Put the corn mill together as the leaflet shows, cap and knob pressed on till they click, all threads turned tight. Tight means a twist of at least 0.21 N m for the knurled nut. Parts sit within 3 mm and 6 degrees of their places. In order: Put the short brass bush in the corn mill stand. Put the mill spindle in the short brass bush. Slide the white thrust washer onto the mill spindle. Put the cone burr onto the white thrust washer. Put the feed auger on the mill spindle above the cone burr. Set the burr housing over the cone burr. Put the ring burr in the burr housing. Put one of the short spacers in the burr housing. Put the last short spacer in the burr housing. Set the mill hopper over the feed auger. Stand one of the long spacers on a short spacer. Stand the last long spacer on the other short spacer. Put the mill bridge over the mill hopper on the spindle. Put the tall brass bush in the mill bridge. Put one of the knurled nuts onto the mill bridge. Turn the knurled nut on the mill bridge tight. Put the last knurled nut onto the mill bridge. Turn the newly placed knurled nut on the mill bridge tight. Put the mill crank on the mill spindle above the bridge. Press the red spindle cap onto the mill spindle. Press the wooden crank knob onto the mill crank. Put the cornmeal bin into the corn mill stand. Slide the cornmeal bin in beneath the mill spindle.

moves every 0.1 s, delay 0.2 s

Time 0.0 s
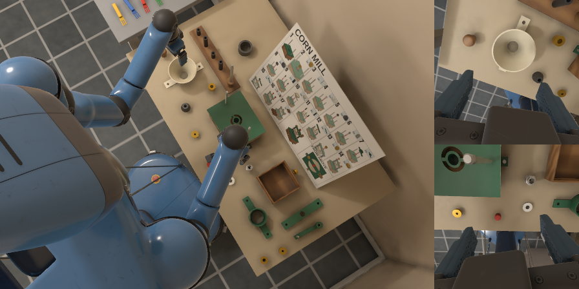C579 R515834306500600500568500427094e484800237 L462834396500600500568500427094e421797332

hold
L498499498502503498500
L495498495505507495500
L492497493506510492500
L491496492507512490500
L491496491507512489500
L491496491507512489500
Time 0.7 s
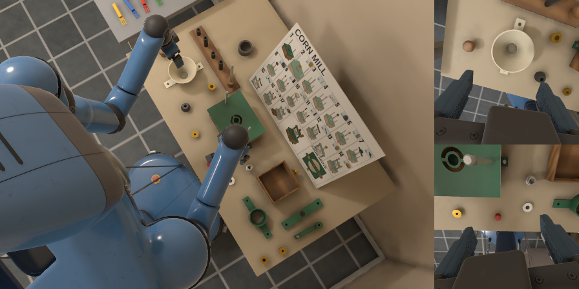C579 R515834306500600500568500427094e484800237 L459833394512599508557500418094e415799323

L491496491506512489500
L492496490506512489500
L492496490505512489500
L492495490504513488500
L491495489504513488500
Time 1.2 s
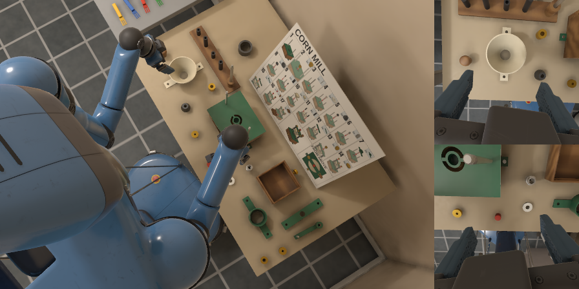C579 R515834306500600500568500427094e484800237 L455830389536592513536500407094e407800309

L491495489504512488500
L492495489503512488500
L492495489502512488500
L491495489501512487500
L491495488500512487500
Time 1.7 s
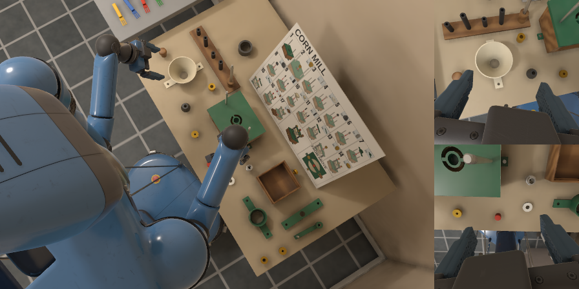C579 R515834306500600500568500427094e484800237 L450827382559580508512500401094e407799301

L491495488500512488500
L491494488500512488500
L492495490500510490500
L495497493499507493500
L497498496499504496500
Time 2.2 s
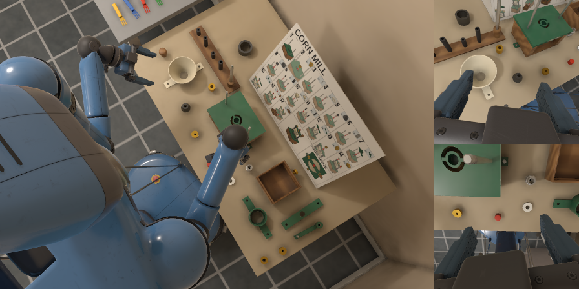C579 R515834306500600500568500427094e484800237 L445824376576564493490501400094e409799302

hold
hold
hold
B500502497
B499509488
B498517477
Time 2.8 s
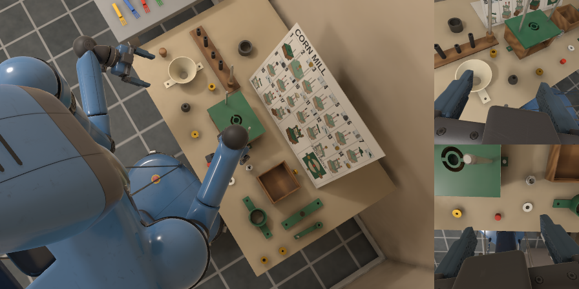C579 R515834306500600500568500427094e483800237 L444824375578561489486500401094e409799303

B498526466
B498533456
B497539448
B497543442
L500500500 B497546438
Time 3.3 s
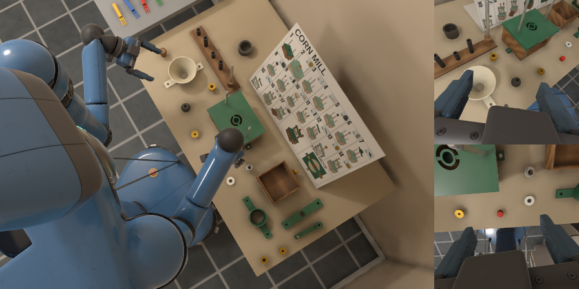C579 R510834304500600500557500418094e469800240 L450824383576562478472500404094e405799316

B497547436
B498547435
B498545438
B497542443
B497538449
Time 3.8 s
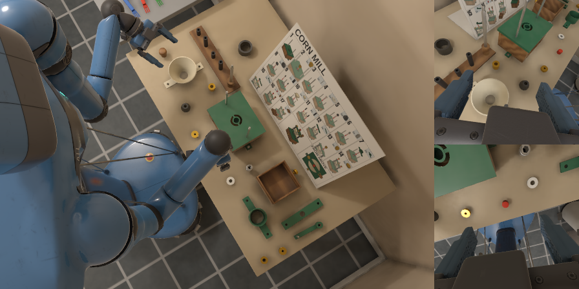C579 R501834302500600500535500406094e446800250 L462824393568561460450500414094e402799340

B498532457
B498524467
R501500498 B498516478
B499507489
hold
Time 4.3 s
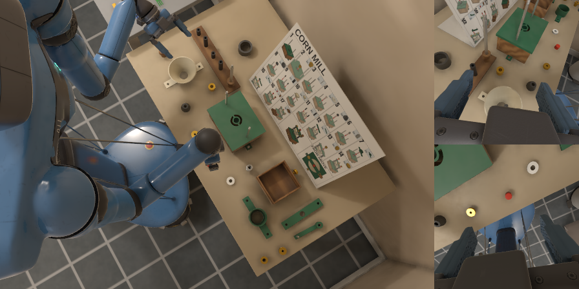C579 R495834303500600500521500402094e433800259 L470824399562561450437500422094e403799355

hold
hold
hold
hold
R504503493500500499500
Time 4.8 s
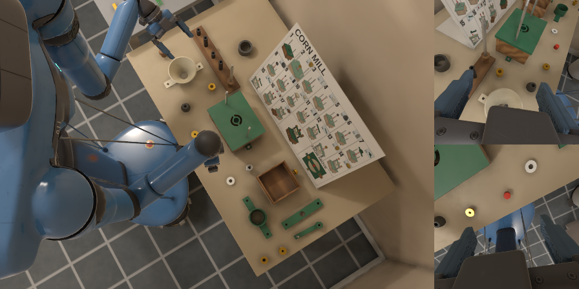C579 R495834302500600500520500402094e432800259 L471824398561562450437500422094e403799355

R511508482500500498493
R517513471501499497500
R520516463501499496489
R522517460501499496500
R523517461501499495495
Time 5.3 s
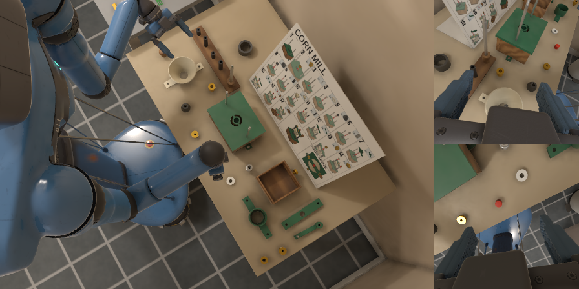C579 R502839291504600501521500402083e429800257 L471824398561561450437500422094e403799355

R523517461500499495500
R523518460500499495496
R524518459500499495500
R524517459500499495495
R524517459501499495500
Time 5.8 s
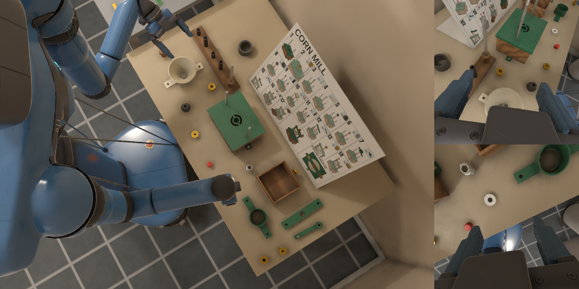C579 R515849268512599503523500403074e429800257 L471824398561561450437500422094e403799355

R524518460501499495496
R524517460500499495500
R523517460500499495495
R524517459500499495500
R524517459501499495495
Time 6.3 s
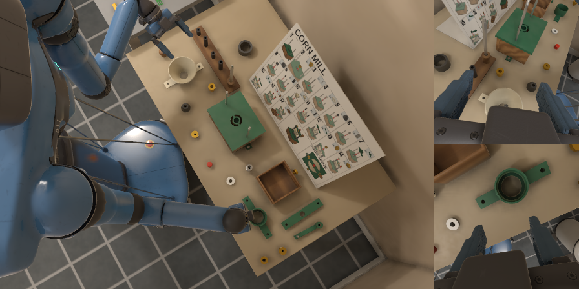C579 R528859246521598506525500403060e437799255 L471824398561561450437500422094e403799355

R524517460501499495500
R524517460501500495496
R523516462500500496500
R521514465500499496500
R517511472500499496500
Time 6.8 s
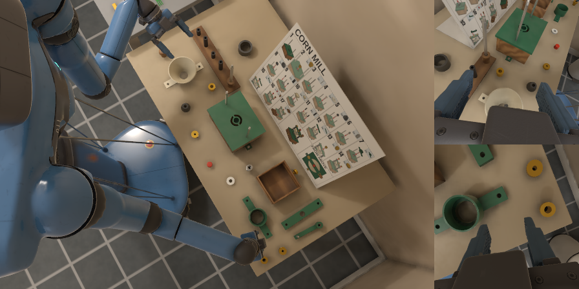C579 R541869223528596508527500404051e451796248 L471824398561561450437500422094e403799355

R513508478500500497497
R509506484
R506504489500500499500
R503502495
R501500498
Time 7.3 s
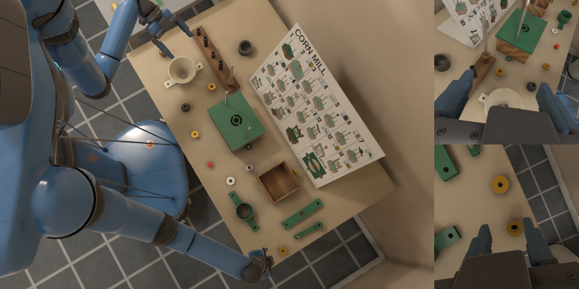C579 R547874212533594509528500404048e461792240 L471824398561561450437500422094e403799355

hold
hold
R500506499
R501512498
R501514497
R501513497
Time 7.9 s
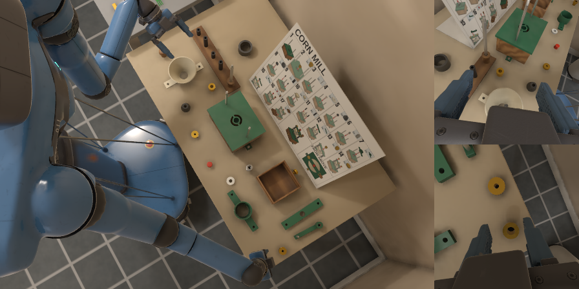C579 R548876211533594509528500404048e463791239 L471824398561561450437500422094e403799355

R500511499
R500506500
R499503501
hold
R500500500
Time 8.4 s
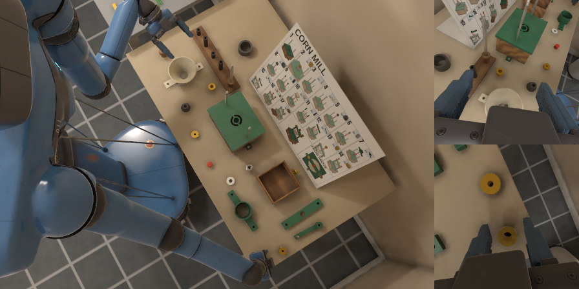C579 R548882210533594509528500404048e466790238 L471824398561562450437500422094e403799355

R500499500500500500460
R500499500500500500460
R500500500500500500460
hold
R500500500500500500460
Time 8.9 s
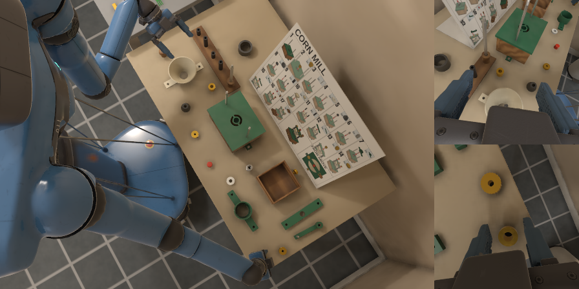C579 R548882210533594509528500404041e466790238 L471824398561562450437500422094e403799355

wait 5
R500500499
hold
hold
hold
R499490501
R497481505
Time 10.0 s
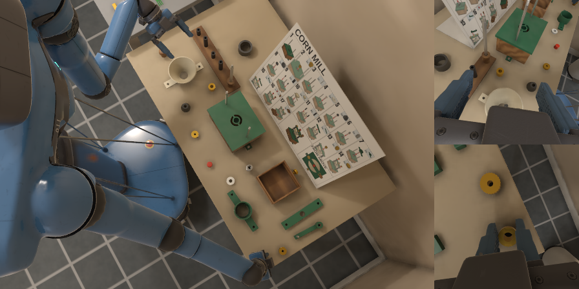C579 R548882210533594509528500404027e466789237 L471824398561561450437500422094e403799355

R491481519500499500500
R484484534500497500500
R480486543500497500500
R478487546501497500500
R478488546501497500500
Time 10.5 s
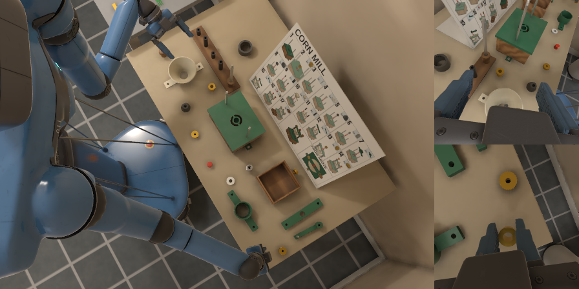C579 R543873221532594510530499405027e452796247 L471824398561562450437500422094e403799355

R478489546501497500500
R478489547501497500500
R479488547500497500500
R478488547500497500500
R478488546501497500500
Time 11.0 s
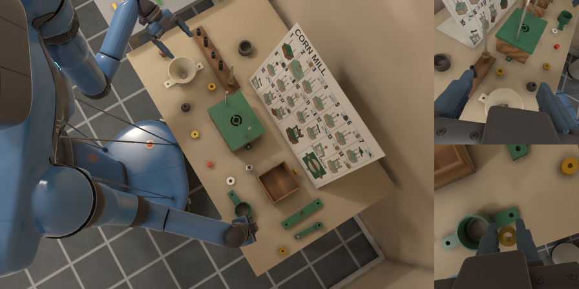C579 R531867246532594511534500406027e433800256 L471824398561562450437500422094e403799355

R478488546501497500500
R478488546501497500500
R479488546501497500500
R479488546501497500500
R481489548501497500500
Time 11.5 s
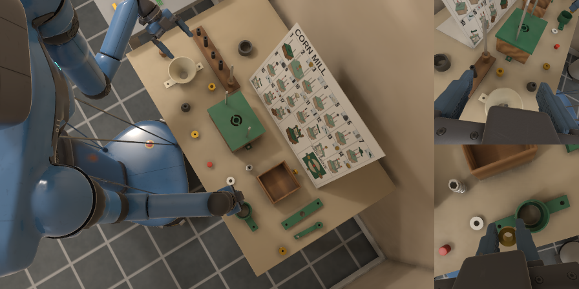C579 R519860272532594513539499408027e420799256 L471824398561561450437500422094e403799355

R484490549500497500500
R489491550500497501500
R495492552501497500500
R501494553501496500500
R507496552
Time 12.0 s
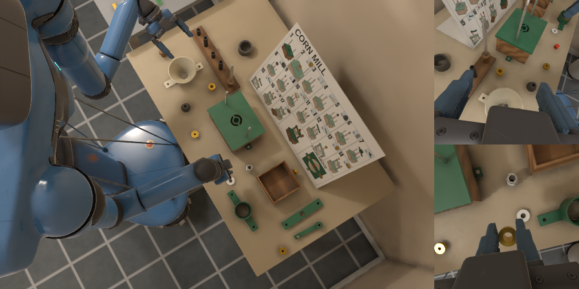C579 R510854299531594514544499410027e423800253 L471824398561561450437500422094e403799355

R512498551500497501500
R515499551500496501500
R516499549501497500500
R516499545501498500500
R513501536501498500500
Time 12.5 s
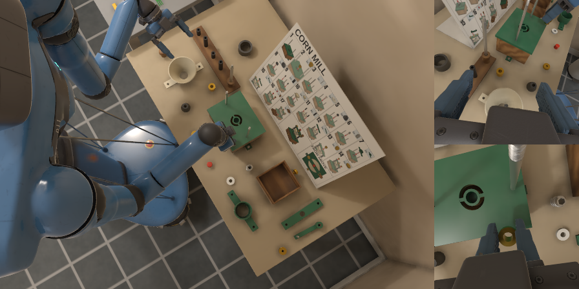C579 R516853327530594516549499413027e440799267 L471824398561562450437500422094e403799355

R510503527500498500500
R506506516
R502508506
R500505500
R500501499
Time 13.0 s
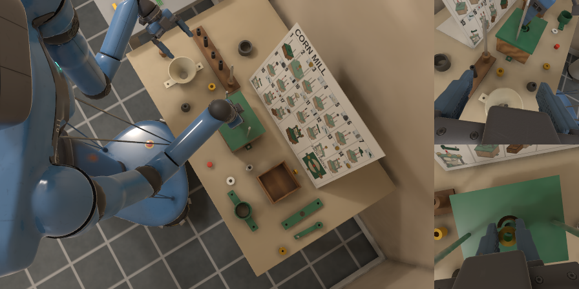C579 R521855343529594517552499414027e448796276 L471824398561562450437500422094e403799355

hold
hold
R501502499
R502504499
R501506499
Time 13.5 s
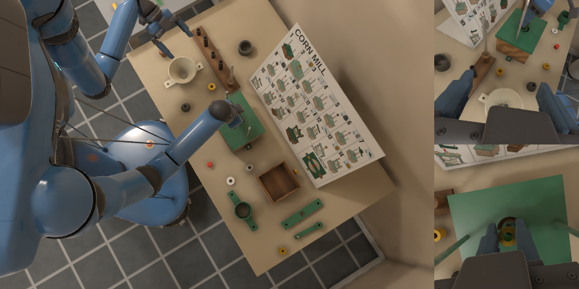C579 R522856342529594517552500414027e448796276 L471824398561561450437500422094e403799355

R500507499
R500506499
R500505500
hold
hold
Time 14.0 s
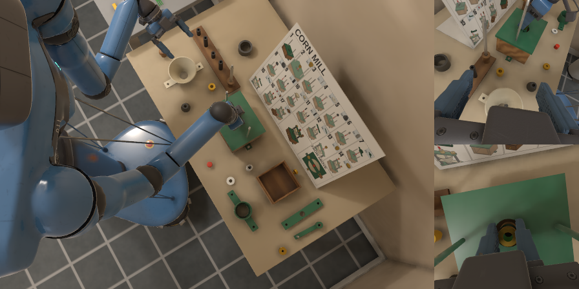C579 R522860342529594517552500414027e448795276 L471824398561562450437500422094e403799355

hold
hold
R500503499
R500506500500500500510
R500505500
hold
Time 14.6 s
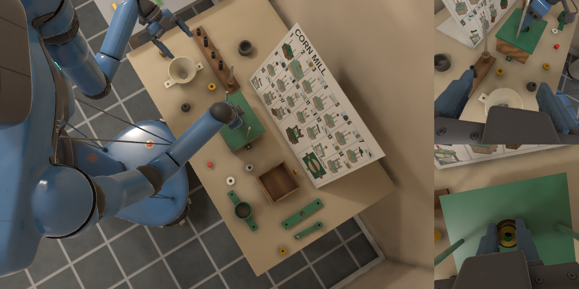C579 R522861342529594517552500414027e448795277 L471824398561561450437500422094e403799355

hold
hold
hold
R498492497501499500500 L510505503501494501495
R495481492502497498508 L520510506502489502489
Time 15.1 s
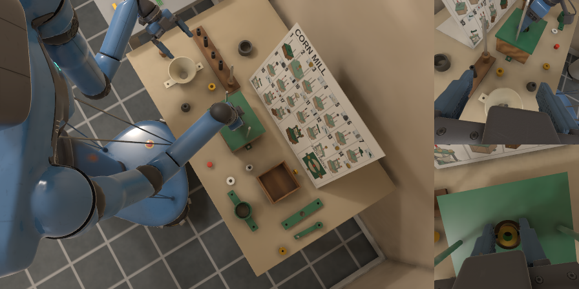C579 R522861342529594517552499414037e449795277 L471824398561561450437500422094e403799355

R489474481504494494500 L525512506502486503500
R481474469506491492516 L527513506502483504483
R477473464507489491500 L526515503502482504500
R478473463508488490507 L525516501502481504493
R481473461508488491500 L523516499502481504500
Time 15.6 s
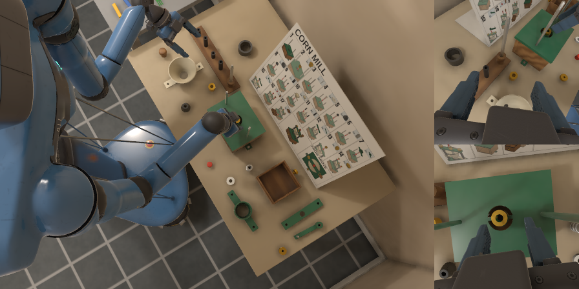C579 R516850332535590527561500421053e433800261 L483830401568566468458500409077e400799352

R484473460508488491508 L521517496501482504494
R489474459509488491500 L519518493501482504500
R494475457510488492507 L517519491501481505493
R498476457510488493500 L514519488500482505500
R502476458509489493507 L512518485500483504494
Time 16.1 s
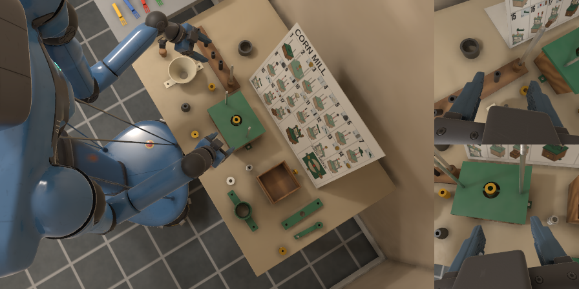C579 R507835310540577550578500437074e408797250 L495840399568573494491500400058e393798352

R505476457510489493500 L510519482500483504500
R506477456511489494507 L509520479499482504493
R505477456510489494500 L509521477499482504500
R504478458510489495504 L508520477499483504495
R504481464509490496500 L507518478498483504500
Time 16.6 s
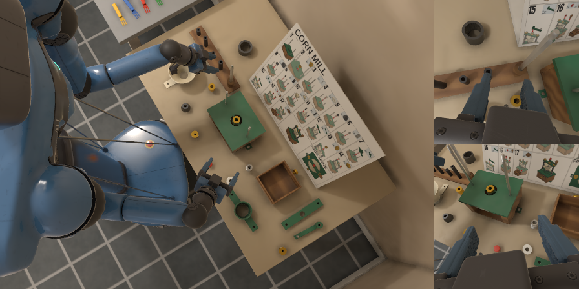C579 R508822286536560572589500455089e412798262 L501851389560579516525500403044e390798358

R503485471507492497500 L506516480498484503500
R502490479504495498500 L505512485498488502500
R501493487503497499500 L502508490499493502500
R500496494 L500504496499496501500
R500498499500499500500 L499501499499499500497
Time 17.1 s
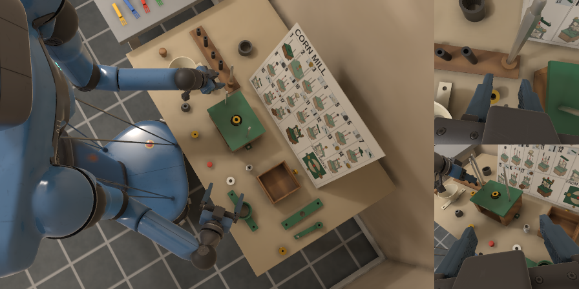C579 R509814269528547583595499468092e425800259 L505860379549582529550500414039e397799363

R500499500 L500500500500500500497
L500500500500500500497
hold
hold
hold
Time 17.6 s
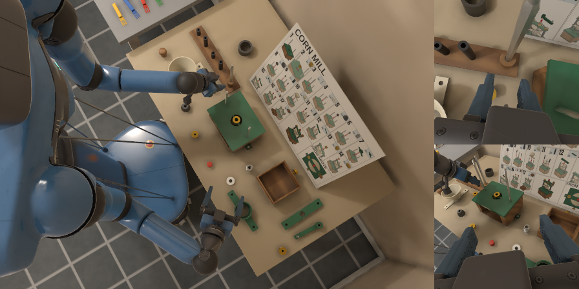C579 R509813268527547584595500470092e426800259 L504861378548583529552500415036e397799363

hold
L507505505503500495500
L513511509505500491500
L515513510506500490500
L516512510506500490500
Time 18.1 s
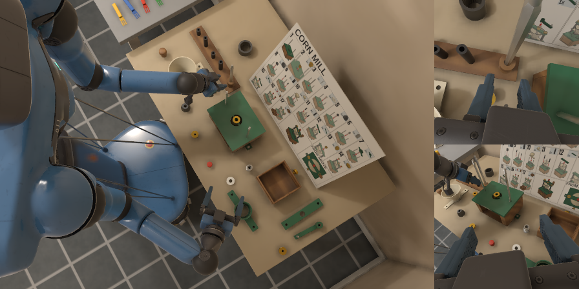C579 R509813268527547584595500470092e426800259 L507863380553578532552500415036e398799363

L515511509504500494500
L513510508
L510507506
L507505504
L503502503
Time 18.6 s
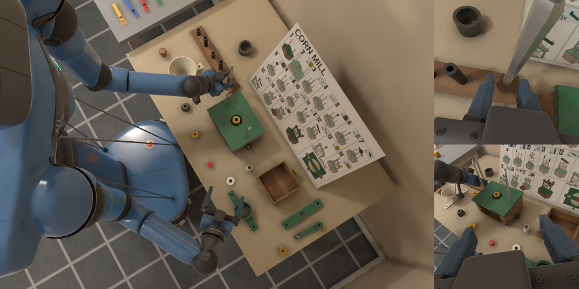C579 R509813268527547584595500469092e426800259 L515869385560571537552500415036e405800362

hold
hold
L500500499500500500464
R500500500
L500500500
hold
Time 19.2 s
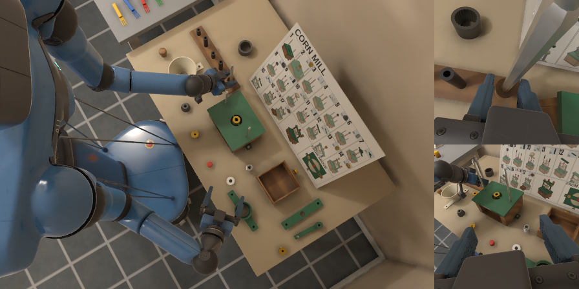C579 R509813268527547584595500470092e426800259 L516870385560571537552500415035e406800362

hold
hold
hold
hold
L500490500
L500480500
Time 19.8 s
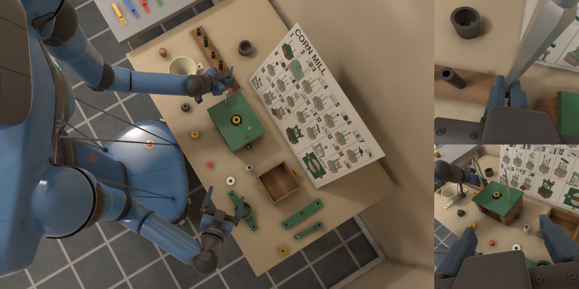C579 R509813268527547584595500470092e426800259 L516870385560571537552500415010e406800362

L500473500
L498471498
L490474490
L481480481
L474483473
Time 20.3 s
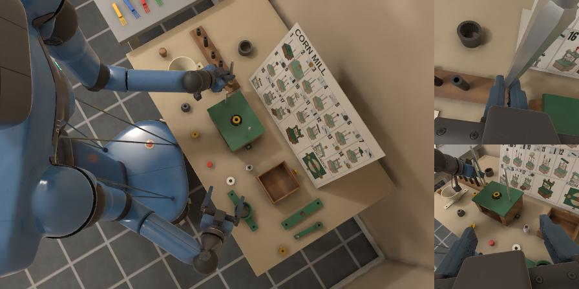C579 R510813268527547584595500470092e426800259 L514857383560571537552500415010e400800362

L469484467
L467484465
L470484464
L482484460
L497485458
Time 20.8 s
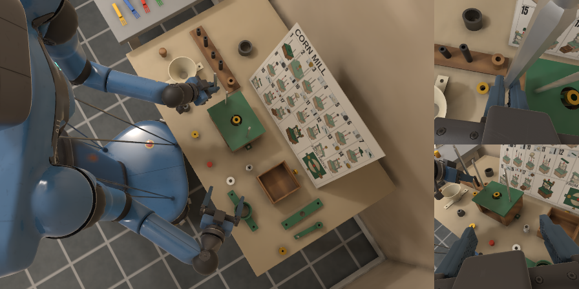C579 R509813268527547584595500470092e426800259 L497847366560571537552500415010e387797369

L518488463
L536491469
L543493475
L541495480
L534498485
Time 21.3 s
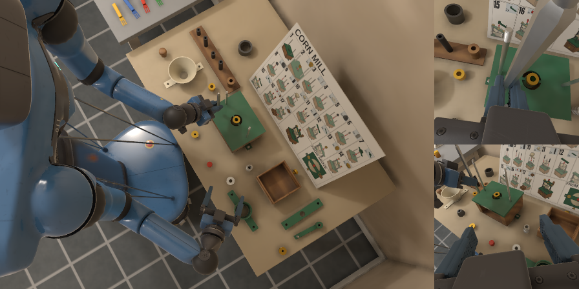C579 R510813268527547584595500469092e426800259 L508842347560571537552500415010e403800364

L525500489
L513504494
L504507498
L501505499
hold
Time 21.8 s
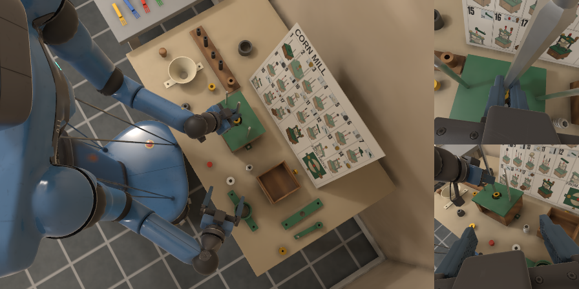C579 R509813268527547584595500469092e426800259 L520843342560571537552500415010e415799358

hold
hold
L500502500500501500500
L500505499
L499506500
L500506500
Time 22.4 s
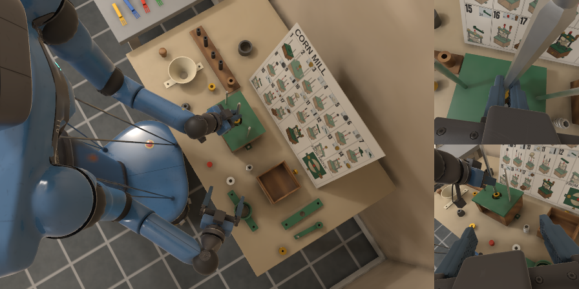C579 R509813268527547584595500470092e426800259 L520845341560571536552500414010e415799358

L500506500
L500504500
L500502500
hold
hold
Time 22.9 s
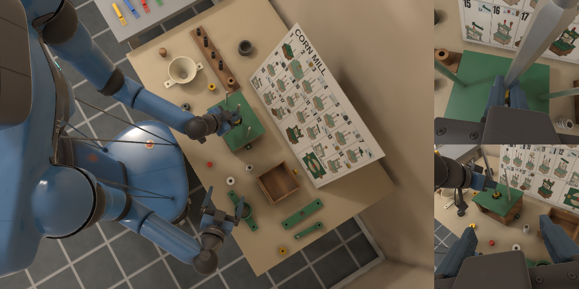C579 R509813268527547584595500470092e426800259 L520848341560571536551500414010e415799358

L499504500
L499509500
L500509500
L500506500500500500510
L500503500
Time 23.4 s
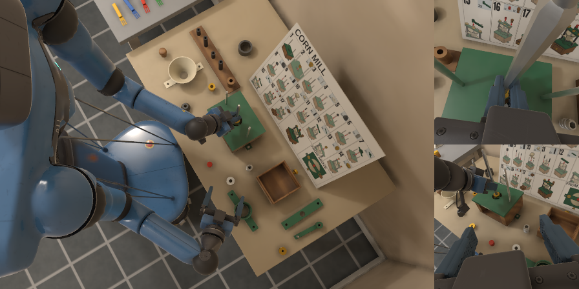C579 R509813268527547584595500470092e426800259 L520851341561571536552500414010e415799358

hold
L500501500
hold
hold
hold
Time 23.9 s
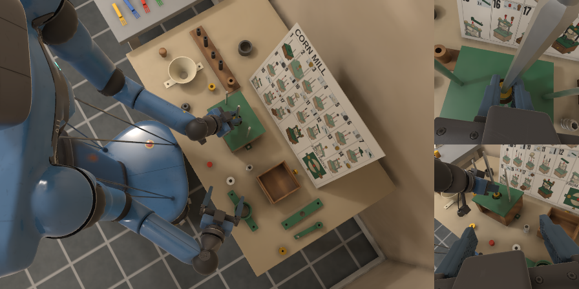C579 R509813268527547584595500470092e426800259 L520852341561571536552500414020e415799358

hold
hold
hold
hold
R502510503497502501500 L491495495
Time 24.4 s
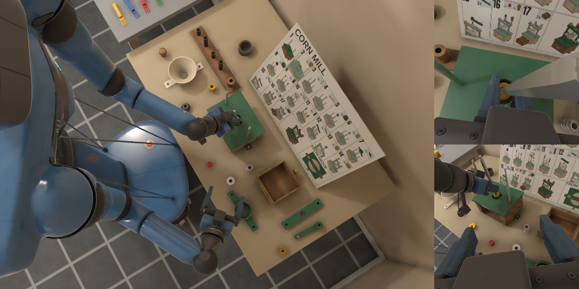C579 R509813268527547584595500470092e426800259 L520852341560571536552500414020e415799358

R503522507494504502491 L483489490
R504533511491507503500 L479481488500502499500
R505541512488509505484 L480473489500504499507
R505545513487509506500 L486463495501507499500
R505547513486510506486 L493454501502511498514
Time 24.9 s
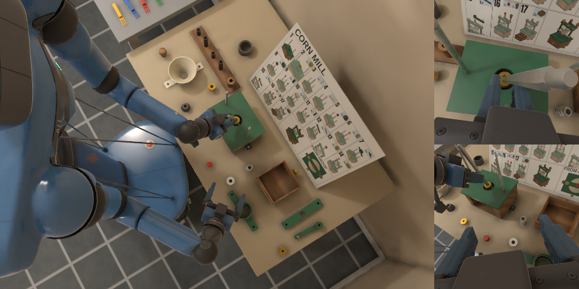C579 R512827273532559574592500461084e420799261 L512844337562570534549499413020e409800361

R506547513486510507500 L496450505502513497500
R506546513487510507493 L496450510501514496522
R505546513488510507500 L497455520501516496500
R504546513488510508494 L497464531501517496506
R504544513488510508500 L497476540501516496500
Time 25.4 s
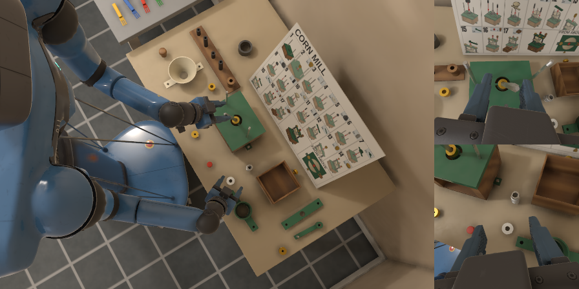C579 R515853280534579551583500445063e416799258 L509818341573566518525499403042e398799367

R504540512489509508496 L498486546501514496506
R503533509491507507500 L498493548501513496500
R503526507493506505500 L499496547501512496507
R502518505496504504500 L499497546500512497500
R501512503498502503500 L498498546500512497506
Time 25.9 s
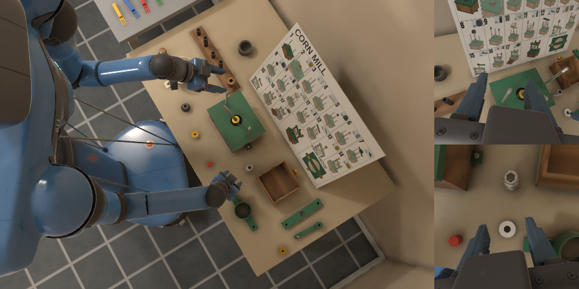C579 R517874286528591530574499432053e424800256 L508810366579561497497499400061e385797360

L497498547500513497500
R499501501499501500500 L495498548500513496508
L488501545500515496500
R500500500 L479506539499516496508
L469511528499517496500
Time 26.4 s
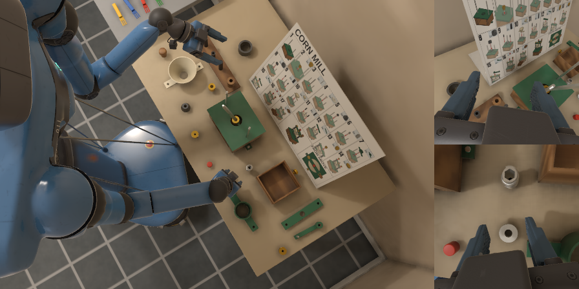C579 R517877287527592527572500430053e426800256 L504810392580555476471500404075e399799356

L461515516499517497506
L457518504499515498500
L456519496499513498503
L462517492498511498500
L470515492498509499500
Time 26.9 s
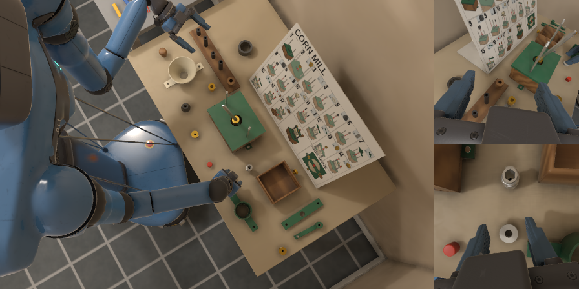C579 R517877287527592527572500431053e426800256 L483818400573549452445501417092e404800358

L479511494499507500500
L486508496500504501500
L493504498500502501500
hold
hold
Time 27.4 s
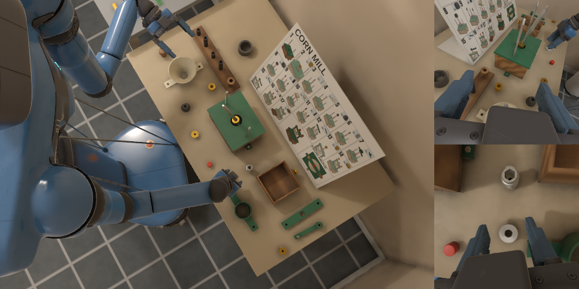C579 R517877287527592527572500431053e426800256 L472823398568546444436501423092e404800356

hold
hold
R500502500505499496500
R499505501509499492500
R498506500511500490500
R499505499512500489500
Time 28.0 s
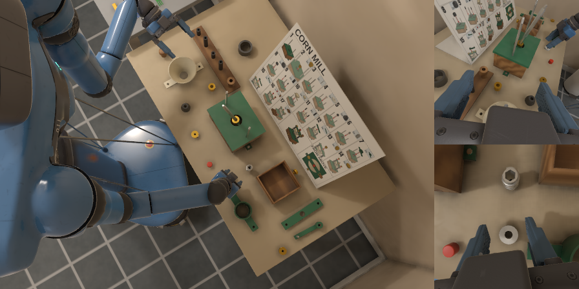C579 R517879287532589534573500431053e424800256 L472823398568547443436500423092e404800356

R499506499511500489500
R500507500510501491500
R500509500506501495500
R500509499501500498500
R500505499
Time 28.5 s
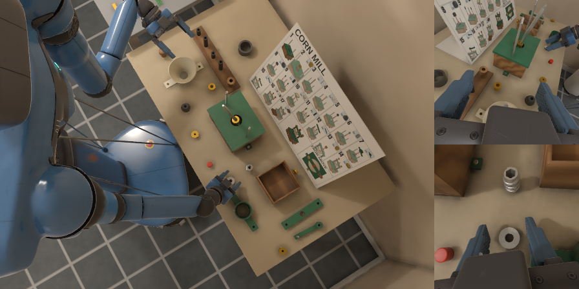C579 R517883287546574549572501431053e420799257 L472823397568547443436500423092e404800356

hold
R499500500
R499500500500500500460
R500500500500500500460
R500500500500500500460
hold
R500500500500500500460
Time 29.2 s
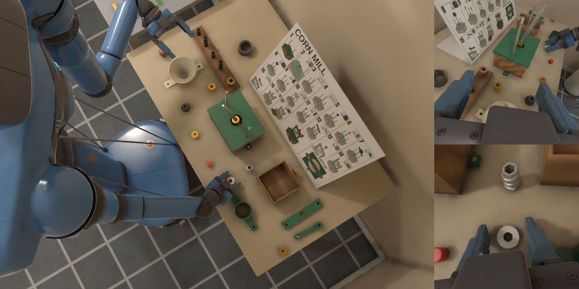C579 R517884287546574548572500431053e421799257 L472823397568547443436500423092e404800356

R500500500500500500463
hold
hold
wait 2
R500490501
R500479503
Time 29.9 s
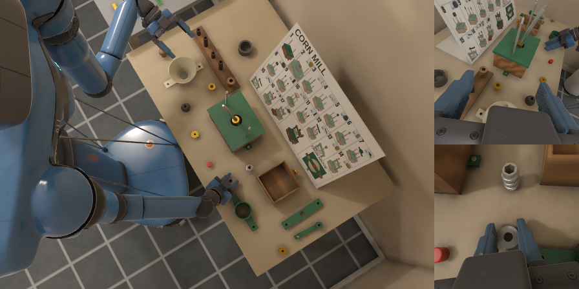C579 R517884287546574548572500431030e421799257 L472823397568547443436500423092e404800356

R501470510500501500500
R502464517500503500500
R502459522501504500500
R503457526501504500500
R503456527500504500500
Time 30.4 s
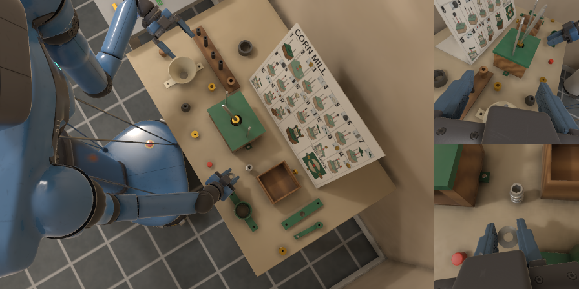C579 R517869292548575546570500429030e414799254 L472823397568547443436500423092e404800356

R503456526500503500500
R503456526501503500500
R502456526501504500500
R502456526501504500500
R503456526500504500500
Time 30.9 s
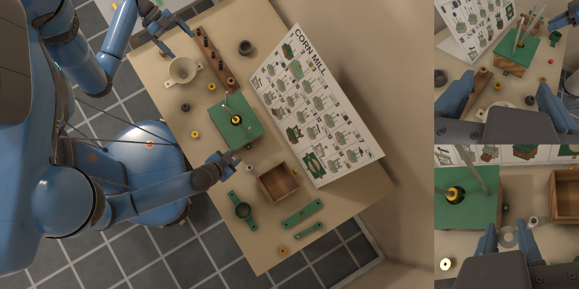C579 R519844307551574543564500424030e415799251 L472823397568547443436500423092e404800356

R503457526500504500500
R503457526500504500500
R503456527500503500500
R503458529501503500500
R503469533500504500500
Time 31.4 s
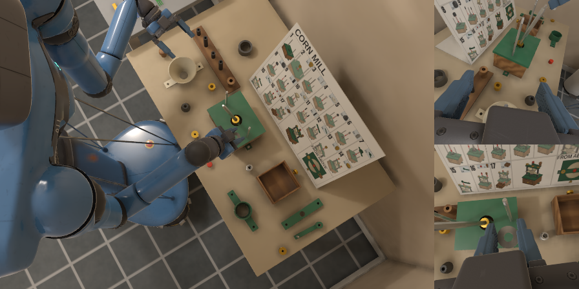C579 R520820321555574539558500419030e427800256 L472823397568547443436500423092e404800356

R503481537500504500500
R503492536500503500500
R502501528500502500500
R501507516
R500509505
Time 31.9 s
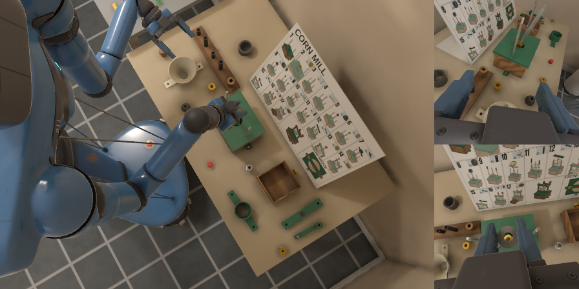C579 R522808340557574535552500415030e439799268 L472823398568547443436500423092e404800356

hold
hold
hold
R500501500
hold
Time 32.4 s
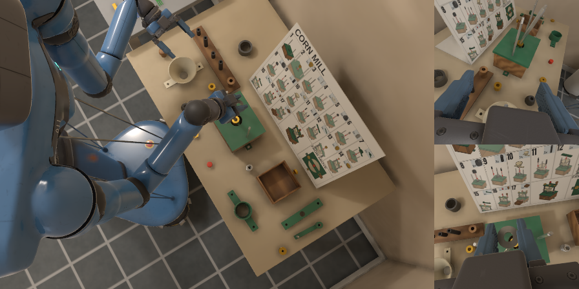C579 R522810343558574535552500415030e439799268 L472823397568547443436500423092e404800356

R500503500
R501505500
R501506500
R501506500501500500500
R500506500
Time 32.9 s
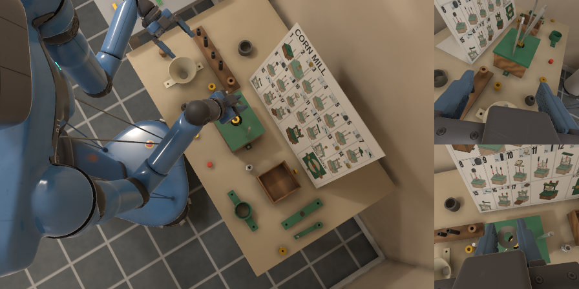C579 R522812343558574535552500415030e438799268 L472823398568547443436500423092e404800356

R500506500
R500503500
hold
hold
hold
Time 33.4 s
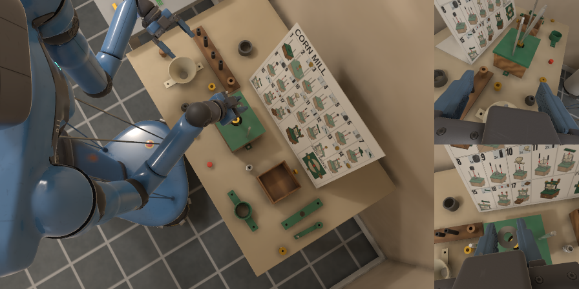C579 R522815343558574535552500415030e438799267 L472823398568547443436500423092e404800356

R500503500
R500506500
R500507500
R500505500
R499503500
hold
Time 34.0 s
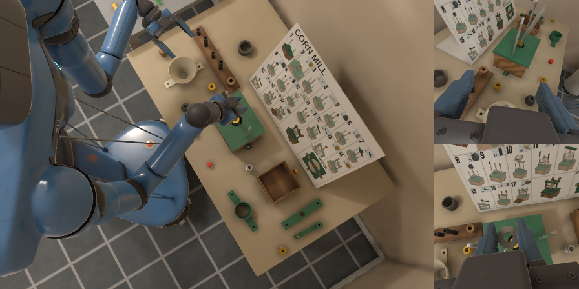C579 R523818343558574535552500415030e437799266 L472823397568547443436500423092e404800356

hold
hold
R500509500
R500520500
R500528500
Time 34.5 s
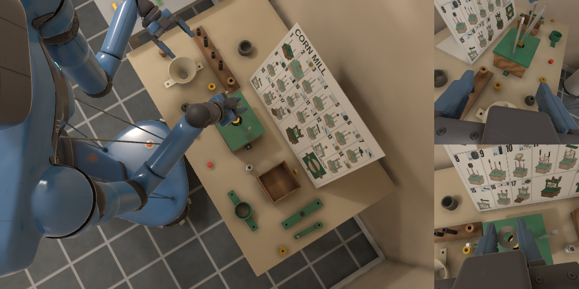C579 R522820343557574535552500415030e437799266 L472823397568547443436500423092e404800356

R500532499
R500533499
R499537499
R499543498
R503556495
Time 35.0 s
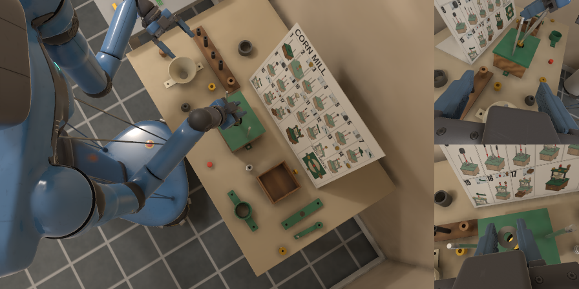C579 R522832344555574538552504415030e436799264 L472822397568546443436500423092e404799356

R508501503500500499500
hold
hold
R500503498
hold
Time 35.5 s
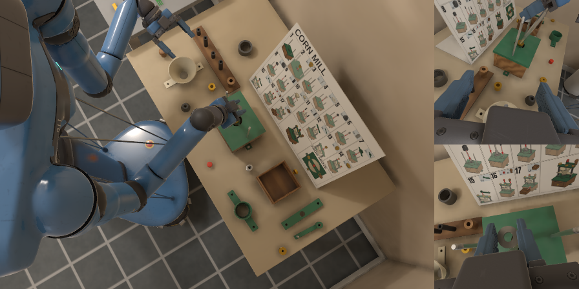C579 R522832345553576539553507415030e436799265 L473823398568547443436500423092e404800356

hold
R502501500
hold
R502498500
R501490499
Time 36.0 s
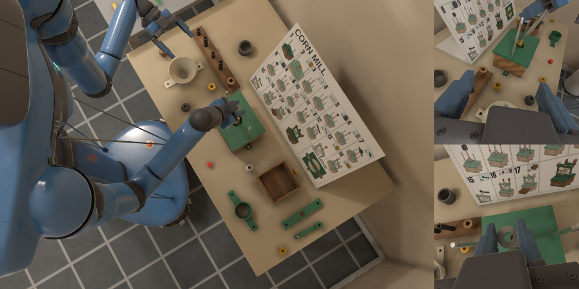C579 R522832345554575538553506415030e436799265 L472823397568547443436500423092e404800356

R501480498500500499500
R501473498
R500472498
R500472498
R497475499499500498500
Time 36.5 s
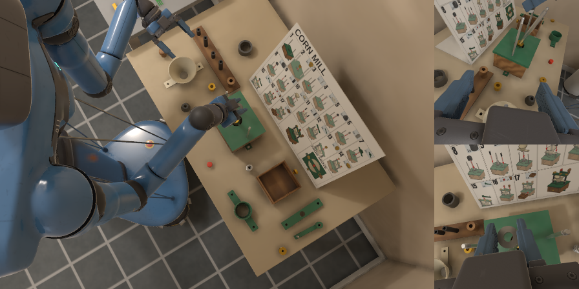C579 R522821344554575538553505415030e437799266 L472822397568547443436500423092e404799356

R489480501498500493500
R481486502497501489500
R477491503497501487500
R476494504497500486500
R477497502498500486500
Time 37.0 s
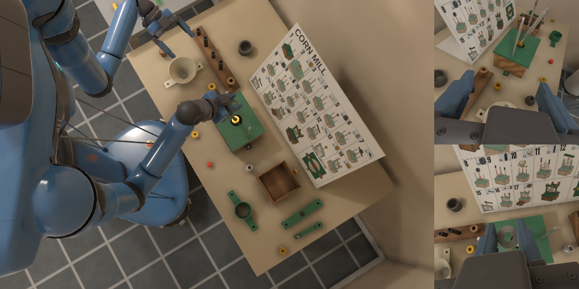C579 R515812344565567535552494415030e433799263 L472823398568547443436500423092e404799356

R480500500499500487500
R487502498499500490500
R492503497500500494500
hold
hold
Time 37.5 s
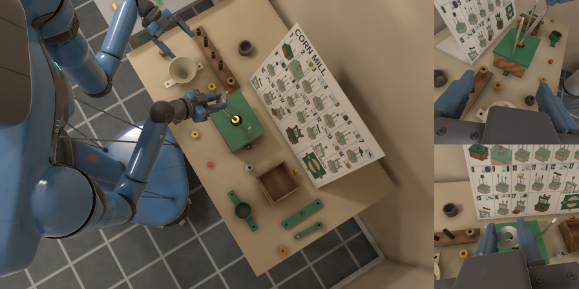C579 R506811344578553533549481415030e427800255 L472823397568547443436500423092e404799356

hold
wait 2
R500500501
hold
hold
R500504499499501499500
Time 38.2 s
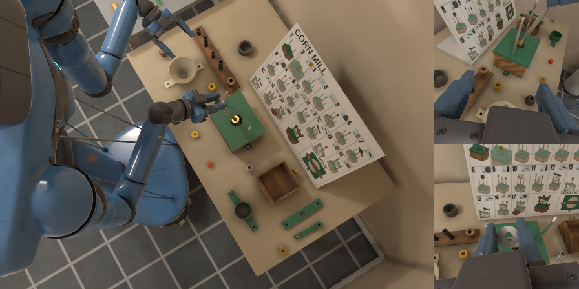C579 R506812344578553533549481415030e427800255 L472823397568547443436500423092e404799356

R500507499
R500508499
R501508499
R503508499
R503508500
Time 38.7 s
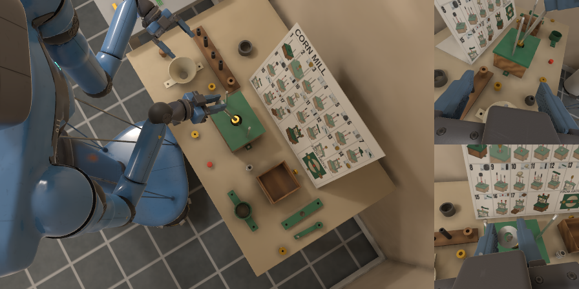C579 R506815344579553532548480415030e427800254 L472823397568547443436500423092e404799356

R503508500
R503508500
R503508499
R502507499
hold
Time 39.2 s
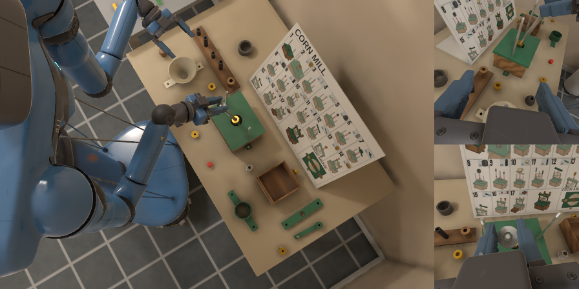C579 R508820344579553532548480415030e427800254 L472823398568547443436500423092e404799356

hold
R500500500
hold
R501500500
R505500499500500503500
R509500499501500506500
R511500499501500507500
R512501499500500507500
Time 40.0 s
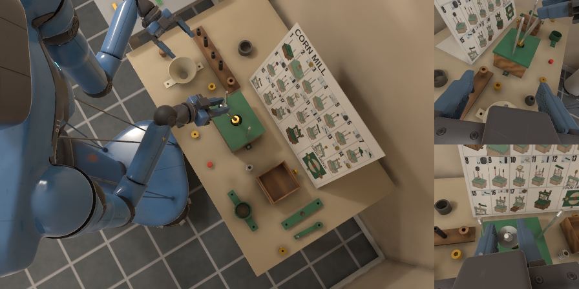C579 R510821344577555532549482415030e428800255 L472823397568547443436500423092e404799356

R512501499501500507500
R511502499501500507500
R511502499501500508500
R511502499501500508500
R511503498500500507500
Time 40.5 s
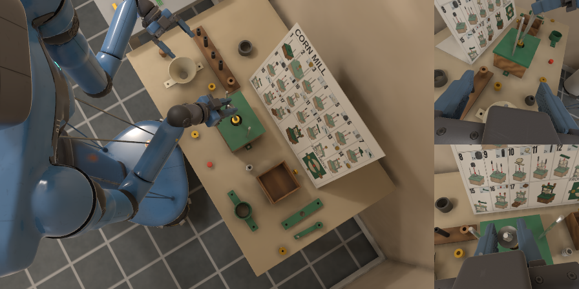C579 R516822343569565533551490414030e431800260 L472823398568547443436500423092e404799356

R511503499500500507500
R509504499501500507500
R507502499501500505500
R504501499501500503500
hold
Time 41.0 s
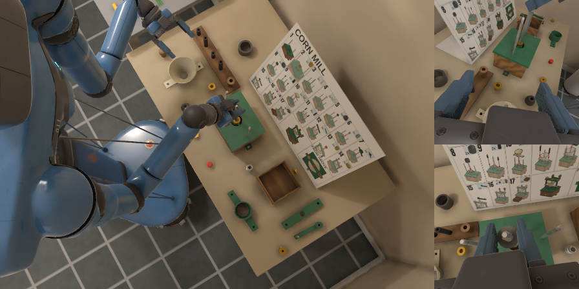C579 R522824342559573534552499414030e435799264 L472823398568547443436500423092e404799356

hold
hold
R500510500
R500522500
R500529500
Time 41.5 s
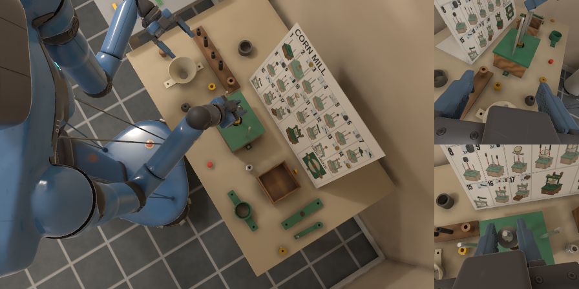C579 R522826342558574535552500414030e436799264 L472823397568547443436500423092e404799356

R499533500
R499535500
R499535500
R499534499
R500532499499500500500
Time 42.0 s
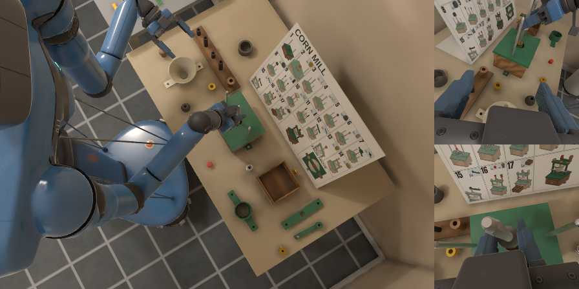C579 R523844342558574535552500414030e434799263 L472823397568547443436500423092e404799356

R500525500
R499518500
R499512500
R500508500
R500504500
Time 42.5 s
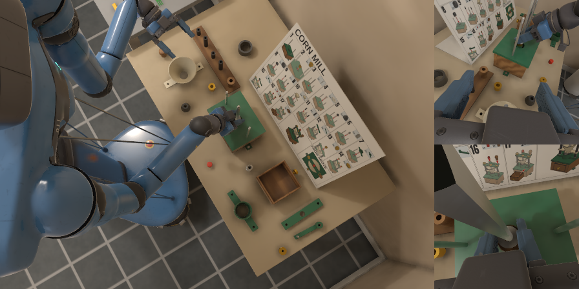C579 R522857342558574534552499414030e435799264 L472823398568547443436500423092e404799356

hold
hold
R500501499
R499500499500500501511
hold
hold
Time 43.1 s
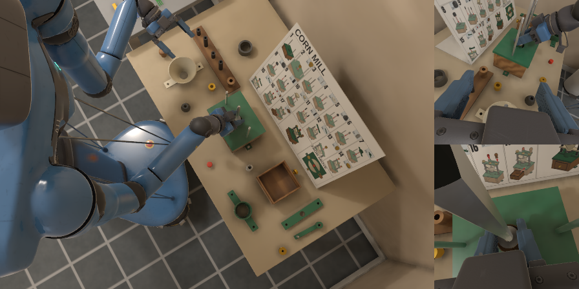C579 R522858342558574535552500414030e435799264 L472823398568547443436500423092e404799356

R500500499
hold
hold
hold
hold
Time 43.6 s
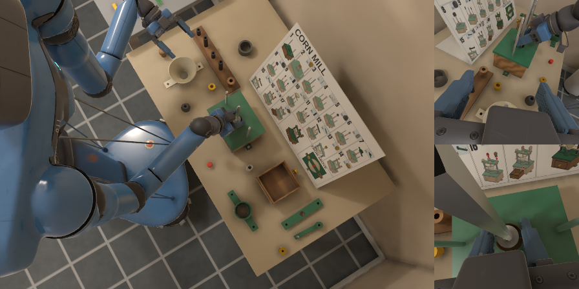C579 R522858342558574534552500414041e435799264 L472823397568547443436500423092e404799356

R492494495 L510501503501495501500
R483488489 L521504506502490503497
R479485482500499499500 L526505507503486505500
R481482476501497498509 L529505508504484505500
R488478468502492497500 L528507508504483506500
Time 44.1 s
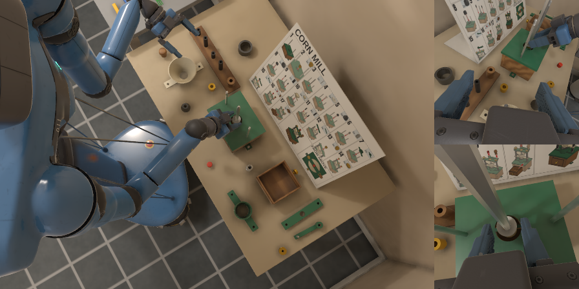C579 R516853338558574535552499415041e429800258 L480824400572551454447499415092e403799355

R495476461503488496517 L525508507503483506495
R499475457504487495500 L522509504502483506500
R499475456505487495508 L518510501502483506500
R499474457505487495500 L514511499502483506500
R498474457504487495507 L510512497501483506495
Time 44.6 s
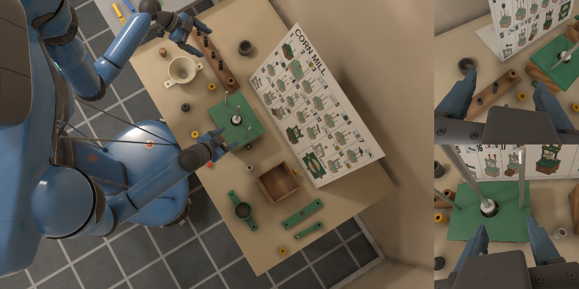C579 R512840316554567551569500428066e411797247 L494829402576562481476500403084e398799352

R498475457505487496500 L506514494501483506500
R499474457505487496508 L503515492500484506497
R499474457505487496500 L499516489500484506500
R499475457505487497507 L495517487500483507500
R498475457505487497500 L492517484499484507500
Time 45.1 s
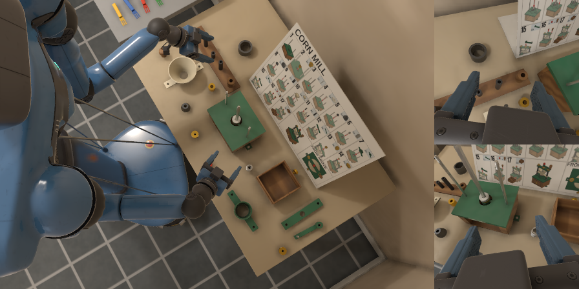C579 R511825292544557570585500447081e406797259 L496837399570571505507500400076e389797351

R498477459505488498504 L489518482498484506495
R498481466505490499500 L487519480498484506500
R498485473504492499500 L485520480498484506500
R499490481502494499500 L485521480497484506500
R500494488501496500500 L485521479497483505495
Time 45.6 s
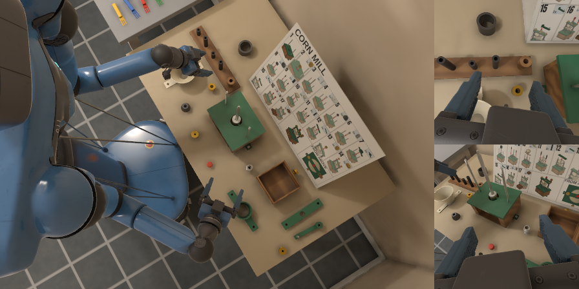C579 R509814272531548582594499465092e421799261 L490848389556579523538500407071e380795356

R500496494 L485520480496483505500
R500499498 L484520480496483505500
L485520479496484505500
L485520477495484505495
L485520477494483505500
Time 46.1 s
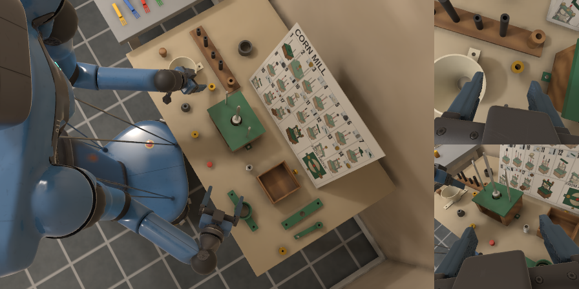C579 R509812268528547584595499469092e425800259 L482859377539586533565500424066e380796365

L485519478494484505500
L486518479495485504500
L488516481495486503497
L491512486496490503500
L494508491497494502500
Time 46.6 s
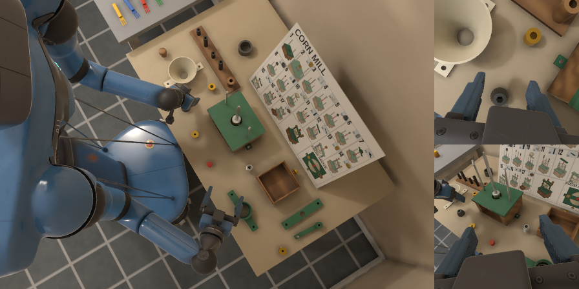C579 R509812268528547584595500469092e425800259 L474870365522591534585500447058e387797369

L497504495
hold
hold
L499502500505499497500
L498505500511497494500
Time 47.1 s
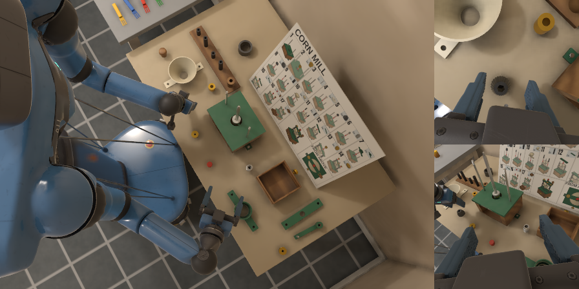C579 R509812268528547584595500469092e425800259 L472872363518593533587500452058e388798369

L498506500514497492500
L498506500515497492500
L498507500514497494500
L498509499511498495500
L498513499506499497500
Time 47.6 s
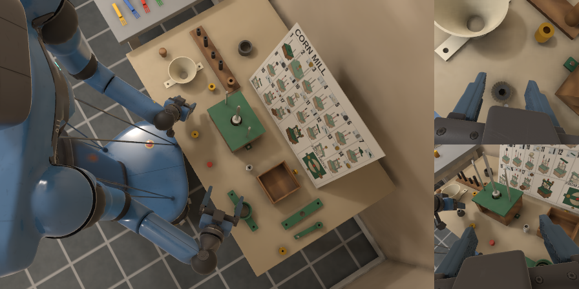C579 R509812268528547584595499469092e425800259 L471875363527578556590500456058e394798371

L499516500
L499515500
L500511500
L500506500
hold
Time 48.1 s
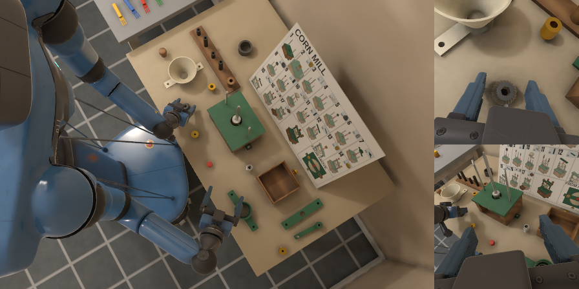C579 R509812268528547584595500469092e425800259 L471883362529574560590500457058e398799369

hold
L500500500500500500460
L500500500500500500460
L500500500500500500460
hold
L500500500500500500460
L500499500500500500461
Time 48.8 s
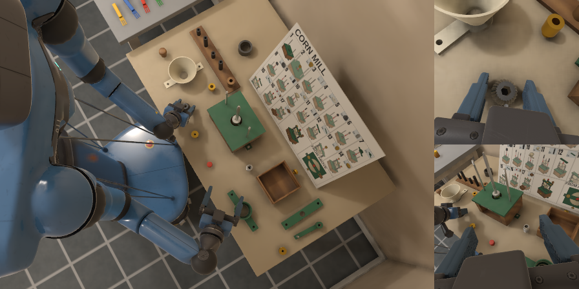C579 R509812268528547584595500469092e425800259 L471883362529574560590500457038e399799368

hold
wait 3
L500490499
L502479499500501500500
L509471497500506500500
L517464494500511500500
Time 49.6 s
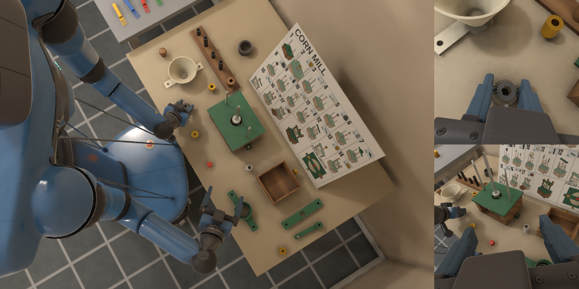C579 R509812268528547584595500469092e425800259 L471880362529574560590500457038e397799370

L522459492501514500500
L525457491501516499500
L525456491500517499500
L525455491500517500500
L525455490501516500500
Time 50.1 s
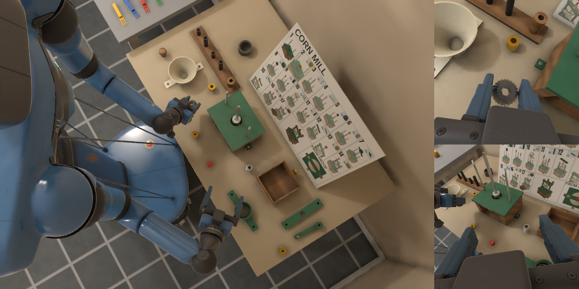C579 R509812268528547584595500469092e425800259 L481859358543575551577499436038e391798373

L525456490501516499500
L525456490500517499500
L525456490500517500500
L525456490500516500500
L524456490500516500500
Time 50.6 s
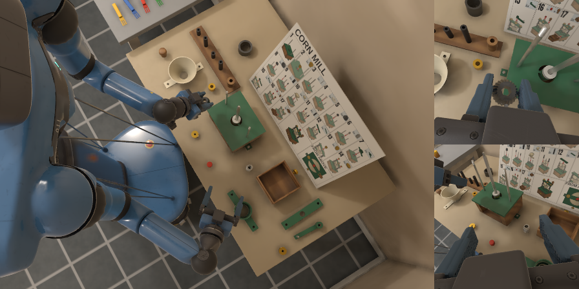C579 R509812268528547584595500469092e425800259 L495834353557575535553499415038e393798370

L524456489500517499500
L525458489501517499500
L530468488501516500500
L534479486500515500500
L532491487500513500500
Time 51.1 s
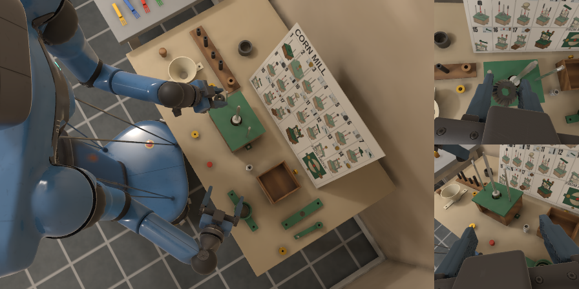C579 R509812268528547584595499469092e425800259 L510810347565574515523500403038e405800363

L525500490500510500500
L514506494
L504508498
L499505500500501499500
hold
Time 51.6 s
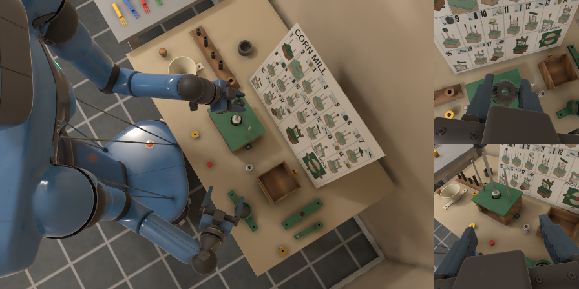C579 R509812268528547584595500469092e425800259 L523809341567575503505500400038e414799360

hold
hold
L501503499
L501506498
L500508499
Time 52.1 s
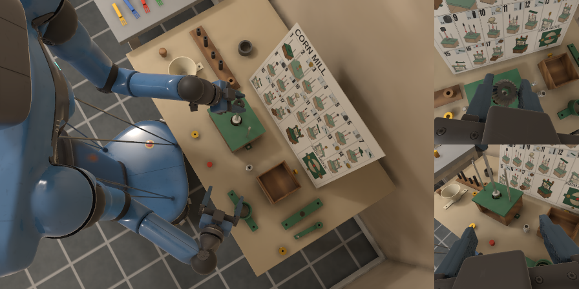C579 R509812268528547584595500469092e425800259 L523810341567574503505500400038e413799360

L499508500
L499508500
L500509500
L500508500
L500506500
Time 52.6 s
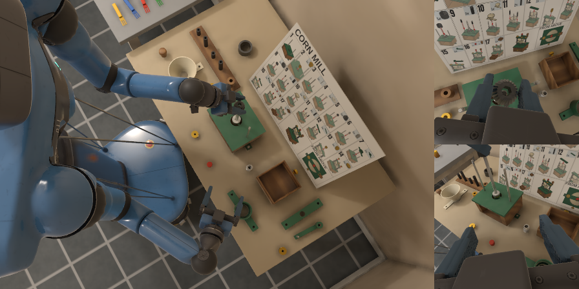C579 R509812268528547584595500469092e425800259 L523815341567574503505500400038e412800361

L500503500
hold
hold
L499508500
L499519500
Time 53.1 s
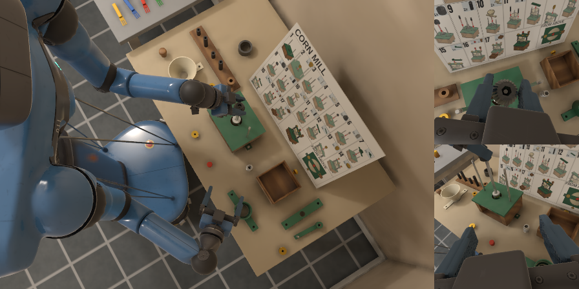C579 R509812268528547584595500469092e425800259 L523818341567574503505500400038e411800361

L500526500
L500530500
L499532500
L499532500
L499531500
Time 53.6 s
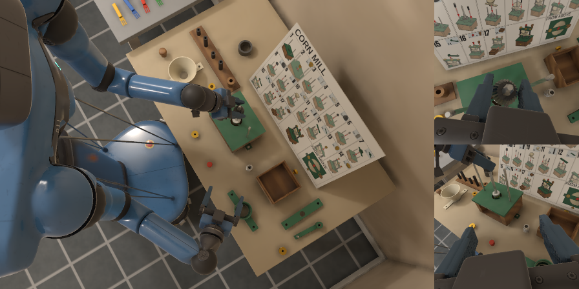C579 R509812268528547584595500469092e425800259 L523831341567574503505500400038e408800362

L499531500
L499530500
L499527500
L499521500
L499515500
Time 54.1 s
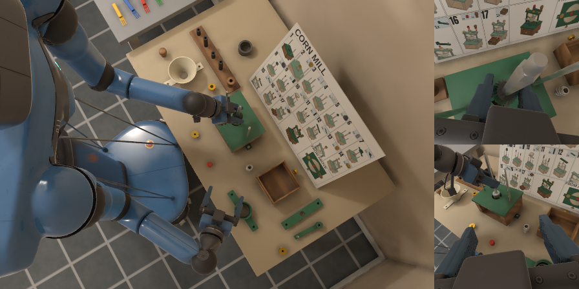C579 R509812268528547584595500469092e425800259 L523848341567574503505500400038e407800362

L499510500
L500507500500500500510
L500503500500500500509
hold
hold
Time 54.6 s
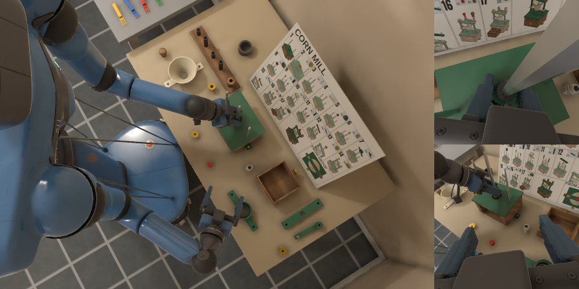C579 R509812268528547584595500469092e425800259 L523855341567574503505500400038e408800362

hold
hold
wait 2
R504508505497503501500 L491495499
R509518510494506502492 L481490499
R512526515492509503500 L474486499
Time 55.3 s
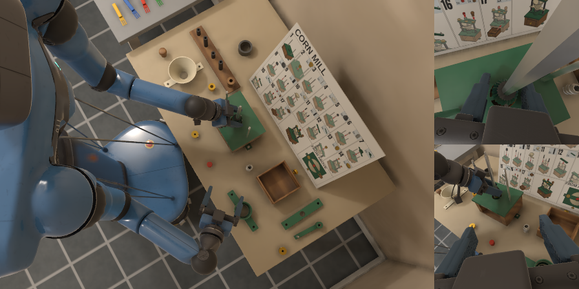C579 R509812269528548583595500468092e424800259 L523855341567574503505500400047e406800363

R515531517490512504485 L470484500500501500505
R516533518489513505500 L469483501500503499500
R517534518489513506479 L471483504500505498509
R517534518490513506500 L478484512500506498500
R516534518490513507493 L485485521500507498513
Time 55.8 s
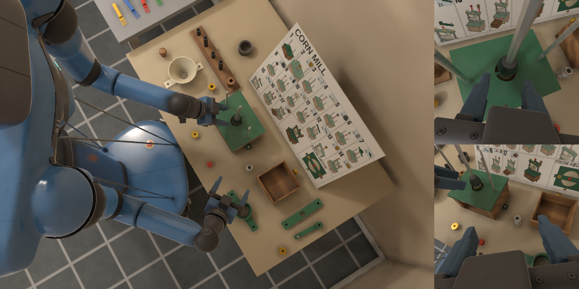C579 R517829278538564567587500450074e418799259 L507847341568573501501500400047e390798368

R516534517490513507500 L491486527500508499500
R516534517490513507494 L495487531500508499504
R516534518491513508500 L497488532500507499500
R515533518492512509494 L497489532500507499503
R515532518492512509500 L497488532500507498500
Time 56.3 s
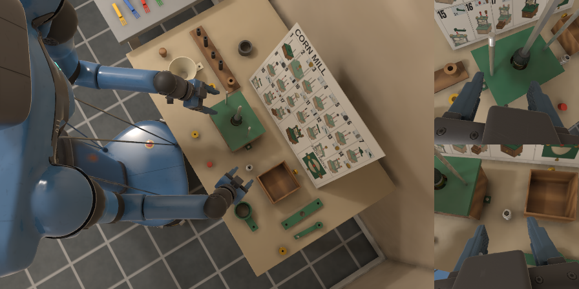C579 R526848288542580543572500431058e424800256 L500839355569572490487499401065e380796362

R514531517492512508495 L497488532500507498504
R512527515494510508500 L497488531500507499500
R509521512495508507500 L496488531501507499504
R506514509497506505500 L496488532501507499500
R503509506498504503500 L496488532500508499505
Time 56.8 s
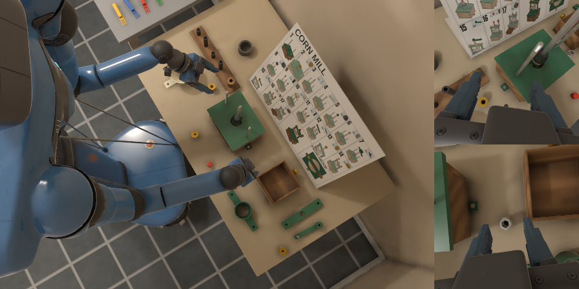C579 R534865297535591523556500417047e440799260 L498832372569570480473499404076e385797352

R501504502 L493489531499508499500
L488490529499508498504
L482490524499509496500
L476492519497511493505
L470495514495512491500
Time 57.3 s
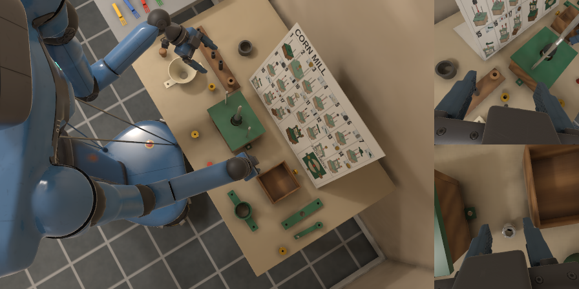C579 R536869299532593519552499414047e443798262 L494826390568566469459500409085e398799353

R500500500 L467496510494512491503
L468496506494510492500
L473497504495508493500
L481499502497507496500
L488500501498505498500
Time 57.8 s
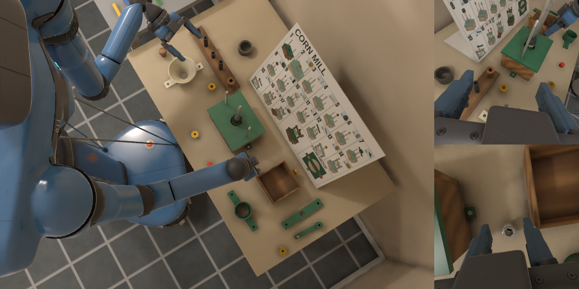C579 R536869299532593519552499414047e443798262 L477822396569551449441500419093e403799354

L494500500
hold
hold
hold
hold
R499502500503501495500
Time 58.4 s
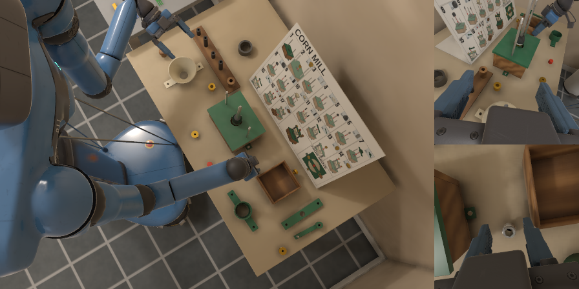C579 R536869299532593519552499414047e443798262 L472822397568547444436500423093e404799355

R499504500506501490500
R499505499508500488500
R499505500508500487500
R499506500508501486500
R500506500508501487500
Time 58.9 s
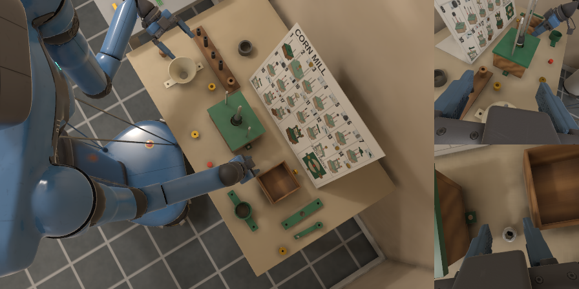C579 R535871299548583528551500414047e434800259 L472822397568547444436500423093e404799355

R499509499505501492500
R499514499
R499516499
R500516500
R500513500
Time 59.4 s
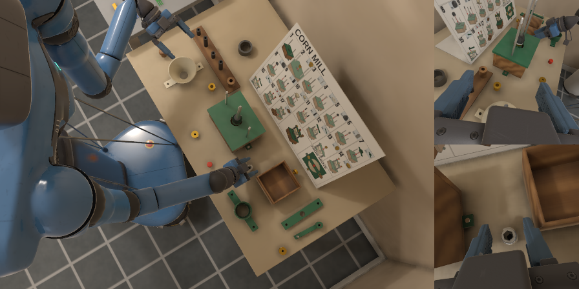C579 R535877298558574533550500413047e432800258 L472822397568547444436500423093e404799355

R499509500
R499504500
R500501500
hold
R500500500500500500460
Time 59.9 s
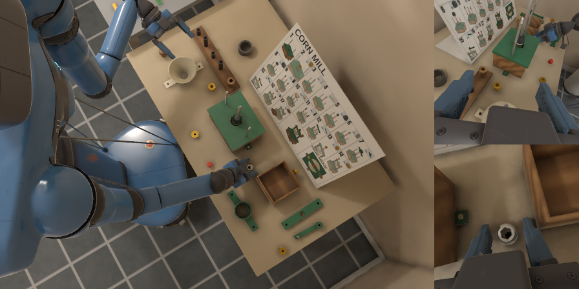C579 R535882298558574533550500413047e434800258 L472822397568547444436500423093e404799355

R500500500500500500460
R499500500500500500460
hold
hold
R500499500500500500464
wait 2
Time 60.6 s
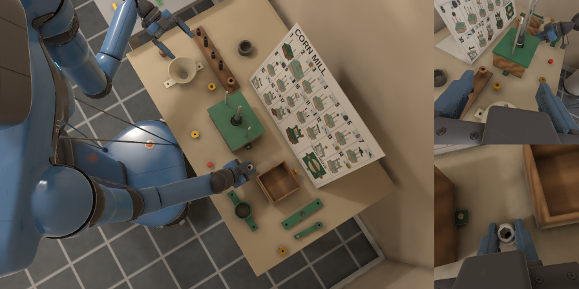C579 R535882298558574533550500413025e434800258 L472822397568547444436500423093e404799355

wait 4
R500490500
R499480502
R496472507
R492465513500501500500
R490460518500502500500
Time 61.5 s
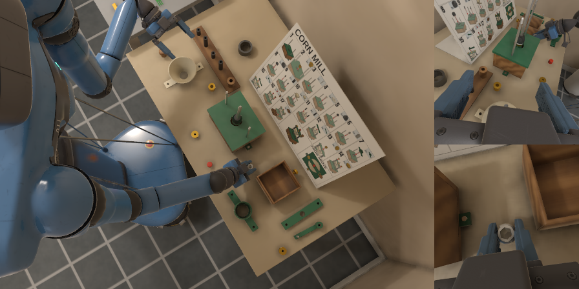C579 R534876299558575533550500413024e430800257 L472822397568547444436500423093e404799355

R488458521500502500500
R488457521500502500500
R489457521501502500500
R489458521501502500500
R489457521500502500500
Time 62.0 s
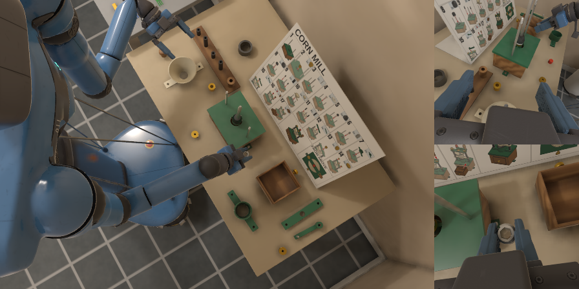C579 R528853310559575530546499411024e423800254 L472822397568547444436500423093e404799355

R488457522
R488457522500501500500
R489457522500502500500
R489457522500502500500
R489457522500502500500
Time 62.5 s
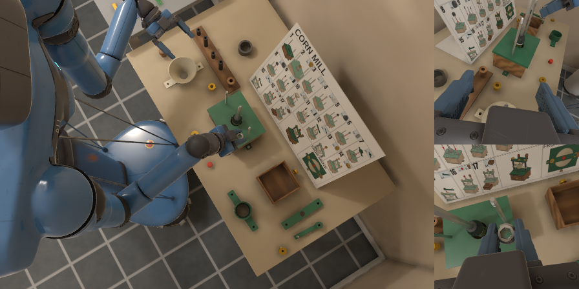C579 R522829321560574528543500410024e426800255 L472822397568547444436500423093e404799355

R490459522500502500500
R497465526500502500500
R504474529
R510489527500501500500
R513501521
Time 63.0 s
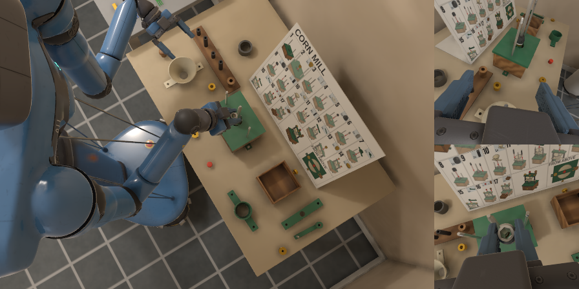C579 R518807334562574526539499408024e436799266 L472822397568547444436500423093e404799355

R509507512
R503508504500500500500
hold
R499501499
hold
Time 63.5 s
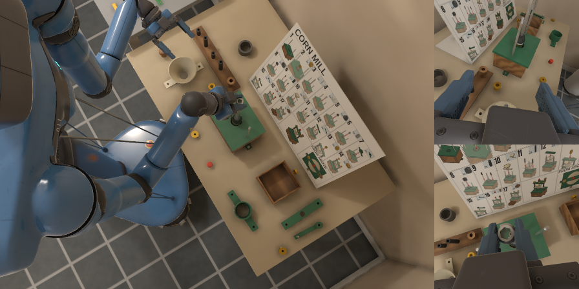C579 R522809342562575525538499407024e440798271 L472822397568547444436500423093e404799355

L500500500
hold
R501502499501500500500
R503505498
R502507498
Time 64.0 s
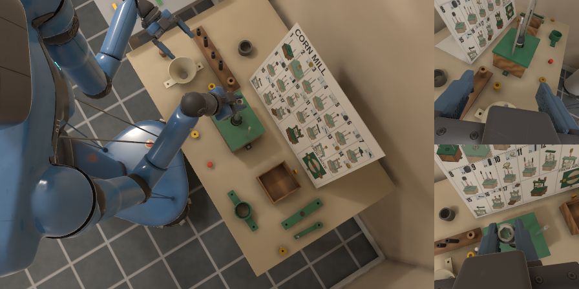C579 R522809342562574525538500407024e440798270 L472822397568547444436500423093e404799355

R501508499
R500509500
R500509500
R500508500
R500506500
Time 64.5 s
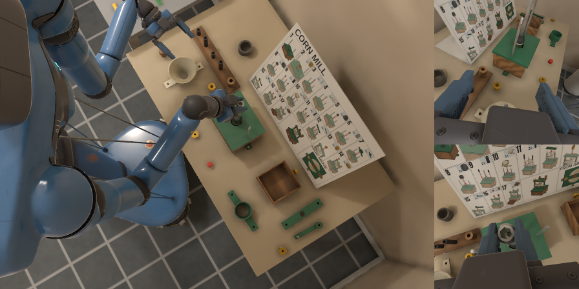C579 R523814341562574525538500407024e439798269 L472822397568547444436500423093e404799355

R499504500
hold
hold
R500499500
hold
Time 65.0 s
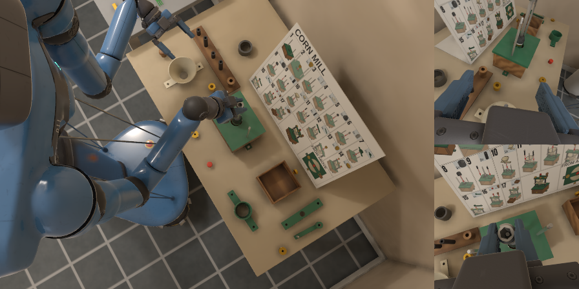C579 R523816342562574525538500407024e438798268 L472822397568547444436500423093e404799355

hold
R500509500
R500519500
R499526499
R499530500
R499532500
R498532500
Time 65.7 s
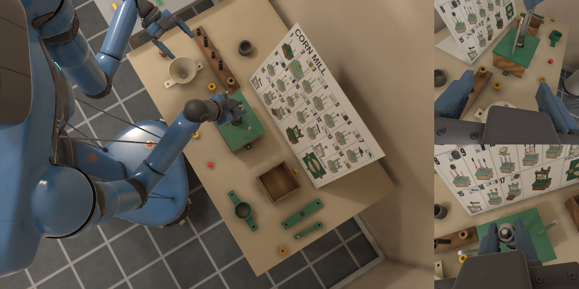C579 R523827342562574525538500407024e436799266 L472822397568547444436500423093e404799355

R498531500
R499528500
R499522500
R499515500
R500510500
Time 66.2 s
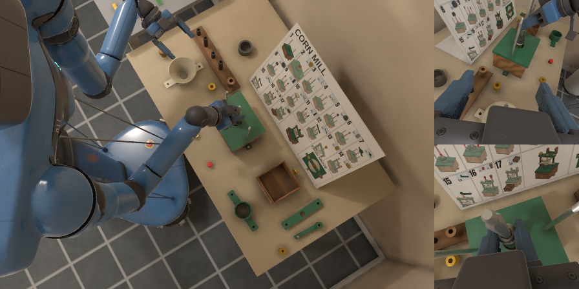C579 R522843342562574525538500407024e435799265 L472822397568547444436500423093e404799355

R500507500500500500510
R500503500
hold
hold
hold
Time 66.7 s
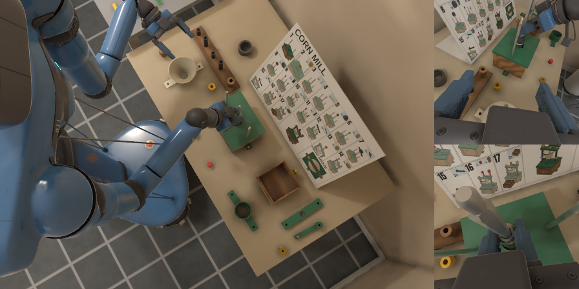C579 R522847342562574526538500407030e435799265 L472822397568547444436500423093e404799355

hold
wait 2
R490494496
R482490491500500500503
R480490482500499501500
R483493473499499502511
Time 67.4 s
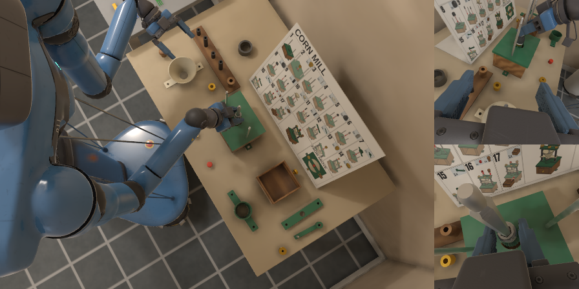C579 R519845341562574525538500407034e432800262 L472822397568547444436500423093e404799355

R493503462498498504500
R504512453498497505508
R510515450498497505500
R510515450497497506507
R509514450497497506500
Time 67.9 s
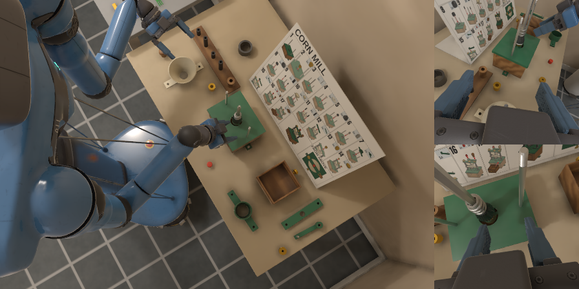C579 R515847321556579526542500409053e422799252 L472822397568547444436500423093e404799355

R509514450497497505508
R508514450496497505500
R508515450496496506507
R510515449496496506500
R510515450496497505507
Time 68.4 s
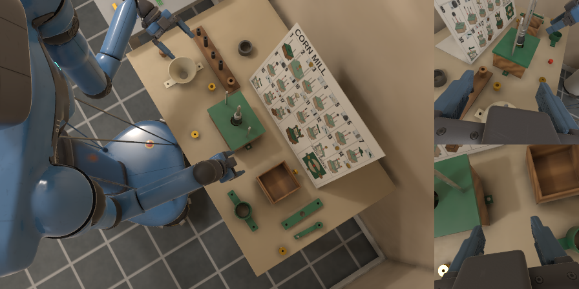C579 R520855293545586525548501412075e418799254 L472822397568547444436500423093e404799355

R509514451496497505500
R508513454496497505505
R507511461496498504500
R506509469497499504500
R504505478498499503500
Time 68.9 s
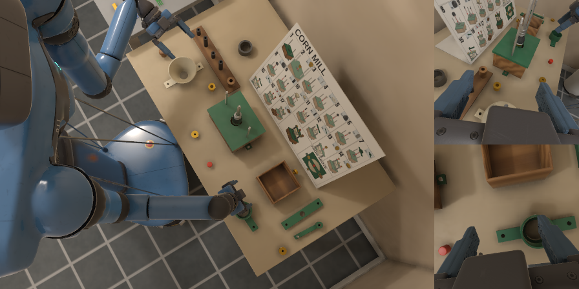C579 R525862266535591523553501415087e426800257 L472822397568547444436500423093e404799355

R502503486
R501502493
R500501499499500500500
hold
R500499500
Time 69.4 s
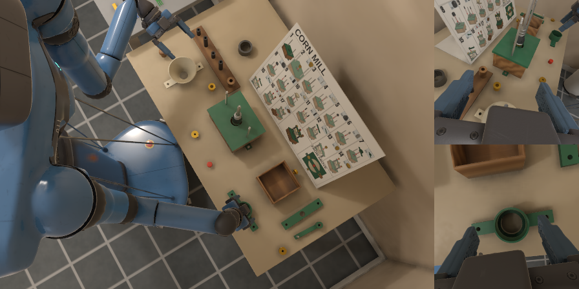C579 R526865257531592521555501416087e430800257 L472822397568547444436500423093e404799355

R501500500
R502506500503500495500
R502511500507499490500
R501514500509499487500
R502514500510499485500
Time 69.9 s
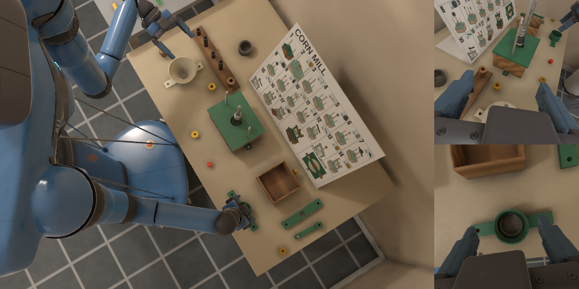C579 R527867257536590524555500417087e428800257 L472822397568547444436500423093e404799355

R502515500509500487500
R502515500506500490500
R501516500503500494500
R500517499
R500515500
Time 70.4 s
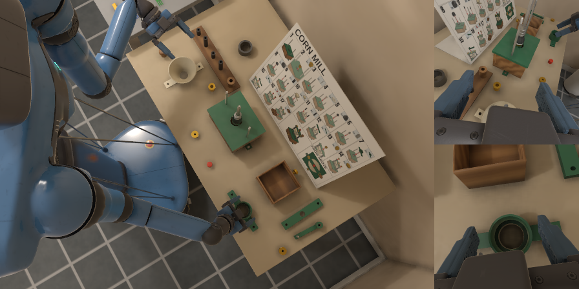C579 R528875257554575537556500417087e426800258 L472822397568547444436500423093e404799355

R499511500
R499505500
hold
R500500500
R500500500500500500460
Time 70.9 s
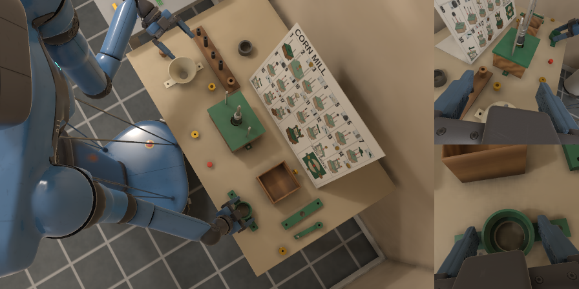C579 R528881257555575537556500417087e428800257 L472822397568547444436500423093e404799355

R500500500500500500460
R500500500500500500460
hold
R500500500500500500460
R500500500500500500490
R500500500500500500490
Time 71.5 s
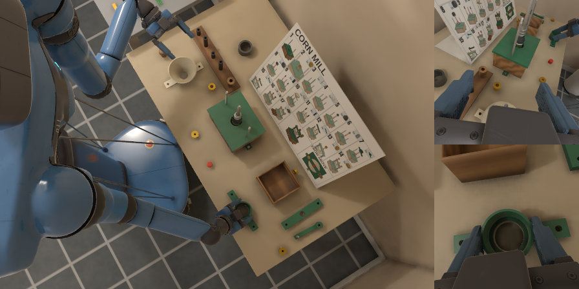C579 R528881257555575537556500417069e428800257 L472822397568547444436500423093e404799355

R500500500500500500490
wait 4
R500489501
R500478504
R500469514
R497464525
R497460532501501499500
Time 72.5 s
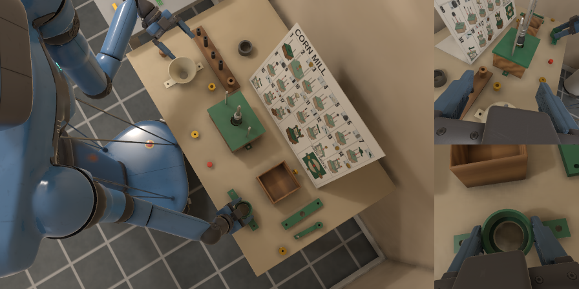C579 R528874260555575537556500417069e424800258 L473822396568547444436500423093e404799355

R497459535
R497459536
R498459535
R498460535500501500500
R497460536
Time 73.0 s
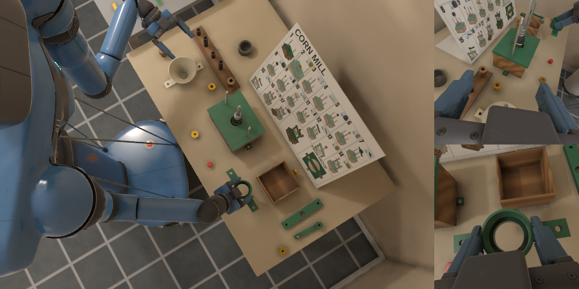C579 R526851279555575537555500416069e414799257 L472822397568547444436500423093e404799355

R497460536
R498459536501500499500
R498459536
R497460535
R498460535501500500500
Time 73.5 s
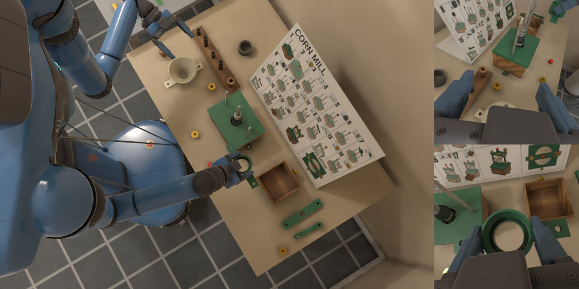C579 R525830299556575535553500416069e417799253 L472822397568547444436500423093e404799355

R498460536500501500500
R497462538
R497466541
R497476546501500500500
R496486549
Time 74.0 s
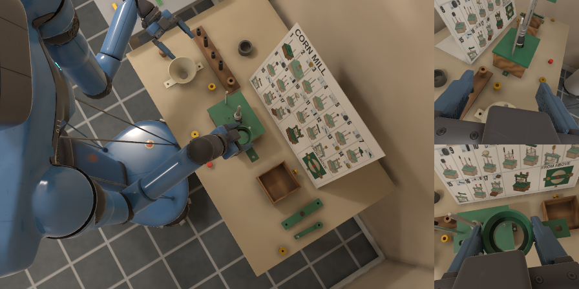C579 R524809320557575534552499415069e431800259 L472822397568547444436500423093e404799355

R495498547
R496508540500500500500
R498518523
R499524506
R499521498
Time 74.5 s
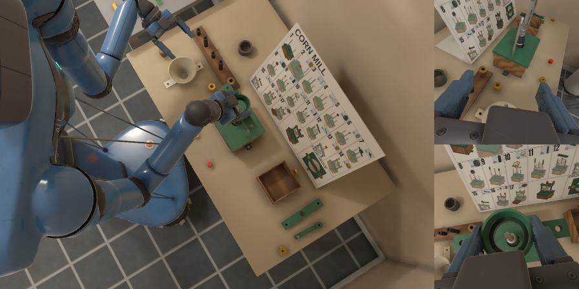C579 R522811343557575534552500414069e439798269 L472822397568547444436500423093e404799355

R499514497
R499506498
hold
hold
hold
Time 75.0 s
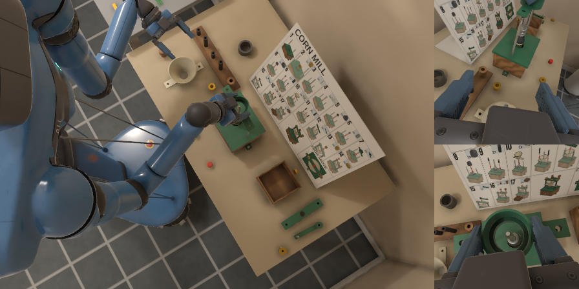C579 R522818342557575534552500415069e437799266 L472822396568547444436500423093e404799355

R499502499501501499500
R499505498
R498507498501501499500
R499507499
R499508499
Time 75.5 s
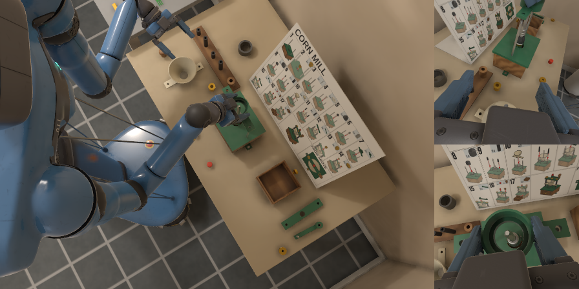C579 R522820342558574534551501414069e436799265 L472822397568547444436500423093e404799355

R500508500
R499507500
R499505500
hold
R499503499
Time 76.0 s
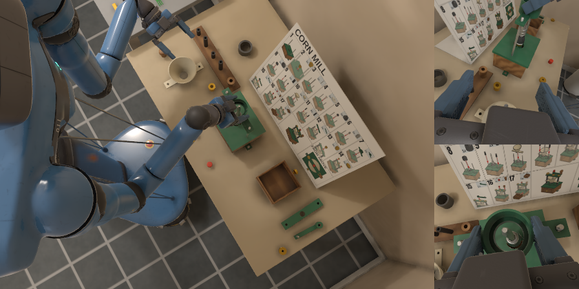C579 R522824342558574535551501414069e435799264 L472822397568547444436500423093e404799355

hold
hold
R500502499
R501501499
hold
R501501498
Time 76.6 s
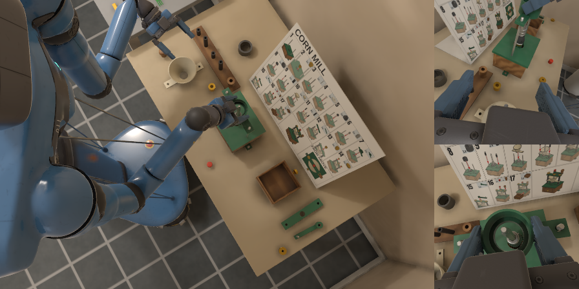C579 R522825342558574536551502414069e435799264 L472822397568547444436500423093e404799355

R501501499
R500501500
R499501502
hold
R501501502
R502501501
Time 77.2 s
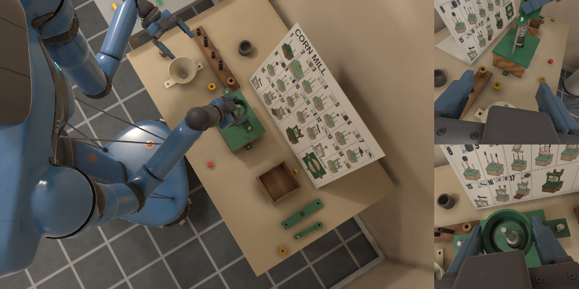C579 R522825342558574535551502414069e435799264 L472822396568547444436500423093e404799355

R501501500
R500501500
R499501499
R498502499
hold
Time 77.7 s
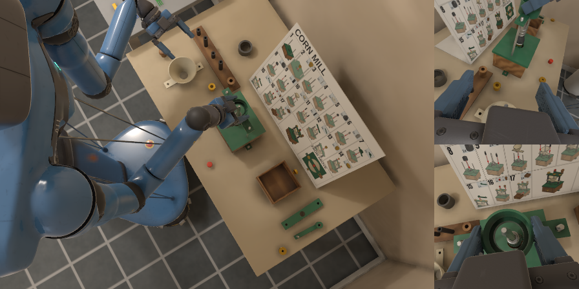C579 R522825342557574535551502414069e435799264 L472822397568547444436500423093e404799355

R499502500
R500502500
hold
hold
hold
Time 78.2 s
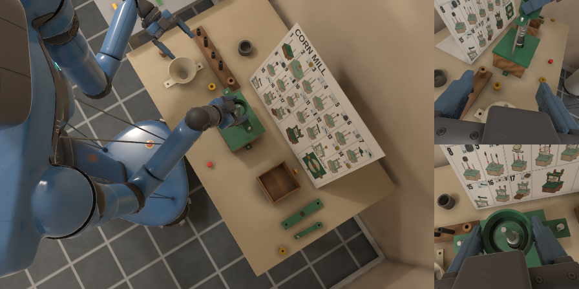C579 R522825342558573536551502414069e435799264 L472822397568547444436500423093e404799355

R501501500
R502501500
hold
R501501500
R500501500
R499501500
R498501501
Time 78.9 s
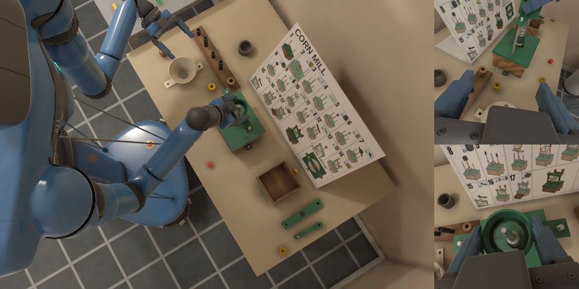C579 R522825342557574536551502414069e435799264 L472822397568547444436500423093e404799355

R499501502
R501501502
R501501501
R500501500
R500501499
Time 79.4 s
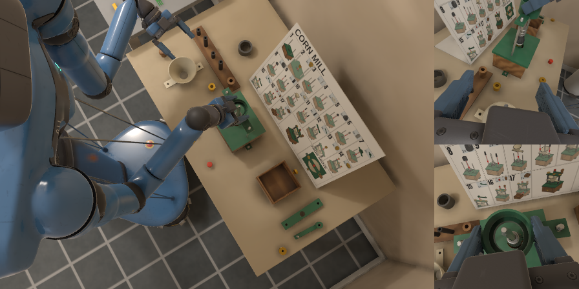C579 R522825342557574535551502414069e435799264 L472822396568547444436500423093e404799355

R500501498
R500502499
R499502500
hold
hold
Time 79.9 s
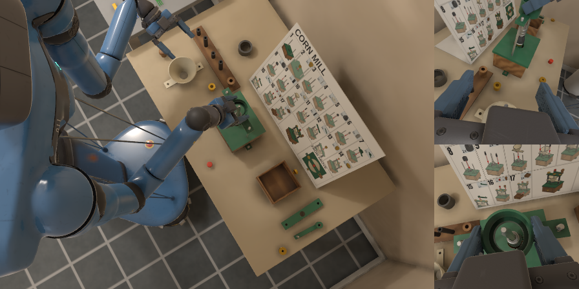C579 R522825342558574536551502414069e435799264 L472822397568547444436500423093e404799355

hold
R500496500
R500490500
R499484500
R499482500
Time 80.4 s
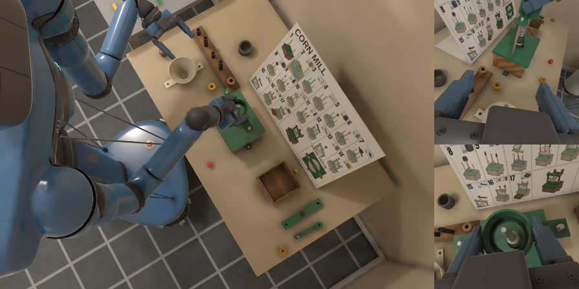C579 R522824342558574534551501414069e436799265 L472822397568547444436500423093e404799355

R500486500
R500490500
R499494500
hold
hold
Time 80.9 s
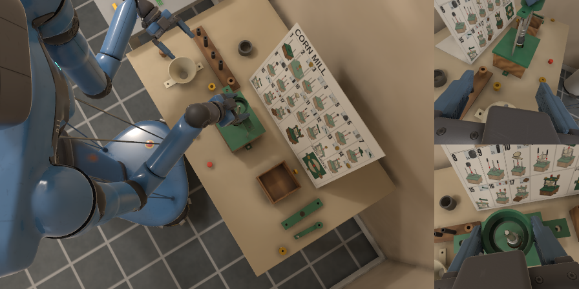C579 R522818342558574534551500414069e437799266 L472822397568547444436500423093e404799355

R500502499500499500500
R500506499
R499508499
R499507499
R499506500
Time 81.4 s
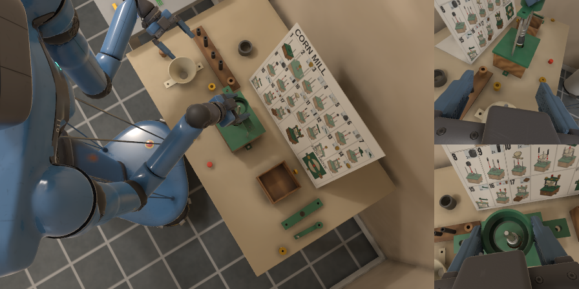C579 R522820342557574535551500414069e436799265 L472822397568547444436500423093e404799355

R499506500
hold
hold
hold
hold
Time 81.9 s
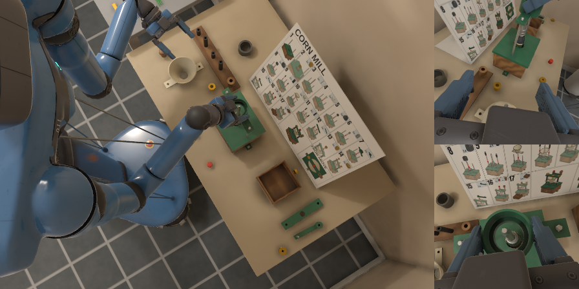C579 R522823342557574535551500414069e436799264 L472822397568547444436500423093e404799355

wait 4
R499500499
R499503499
R499504500
R499502500
hold
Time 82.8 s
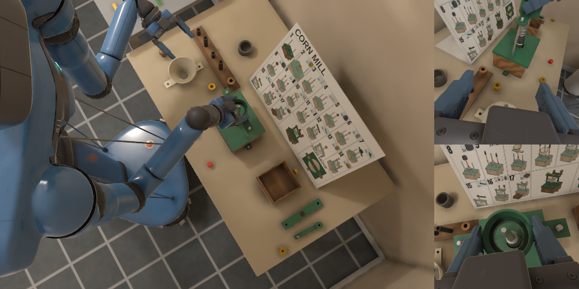C579 R522825342557574535551500414069e435799264 L472822397568547444436500423093e404799355

R499499499
hold
hold
R499508500
R499519500
R499526500
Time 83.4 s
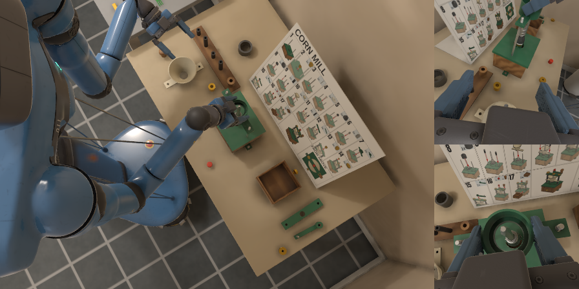C579 R522827342557574535551500414069e435799264 L472822397568547444436500423093e404799355

R499530499
R499532499
R499531500
R499530500
R499527500
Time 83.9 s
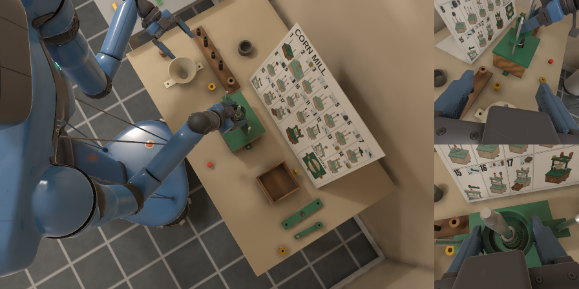C579 R522845342557574535551500414069e434799263 L472822397568547444436500423093e404799355

R499521499
R499515500
R499510500
R499507500500499500510
R499503499500499500509
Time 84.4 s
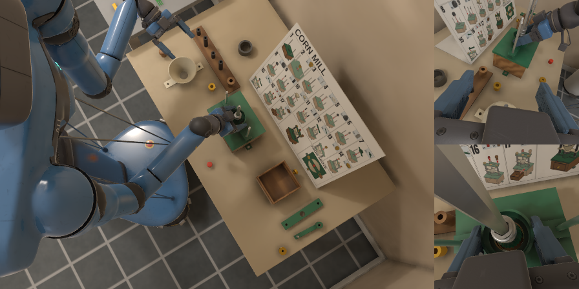C579 R522857342557574535551500414069e435799264 L472822397568547444436500423093e404799355

hold
hold
hold
hold
R500500500
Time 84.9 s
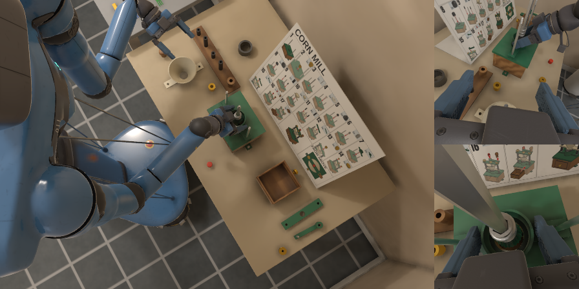C579 R522857342557574535552500415078e435799264 L472822397568547444436500423093e404799355

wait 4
R492493495 L509506504501496502500
R485486490 L519514509503492504500
R481481485 L526519512505489507500
R481479480501498499503 L530523514505486509496
R487478470502493497500 L532525515505485509500
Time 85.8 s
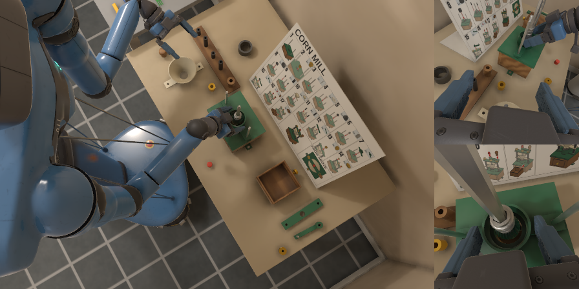C579 R517853339557574535552500415078e429800258 L478827399570552451443500418093e403799356

R495477461503489495505 L533525516505485509494
R499476457504487495500 L533525517505485510500
R500476455504487495500 L533525517505484510500
R500476455505487495500 L533525516504484510500
R499476456505487495505 L532525516503485510496
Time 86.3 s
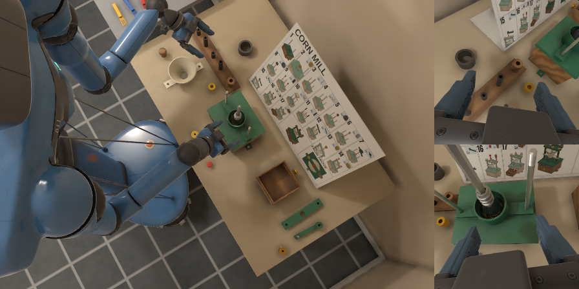C579 R512840319554569549566501425083e411798247 L496841408569568475467499406087e406800361

R499475456505487495500 L532525516502485510500
R500475456505487495500 L531525516502484511500
R500476456505486496500 L531524516501484511500
R500477455506486496504 L532524515500485511497
R499477456506487497500 L531524514500486511500
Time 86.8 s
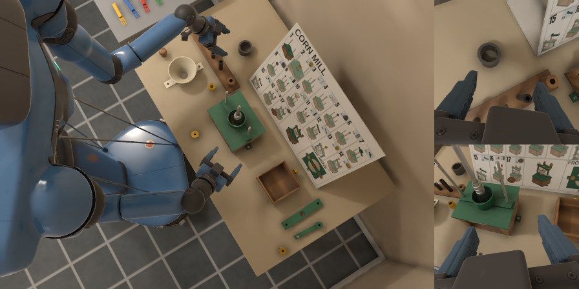C579 R511826295545558568583500445088e406797259 L514855416558582497496499400083e419799371

R499478458505488498500 L530523513500486510500
R499482464504490498500 L526519511499487509500
R499486472503492499500 L521515509499489507500
R498490480502494500500 L514511507499492505500
R499493487502496500500 L508507505499495503497
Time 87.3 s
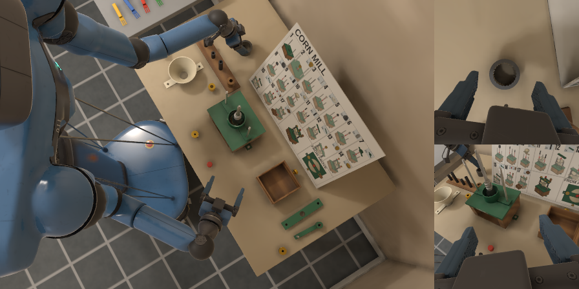C579 R510815273531549582593499464092e422799260 L530868423540591509522500402080e441791381

R499497494501498500500 L504502502500498502497
L501500500500500501497
hold
hold
hold
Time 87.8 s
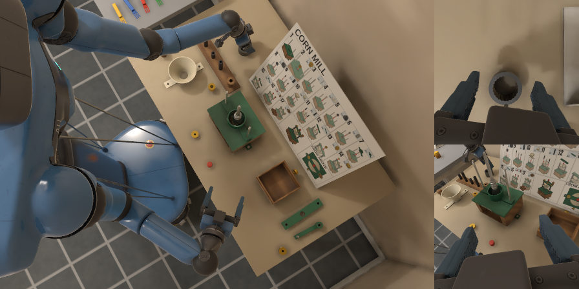C579 R509812268527547584595500469092e426800258 L534871425535593510528500404077e447788384

hold
hold
hold
R501500500
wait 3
L500502499502500494500
L499504499504500487500
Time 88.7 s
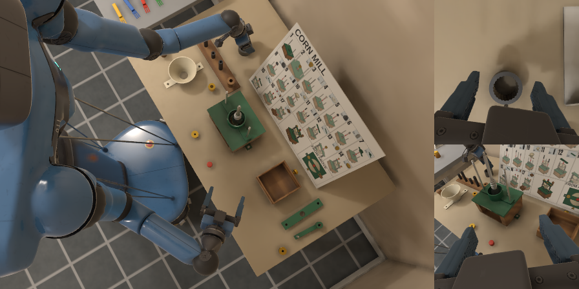C579 R510812268527547584595500469092e426800258 L534871425535593510528500404077e447788384

L498506498504500484500
L499506498505500483500
L500507499505500485500
L500508499503500488500
L499510499502500493500
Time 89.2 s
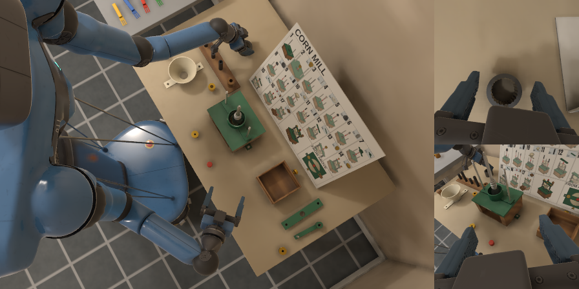C579 R510812268527547584595500469092e426800258 L533874424557580517528500404077e436793379

L499510500
hold
hold
hold
L499500500500500500460
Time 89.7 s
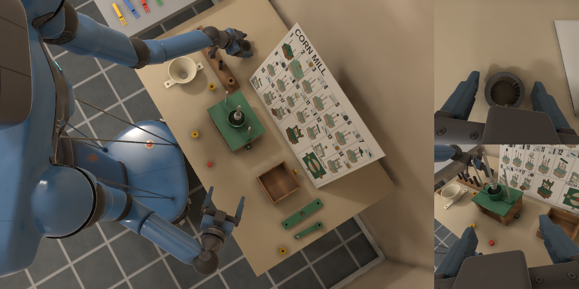C579 R510813268527547584595500469092e426800258 L533878424564575519528500404077e435793379

L500500500500500500460
L500500500500500500460
hold
L500500500500500500460
L500500500500500500490
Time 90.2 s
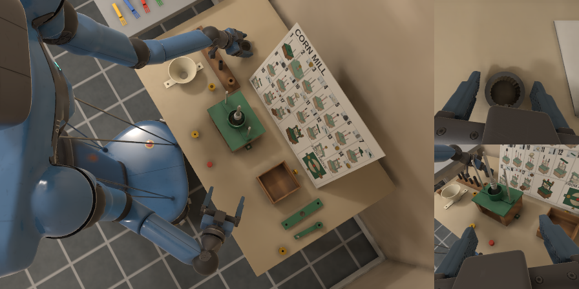C579 R510812268527547584595500469092e426800258 L533878424564575519528500404060e435793379

L500500500500500500490
L500500500500500500490
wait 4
L500490499
L500479496
L499470487500499499500
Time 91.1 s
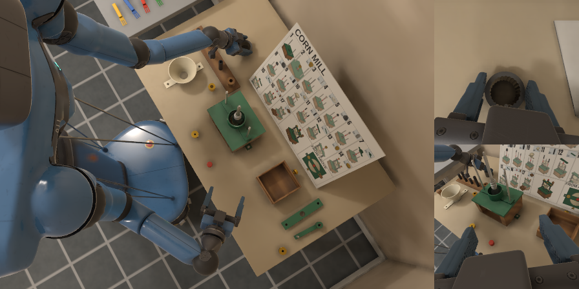C579 R510812268527547584595500469092e426800258 L533877424564575519528500404057e434794378

L496464476
L496461469
L496460467500499500500
L496461466
L497461465500499499500
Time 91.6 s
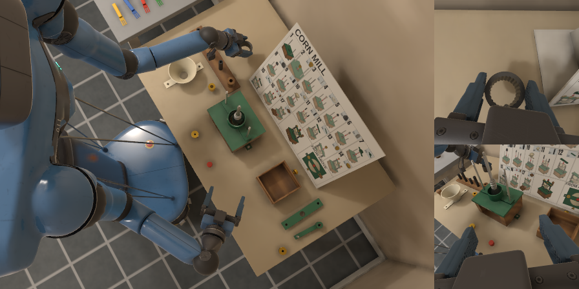C579 R510812268527547584595500469092e426800258 L531859413564575519529500404057e421798369

L497461465500499499500
L496460466500499500500
L496460466500499500500
L497460465
L497461464
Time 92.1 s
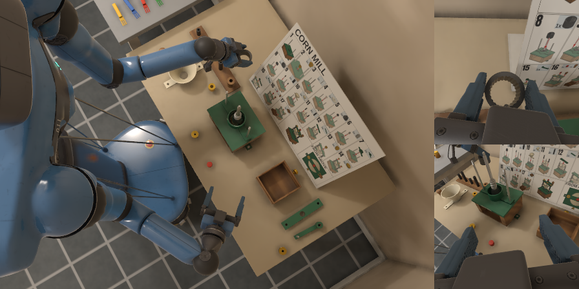C579 R510812268527547584595500469092e426800258 L529837394563575521532500405057e413799364

L497461465500499500500
L497461465
L497461465500499500500
L496462463
L496466460499499499500
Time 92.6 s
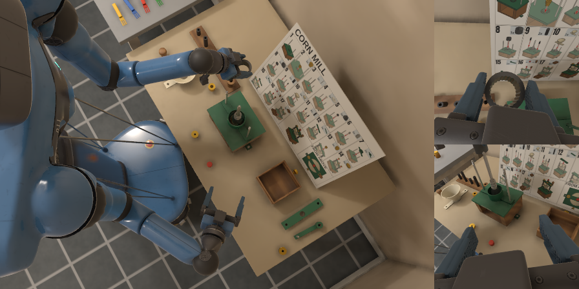C579 R510813268527547584595500469092e426800258 L526816374562575523534501406058e415799362

L495475455
L495485452500499500500
L495497453
L496509457
L498524475500500500500
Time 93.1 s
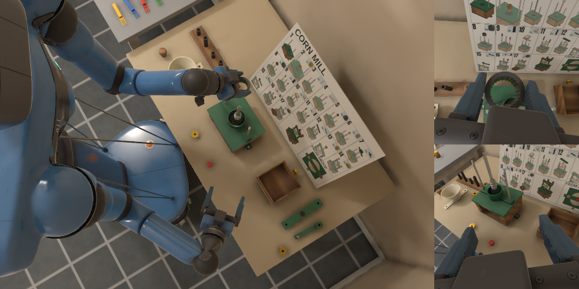C579 R510812268527547584595500469092e426800258 L523802351562574524536500407058e421798357

L499537492
L499543499
L499543501
L499543500
L499542500
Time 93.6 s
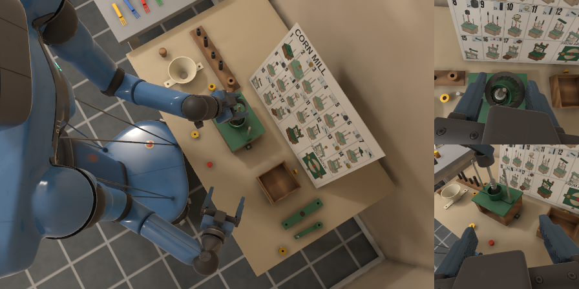C579 R510812268527547584595500469092e426800258 L522820342562574525537500407058e415799359

L500536500
L500529500
L499521500
L499513500
L499506500
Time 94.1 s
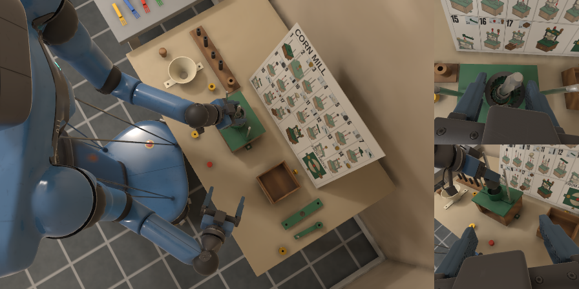C579 R510813268527547584595500469092e426800258 L522840342562574525537500407058e413799360

hold
hold
hold
L499503500
L498506500
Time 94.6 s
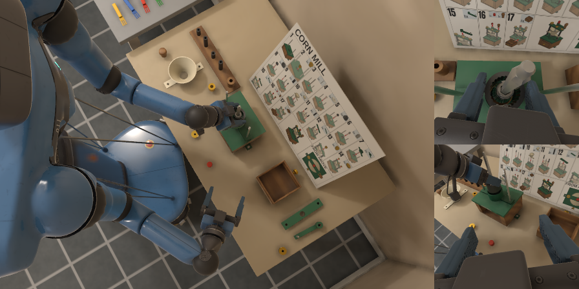C579 R510813268527547584595500469092e426800258 L522843342562575524536500407058e413799360

L498507500
L499506500
L499504500
hold
hold
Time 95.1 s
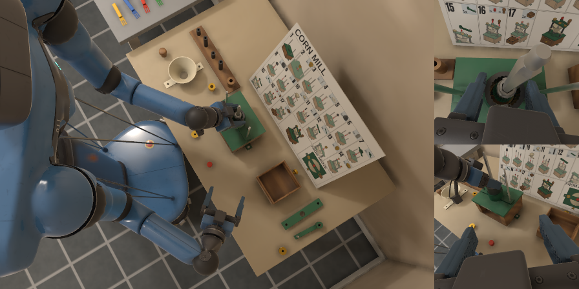C579 R510812268527547584595500469092e426800258 L522847342562575524536500407058e412800360

hold
L500504500
L500509500
L499509500
L499507500500501500510
hold
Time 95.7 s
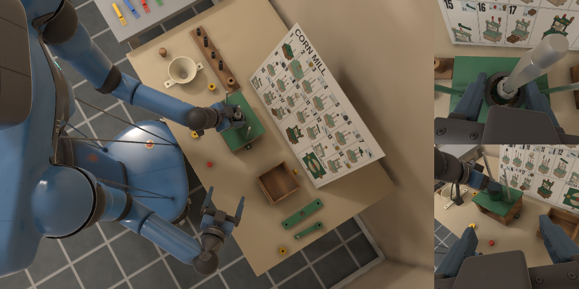C579 R510813268527547584595500469092e426800258 L522850342562574524536500407058e412800360

L499500500500500500500
L499500500
hold
hold
hold
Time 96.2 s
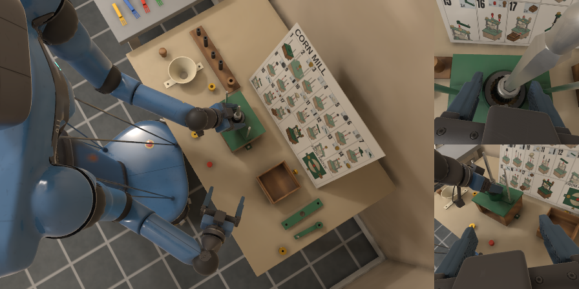C579 R510812268527547584595500469092e426800258 L522851342562574524536500407068e412800360

L491495496
L481489493
L474484498500499501500
L470481506499499502495
L470479521498498503500
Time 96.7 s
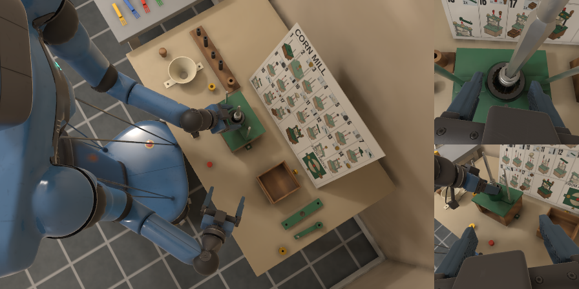C579 R510813268527547584595500469092e426800258 L514847340562575524536500407068e407800362

L472478535498498504491
L473480541498497505500
L474482543498497505488
L478489547498497505500
L483498549498496506496
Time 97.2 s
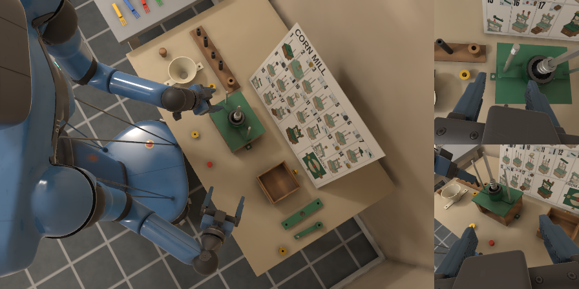C579 R510812268527547584595500469092e426800258 L499835358555580523540499408055e390798367

L491510549498496506500
L498520549498497506496
L503527546499497505500
L506532544499496505497
L508533543498497505500
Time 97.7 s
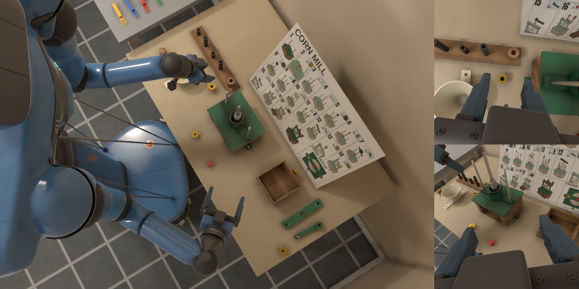C579 R510812268527547584595500469092e426800258 L494842385544587522545500411047e390798360

L508533542498497504497
L507532540498497504500
L507530538498497504500
L506525533499498504500
L505520526499498503497
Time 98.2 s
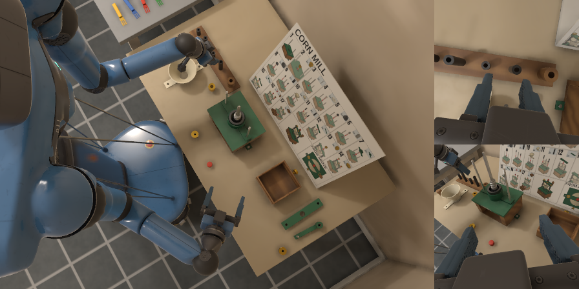C579 R510812268527547584595500469092e426800258 L499860407536591520550499413041e405800362

L503513518499498502500
L501508511
L501503505
L500501502
hold
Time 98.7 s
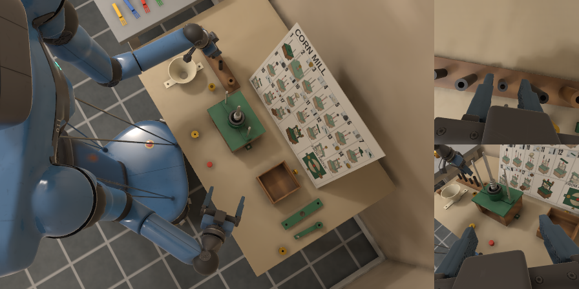C579 R510812268527547584595500469092e426800258 L500867416532593519552500414038e413799366

hold
L500502500503500495500
L500505500507500489500
L499505499509500486500
L498505499509500485500
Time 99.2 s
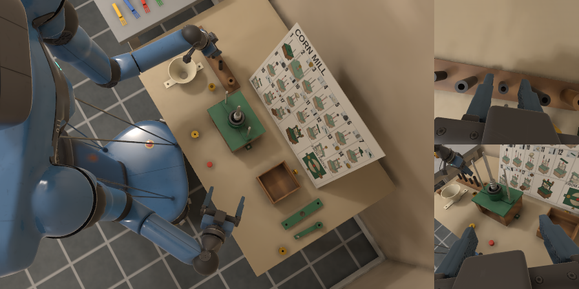C579 R510813268527547584595500469092e426800258 L500869416540589524552500414038e409800364

L498507500508500487500
L499510500506500489500
L500514500503500494500
L499517500501500498500
L500514500
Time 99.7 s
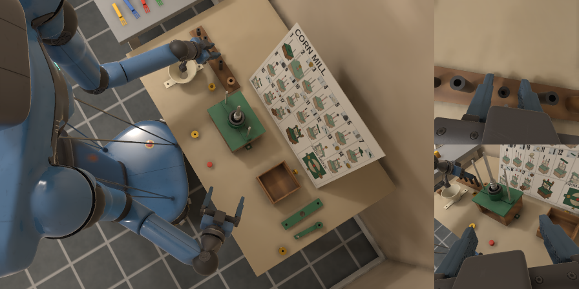C579 R510812268527547584595500469092e426800258 L500874416557575534552500414038e402800360

L499511499
L499506499
hold
hold
L500500501500500500462
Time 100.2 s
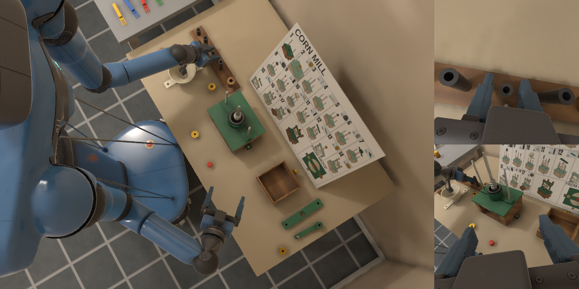C579 R510812268527547584595500469092e426800258 L500879416557574534552500414038e403800361

hold
hold
hold
hold
hold
hold
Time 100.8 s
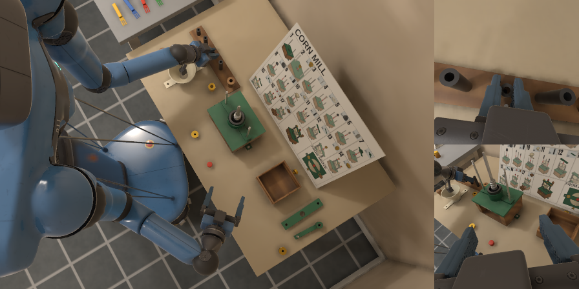C579 R510812268527547584595500469092e426800258 L500879416557574534552500414017e403800361

hold
L500490500
L500480499
L500475499
L500472497
L503470487
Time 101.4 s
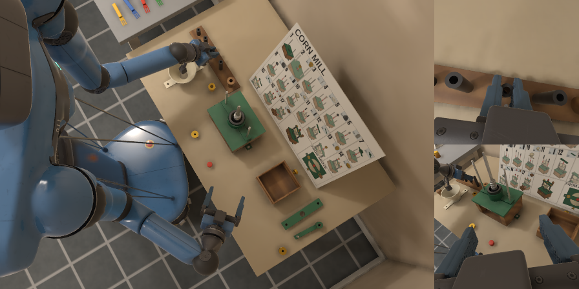C579 R510812268527547584595500469092e426800258 L500873416557574534552500414017e401799359

L506469477
L507466471
L507464468
L508463468
L508464468
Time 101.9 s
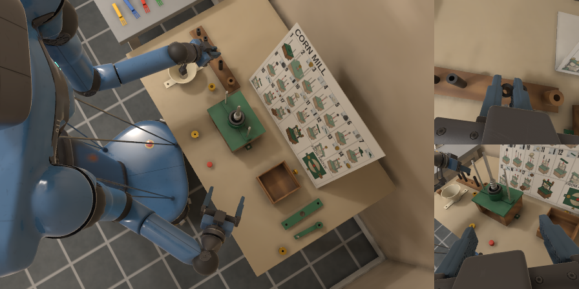C579 R510812268527547584595500469092e426800258 L502855405557574535552500415017e393799358

L508464468
L508464468
L508464468
L508464467
L509464466
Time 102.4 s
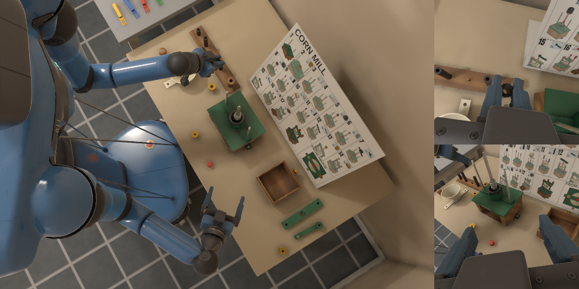C579 R510812268527547584595500469092e426800258 L506835387557574535552500415017e393799362

L509467465
L509474464
L510480463
L509488467
L506496474
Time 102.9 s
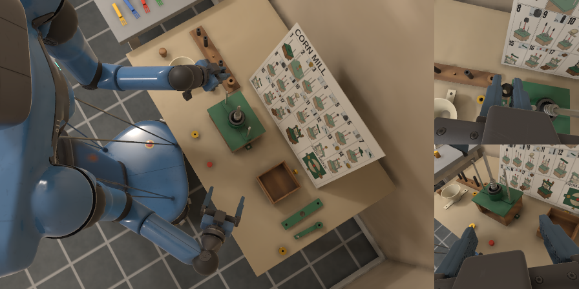C579 R510812268527547584595500469092e426800258 L510817368557574535552500415017e404800363

L503503486
L501507495
L500506499
hold
hold
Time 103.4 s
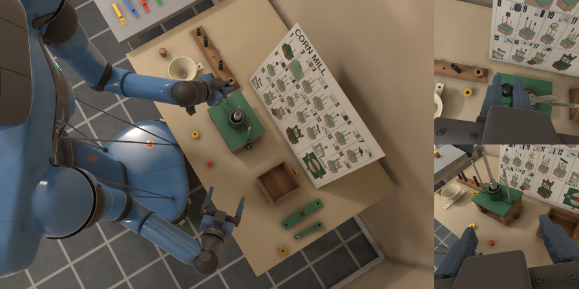C579 R510812268527547584595500469092e426800258 L512817358557574535552500415017e407800362

hold
L500503500
L500507500
L500508501
L500509501
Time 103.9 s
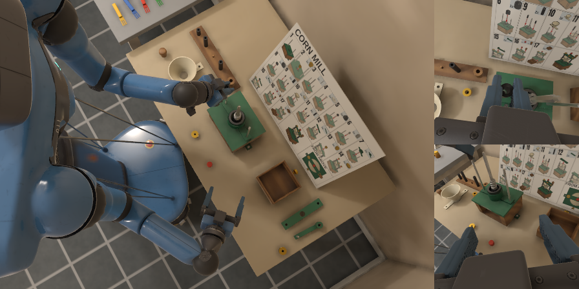C579 R510813268527547584595500469092e426800258 L512819358557574534552500414017e407800362

L500510500
L500509499
L500508499
L500507500
hold
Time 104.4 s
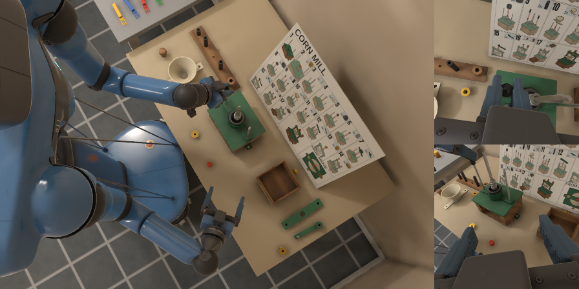C579 R510812268527547584595500469092e426800258 L512824358557574534552500414017e405800363

hold
L500500500
hold
L500501500
L500509500
L500519500
L500525500500500501500
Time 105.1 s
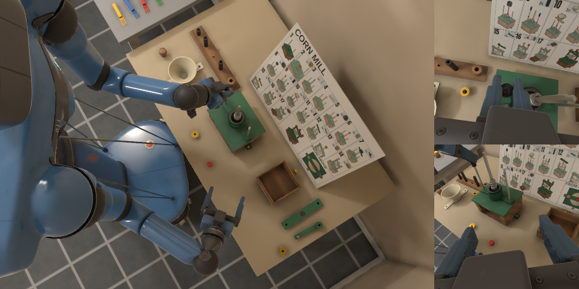C579 R510812268527547584595500469092e426800258 L512826358557574534552500414017e405800363

L500527500
L500528500
L500528500
L500527500
L500527500
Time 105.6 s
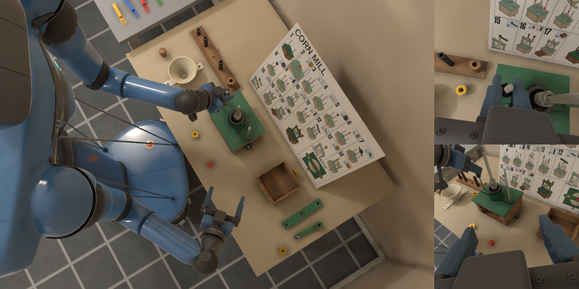C579 R510812268527547584595500469092e426800258 L512840358557575535552500414017e403800363

L500524500
L500519500
L500513500
L500509500499500500510
hold
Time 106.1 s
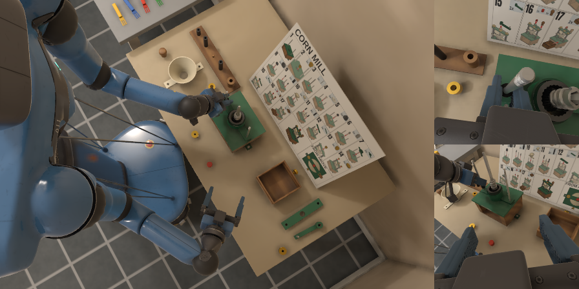C579 R510812268527547584595500469092e426800258 L512854358557575534552500414017e404800363

L500501500500500500500
hold
hold
hold
hold
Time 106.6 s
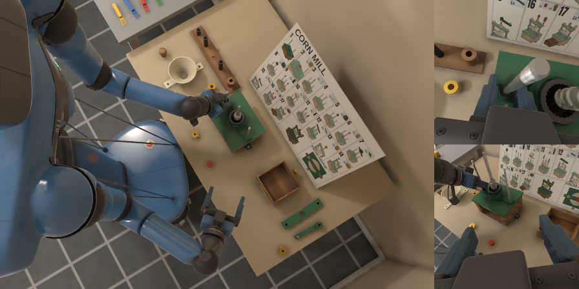C579 R510812268527547584595500469092e426800258 L512855358557575534552500414027e404800363

hold
L491494495
L482489491
L475485494
L472481502499501501500
L472480518498503503500
L473480533498503504503
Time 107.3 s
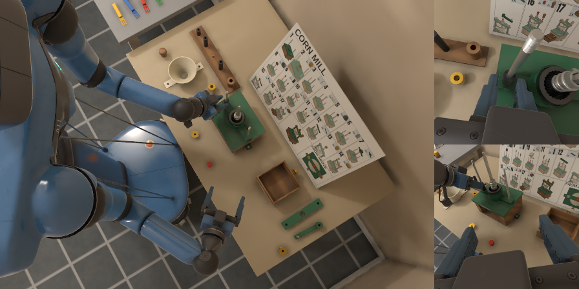C579 R510813268527547584595500469092e426800258 L504850356557575534551499414027e395799367

L473480539498503504500
L473480540498504504504
L475483542499504504500
L478489544499503505505
L482497546498503505500
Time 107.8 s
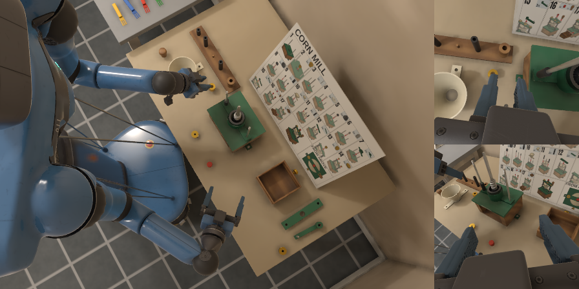C579 R510812268527547584595500469092e426800258 L489838375553581526545499411031e377795363

L487505548498504505500
L494514549499504505500
L498521548499504505500
L501526546499503505500
L503529544499503505503
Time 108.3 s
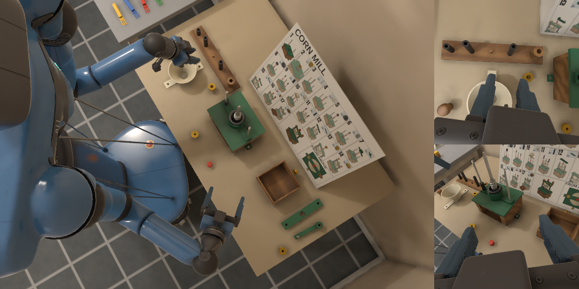C579 R510812268527547584595500469092e426800258 L481841401547586519538499408032e387797350

L504530543499504505500
L504529543499503505504
L504528541499503505500
L504526539499503505500
L503522533499502504500
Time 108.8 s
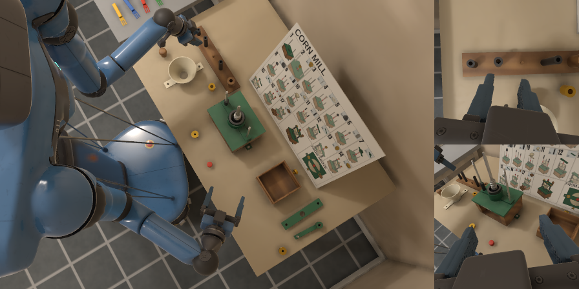C579 R510812268527547584595500469092e426800258 L483857425541590513532500405036e406800361

L502517526499502503500
L502511517
L501506510501501501500
L500503504501500501500
hold
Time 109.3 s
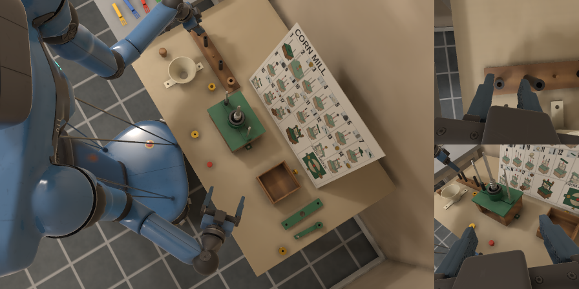C579 R510812268527547584595500469092e426800258 L485867440537592510528499404036e415799373

hold
hold
L500503501501500494500
L500505501503500488500
L499506500505500485500
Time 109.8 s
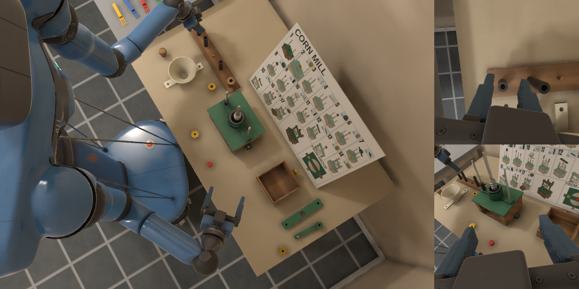C579 R510812268527547584595500469092e426800258 L485867441537592511528500404036e414799372

L500505500505500483500
L499507500504500485500
L499509501504500488500
L500513501502500493500
L499517501
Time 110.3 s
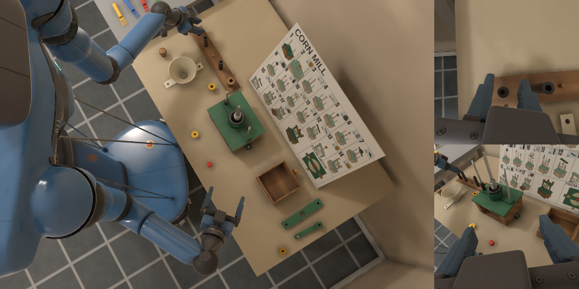C579 R510812268527547584595500469092e426800258 L485871441561577517528500404036e409800367

L499515500
L499511499
L500506499
L500501500
hold
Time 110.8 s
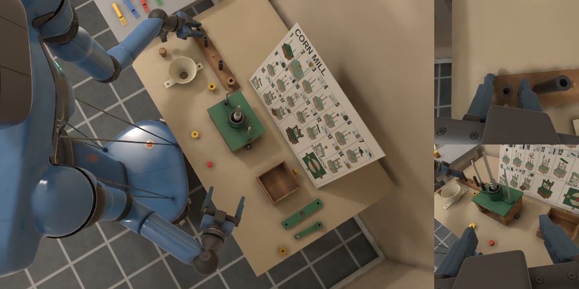C579 R510812268527547584595500469092e426800258 L485879441564575518528499404036e411799369

L500499500501500500463
L500500500
hold
hold
hold
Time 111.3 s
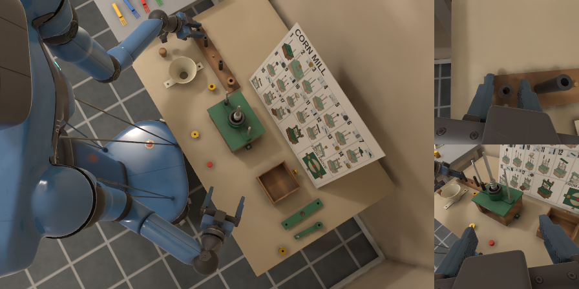C579 R510812268527547584595500469092e426800258 L485879441564574519528500404036e410799369

hold
hold
hold
L500490500
L500479500
L500474499
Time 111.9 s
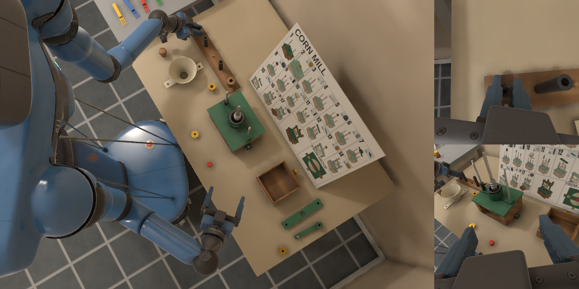C579 R510812268527547584595500469092e426800258 L485878441564574519528500404016e410800368

L501471497
L505466490
L508462482
L510459477499501500500
L510458476
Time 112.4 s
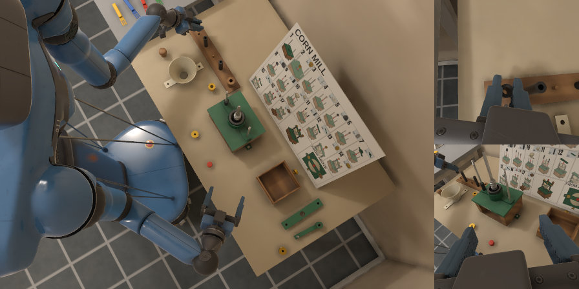C579 R510812268527547584595500469092e426800258 L486862438564575519528500404016e405800361

L510457476500501499500
L511456476
L511457476500501500500
L511457476500502500500
L511457475
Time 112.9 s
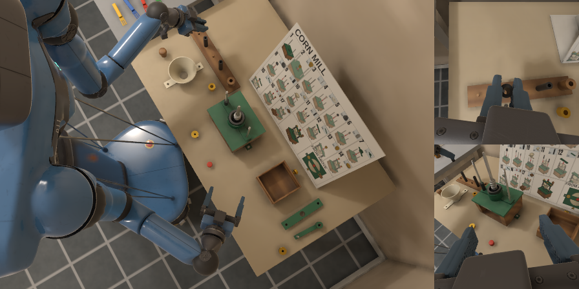C579 R510812268527547584595500469092e426800258 L491837425564574518527500404016e400799355

L511458474
L512461471499501500500
L514465467
L517471462500502500500
L518477459
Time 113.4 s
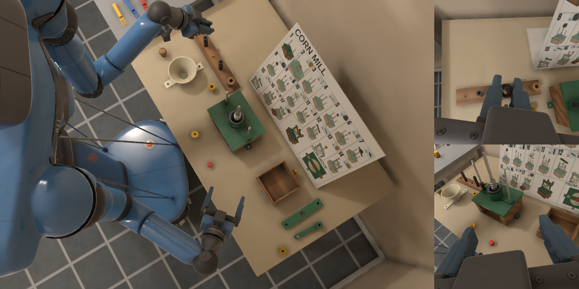C579 R510812268527547584595500469092e426800258 L498814409564575517525500403016e399799357

L519485456
L520491454
L520496453499502499500
L519499453
L519500453
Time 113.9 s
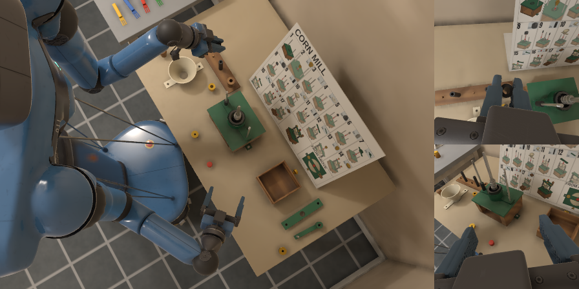C579 R510812268527547584595500469092e426800258 L508805385565574516524501403016e402800362

L520500453500501500500
L520500453
L520500453500502500500
L519500453
L519499453
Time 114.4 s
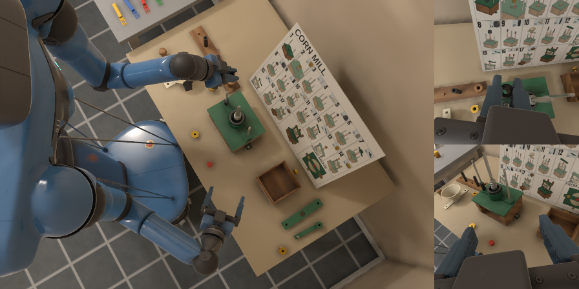C579 R510812268527547584595500469092e426800258 L519805359565574515522501403016e413800361

L519499453499501500500
L519501454
L517507458500502500500
L513513466
L507520481499501500500
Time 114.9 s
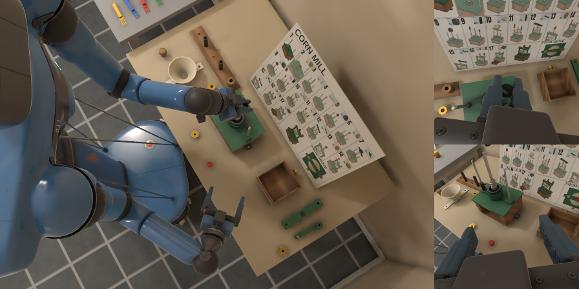C579 R510812268527547584595500469092e426800258 L529806333565574514521500402016e427797353

L502524495
L499521501
L499513501
L500506500
hold
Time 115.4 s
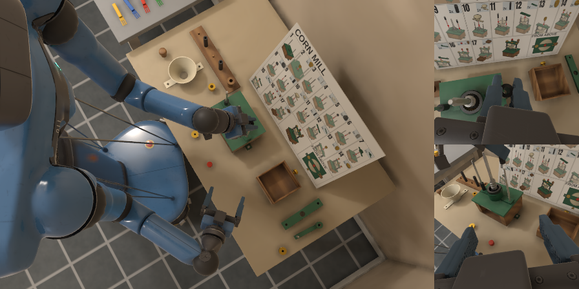C579 R510812268527547584595500469092e426800258 L532816325566574513519500402016e426797353

hold
hold
L499503500
L499506500501500500500
L500508500
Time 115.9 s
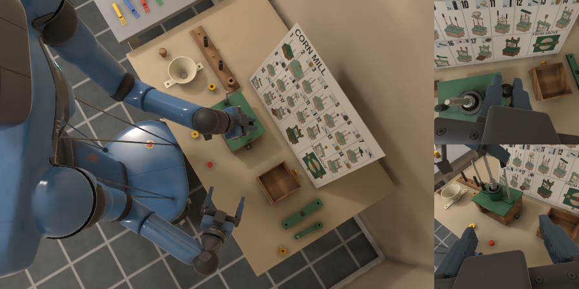C579 R510813268527547584595500469092e426800258 L532817325566574513519500402016e425797353

L500509500
L500510500
L500510500
L499508500
L499506501
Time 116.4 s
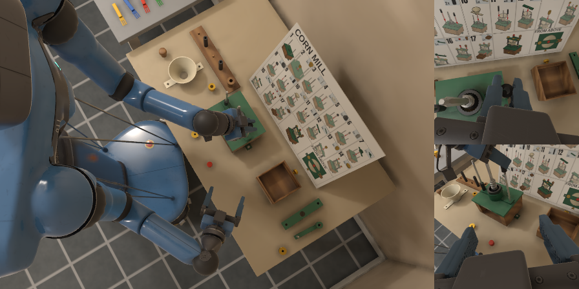C579 R510812268527547584595500469092e426800258 L532823325565574514519501402016e424797353

L500503500
L500501500
hold
hold
L500509500
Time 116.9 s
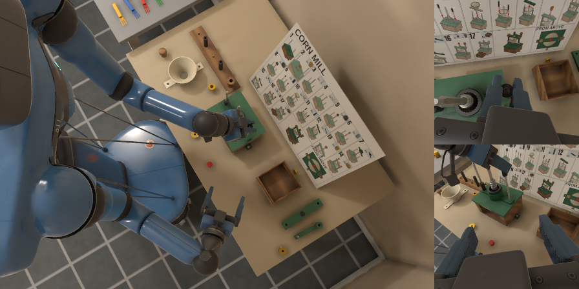C579 R510812268527547584595500469092e426800258 L532825325566574513519501402016e424798353

L500519500
L500525500
L500527500
L500528500
L499528500
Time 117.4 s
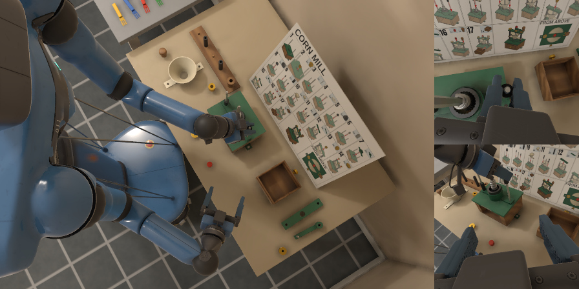C579 R510812268527547584595500469092e426800258 L532835325566574514519501402016e423798354

L499528500
L500527500
L500523500
L499518500
L499513500
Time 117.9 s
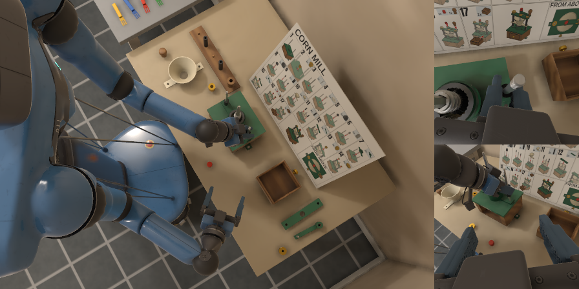C579 R510812268527547584595500469092e426800258 L532851325565574514519501402016e423798354

L500509500500500500510
hold
hold
hold
hold
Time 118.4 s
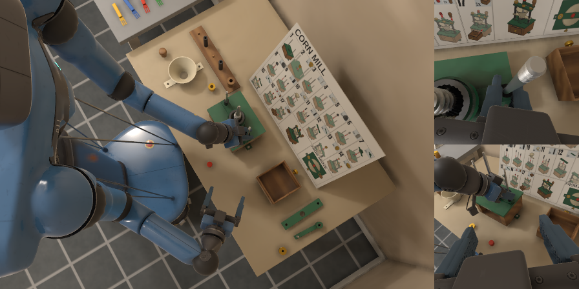C579 R510812268527547584595500469092e426800258 L532855325566574514520501402017e424798354

hold
hold
L500500500
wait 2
L490494498
L479489497
L471488498500501500500
L465488501500502499500
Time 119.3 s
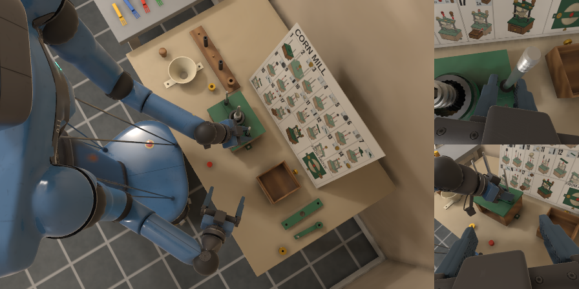C579 R510813268527547584595500469092e426800258 L528853325565574514519501402026e420799355

L458491508500505498500
L454494515500507497500
L452496519500507497500
L452495520500508497500
L456489522500509496500
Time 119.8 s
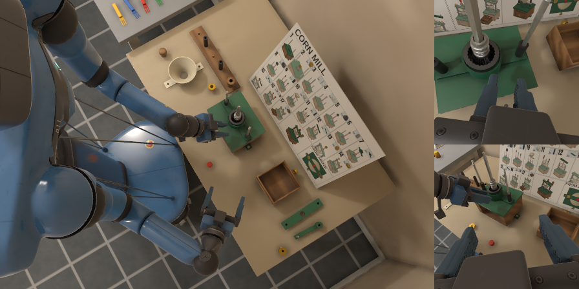C579 R510812268527547584595500469092e426800258 L504848330569572507510500400026e396799369

L463481525501510496500
L480471528500511496500
L498463528500511496500
L513459526500509496500
L523458523500508496500
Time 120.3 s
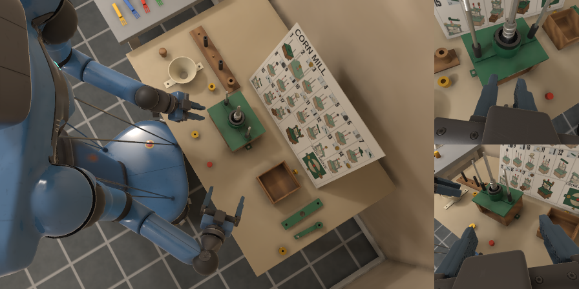C579 R509812268527547584595500469092e426800258 L489835344574567493490500400026e371791375

L527458521500508496500
L528459521500508497500
L527460522500508497500
L526460523499508497500
L521462527499509496500
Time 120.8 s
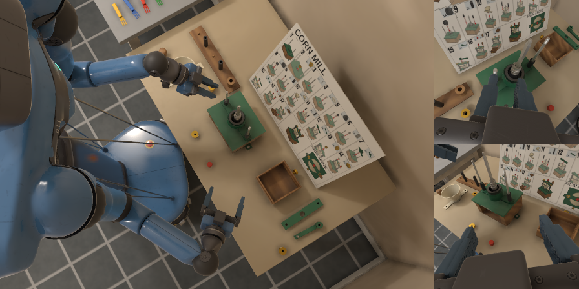C579 R510813268527547584595500469092e426800258 L503812356576562480475500403026e382796360

L513467532499510496500
L496484535498511496500
L479503536498512496500
L468515533498510496500
L463523528498508497500
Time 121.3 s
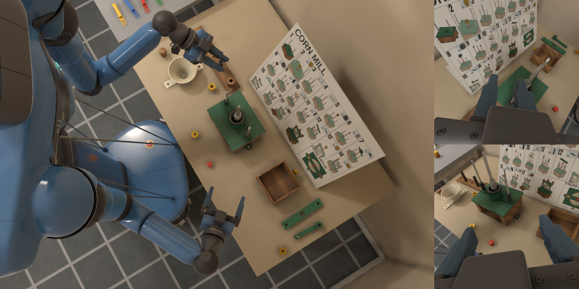C579 R510813268527547584595500469092e426800258 L505800374575555463455500411026e399799357

L462527524499508498500
L462528523499507498500
L464528523498507499500
L466527522498507499500
L471523519499506499500
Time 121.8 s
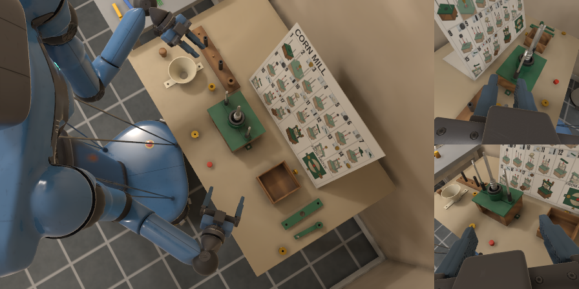C579 R510812268527547584595500469092e426800258 L484813389571549450442500418026e400799352

L477518515499504500500
L484513510499503501500
L490509505500502501500
L495505501500501501500
hold
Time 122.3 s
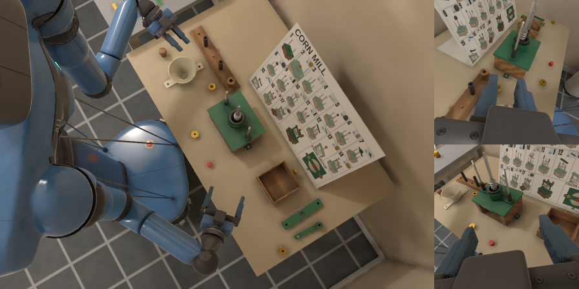C579 R510812268527547584595500469092e426800258 L473821397568547444436501423026e404799356

L500501500
hold
hold
hold
B500497504
B499489516
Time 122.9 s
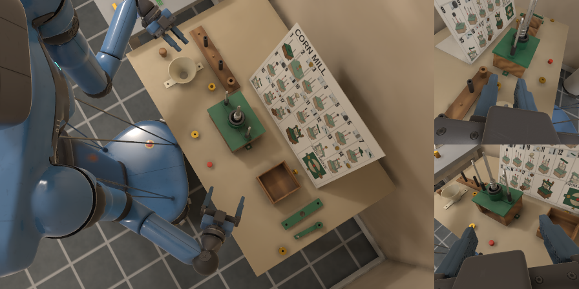C579 R510812268527547584595500469092e426800258 L472822397568547443436500423026e404799356

B498478533
B497468547
B496460557
B496456563
B497457563
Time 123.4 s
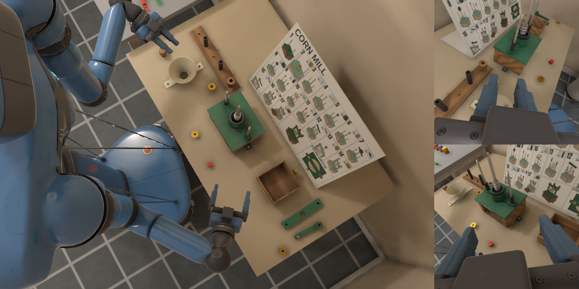C579 R516812271515547587599500483092e434800249 L460822394575547453447500415026e399799343

B498461558
B498468548
B498478534
B499490517
hold
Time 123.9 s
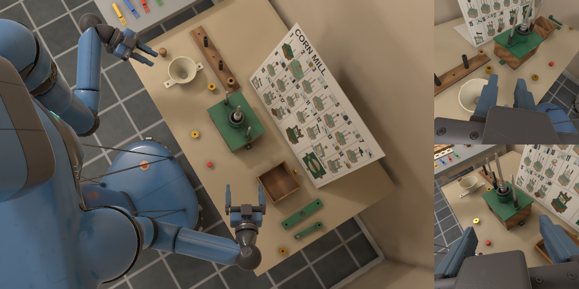C579 R524813275497547588600500503092e448800238 L446822384583547470465500406026e395799323

hold
hold
hold
hold
hold
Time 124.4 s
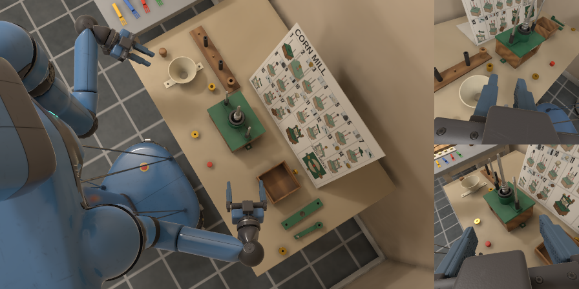C579 R524812276497547588600500504092e449800238 L444822385583547470466500406026e395799322

hold
hold
hold
L506494506503496503500
L512488512506491506500
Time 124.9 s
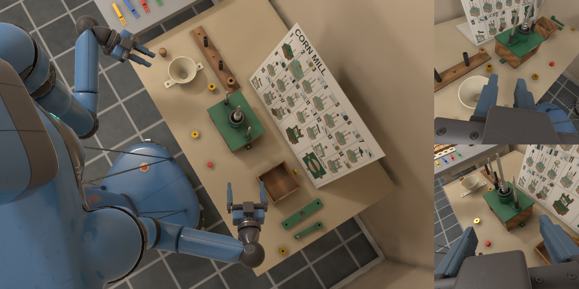C579 R524812276497547588600500504092e449800238 L445822384583547470466500406026e395799322

L515486514507489508500
L516486514507488509500
L515488514507487510500
L514492513507487510500
L513497510507487510500
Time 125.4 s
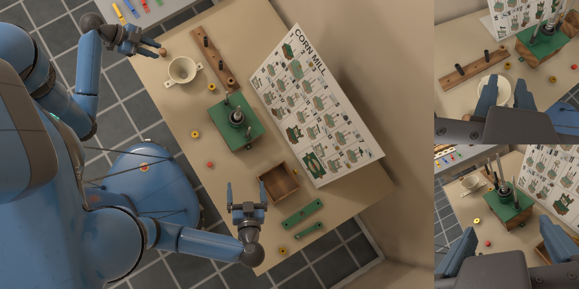C579 R524813276497547588600500504092e449800238 L453815392578563494486508401026e393799320

L511500507507487510500
L510504504506487510500
L509508502505487511500
L507512500505487512500
L506516498505487512500
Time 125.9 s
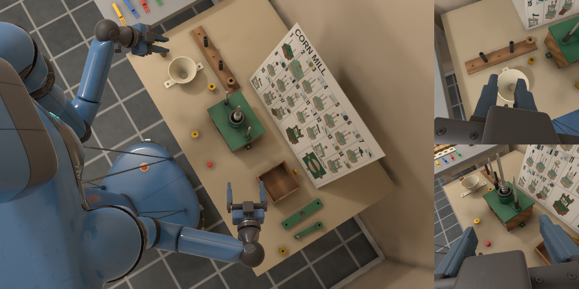C579 R524812276497547588600500504092e449800238 L459816395561577520507519402026e389799317

L505520496504487511500
L504523493504487511500
L503525491504487512500
L502527490503487512500
L502527489502487512500
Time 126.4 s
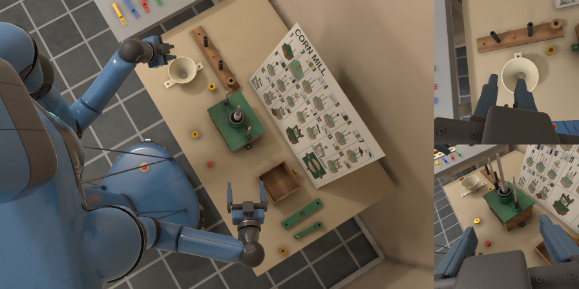C579 R524812276497547588600500504092e449800238 L462828392535585539526531409026e383798319

L502527488502487512500
L502528488501487512500
L502528488500487513500
L502527488500487513500
L502527488499487512500
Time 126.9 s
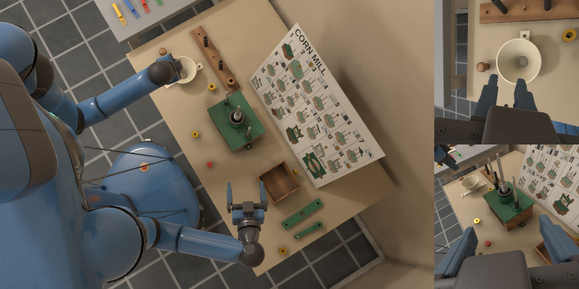C579 R524812276497547588600500504092e449800238 L463844386503588547539542418026e389799327

L502526487498488511500
L501523488499489510500
L501517491499492508500
L501511494499495505500
L500505497499497503500
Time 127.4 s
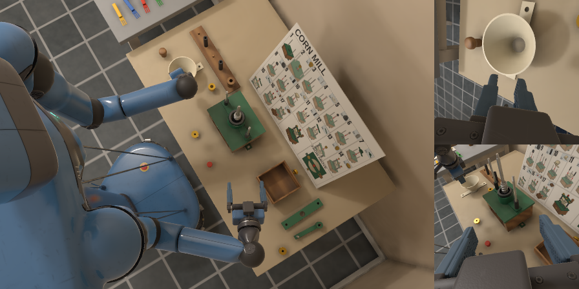C579 R524813276497547588600500504092e449800238 L464857380475586544546551427026e402799331

hold
hold
hold
L506506502500501499500
L512512504500502499500
L517516506500503500500
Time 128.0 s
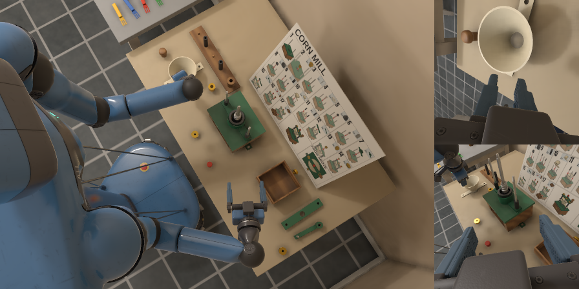C579 R524812276497547588600500504092e449800238 L465859379472586543547551428026e405799332

L519518507500503500500
L515518507
L508516507500501499500
L502515506
L498513506499501500500
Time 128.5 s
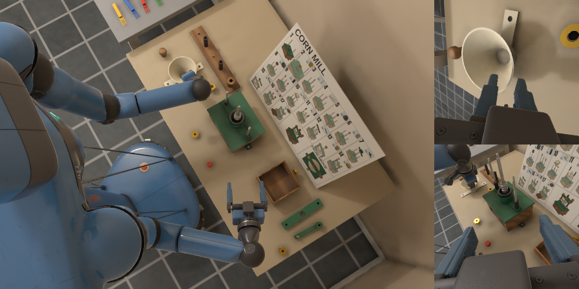C579 R524813276497547588600500504092e449800238 L473868383473586544544551426026e415797335

L496510506
L497507504
L499504502
hold
hold
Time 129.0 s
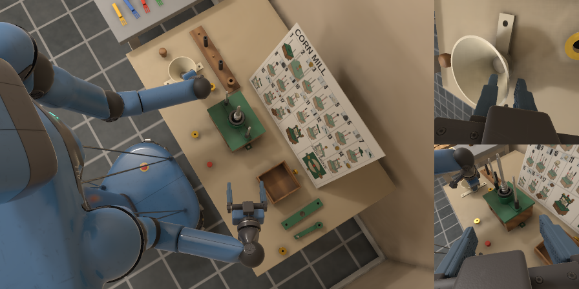C579 R524812276497547588600500504092e449800238 L472874385474586543543551425026e416797336

L500499500501500500473
hold
hold
hold
hold
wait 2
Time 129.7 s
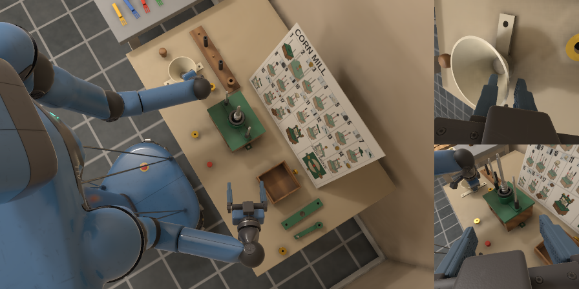C579 R524812276497547588600500504092e449800238 L472874386474586544543551426026e416797336

hold
hold
hold
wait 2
L500490499
L502478497500501499500
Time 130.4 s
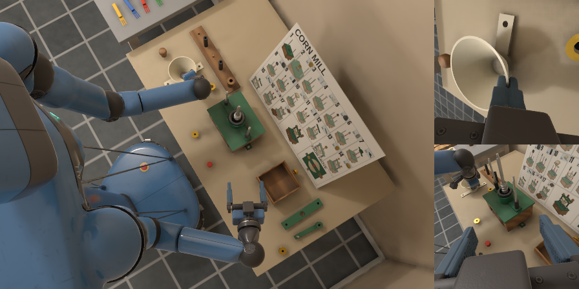C579 R524812276497547588600500504092e449800238 L472874386474586544543551426004e416797336

L507467492501505498500
L511460487503509498500
L514455483505511498500
L516453481505513497500
L517453480504513496500
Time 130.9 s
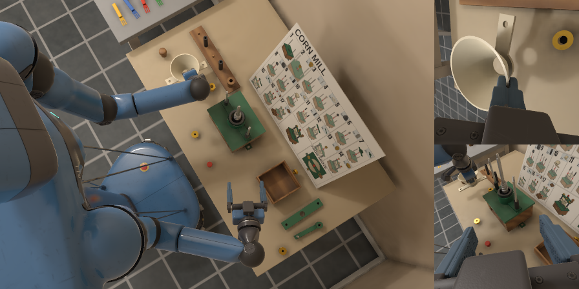C579 R524812276497547588600500504092e449800238 L477856380483585550536552423004e409799333

L518453480504513496500
L517453481504513496500
L517453480503513496500
L518453480503513496500
L518453480503512496500
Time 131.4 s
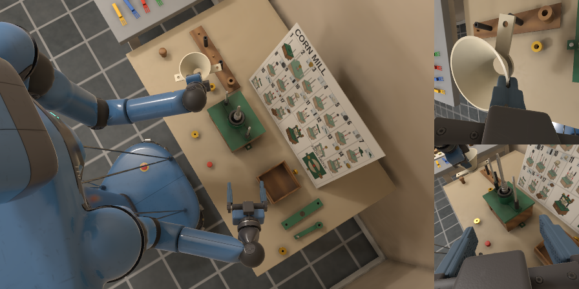C579 R524812276497547588600500504092e449800238 L486829369504582557520555419004e406799330

L517453479503512495500
L518453479503513495500
L518453479502513495500
L517455479502513495500
L516464479502512495500
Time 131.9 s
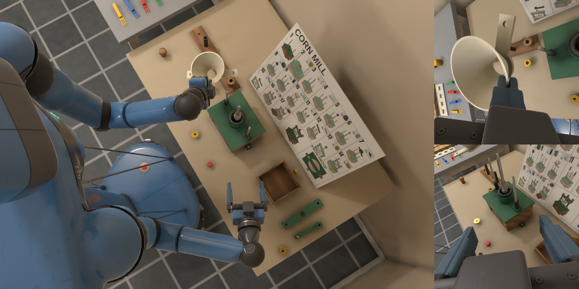C579 R524812276497547588600500504092e449800238 L496803357526578557505558418004e413798328

L516474480501512496500
L512486484500514501500
L508496489500516505500
L506501491500517507500
L506503491501517507500
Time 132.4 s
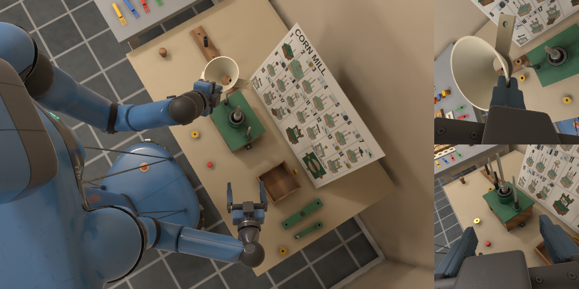C579 R524813276497547588600500504092e449800238 L504791347541578548483558420004e419797326

L506505490501517506500
L506506489501517506500
L506506489502517507500
L506507489503517506500
L506507489503517506500
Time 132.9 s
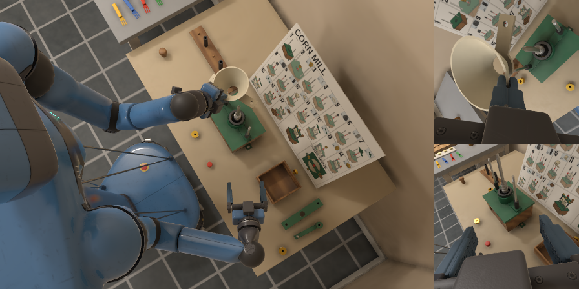C579 R524812276497547588600500504092e449800238 L507794341544583535450555433004e420796327

L506508489503517506500
L505511491503515505500
L504515493503512504500
L502522495502507502500
L500526498
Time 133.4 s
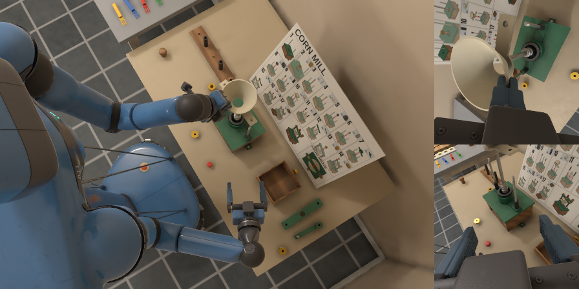C579 R524813276497547588600500504092e449800238 L510801336543586527427551454004e420796327

L499521500
L499513500
L499506500
hold
hold
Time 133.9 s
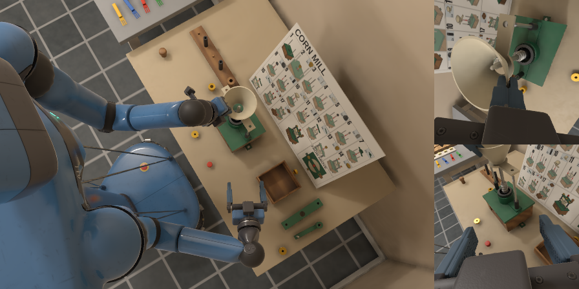C579 R524812276497547588600500504092e449800238 L510811336544586526426551456004e415798327

hold
hold
L500498500
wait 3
L500502499501501499500
L499506500501502498500
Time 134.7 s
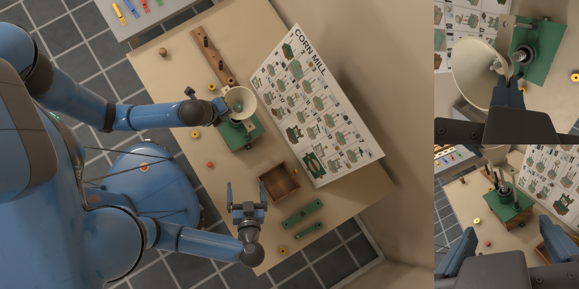C579 R524812276497547588600500504092e449800238 L511811336544586526426551456004e415798327

L499508500
L499509500
L499510500
L500509500
L500508500
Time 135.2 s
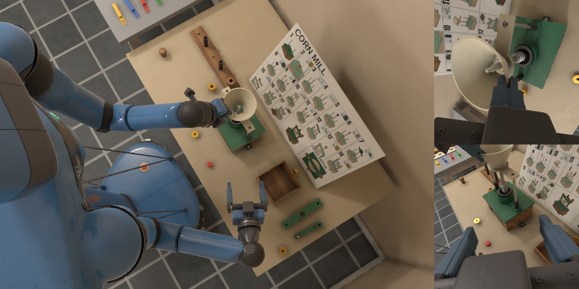C579 R524812276497547588600500504092e449800238 L510815336545585526426552458004e411798328

L500507500
hold
hold
hold
L500502500
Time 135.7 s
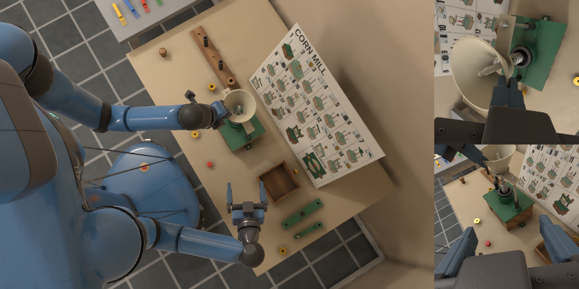C579 R524812276497547588600500504092e449800238 L510818335546585527426553458004e410798328

L501502500
L501501499
L501501499
L500501500499501500500
L499501502
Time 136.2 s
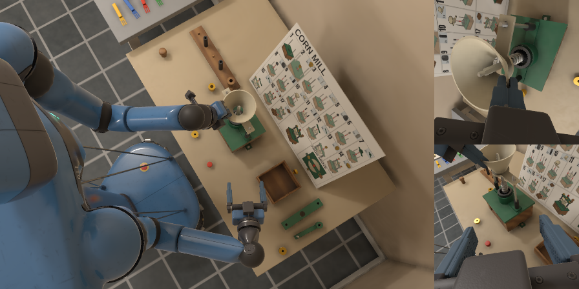C579 R524812276497547588600500504092e449800238 L511818335545585527426553458004e411798327

L499501503
L499501503
L501501502
L502501502
L502501501
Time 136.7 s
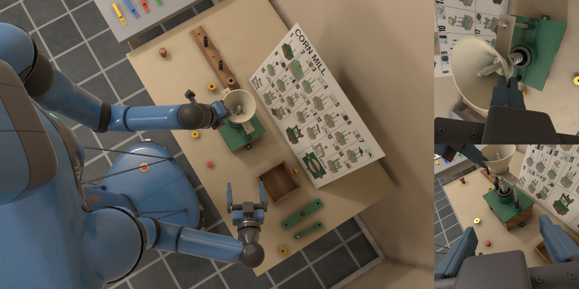C579 R524812275497547588600500504092e449800238 L510818335546585527426553459004e410798328

L500502500
L499502500
L498501499
L499501500
L500501501
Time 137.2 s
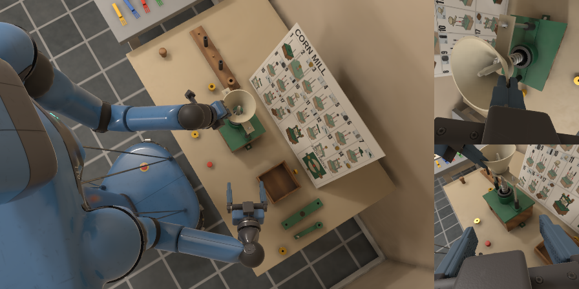C579 R524812276497547588600500504092e449800238 L510818335546585527426553459004e410799328

hold
hold
L500507500
L500516500
L500523500
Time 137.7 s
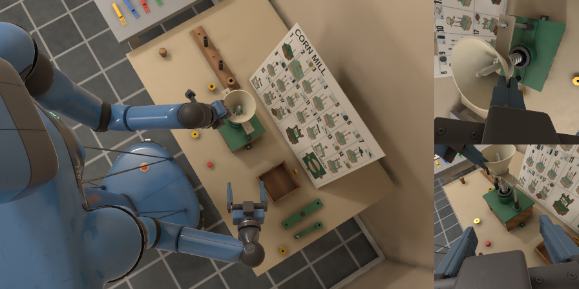C579 R524812276497547588600500504092e449800238 L510819336545585526426552458004e410799328

L500527500
L500526500
L499523500
L499517500
L499512500
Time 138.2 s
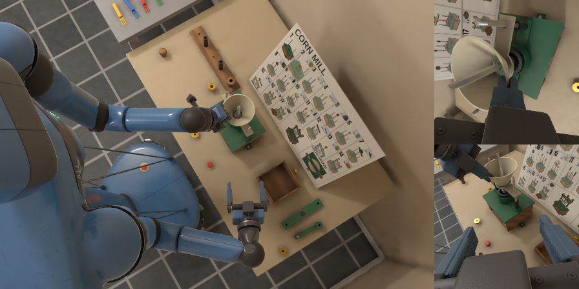C579 R524812276497547588600500504092e449800238 L511833336545585526426552458004e406799328

L500509500
L500506500500500500513
L500503500
hold
hold
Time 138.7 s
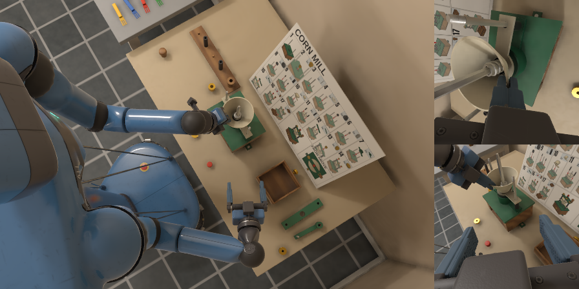C579 R524812276497547588600500504092e449800238 L511839336545585526426552458004e405799328

hold
hold
hold
hold
L494490497
L489481496500499500500
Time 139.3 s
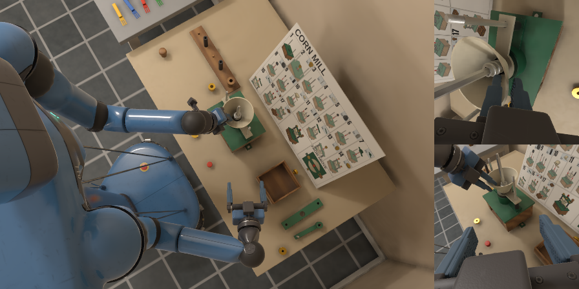C579 R524813276497547588600500504092e449800238 L511839336545585526426552458017e405799328

L484479502498496501500
L481482512496492502504
L480488523494488503500
L480494532493484503506
L482498535492483502500
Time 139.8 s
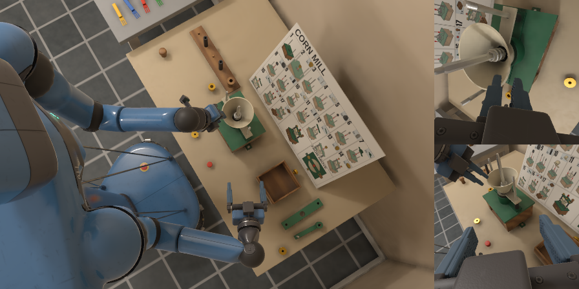C579 R524812276497547588600500504092e449800238 L503830338542587526429549450017e401800329

L484500535492484502500
L488502534492484502500
L492506532492483501504
L497510532492483500500
L501514532492483499500
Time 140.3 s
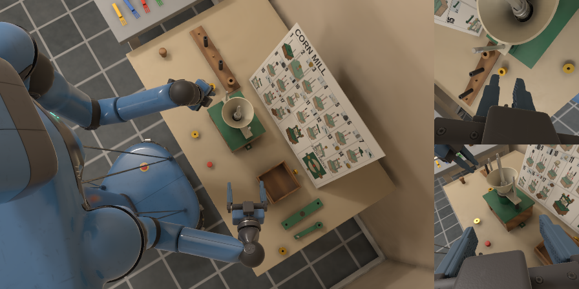C579 R524812276497547588600500504092e449800238 L494830357530593523448536423027e402799331

L506517531492484499500
L508520530492484499504
L510521530492483498500
L511522530492483497503
L512522531493484496500
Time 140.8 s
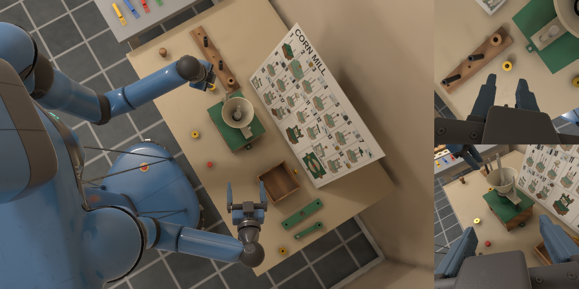C579 R524812276497547588600500504092e449800238 L497840375525595516476522405031e410798336

L512521531493484495500
L511521530493484495500
L511521530494484495504
L511519528495485495500
L510516523495487495500
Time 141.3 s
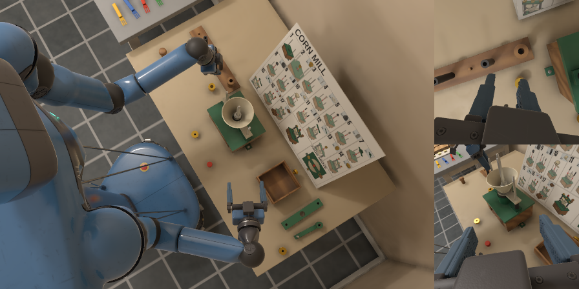C579 R524812276497547588600500504092e449800238 L503852392529595510509508401038e419795345

L507511517497491496500
L504506511499494498500
L501503504
hold
hold
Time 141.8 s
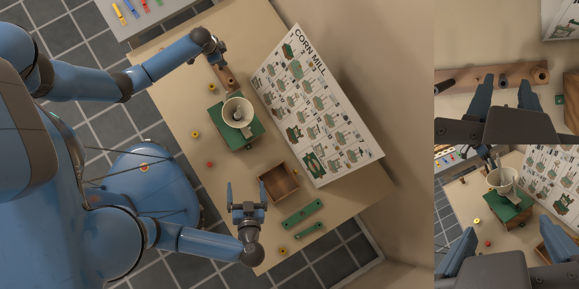C579 R524812276497547588600500504092e449800238 L507859402533594510528500404038e424792350

hold
L501506500
L500513501
L500515501
L500514500
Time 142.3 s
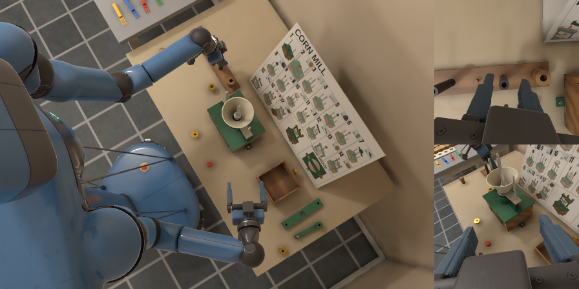C579 R524812276497547588600500504092e449800238 L507861402533594510528500404038e424792351

L500510500
L500507500
hold
hold
L499499500499500499462
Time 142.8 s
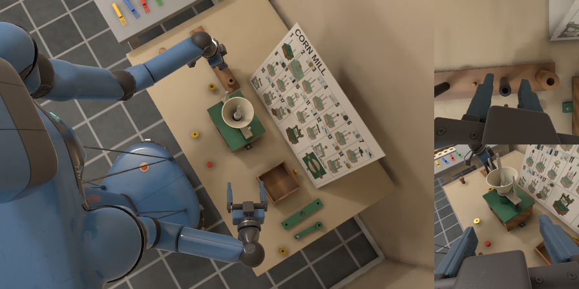C579 R524812276497547588600500504092e449800238 L507868403533594510528500404038e426792351

hold
L500500500500500500500
hold
hold
hold
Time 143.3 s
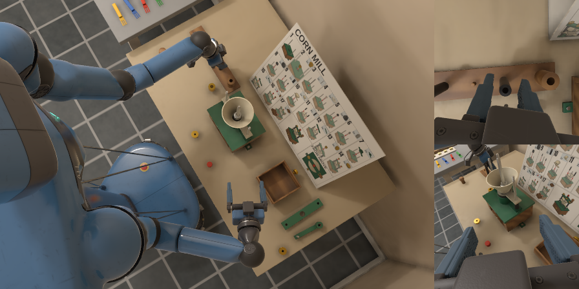C579 R524812276497547588600500504092e449800238 L507868403533594509528500404024e425792352

hold
hold
L500490500
L500480500
L499474499
L500472496
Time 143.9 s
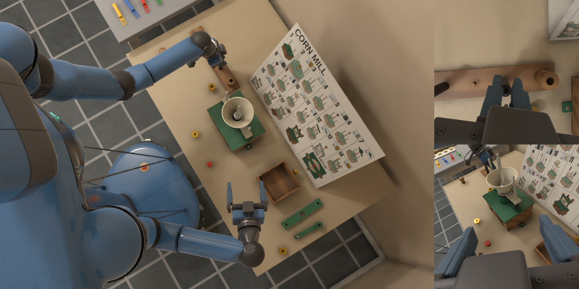C579 R524812276497547588600500504092e449800238 L507864403533594509528500404016e424792351

L502468487500499500500
L503466477
L503464472500499500500
L503462469500498500500
L504461468
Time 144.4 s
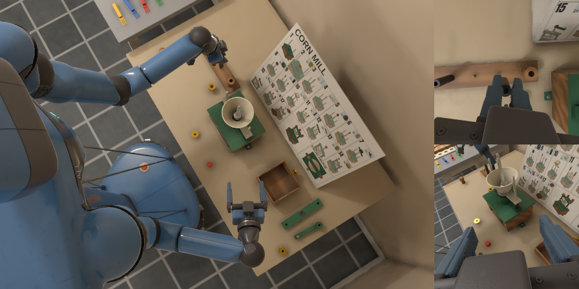C579 R524812276497547588600500504092e449800238 L508847395533594510529500404016e421794345

L504461469499498500500
L504461469
L504461469500499501500
L504461469500498501500
L504461469499498500500
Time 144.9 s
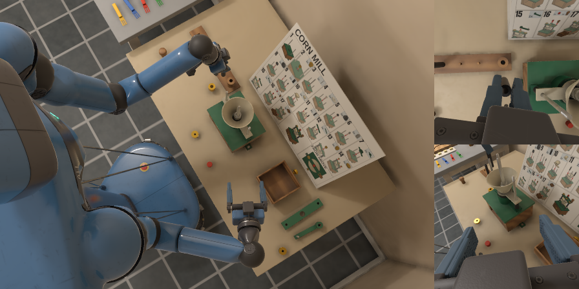C579 R524812276497547588600500504092e449800238 L510825378533594511532500405016e422795340

L504463470
L504465473500499500500
L503472477500498500500
L503480481
L502493489
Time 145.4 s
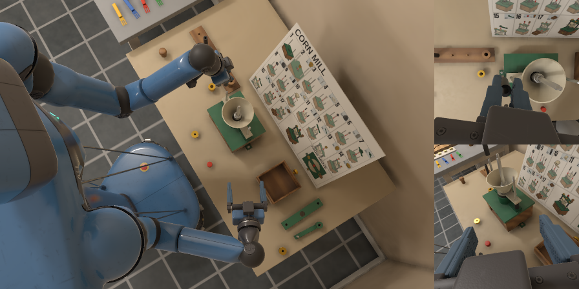C579 R524812276497547588600500504092e449800238 L512805362533594512535500406016e428793338

L501504496
L500505499
hold
hold
hold
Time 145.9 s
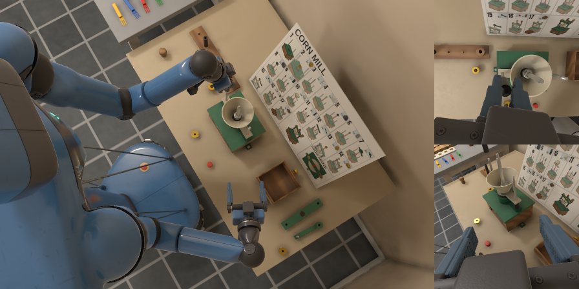C579 R524812276497547588600500504092e449800238 L512803358533594512536500407016e429793337

L500505499
L500511499500499501500
L500511500
L500508500
L500508500
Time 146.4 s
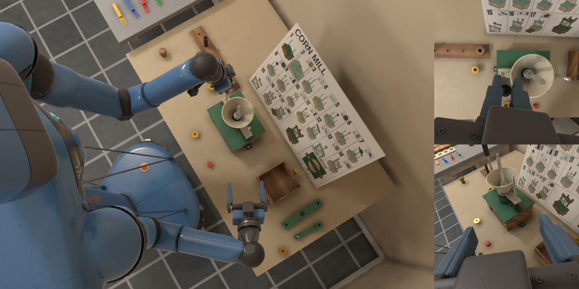C579 R524812276497547588600500504092e449800238 L512806358532594512537500407016e427794336

L500509500
L499510500
L499510500
L500509500
L500507500
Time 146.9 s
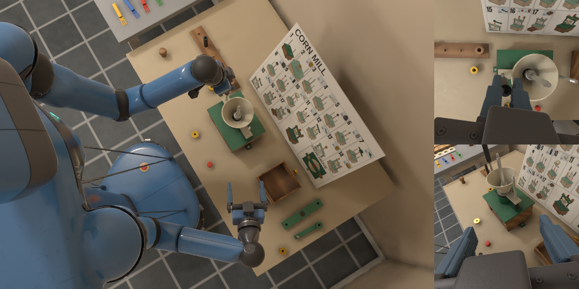C579 R524812276497547588600500504092e449800238 L512812358532594512537500407016e425795336

L500504500
hold
hold
hold
L500508500
L500516500
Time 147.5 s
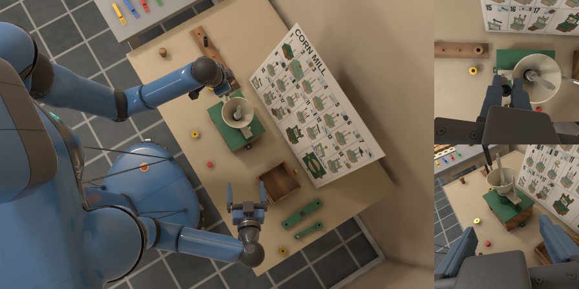C579 R524812276497547588600500504092e449800238 L512814358532594512537500407016e424795335

L499520500
L499522500
L500523500
L500522500
L499518499
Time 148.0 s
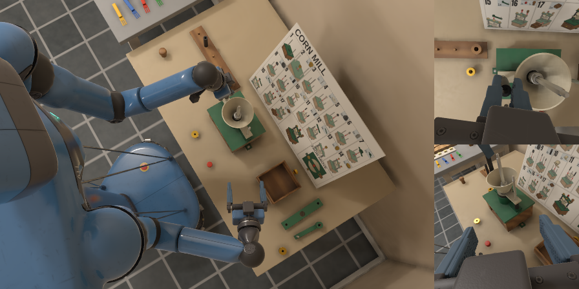C579 R524812276497547588600500504092e449800238 L512825358532594512537500407016e420796335

L499513499
L500510500
L500507500500500500510
L500503500
hold
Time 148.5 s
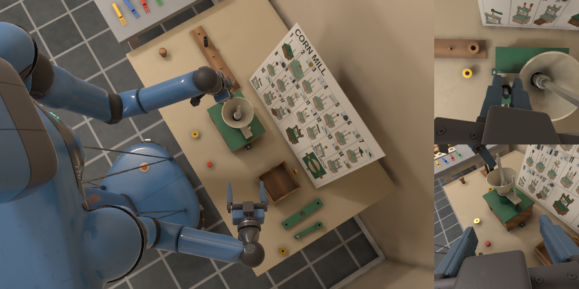C579 R524812276497547588600500504092e449800238 L512833358532594512537500407016e418797334

hold
hold
hold
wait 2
L499489500
L499478501
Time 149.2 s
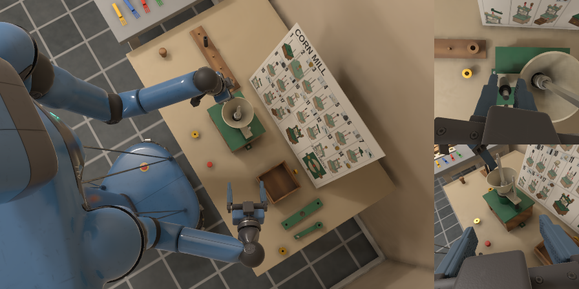C579 R524812276497547588600500504092e449800238 L512833358532594512537500407026e418797334

L497475510
L494478521500501500503
L490489535
L487500546500502500504
L485513548
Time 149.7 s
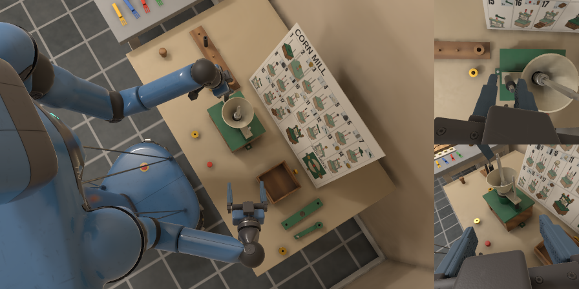C579 R524813276497547588600500504092e449800238 L510822364532594512536500407026e420796337

L486521546500501500500
L486526542500502500500
L487528541501502500503
L487529541
L487529541501501500500
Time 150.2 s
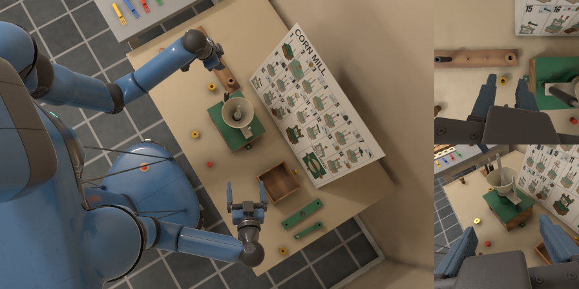C579 R524812276497547588600500504092e449800238 L503832390533594510532499405034e417796344

L488529541
L488529541500501500503
L488528540500502500500
L489526538
L490521531501501500500
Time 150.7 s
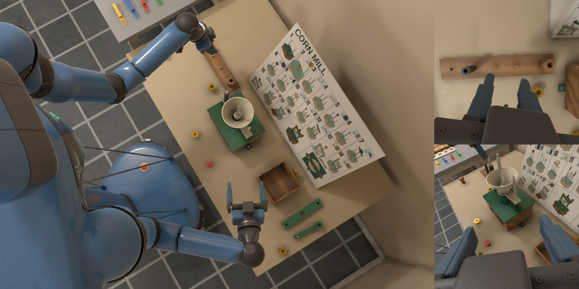C579 R524812276497547588600500504092e449800238 L496849413533594509530499405036e419793353

L492517524
L495512517
L497506511
L498502505
hold
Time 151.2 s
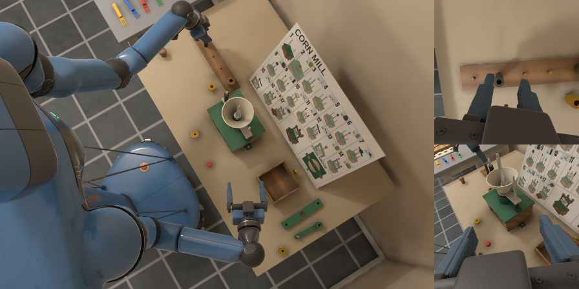C579 R524812276497547588600500504092e449800238 L491859427533594509528499404036e422790361

hold
hold
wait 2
L501501500
hold
hold
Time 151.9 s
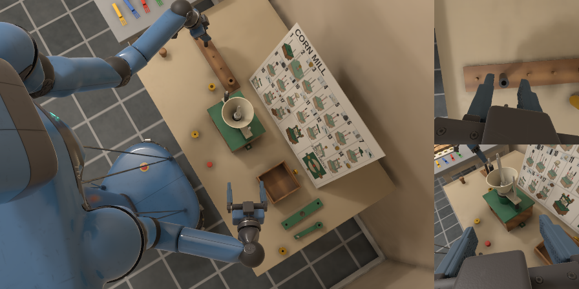C579 R524812276497547588600500504092e449800238 L491859428533594510528500404036e422789362

hold
L500507500
L500513501500501500500
L500515501
L500515501
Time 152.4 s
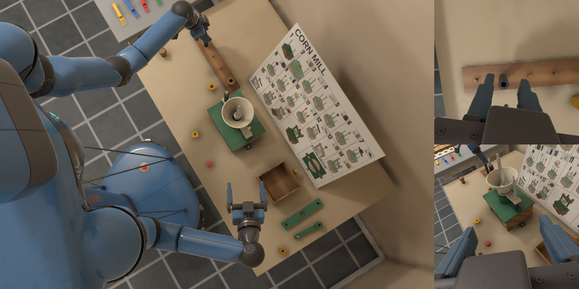C579 R524812276497547588600500504092e449800238 L491863428533594509528500404036e423789363

L500515501
L500514500
L500511500
L500506500
L500503500
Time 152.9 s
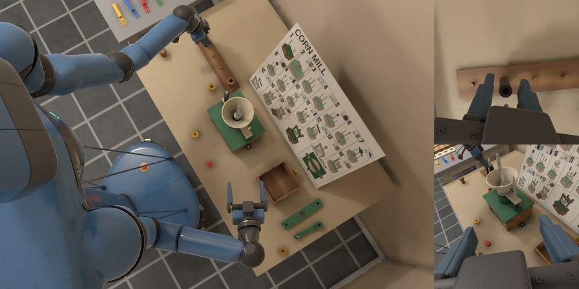C579 R524812276497547588600500504092e449800238 L492871428533594509528500404036e425787365

hold
hold
L499499499500500501464
hold
L500500500
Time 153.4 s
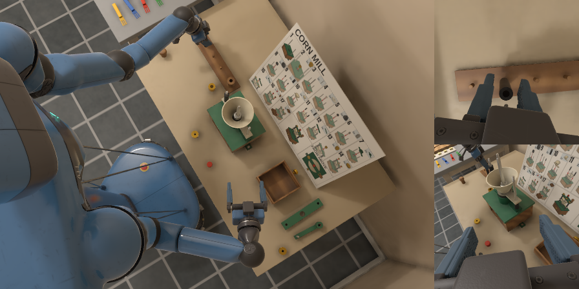C579 R524812276497547588600500504092e449800238 L491872428532594509528500404036e425787365

hold
hold
hold
hold
hold
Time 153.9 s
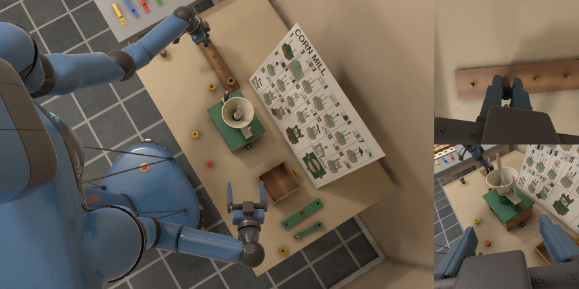C579 R524812276497547588600500504092e449800238 L491872428532594509528500404016e425787366

L500490500
L500480500
L501474498
L503472495500501500500
L508473484500505500500
L515474473500508500500
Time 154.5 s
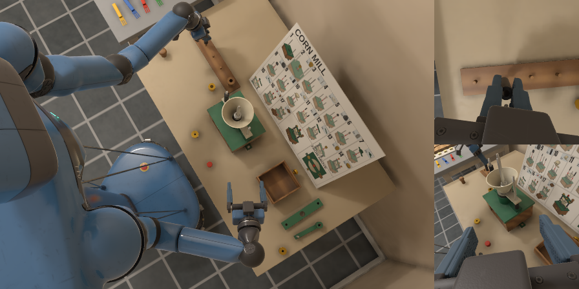C579 R524812276497547588600500504092e449800238 L492861427532594509527500404016e423789362

L519474466500510500500
L520473463499511500500
L520473462499511500500
L520472462499511500500
L520472462499511500500
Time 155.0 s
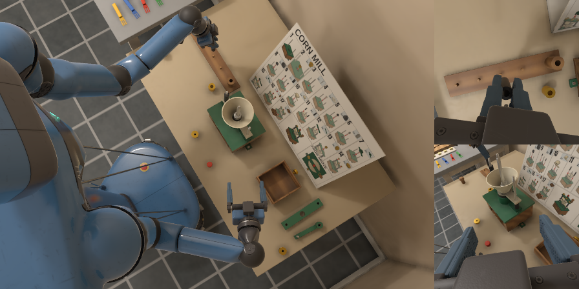C579 R524813276497547588600500504092e449800238 L502846409533594503509501400016e422792354

L520472463500510500500
L520472463500510500500
L520473462499511500500
L521472462499511500500
L520472463500511500500
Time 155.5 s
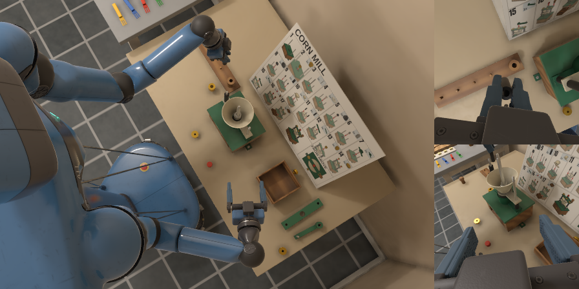C579 R524812276497547588600500504092e449800238 L513830388533594496488500401016e427792349

L520472463500511500500
L520472462499511500500
L519472462499511500500
L519473462500511500500
L517476460500511500500
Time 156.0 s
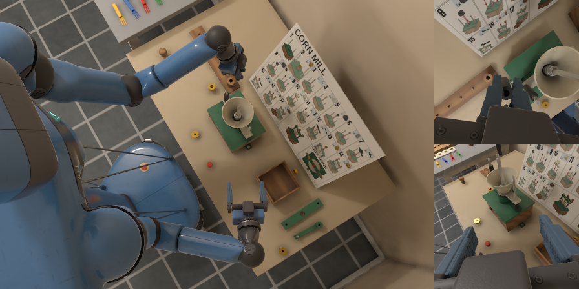C579 R524812276497547588600500504092e449800238 L524815366531594489468500405016e436788345

L514479457499511500500
L510484454499511500500
L507490452500511500500
L503495452500511500500
L501498455499510500500
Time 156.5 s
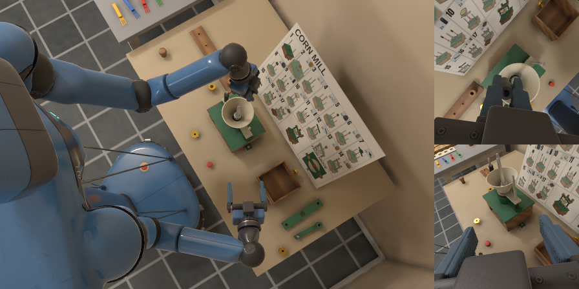C579 R524813276497547588600500504092e449800238 L531805342528594483448500414016e444785338

L500502463499508500500
L499505473500506500500
L499507485
L500508495
L500506500
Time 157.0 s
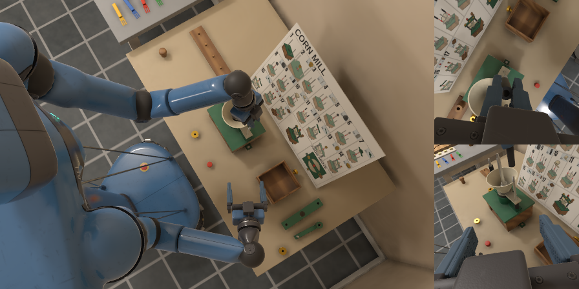C579 R524812276497547588600500504092e449800238 L531806324526594479437500422016e444785332

hold
hold
hold
L499504499500501500500
L499508499
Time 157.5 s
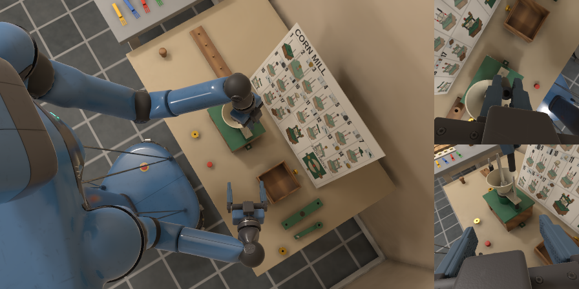C579 R524812276497547588600500504092e449800238 L531808324526594479438500422016e443786332

L500509500
L500508500
L500509500
L499509500
L499509500
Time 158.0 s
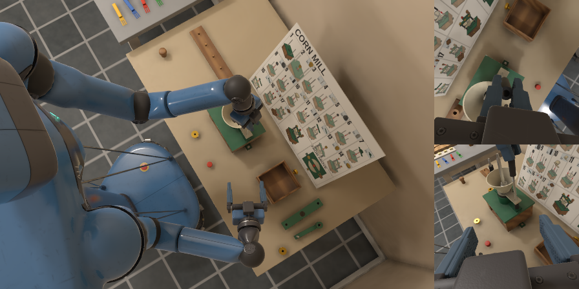C579 R524812276497547588600500504092e449800238 L531813323526594479437500422016e442787332

L500510500
L500508500
L500507500
hold
hold
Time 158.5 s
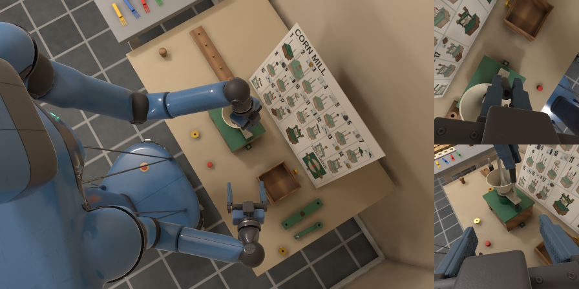C579 R524812276497547588600500504092e449800238 L531818323525594479437500422016e440788332

hold
hold
L500508500
L500516500
L500521500
L500523500500500499500
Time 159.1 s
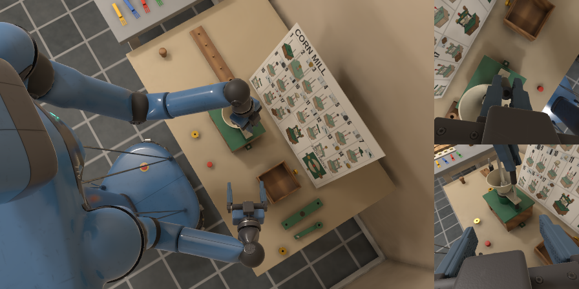C579 R524812276497547588600500504092e449800238 L531820323525594479437500422016e439788332

L500523500
L500521500
L500518500
L500514500
L500510500
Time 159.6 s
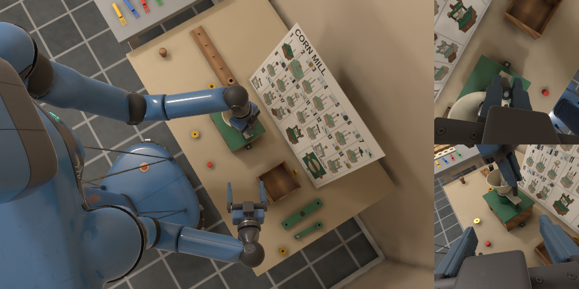C579 R524812276497547588600500504092e449800238 L531833324526594479437500422016e437790332

L500506499500500500510
L500503499
hold
L500500500
hold
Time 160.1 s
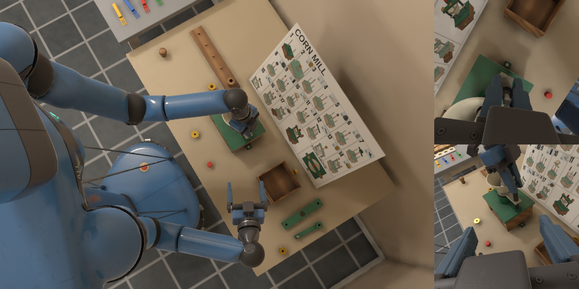C579 R524812276497547588600500504092e449800238 L531837323526594479437500422027e436790331

hold
R508508496497504500500 L499489500
R517517493494509500494 L499477500
R524523490492513500500 L498469500
R527527488490515501489 L494468501500500500508
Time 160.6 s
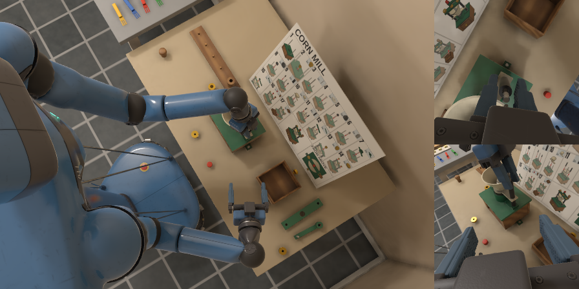C579 R528816274503551586600500497092e449800238 L531832323526594479437500422026e437790331

R528529487490516502500 L479478502497499497500
R528529487490516502496 L463489504494498494515
R527528487489516502500 L454496506493497492500
R527528487489516503495 L451500508493497491509
R527528486490516504500 L451501511493498491500
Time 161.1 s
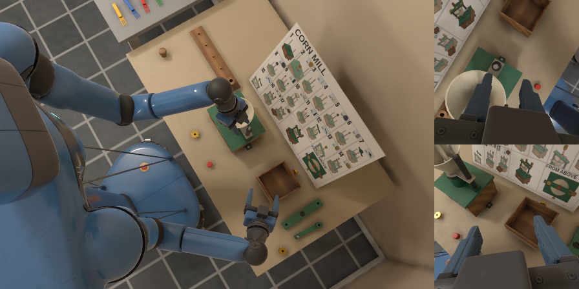C579 R544832267524566571595500468077e451800238 L517822325534590474439500421041e422796332

R528528485491516504495 L453501515493498491508
R528529485491517505500 L457502522493497491500
R527529486491516505495 L460502527494497491507
R527528486491516506500 L463501532494497491500
R526527486491516507495 L466501536494498491508
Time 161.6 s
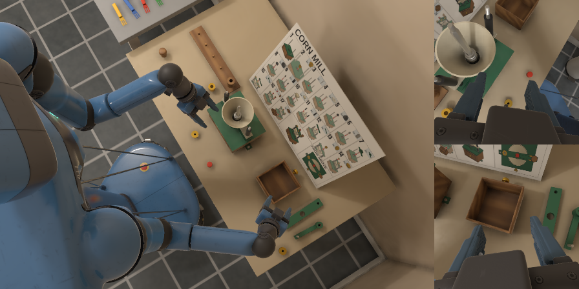C579 R559849259535579549581501441062e458799237 L491822336551578465443500418065e391800327

R526527486492516507500 L468502538494498491500
R525527486493516507496 L468502538494497491508
R523525488493515507500 L468502538494497491500
R520522489494513506500 L468501538495497491507
R514515492496509505500 L469501537495497491500
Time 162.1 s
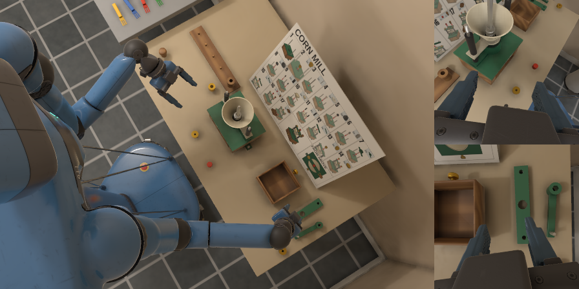C579 R573864251535590526560501420053e474797237 L473822356566563459447500415081e386799318

R508509495498506503500 L470501535495498492504
R504504498499503501500 L475501530496498494500
L480501524497499495500
L486501516498499496500
L491500510499499498500
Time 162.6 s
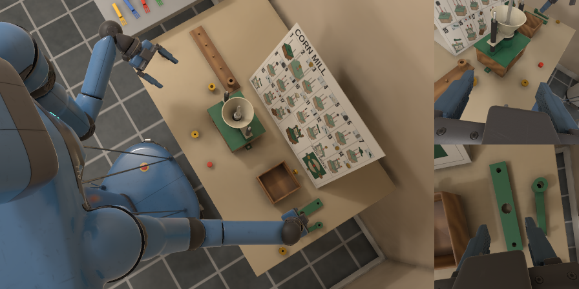C579 R577869249532593520551500414053e481795237 L458822374576549457451500413092e393799322

L496500504
hold
hold
L500500501
hold
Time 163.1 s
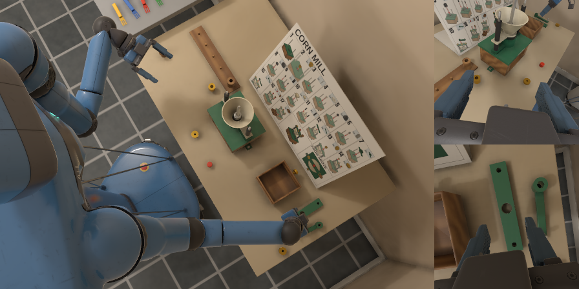C579 R577869249532593520551500414053e481795238 L456822376577547457451500413092e394800323

hold
R505507503502499497500
R511515506504499493500
R516520508506498490500
R517522509507498489500
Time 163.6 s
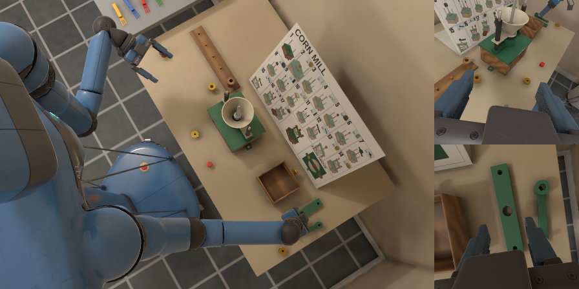C579 R580872251537590523552500415053e482795237 L456822377577547457452500413092e394800324

R513521507506499491500
R509517505503499494500
R505513503501499497500
R501509501
hold
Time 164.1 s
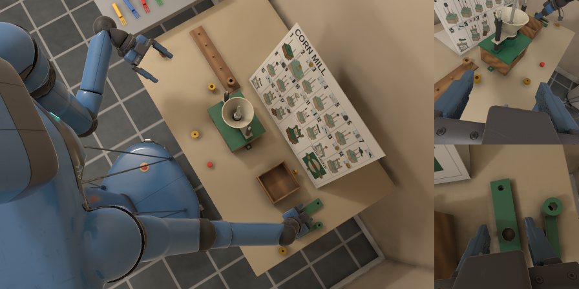C579 R586883254548582531555500416053e491791237 L456822377577547457452500413092e394800324

R499501500
R500500500500501499460
R500500500500501499460
R500500500500500500460
hold
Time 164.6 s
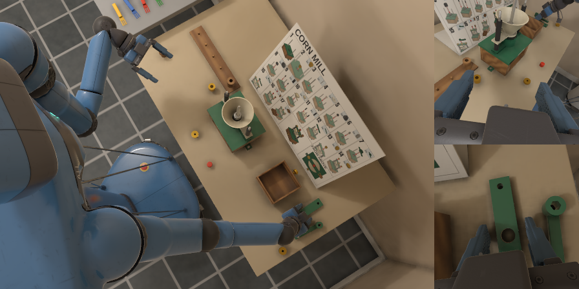C579 R586884254549582531554500416052e492790237 L456822377577547457452500413092e394800324

R501500499500500500462
hold
hold
hold
R500490501
R498479503500499500500
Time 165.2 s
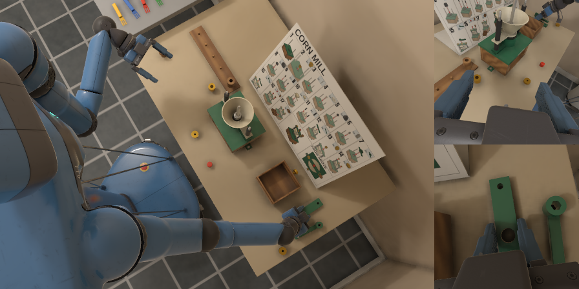C579 R586884254548582531554500416032e492790237 L456822377577547457452500413092e394800324

R492471512500494500500
R484466522500488499500
R479463528500485499500
R478462531501484500500
R478463532501484500500
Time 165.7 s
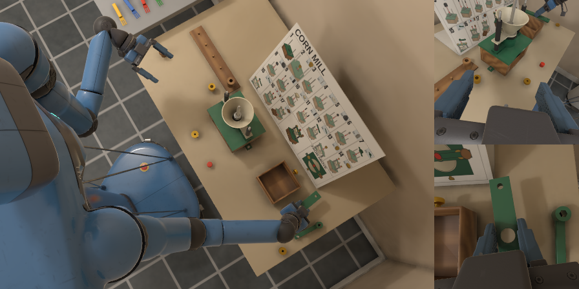C579 R580869262543582537566499425032e478796238 L456822376577547457452500413092e394800324

R478463533501484500500
R477463532501483500500
R477462532501483500500
R476462532501483500500
R476462532500483500500
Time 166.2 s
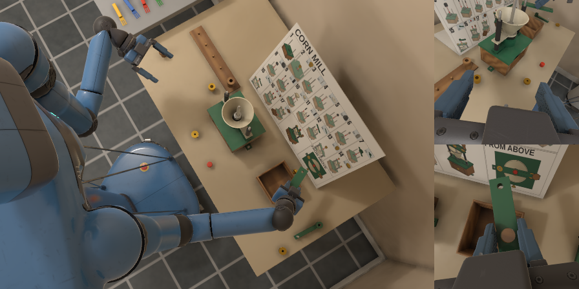C579 R567848280529582549586500449032e471798240 L456822377577547457452500413092e394800324

R477462532500483500500
R477462532501484500500
R477462532501484500500
R477462531501483500500
R476462531501483500500
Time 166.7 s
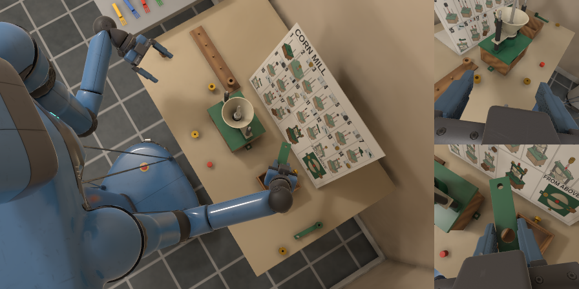C579 R554828297513582555597500477032e471797243 L456822377577547457452500413092e394800324

R476461531501483500500
R476461531501483500500
R476463532501483500500
R474470534501482500500
R472478537500481500500
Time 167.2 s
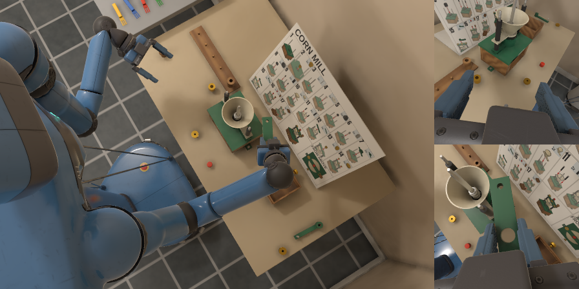C579 R541808314495582557600500509032e479795250 L456822377577547457452500413092e394800324

R470490539500482500500
R469501539501483500500
R470509537501484500500
R474513533501485500500
R481517524501489500500
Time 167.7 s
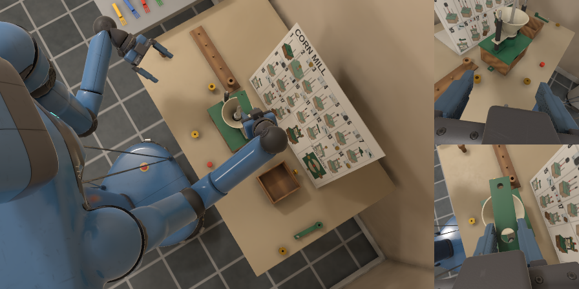C579 R524805335477582552591500542032e481792261 L456822377577547457452500413092e394800324

R488520515500494500500
R494523506
R499523501
R501518499501500500500
R500511499
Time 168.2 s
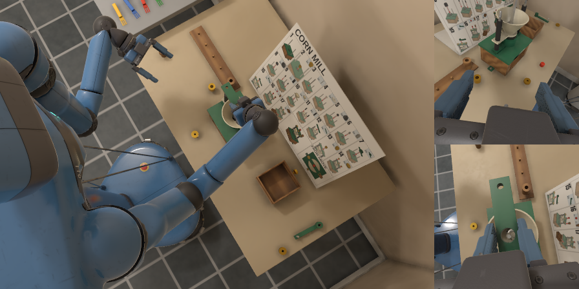C579 R519817343471582549586500552032e479792263 L456822377577547457452500413092e394800324

R499505500
hold
hold
hold
hold
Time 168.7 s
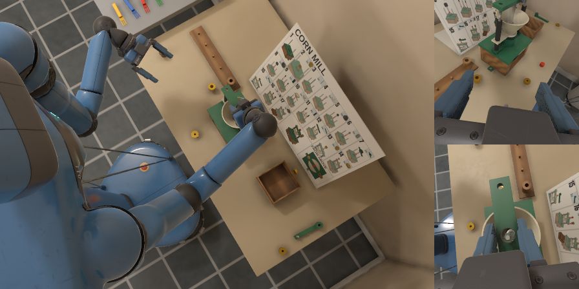C579 R519821343471582549586500552032e478792262 L456822377577547457452500413092e394800324

hold
R500498499
hold
R500498499
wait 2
R500502499
R500506499
R500508499
R500508500
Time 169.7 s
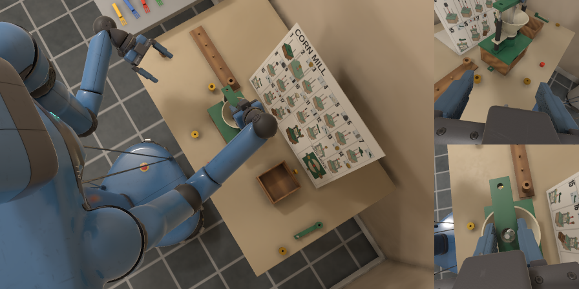C579 R519822343471582549586500551032e478792262 L456822377577547457452500413092e394800324

R500508500
R499508500
R499507499
R500506499
hold
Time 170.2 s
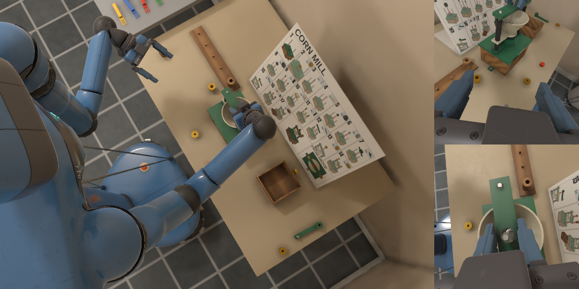C579 R519827343471582549586500552032e477793261 L456822377577547457452500413092e394800324

hold
hold
R499502500
R499505500500500500510
R500503500500500500509
hold
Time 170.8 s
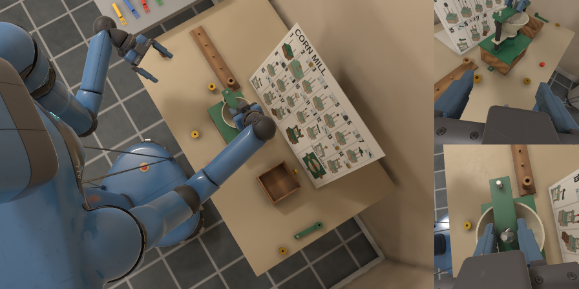C579 R519830343471582549586500552032e477793261 L456822377577547457452500413092e394800324

hold
hold
hold
hold
hold
R504495492 L507508501501497503500
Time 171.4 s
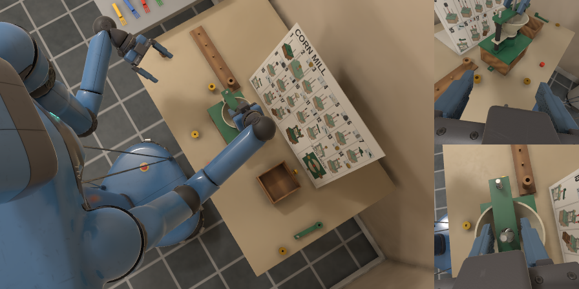C579 R519830343471582549586500552041e477793261 L456822377577547457452500413092e394800324

R509490484 L516517502503492506492
R511486478501500501500 L522523502504489509500
R511482473502501501509 L524526502504488511486
R507477468504505502500 L525528503504487511500
R501474464506508504517 L525528503504486512494
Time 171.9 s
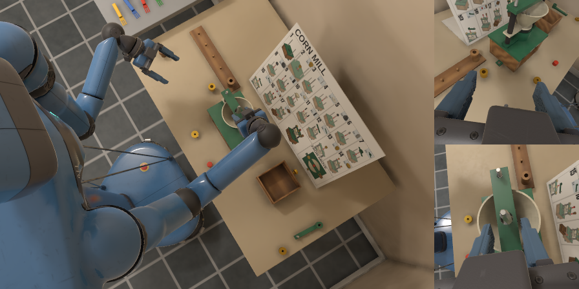C579 R523824334471581551586499551041e478794257 L465832378576559471465499406078e391799320

R498481460507509504500 L524528503504486512500
R497489456508510504508 L524528503503487512494
R497495454508510504500 L525527503502487512500
R498498454508510504507 L525527503502486512494
R498499454509509503500 L524528503501486512500
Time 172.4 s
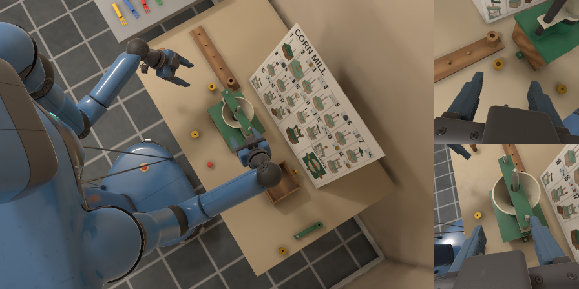C579 R523815310476571566594499534066e466798243 L479848379564576493489499401066e389799323

R498499453509509503508 L524528502500487513495
R498500453508510503500 L524527502499487513500
R498502454508510502507 L523526502499487512495
R499507457508509501500 L520524501499488510500
R499513461508509501505 L518520501498490509500
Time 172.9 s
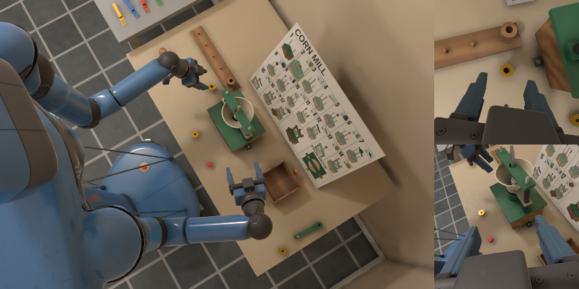C579 R522814284487558581599500516088e452800237 L492864381544589507515500401050e401799333

R499515469507508501500 L513514500498493507500
R500515478505506501500 L508508500499495504500
R500512486503503501500 L503504500
R499508491502502500500
hold
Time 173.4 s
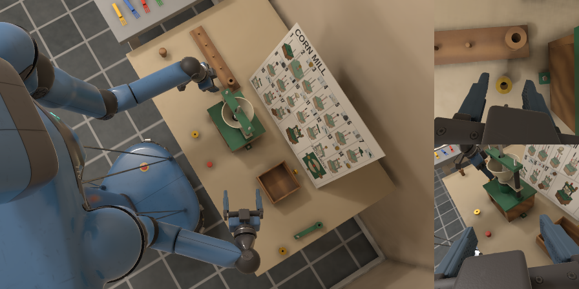C579 R521821269497547588600500503093e446800239 L499871381533594510528500404050e411798338

R500501499
hold
hold
L500500500500500501500
hold
L499504500
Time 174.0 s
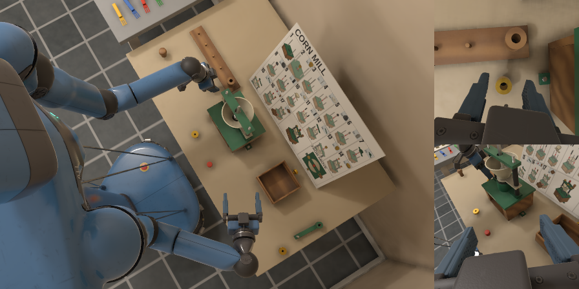C579 R521822268498547588600500502093e446800239 L499871381533594509527500404050e411798338

L498512500
L498518500
L499519500
L500516500
L500512500
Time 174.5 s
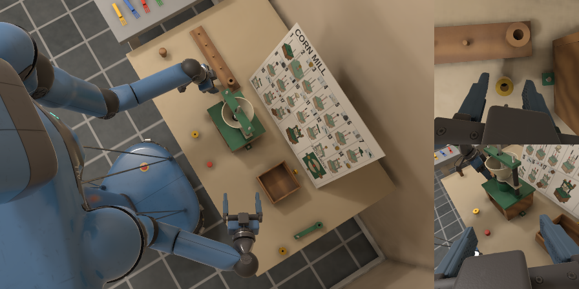C579 R521822268498547588600500502093e446800239 L498877381533594509527500404050e412798339

L500507500
hold
hold
L500500500500500500460
L500500500500500500460
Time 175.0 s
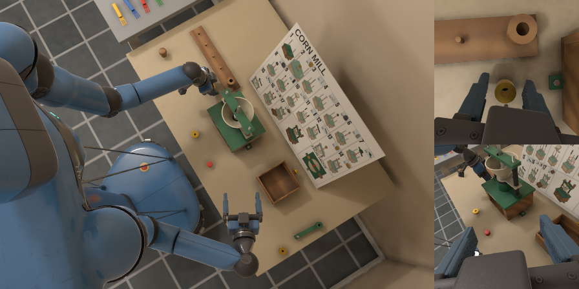C579 R521822268498547588600500502093e446800239 L498882381533594509527500404050e414797339

L500500500500500500460
L500500500500500500460
hold
hold
hold
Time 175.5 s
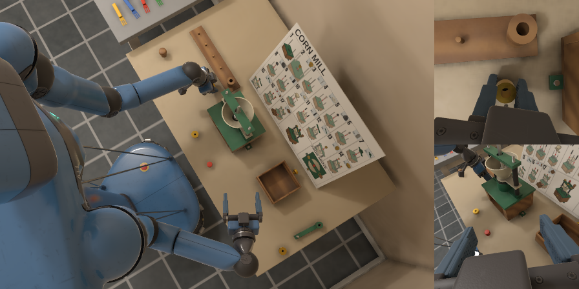C579 R521822268498547588600500502093e446800239 L498882381533594509527500404028e414797340

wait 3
L500490500
L500479499
L501469497
L503461495500499500500
L505455493
L505452492500499500500
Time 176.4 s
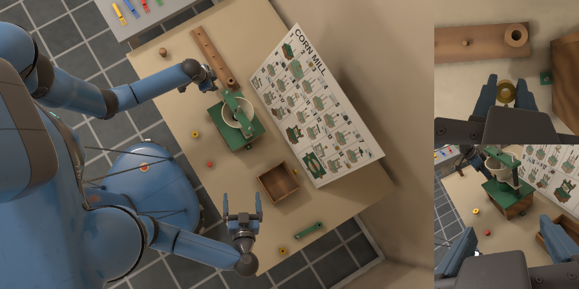C579 R521822268498547588600500502093e446800239 L499869380533594510528500404028e410798337

L506451492500498500500
L506451491
L506451492499499500500
L506451491499499500500
L508451488500499500500
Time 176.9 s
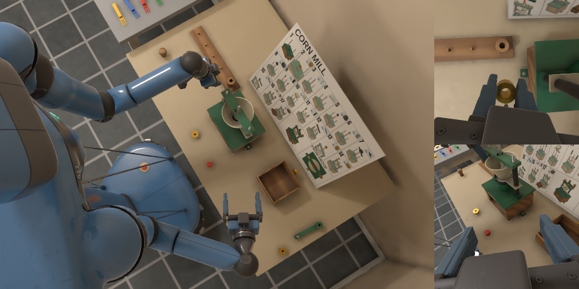C579 R521822268498547588600500502093e446800239 L501842375533594510531500405028e410798336

L511453484500498500500
L515458478
L518463472500499501500
L521469467500499501500
L523475463500499500500
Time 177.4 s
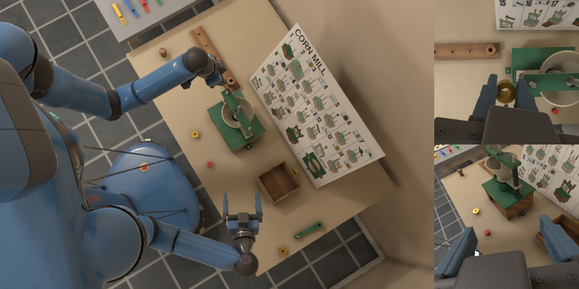C579 R521822268498547588600500502093e446800239 L508818364532594512533500406028e420796337

L523480463500499500500
L521483465499499500500
L518488471499499499500
L514494477
L507501487500500500500
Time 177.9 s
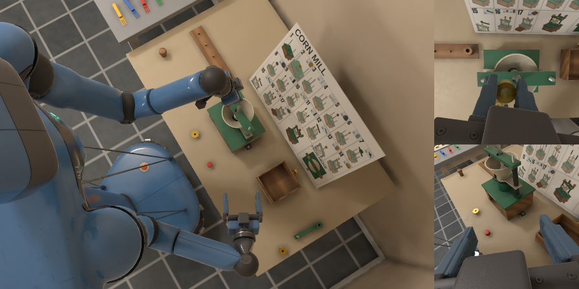C579 R521822268498547588600500502093e446800239 L520807345532594512535500406028e432792332

L502506496
L500505500
hold
hold
hold
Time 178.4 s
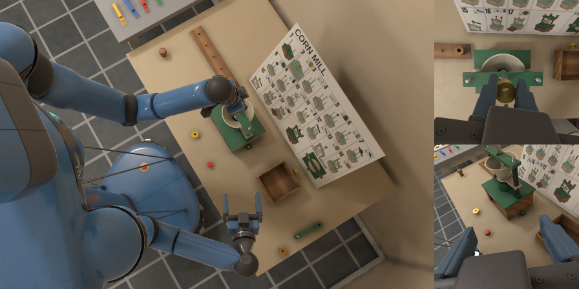C579 R521822268498547588600500502093e446800239 L522809342531594512535500406028e433791331

L501503499500499500500
L501508499
L500510500
L499510500
L499509500
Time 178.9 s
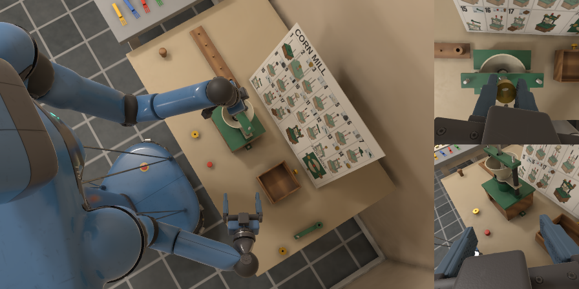C579 R521822268498547588600500502093e446800239 L522812342531594512536500407028e432792331

L499508500
L500504500
L500501500
hold
hold
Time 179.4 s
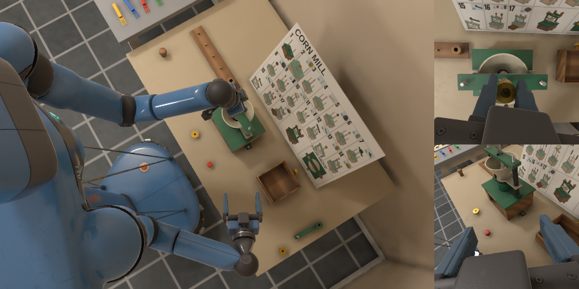C579 R521822268498547588600500502093e446800239 L522815342531594512536500407028e431792331

L499509500
L499518500
L499518500
L499514499
L499511499
L500510500
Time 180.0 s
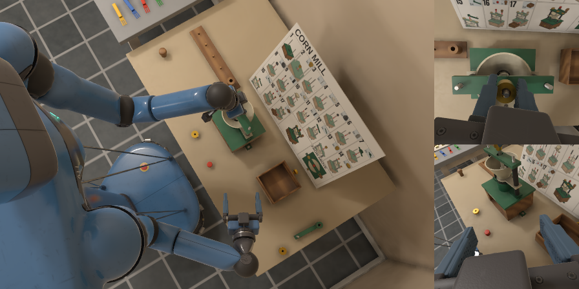C579 R521822268498547588600500502093e446800239 L522823342531594512536500407028e428794331

L500509500
L499507500500500500510
L499504500
hold
hold
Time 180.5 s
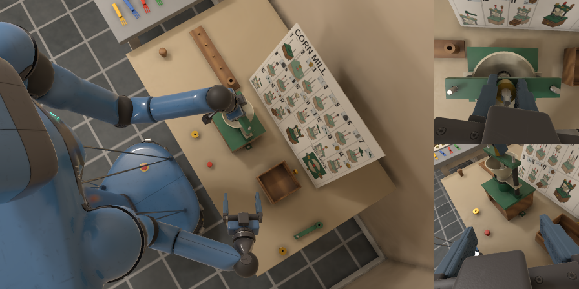C579 R521822268498547588600500502093e446800239 L522828342531594512536500407028e427794331

hold
L500500500
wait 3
R506508493495500500500 L500488500
R513518485490500500492 L500477500
R519526479486500500500 L499469501
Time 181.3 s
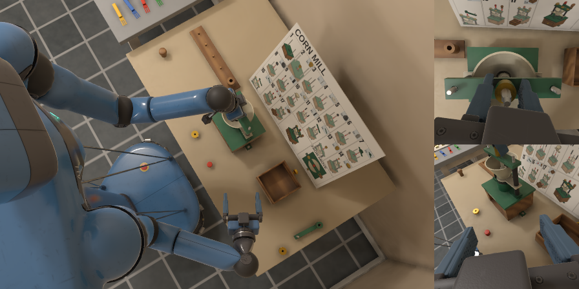C579 R522824266498550587600500502093e447800239 L522825342531594512536500407038e427794331

R524531475483500500486 L498466503500501499506
R526533472481500500500 L492469511502505496500
R525533471481500499480 L485476520503510492513
R524532472481500499500 L481481526503513490500
R525532472481501499494 L478485529503514489507
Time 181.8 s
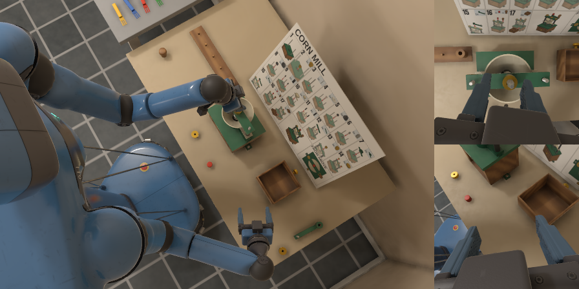C579 R535841252498574567600501503073e460799235 L518809346539591512529500404051e426794332

R525532471480501499500 L477492530502514488500
R525532471480500499494 L477498529501514488507
R526532470480500499500 L478502529501513488500
R526532470481500499495 L477505529501513488508
R526531471481500499500 L476507529500514488500
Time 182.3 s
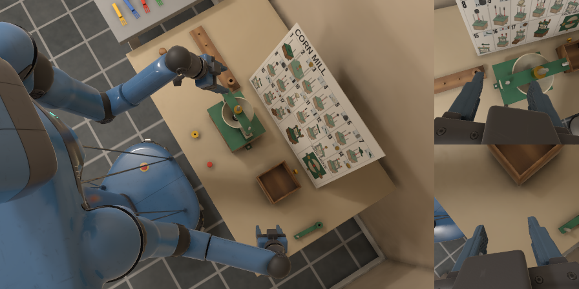C579 R549859236498593537600501502061e473797233 L506805363560580501502500400065e407799335

R525529472481500499496 L476507529499514488507
R521525475483500499500 L476507529498514488500
R517520479486501499500 L476507528498514488507
R513514486490501498500 L475507528497514489500
R508509492494500499500 L476506527497514489505
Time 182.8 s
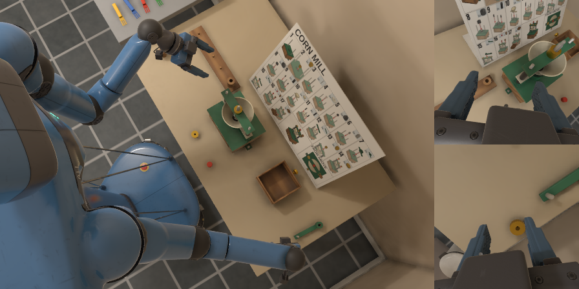C579 R561874221499600506600501502052e487792231 L492809379575563480474500403087e399800334

R503504496 L478505524497512490500
R501500499499500499497 L481504520497510492500
R500500500500500499497 L486503515497507495500
L491502509498505497500
L496501504
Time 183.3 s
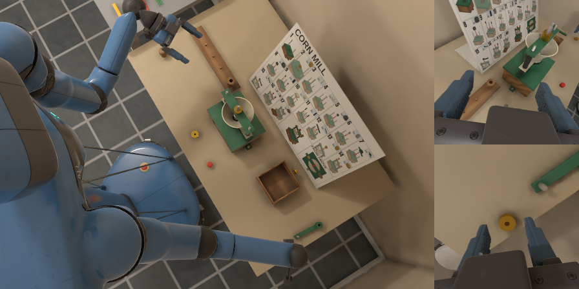C579 R564877219500600500600500503052e489791231 L481812392578548460455500411092e402798344

R500500499500500500497
hold
hold
hold
hold
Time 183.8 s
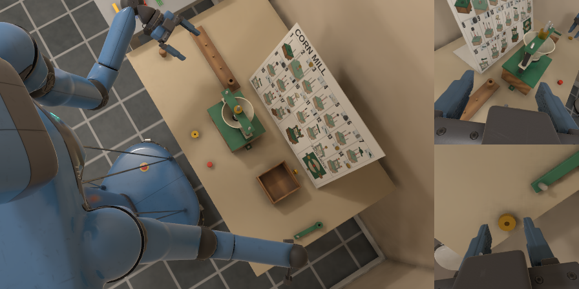C579 R564877219500600500600500503049e489791231 L480812393578547458453500412092e402798345

R499506499
R499513497
R500516496500501500500
R500515498
R500511499
R500507500
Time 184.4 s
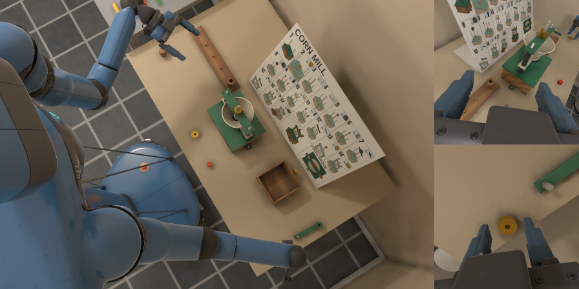C579 R563883218500600500600500502049e493790230 L480812393578547458453500412092e402798345

R500503500
hold
hold
R499500500500500500460
R499500500500500500460
R500500500500500500460
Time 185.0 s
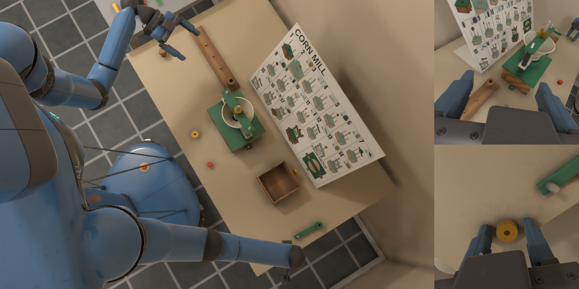C579 R564885218500600500600500502049e494789230 L480812393578547458453500412092e402798345

R500500500500500500460
R500499500500500500468
hold
hold
R500500500
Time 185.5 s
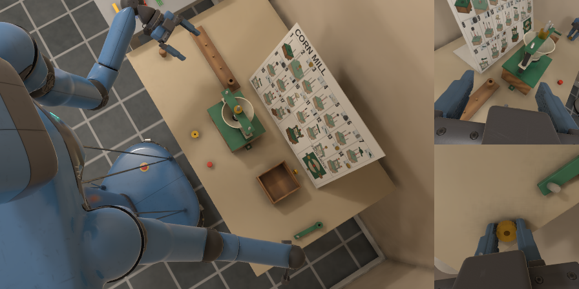C579 R563885218500600500600500502029e494789230 L480812393578547458453500412092e402798345

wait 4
R500492500
R500486500
R499487500
R499491500
R500495500
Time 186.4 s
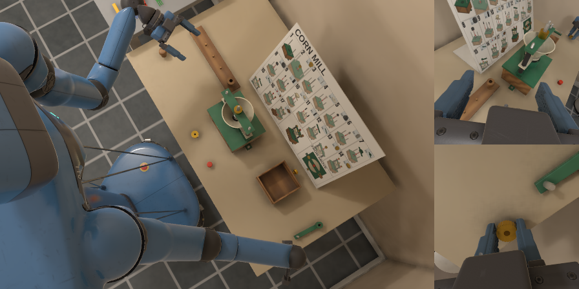C579 R564882218500600500600500502029e491790230 L480812393578547458453500412092e402798345

hold
hold
hold
R500499500
B496500500
B484500500
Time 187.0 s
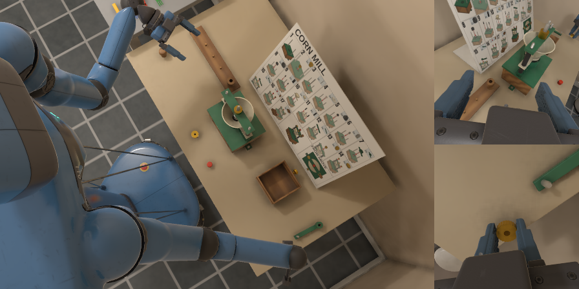C579 R564880218500600500600500502029e491791231 L480812393578547458453500412092e402798345

B468499499
B456499499
B450500499
B451500498
B460499498
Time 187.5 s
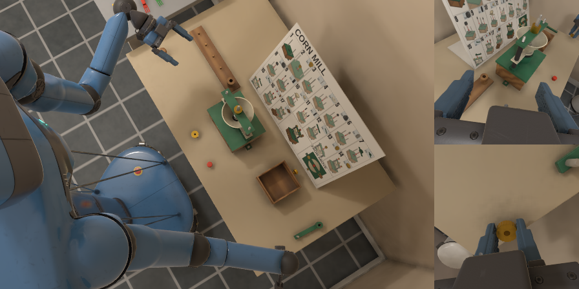C579 R551880210499600500600501502029e475791221 L468813385578547458452500412092e387798336

B475500500
B491500500
hold
hold
hold
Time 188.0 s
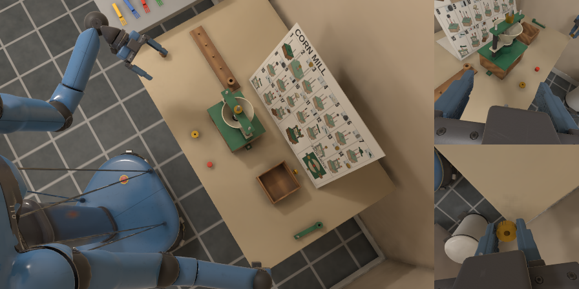C579 R537880200500600500600500501029e465791214 L454812375578547458452500412092e377798329

hold
hold
hold
hold
hold
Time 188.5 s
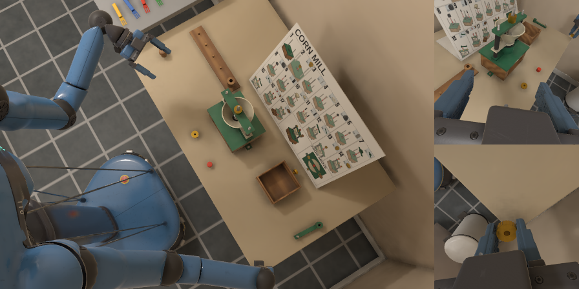C579 R537880200500600500600500501029e465791214 L455812376578547458452500412092e377798329

hold
R499494510500498500500
R497487521500496500500
R496481532500495500500
R497477541500494500500
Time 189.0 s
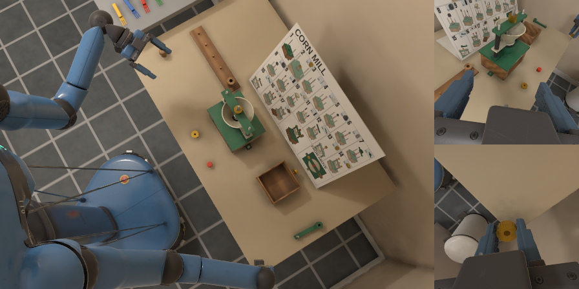C579 R538878204500600500600500503029e463792216 L456812376578547458452500412092e377798329

R497476545500493500500
R497476546501492500500
R497475546501492501500
R497475546501493501500
R497475546501493500500
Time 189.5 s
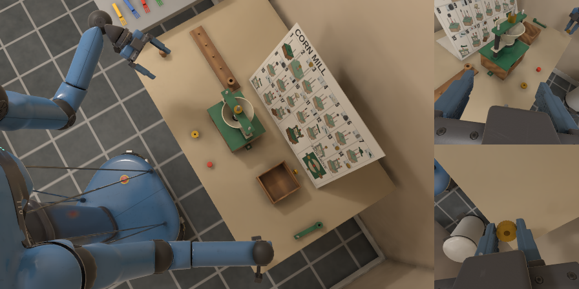C579 R536865227500600500599500516029e457794224 L455812376578547458452500412092e377798329

R496475546500492500500
R497475546500492500500
R498475546500493501500
R498474546501493501500
R497474546501492500500
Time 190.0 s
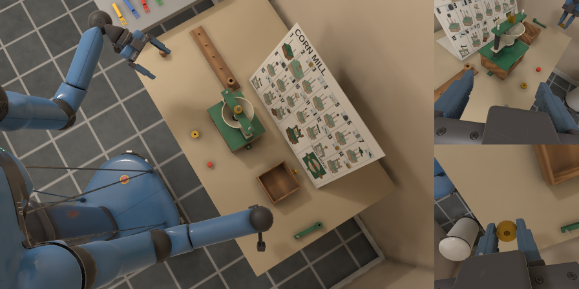C579 R534852253500600500595500530029e458793231 L455812376578547458452500412092e377798329

R497475546500492500500
R497475546500493500500
R497474546501493500500
R497474546501492500500
R497475546500492501500
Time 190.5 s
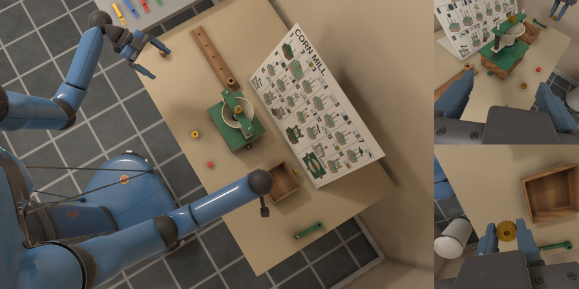C579 R533837279500600500590500544029e464789243 L455812376578547458452500412092e377798329

R496475546500493501500
R497475546500493500500
R497475545500493500500
R497475544501493500500
R497477541501493500500
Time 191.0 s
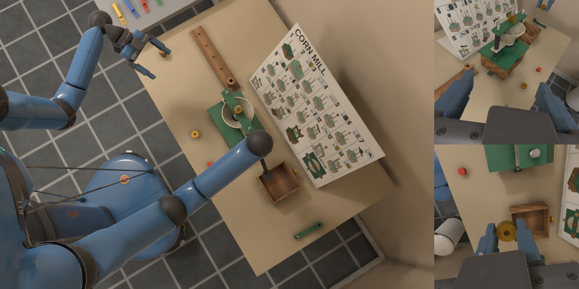C579 R531823305500600499583501556029e471779258 L455812376578547458452500412092e377798329

R497482535500494500500
R498487528500495500500
R499497516
R500505506
R500506501
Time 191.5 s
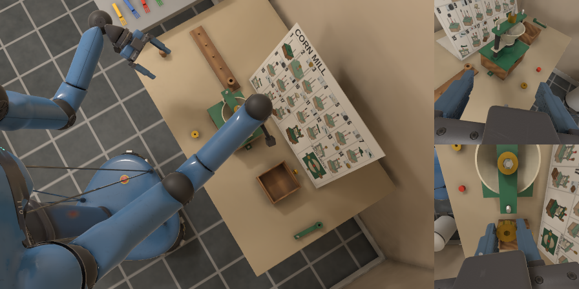C579 R530814325500600499576501565029e474768270 L455812376578547458452500412092e377798329

hold
hold
hold
hold
hold
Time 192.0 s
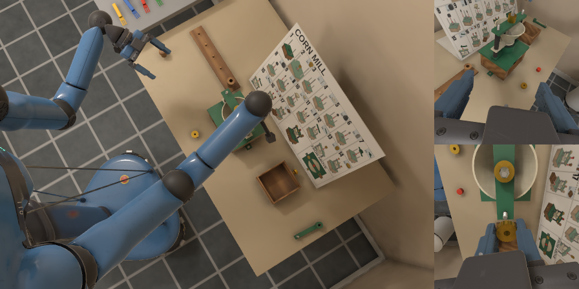C579 R530816325499600500576501565029e474769269 L455812376578547458452500412092e377798329

hold
R499499499
hold
R499500500
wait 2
R500507499501499500500
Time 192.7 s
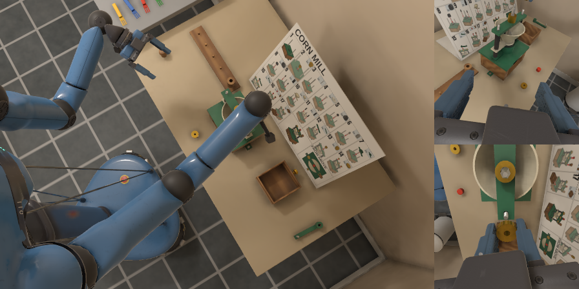C579 R530816325499600500576501565029e474769269 L455812376578547458452500412092e377798329

R500515499
R500515499
R500511499
R500509499
R500508500
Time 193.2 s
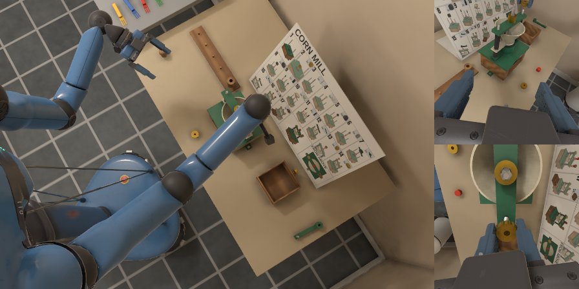C579 R530822325499600500575500566029e473770268 L455812376578547458452500412092e377798329

R500508500
R500507500
R500505500
hold
hold
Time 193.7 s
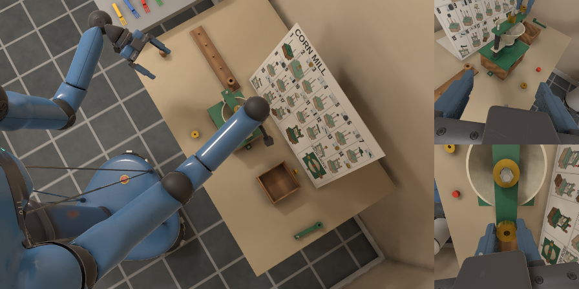C579 R530826325499600500575500566029e473770268 L455812376578547458452500412092e377798329

hold
R500502500
R500505500501504500500
R500504500500522500500
R500501500500542500500
R501500500500550500500
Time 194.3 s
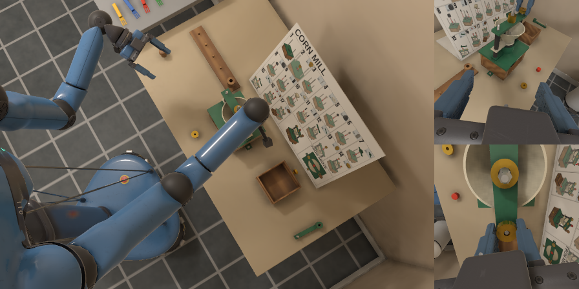C579 R529828325500600501584500554029e473771268 L455812376578547458452500412092e377798329

R501500501500552501500
R501500501500552501500
R501500501500552501500
R501500500500552501500
R501500500500552501500
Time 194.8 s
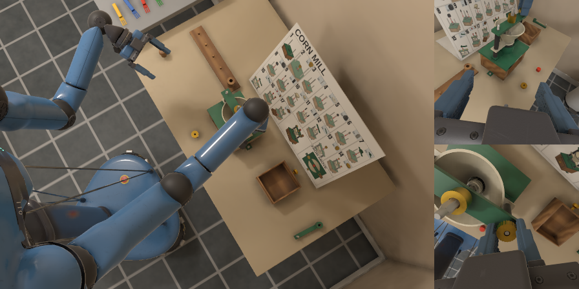C579 R529828325500600501591501459028e473771268 L455812376578547458452500412092e377798329

R501500501500552501500
R501500501500551500500
R501500501500551500500
R501500500500552500500
R501500500500552500500
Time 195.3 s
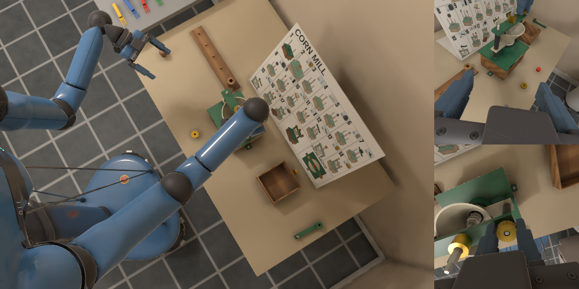C579 R529828325500600501515501401028e473770268 L455812376578547458452500412092e377798329

R501500500500552500500
R501500500500552501500
R501500500500552501500
R501500500500552500500
R501500500499552500500
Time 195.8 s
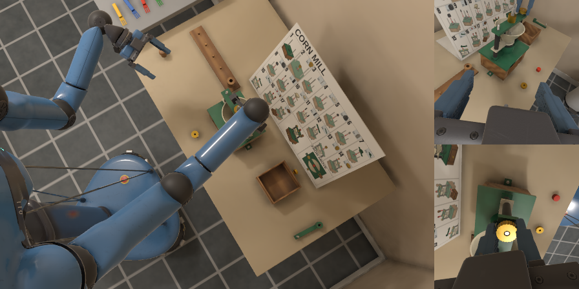C579 R529828325499600501424500434028e473771268 L455812376578547458452500412092e377798329

R501500500499552501500
R501500501500551501500
R501500500500551500500
R501500500500548500500
R501499500500530500500
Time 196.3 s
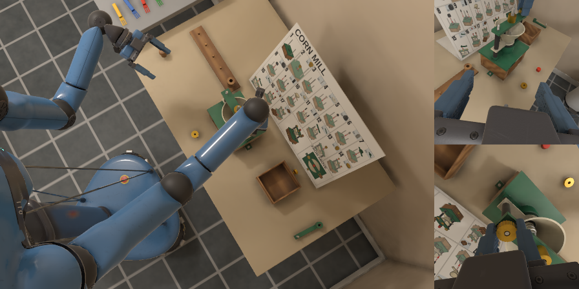C579 R529828325500600501404499528028e473771268 L455812376578547458452500412092e377798329

R501499500500510500500
hold
hold
R501500500500500500510
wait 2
R500500500
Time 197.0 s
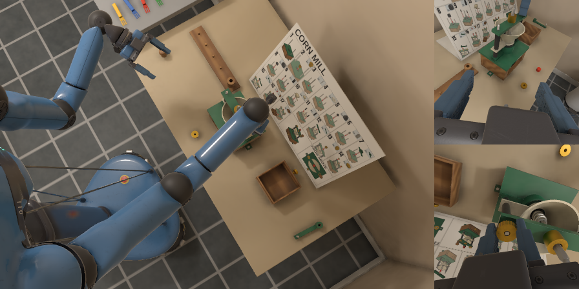C579 R530828325500600501415499553028e473771268 L455812376578547458452500412092e377798329

R499500500500487500500
R499499500500465500500
R499499500500451500500
R500500500501447500500
R500500500501447499500
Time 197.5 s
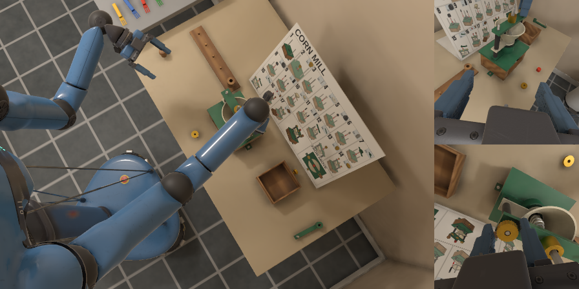C579 R530828325500600501402499520038e473770268 L455812376578547458452500412092e377798329

R500500500500446499500
R500500500500446500500
R500499500500447500500
R500499499500447499500
R500500500501446499500
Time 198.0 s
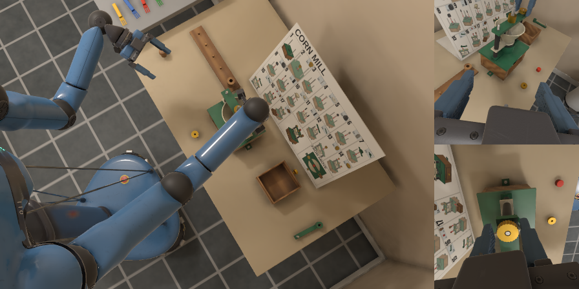C579 R530828325499600501433500426038e473770268 L455812376578547458452500412092e377798329

R499500500500446500500
R500500499500446500500
R500499500500447500500
R500500500500447499500
R500500500501446499500
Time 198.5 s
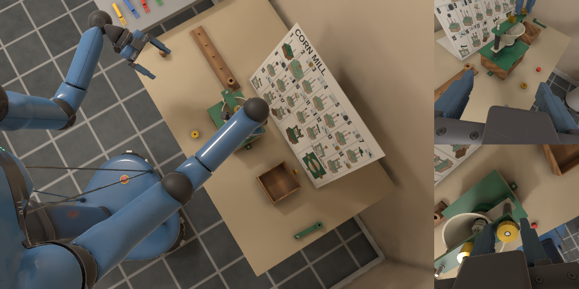C579 R530828325499600501530501405038e473770268 L455812376578547458452500412092e377798329

R499500500500446500500
R500499500500447500500
R500499500500447499500
R500500499500446499500
R500500500500446500500
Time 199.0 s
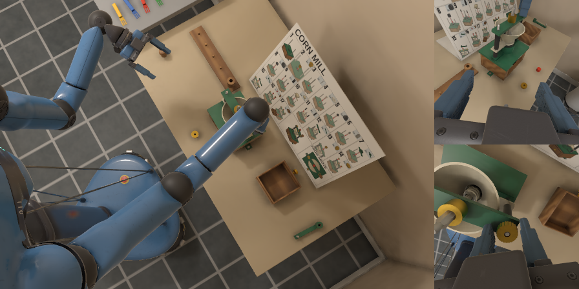C579 R530828325499600501597501477038e473771268 L455812376578547458452500412092e377798329

R500499500501447500500
R500499500501447499500
R500500499500446499500
R499500500500446499500
R499500500500447499500
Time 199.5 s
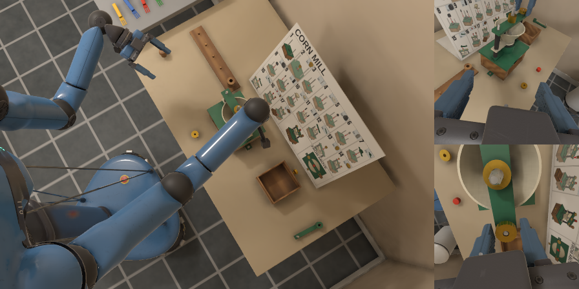C579 R530828325500600501569499573038e473771268 L455812376578547458452500412092e377798329

R500500500500447500500
R500499500500446500500
R500499500501446499500
R500500499501459500500
R500500499500481500500
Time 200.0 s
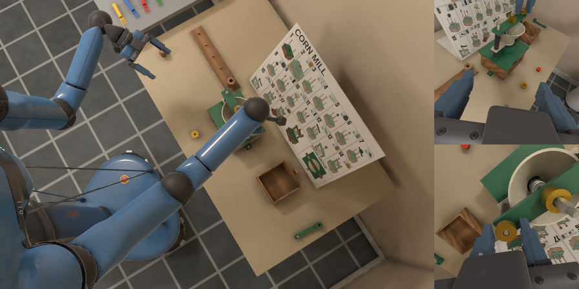C579 R530828325500600501472499596038e473771268 L455812376578547458452500412092e377798329

hold
hold
R500500500500500500461
hold
hold
hold
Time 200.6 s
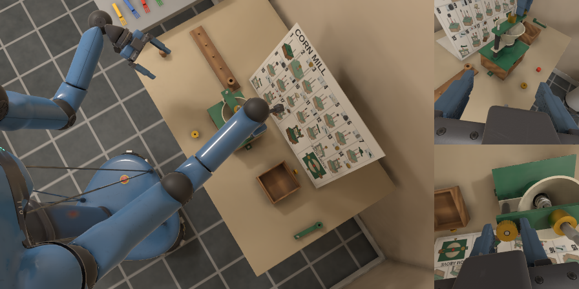C579 R530828325500600501447499585038e473771268 L455812376578547458452500412092e377798329

hold
hold
R500499500500513500500
R500499500500535500500
R500499500500549500500
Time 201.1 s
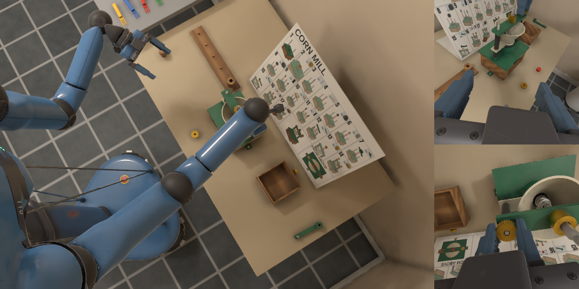C579 R530828325500600501454499589028e473771268 L455812376578547458452500412092e377798329

R500499500500553501500
R500499500500553501500
R500499500500553501500
R500499501500554500500
R500499501499554501500
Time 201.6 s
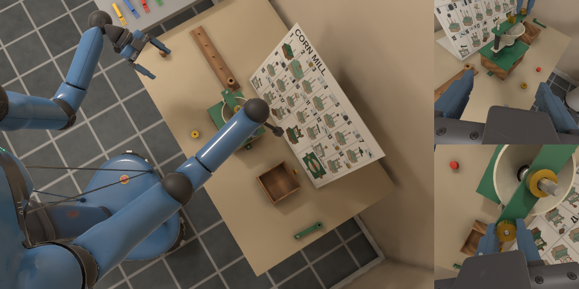C579 R530828325500600501550499587028e473771268 L455812376578547458452500412092e377798329

R500499501499553501500
R500499501500553501500
R500499501500554501500
R500499501500554501500
R501499501500553501500
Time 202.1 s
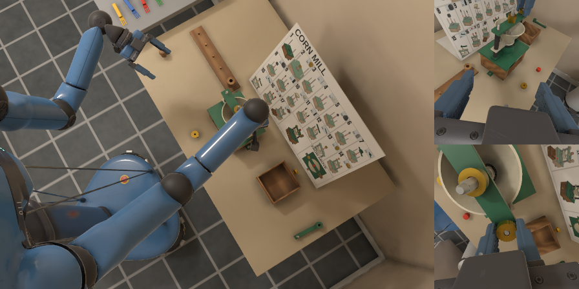C579 R529828324500600501600500501028e473771268 L455812376578547458452500412092e377798329

R501499501500553501500
R501499501500554500500
R501499501500554500500
R501499501500554501500
R501499501500554501500
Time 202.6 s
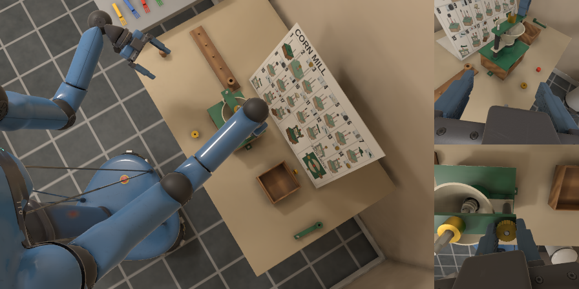C579 R529828325500600501552501415028e473771268 L455812376578547458452500412092e377798329

R501499501500553500500
R502498501500553500500
R502498500500554500500
R502498500500554500500
R501498500499553500500
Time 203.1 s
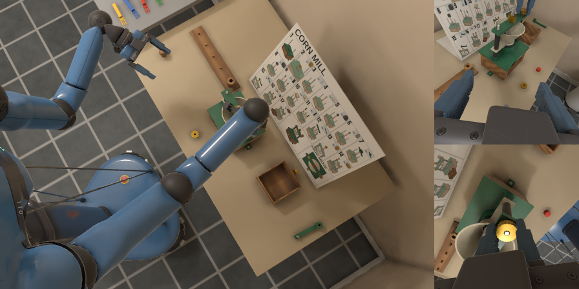C579 R529828325499600501453501412028e473771268 L455812376578547458452500412092e377798329

R501498500499554500500
R501498500500554500500
R501498500500553500500
R501498500500554501500
R501498500500554501500
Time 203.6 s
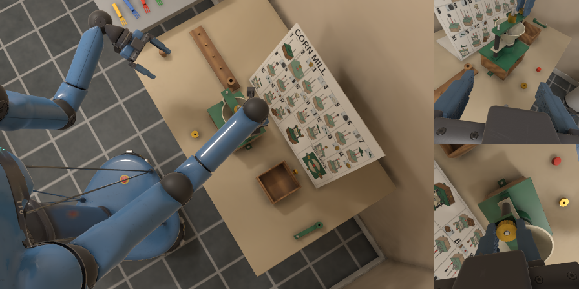C579 R529828325500600501400500496028e473771268 L455812376578547458452500412092e377798329

R500498500500541501500
R500498500500519500500
hold
hold
R500498500500500500511
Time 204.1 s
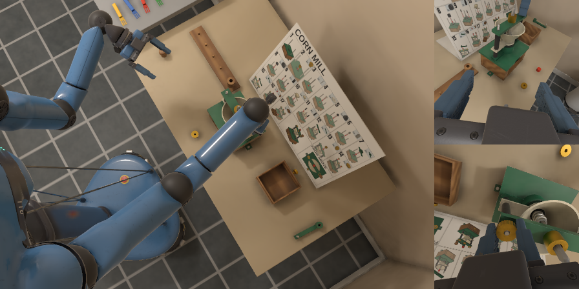C579 R530828325500600501414499552028e473771268 L455812376578547458452500412092e377798329

hold
hold
hold
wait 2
R499501499500499500500
R500501499500492500500
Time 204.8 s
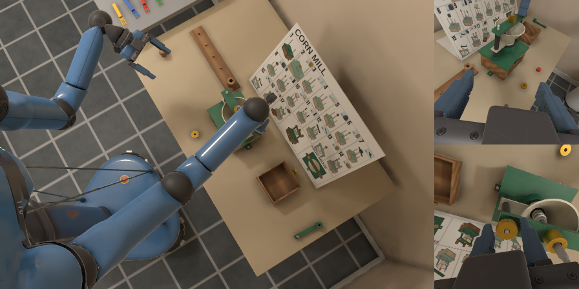C579 R530828325500600501415499552039e473771268 L455812376578547458452500412092e377798329

R500501499500483500500
R500501500500468500500
R499500500500454500500
R500499500500449500500
R500500500500448499500
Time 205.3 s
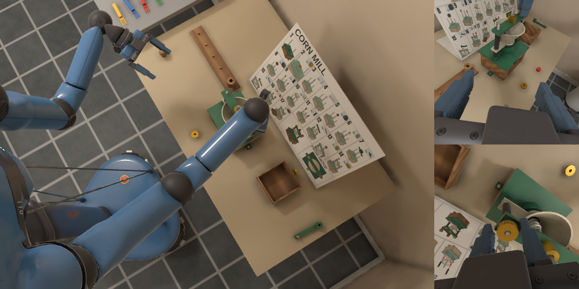C579 R530828325499600501400499506039e473770268 L455812376578547458452500412092e377798329

R500500500501448499500
R499500500501448500500
R500499499500447500500
R500499499500447499500
R500500500500448499500
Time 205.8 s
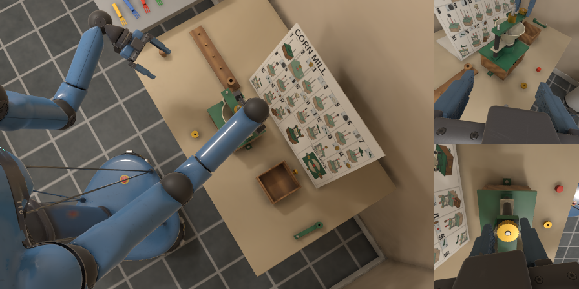C579 R530828325500600501442501418039e473771268 L455812376578547458452500412092e377798329

R500500500500448500500
R500499500500448500500
R500499500500448500500
R499500500500448499500
R500500500501448499500
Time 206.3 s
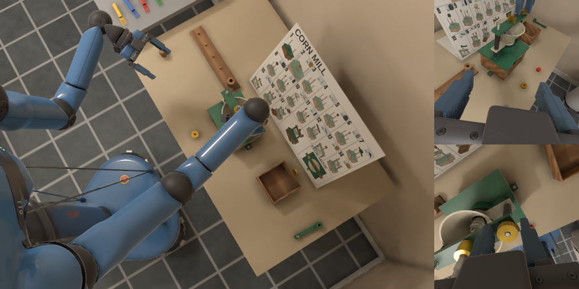C579 R530828325499600501538501408039e473770268 L455812376578547458452500412092e377798329

R500500499500448500500
R500499499500447500500
R500499500500447499500
R500500500500448499500
R499500500500448500500
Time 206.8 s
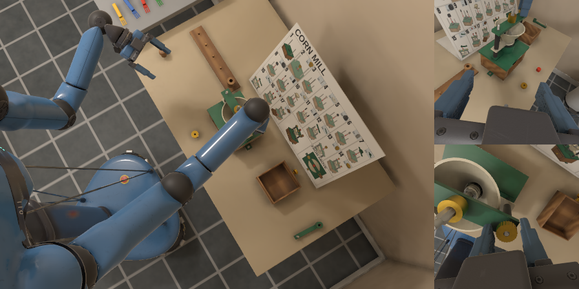C579 R530828325500600501599500484039e473771268 L455812376578547458452500412092e377798329

R500500500501448500500
R500500500501448499500
R500499500500448499500
R500499500500448499500
R500500500500448500500
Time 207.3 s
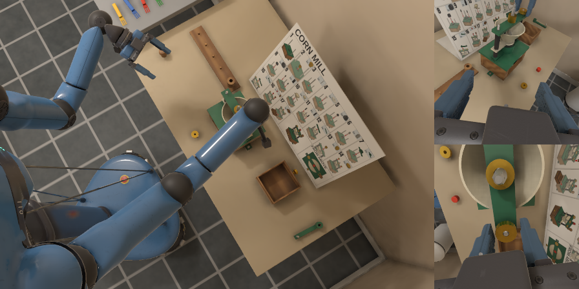C579 R530828325500600501566500575039e473771268 L455812376578547458452500412092e377798329

R499500499500448500500
R500499500501448499500
R500500500501448499500
R500500500500451500500
R500500499500470500500
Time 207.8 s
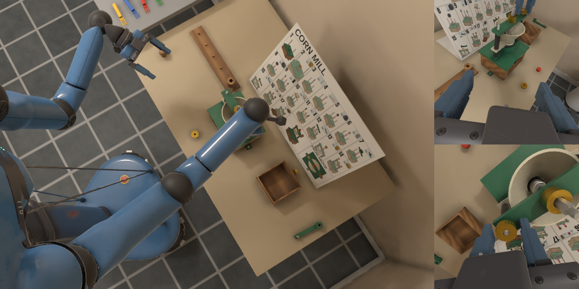C579 R530828325500600501471499596039e473771268 L455812376578547458452500412092e377798329

R500499500500490500500
hold
R500499500500500500461
hold
hold
hold
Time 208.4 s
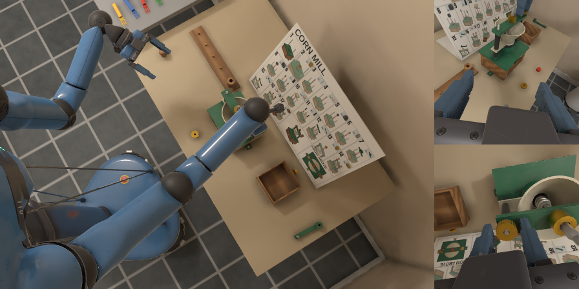C579 R530828325499600501447499585039e473770268 L455812376578547458452500412092e377798329

hold
hold
R499500500500504500500
R500500500500523500500
R499500500500544500500
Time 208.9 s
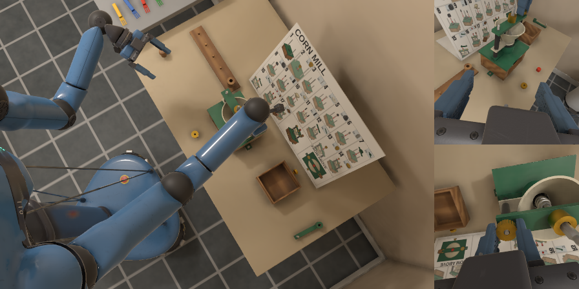C579 R530828325499600501449499586028e473770268 L455812376578547458452500412092e377798329

R499500500500552500500
R499500500500553501500
R499500500500554501500
R499500501500554501500
R499500501500553501500
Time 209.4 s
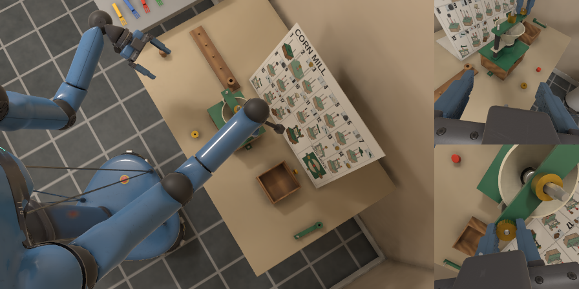C579 R530828325500600501540499591028e473771268 L455812376578547458452500412092e377798329

R500500501500553501500
R500500501499553501500
R500500501499554501500
R500500502500554501500
R500500502500553501500
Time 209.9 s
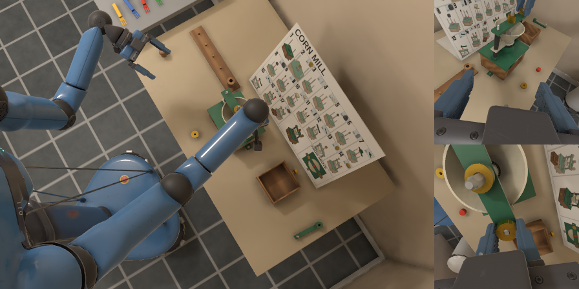C579 R530828324500600501599500512028e473771268 L455812376578547458452500412092e377798329

R501500502500553501500
R501500502501554501500
R501500502501554501500
R501499502500554501500
R501499501500554501500
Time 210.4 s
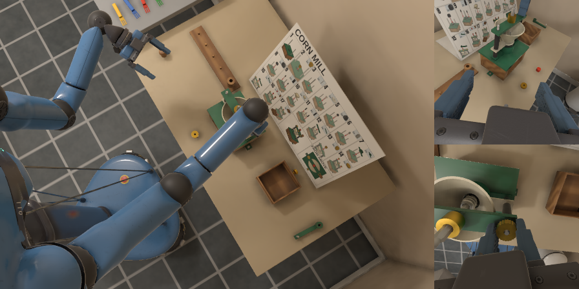C579 R529828325500600500561500421028e473771268 L455812376578547458452500412092e377798329

R502499501501553500500
R502499501500553500500
R502499501500554500500
R502499501500554500500
R502499500500554500500
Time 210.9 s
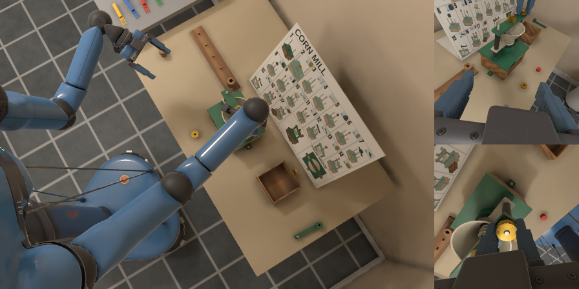C579 R529828325499600501463500407028e473771268 L455812376578547458452500412092e377798329

R502499500500554500500
R501499500500553500500
R501499500499553500500
R501499499499554501500
R501499499500554501500
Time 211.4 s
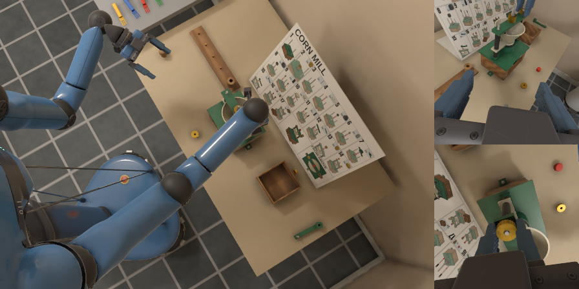C579 R529828325500600501401500485028e473771268 L455812376578547458452500412092e377798329

R501499499500550501500
R500499499500531501500
hold
hold
hold
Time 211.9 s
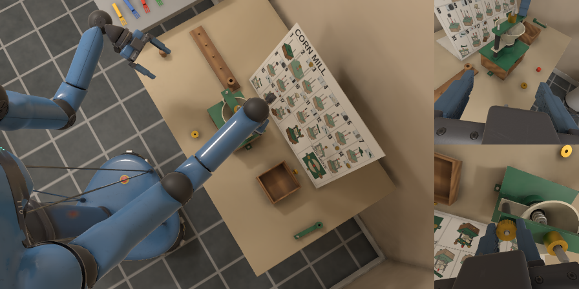C579 R530828325500600501414499552028e473771268 L455812376578547458452500412092e377798329

R500499500500500500511
hold
hold
hold
R500500499500487500500
R500500500500465500500
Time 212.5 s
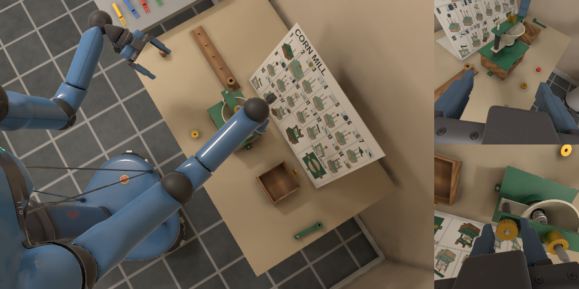C579 R530828325500600501414499552039e473771268 L455812376578547458452500412092e377798329

R499500500500452500500
R499499500500448500500
R500500500501446499500
R500500500501446499500
R500500499500447500500
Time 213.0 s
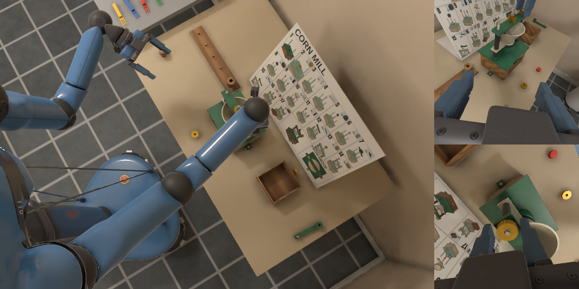C579 R530828325500600501405500468039e473771268 L455812376578547458452500412092e377798329

R500499499500447500500
R500499500500446499500
R500500500500446499500
R499500500500446500500
R499500500500447500500
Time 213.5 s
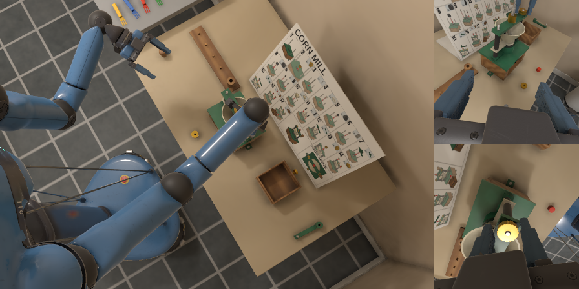C579 R530828325500600501480501402039e473771268 L455812376578547458452500412092e377798329

R500499500500447500500
R500499500501446499500
R500500500501446499500
R500500499500447500500
R500499499500447500500
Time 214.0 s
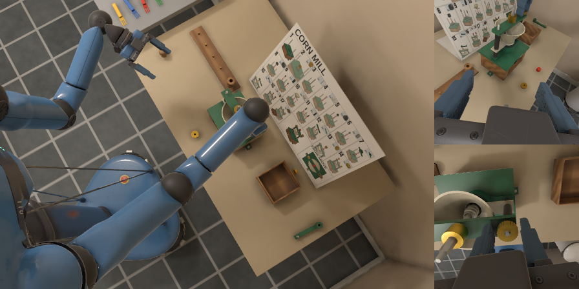C579 R530828325500600501574501433039e473771268 L455812376578547458452500412092e377798329

R500500500500447499500
R500500500500446499500
R500500500500446499500
R500499500500447499500
R499499500500447500500
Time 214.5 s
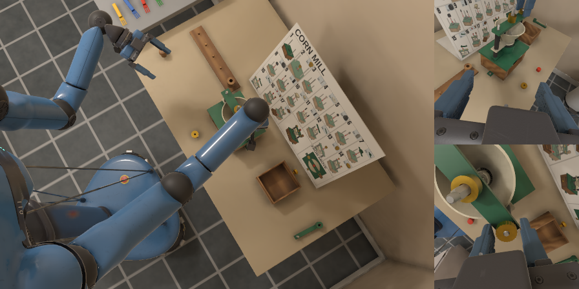C579 R530828325500600501595500530039e473771268 L455812376578547458452500412092e377798329

R499500500500446500500
R500500500501446500500
R500500500501447500500
R500499499500447499500
R500499499500447499500
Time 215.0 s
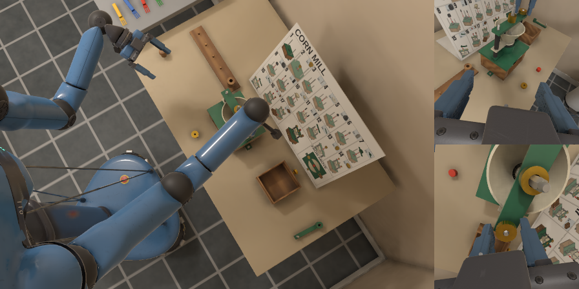C579 R530828325499600501523499597039e473770268 L455812376578547458452500412092e377798329

R500500500501446499500
R500500500501459500500
R500500500500481500500
hold
hold
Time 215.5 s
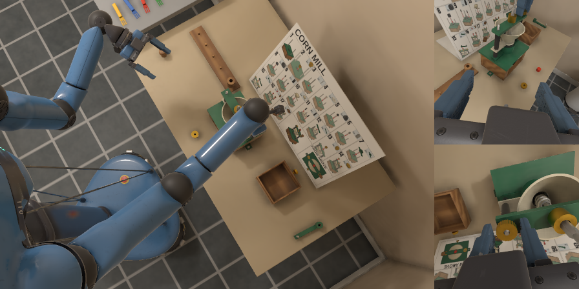C579 R530828325499600501447499585039e473771268 L455812376578547458452500412092e377798329

R500499500500501500461
hold
R499500499500500500500
hold
R500500500
hold
R500500500500512500500
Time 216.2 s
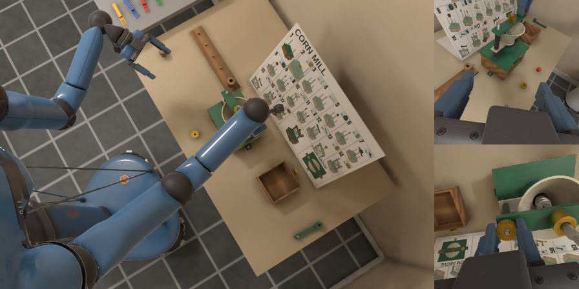C579 R530828325500600501447499585028e473771268 L455812376578547458452500412092e377798329

R500500500500534500500
R500500500500549501500
R500500500500553501500
R500500500500554500500
R500500500500554500500
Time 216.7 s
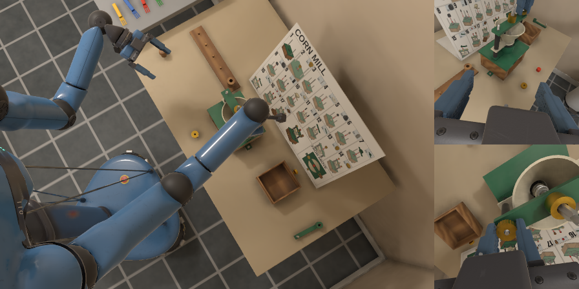C579 R530828325499600501500499600028e473771268 L455812376578547458452500412092e377798329

R500500501500553501500
R500500501500553501500
R500500501500554501500
R500500501499554501500
R500499501499554501500
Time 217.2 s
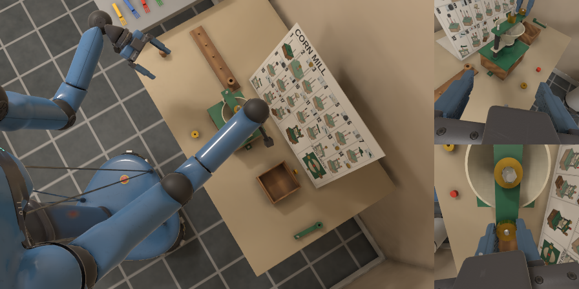C579 R530828325500600501586500551028e473771268 L455812376578547458452500412092e377798329

R500499501500553501500
R501499501500553501500
R501499501500554501500
R501499501500554500500
R501499501500553500500
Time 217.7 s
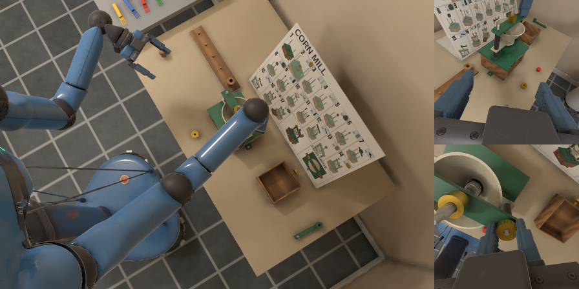C579 R529828325499600500588501452028e473771268 L455812376578547458452500412092e377798329

R501499501500553500500
R501499501500554500500
R501499501500554500500
R501499501500554500500
R501499501500554500500
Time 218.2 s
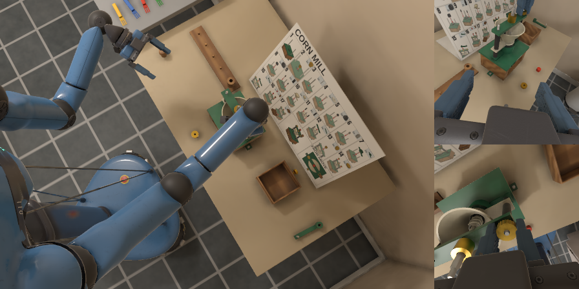C579 R529828325500600501503501400028e473771268 L455812376578547458452500412092e377798329

R501499500500553501500
R501499500500553501500
R501499500500554500500
R501499500499554500500
R501499500499554500500
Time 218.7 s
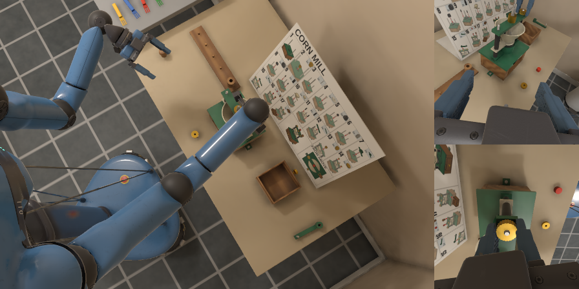C579 R529828325499600501415500447028e473771268 L455812376578547458452500412092e377798329

R501499500500554500500
R501499500500553501500
R500499500500541501500
R500499500500519500500
hold
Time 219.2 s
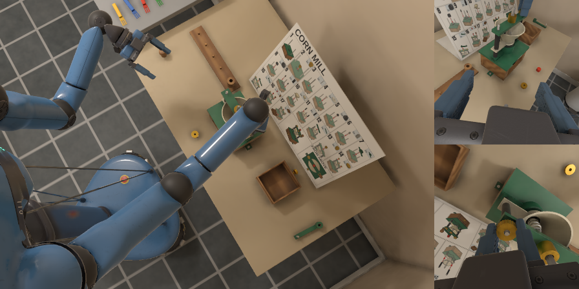C579 R530828325500600501410499543028e473771268 L455812376578547458452500412092e377798329

hold
R500499500500500500511
hold
hold
hold
R500500499500496500500
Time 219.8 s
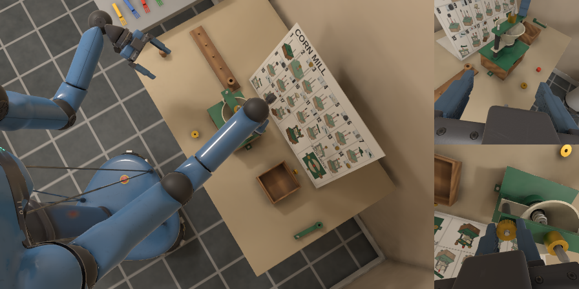C579 R530828325500600501414499552039e473771268 L455812376578547458452500412092e377798329

R500500499500477500500
R499500500500457500500
R499500500500449500500
R500499500500447500500
R500499500501446499500
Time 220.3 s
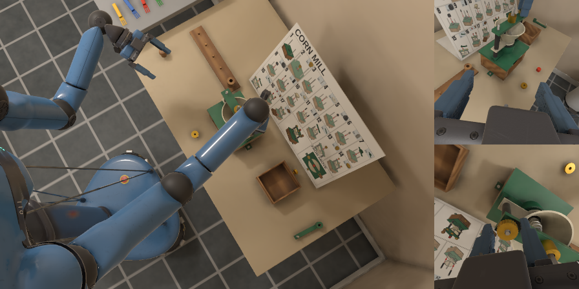C579 R530828325500600501400499509039e473771268 L455812376578547458452500412092e377798329

R500500500501446499500
R500500499500447500500
R500499499500447500500
R500500500500446499500
R500500500500446499500
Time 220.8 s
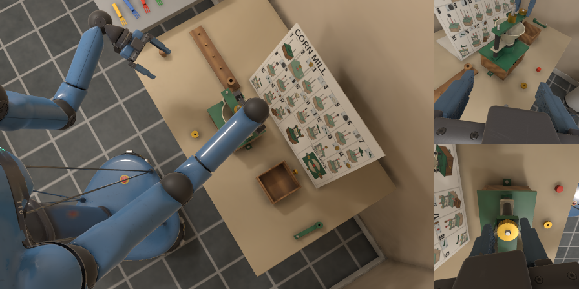C579 R530828325499600501441500419039e473771268 L455812376578547458452500412092e377798329

R499500500500447500500
R500500500500447500500
R500499500500446500500
R500499500501446499500
R500500500501447499500
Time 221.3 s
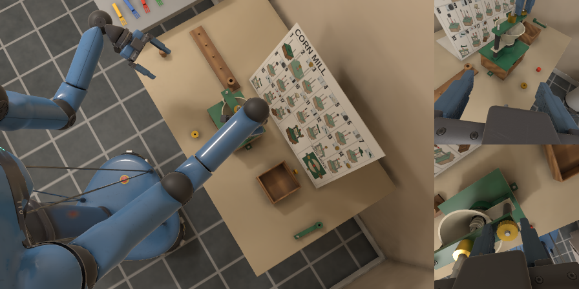C579 R530828325499600501540501408039e473770268 L455812376578547458452500412092e377798329

R500500499500447500500
R500499499500446500500
R500500500500446499500
R500500500500447499500
R499500500500447499500
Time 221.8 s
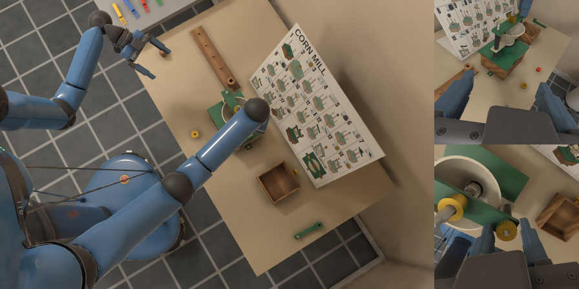C579 R530828325499600501599501488039e473771268 L455812376578547458452500412092e377798329

R500499500500447499500
R500499500500447500500
R500499500501446500500
R500500500501446500500
R500500499500447499500
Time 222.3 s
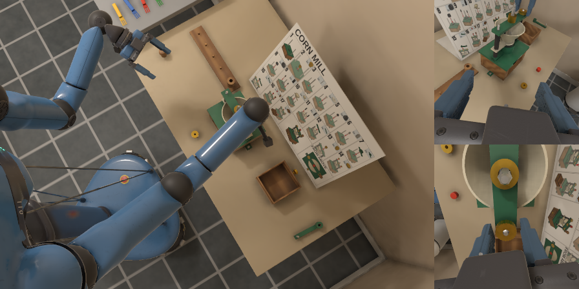C579 R530828325499600501561500579039e473770268 L455812376578547458452500412092e377798329

R500500500500447499500
R499500500500446499500
R499499500501450500500
R500500500500470500500
R500500500500490500500
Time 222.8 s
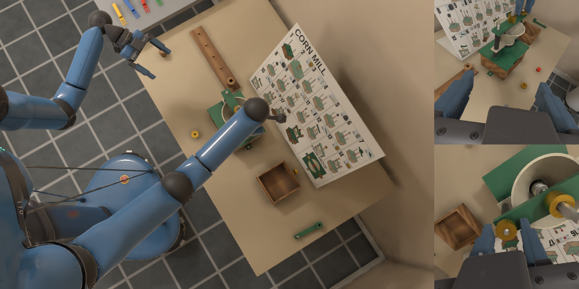C579 R530828325500600501463499593039e473771268 L455812376578547458452500412092e377798329

hold
R500499499500500500461
hold
R500500500
hold
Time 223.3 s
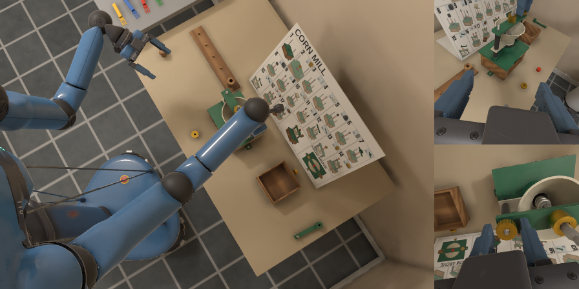C579 R530828325499600501447499585039e473770268 L455812376578547458452500412092e377798329

hold
hold
R500499500500504500500
R500499500500523500500
R500499500500544500500
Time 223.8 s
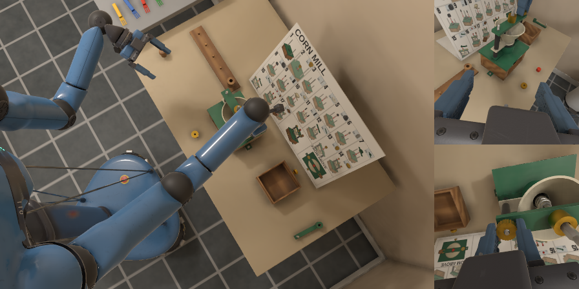C579 R530828325499600500449499586028e473770268 L455812376578547458452500412092e377798329

R500499500500552500500
R500499500500553500500
R499499500500554500500
R500499501500554501500
R500499501500553501500
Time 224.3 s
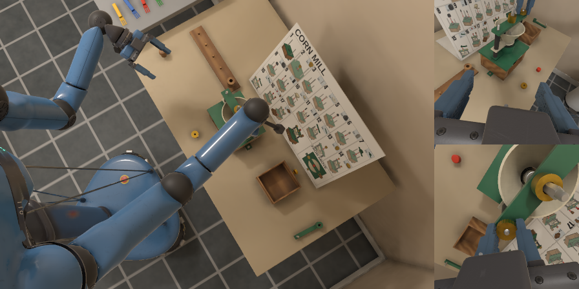C579 R530828325500600501541499591028e473771268 L455812376578547458452500412092e377798329

R500499501500554500500
R500499501500554500500
R500499501500553501500
R500499501500554501500
R500499501500554501500
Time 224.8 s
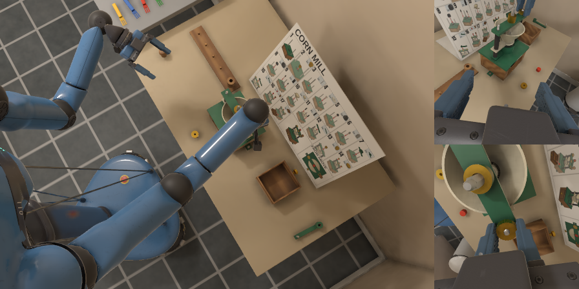C579 R530828324500600501599500511028e473771268 L455812376578547458452500412092e377798329

R501499501500554501500
R501499501500554501500
R501499501500554500500
R501499501500553500500
R501499501500553501500
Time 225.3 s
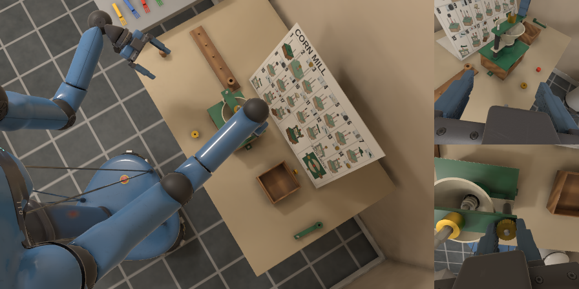C579 R529828325500600501560501420028e473771268 L455812376578547458452500412092e377798329

R501499501500554501500
R501499501500554500500
R501499501500554500500
R501499500500555500500
R501499500500555500500
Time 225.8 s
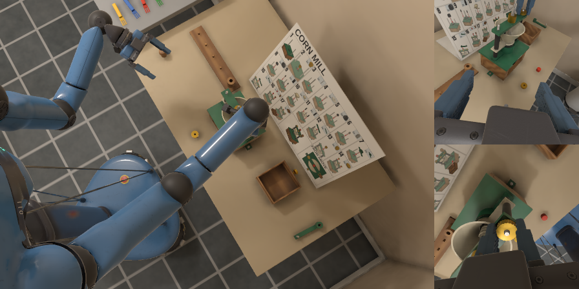C579 R529828325499600501462500408028e473771268 L455812376578547458452500412092e377798329

R500499501500555500500
R500499501500555500500
R501499501500554500500
R501499500500552500500
R501500500500537500500
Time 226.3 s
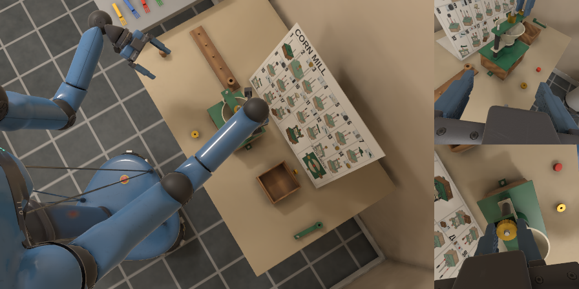C579 R529828325500600501401500486029e473771268 L455812376578547458452500412092e377798329

R500500500500521500500
R500500499500512500500
R500500499500507500500
hold
hold
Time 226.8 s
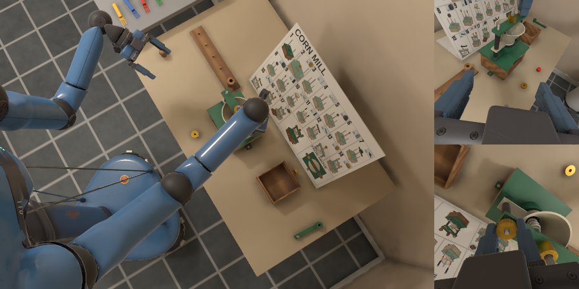C579 R530828325500600501404500527029e473771268 L455812376578547458452500412092e377798329

R500500500500501500510
hold
hold
hold
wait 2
R500499500500496500500
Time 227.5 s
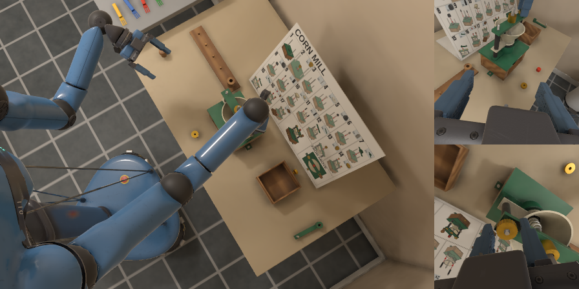C579 R530828325500600501404500528039e473771268 L455812376578547458452500412092e377798329

R500499499500478500500
R500500499500460500500
R500500500500452500500
R500500500500450499500
R500500500500450499500
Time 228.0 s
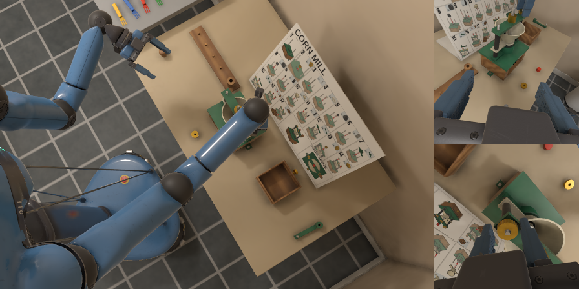C579 R530828325499600501401500486039e473770268 L455812376578547458452500412092e377798329

R499500500500450500500
R499499500500450500500
R500499500501450500500
R500499500501449500500
R500500499500450499500
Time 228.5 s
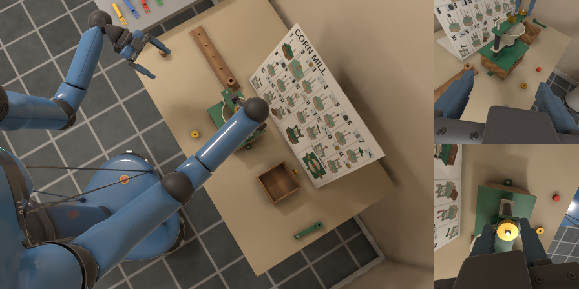C579 R530828325500600501456501410039e473771268 L455812376578547458452500412092e377798329

R500500499500450499500
R500500500500453500500
R500499500500471500500
hold
hold
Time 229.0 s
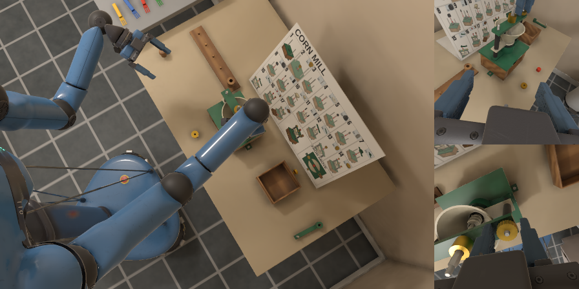C579 R530828325499600501543501410039e473771268 L455812376578547458452500412092e377798329

hold
R499492498500500500500 L503507496502495503500
R499484494501498499505 L507516491503489507496
R500486487503494495500 L509520488503487509500
R500491482505490491510 L509520487504485509493
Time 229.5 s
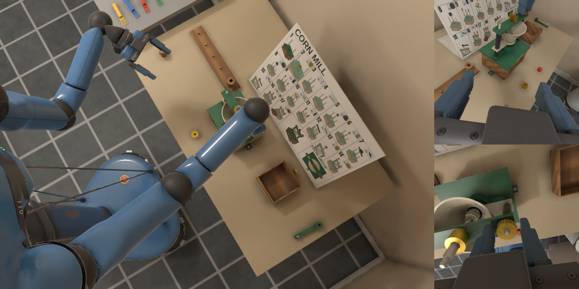C579 R530826324500600501547501412039e472772267 L456815375578550463457500410092e375799324

R499495479507488490500 L509521487504484509500
R499497477507488490505 L508522487503485510500
R499497477507488490500 L508522487501485510496
R499497478508487491505 L508522488501484510493
R498497479508487491500 L508522487501485511500
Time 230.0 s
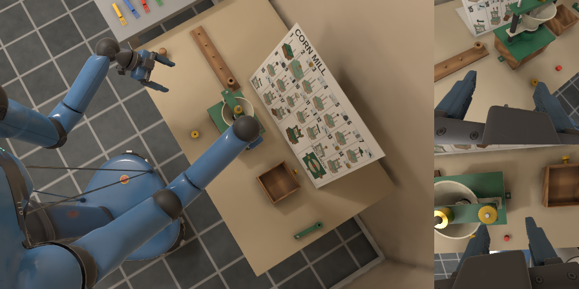C579 R529821313515598514564501423054e462786252 L461827368574566488484500401081e369800312

R498497478509488492505 L508522487500485511497
R498497478509488492500 L508522486499485510500
R498496478509488492504 L507521485499485510496
R497496478510488493500 L507521486498485511500
R497496479511488494505 L507521486497484510497
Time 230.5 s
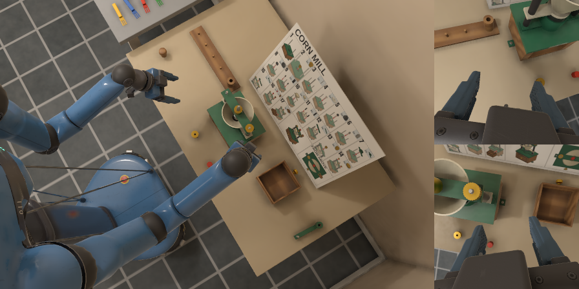C579 R528820301525590535581500441068e450795237 L466840361559580508514500401071e366800311

R497496479511487494500 L507522485496484510500
R497496479511487495505 L507522485496485510496
R496496479511488496500 L508521485496485510500
R496496478511488496505 L507521484495485509497
R495496478511488496500 L507521484494485509500
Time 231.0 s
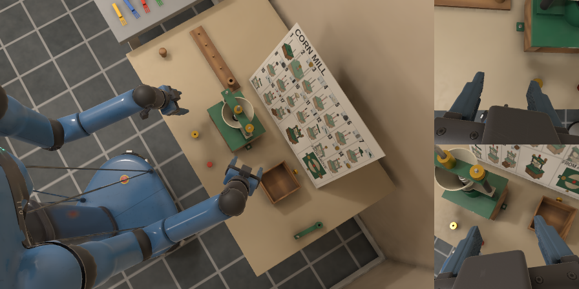C579 R526817289523577559593501462078e442798227 L470852352538591518543500410064e374800315

R495495478512488497505 L507521484493485509497
R495495478512488497500 L507520483493485508500
R495495478512488498504 L507520483493485508496
R495496478511488499500 L508520482492485507500
R496495480511488499500 L508520482492485507497
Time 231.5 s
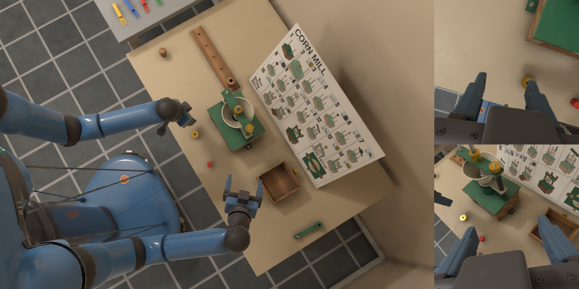C579 R523814277512560579599500485092e440799222 L474864343517597516568500426054e388798317

R496496485508491500500 L507520483492485507500
R497497489505494500500 L508518484492486505500
R498499495503497500500 L506513487493490503500
L504509491495493502500
L501504496497496501500
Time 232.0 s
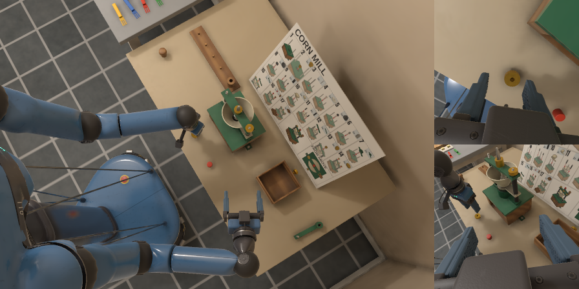C579 R522812268498547588600500502092e444798220 L479875334502600504585500448051e403793319

hold
hold
L500500500
L500501500
L500506499
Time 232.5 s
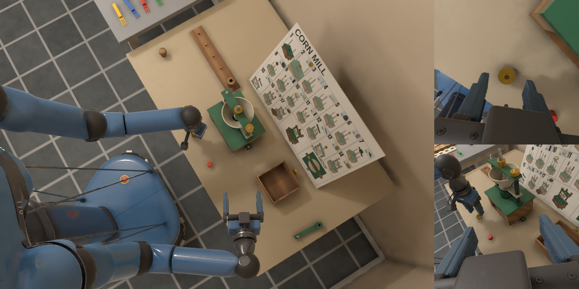C579 R521813268498546589600500502092e444798220 L479877332500600500588500452051e404793319

L500513498
L500515498
L500514499
L500512500
L500508500
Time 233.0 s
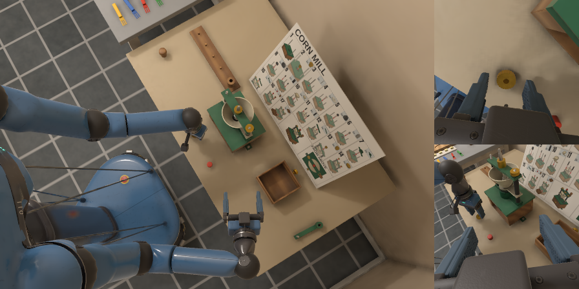C579 R521813268498546589600500502092e444798220 L479882332500600500588500452051e407791319

L500503500
hold
hold
L500500500500500500460
L500500500500500500460
L500500500500500500460
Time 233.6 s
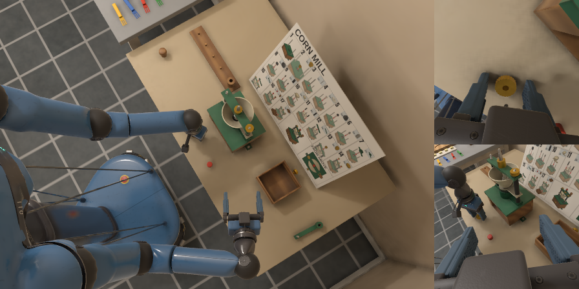C579 R521813268498546589600500502092e444798220 L479885331500600500588500452051e409791320

hold
L500499500500500500460
L500499500500500500471
hold
hold
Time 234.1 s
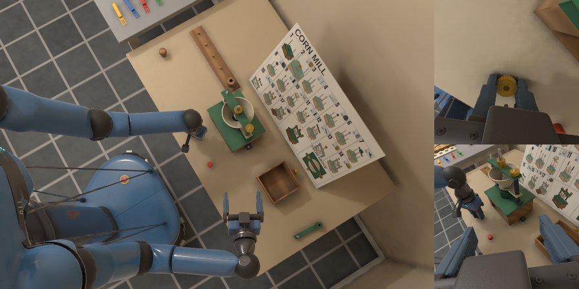C579 R521813268498546589600500502092e444798220 L479885332500600500588500452029e409791320

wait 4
L499500500
hold
L499499500
hold
hold
L500490500
L501479501
L505471504500496500500
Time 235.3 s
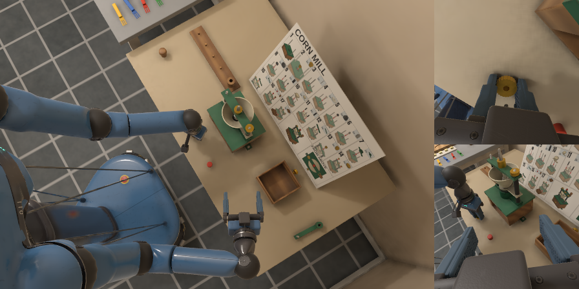C579 R521813268498546589600500502092e444798220 L479885332500600500588500452029e407792319

L508464507500492500500
L511458509500490501500
L513456511500488501500
L515455512500488500500
L514454511500488500500
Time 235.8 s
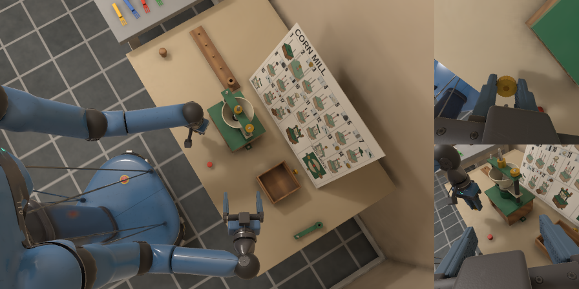C579 R521813268498546589600500502092e444798220 L483865335500600500593500464029e406792320

L514454511500488500500
L514454511500488501500
L515455512500487501500
L517457514500487500500
L521459517500488500500
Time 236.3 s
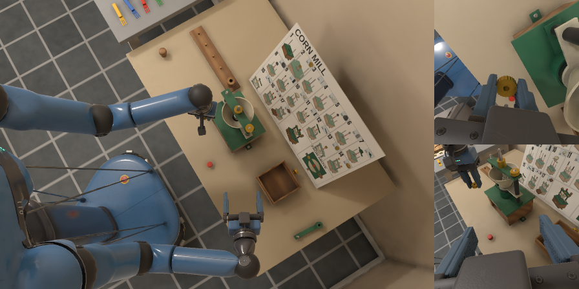C579 R521813268498546589600500502092e444798220 L491840341500600500599500487029e415787324

L524462519500488500500
L525467521500488500500
L525471521500489500500
L522478518500491500500
L517485514500493499500
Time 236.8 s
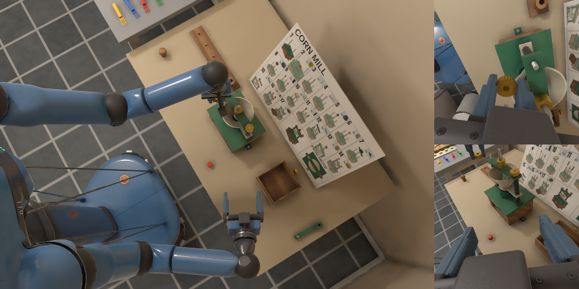C579 R521813268498546589600500502092e444798220 L504819352500600500599500511029e430775331

L509496508501496499500
L503504502
L500505500500500500500
hold
hold
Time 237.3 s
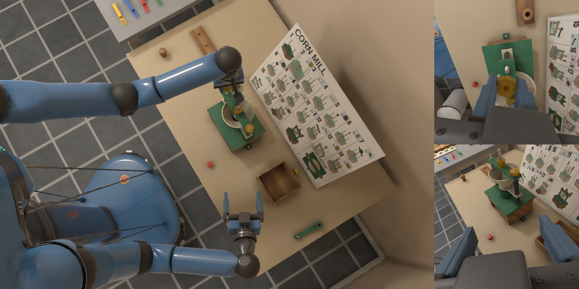C579 R521813268498546589600500502092e444798220 L510815357500600500598500520029e435769333

hold
L500507499
L501515499
L500515500
L500511500
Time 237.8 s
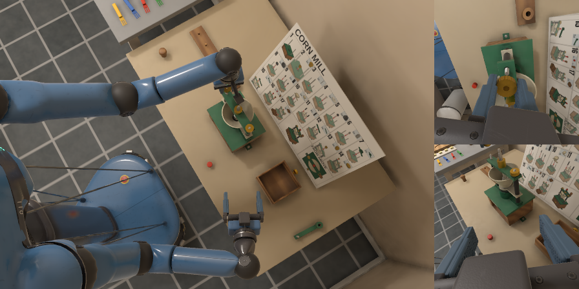C579 R521813268498546589600500502092e444798220 L510819357500600500598500519029e434770333

L500510500
L500508500
L500508500
L499507500
L500504500
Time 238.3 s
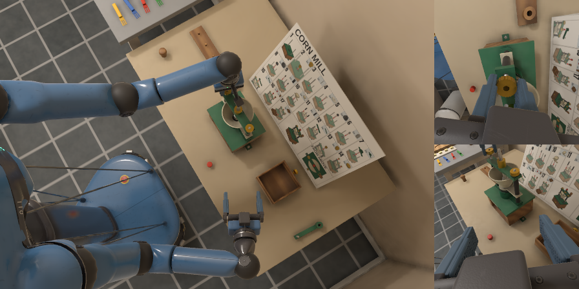C579 R521813268498546589600500502092e444798220 L510825357500600500598500519029e434770333

L500501500
hold
hold
L500503499
L500505500501504500500
L500503500501522500500
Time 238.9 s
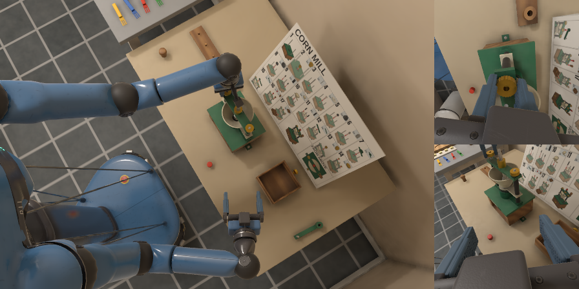C579 R521813268498546589600500502092e444798220 L510826357500600500598500519029e434770333

L500501499500541500500
L500500500500550500500
L500500500500552500500
L500500500500551500500
L500500499500551500500
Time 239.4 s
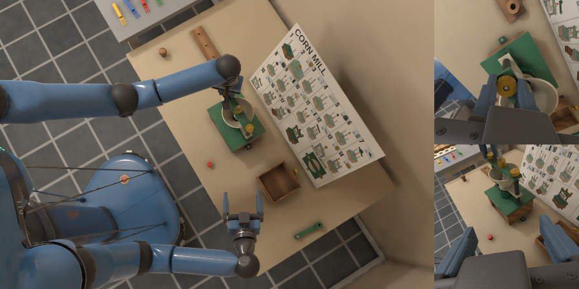C579 R521813268498546589600500502092e444798220 L510827357500600501590500457029e434770333

L500500499500551501500
L500500499500551501500
L501500499500551500500
L501499499501552500500
L501499499501552500500
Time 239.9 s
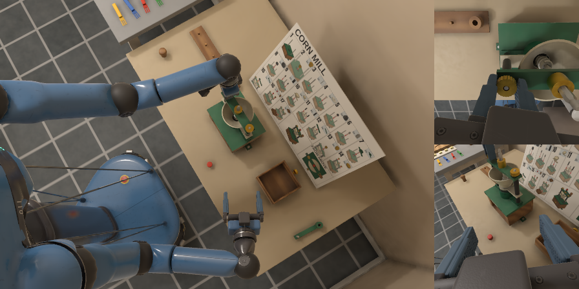C579 R521813268498547588600500502092e444798220 L510828357500600500514500401029e434770333

L500499499500551500500
L500499499500551500500
L500499499500552500500
L500499499500551500500
L500499499500551500500
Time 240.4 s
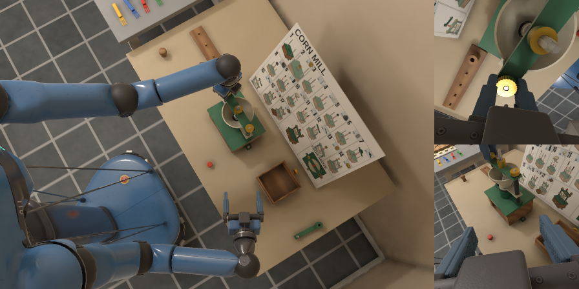C579 R521813268498547588600500502092e444798220 L510828357500600500425501434029e434771333

L500499499500552500500
L500499499500551500500
L500499499500551500500
L500499499501551500500
L500499499501551500500
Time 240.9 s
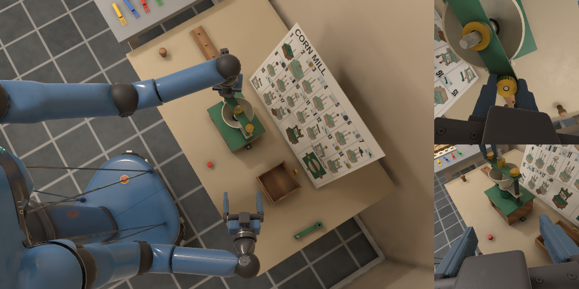C579 R521813268498547589600500502092e444798220 L510828357500600500404500527028e434770333

L500499499500548500500
L500499499500530500500
hold
hold
hold
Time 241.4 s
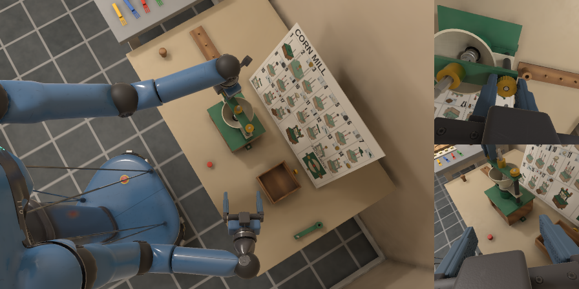C579 R521813268498547588600500502092e444798220 L510828357501600501449500586028e433771333

L500499499500500501511
hold
L500499499500500500500
hold
hold
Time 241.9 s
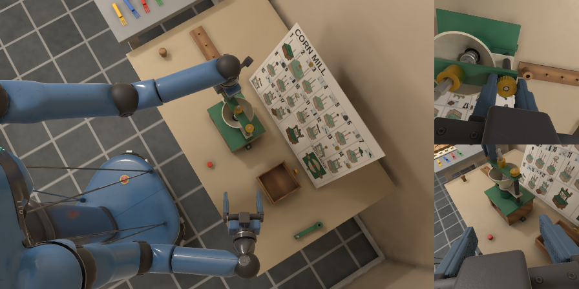C579 R521813268498547588600500502092e444798220 L510828357500600500449500586029e434770333

hold
L500500501500487500500
L500500501500465500500
L500500500500451500500
L499500500500447500500
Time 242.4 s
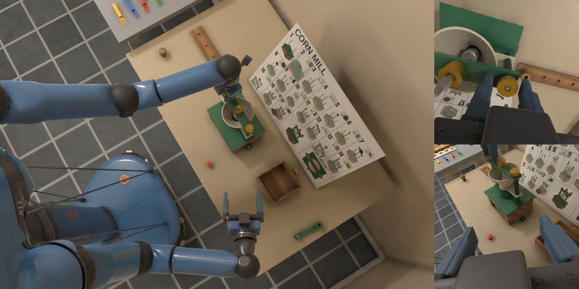C579 R521813268498546589600500502092e444798220 L510827357500600501429500571039e434770333

L499499500500446499500
L500499500500446499500
L500500500500447500500
L500500500500447500500
L500500500500446500500
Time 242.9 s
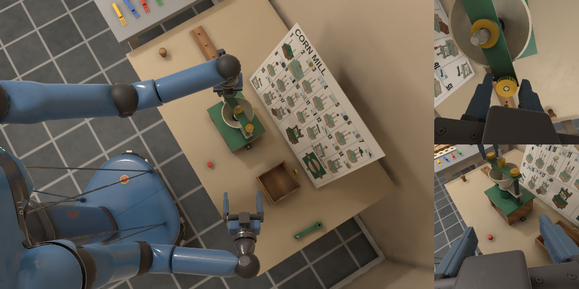C579 R521813268498546589600500502092e444798220 L510827357500600501403500475039e434770333

L500500500500446500500
L500499500500447499500
L499499500500447499500
L499500500499446500500
L500500500499446500500
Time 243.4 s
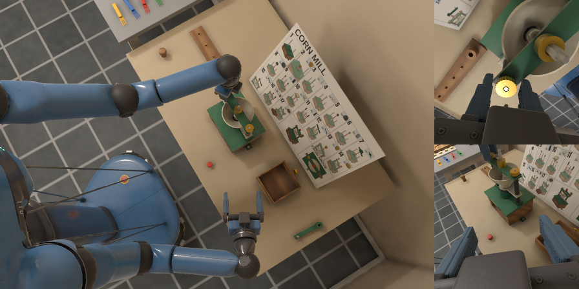C579 R521813268498546589600500502092e444798220 L510827357500600501472501404039e434771333

L500500500500447500500
L500500499500447500500
L500499499500446499500
L500499500500446499500
L499500500500446500500
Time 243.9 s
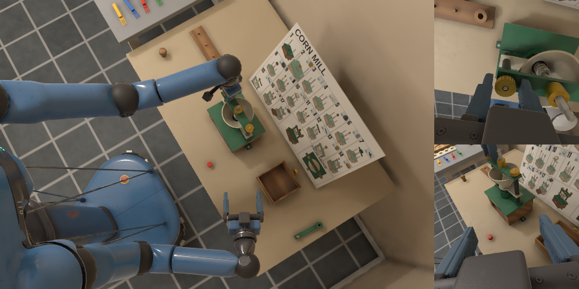C579 R521813268498546589600500502092e444798220 L510827357500600501569500427039e434770333

L499500500500447500500
L500500500500447499500
L500500500500446499500
L500499500499446500500
L500499500499447500500
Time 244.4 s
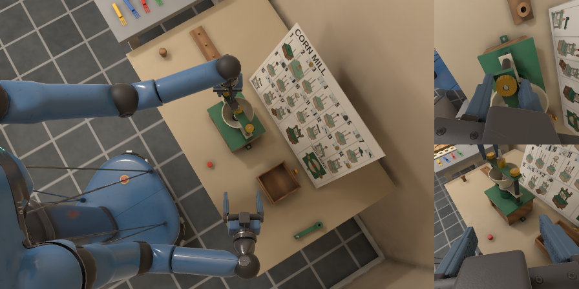C579 R521813268498546589600500502092e444798220 L510828357500600501597499523039e434771333

L500500500500447500500
L499500500500446500500
L500499500500446499500
L500500500500447499500
L500500500500459500500
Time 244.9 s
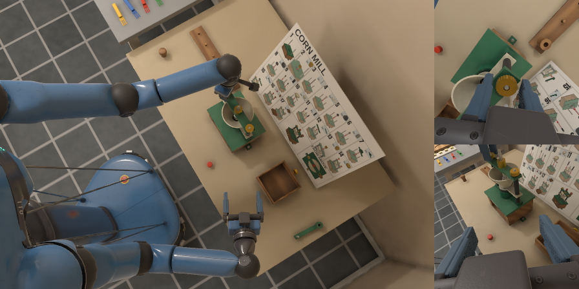C579 R521813268498546589600500502092e444798220 L510827357500600500530500595039e434770333

L500499500500481500500
hold
L499500499500500500500
L499500500500500500461
hold
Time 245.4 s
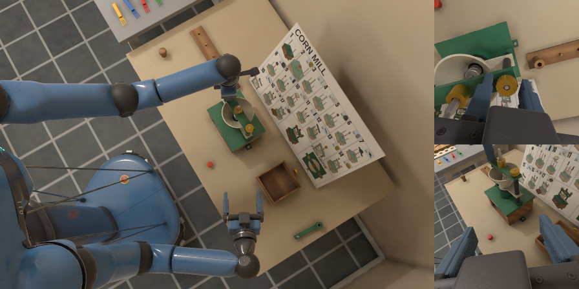C579 R521813268498546589600500502092e444798220 L510827357500600500493500600039e434770333

hold
hold
L500500499
hold
L500500499500512500500
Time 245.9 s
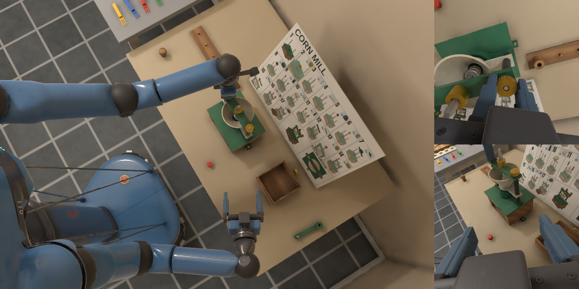C579 R521813268498547589600500502092e444798220 L510827357500600500493500600029e434770333

L500500499500534500500
L500500499500549500500
L500500499501553500500
L500500499501554500500
L500500499500554501500
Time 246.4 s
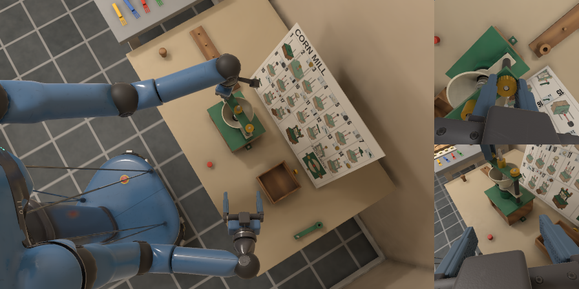C579 R521813268498547588600500502092e444798220 L510827357501600500555499583029e434771333

L500500499500554501500
L500500499500554500500
L500499500500553500500
L500499500500553500500
L500499500500554500500
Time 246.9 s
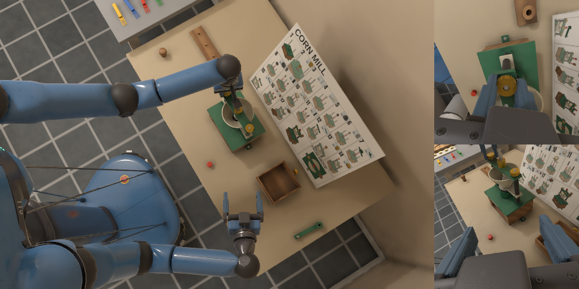C579 R521813268498547589600500502092e444798220 L510828357500600500600500495028e434770333

L500499500500554500500
L501499500500554500500
L501499499500553500500
L501499499501553500500
L501499499501554500500
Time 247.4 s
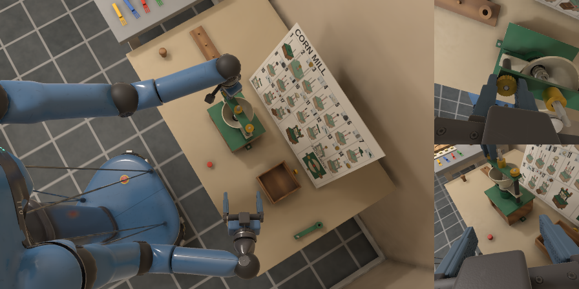C579 R521813268498547589600500502092e444798220 L510828357500600500546500411028e434770333

L501499499500554500500
L501499499500554500500
L501499499501554500500
L501499499501554500500
L501499499500553500500
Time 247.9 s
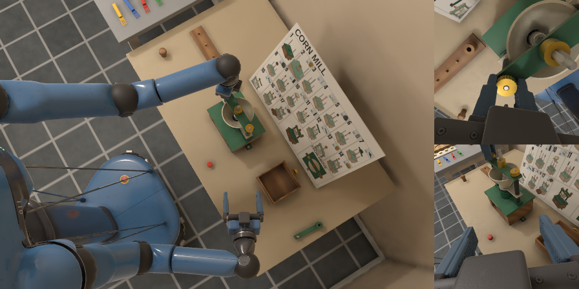C579 R521813268498547589600500502092e444798220 L510828357500600500447500415028e434770333

L501499499500553500500
L500499499500554500500
L500499499500554500500
L500499499500553500500
L500499499500553500500
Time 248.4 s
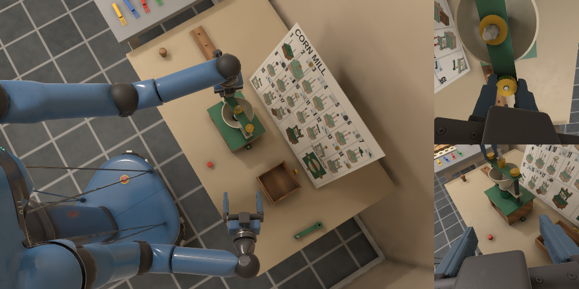C579 R521813268498547588600500502092e444798220 L510828357500600500400500503028e434770333

L500499499501554500500
L500499499501554500500
L500499499500541500500
L500499499500519501500
hold
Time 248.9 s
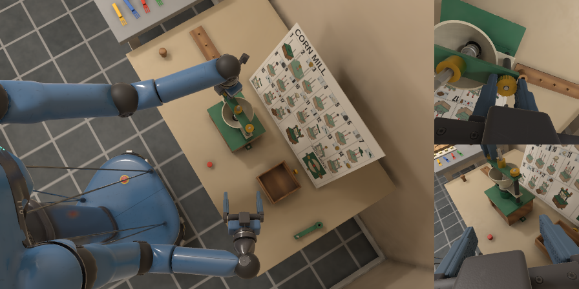C579 R521813268498547588600500502092e444798220 L510828357501600500445500583028e434771333

hold
L500499499500500500511
hold
hold
hold
L499500500500498500500
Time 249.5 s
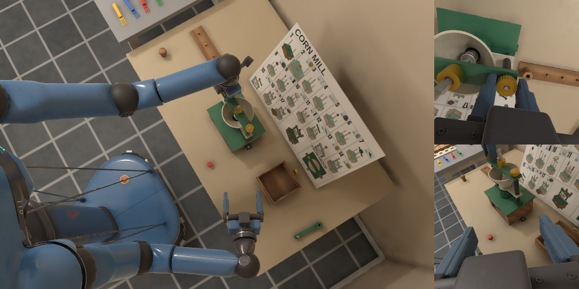C579 R521813268498547589600500502092e444798220 L510828357500600500449500586039e434770333

L499501500500492500500
L500502500500483500500
L500501500500468500500
L500499500500454500500
L499499500500449500500
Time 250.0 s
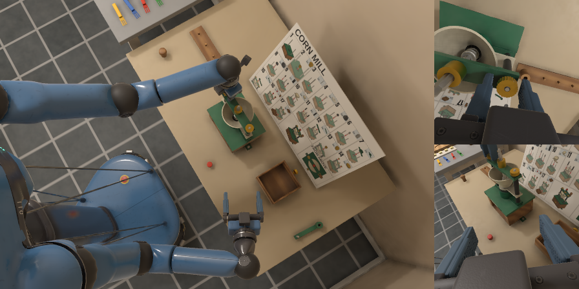C579 R521813268498547589600500502092e444798220 L510828357500600500432500573039e434770333

L499500500500448499500
L500500500500448499500
L500500500500448500500
L500499500500448500500
L500500500500448500500
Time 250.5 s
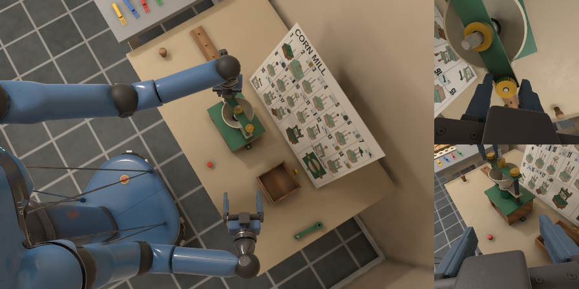C579 R521813268498546589600500502092e444798220 L510828357501600501401501484039e434770333

L500500500500448500500
L500499500500447500500
L499499500500447499500
L499500500500448499500
L500500500499448500500
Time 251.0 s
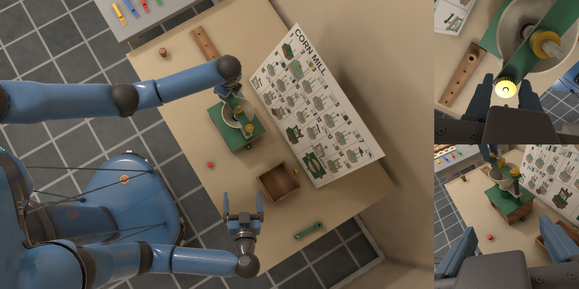C579 R521813268498546589600500502092e444798220 L510828357500600501462501408039e434771333

L500499500499448500500
L500500500500448500500
L500500500500448500500
L500499500500448499500
L499500500500448499500
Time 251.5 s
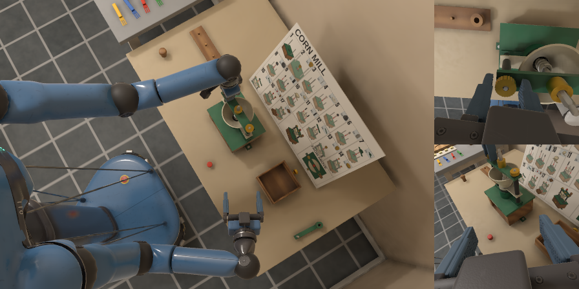C579 R521813268498546589600500502092e444798220 L510828357500600501558501419039e434770333

L499500500500448500500
L500499500500447500500
L500500500500448499500
L500500500500448499500
L500500500500448500500
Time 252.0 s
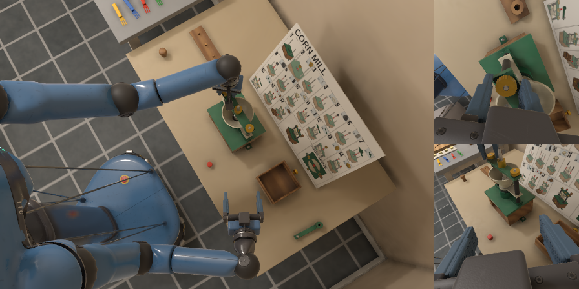C579 R521813268498546589600500502092e444798220 L510828357500600501600500506039e434770333

L500499500500448500500
L500499500500448499500
L500500500500448499500
L499500500499447500500
L499500500500451500500
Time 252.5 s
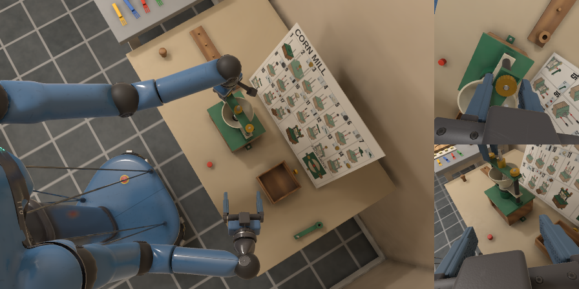C579 R521813268498546589600500502092e444798220 L510828357500600501548499588039e434770333

L500500500500470500500
hold
hold
L500499499500500500461
hold
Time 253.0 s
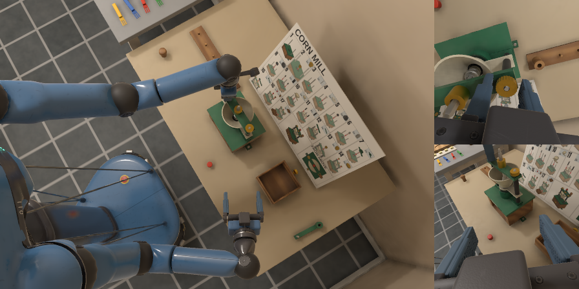C579 R521813268498546589600500502092e444798220 L510828357500600500492500600039e434770333

hold
hold
hold
hold
L499500499500504500500
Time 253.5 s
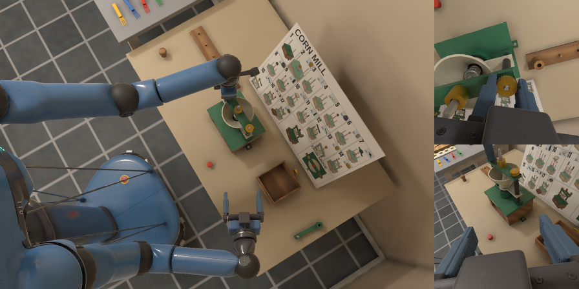C579 R521813268498547589600500502092e444798220 L510828357500600500492500600029e434770333

L500500499500523500500
L500500499500544500500
L500500499500552500500
L500500499500554500500
L500500499500554500500
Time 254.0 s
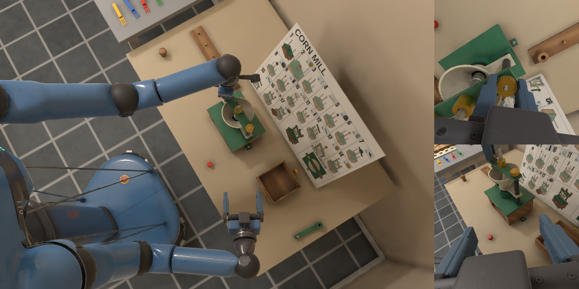C579 R521813268498547589600500502092e444798220 L510828357500600500536500593028e434770333

L500500499500553500500
L500500499500554500500
L500500499500554500500
L500500499500554500500
L500500499500553500500
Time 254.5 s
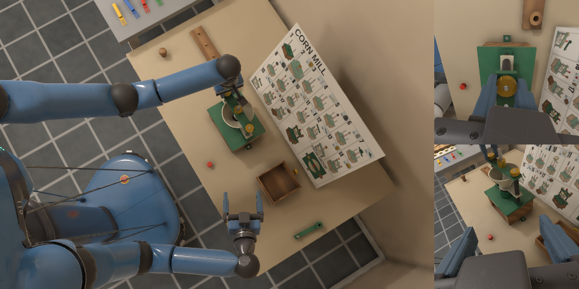C579 R521813268498547589600500502092e444798220 L510828357500600500599500515028e434770333

L500500499500553500500
L500500499500554500500
L500500499501554501500
L500500499501553501500
L501499499500554500500
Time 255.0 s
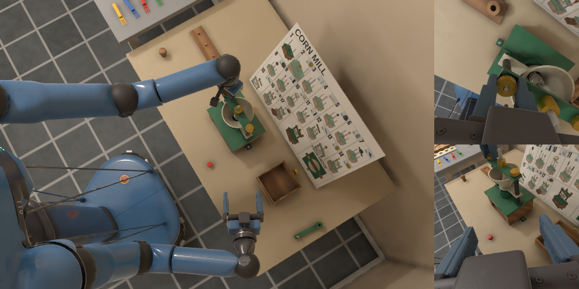C579 R521813268498547589600500502092e444798220 L510828357501600500563500423028e434771333

L501499499500554500500
L501499499500554500500
L501499499500554500500
L501499499500553500500
L501499499500553500500
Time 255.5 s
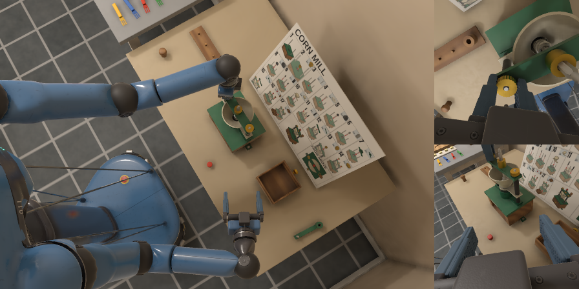C579 R521813268498547588600500502092e444798220 L510828357500600500465500406028e434771333

L501499499500554500500
L500499499501554500500
L500499499501554500500
L500499499500554500500
L500499499500553500500
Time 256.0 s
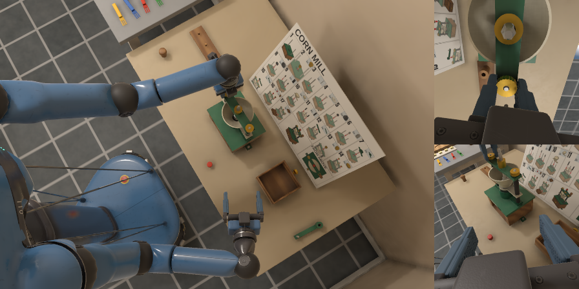C579 R521813268498547588600500502092e444798220 L510828357500600501402500482028e434771333

L500499499500553501500
L500499499500554501500
L500499499500550500500
L500499499500530500500
L500499499500510500500
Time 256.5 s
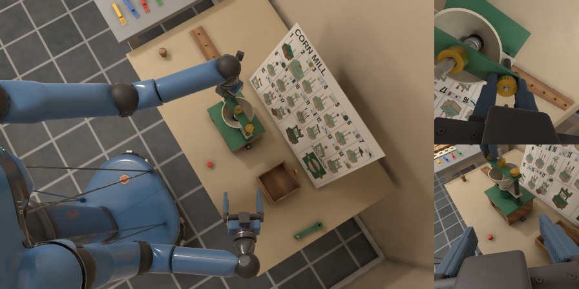C579 R521813268498547588600500502092e444798220 L510828357500600500434500575028e434770333

hold
hold
L500499499500500500511
hold
hold
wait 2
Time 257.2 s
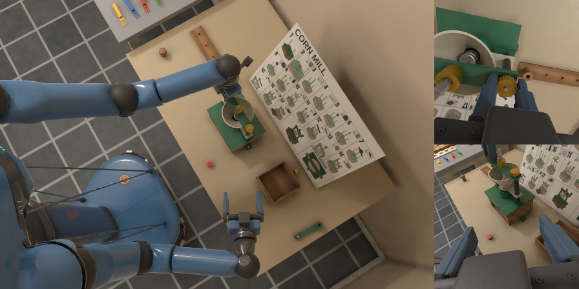C579 R521813268498547588600500502092e444798220 L510828357500600500448500586028e434770333

hold
L500499500500496500500
L499500500500477500500
L499500500500457500500
L500500500500448500500
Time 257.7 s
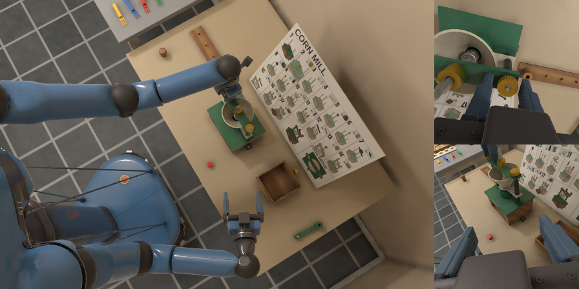C579 R521813268498546589600500502092e444798220 L510828357500600500436500577039e434770333

L500499500500446500500
L500499500500446500500
L500500500500447500500
L500500500500447499500
L499500500500446499500
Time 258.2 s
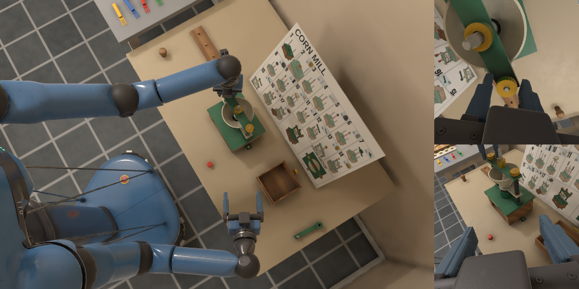C579 R521813268498546589600500502092e444798220 L510828357500600500401500485039e434770333

L499500500500446500500
L500499500500447500500
L500499500500447500500
L500500500500446500500
L500500500500446499500
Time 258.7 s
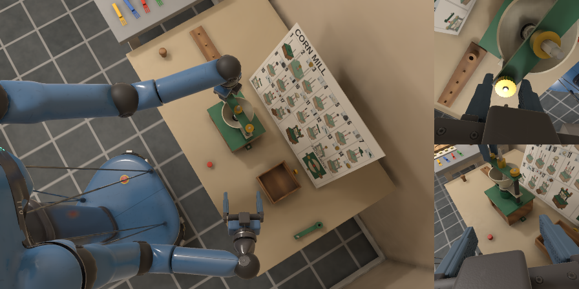C579 R521813268498546589600500502092e444798220 L510828357500600501463501407039e434770333

L500500500500447499500
L499500500499447500500
L499499500499446500500
L500499500500446500500
L500500500500447499500
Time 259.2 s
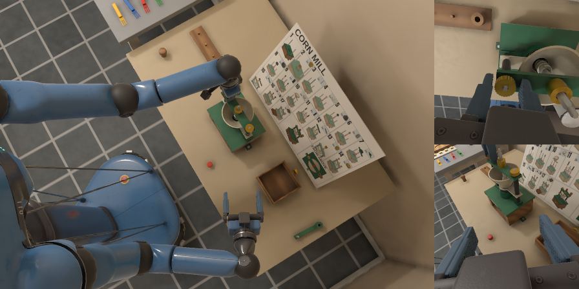C579 R521813268498546589600500502092e444798220 L510828357500600500561500421039e434770333

L500500500500447499500
L499500500500446500500
L500499500500446500500
L500499500500447499500
L500500500500447499500
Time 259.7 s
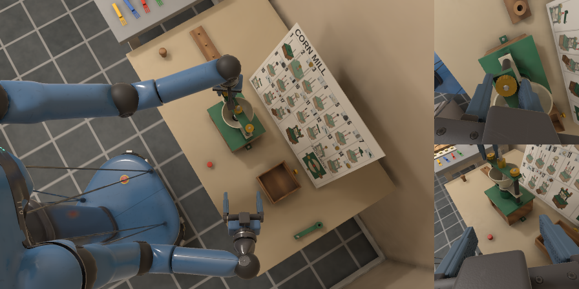C579 R521813268498546589600500502092e444798220 L510828357500600501599500513039e434770333

L500500500500447500500
L500499500500447500500
L500500500500446499500
L499500500500446499500
L499499500499450500500
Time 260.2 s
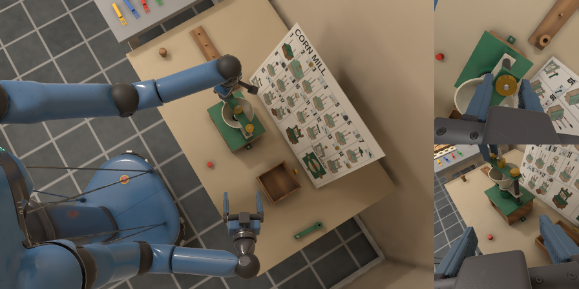C579 R521813268498546589600500502092e444798220 L510828357500600501539499592039e434770333

L500500500500470500500
L500500500500490500500
hold
L500499500500500500461
hold
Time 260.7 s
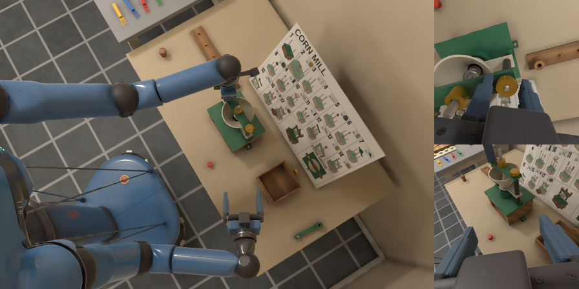C579 R521813268498546589600500502092e444798220 L510828357500600500492500600039e434770333

hold
hold
hold
hold
L500500499500504500500
L500500499500523500500
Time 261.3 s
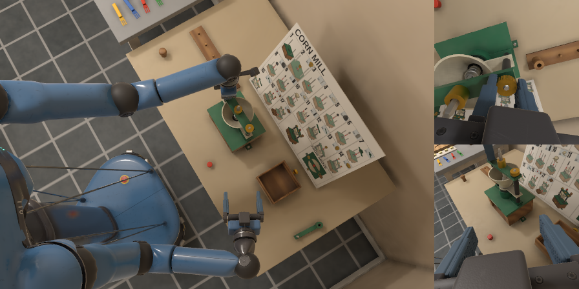C579 R521813268498547589600500502092e444798220 L510828357500600500492500600028e434770333

L500500499500544500500
L500500499500552500500
L500500499500553500500
L500500499500554500500
L500500500500554500500
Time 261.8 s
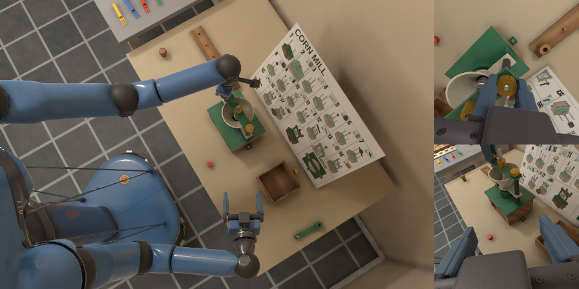C579 R521813268498547589600500502092e444798220 L510828357500600500555500584028e434770333

L500500500500554500500
L500500500500553500500
L500500500501553500500
L500500500501554500500
L500500500500554500500
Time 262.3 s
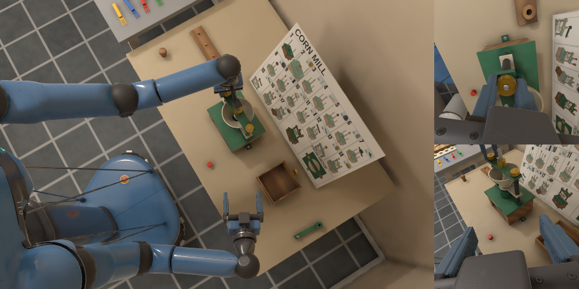C579 R521813268498546589600500502092e444798220 L510828357500600500600500495028e434771333

L501500500500554501500
L501500500500554501500
L501500500500553500500
L501499500500553500500
L501499499501554500500
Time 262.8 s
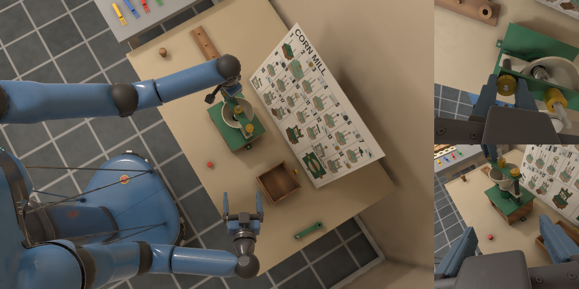C579 R521812268498546589600500502092e444798220 L510828357500600500546500411028e434770333

L501499499501554500500
L501499499500554500500
L501499499500553500500
L501499499500553500500
L501499499500554500500
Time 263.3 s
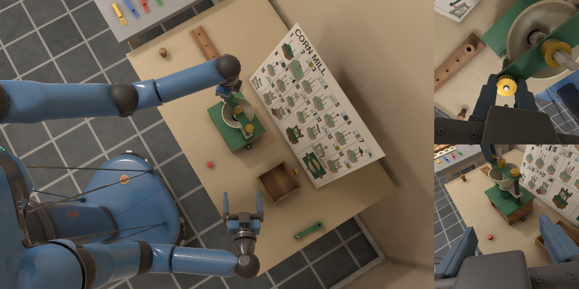C579 R521813268498547588600500502092e444798220 L510828357500600500447500415028e434770333

L501499499500554500500
L501499499500554500500
L500499498500554500500
L500499498500553500500
L500499498500553500500
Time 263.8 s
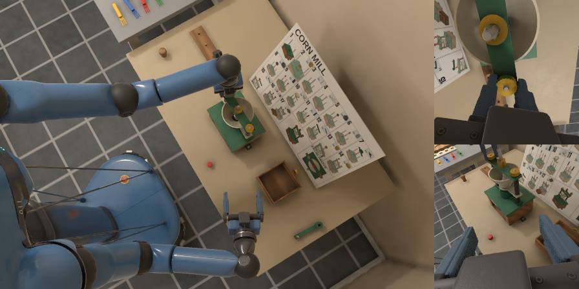C579 R521813268498547588600500502092e444798220 L510828357500600500400500503028e434770333

L500499498500554500500
L500499499500550500500
L500499499500531500500
hold
hold
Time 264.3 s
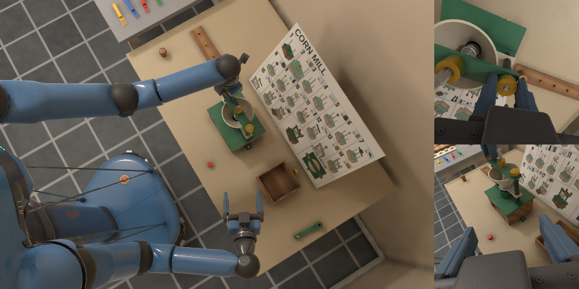C579 R521813268498547589600500502092e444798220 L510828357501600500445500583028e434770333

hold
L500499499500500500511
hold
hold
hold
hold
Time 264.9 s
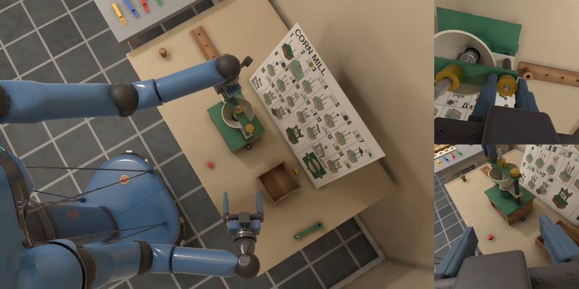C579 R521813268498547589600500502092e444798220 L510828357501600500448500586039e434770333

hold
L499500500500488500500
L499500500500466500500
L500500500500451500500
L500499500500447500500
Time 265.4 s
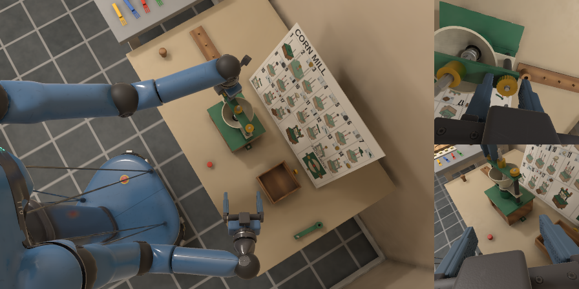C579 R521813268498546589600500502092e444798220 L510828357501600500429500570039e434771333

L500499500500446500500
L500500500500446500500
L500500500500446500500
L499500500500447500500
L499500500500447500500
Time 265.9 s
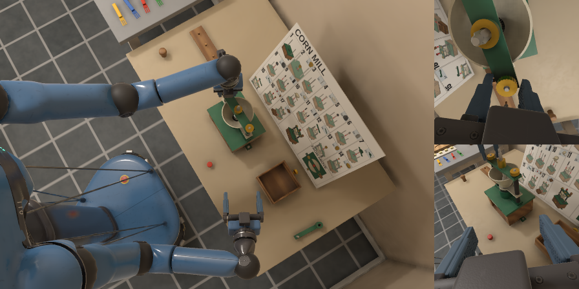C579 R521813268498546589600500502092e444798220 L510828357500600501403500474039e434770333

L500500500500446500500
L500499500500446499500
L500499500500447499500
L499500500499447500500
L500499500499446500500
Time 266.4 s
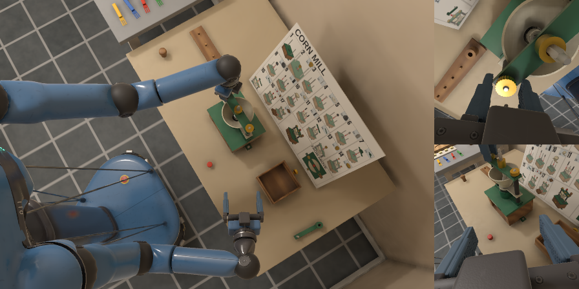C579 R521813268498546589600500502092e444798220 L510828357500600501473501404039e434771333

L500500500500446500500
L500500499500447500500
L500500499500447500500
L500499500500447499500
L499499500500446499500
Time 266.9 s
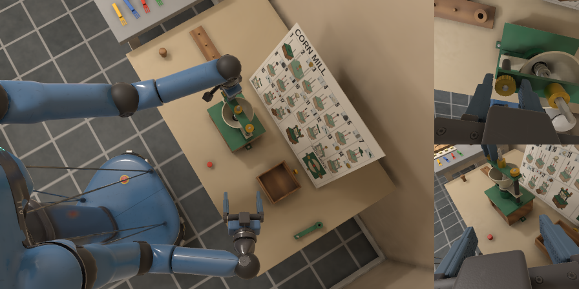C579 R521813268498546589600500502092e444798220 L510828357500600500569500428039e434770333

L499500500500446500500
L500500500500447500500
L500499500500447499500
L500500500500446499500
L500500500499446500500
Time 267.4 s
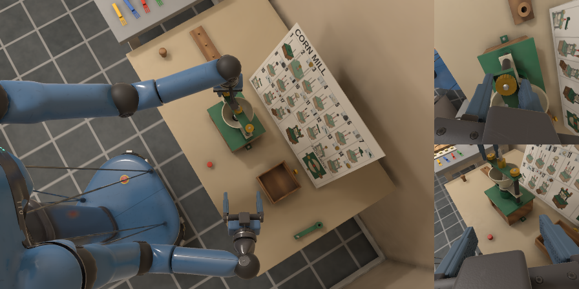C579 R521813268498546589600500502092e444798220 L510828357500600501597499523039e434771333

L500499500499447500500
L499499500500447500500
L499500500500446500500
L500500500500446499500
L500500500500459500500
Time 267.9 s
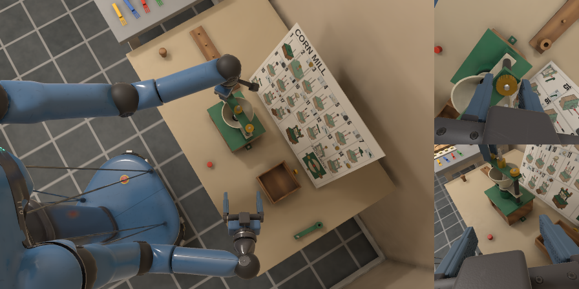C579 R521813268498546589600500502092e444798220 L510828357500600500530500596039e434770333

L500500500500481500500
hold
hold
L500499500500500500461
hold
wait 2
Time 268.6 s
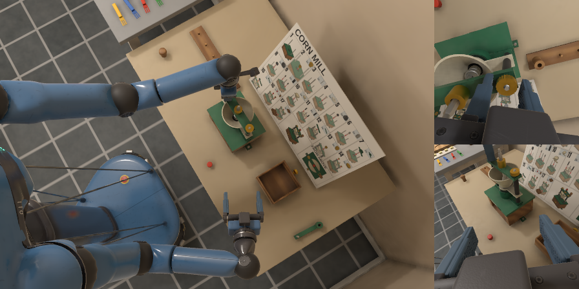C579 R521813268498546589600500502092e444798220 L510828357500600500492500600039e434770333

hold
L499500499
L499500499500512500500
L499500499500533500500
L500500499500546500500
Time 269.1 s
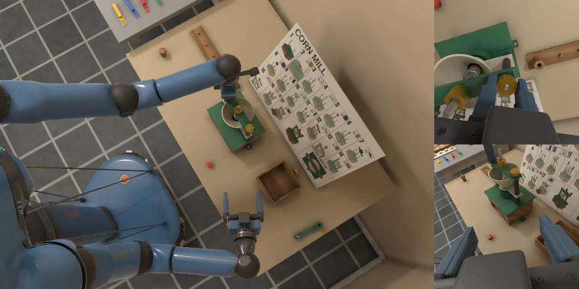C579 R521813268498547589600500502092e444798220 L510828357500600500500500600028e434770333

L500500499500550500500
L500500499501550500500
L500500499501550500500
L500500499500550501500
L500500500500550501500
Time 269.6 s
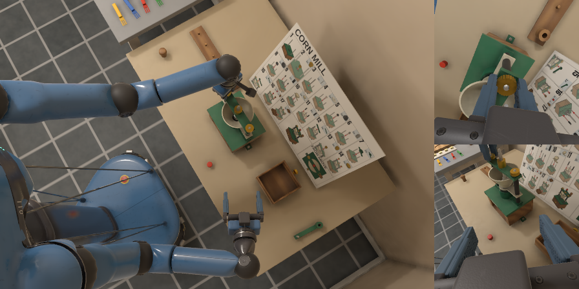C579 R521813268498547589600500502092e444798220 L510828357500600501580499559028e434771333

L500500500500550500500
L500500500500550500500
L500500500500550500500
L500500500500551500500
L500500499500551500500
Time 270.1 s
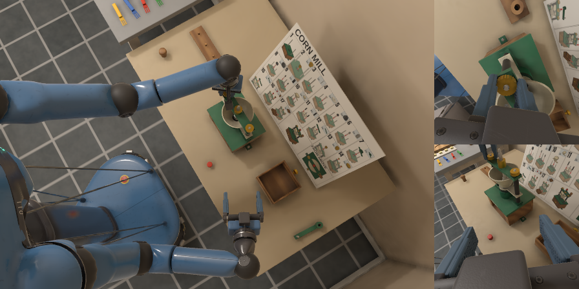C579 R521813268498546589600500502092e444798220 L510828357500600501594500467028e434771333

L500500499500550501500
L501500499500550501500
L501499499500550500500
L501499499501550500500
L501499499501551500500
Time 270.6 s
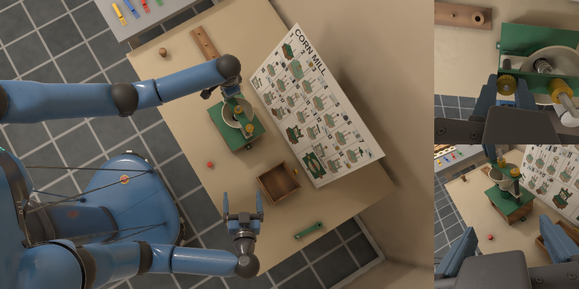C579 R521813268498547589600500502092e444798220 L510828357500600500526500403028e434770333

L501499499500551500500
L501499499500550500500
L500499499500550500500
L500499499500551500500
L500499499500551500500
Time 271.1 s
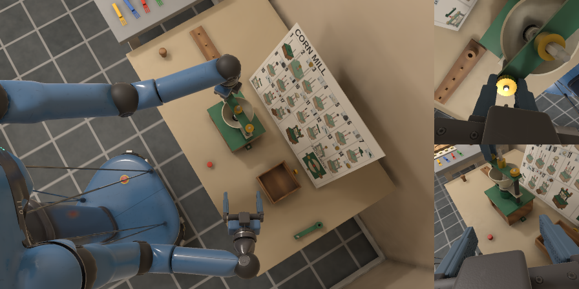C579 R521813268498547589600500502092e444798220 L510828357500600500435500424028e434770333

L500499499500551500500
L500499500500552500500
L500499500501552500500
L500499500501551500500
L500500500500551500500
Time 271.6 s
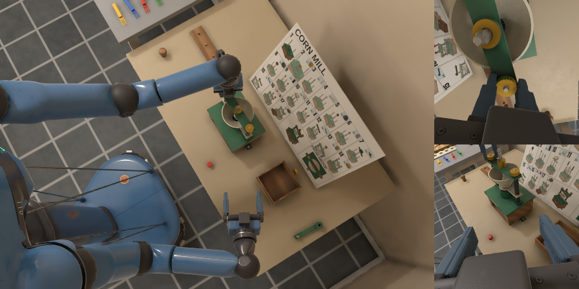C579 R521813268498546589600500502092e444798220 L510828357500600500401500511029e434770333

L501500500500543500500
L501500500500527500500
L501500500500516500500
L500500500500509500500
L500500499500505500500
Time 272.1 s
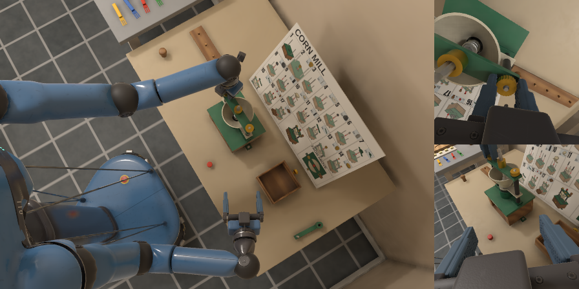C579 R521813268498547589600500502092e444798220 L510828357500600501428500569029e434770333

hold
hold
L500500499500501500510
hold
hold
hold
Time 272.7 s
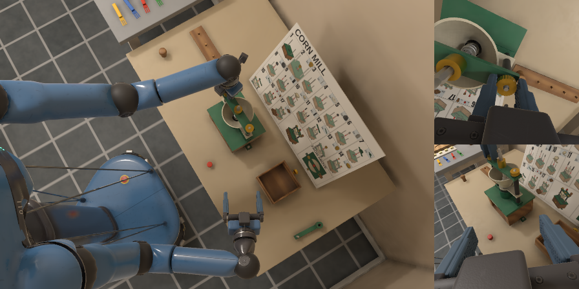C579 R521813268498547589600500502092e444798220 L510828357500600501431499572029e434770333

L500500500500500500500
hold
L500499501500496500500
L500499500500478500500
L499500500500459499500
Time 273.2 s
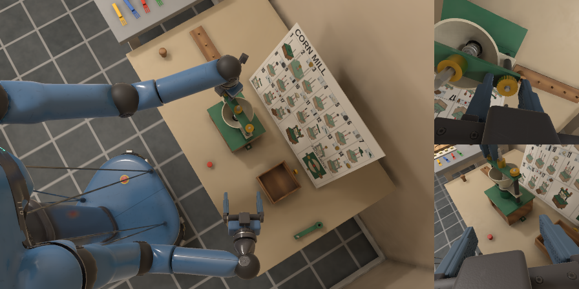C579 R521813268498546589600500502092e444798220 L510828357500600501429500570039e434770333

L499500500500451499500
L500500500500449500500
L500499500500449500500
L500499500500449500500
L500500500499449500500
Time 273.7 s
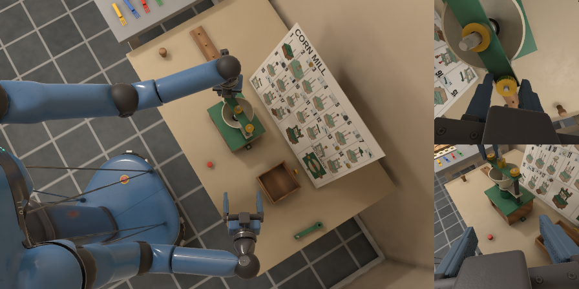C579 R521813268498546589600500502092e444798220 L510828357500600501401500488039e434770333

L500500500500449499500
L499500500500449500500
L499499499500449500500
L500499500500449499500
L500500500500453499500
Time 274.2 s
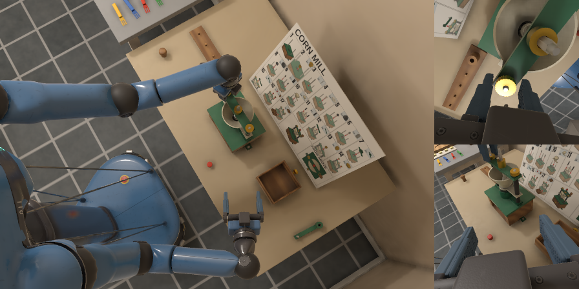C579 R521813268498546589600500502092e444798220 L510828357500600501456501410039e434770333

L500500500500471500500
L500500500500490500500
hold
hold
L497490500
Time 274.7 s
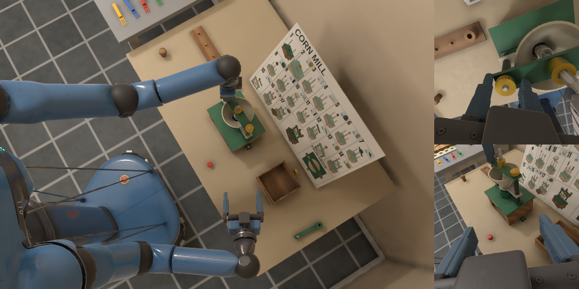C579 R521813268498546589600500502092e444798220 L510828357500600501500501400039e434771333

L493483500499501498506
L483486501499504493500
L473492502500507488513
L466495503499507485500
L464495502498507485519
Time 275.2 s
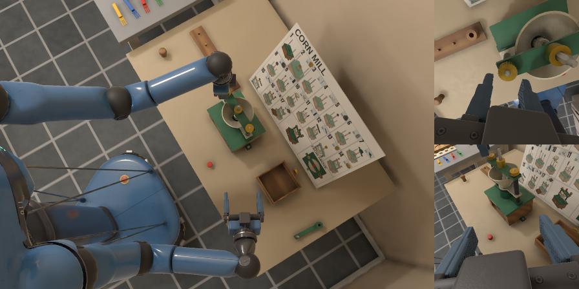C579 R522813268498546589600500502092e444798220 L504822357511599500495501400039e423780332

L464496502498508485500
L465496502498508485506
L465496501497508485500
L465496501497508485506
L464495501496507485500
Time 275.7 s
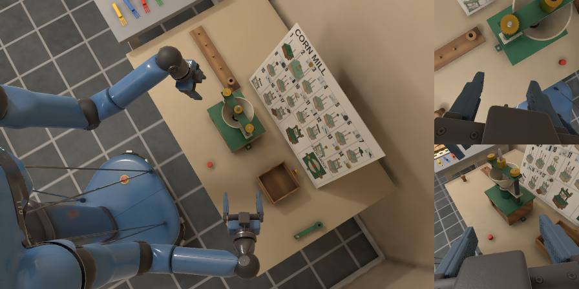C579 R521813268498546589600500502092e444798220 L484820358539592492480500402064e395795327

L464495501496507485506
L464495501496508485500
L464495500495508485506
L464494500494507486500
L464494501494507486506
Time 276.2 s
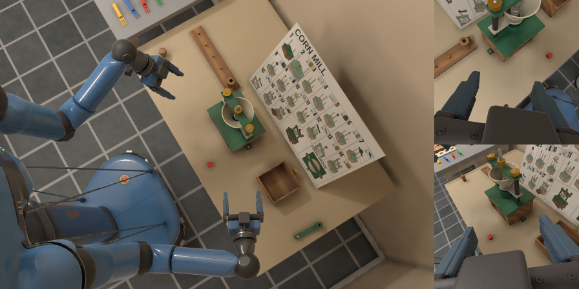C579 R521812268498546589600500502092e444798220 L463817359562575478466500406082e375799318

L464494501494507486500
L465494500494507487504
L469495500494507489500
L474496500495506491500
L482497500496504494500
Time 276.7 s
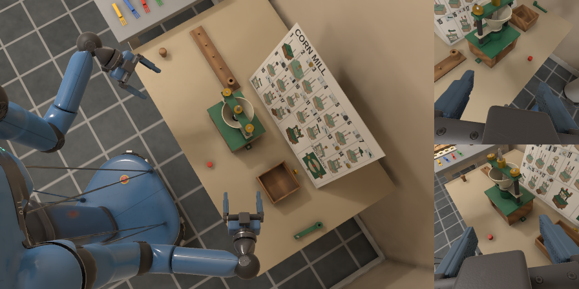C579 R521813268498546589600500502092e444798220 L444813359575554462454501411092e369800311

L489499500497503496500
L495500500
hold
hold
B501498503
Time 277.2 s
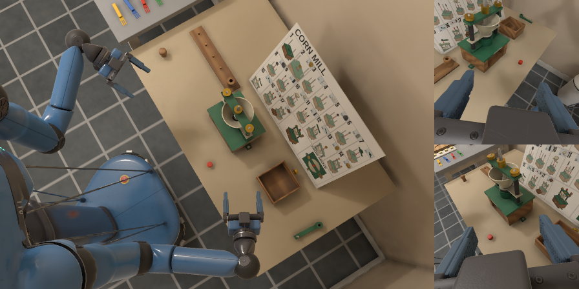C579 R521813268498546589600500502092e444798220 L438812359577547456450500413092e369800310

L499500500 B506492510
B514484520
R503501499 B522477530
B528470538
B532466544
B535463548
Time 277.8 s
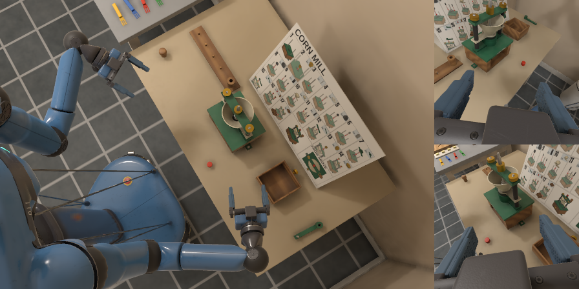C579 R529812275492547588600499510092e460798222 L439812360580547462457500410092e377800305

B536463549
B535464548
B532467545
B527471539
B521477530
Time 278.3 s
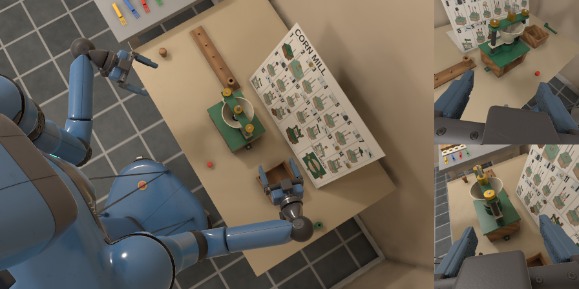C579 R552813296475546585596500528092e492798232 L448812363585547477474500403092e395800298

B514484520
B507493510
hold
hold
hold
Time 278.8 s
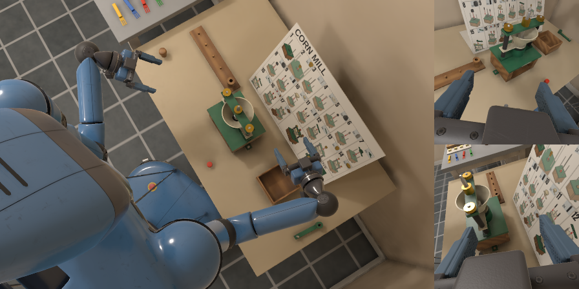C579 R561813308468546583593500536092e503798237 L452812366587547484482500402092e402800296

hold
hold
hold
hold
hold
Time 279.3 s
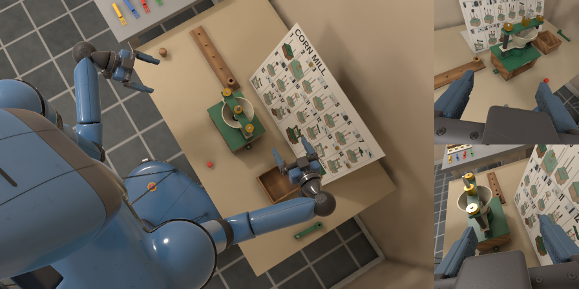C579 R560813308468546583593500536092e503798236 L451812366587547484482500402092e402800296

hold
R503506493498505499500
R509514485496510499494
R512518479494513499500
R513521477493515498489
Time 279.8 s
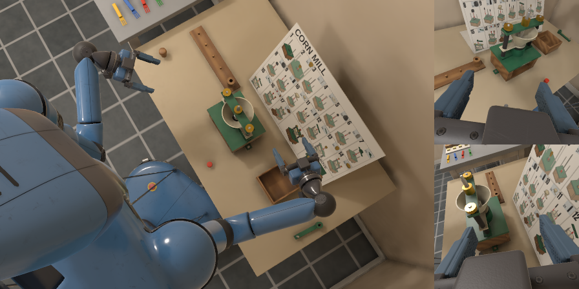C579 R561815306473549583595500531092e500799235 L450812366587547484482500402092e402800296

R512522476492516498500
R512522475492516499495
R512521475492516500500
R513522475492516500495
R513522475492516500500
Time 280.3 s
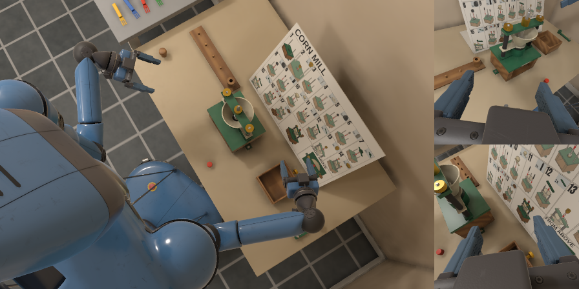C579 R568826292498560580600500502076e490800232 L451812366587547484482500402092e402800296

R512522475492516501495
R512522475493516502500
R512522474493516502495
R512521474492516502500
R511522473492516503495
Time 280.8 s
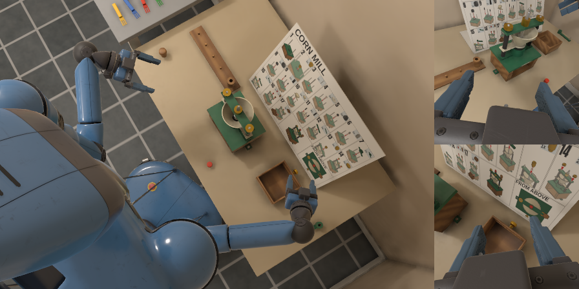C579 R575839278520571567596501471061e483800231 L451812366587547484482500402092e402800296

R511522473493516503500
R511521474493516503495
R511521474493516504500
R510521473494516505495
R510521473494516505500
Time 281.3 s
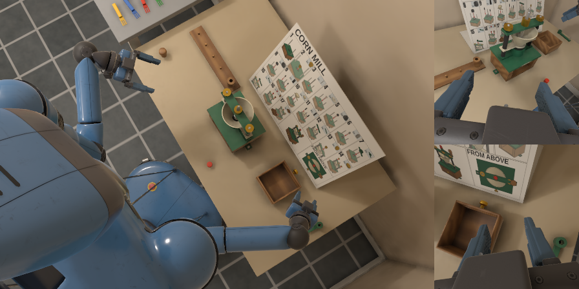C579 R581851263533581549582500443051e482800231 L451812366587547484482500402092e402800296

R510521473494516505496
R510521474494516505500
R509521474495516506496
R508519476496514506500
R507516479496512505500
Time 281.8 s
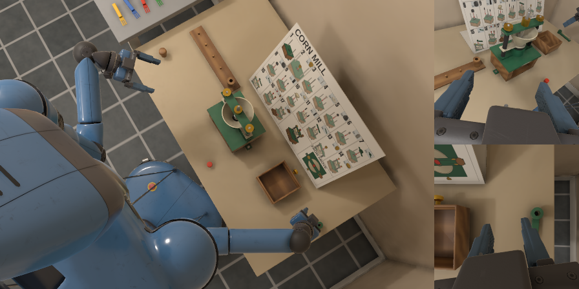C579 R587863248536589529561501421038e487800231 L451812366587547484482500402092e402800296

R505512485497510504500
R502508490498506503500
R501503495499503501500
R500500498500501500497
R500500500500500500497
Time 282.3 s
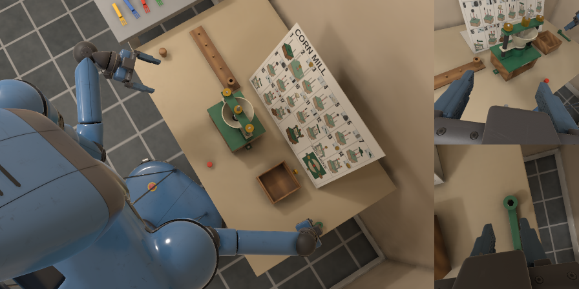C579 R590870239533593518546501411038e492800231 L451812366587547484482500402092e402800296

R500500500500500500497
hold
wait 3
R500500501
hold
hold
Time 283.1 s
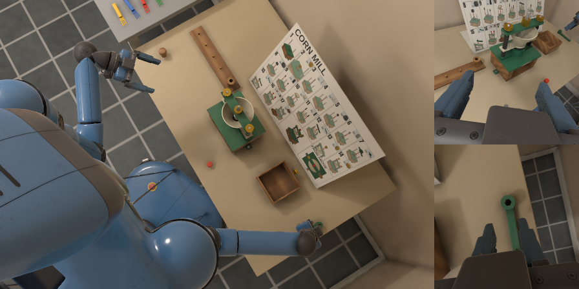C579 R590871239533593518545501411035e492800231 L451812366587547484482500402092e402800296

hold
R502506500502500495500
R503513500505499489500
R503517499507499487500
R504517498507500486500
R502517498505501489500
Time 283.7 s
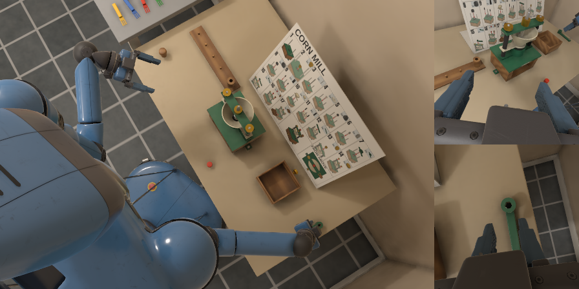C579 R591875239543588523546501411035e489800231 L451812366587547484482500402092e402800296

R501516498503500493500
R501513499
R500510500501500499500
hold
R500501500
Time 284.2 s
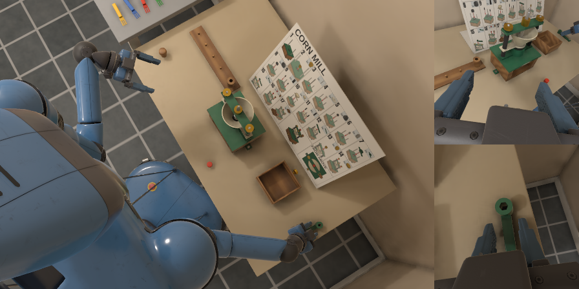C579 R592883238554579528546500411035e490800231 L451812366587547484482500402092e402800296

hold
R500500500500500500465
hold
hold
hold
hold
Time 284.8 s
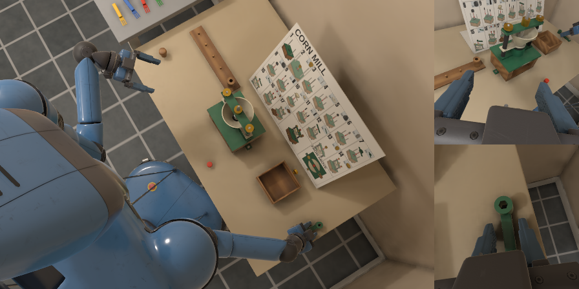C579 R592884239555579529546501411035e490800231 L451812366587547484482500402092e402800296

hold
hold
hold
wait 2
R499489501
R497478503500499500500
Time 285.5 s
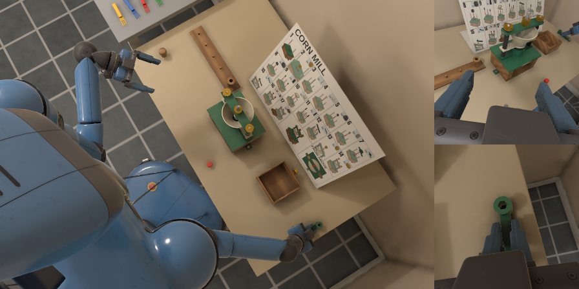C579 R592884239555579529546501411015e490800231 L451812366587547484482500402092e402800296

R493469512500493500500
R487464521500487500500
R482460527500483499500
R480459529500481499500
R480459531501481500500
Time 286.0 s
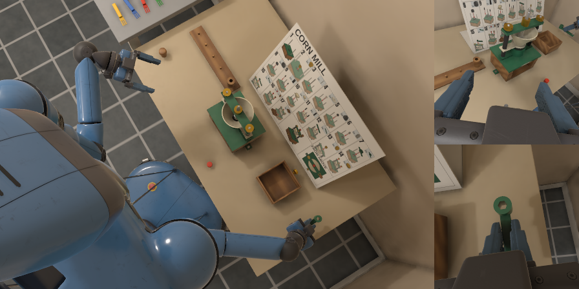C579 R586867247549579537560500420015e481800232 L451812366587547484482500402092e402800296

R479460532501481500500
R477462534501481500500
R476465536501481500500
R475468537501481500500
R473470539501480500500
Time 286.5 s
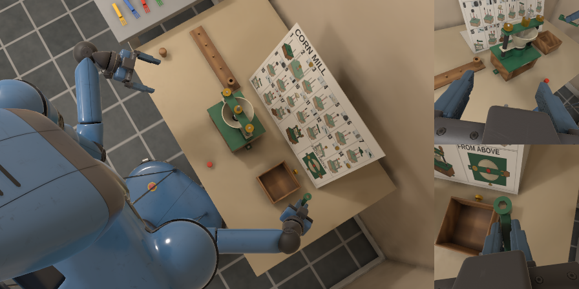C579 R574846265533579552584500446015e475799231 L451812366587547484482500402092e402800296

R472473540501480500500
R471476541501481500500
R470478542501481500500
R470478542501481500500
R470478542501481501500
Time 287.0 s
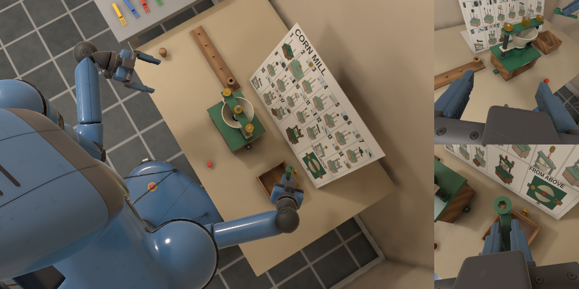C579 R558832287513579560598500480015e476799228 L451812366587547484482500402092e402800296

R470478542501481501500
R470478542501481500500
R471478542501481500500
R471478541500481501500
R470478541500481501500
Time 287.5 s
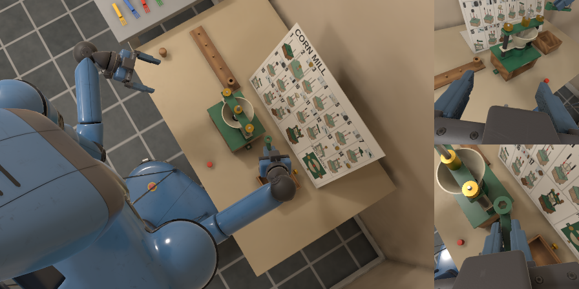C579 R542820310491579561599500515015e485800231 L451812366587547484482500402092e402800296

R471478540501482500500
R473480537501483500500
R476484531501485501500
R481489524501487501500
R489498514
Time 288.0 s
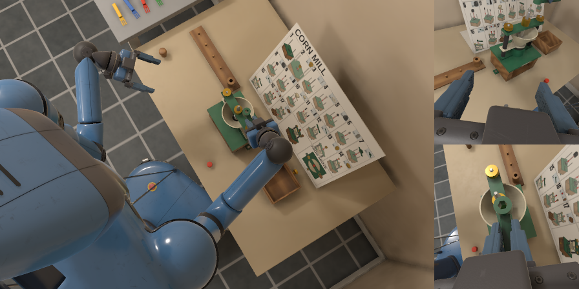C579 R527810330471579554589501546015e497798244 L451812366587547484482500402092e402800296

R496506506500498500500
R499505501
hold
hold
hold
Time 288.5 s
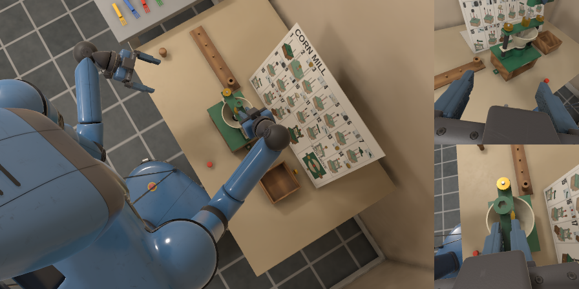C579 R524811334467579552585501552015e498798246 L451812366587547484482500402092e402800296

R501503500501500500500
R501506500
R500507499
R500508499
R500508499
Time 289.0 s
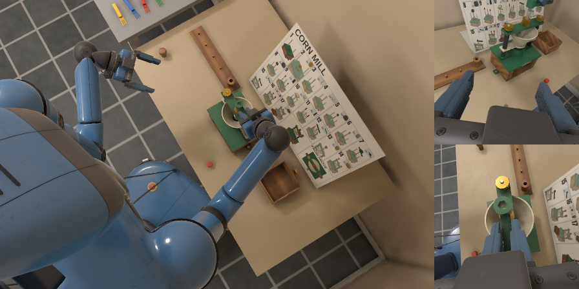C579 R524813334467578553585500552015e497798246 L451812366587547484482500402092e402800296

R500508500
R500508500
R499506500
hold
R500500500
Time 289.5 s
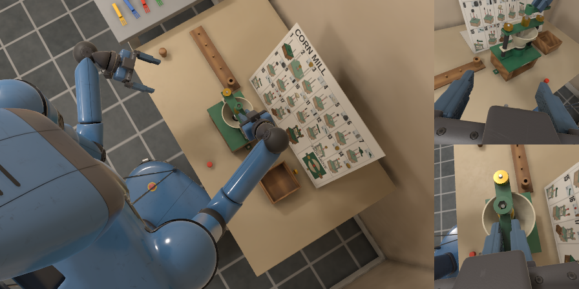C579 R524818334467578553585500552015e496798244 L451812366587547484482500402092e402800296

hold
hold
R500503499
R500508499
R500508500
R500506500500500499510
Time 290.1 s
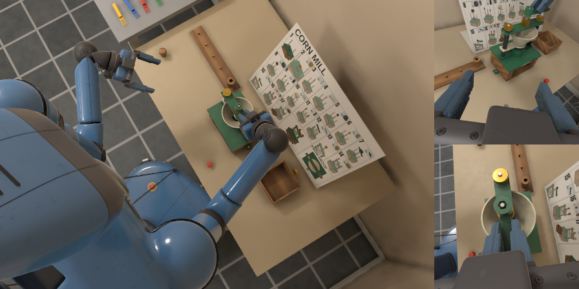C579 R524820334467578553585500552015e496798244 L451812366587547484482500402092e402800296

hold
hold
hold
hold
hold
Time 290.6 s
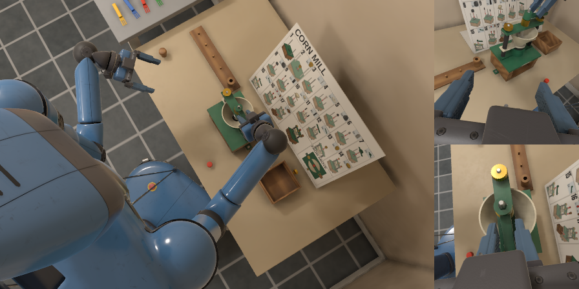C579 R524822334468579553585500552025e495798243 L451812366587547484482500402092e402800296

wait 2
R505495492
R509489483
R507485478500503500500
R502483477499506500503
R491484482497511499500
R480490487496515498504
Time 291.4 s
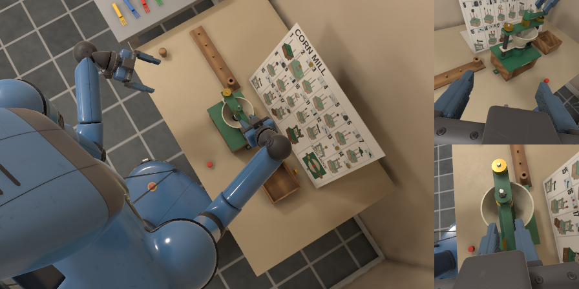C579 R527817327470579554587500549025e493799240 L451812366587547484482500402092e402800296

R479505490496517498500
R482519491496517499500
R485529491496517500500
R487534490496518500503
R487536490496518499500
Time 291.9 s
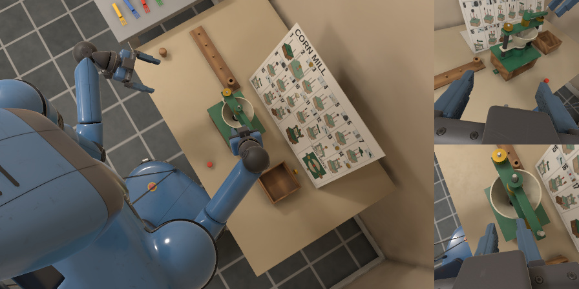C579 R518819320488583554598500521029e482799225 L450812366587547484482500402092e402800296

R487536490496518499500
R486536489496518500500
R486536489496518501504
R486535489496518501500
R486535489496518501500
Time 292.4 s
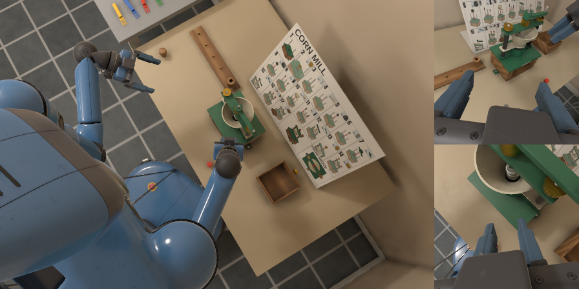C579 R510839314507588548599500486036e479797211 L451812366587547484482500402092e402800296

R486536489496518502500
R486535489496518502504
R485535489496518502500
R485534490497518503500
R486531490497516503500
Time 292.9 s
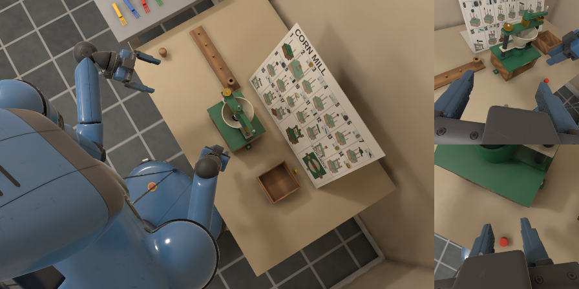C579 R502859308520591536588500453040e484797208 L451812366587547484482500402092e402800296

R488527491497514503500
R491520493498510502500
R495512496499506501500
R498505498499503501500
hold
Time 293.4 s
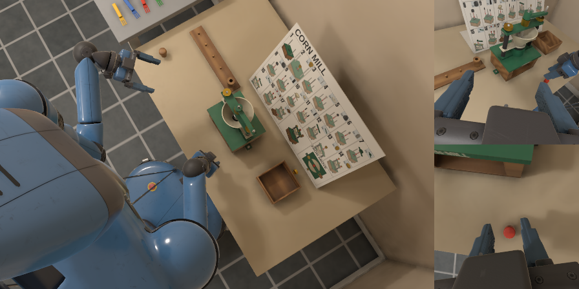C579 R496874304524594526573500432040e487798212 L451812366587547484482500402092e402800296

hold
R498507499
R498515498
R499517499
R499516499
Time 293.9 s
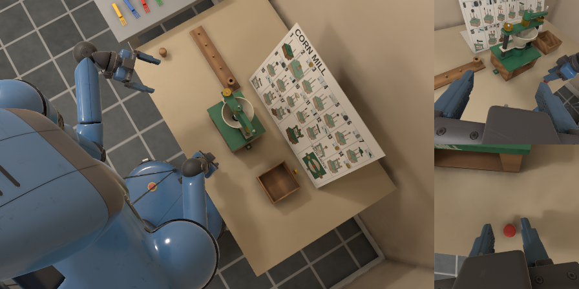C579 R495877303524594525572500431040e487798213 L451812366587547484482500402092e402800296

R499513499
R500509500
R500504500
hold
hold
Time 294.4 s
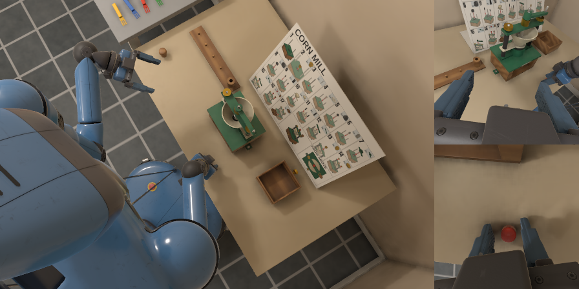C579 R495885303524594525572500431040e487798215 L451812366587547484482500402092e402800296

R500500500500500500460
hold
hold
hold
hold
hold
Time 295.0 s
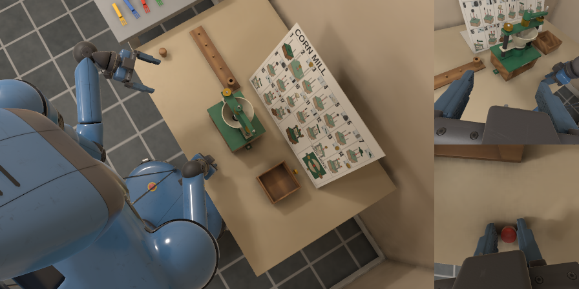C579 R495885303524594525572500431021e487798215 L451812366587547484482500402092e402800296

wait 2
R500489500
R501477501
R505468507500499500500
R508461513500497500500
R510456516500496500500
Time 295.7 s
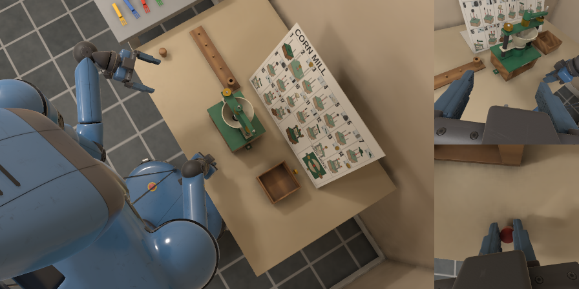C579 R495878303524594525573500431021e487798213 L451812366587547484482500402092e402800296

R511453518500496500500
R512451519500496500500
R512452519500496499500
R512452518500495499500
R511452518499495500500
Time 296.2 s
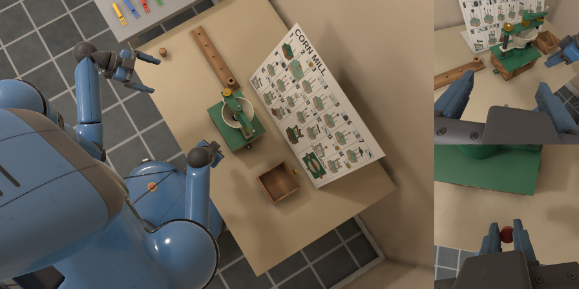C579 R501852313521594527578501437021e485799218 L451812366587547484482500402092e402800296

R513454521499496500500
R515455524500496500500
R517458527500496500500
R519461530500496499500
R520465531500496499500
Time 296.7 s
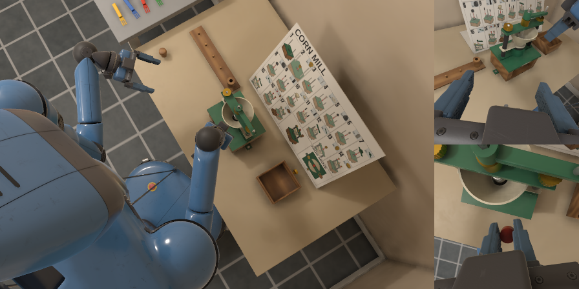C579 R509826324519594529583501444021e487800236 L451812366587547484482500402092e402800296

R519469531500496500500
R517475527500496500500
R514482521500497500500
R508494513
R503505505
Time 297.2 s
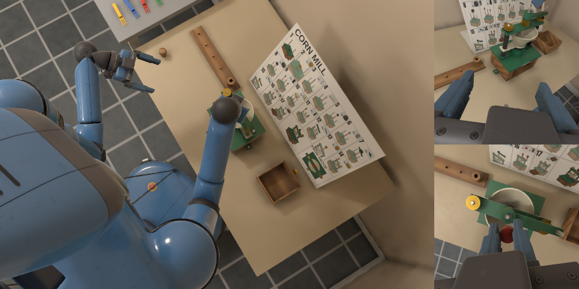C579 R519809341517594530587500451021e493795258 L451812366587547484482500402092e402800296

hold
R500501499
hold
hold
R501505500
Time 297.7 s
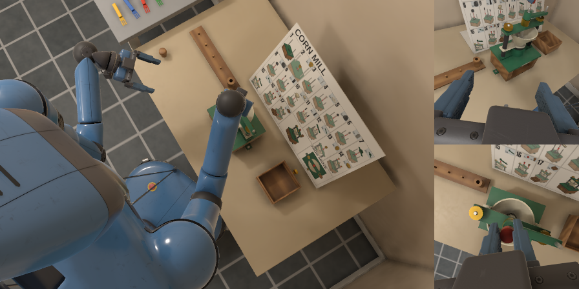C579 R521810343517594530587500451021e493795259 L451812366587547484482500402092e402800296

R501509499500499500500
R500509499
R500508500
R500508500
R500507500
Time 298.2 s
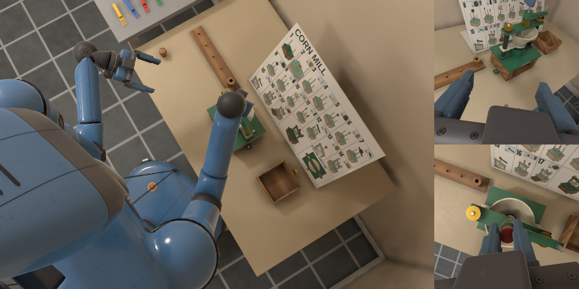C579 R521813343516594530588500452021e493796257 L451812366587547484482500402092e402800296

R500504500
hold
hold
R500504500
R500508500
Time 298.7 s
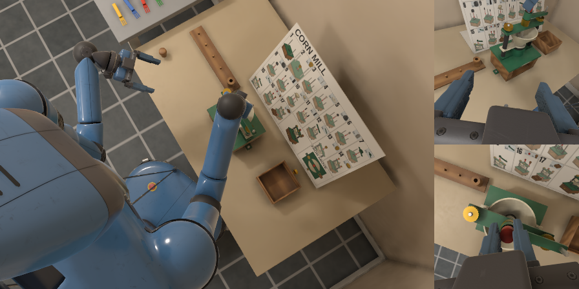C579 R521816343516594530588500452021e492796256 L451812366587547484482500402092e402800296

R500509500
R500510500
R500511500
hold
R501506500
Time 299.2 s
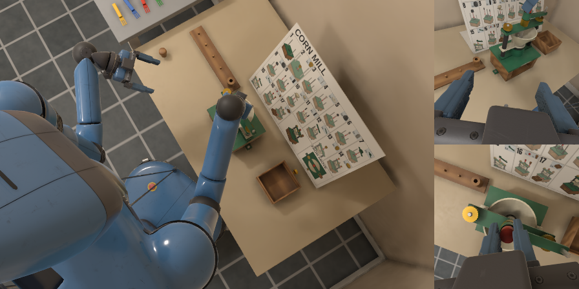C579 R521817343517593532588500452021e492796255 L450812365587547485482500402092e402800296

R501501500
R501498500
R500495500
R500494500
hold
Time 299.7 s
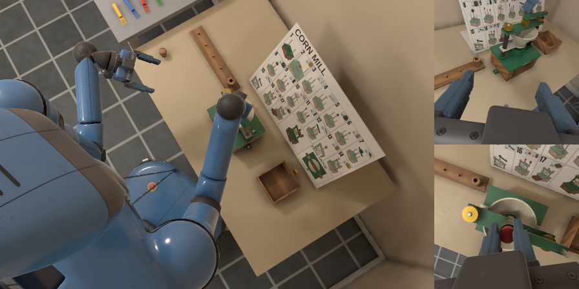C579 R521817343516594530588500452021e492796256 L451812366587547484482500402092e402800296

hold
hold
R500502500
R500505500500500500510
hold
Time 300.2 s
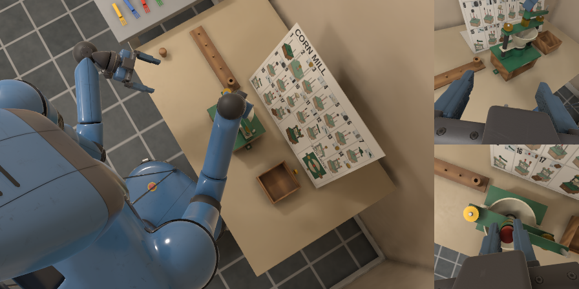C579 R521816343516594531588501452021e492796256 L451812366587547484482500402092e402800296

R500501499
hold
R500501500
hold
hold
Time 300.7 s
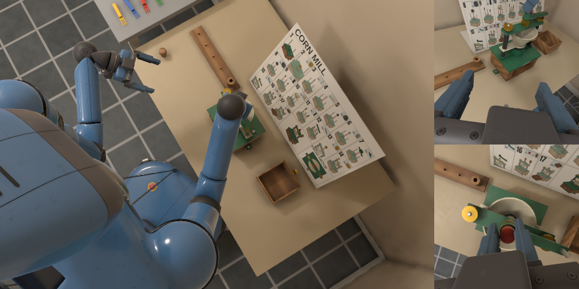C579 R521817343516594531588501452031e492796255 L451812366587547484482500402092e402800296

hold
R501490497 L500509508501498503500
R503481493501499499508 L499519518501496507493
R511484482504495497500 L499528528501493511500
R518492470508491496516 L499536535501491514486
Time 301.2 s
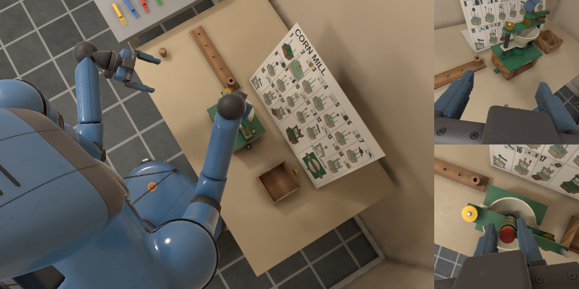C579 R522814342516594531588500452031e493796256 L451815368586550487484500401092e402800298

R522496463511489496500 L498539538501491515500
R523498459512488496508 L498539538501490515482
R523498459512488496500 L497540538501490516500
R523498459511489496509 L496540538500490516493
R523499460511489496500 L496540539499490516500
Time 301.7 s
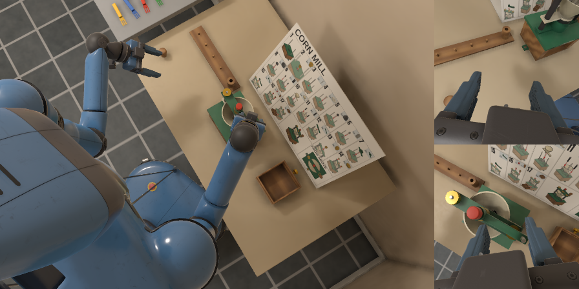C579 R532810323515585550595501470055e486800232 L450836388571571500501499400072e403799310

R521500461512488497508 L496540539499490516494
R519502460512488498500 L497538538499490515500
R518505459512488499508 L497535535498491514497
R514510459512488499500 L497529529498492512500
R511514460512488500508 L498523523499493510500
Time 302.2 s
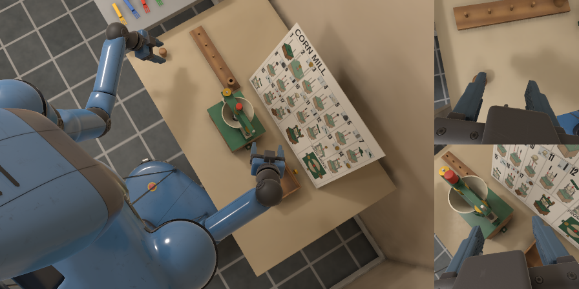C579 R544810301505570571600500493078e474799227 L448858409547588508519499402056e407795329

R506517462511488501500 L499516515499496507500
R503519464510489501504 L499509509499498505500
R501518470508491501500 L499504504
R499515477506493502500
R499511484504495502500
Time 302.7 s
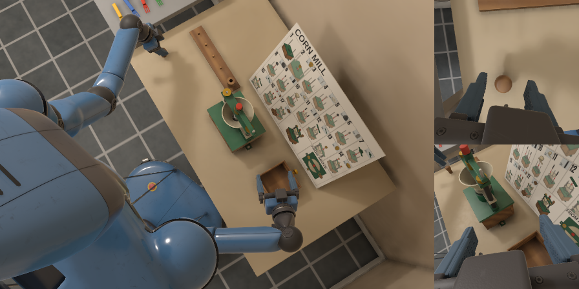C579 R548818279488552584599499514092e476799232 L448868419533594509527500404056e411790339

R499507490503496501500 L500499500500499500500
R499504496 L500500500
hold
R500500500
hold
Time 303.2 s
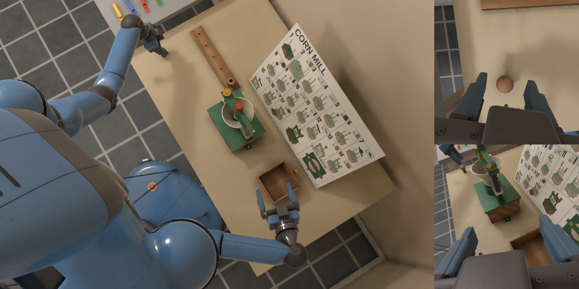C579 R547822273481546587598500521092e479800232 L448868419533594509528500404056e411790339

hold
hold
hold
L500500501
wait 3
L500507499
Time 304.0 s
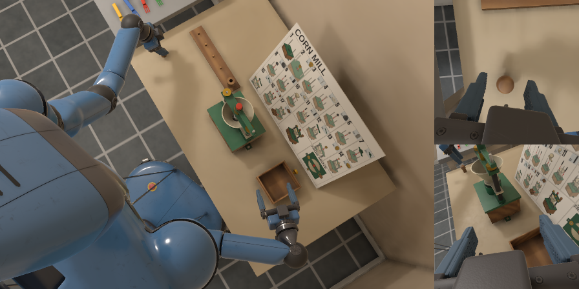C579 R547822273481547587598500521092e479800232 L447868419533594509528500404056e411790339

L500515499
R500500500 L500517499
L499517499
L499517499
L500515500
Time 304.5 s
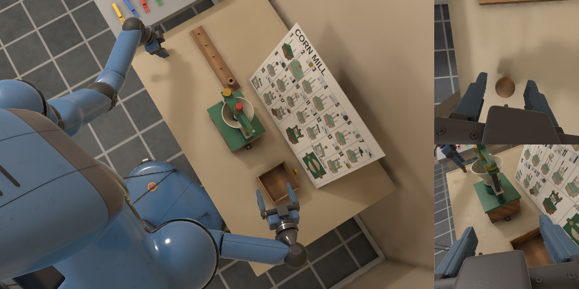C579 R547822273481547587598500521092e479800232 L447875419533594509528500404056e412789341

L500512500
L500509499
L500504500
hold
hold
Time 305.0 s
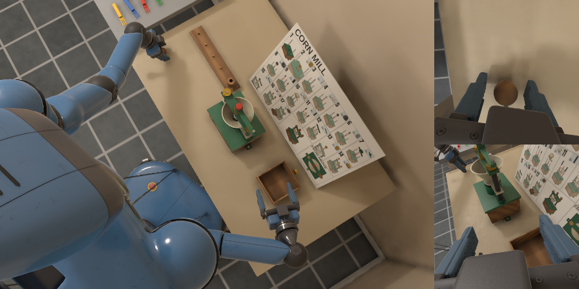C579 R547822273481547587598500521092e479800232 L447881419533594509528500404056e413786345

L499500500500500500460
L499500500500500500460
L500500500500500500460
L500500499500500500460
L500500499500500500467
hold
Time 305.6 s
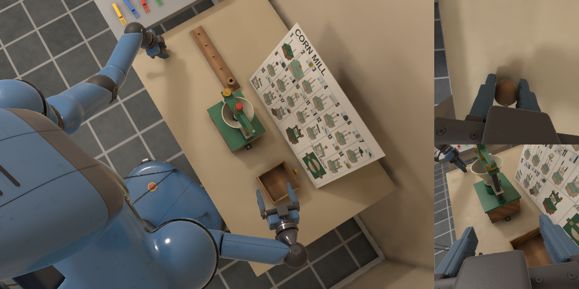C579 R547822273481547587598500521092e479800232 L447881419533594510528500404032e412787345

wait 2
L501490500
L503480497
L509476485500503500500
L516476472500506500500
L521476465500507500500
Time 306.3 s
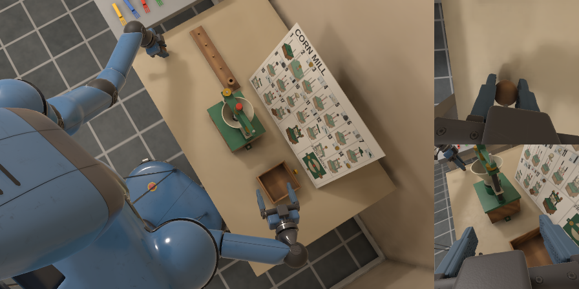C579 R547822273481547586598500521092e479800232 L448876417533594509527500404031e412791338

L524476462500508500500
L524476461500508500500
L524476461500508500500
L524476461500508500500
L524475461499508500500
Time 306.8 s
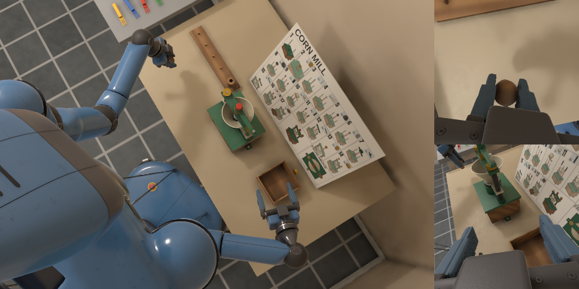C579 R548822273481546587598500521092e479800232 L460862397533594506514501401031e410797319

L524475460499508500500
L524475460500508500500
L525476461500508500500
L525476461500508500500
L524475461499508500500
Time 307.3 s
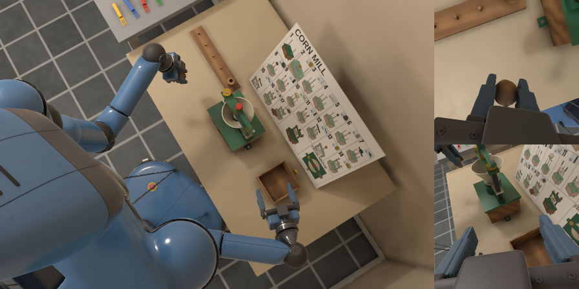C579 R547822273481546587598500521092e479800232 L473848376533595502499502400031e409799309

L524475461499508500500
L524476461500508500500
L524475461500508500500
L526475462499508500500
L528475463499508500500
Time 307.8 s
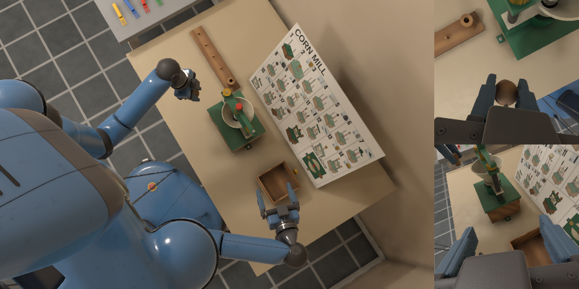C579 R547822273481547586598500521092e479800232 L486835354532595497485502401031e409799305

L530476466500508501500
L533476469500508501500
L537476471500508500500
L539477474500508500500
L540477477500508500500
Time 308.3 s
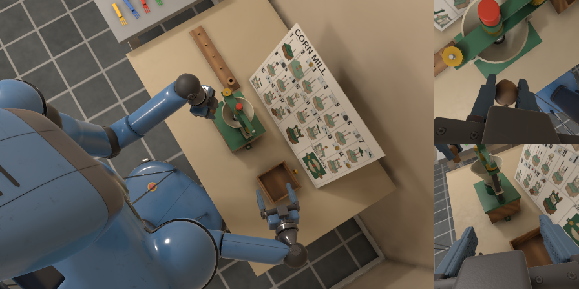C579 R547822273481547586598500521092e479800232 L502821335530595493470503405031e421797308

L541478479500508500500
L541480482500507500500
L538482484500506500500
L532486486500506499500
L525491489500505499500
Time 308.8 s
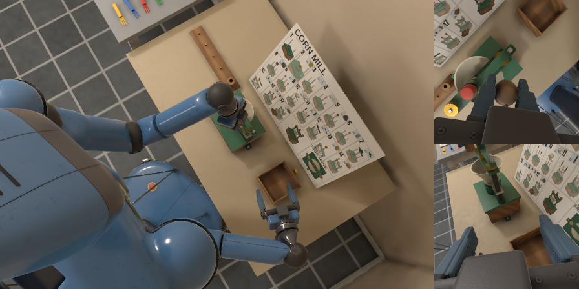C579 R548822273481547586598500521092e479800232 L525810323528596490457503410031e443789310

L514499494
L504505498
L500505500
hold
hold
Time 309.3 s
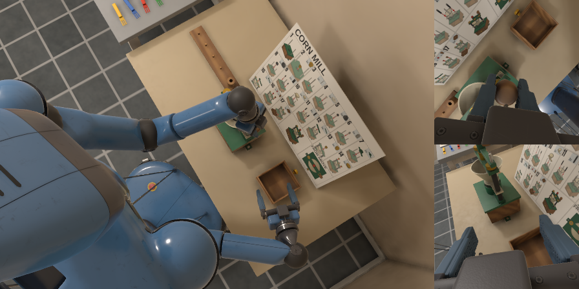C579 R548822273481546587598500521092e479800232 L534808319527595488452503412031e448787310

hold
L500505499
L500509499500500501500
L499510499
L500509500
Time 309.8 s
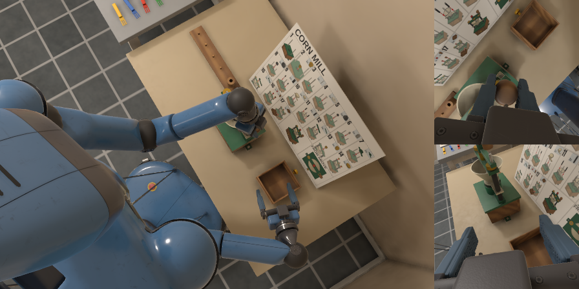C579 R548822273481546587598500521092e479800232 L534811319527596488452503412031e447787310

L500508501
L500507501
L500504500
hold
hold
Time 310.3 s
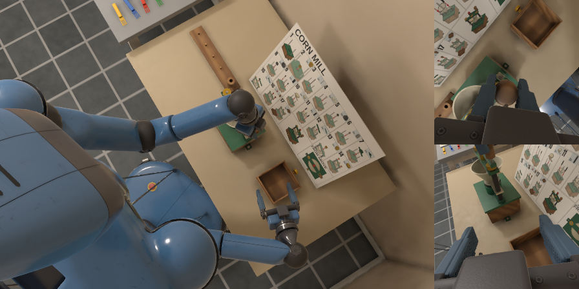C579 R548822273481547587598500521092e479800232 L534815319527596488452503412031e446788309

L499503500
L499507500
L499508500
L500508500
L500508500
L499508500
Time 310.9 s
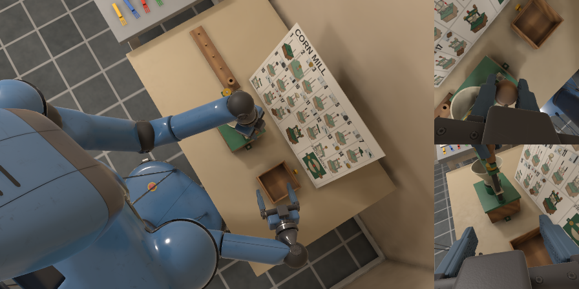C579 R547822273481547587598500521092e479800232 L534818319527596488452503412031e445788309

L499511501
L499513501
hold
hold
L499506500
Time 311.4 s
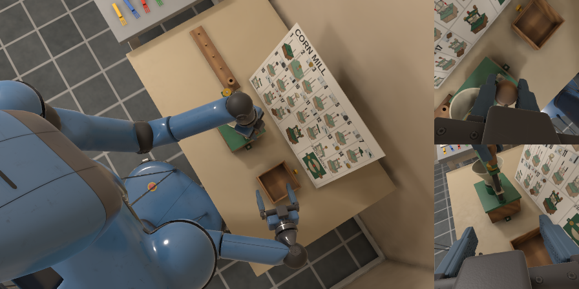C579 R547822273481546587598500521092e479799232 L534818319528595488452504412031e445788309

L499501500
L499496500
L499493500
L500493500
hold
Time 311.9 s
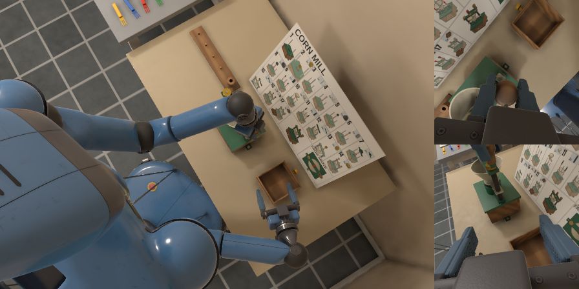C579 R548823273481547586598500521092e479800232 L534818319527596488452502412031e445788309

hold
hold
L500502500
L500505500500501500512
L500504499
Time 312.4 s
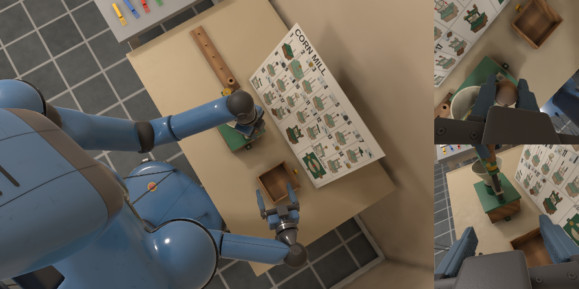C579 R547822273481547586598500521092e479800232 L534817319527596488452502412031e445788309

L500502500500500500500
hold
hold
hold
hold
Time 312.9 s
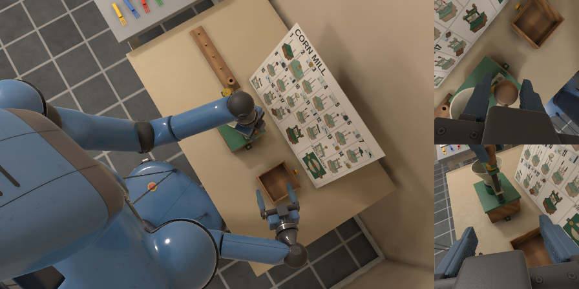C579 R547822273481546587598500521092e479800232 L534818319527596488451502413043e445788309

hold
R504506504494498498496 L499489499
R509513509488496497487 L498479500500500500503
R511517511485496496500 L492474505499499498500
R512518511484495495482 L484474510497498496508
R512517512484495495500 L472479515496497494500
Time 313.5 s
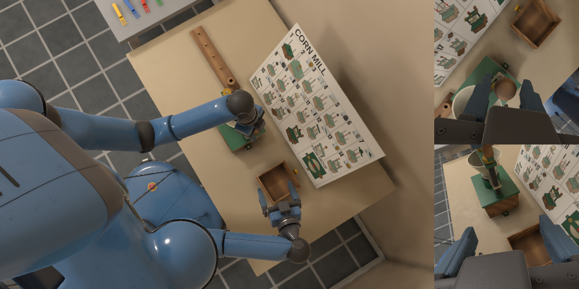C579 R550826276479557579597500525082e483800231 L533812319527595488452503413043e445788310

R512517512484495495491 L463485520495496491506
R512518511484495494500 L459490522495495490500
R512517511484495494492 L458493522495495490505
R513517510484495494500 L458498522495496490500
R514517510484495493492 L459503522495496490506
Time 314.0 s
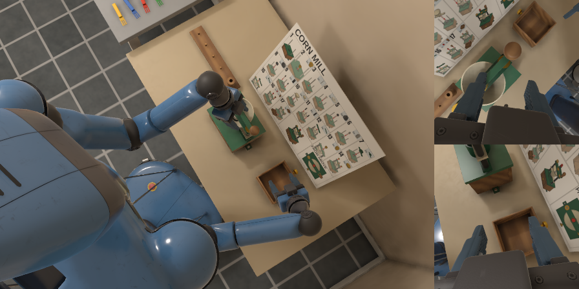C579 R557837282479581556594500535056e493799233 L515802330543589483459502409062e427795312

R514517511484495493500 L460506523495495490500
R514516511484495493492 L460508523496495491506
R514515510485495492500 L460508522496496491500
R514515510485495491492 L459508522496496490505
R514515510486496492500 L459508522497495490500
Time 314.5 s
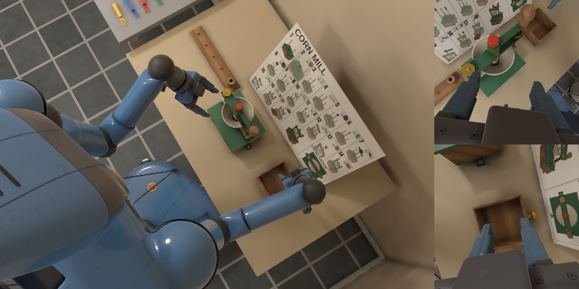C579 R565846288486596526590501544039e502798239 L492805342560577479467501406074e406799304

R514513510487496492497 L460508523497495490506
R510510508490496494500 L460508523497496490500
R506507505493497496500 L460508523497496490505
R504503502 L461507522498495490500
R501500501499500499500 L464507520498496491503
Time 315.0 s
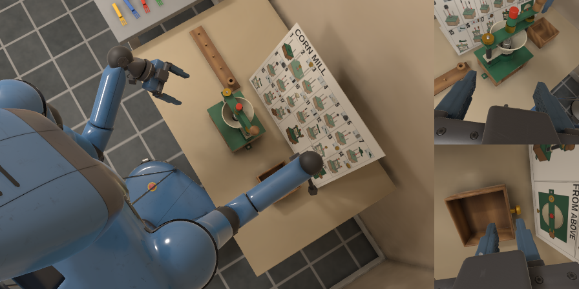C579 R572854293498600502586500552028e507796247 L469809355577561480475500403090e401800295

L470506516498497493500
L477505513499497495500
L484504510499498497500
L490502506499499498500
L495501503
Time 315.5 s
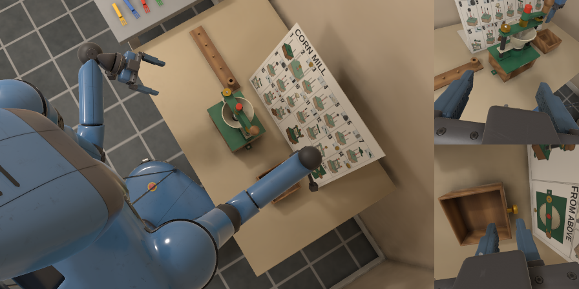C579 R572854294500600500585500552028e507796247 L453812365586548485482500402093e402800296

hold
hold
hold
R498510501
R497520503
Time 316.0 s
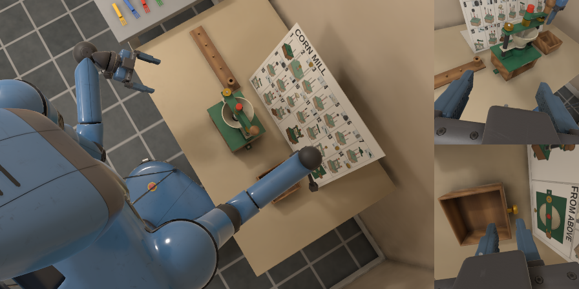C579 R572854294500600500585500552028e507796247 L451812366587547485483500401093e402800296

R496526505
R495529505500499499500
R496527504
R497522503
R498519502501500500500
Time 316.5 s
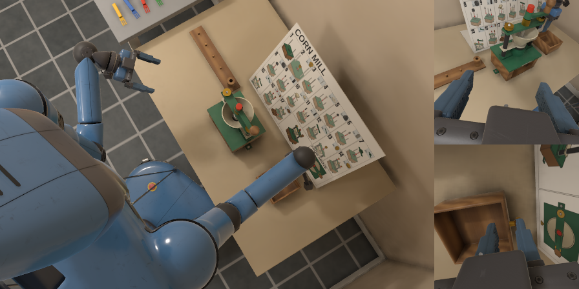C579 R570868296500600500585500553028e508795248 L451812366587547485483500401093e402800296

R499518500
R500514500
R500509500
R500505500
R500501500
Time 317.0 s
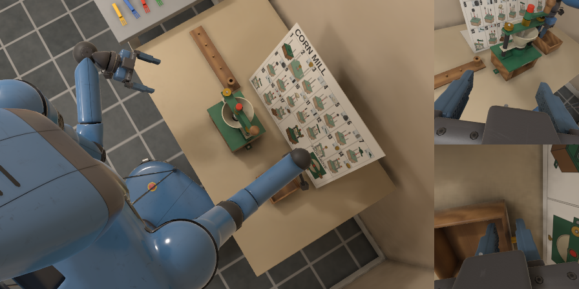C579 R570877296500600500585500553028e509795249 L451812366587547485483500401093e402800296

hold
R500499500500500500472
R500500500
hold
hold
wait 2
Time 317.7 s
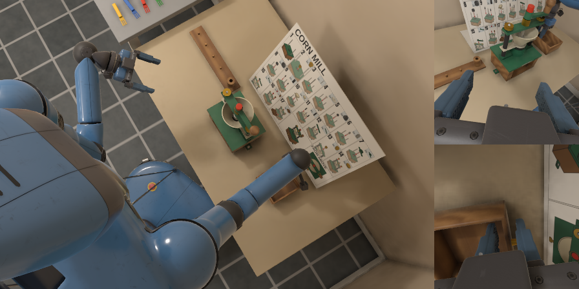C579 R570878296500600500585500553014e509795250 L451812366587547485483500401093e402800296

hold
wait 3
R498490499
R495481498500502500500
R489484496500508500500
R483491494500515500500
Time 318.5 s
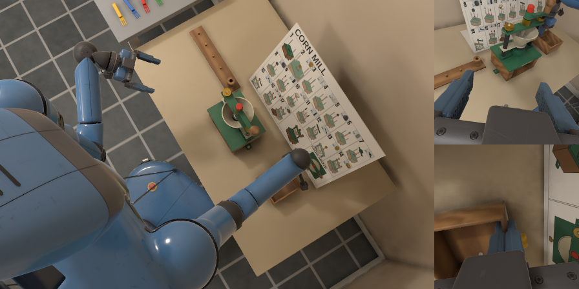C579 R569875296500600501585499552004e507796248 L451812366587547485483500401093e402800296

R479495492499518501500
R478496491499519501500
R478497491500519500500
R478497492500518500500
R477496492500518501500
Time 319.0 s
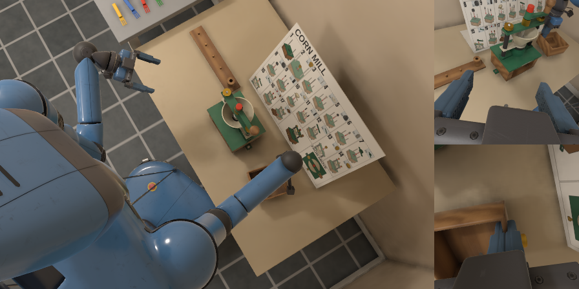C579 R559870292500600500597500524004e497799241 L451812366587547485483500401093e402800296

R478496492500518501500
R478497492500518500500
R478497492500518500500
R478497491500518501500
R477497491500518501500
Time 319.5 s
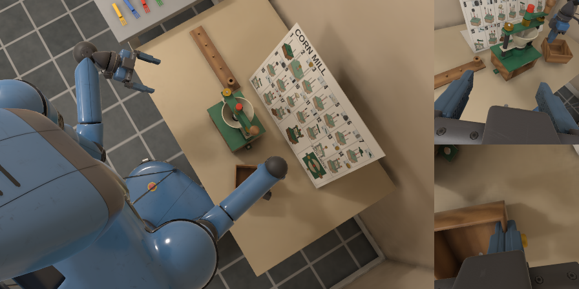C579 R546869288501600501599499488004e487800233 L451812366587547485483500401093e402800296

R477497492499518501500
R478497492499518501500
R478497492500519500500
R477497491501519500500
R477496491500518501500
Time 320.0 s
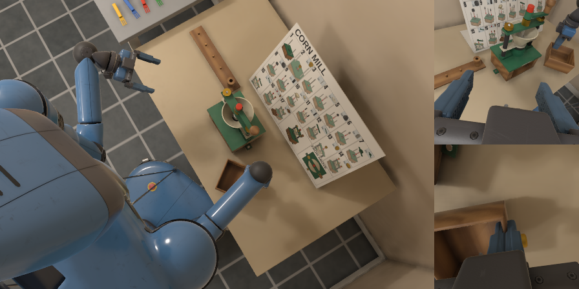C579 R534867283501600500589499454004e479799224 L451812366587547485483500401093e402800296

R478496492500518501500
R478497492500518501500
R478497492500518501500
R478497493500518500500
R478497495500518500500
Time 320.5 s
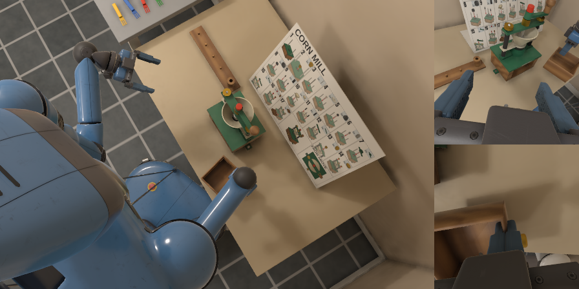C579 R521866279500600500567500425004e473797214 L451812366587547485483500401093e402800296

R479498496500519501500
R480499498500519501500
R480498500501518501500
R480499501501518501500
R481500503500518500500
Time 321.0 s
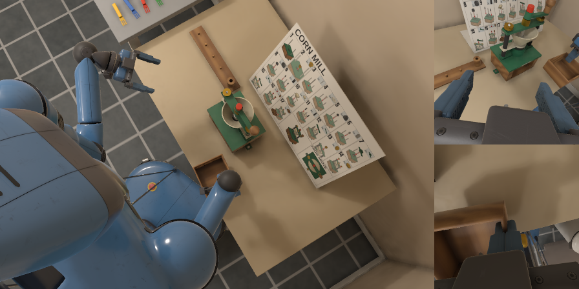C579 R510865277501600500536499407004e473795206 L451812366587547485483500401093e402800296

R482500505500518500500
R482500506501519501500
R482500508501519501500
R483501510500518501500
R483502511500518501500
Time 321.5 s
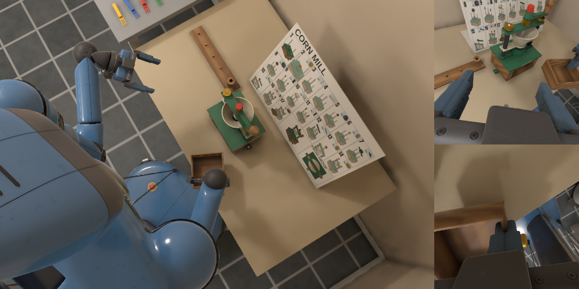C579 R499865279501600500500500400004e479795203 L451812366587547485483500401093e402800296

R484502513501519500500
R485502515501519500500
R485502516501518501500
R485503517500518501500
R485503519500519501500
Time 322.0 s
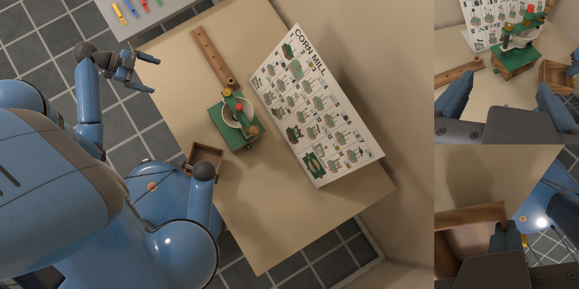C579 R490866286501600500465500406004e484797208 L451812366587547485483500401093e402800296

R485503519501519500500
R486503518501518500500
R486503518501518500500
R486503519501518500500
R486504519500518501500
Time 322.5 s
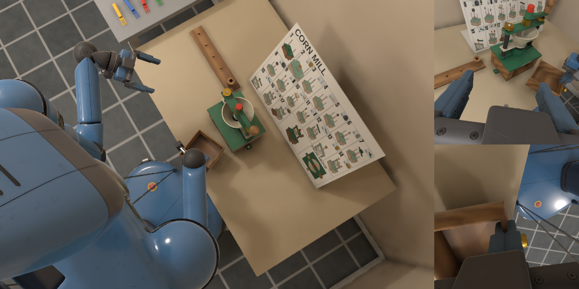C579 R482869297501600500434500425004e487799219 L451812366587547485483500401093e402800296

R490505518500516501500
R495507516501513500500
R500508511501507500500
R504507505
R503504502
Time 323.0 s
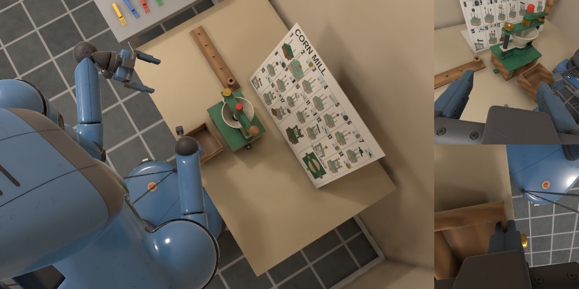C579 R477872306500600500415500448004e486800229 L451812366587547485483500401093e402800296

R501501500
hold
hold
R505499503501501499500
R509499505501502499500
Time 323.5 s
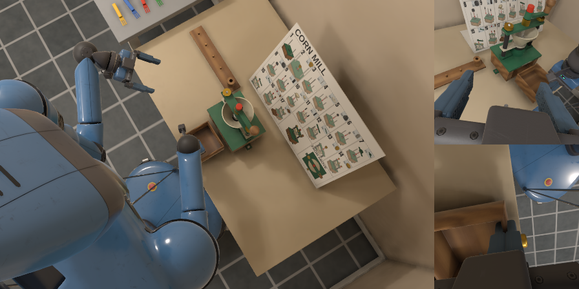C579 R478874307500600500415500448004e486800229 L451812366587547485483500401093e402800296

R511499506
R511499507
R509499506
R507499505
hold
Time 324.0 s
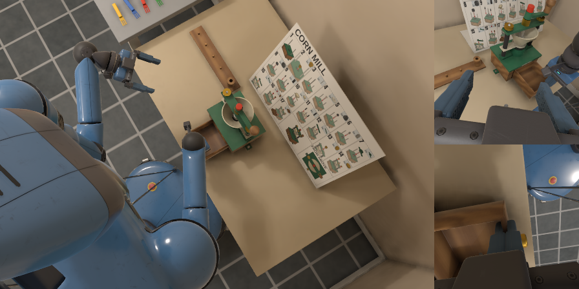C579 R483874310500600500414500449004e486800232 L451812366587547485483500401093e402800296

hold
hold
R507499504
R514500508
R518500511
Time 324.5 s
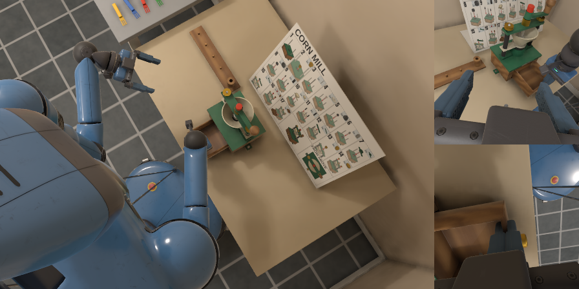C579 R485874312500600500414501449004e486800233 L451812366587547485483500401093e402800296

R519499512
R519499512
R518499511
R515500509
R512501507
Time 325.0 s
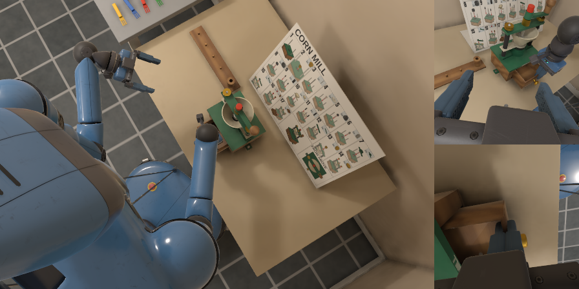C579 R496874318500600500414500449004e487799240 L451812366587547485483500401093e402800296

R508503504
R505504503500500500514
hold
hold
hold
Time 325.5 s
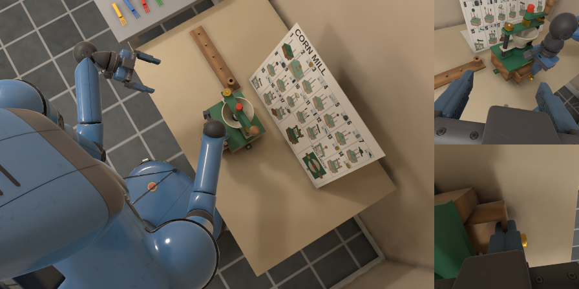C579 R500875320500600500414500449004e488799243 L451812366587547485483500401093e402800296

hold
hold
hold
hold
R499489500
R498479500
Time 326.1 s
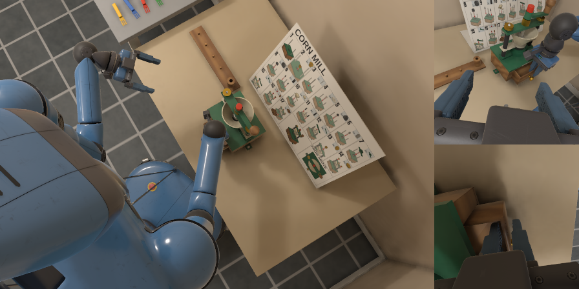C579 R500876320500600500414500449018e488799243 L451812366587547485483500401093e402800296

R496481500499495499500
R494487500497489498504
R494492500496486497500
R495495500496483497506
R494497500496482497500
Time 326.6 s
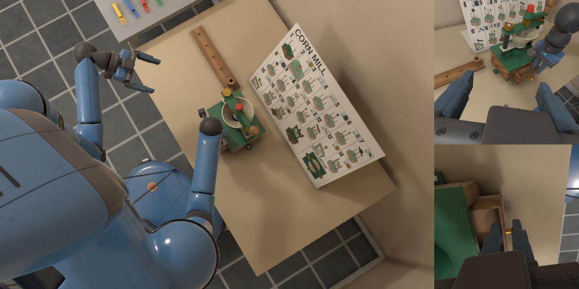C579 R497867320503600497422501438022e487799243 L451812366587547485483500401093e402800296

R494498500497483497500
R493499499497483496500
R493499499497482496505
R493498500497482496500
R493498501498483496500
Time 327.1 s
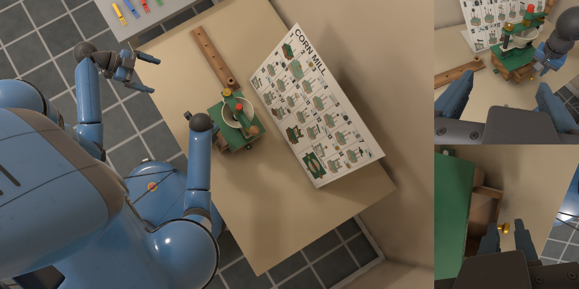C579 R494866320512599493448500415029e486799245 L451812366587547485483500401093e402800296

R494499501498483496500
R494500501498482495505
R495501501499482495500
R496502501499482496500
R497503501500483496500
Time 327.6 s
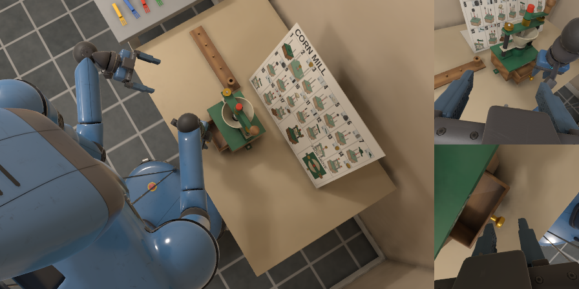C579 R490866321523597496480500402034e484799244 L451812366587547485483500401093e402800296

R498504501500483495505
R498504501500482495500
R499505501501482495500
R500507502501483495500
R500508502501483495505
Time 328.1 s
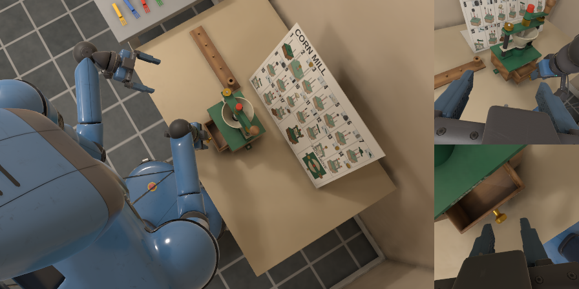C579 R489868321532595505515500401039e484799241 L451812366587547485483500401093e402800296

R501508502501482496500
R501508502502483496500
R501509502502485496500
R503510502502487497500
R504510503501493498500
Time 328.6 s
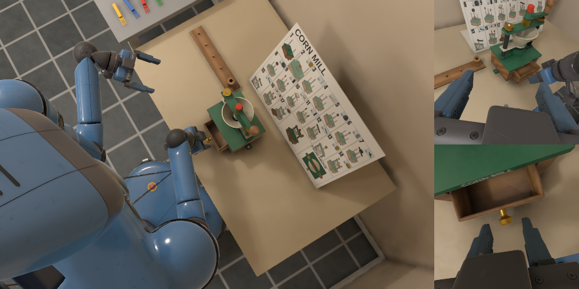C579 R490873323536591519546500411044e485800236 L451812366587547485483500401093e402800296

R504509502
R502505502
hold
hold
hold
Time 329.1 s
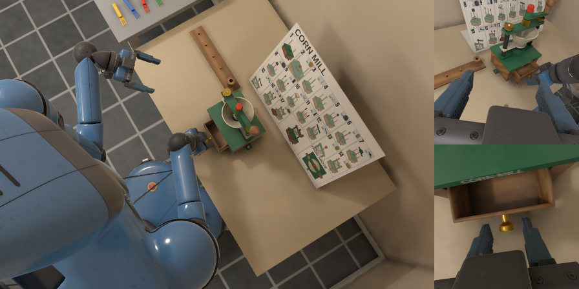C579 R491877324537590521551500414044e485800236 L451812366587547485483500401093e402800296

R503499501
R505500502501499501500
R505500503
R505500502
hold
hold
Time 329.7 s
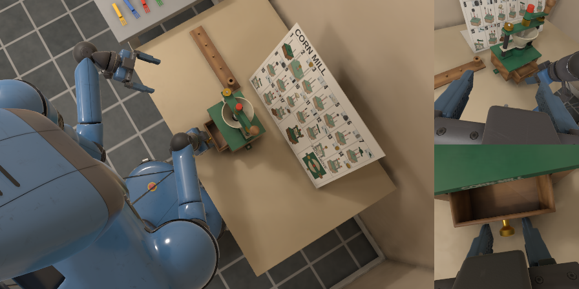C579 R493877325536591523552501415044e485800236 L451812366587547485483500401093e402800296

R500499500500500500460
R500499500500500500460
R500500500500500500460
hold
R500500500500500500468
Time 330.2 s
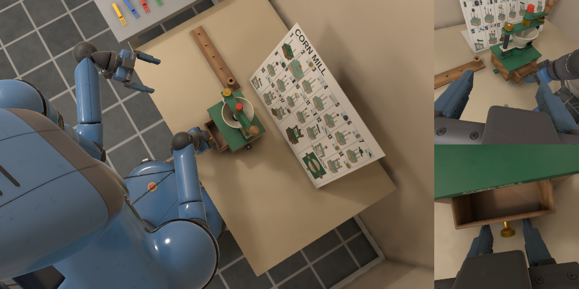C579 R494877325536591523552501415032e485800236 L451812366587547485483500401093e402800296

hold
R501499501
R505499504
R510500507
R513500508
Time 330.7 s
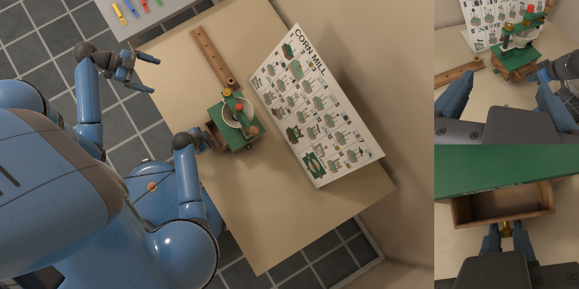C579 R494877326536591522552501415021e485800237 L451812366587547485483500401093e402800296

R513500508
R511499507
R509499506
R507500505
R505500503500500500515
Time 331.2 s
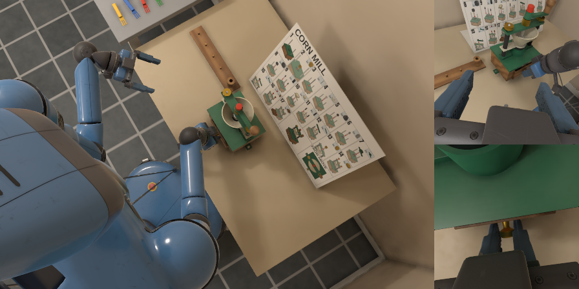C579 R501877330536591522552501415021e485799241 L451812366587547485483500401093e402800296

hold
hold
hold
hold
hold
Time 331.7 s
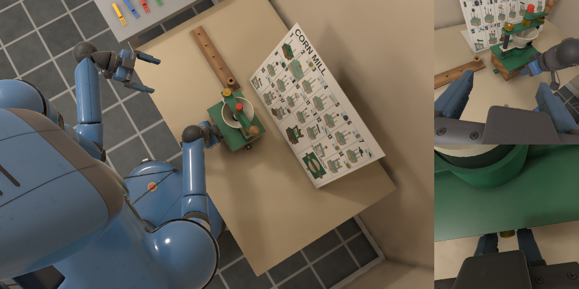C579 R502877331536591522552501415036e485799241 L451812366587547485483500401093e402800296

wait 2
R491496495
R483491488500500499503
R482485482501498499500
R487478479501495498507
R502469476502492496500
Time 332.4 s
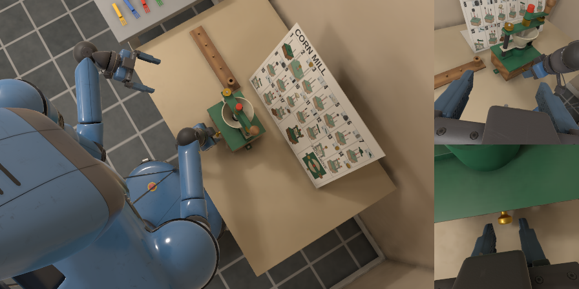C579 R496873326536590523553501415036e485800235 L451812366587547485483500401093e402800296

R515462475504488495505
R520460474505487495500
R522460475505487495505
R523460476505487494500
R524460477505486494505
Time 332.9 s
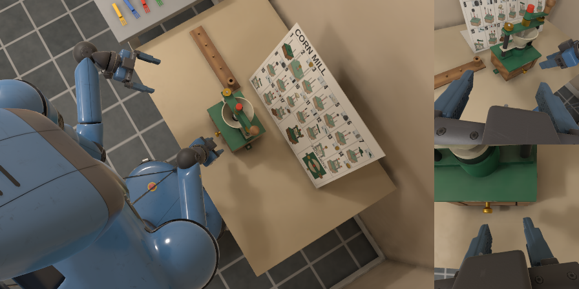C579 R503853312537585538570501429053e487797210 L451812366587547485483500401093e402800296

R527461481506486495500
R532463486506486495505
R535468491506486495500
R536473496507487496505
R538477500507488496500
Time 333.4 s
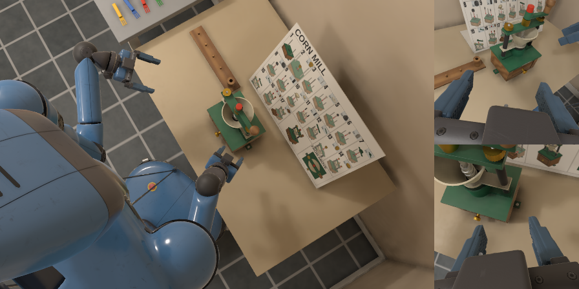C579 R518832302531577556587501450063e472791195 L451812366587547485483500401093e402800296

R541479505506488496500
R543481506506487497506
R545483505507486497500
R542485500508485498506
R534489491508485498500
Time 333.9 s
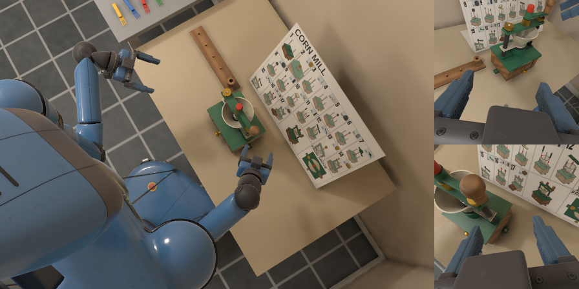C579 R541821304519567572596501473074e465796218 L450812366587547485483500401093e402800296

R523493479508485498506
R511498468508484499500
R501503461508484499504
R494508458507486500500
R490510459506488501503
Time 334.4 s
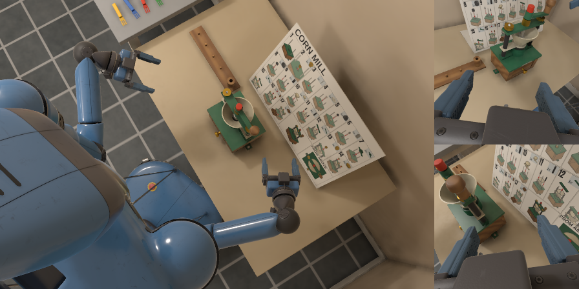C579 R552818291497554584600500504090e476799230 L451812366587547485483500401093e402800296

R490508466504491501500
R491507475503493501500
R493505484502495501500
R496503491500497501500
hold
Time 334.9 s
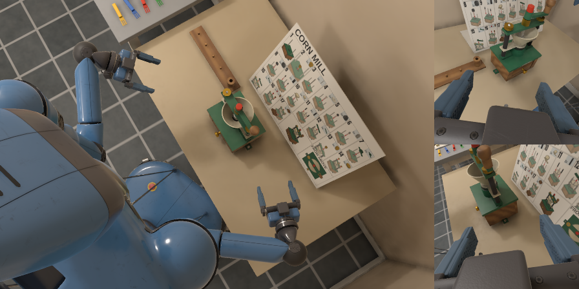C579 R548822274483546587598500520093e479799232 L451812366587547485483500401093e402800296

R500501499
R500500500500500500500
hold
hold
hold
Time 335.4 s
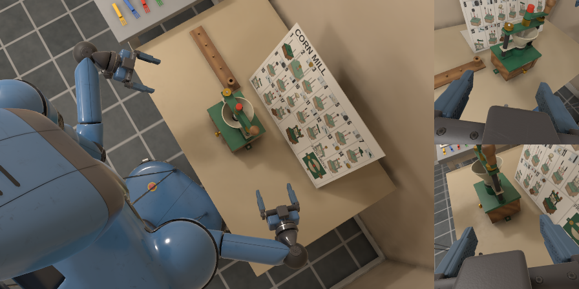C579 R547822273481546587598500521093e479800232 L451812366587547485483500401093e402800296

hold
hold
hold
hold
hold
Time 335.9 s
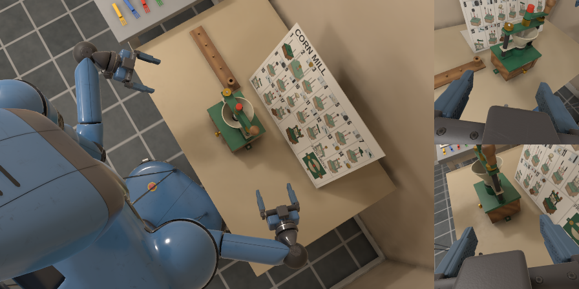C579 R547822273481546587598500521093e479800232 L451812366587547485483500401093e402800296

done
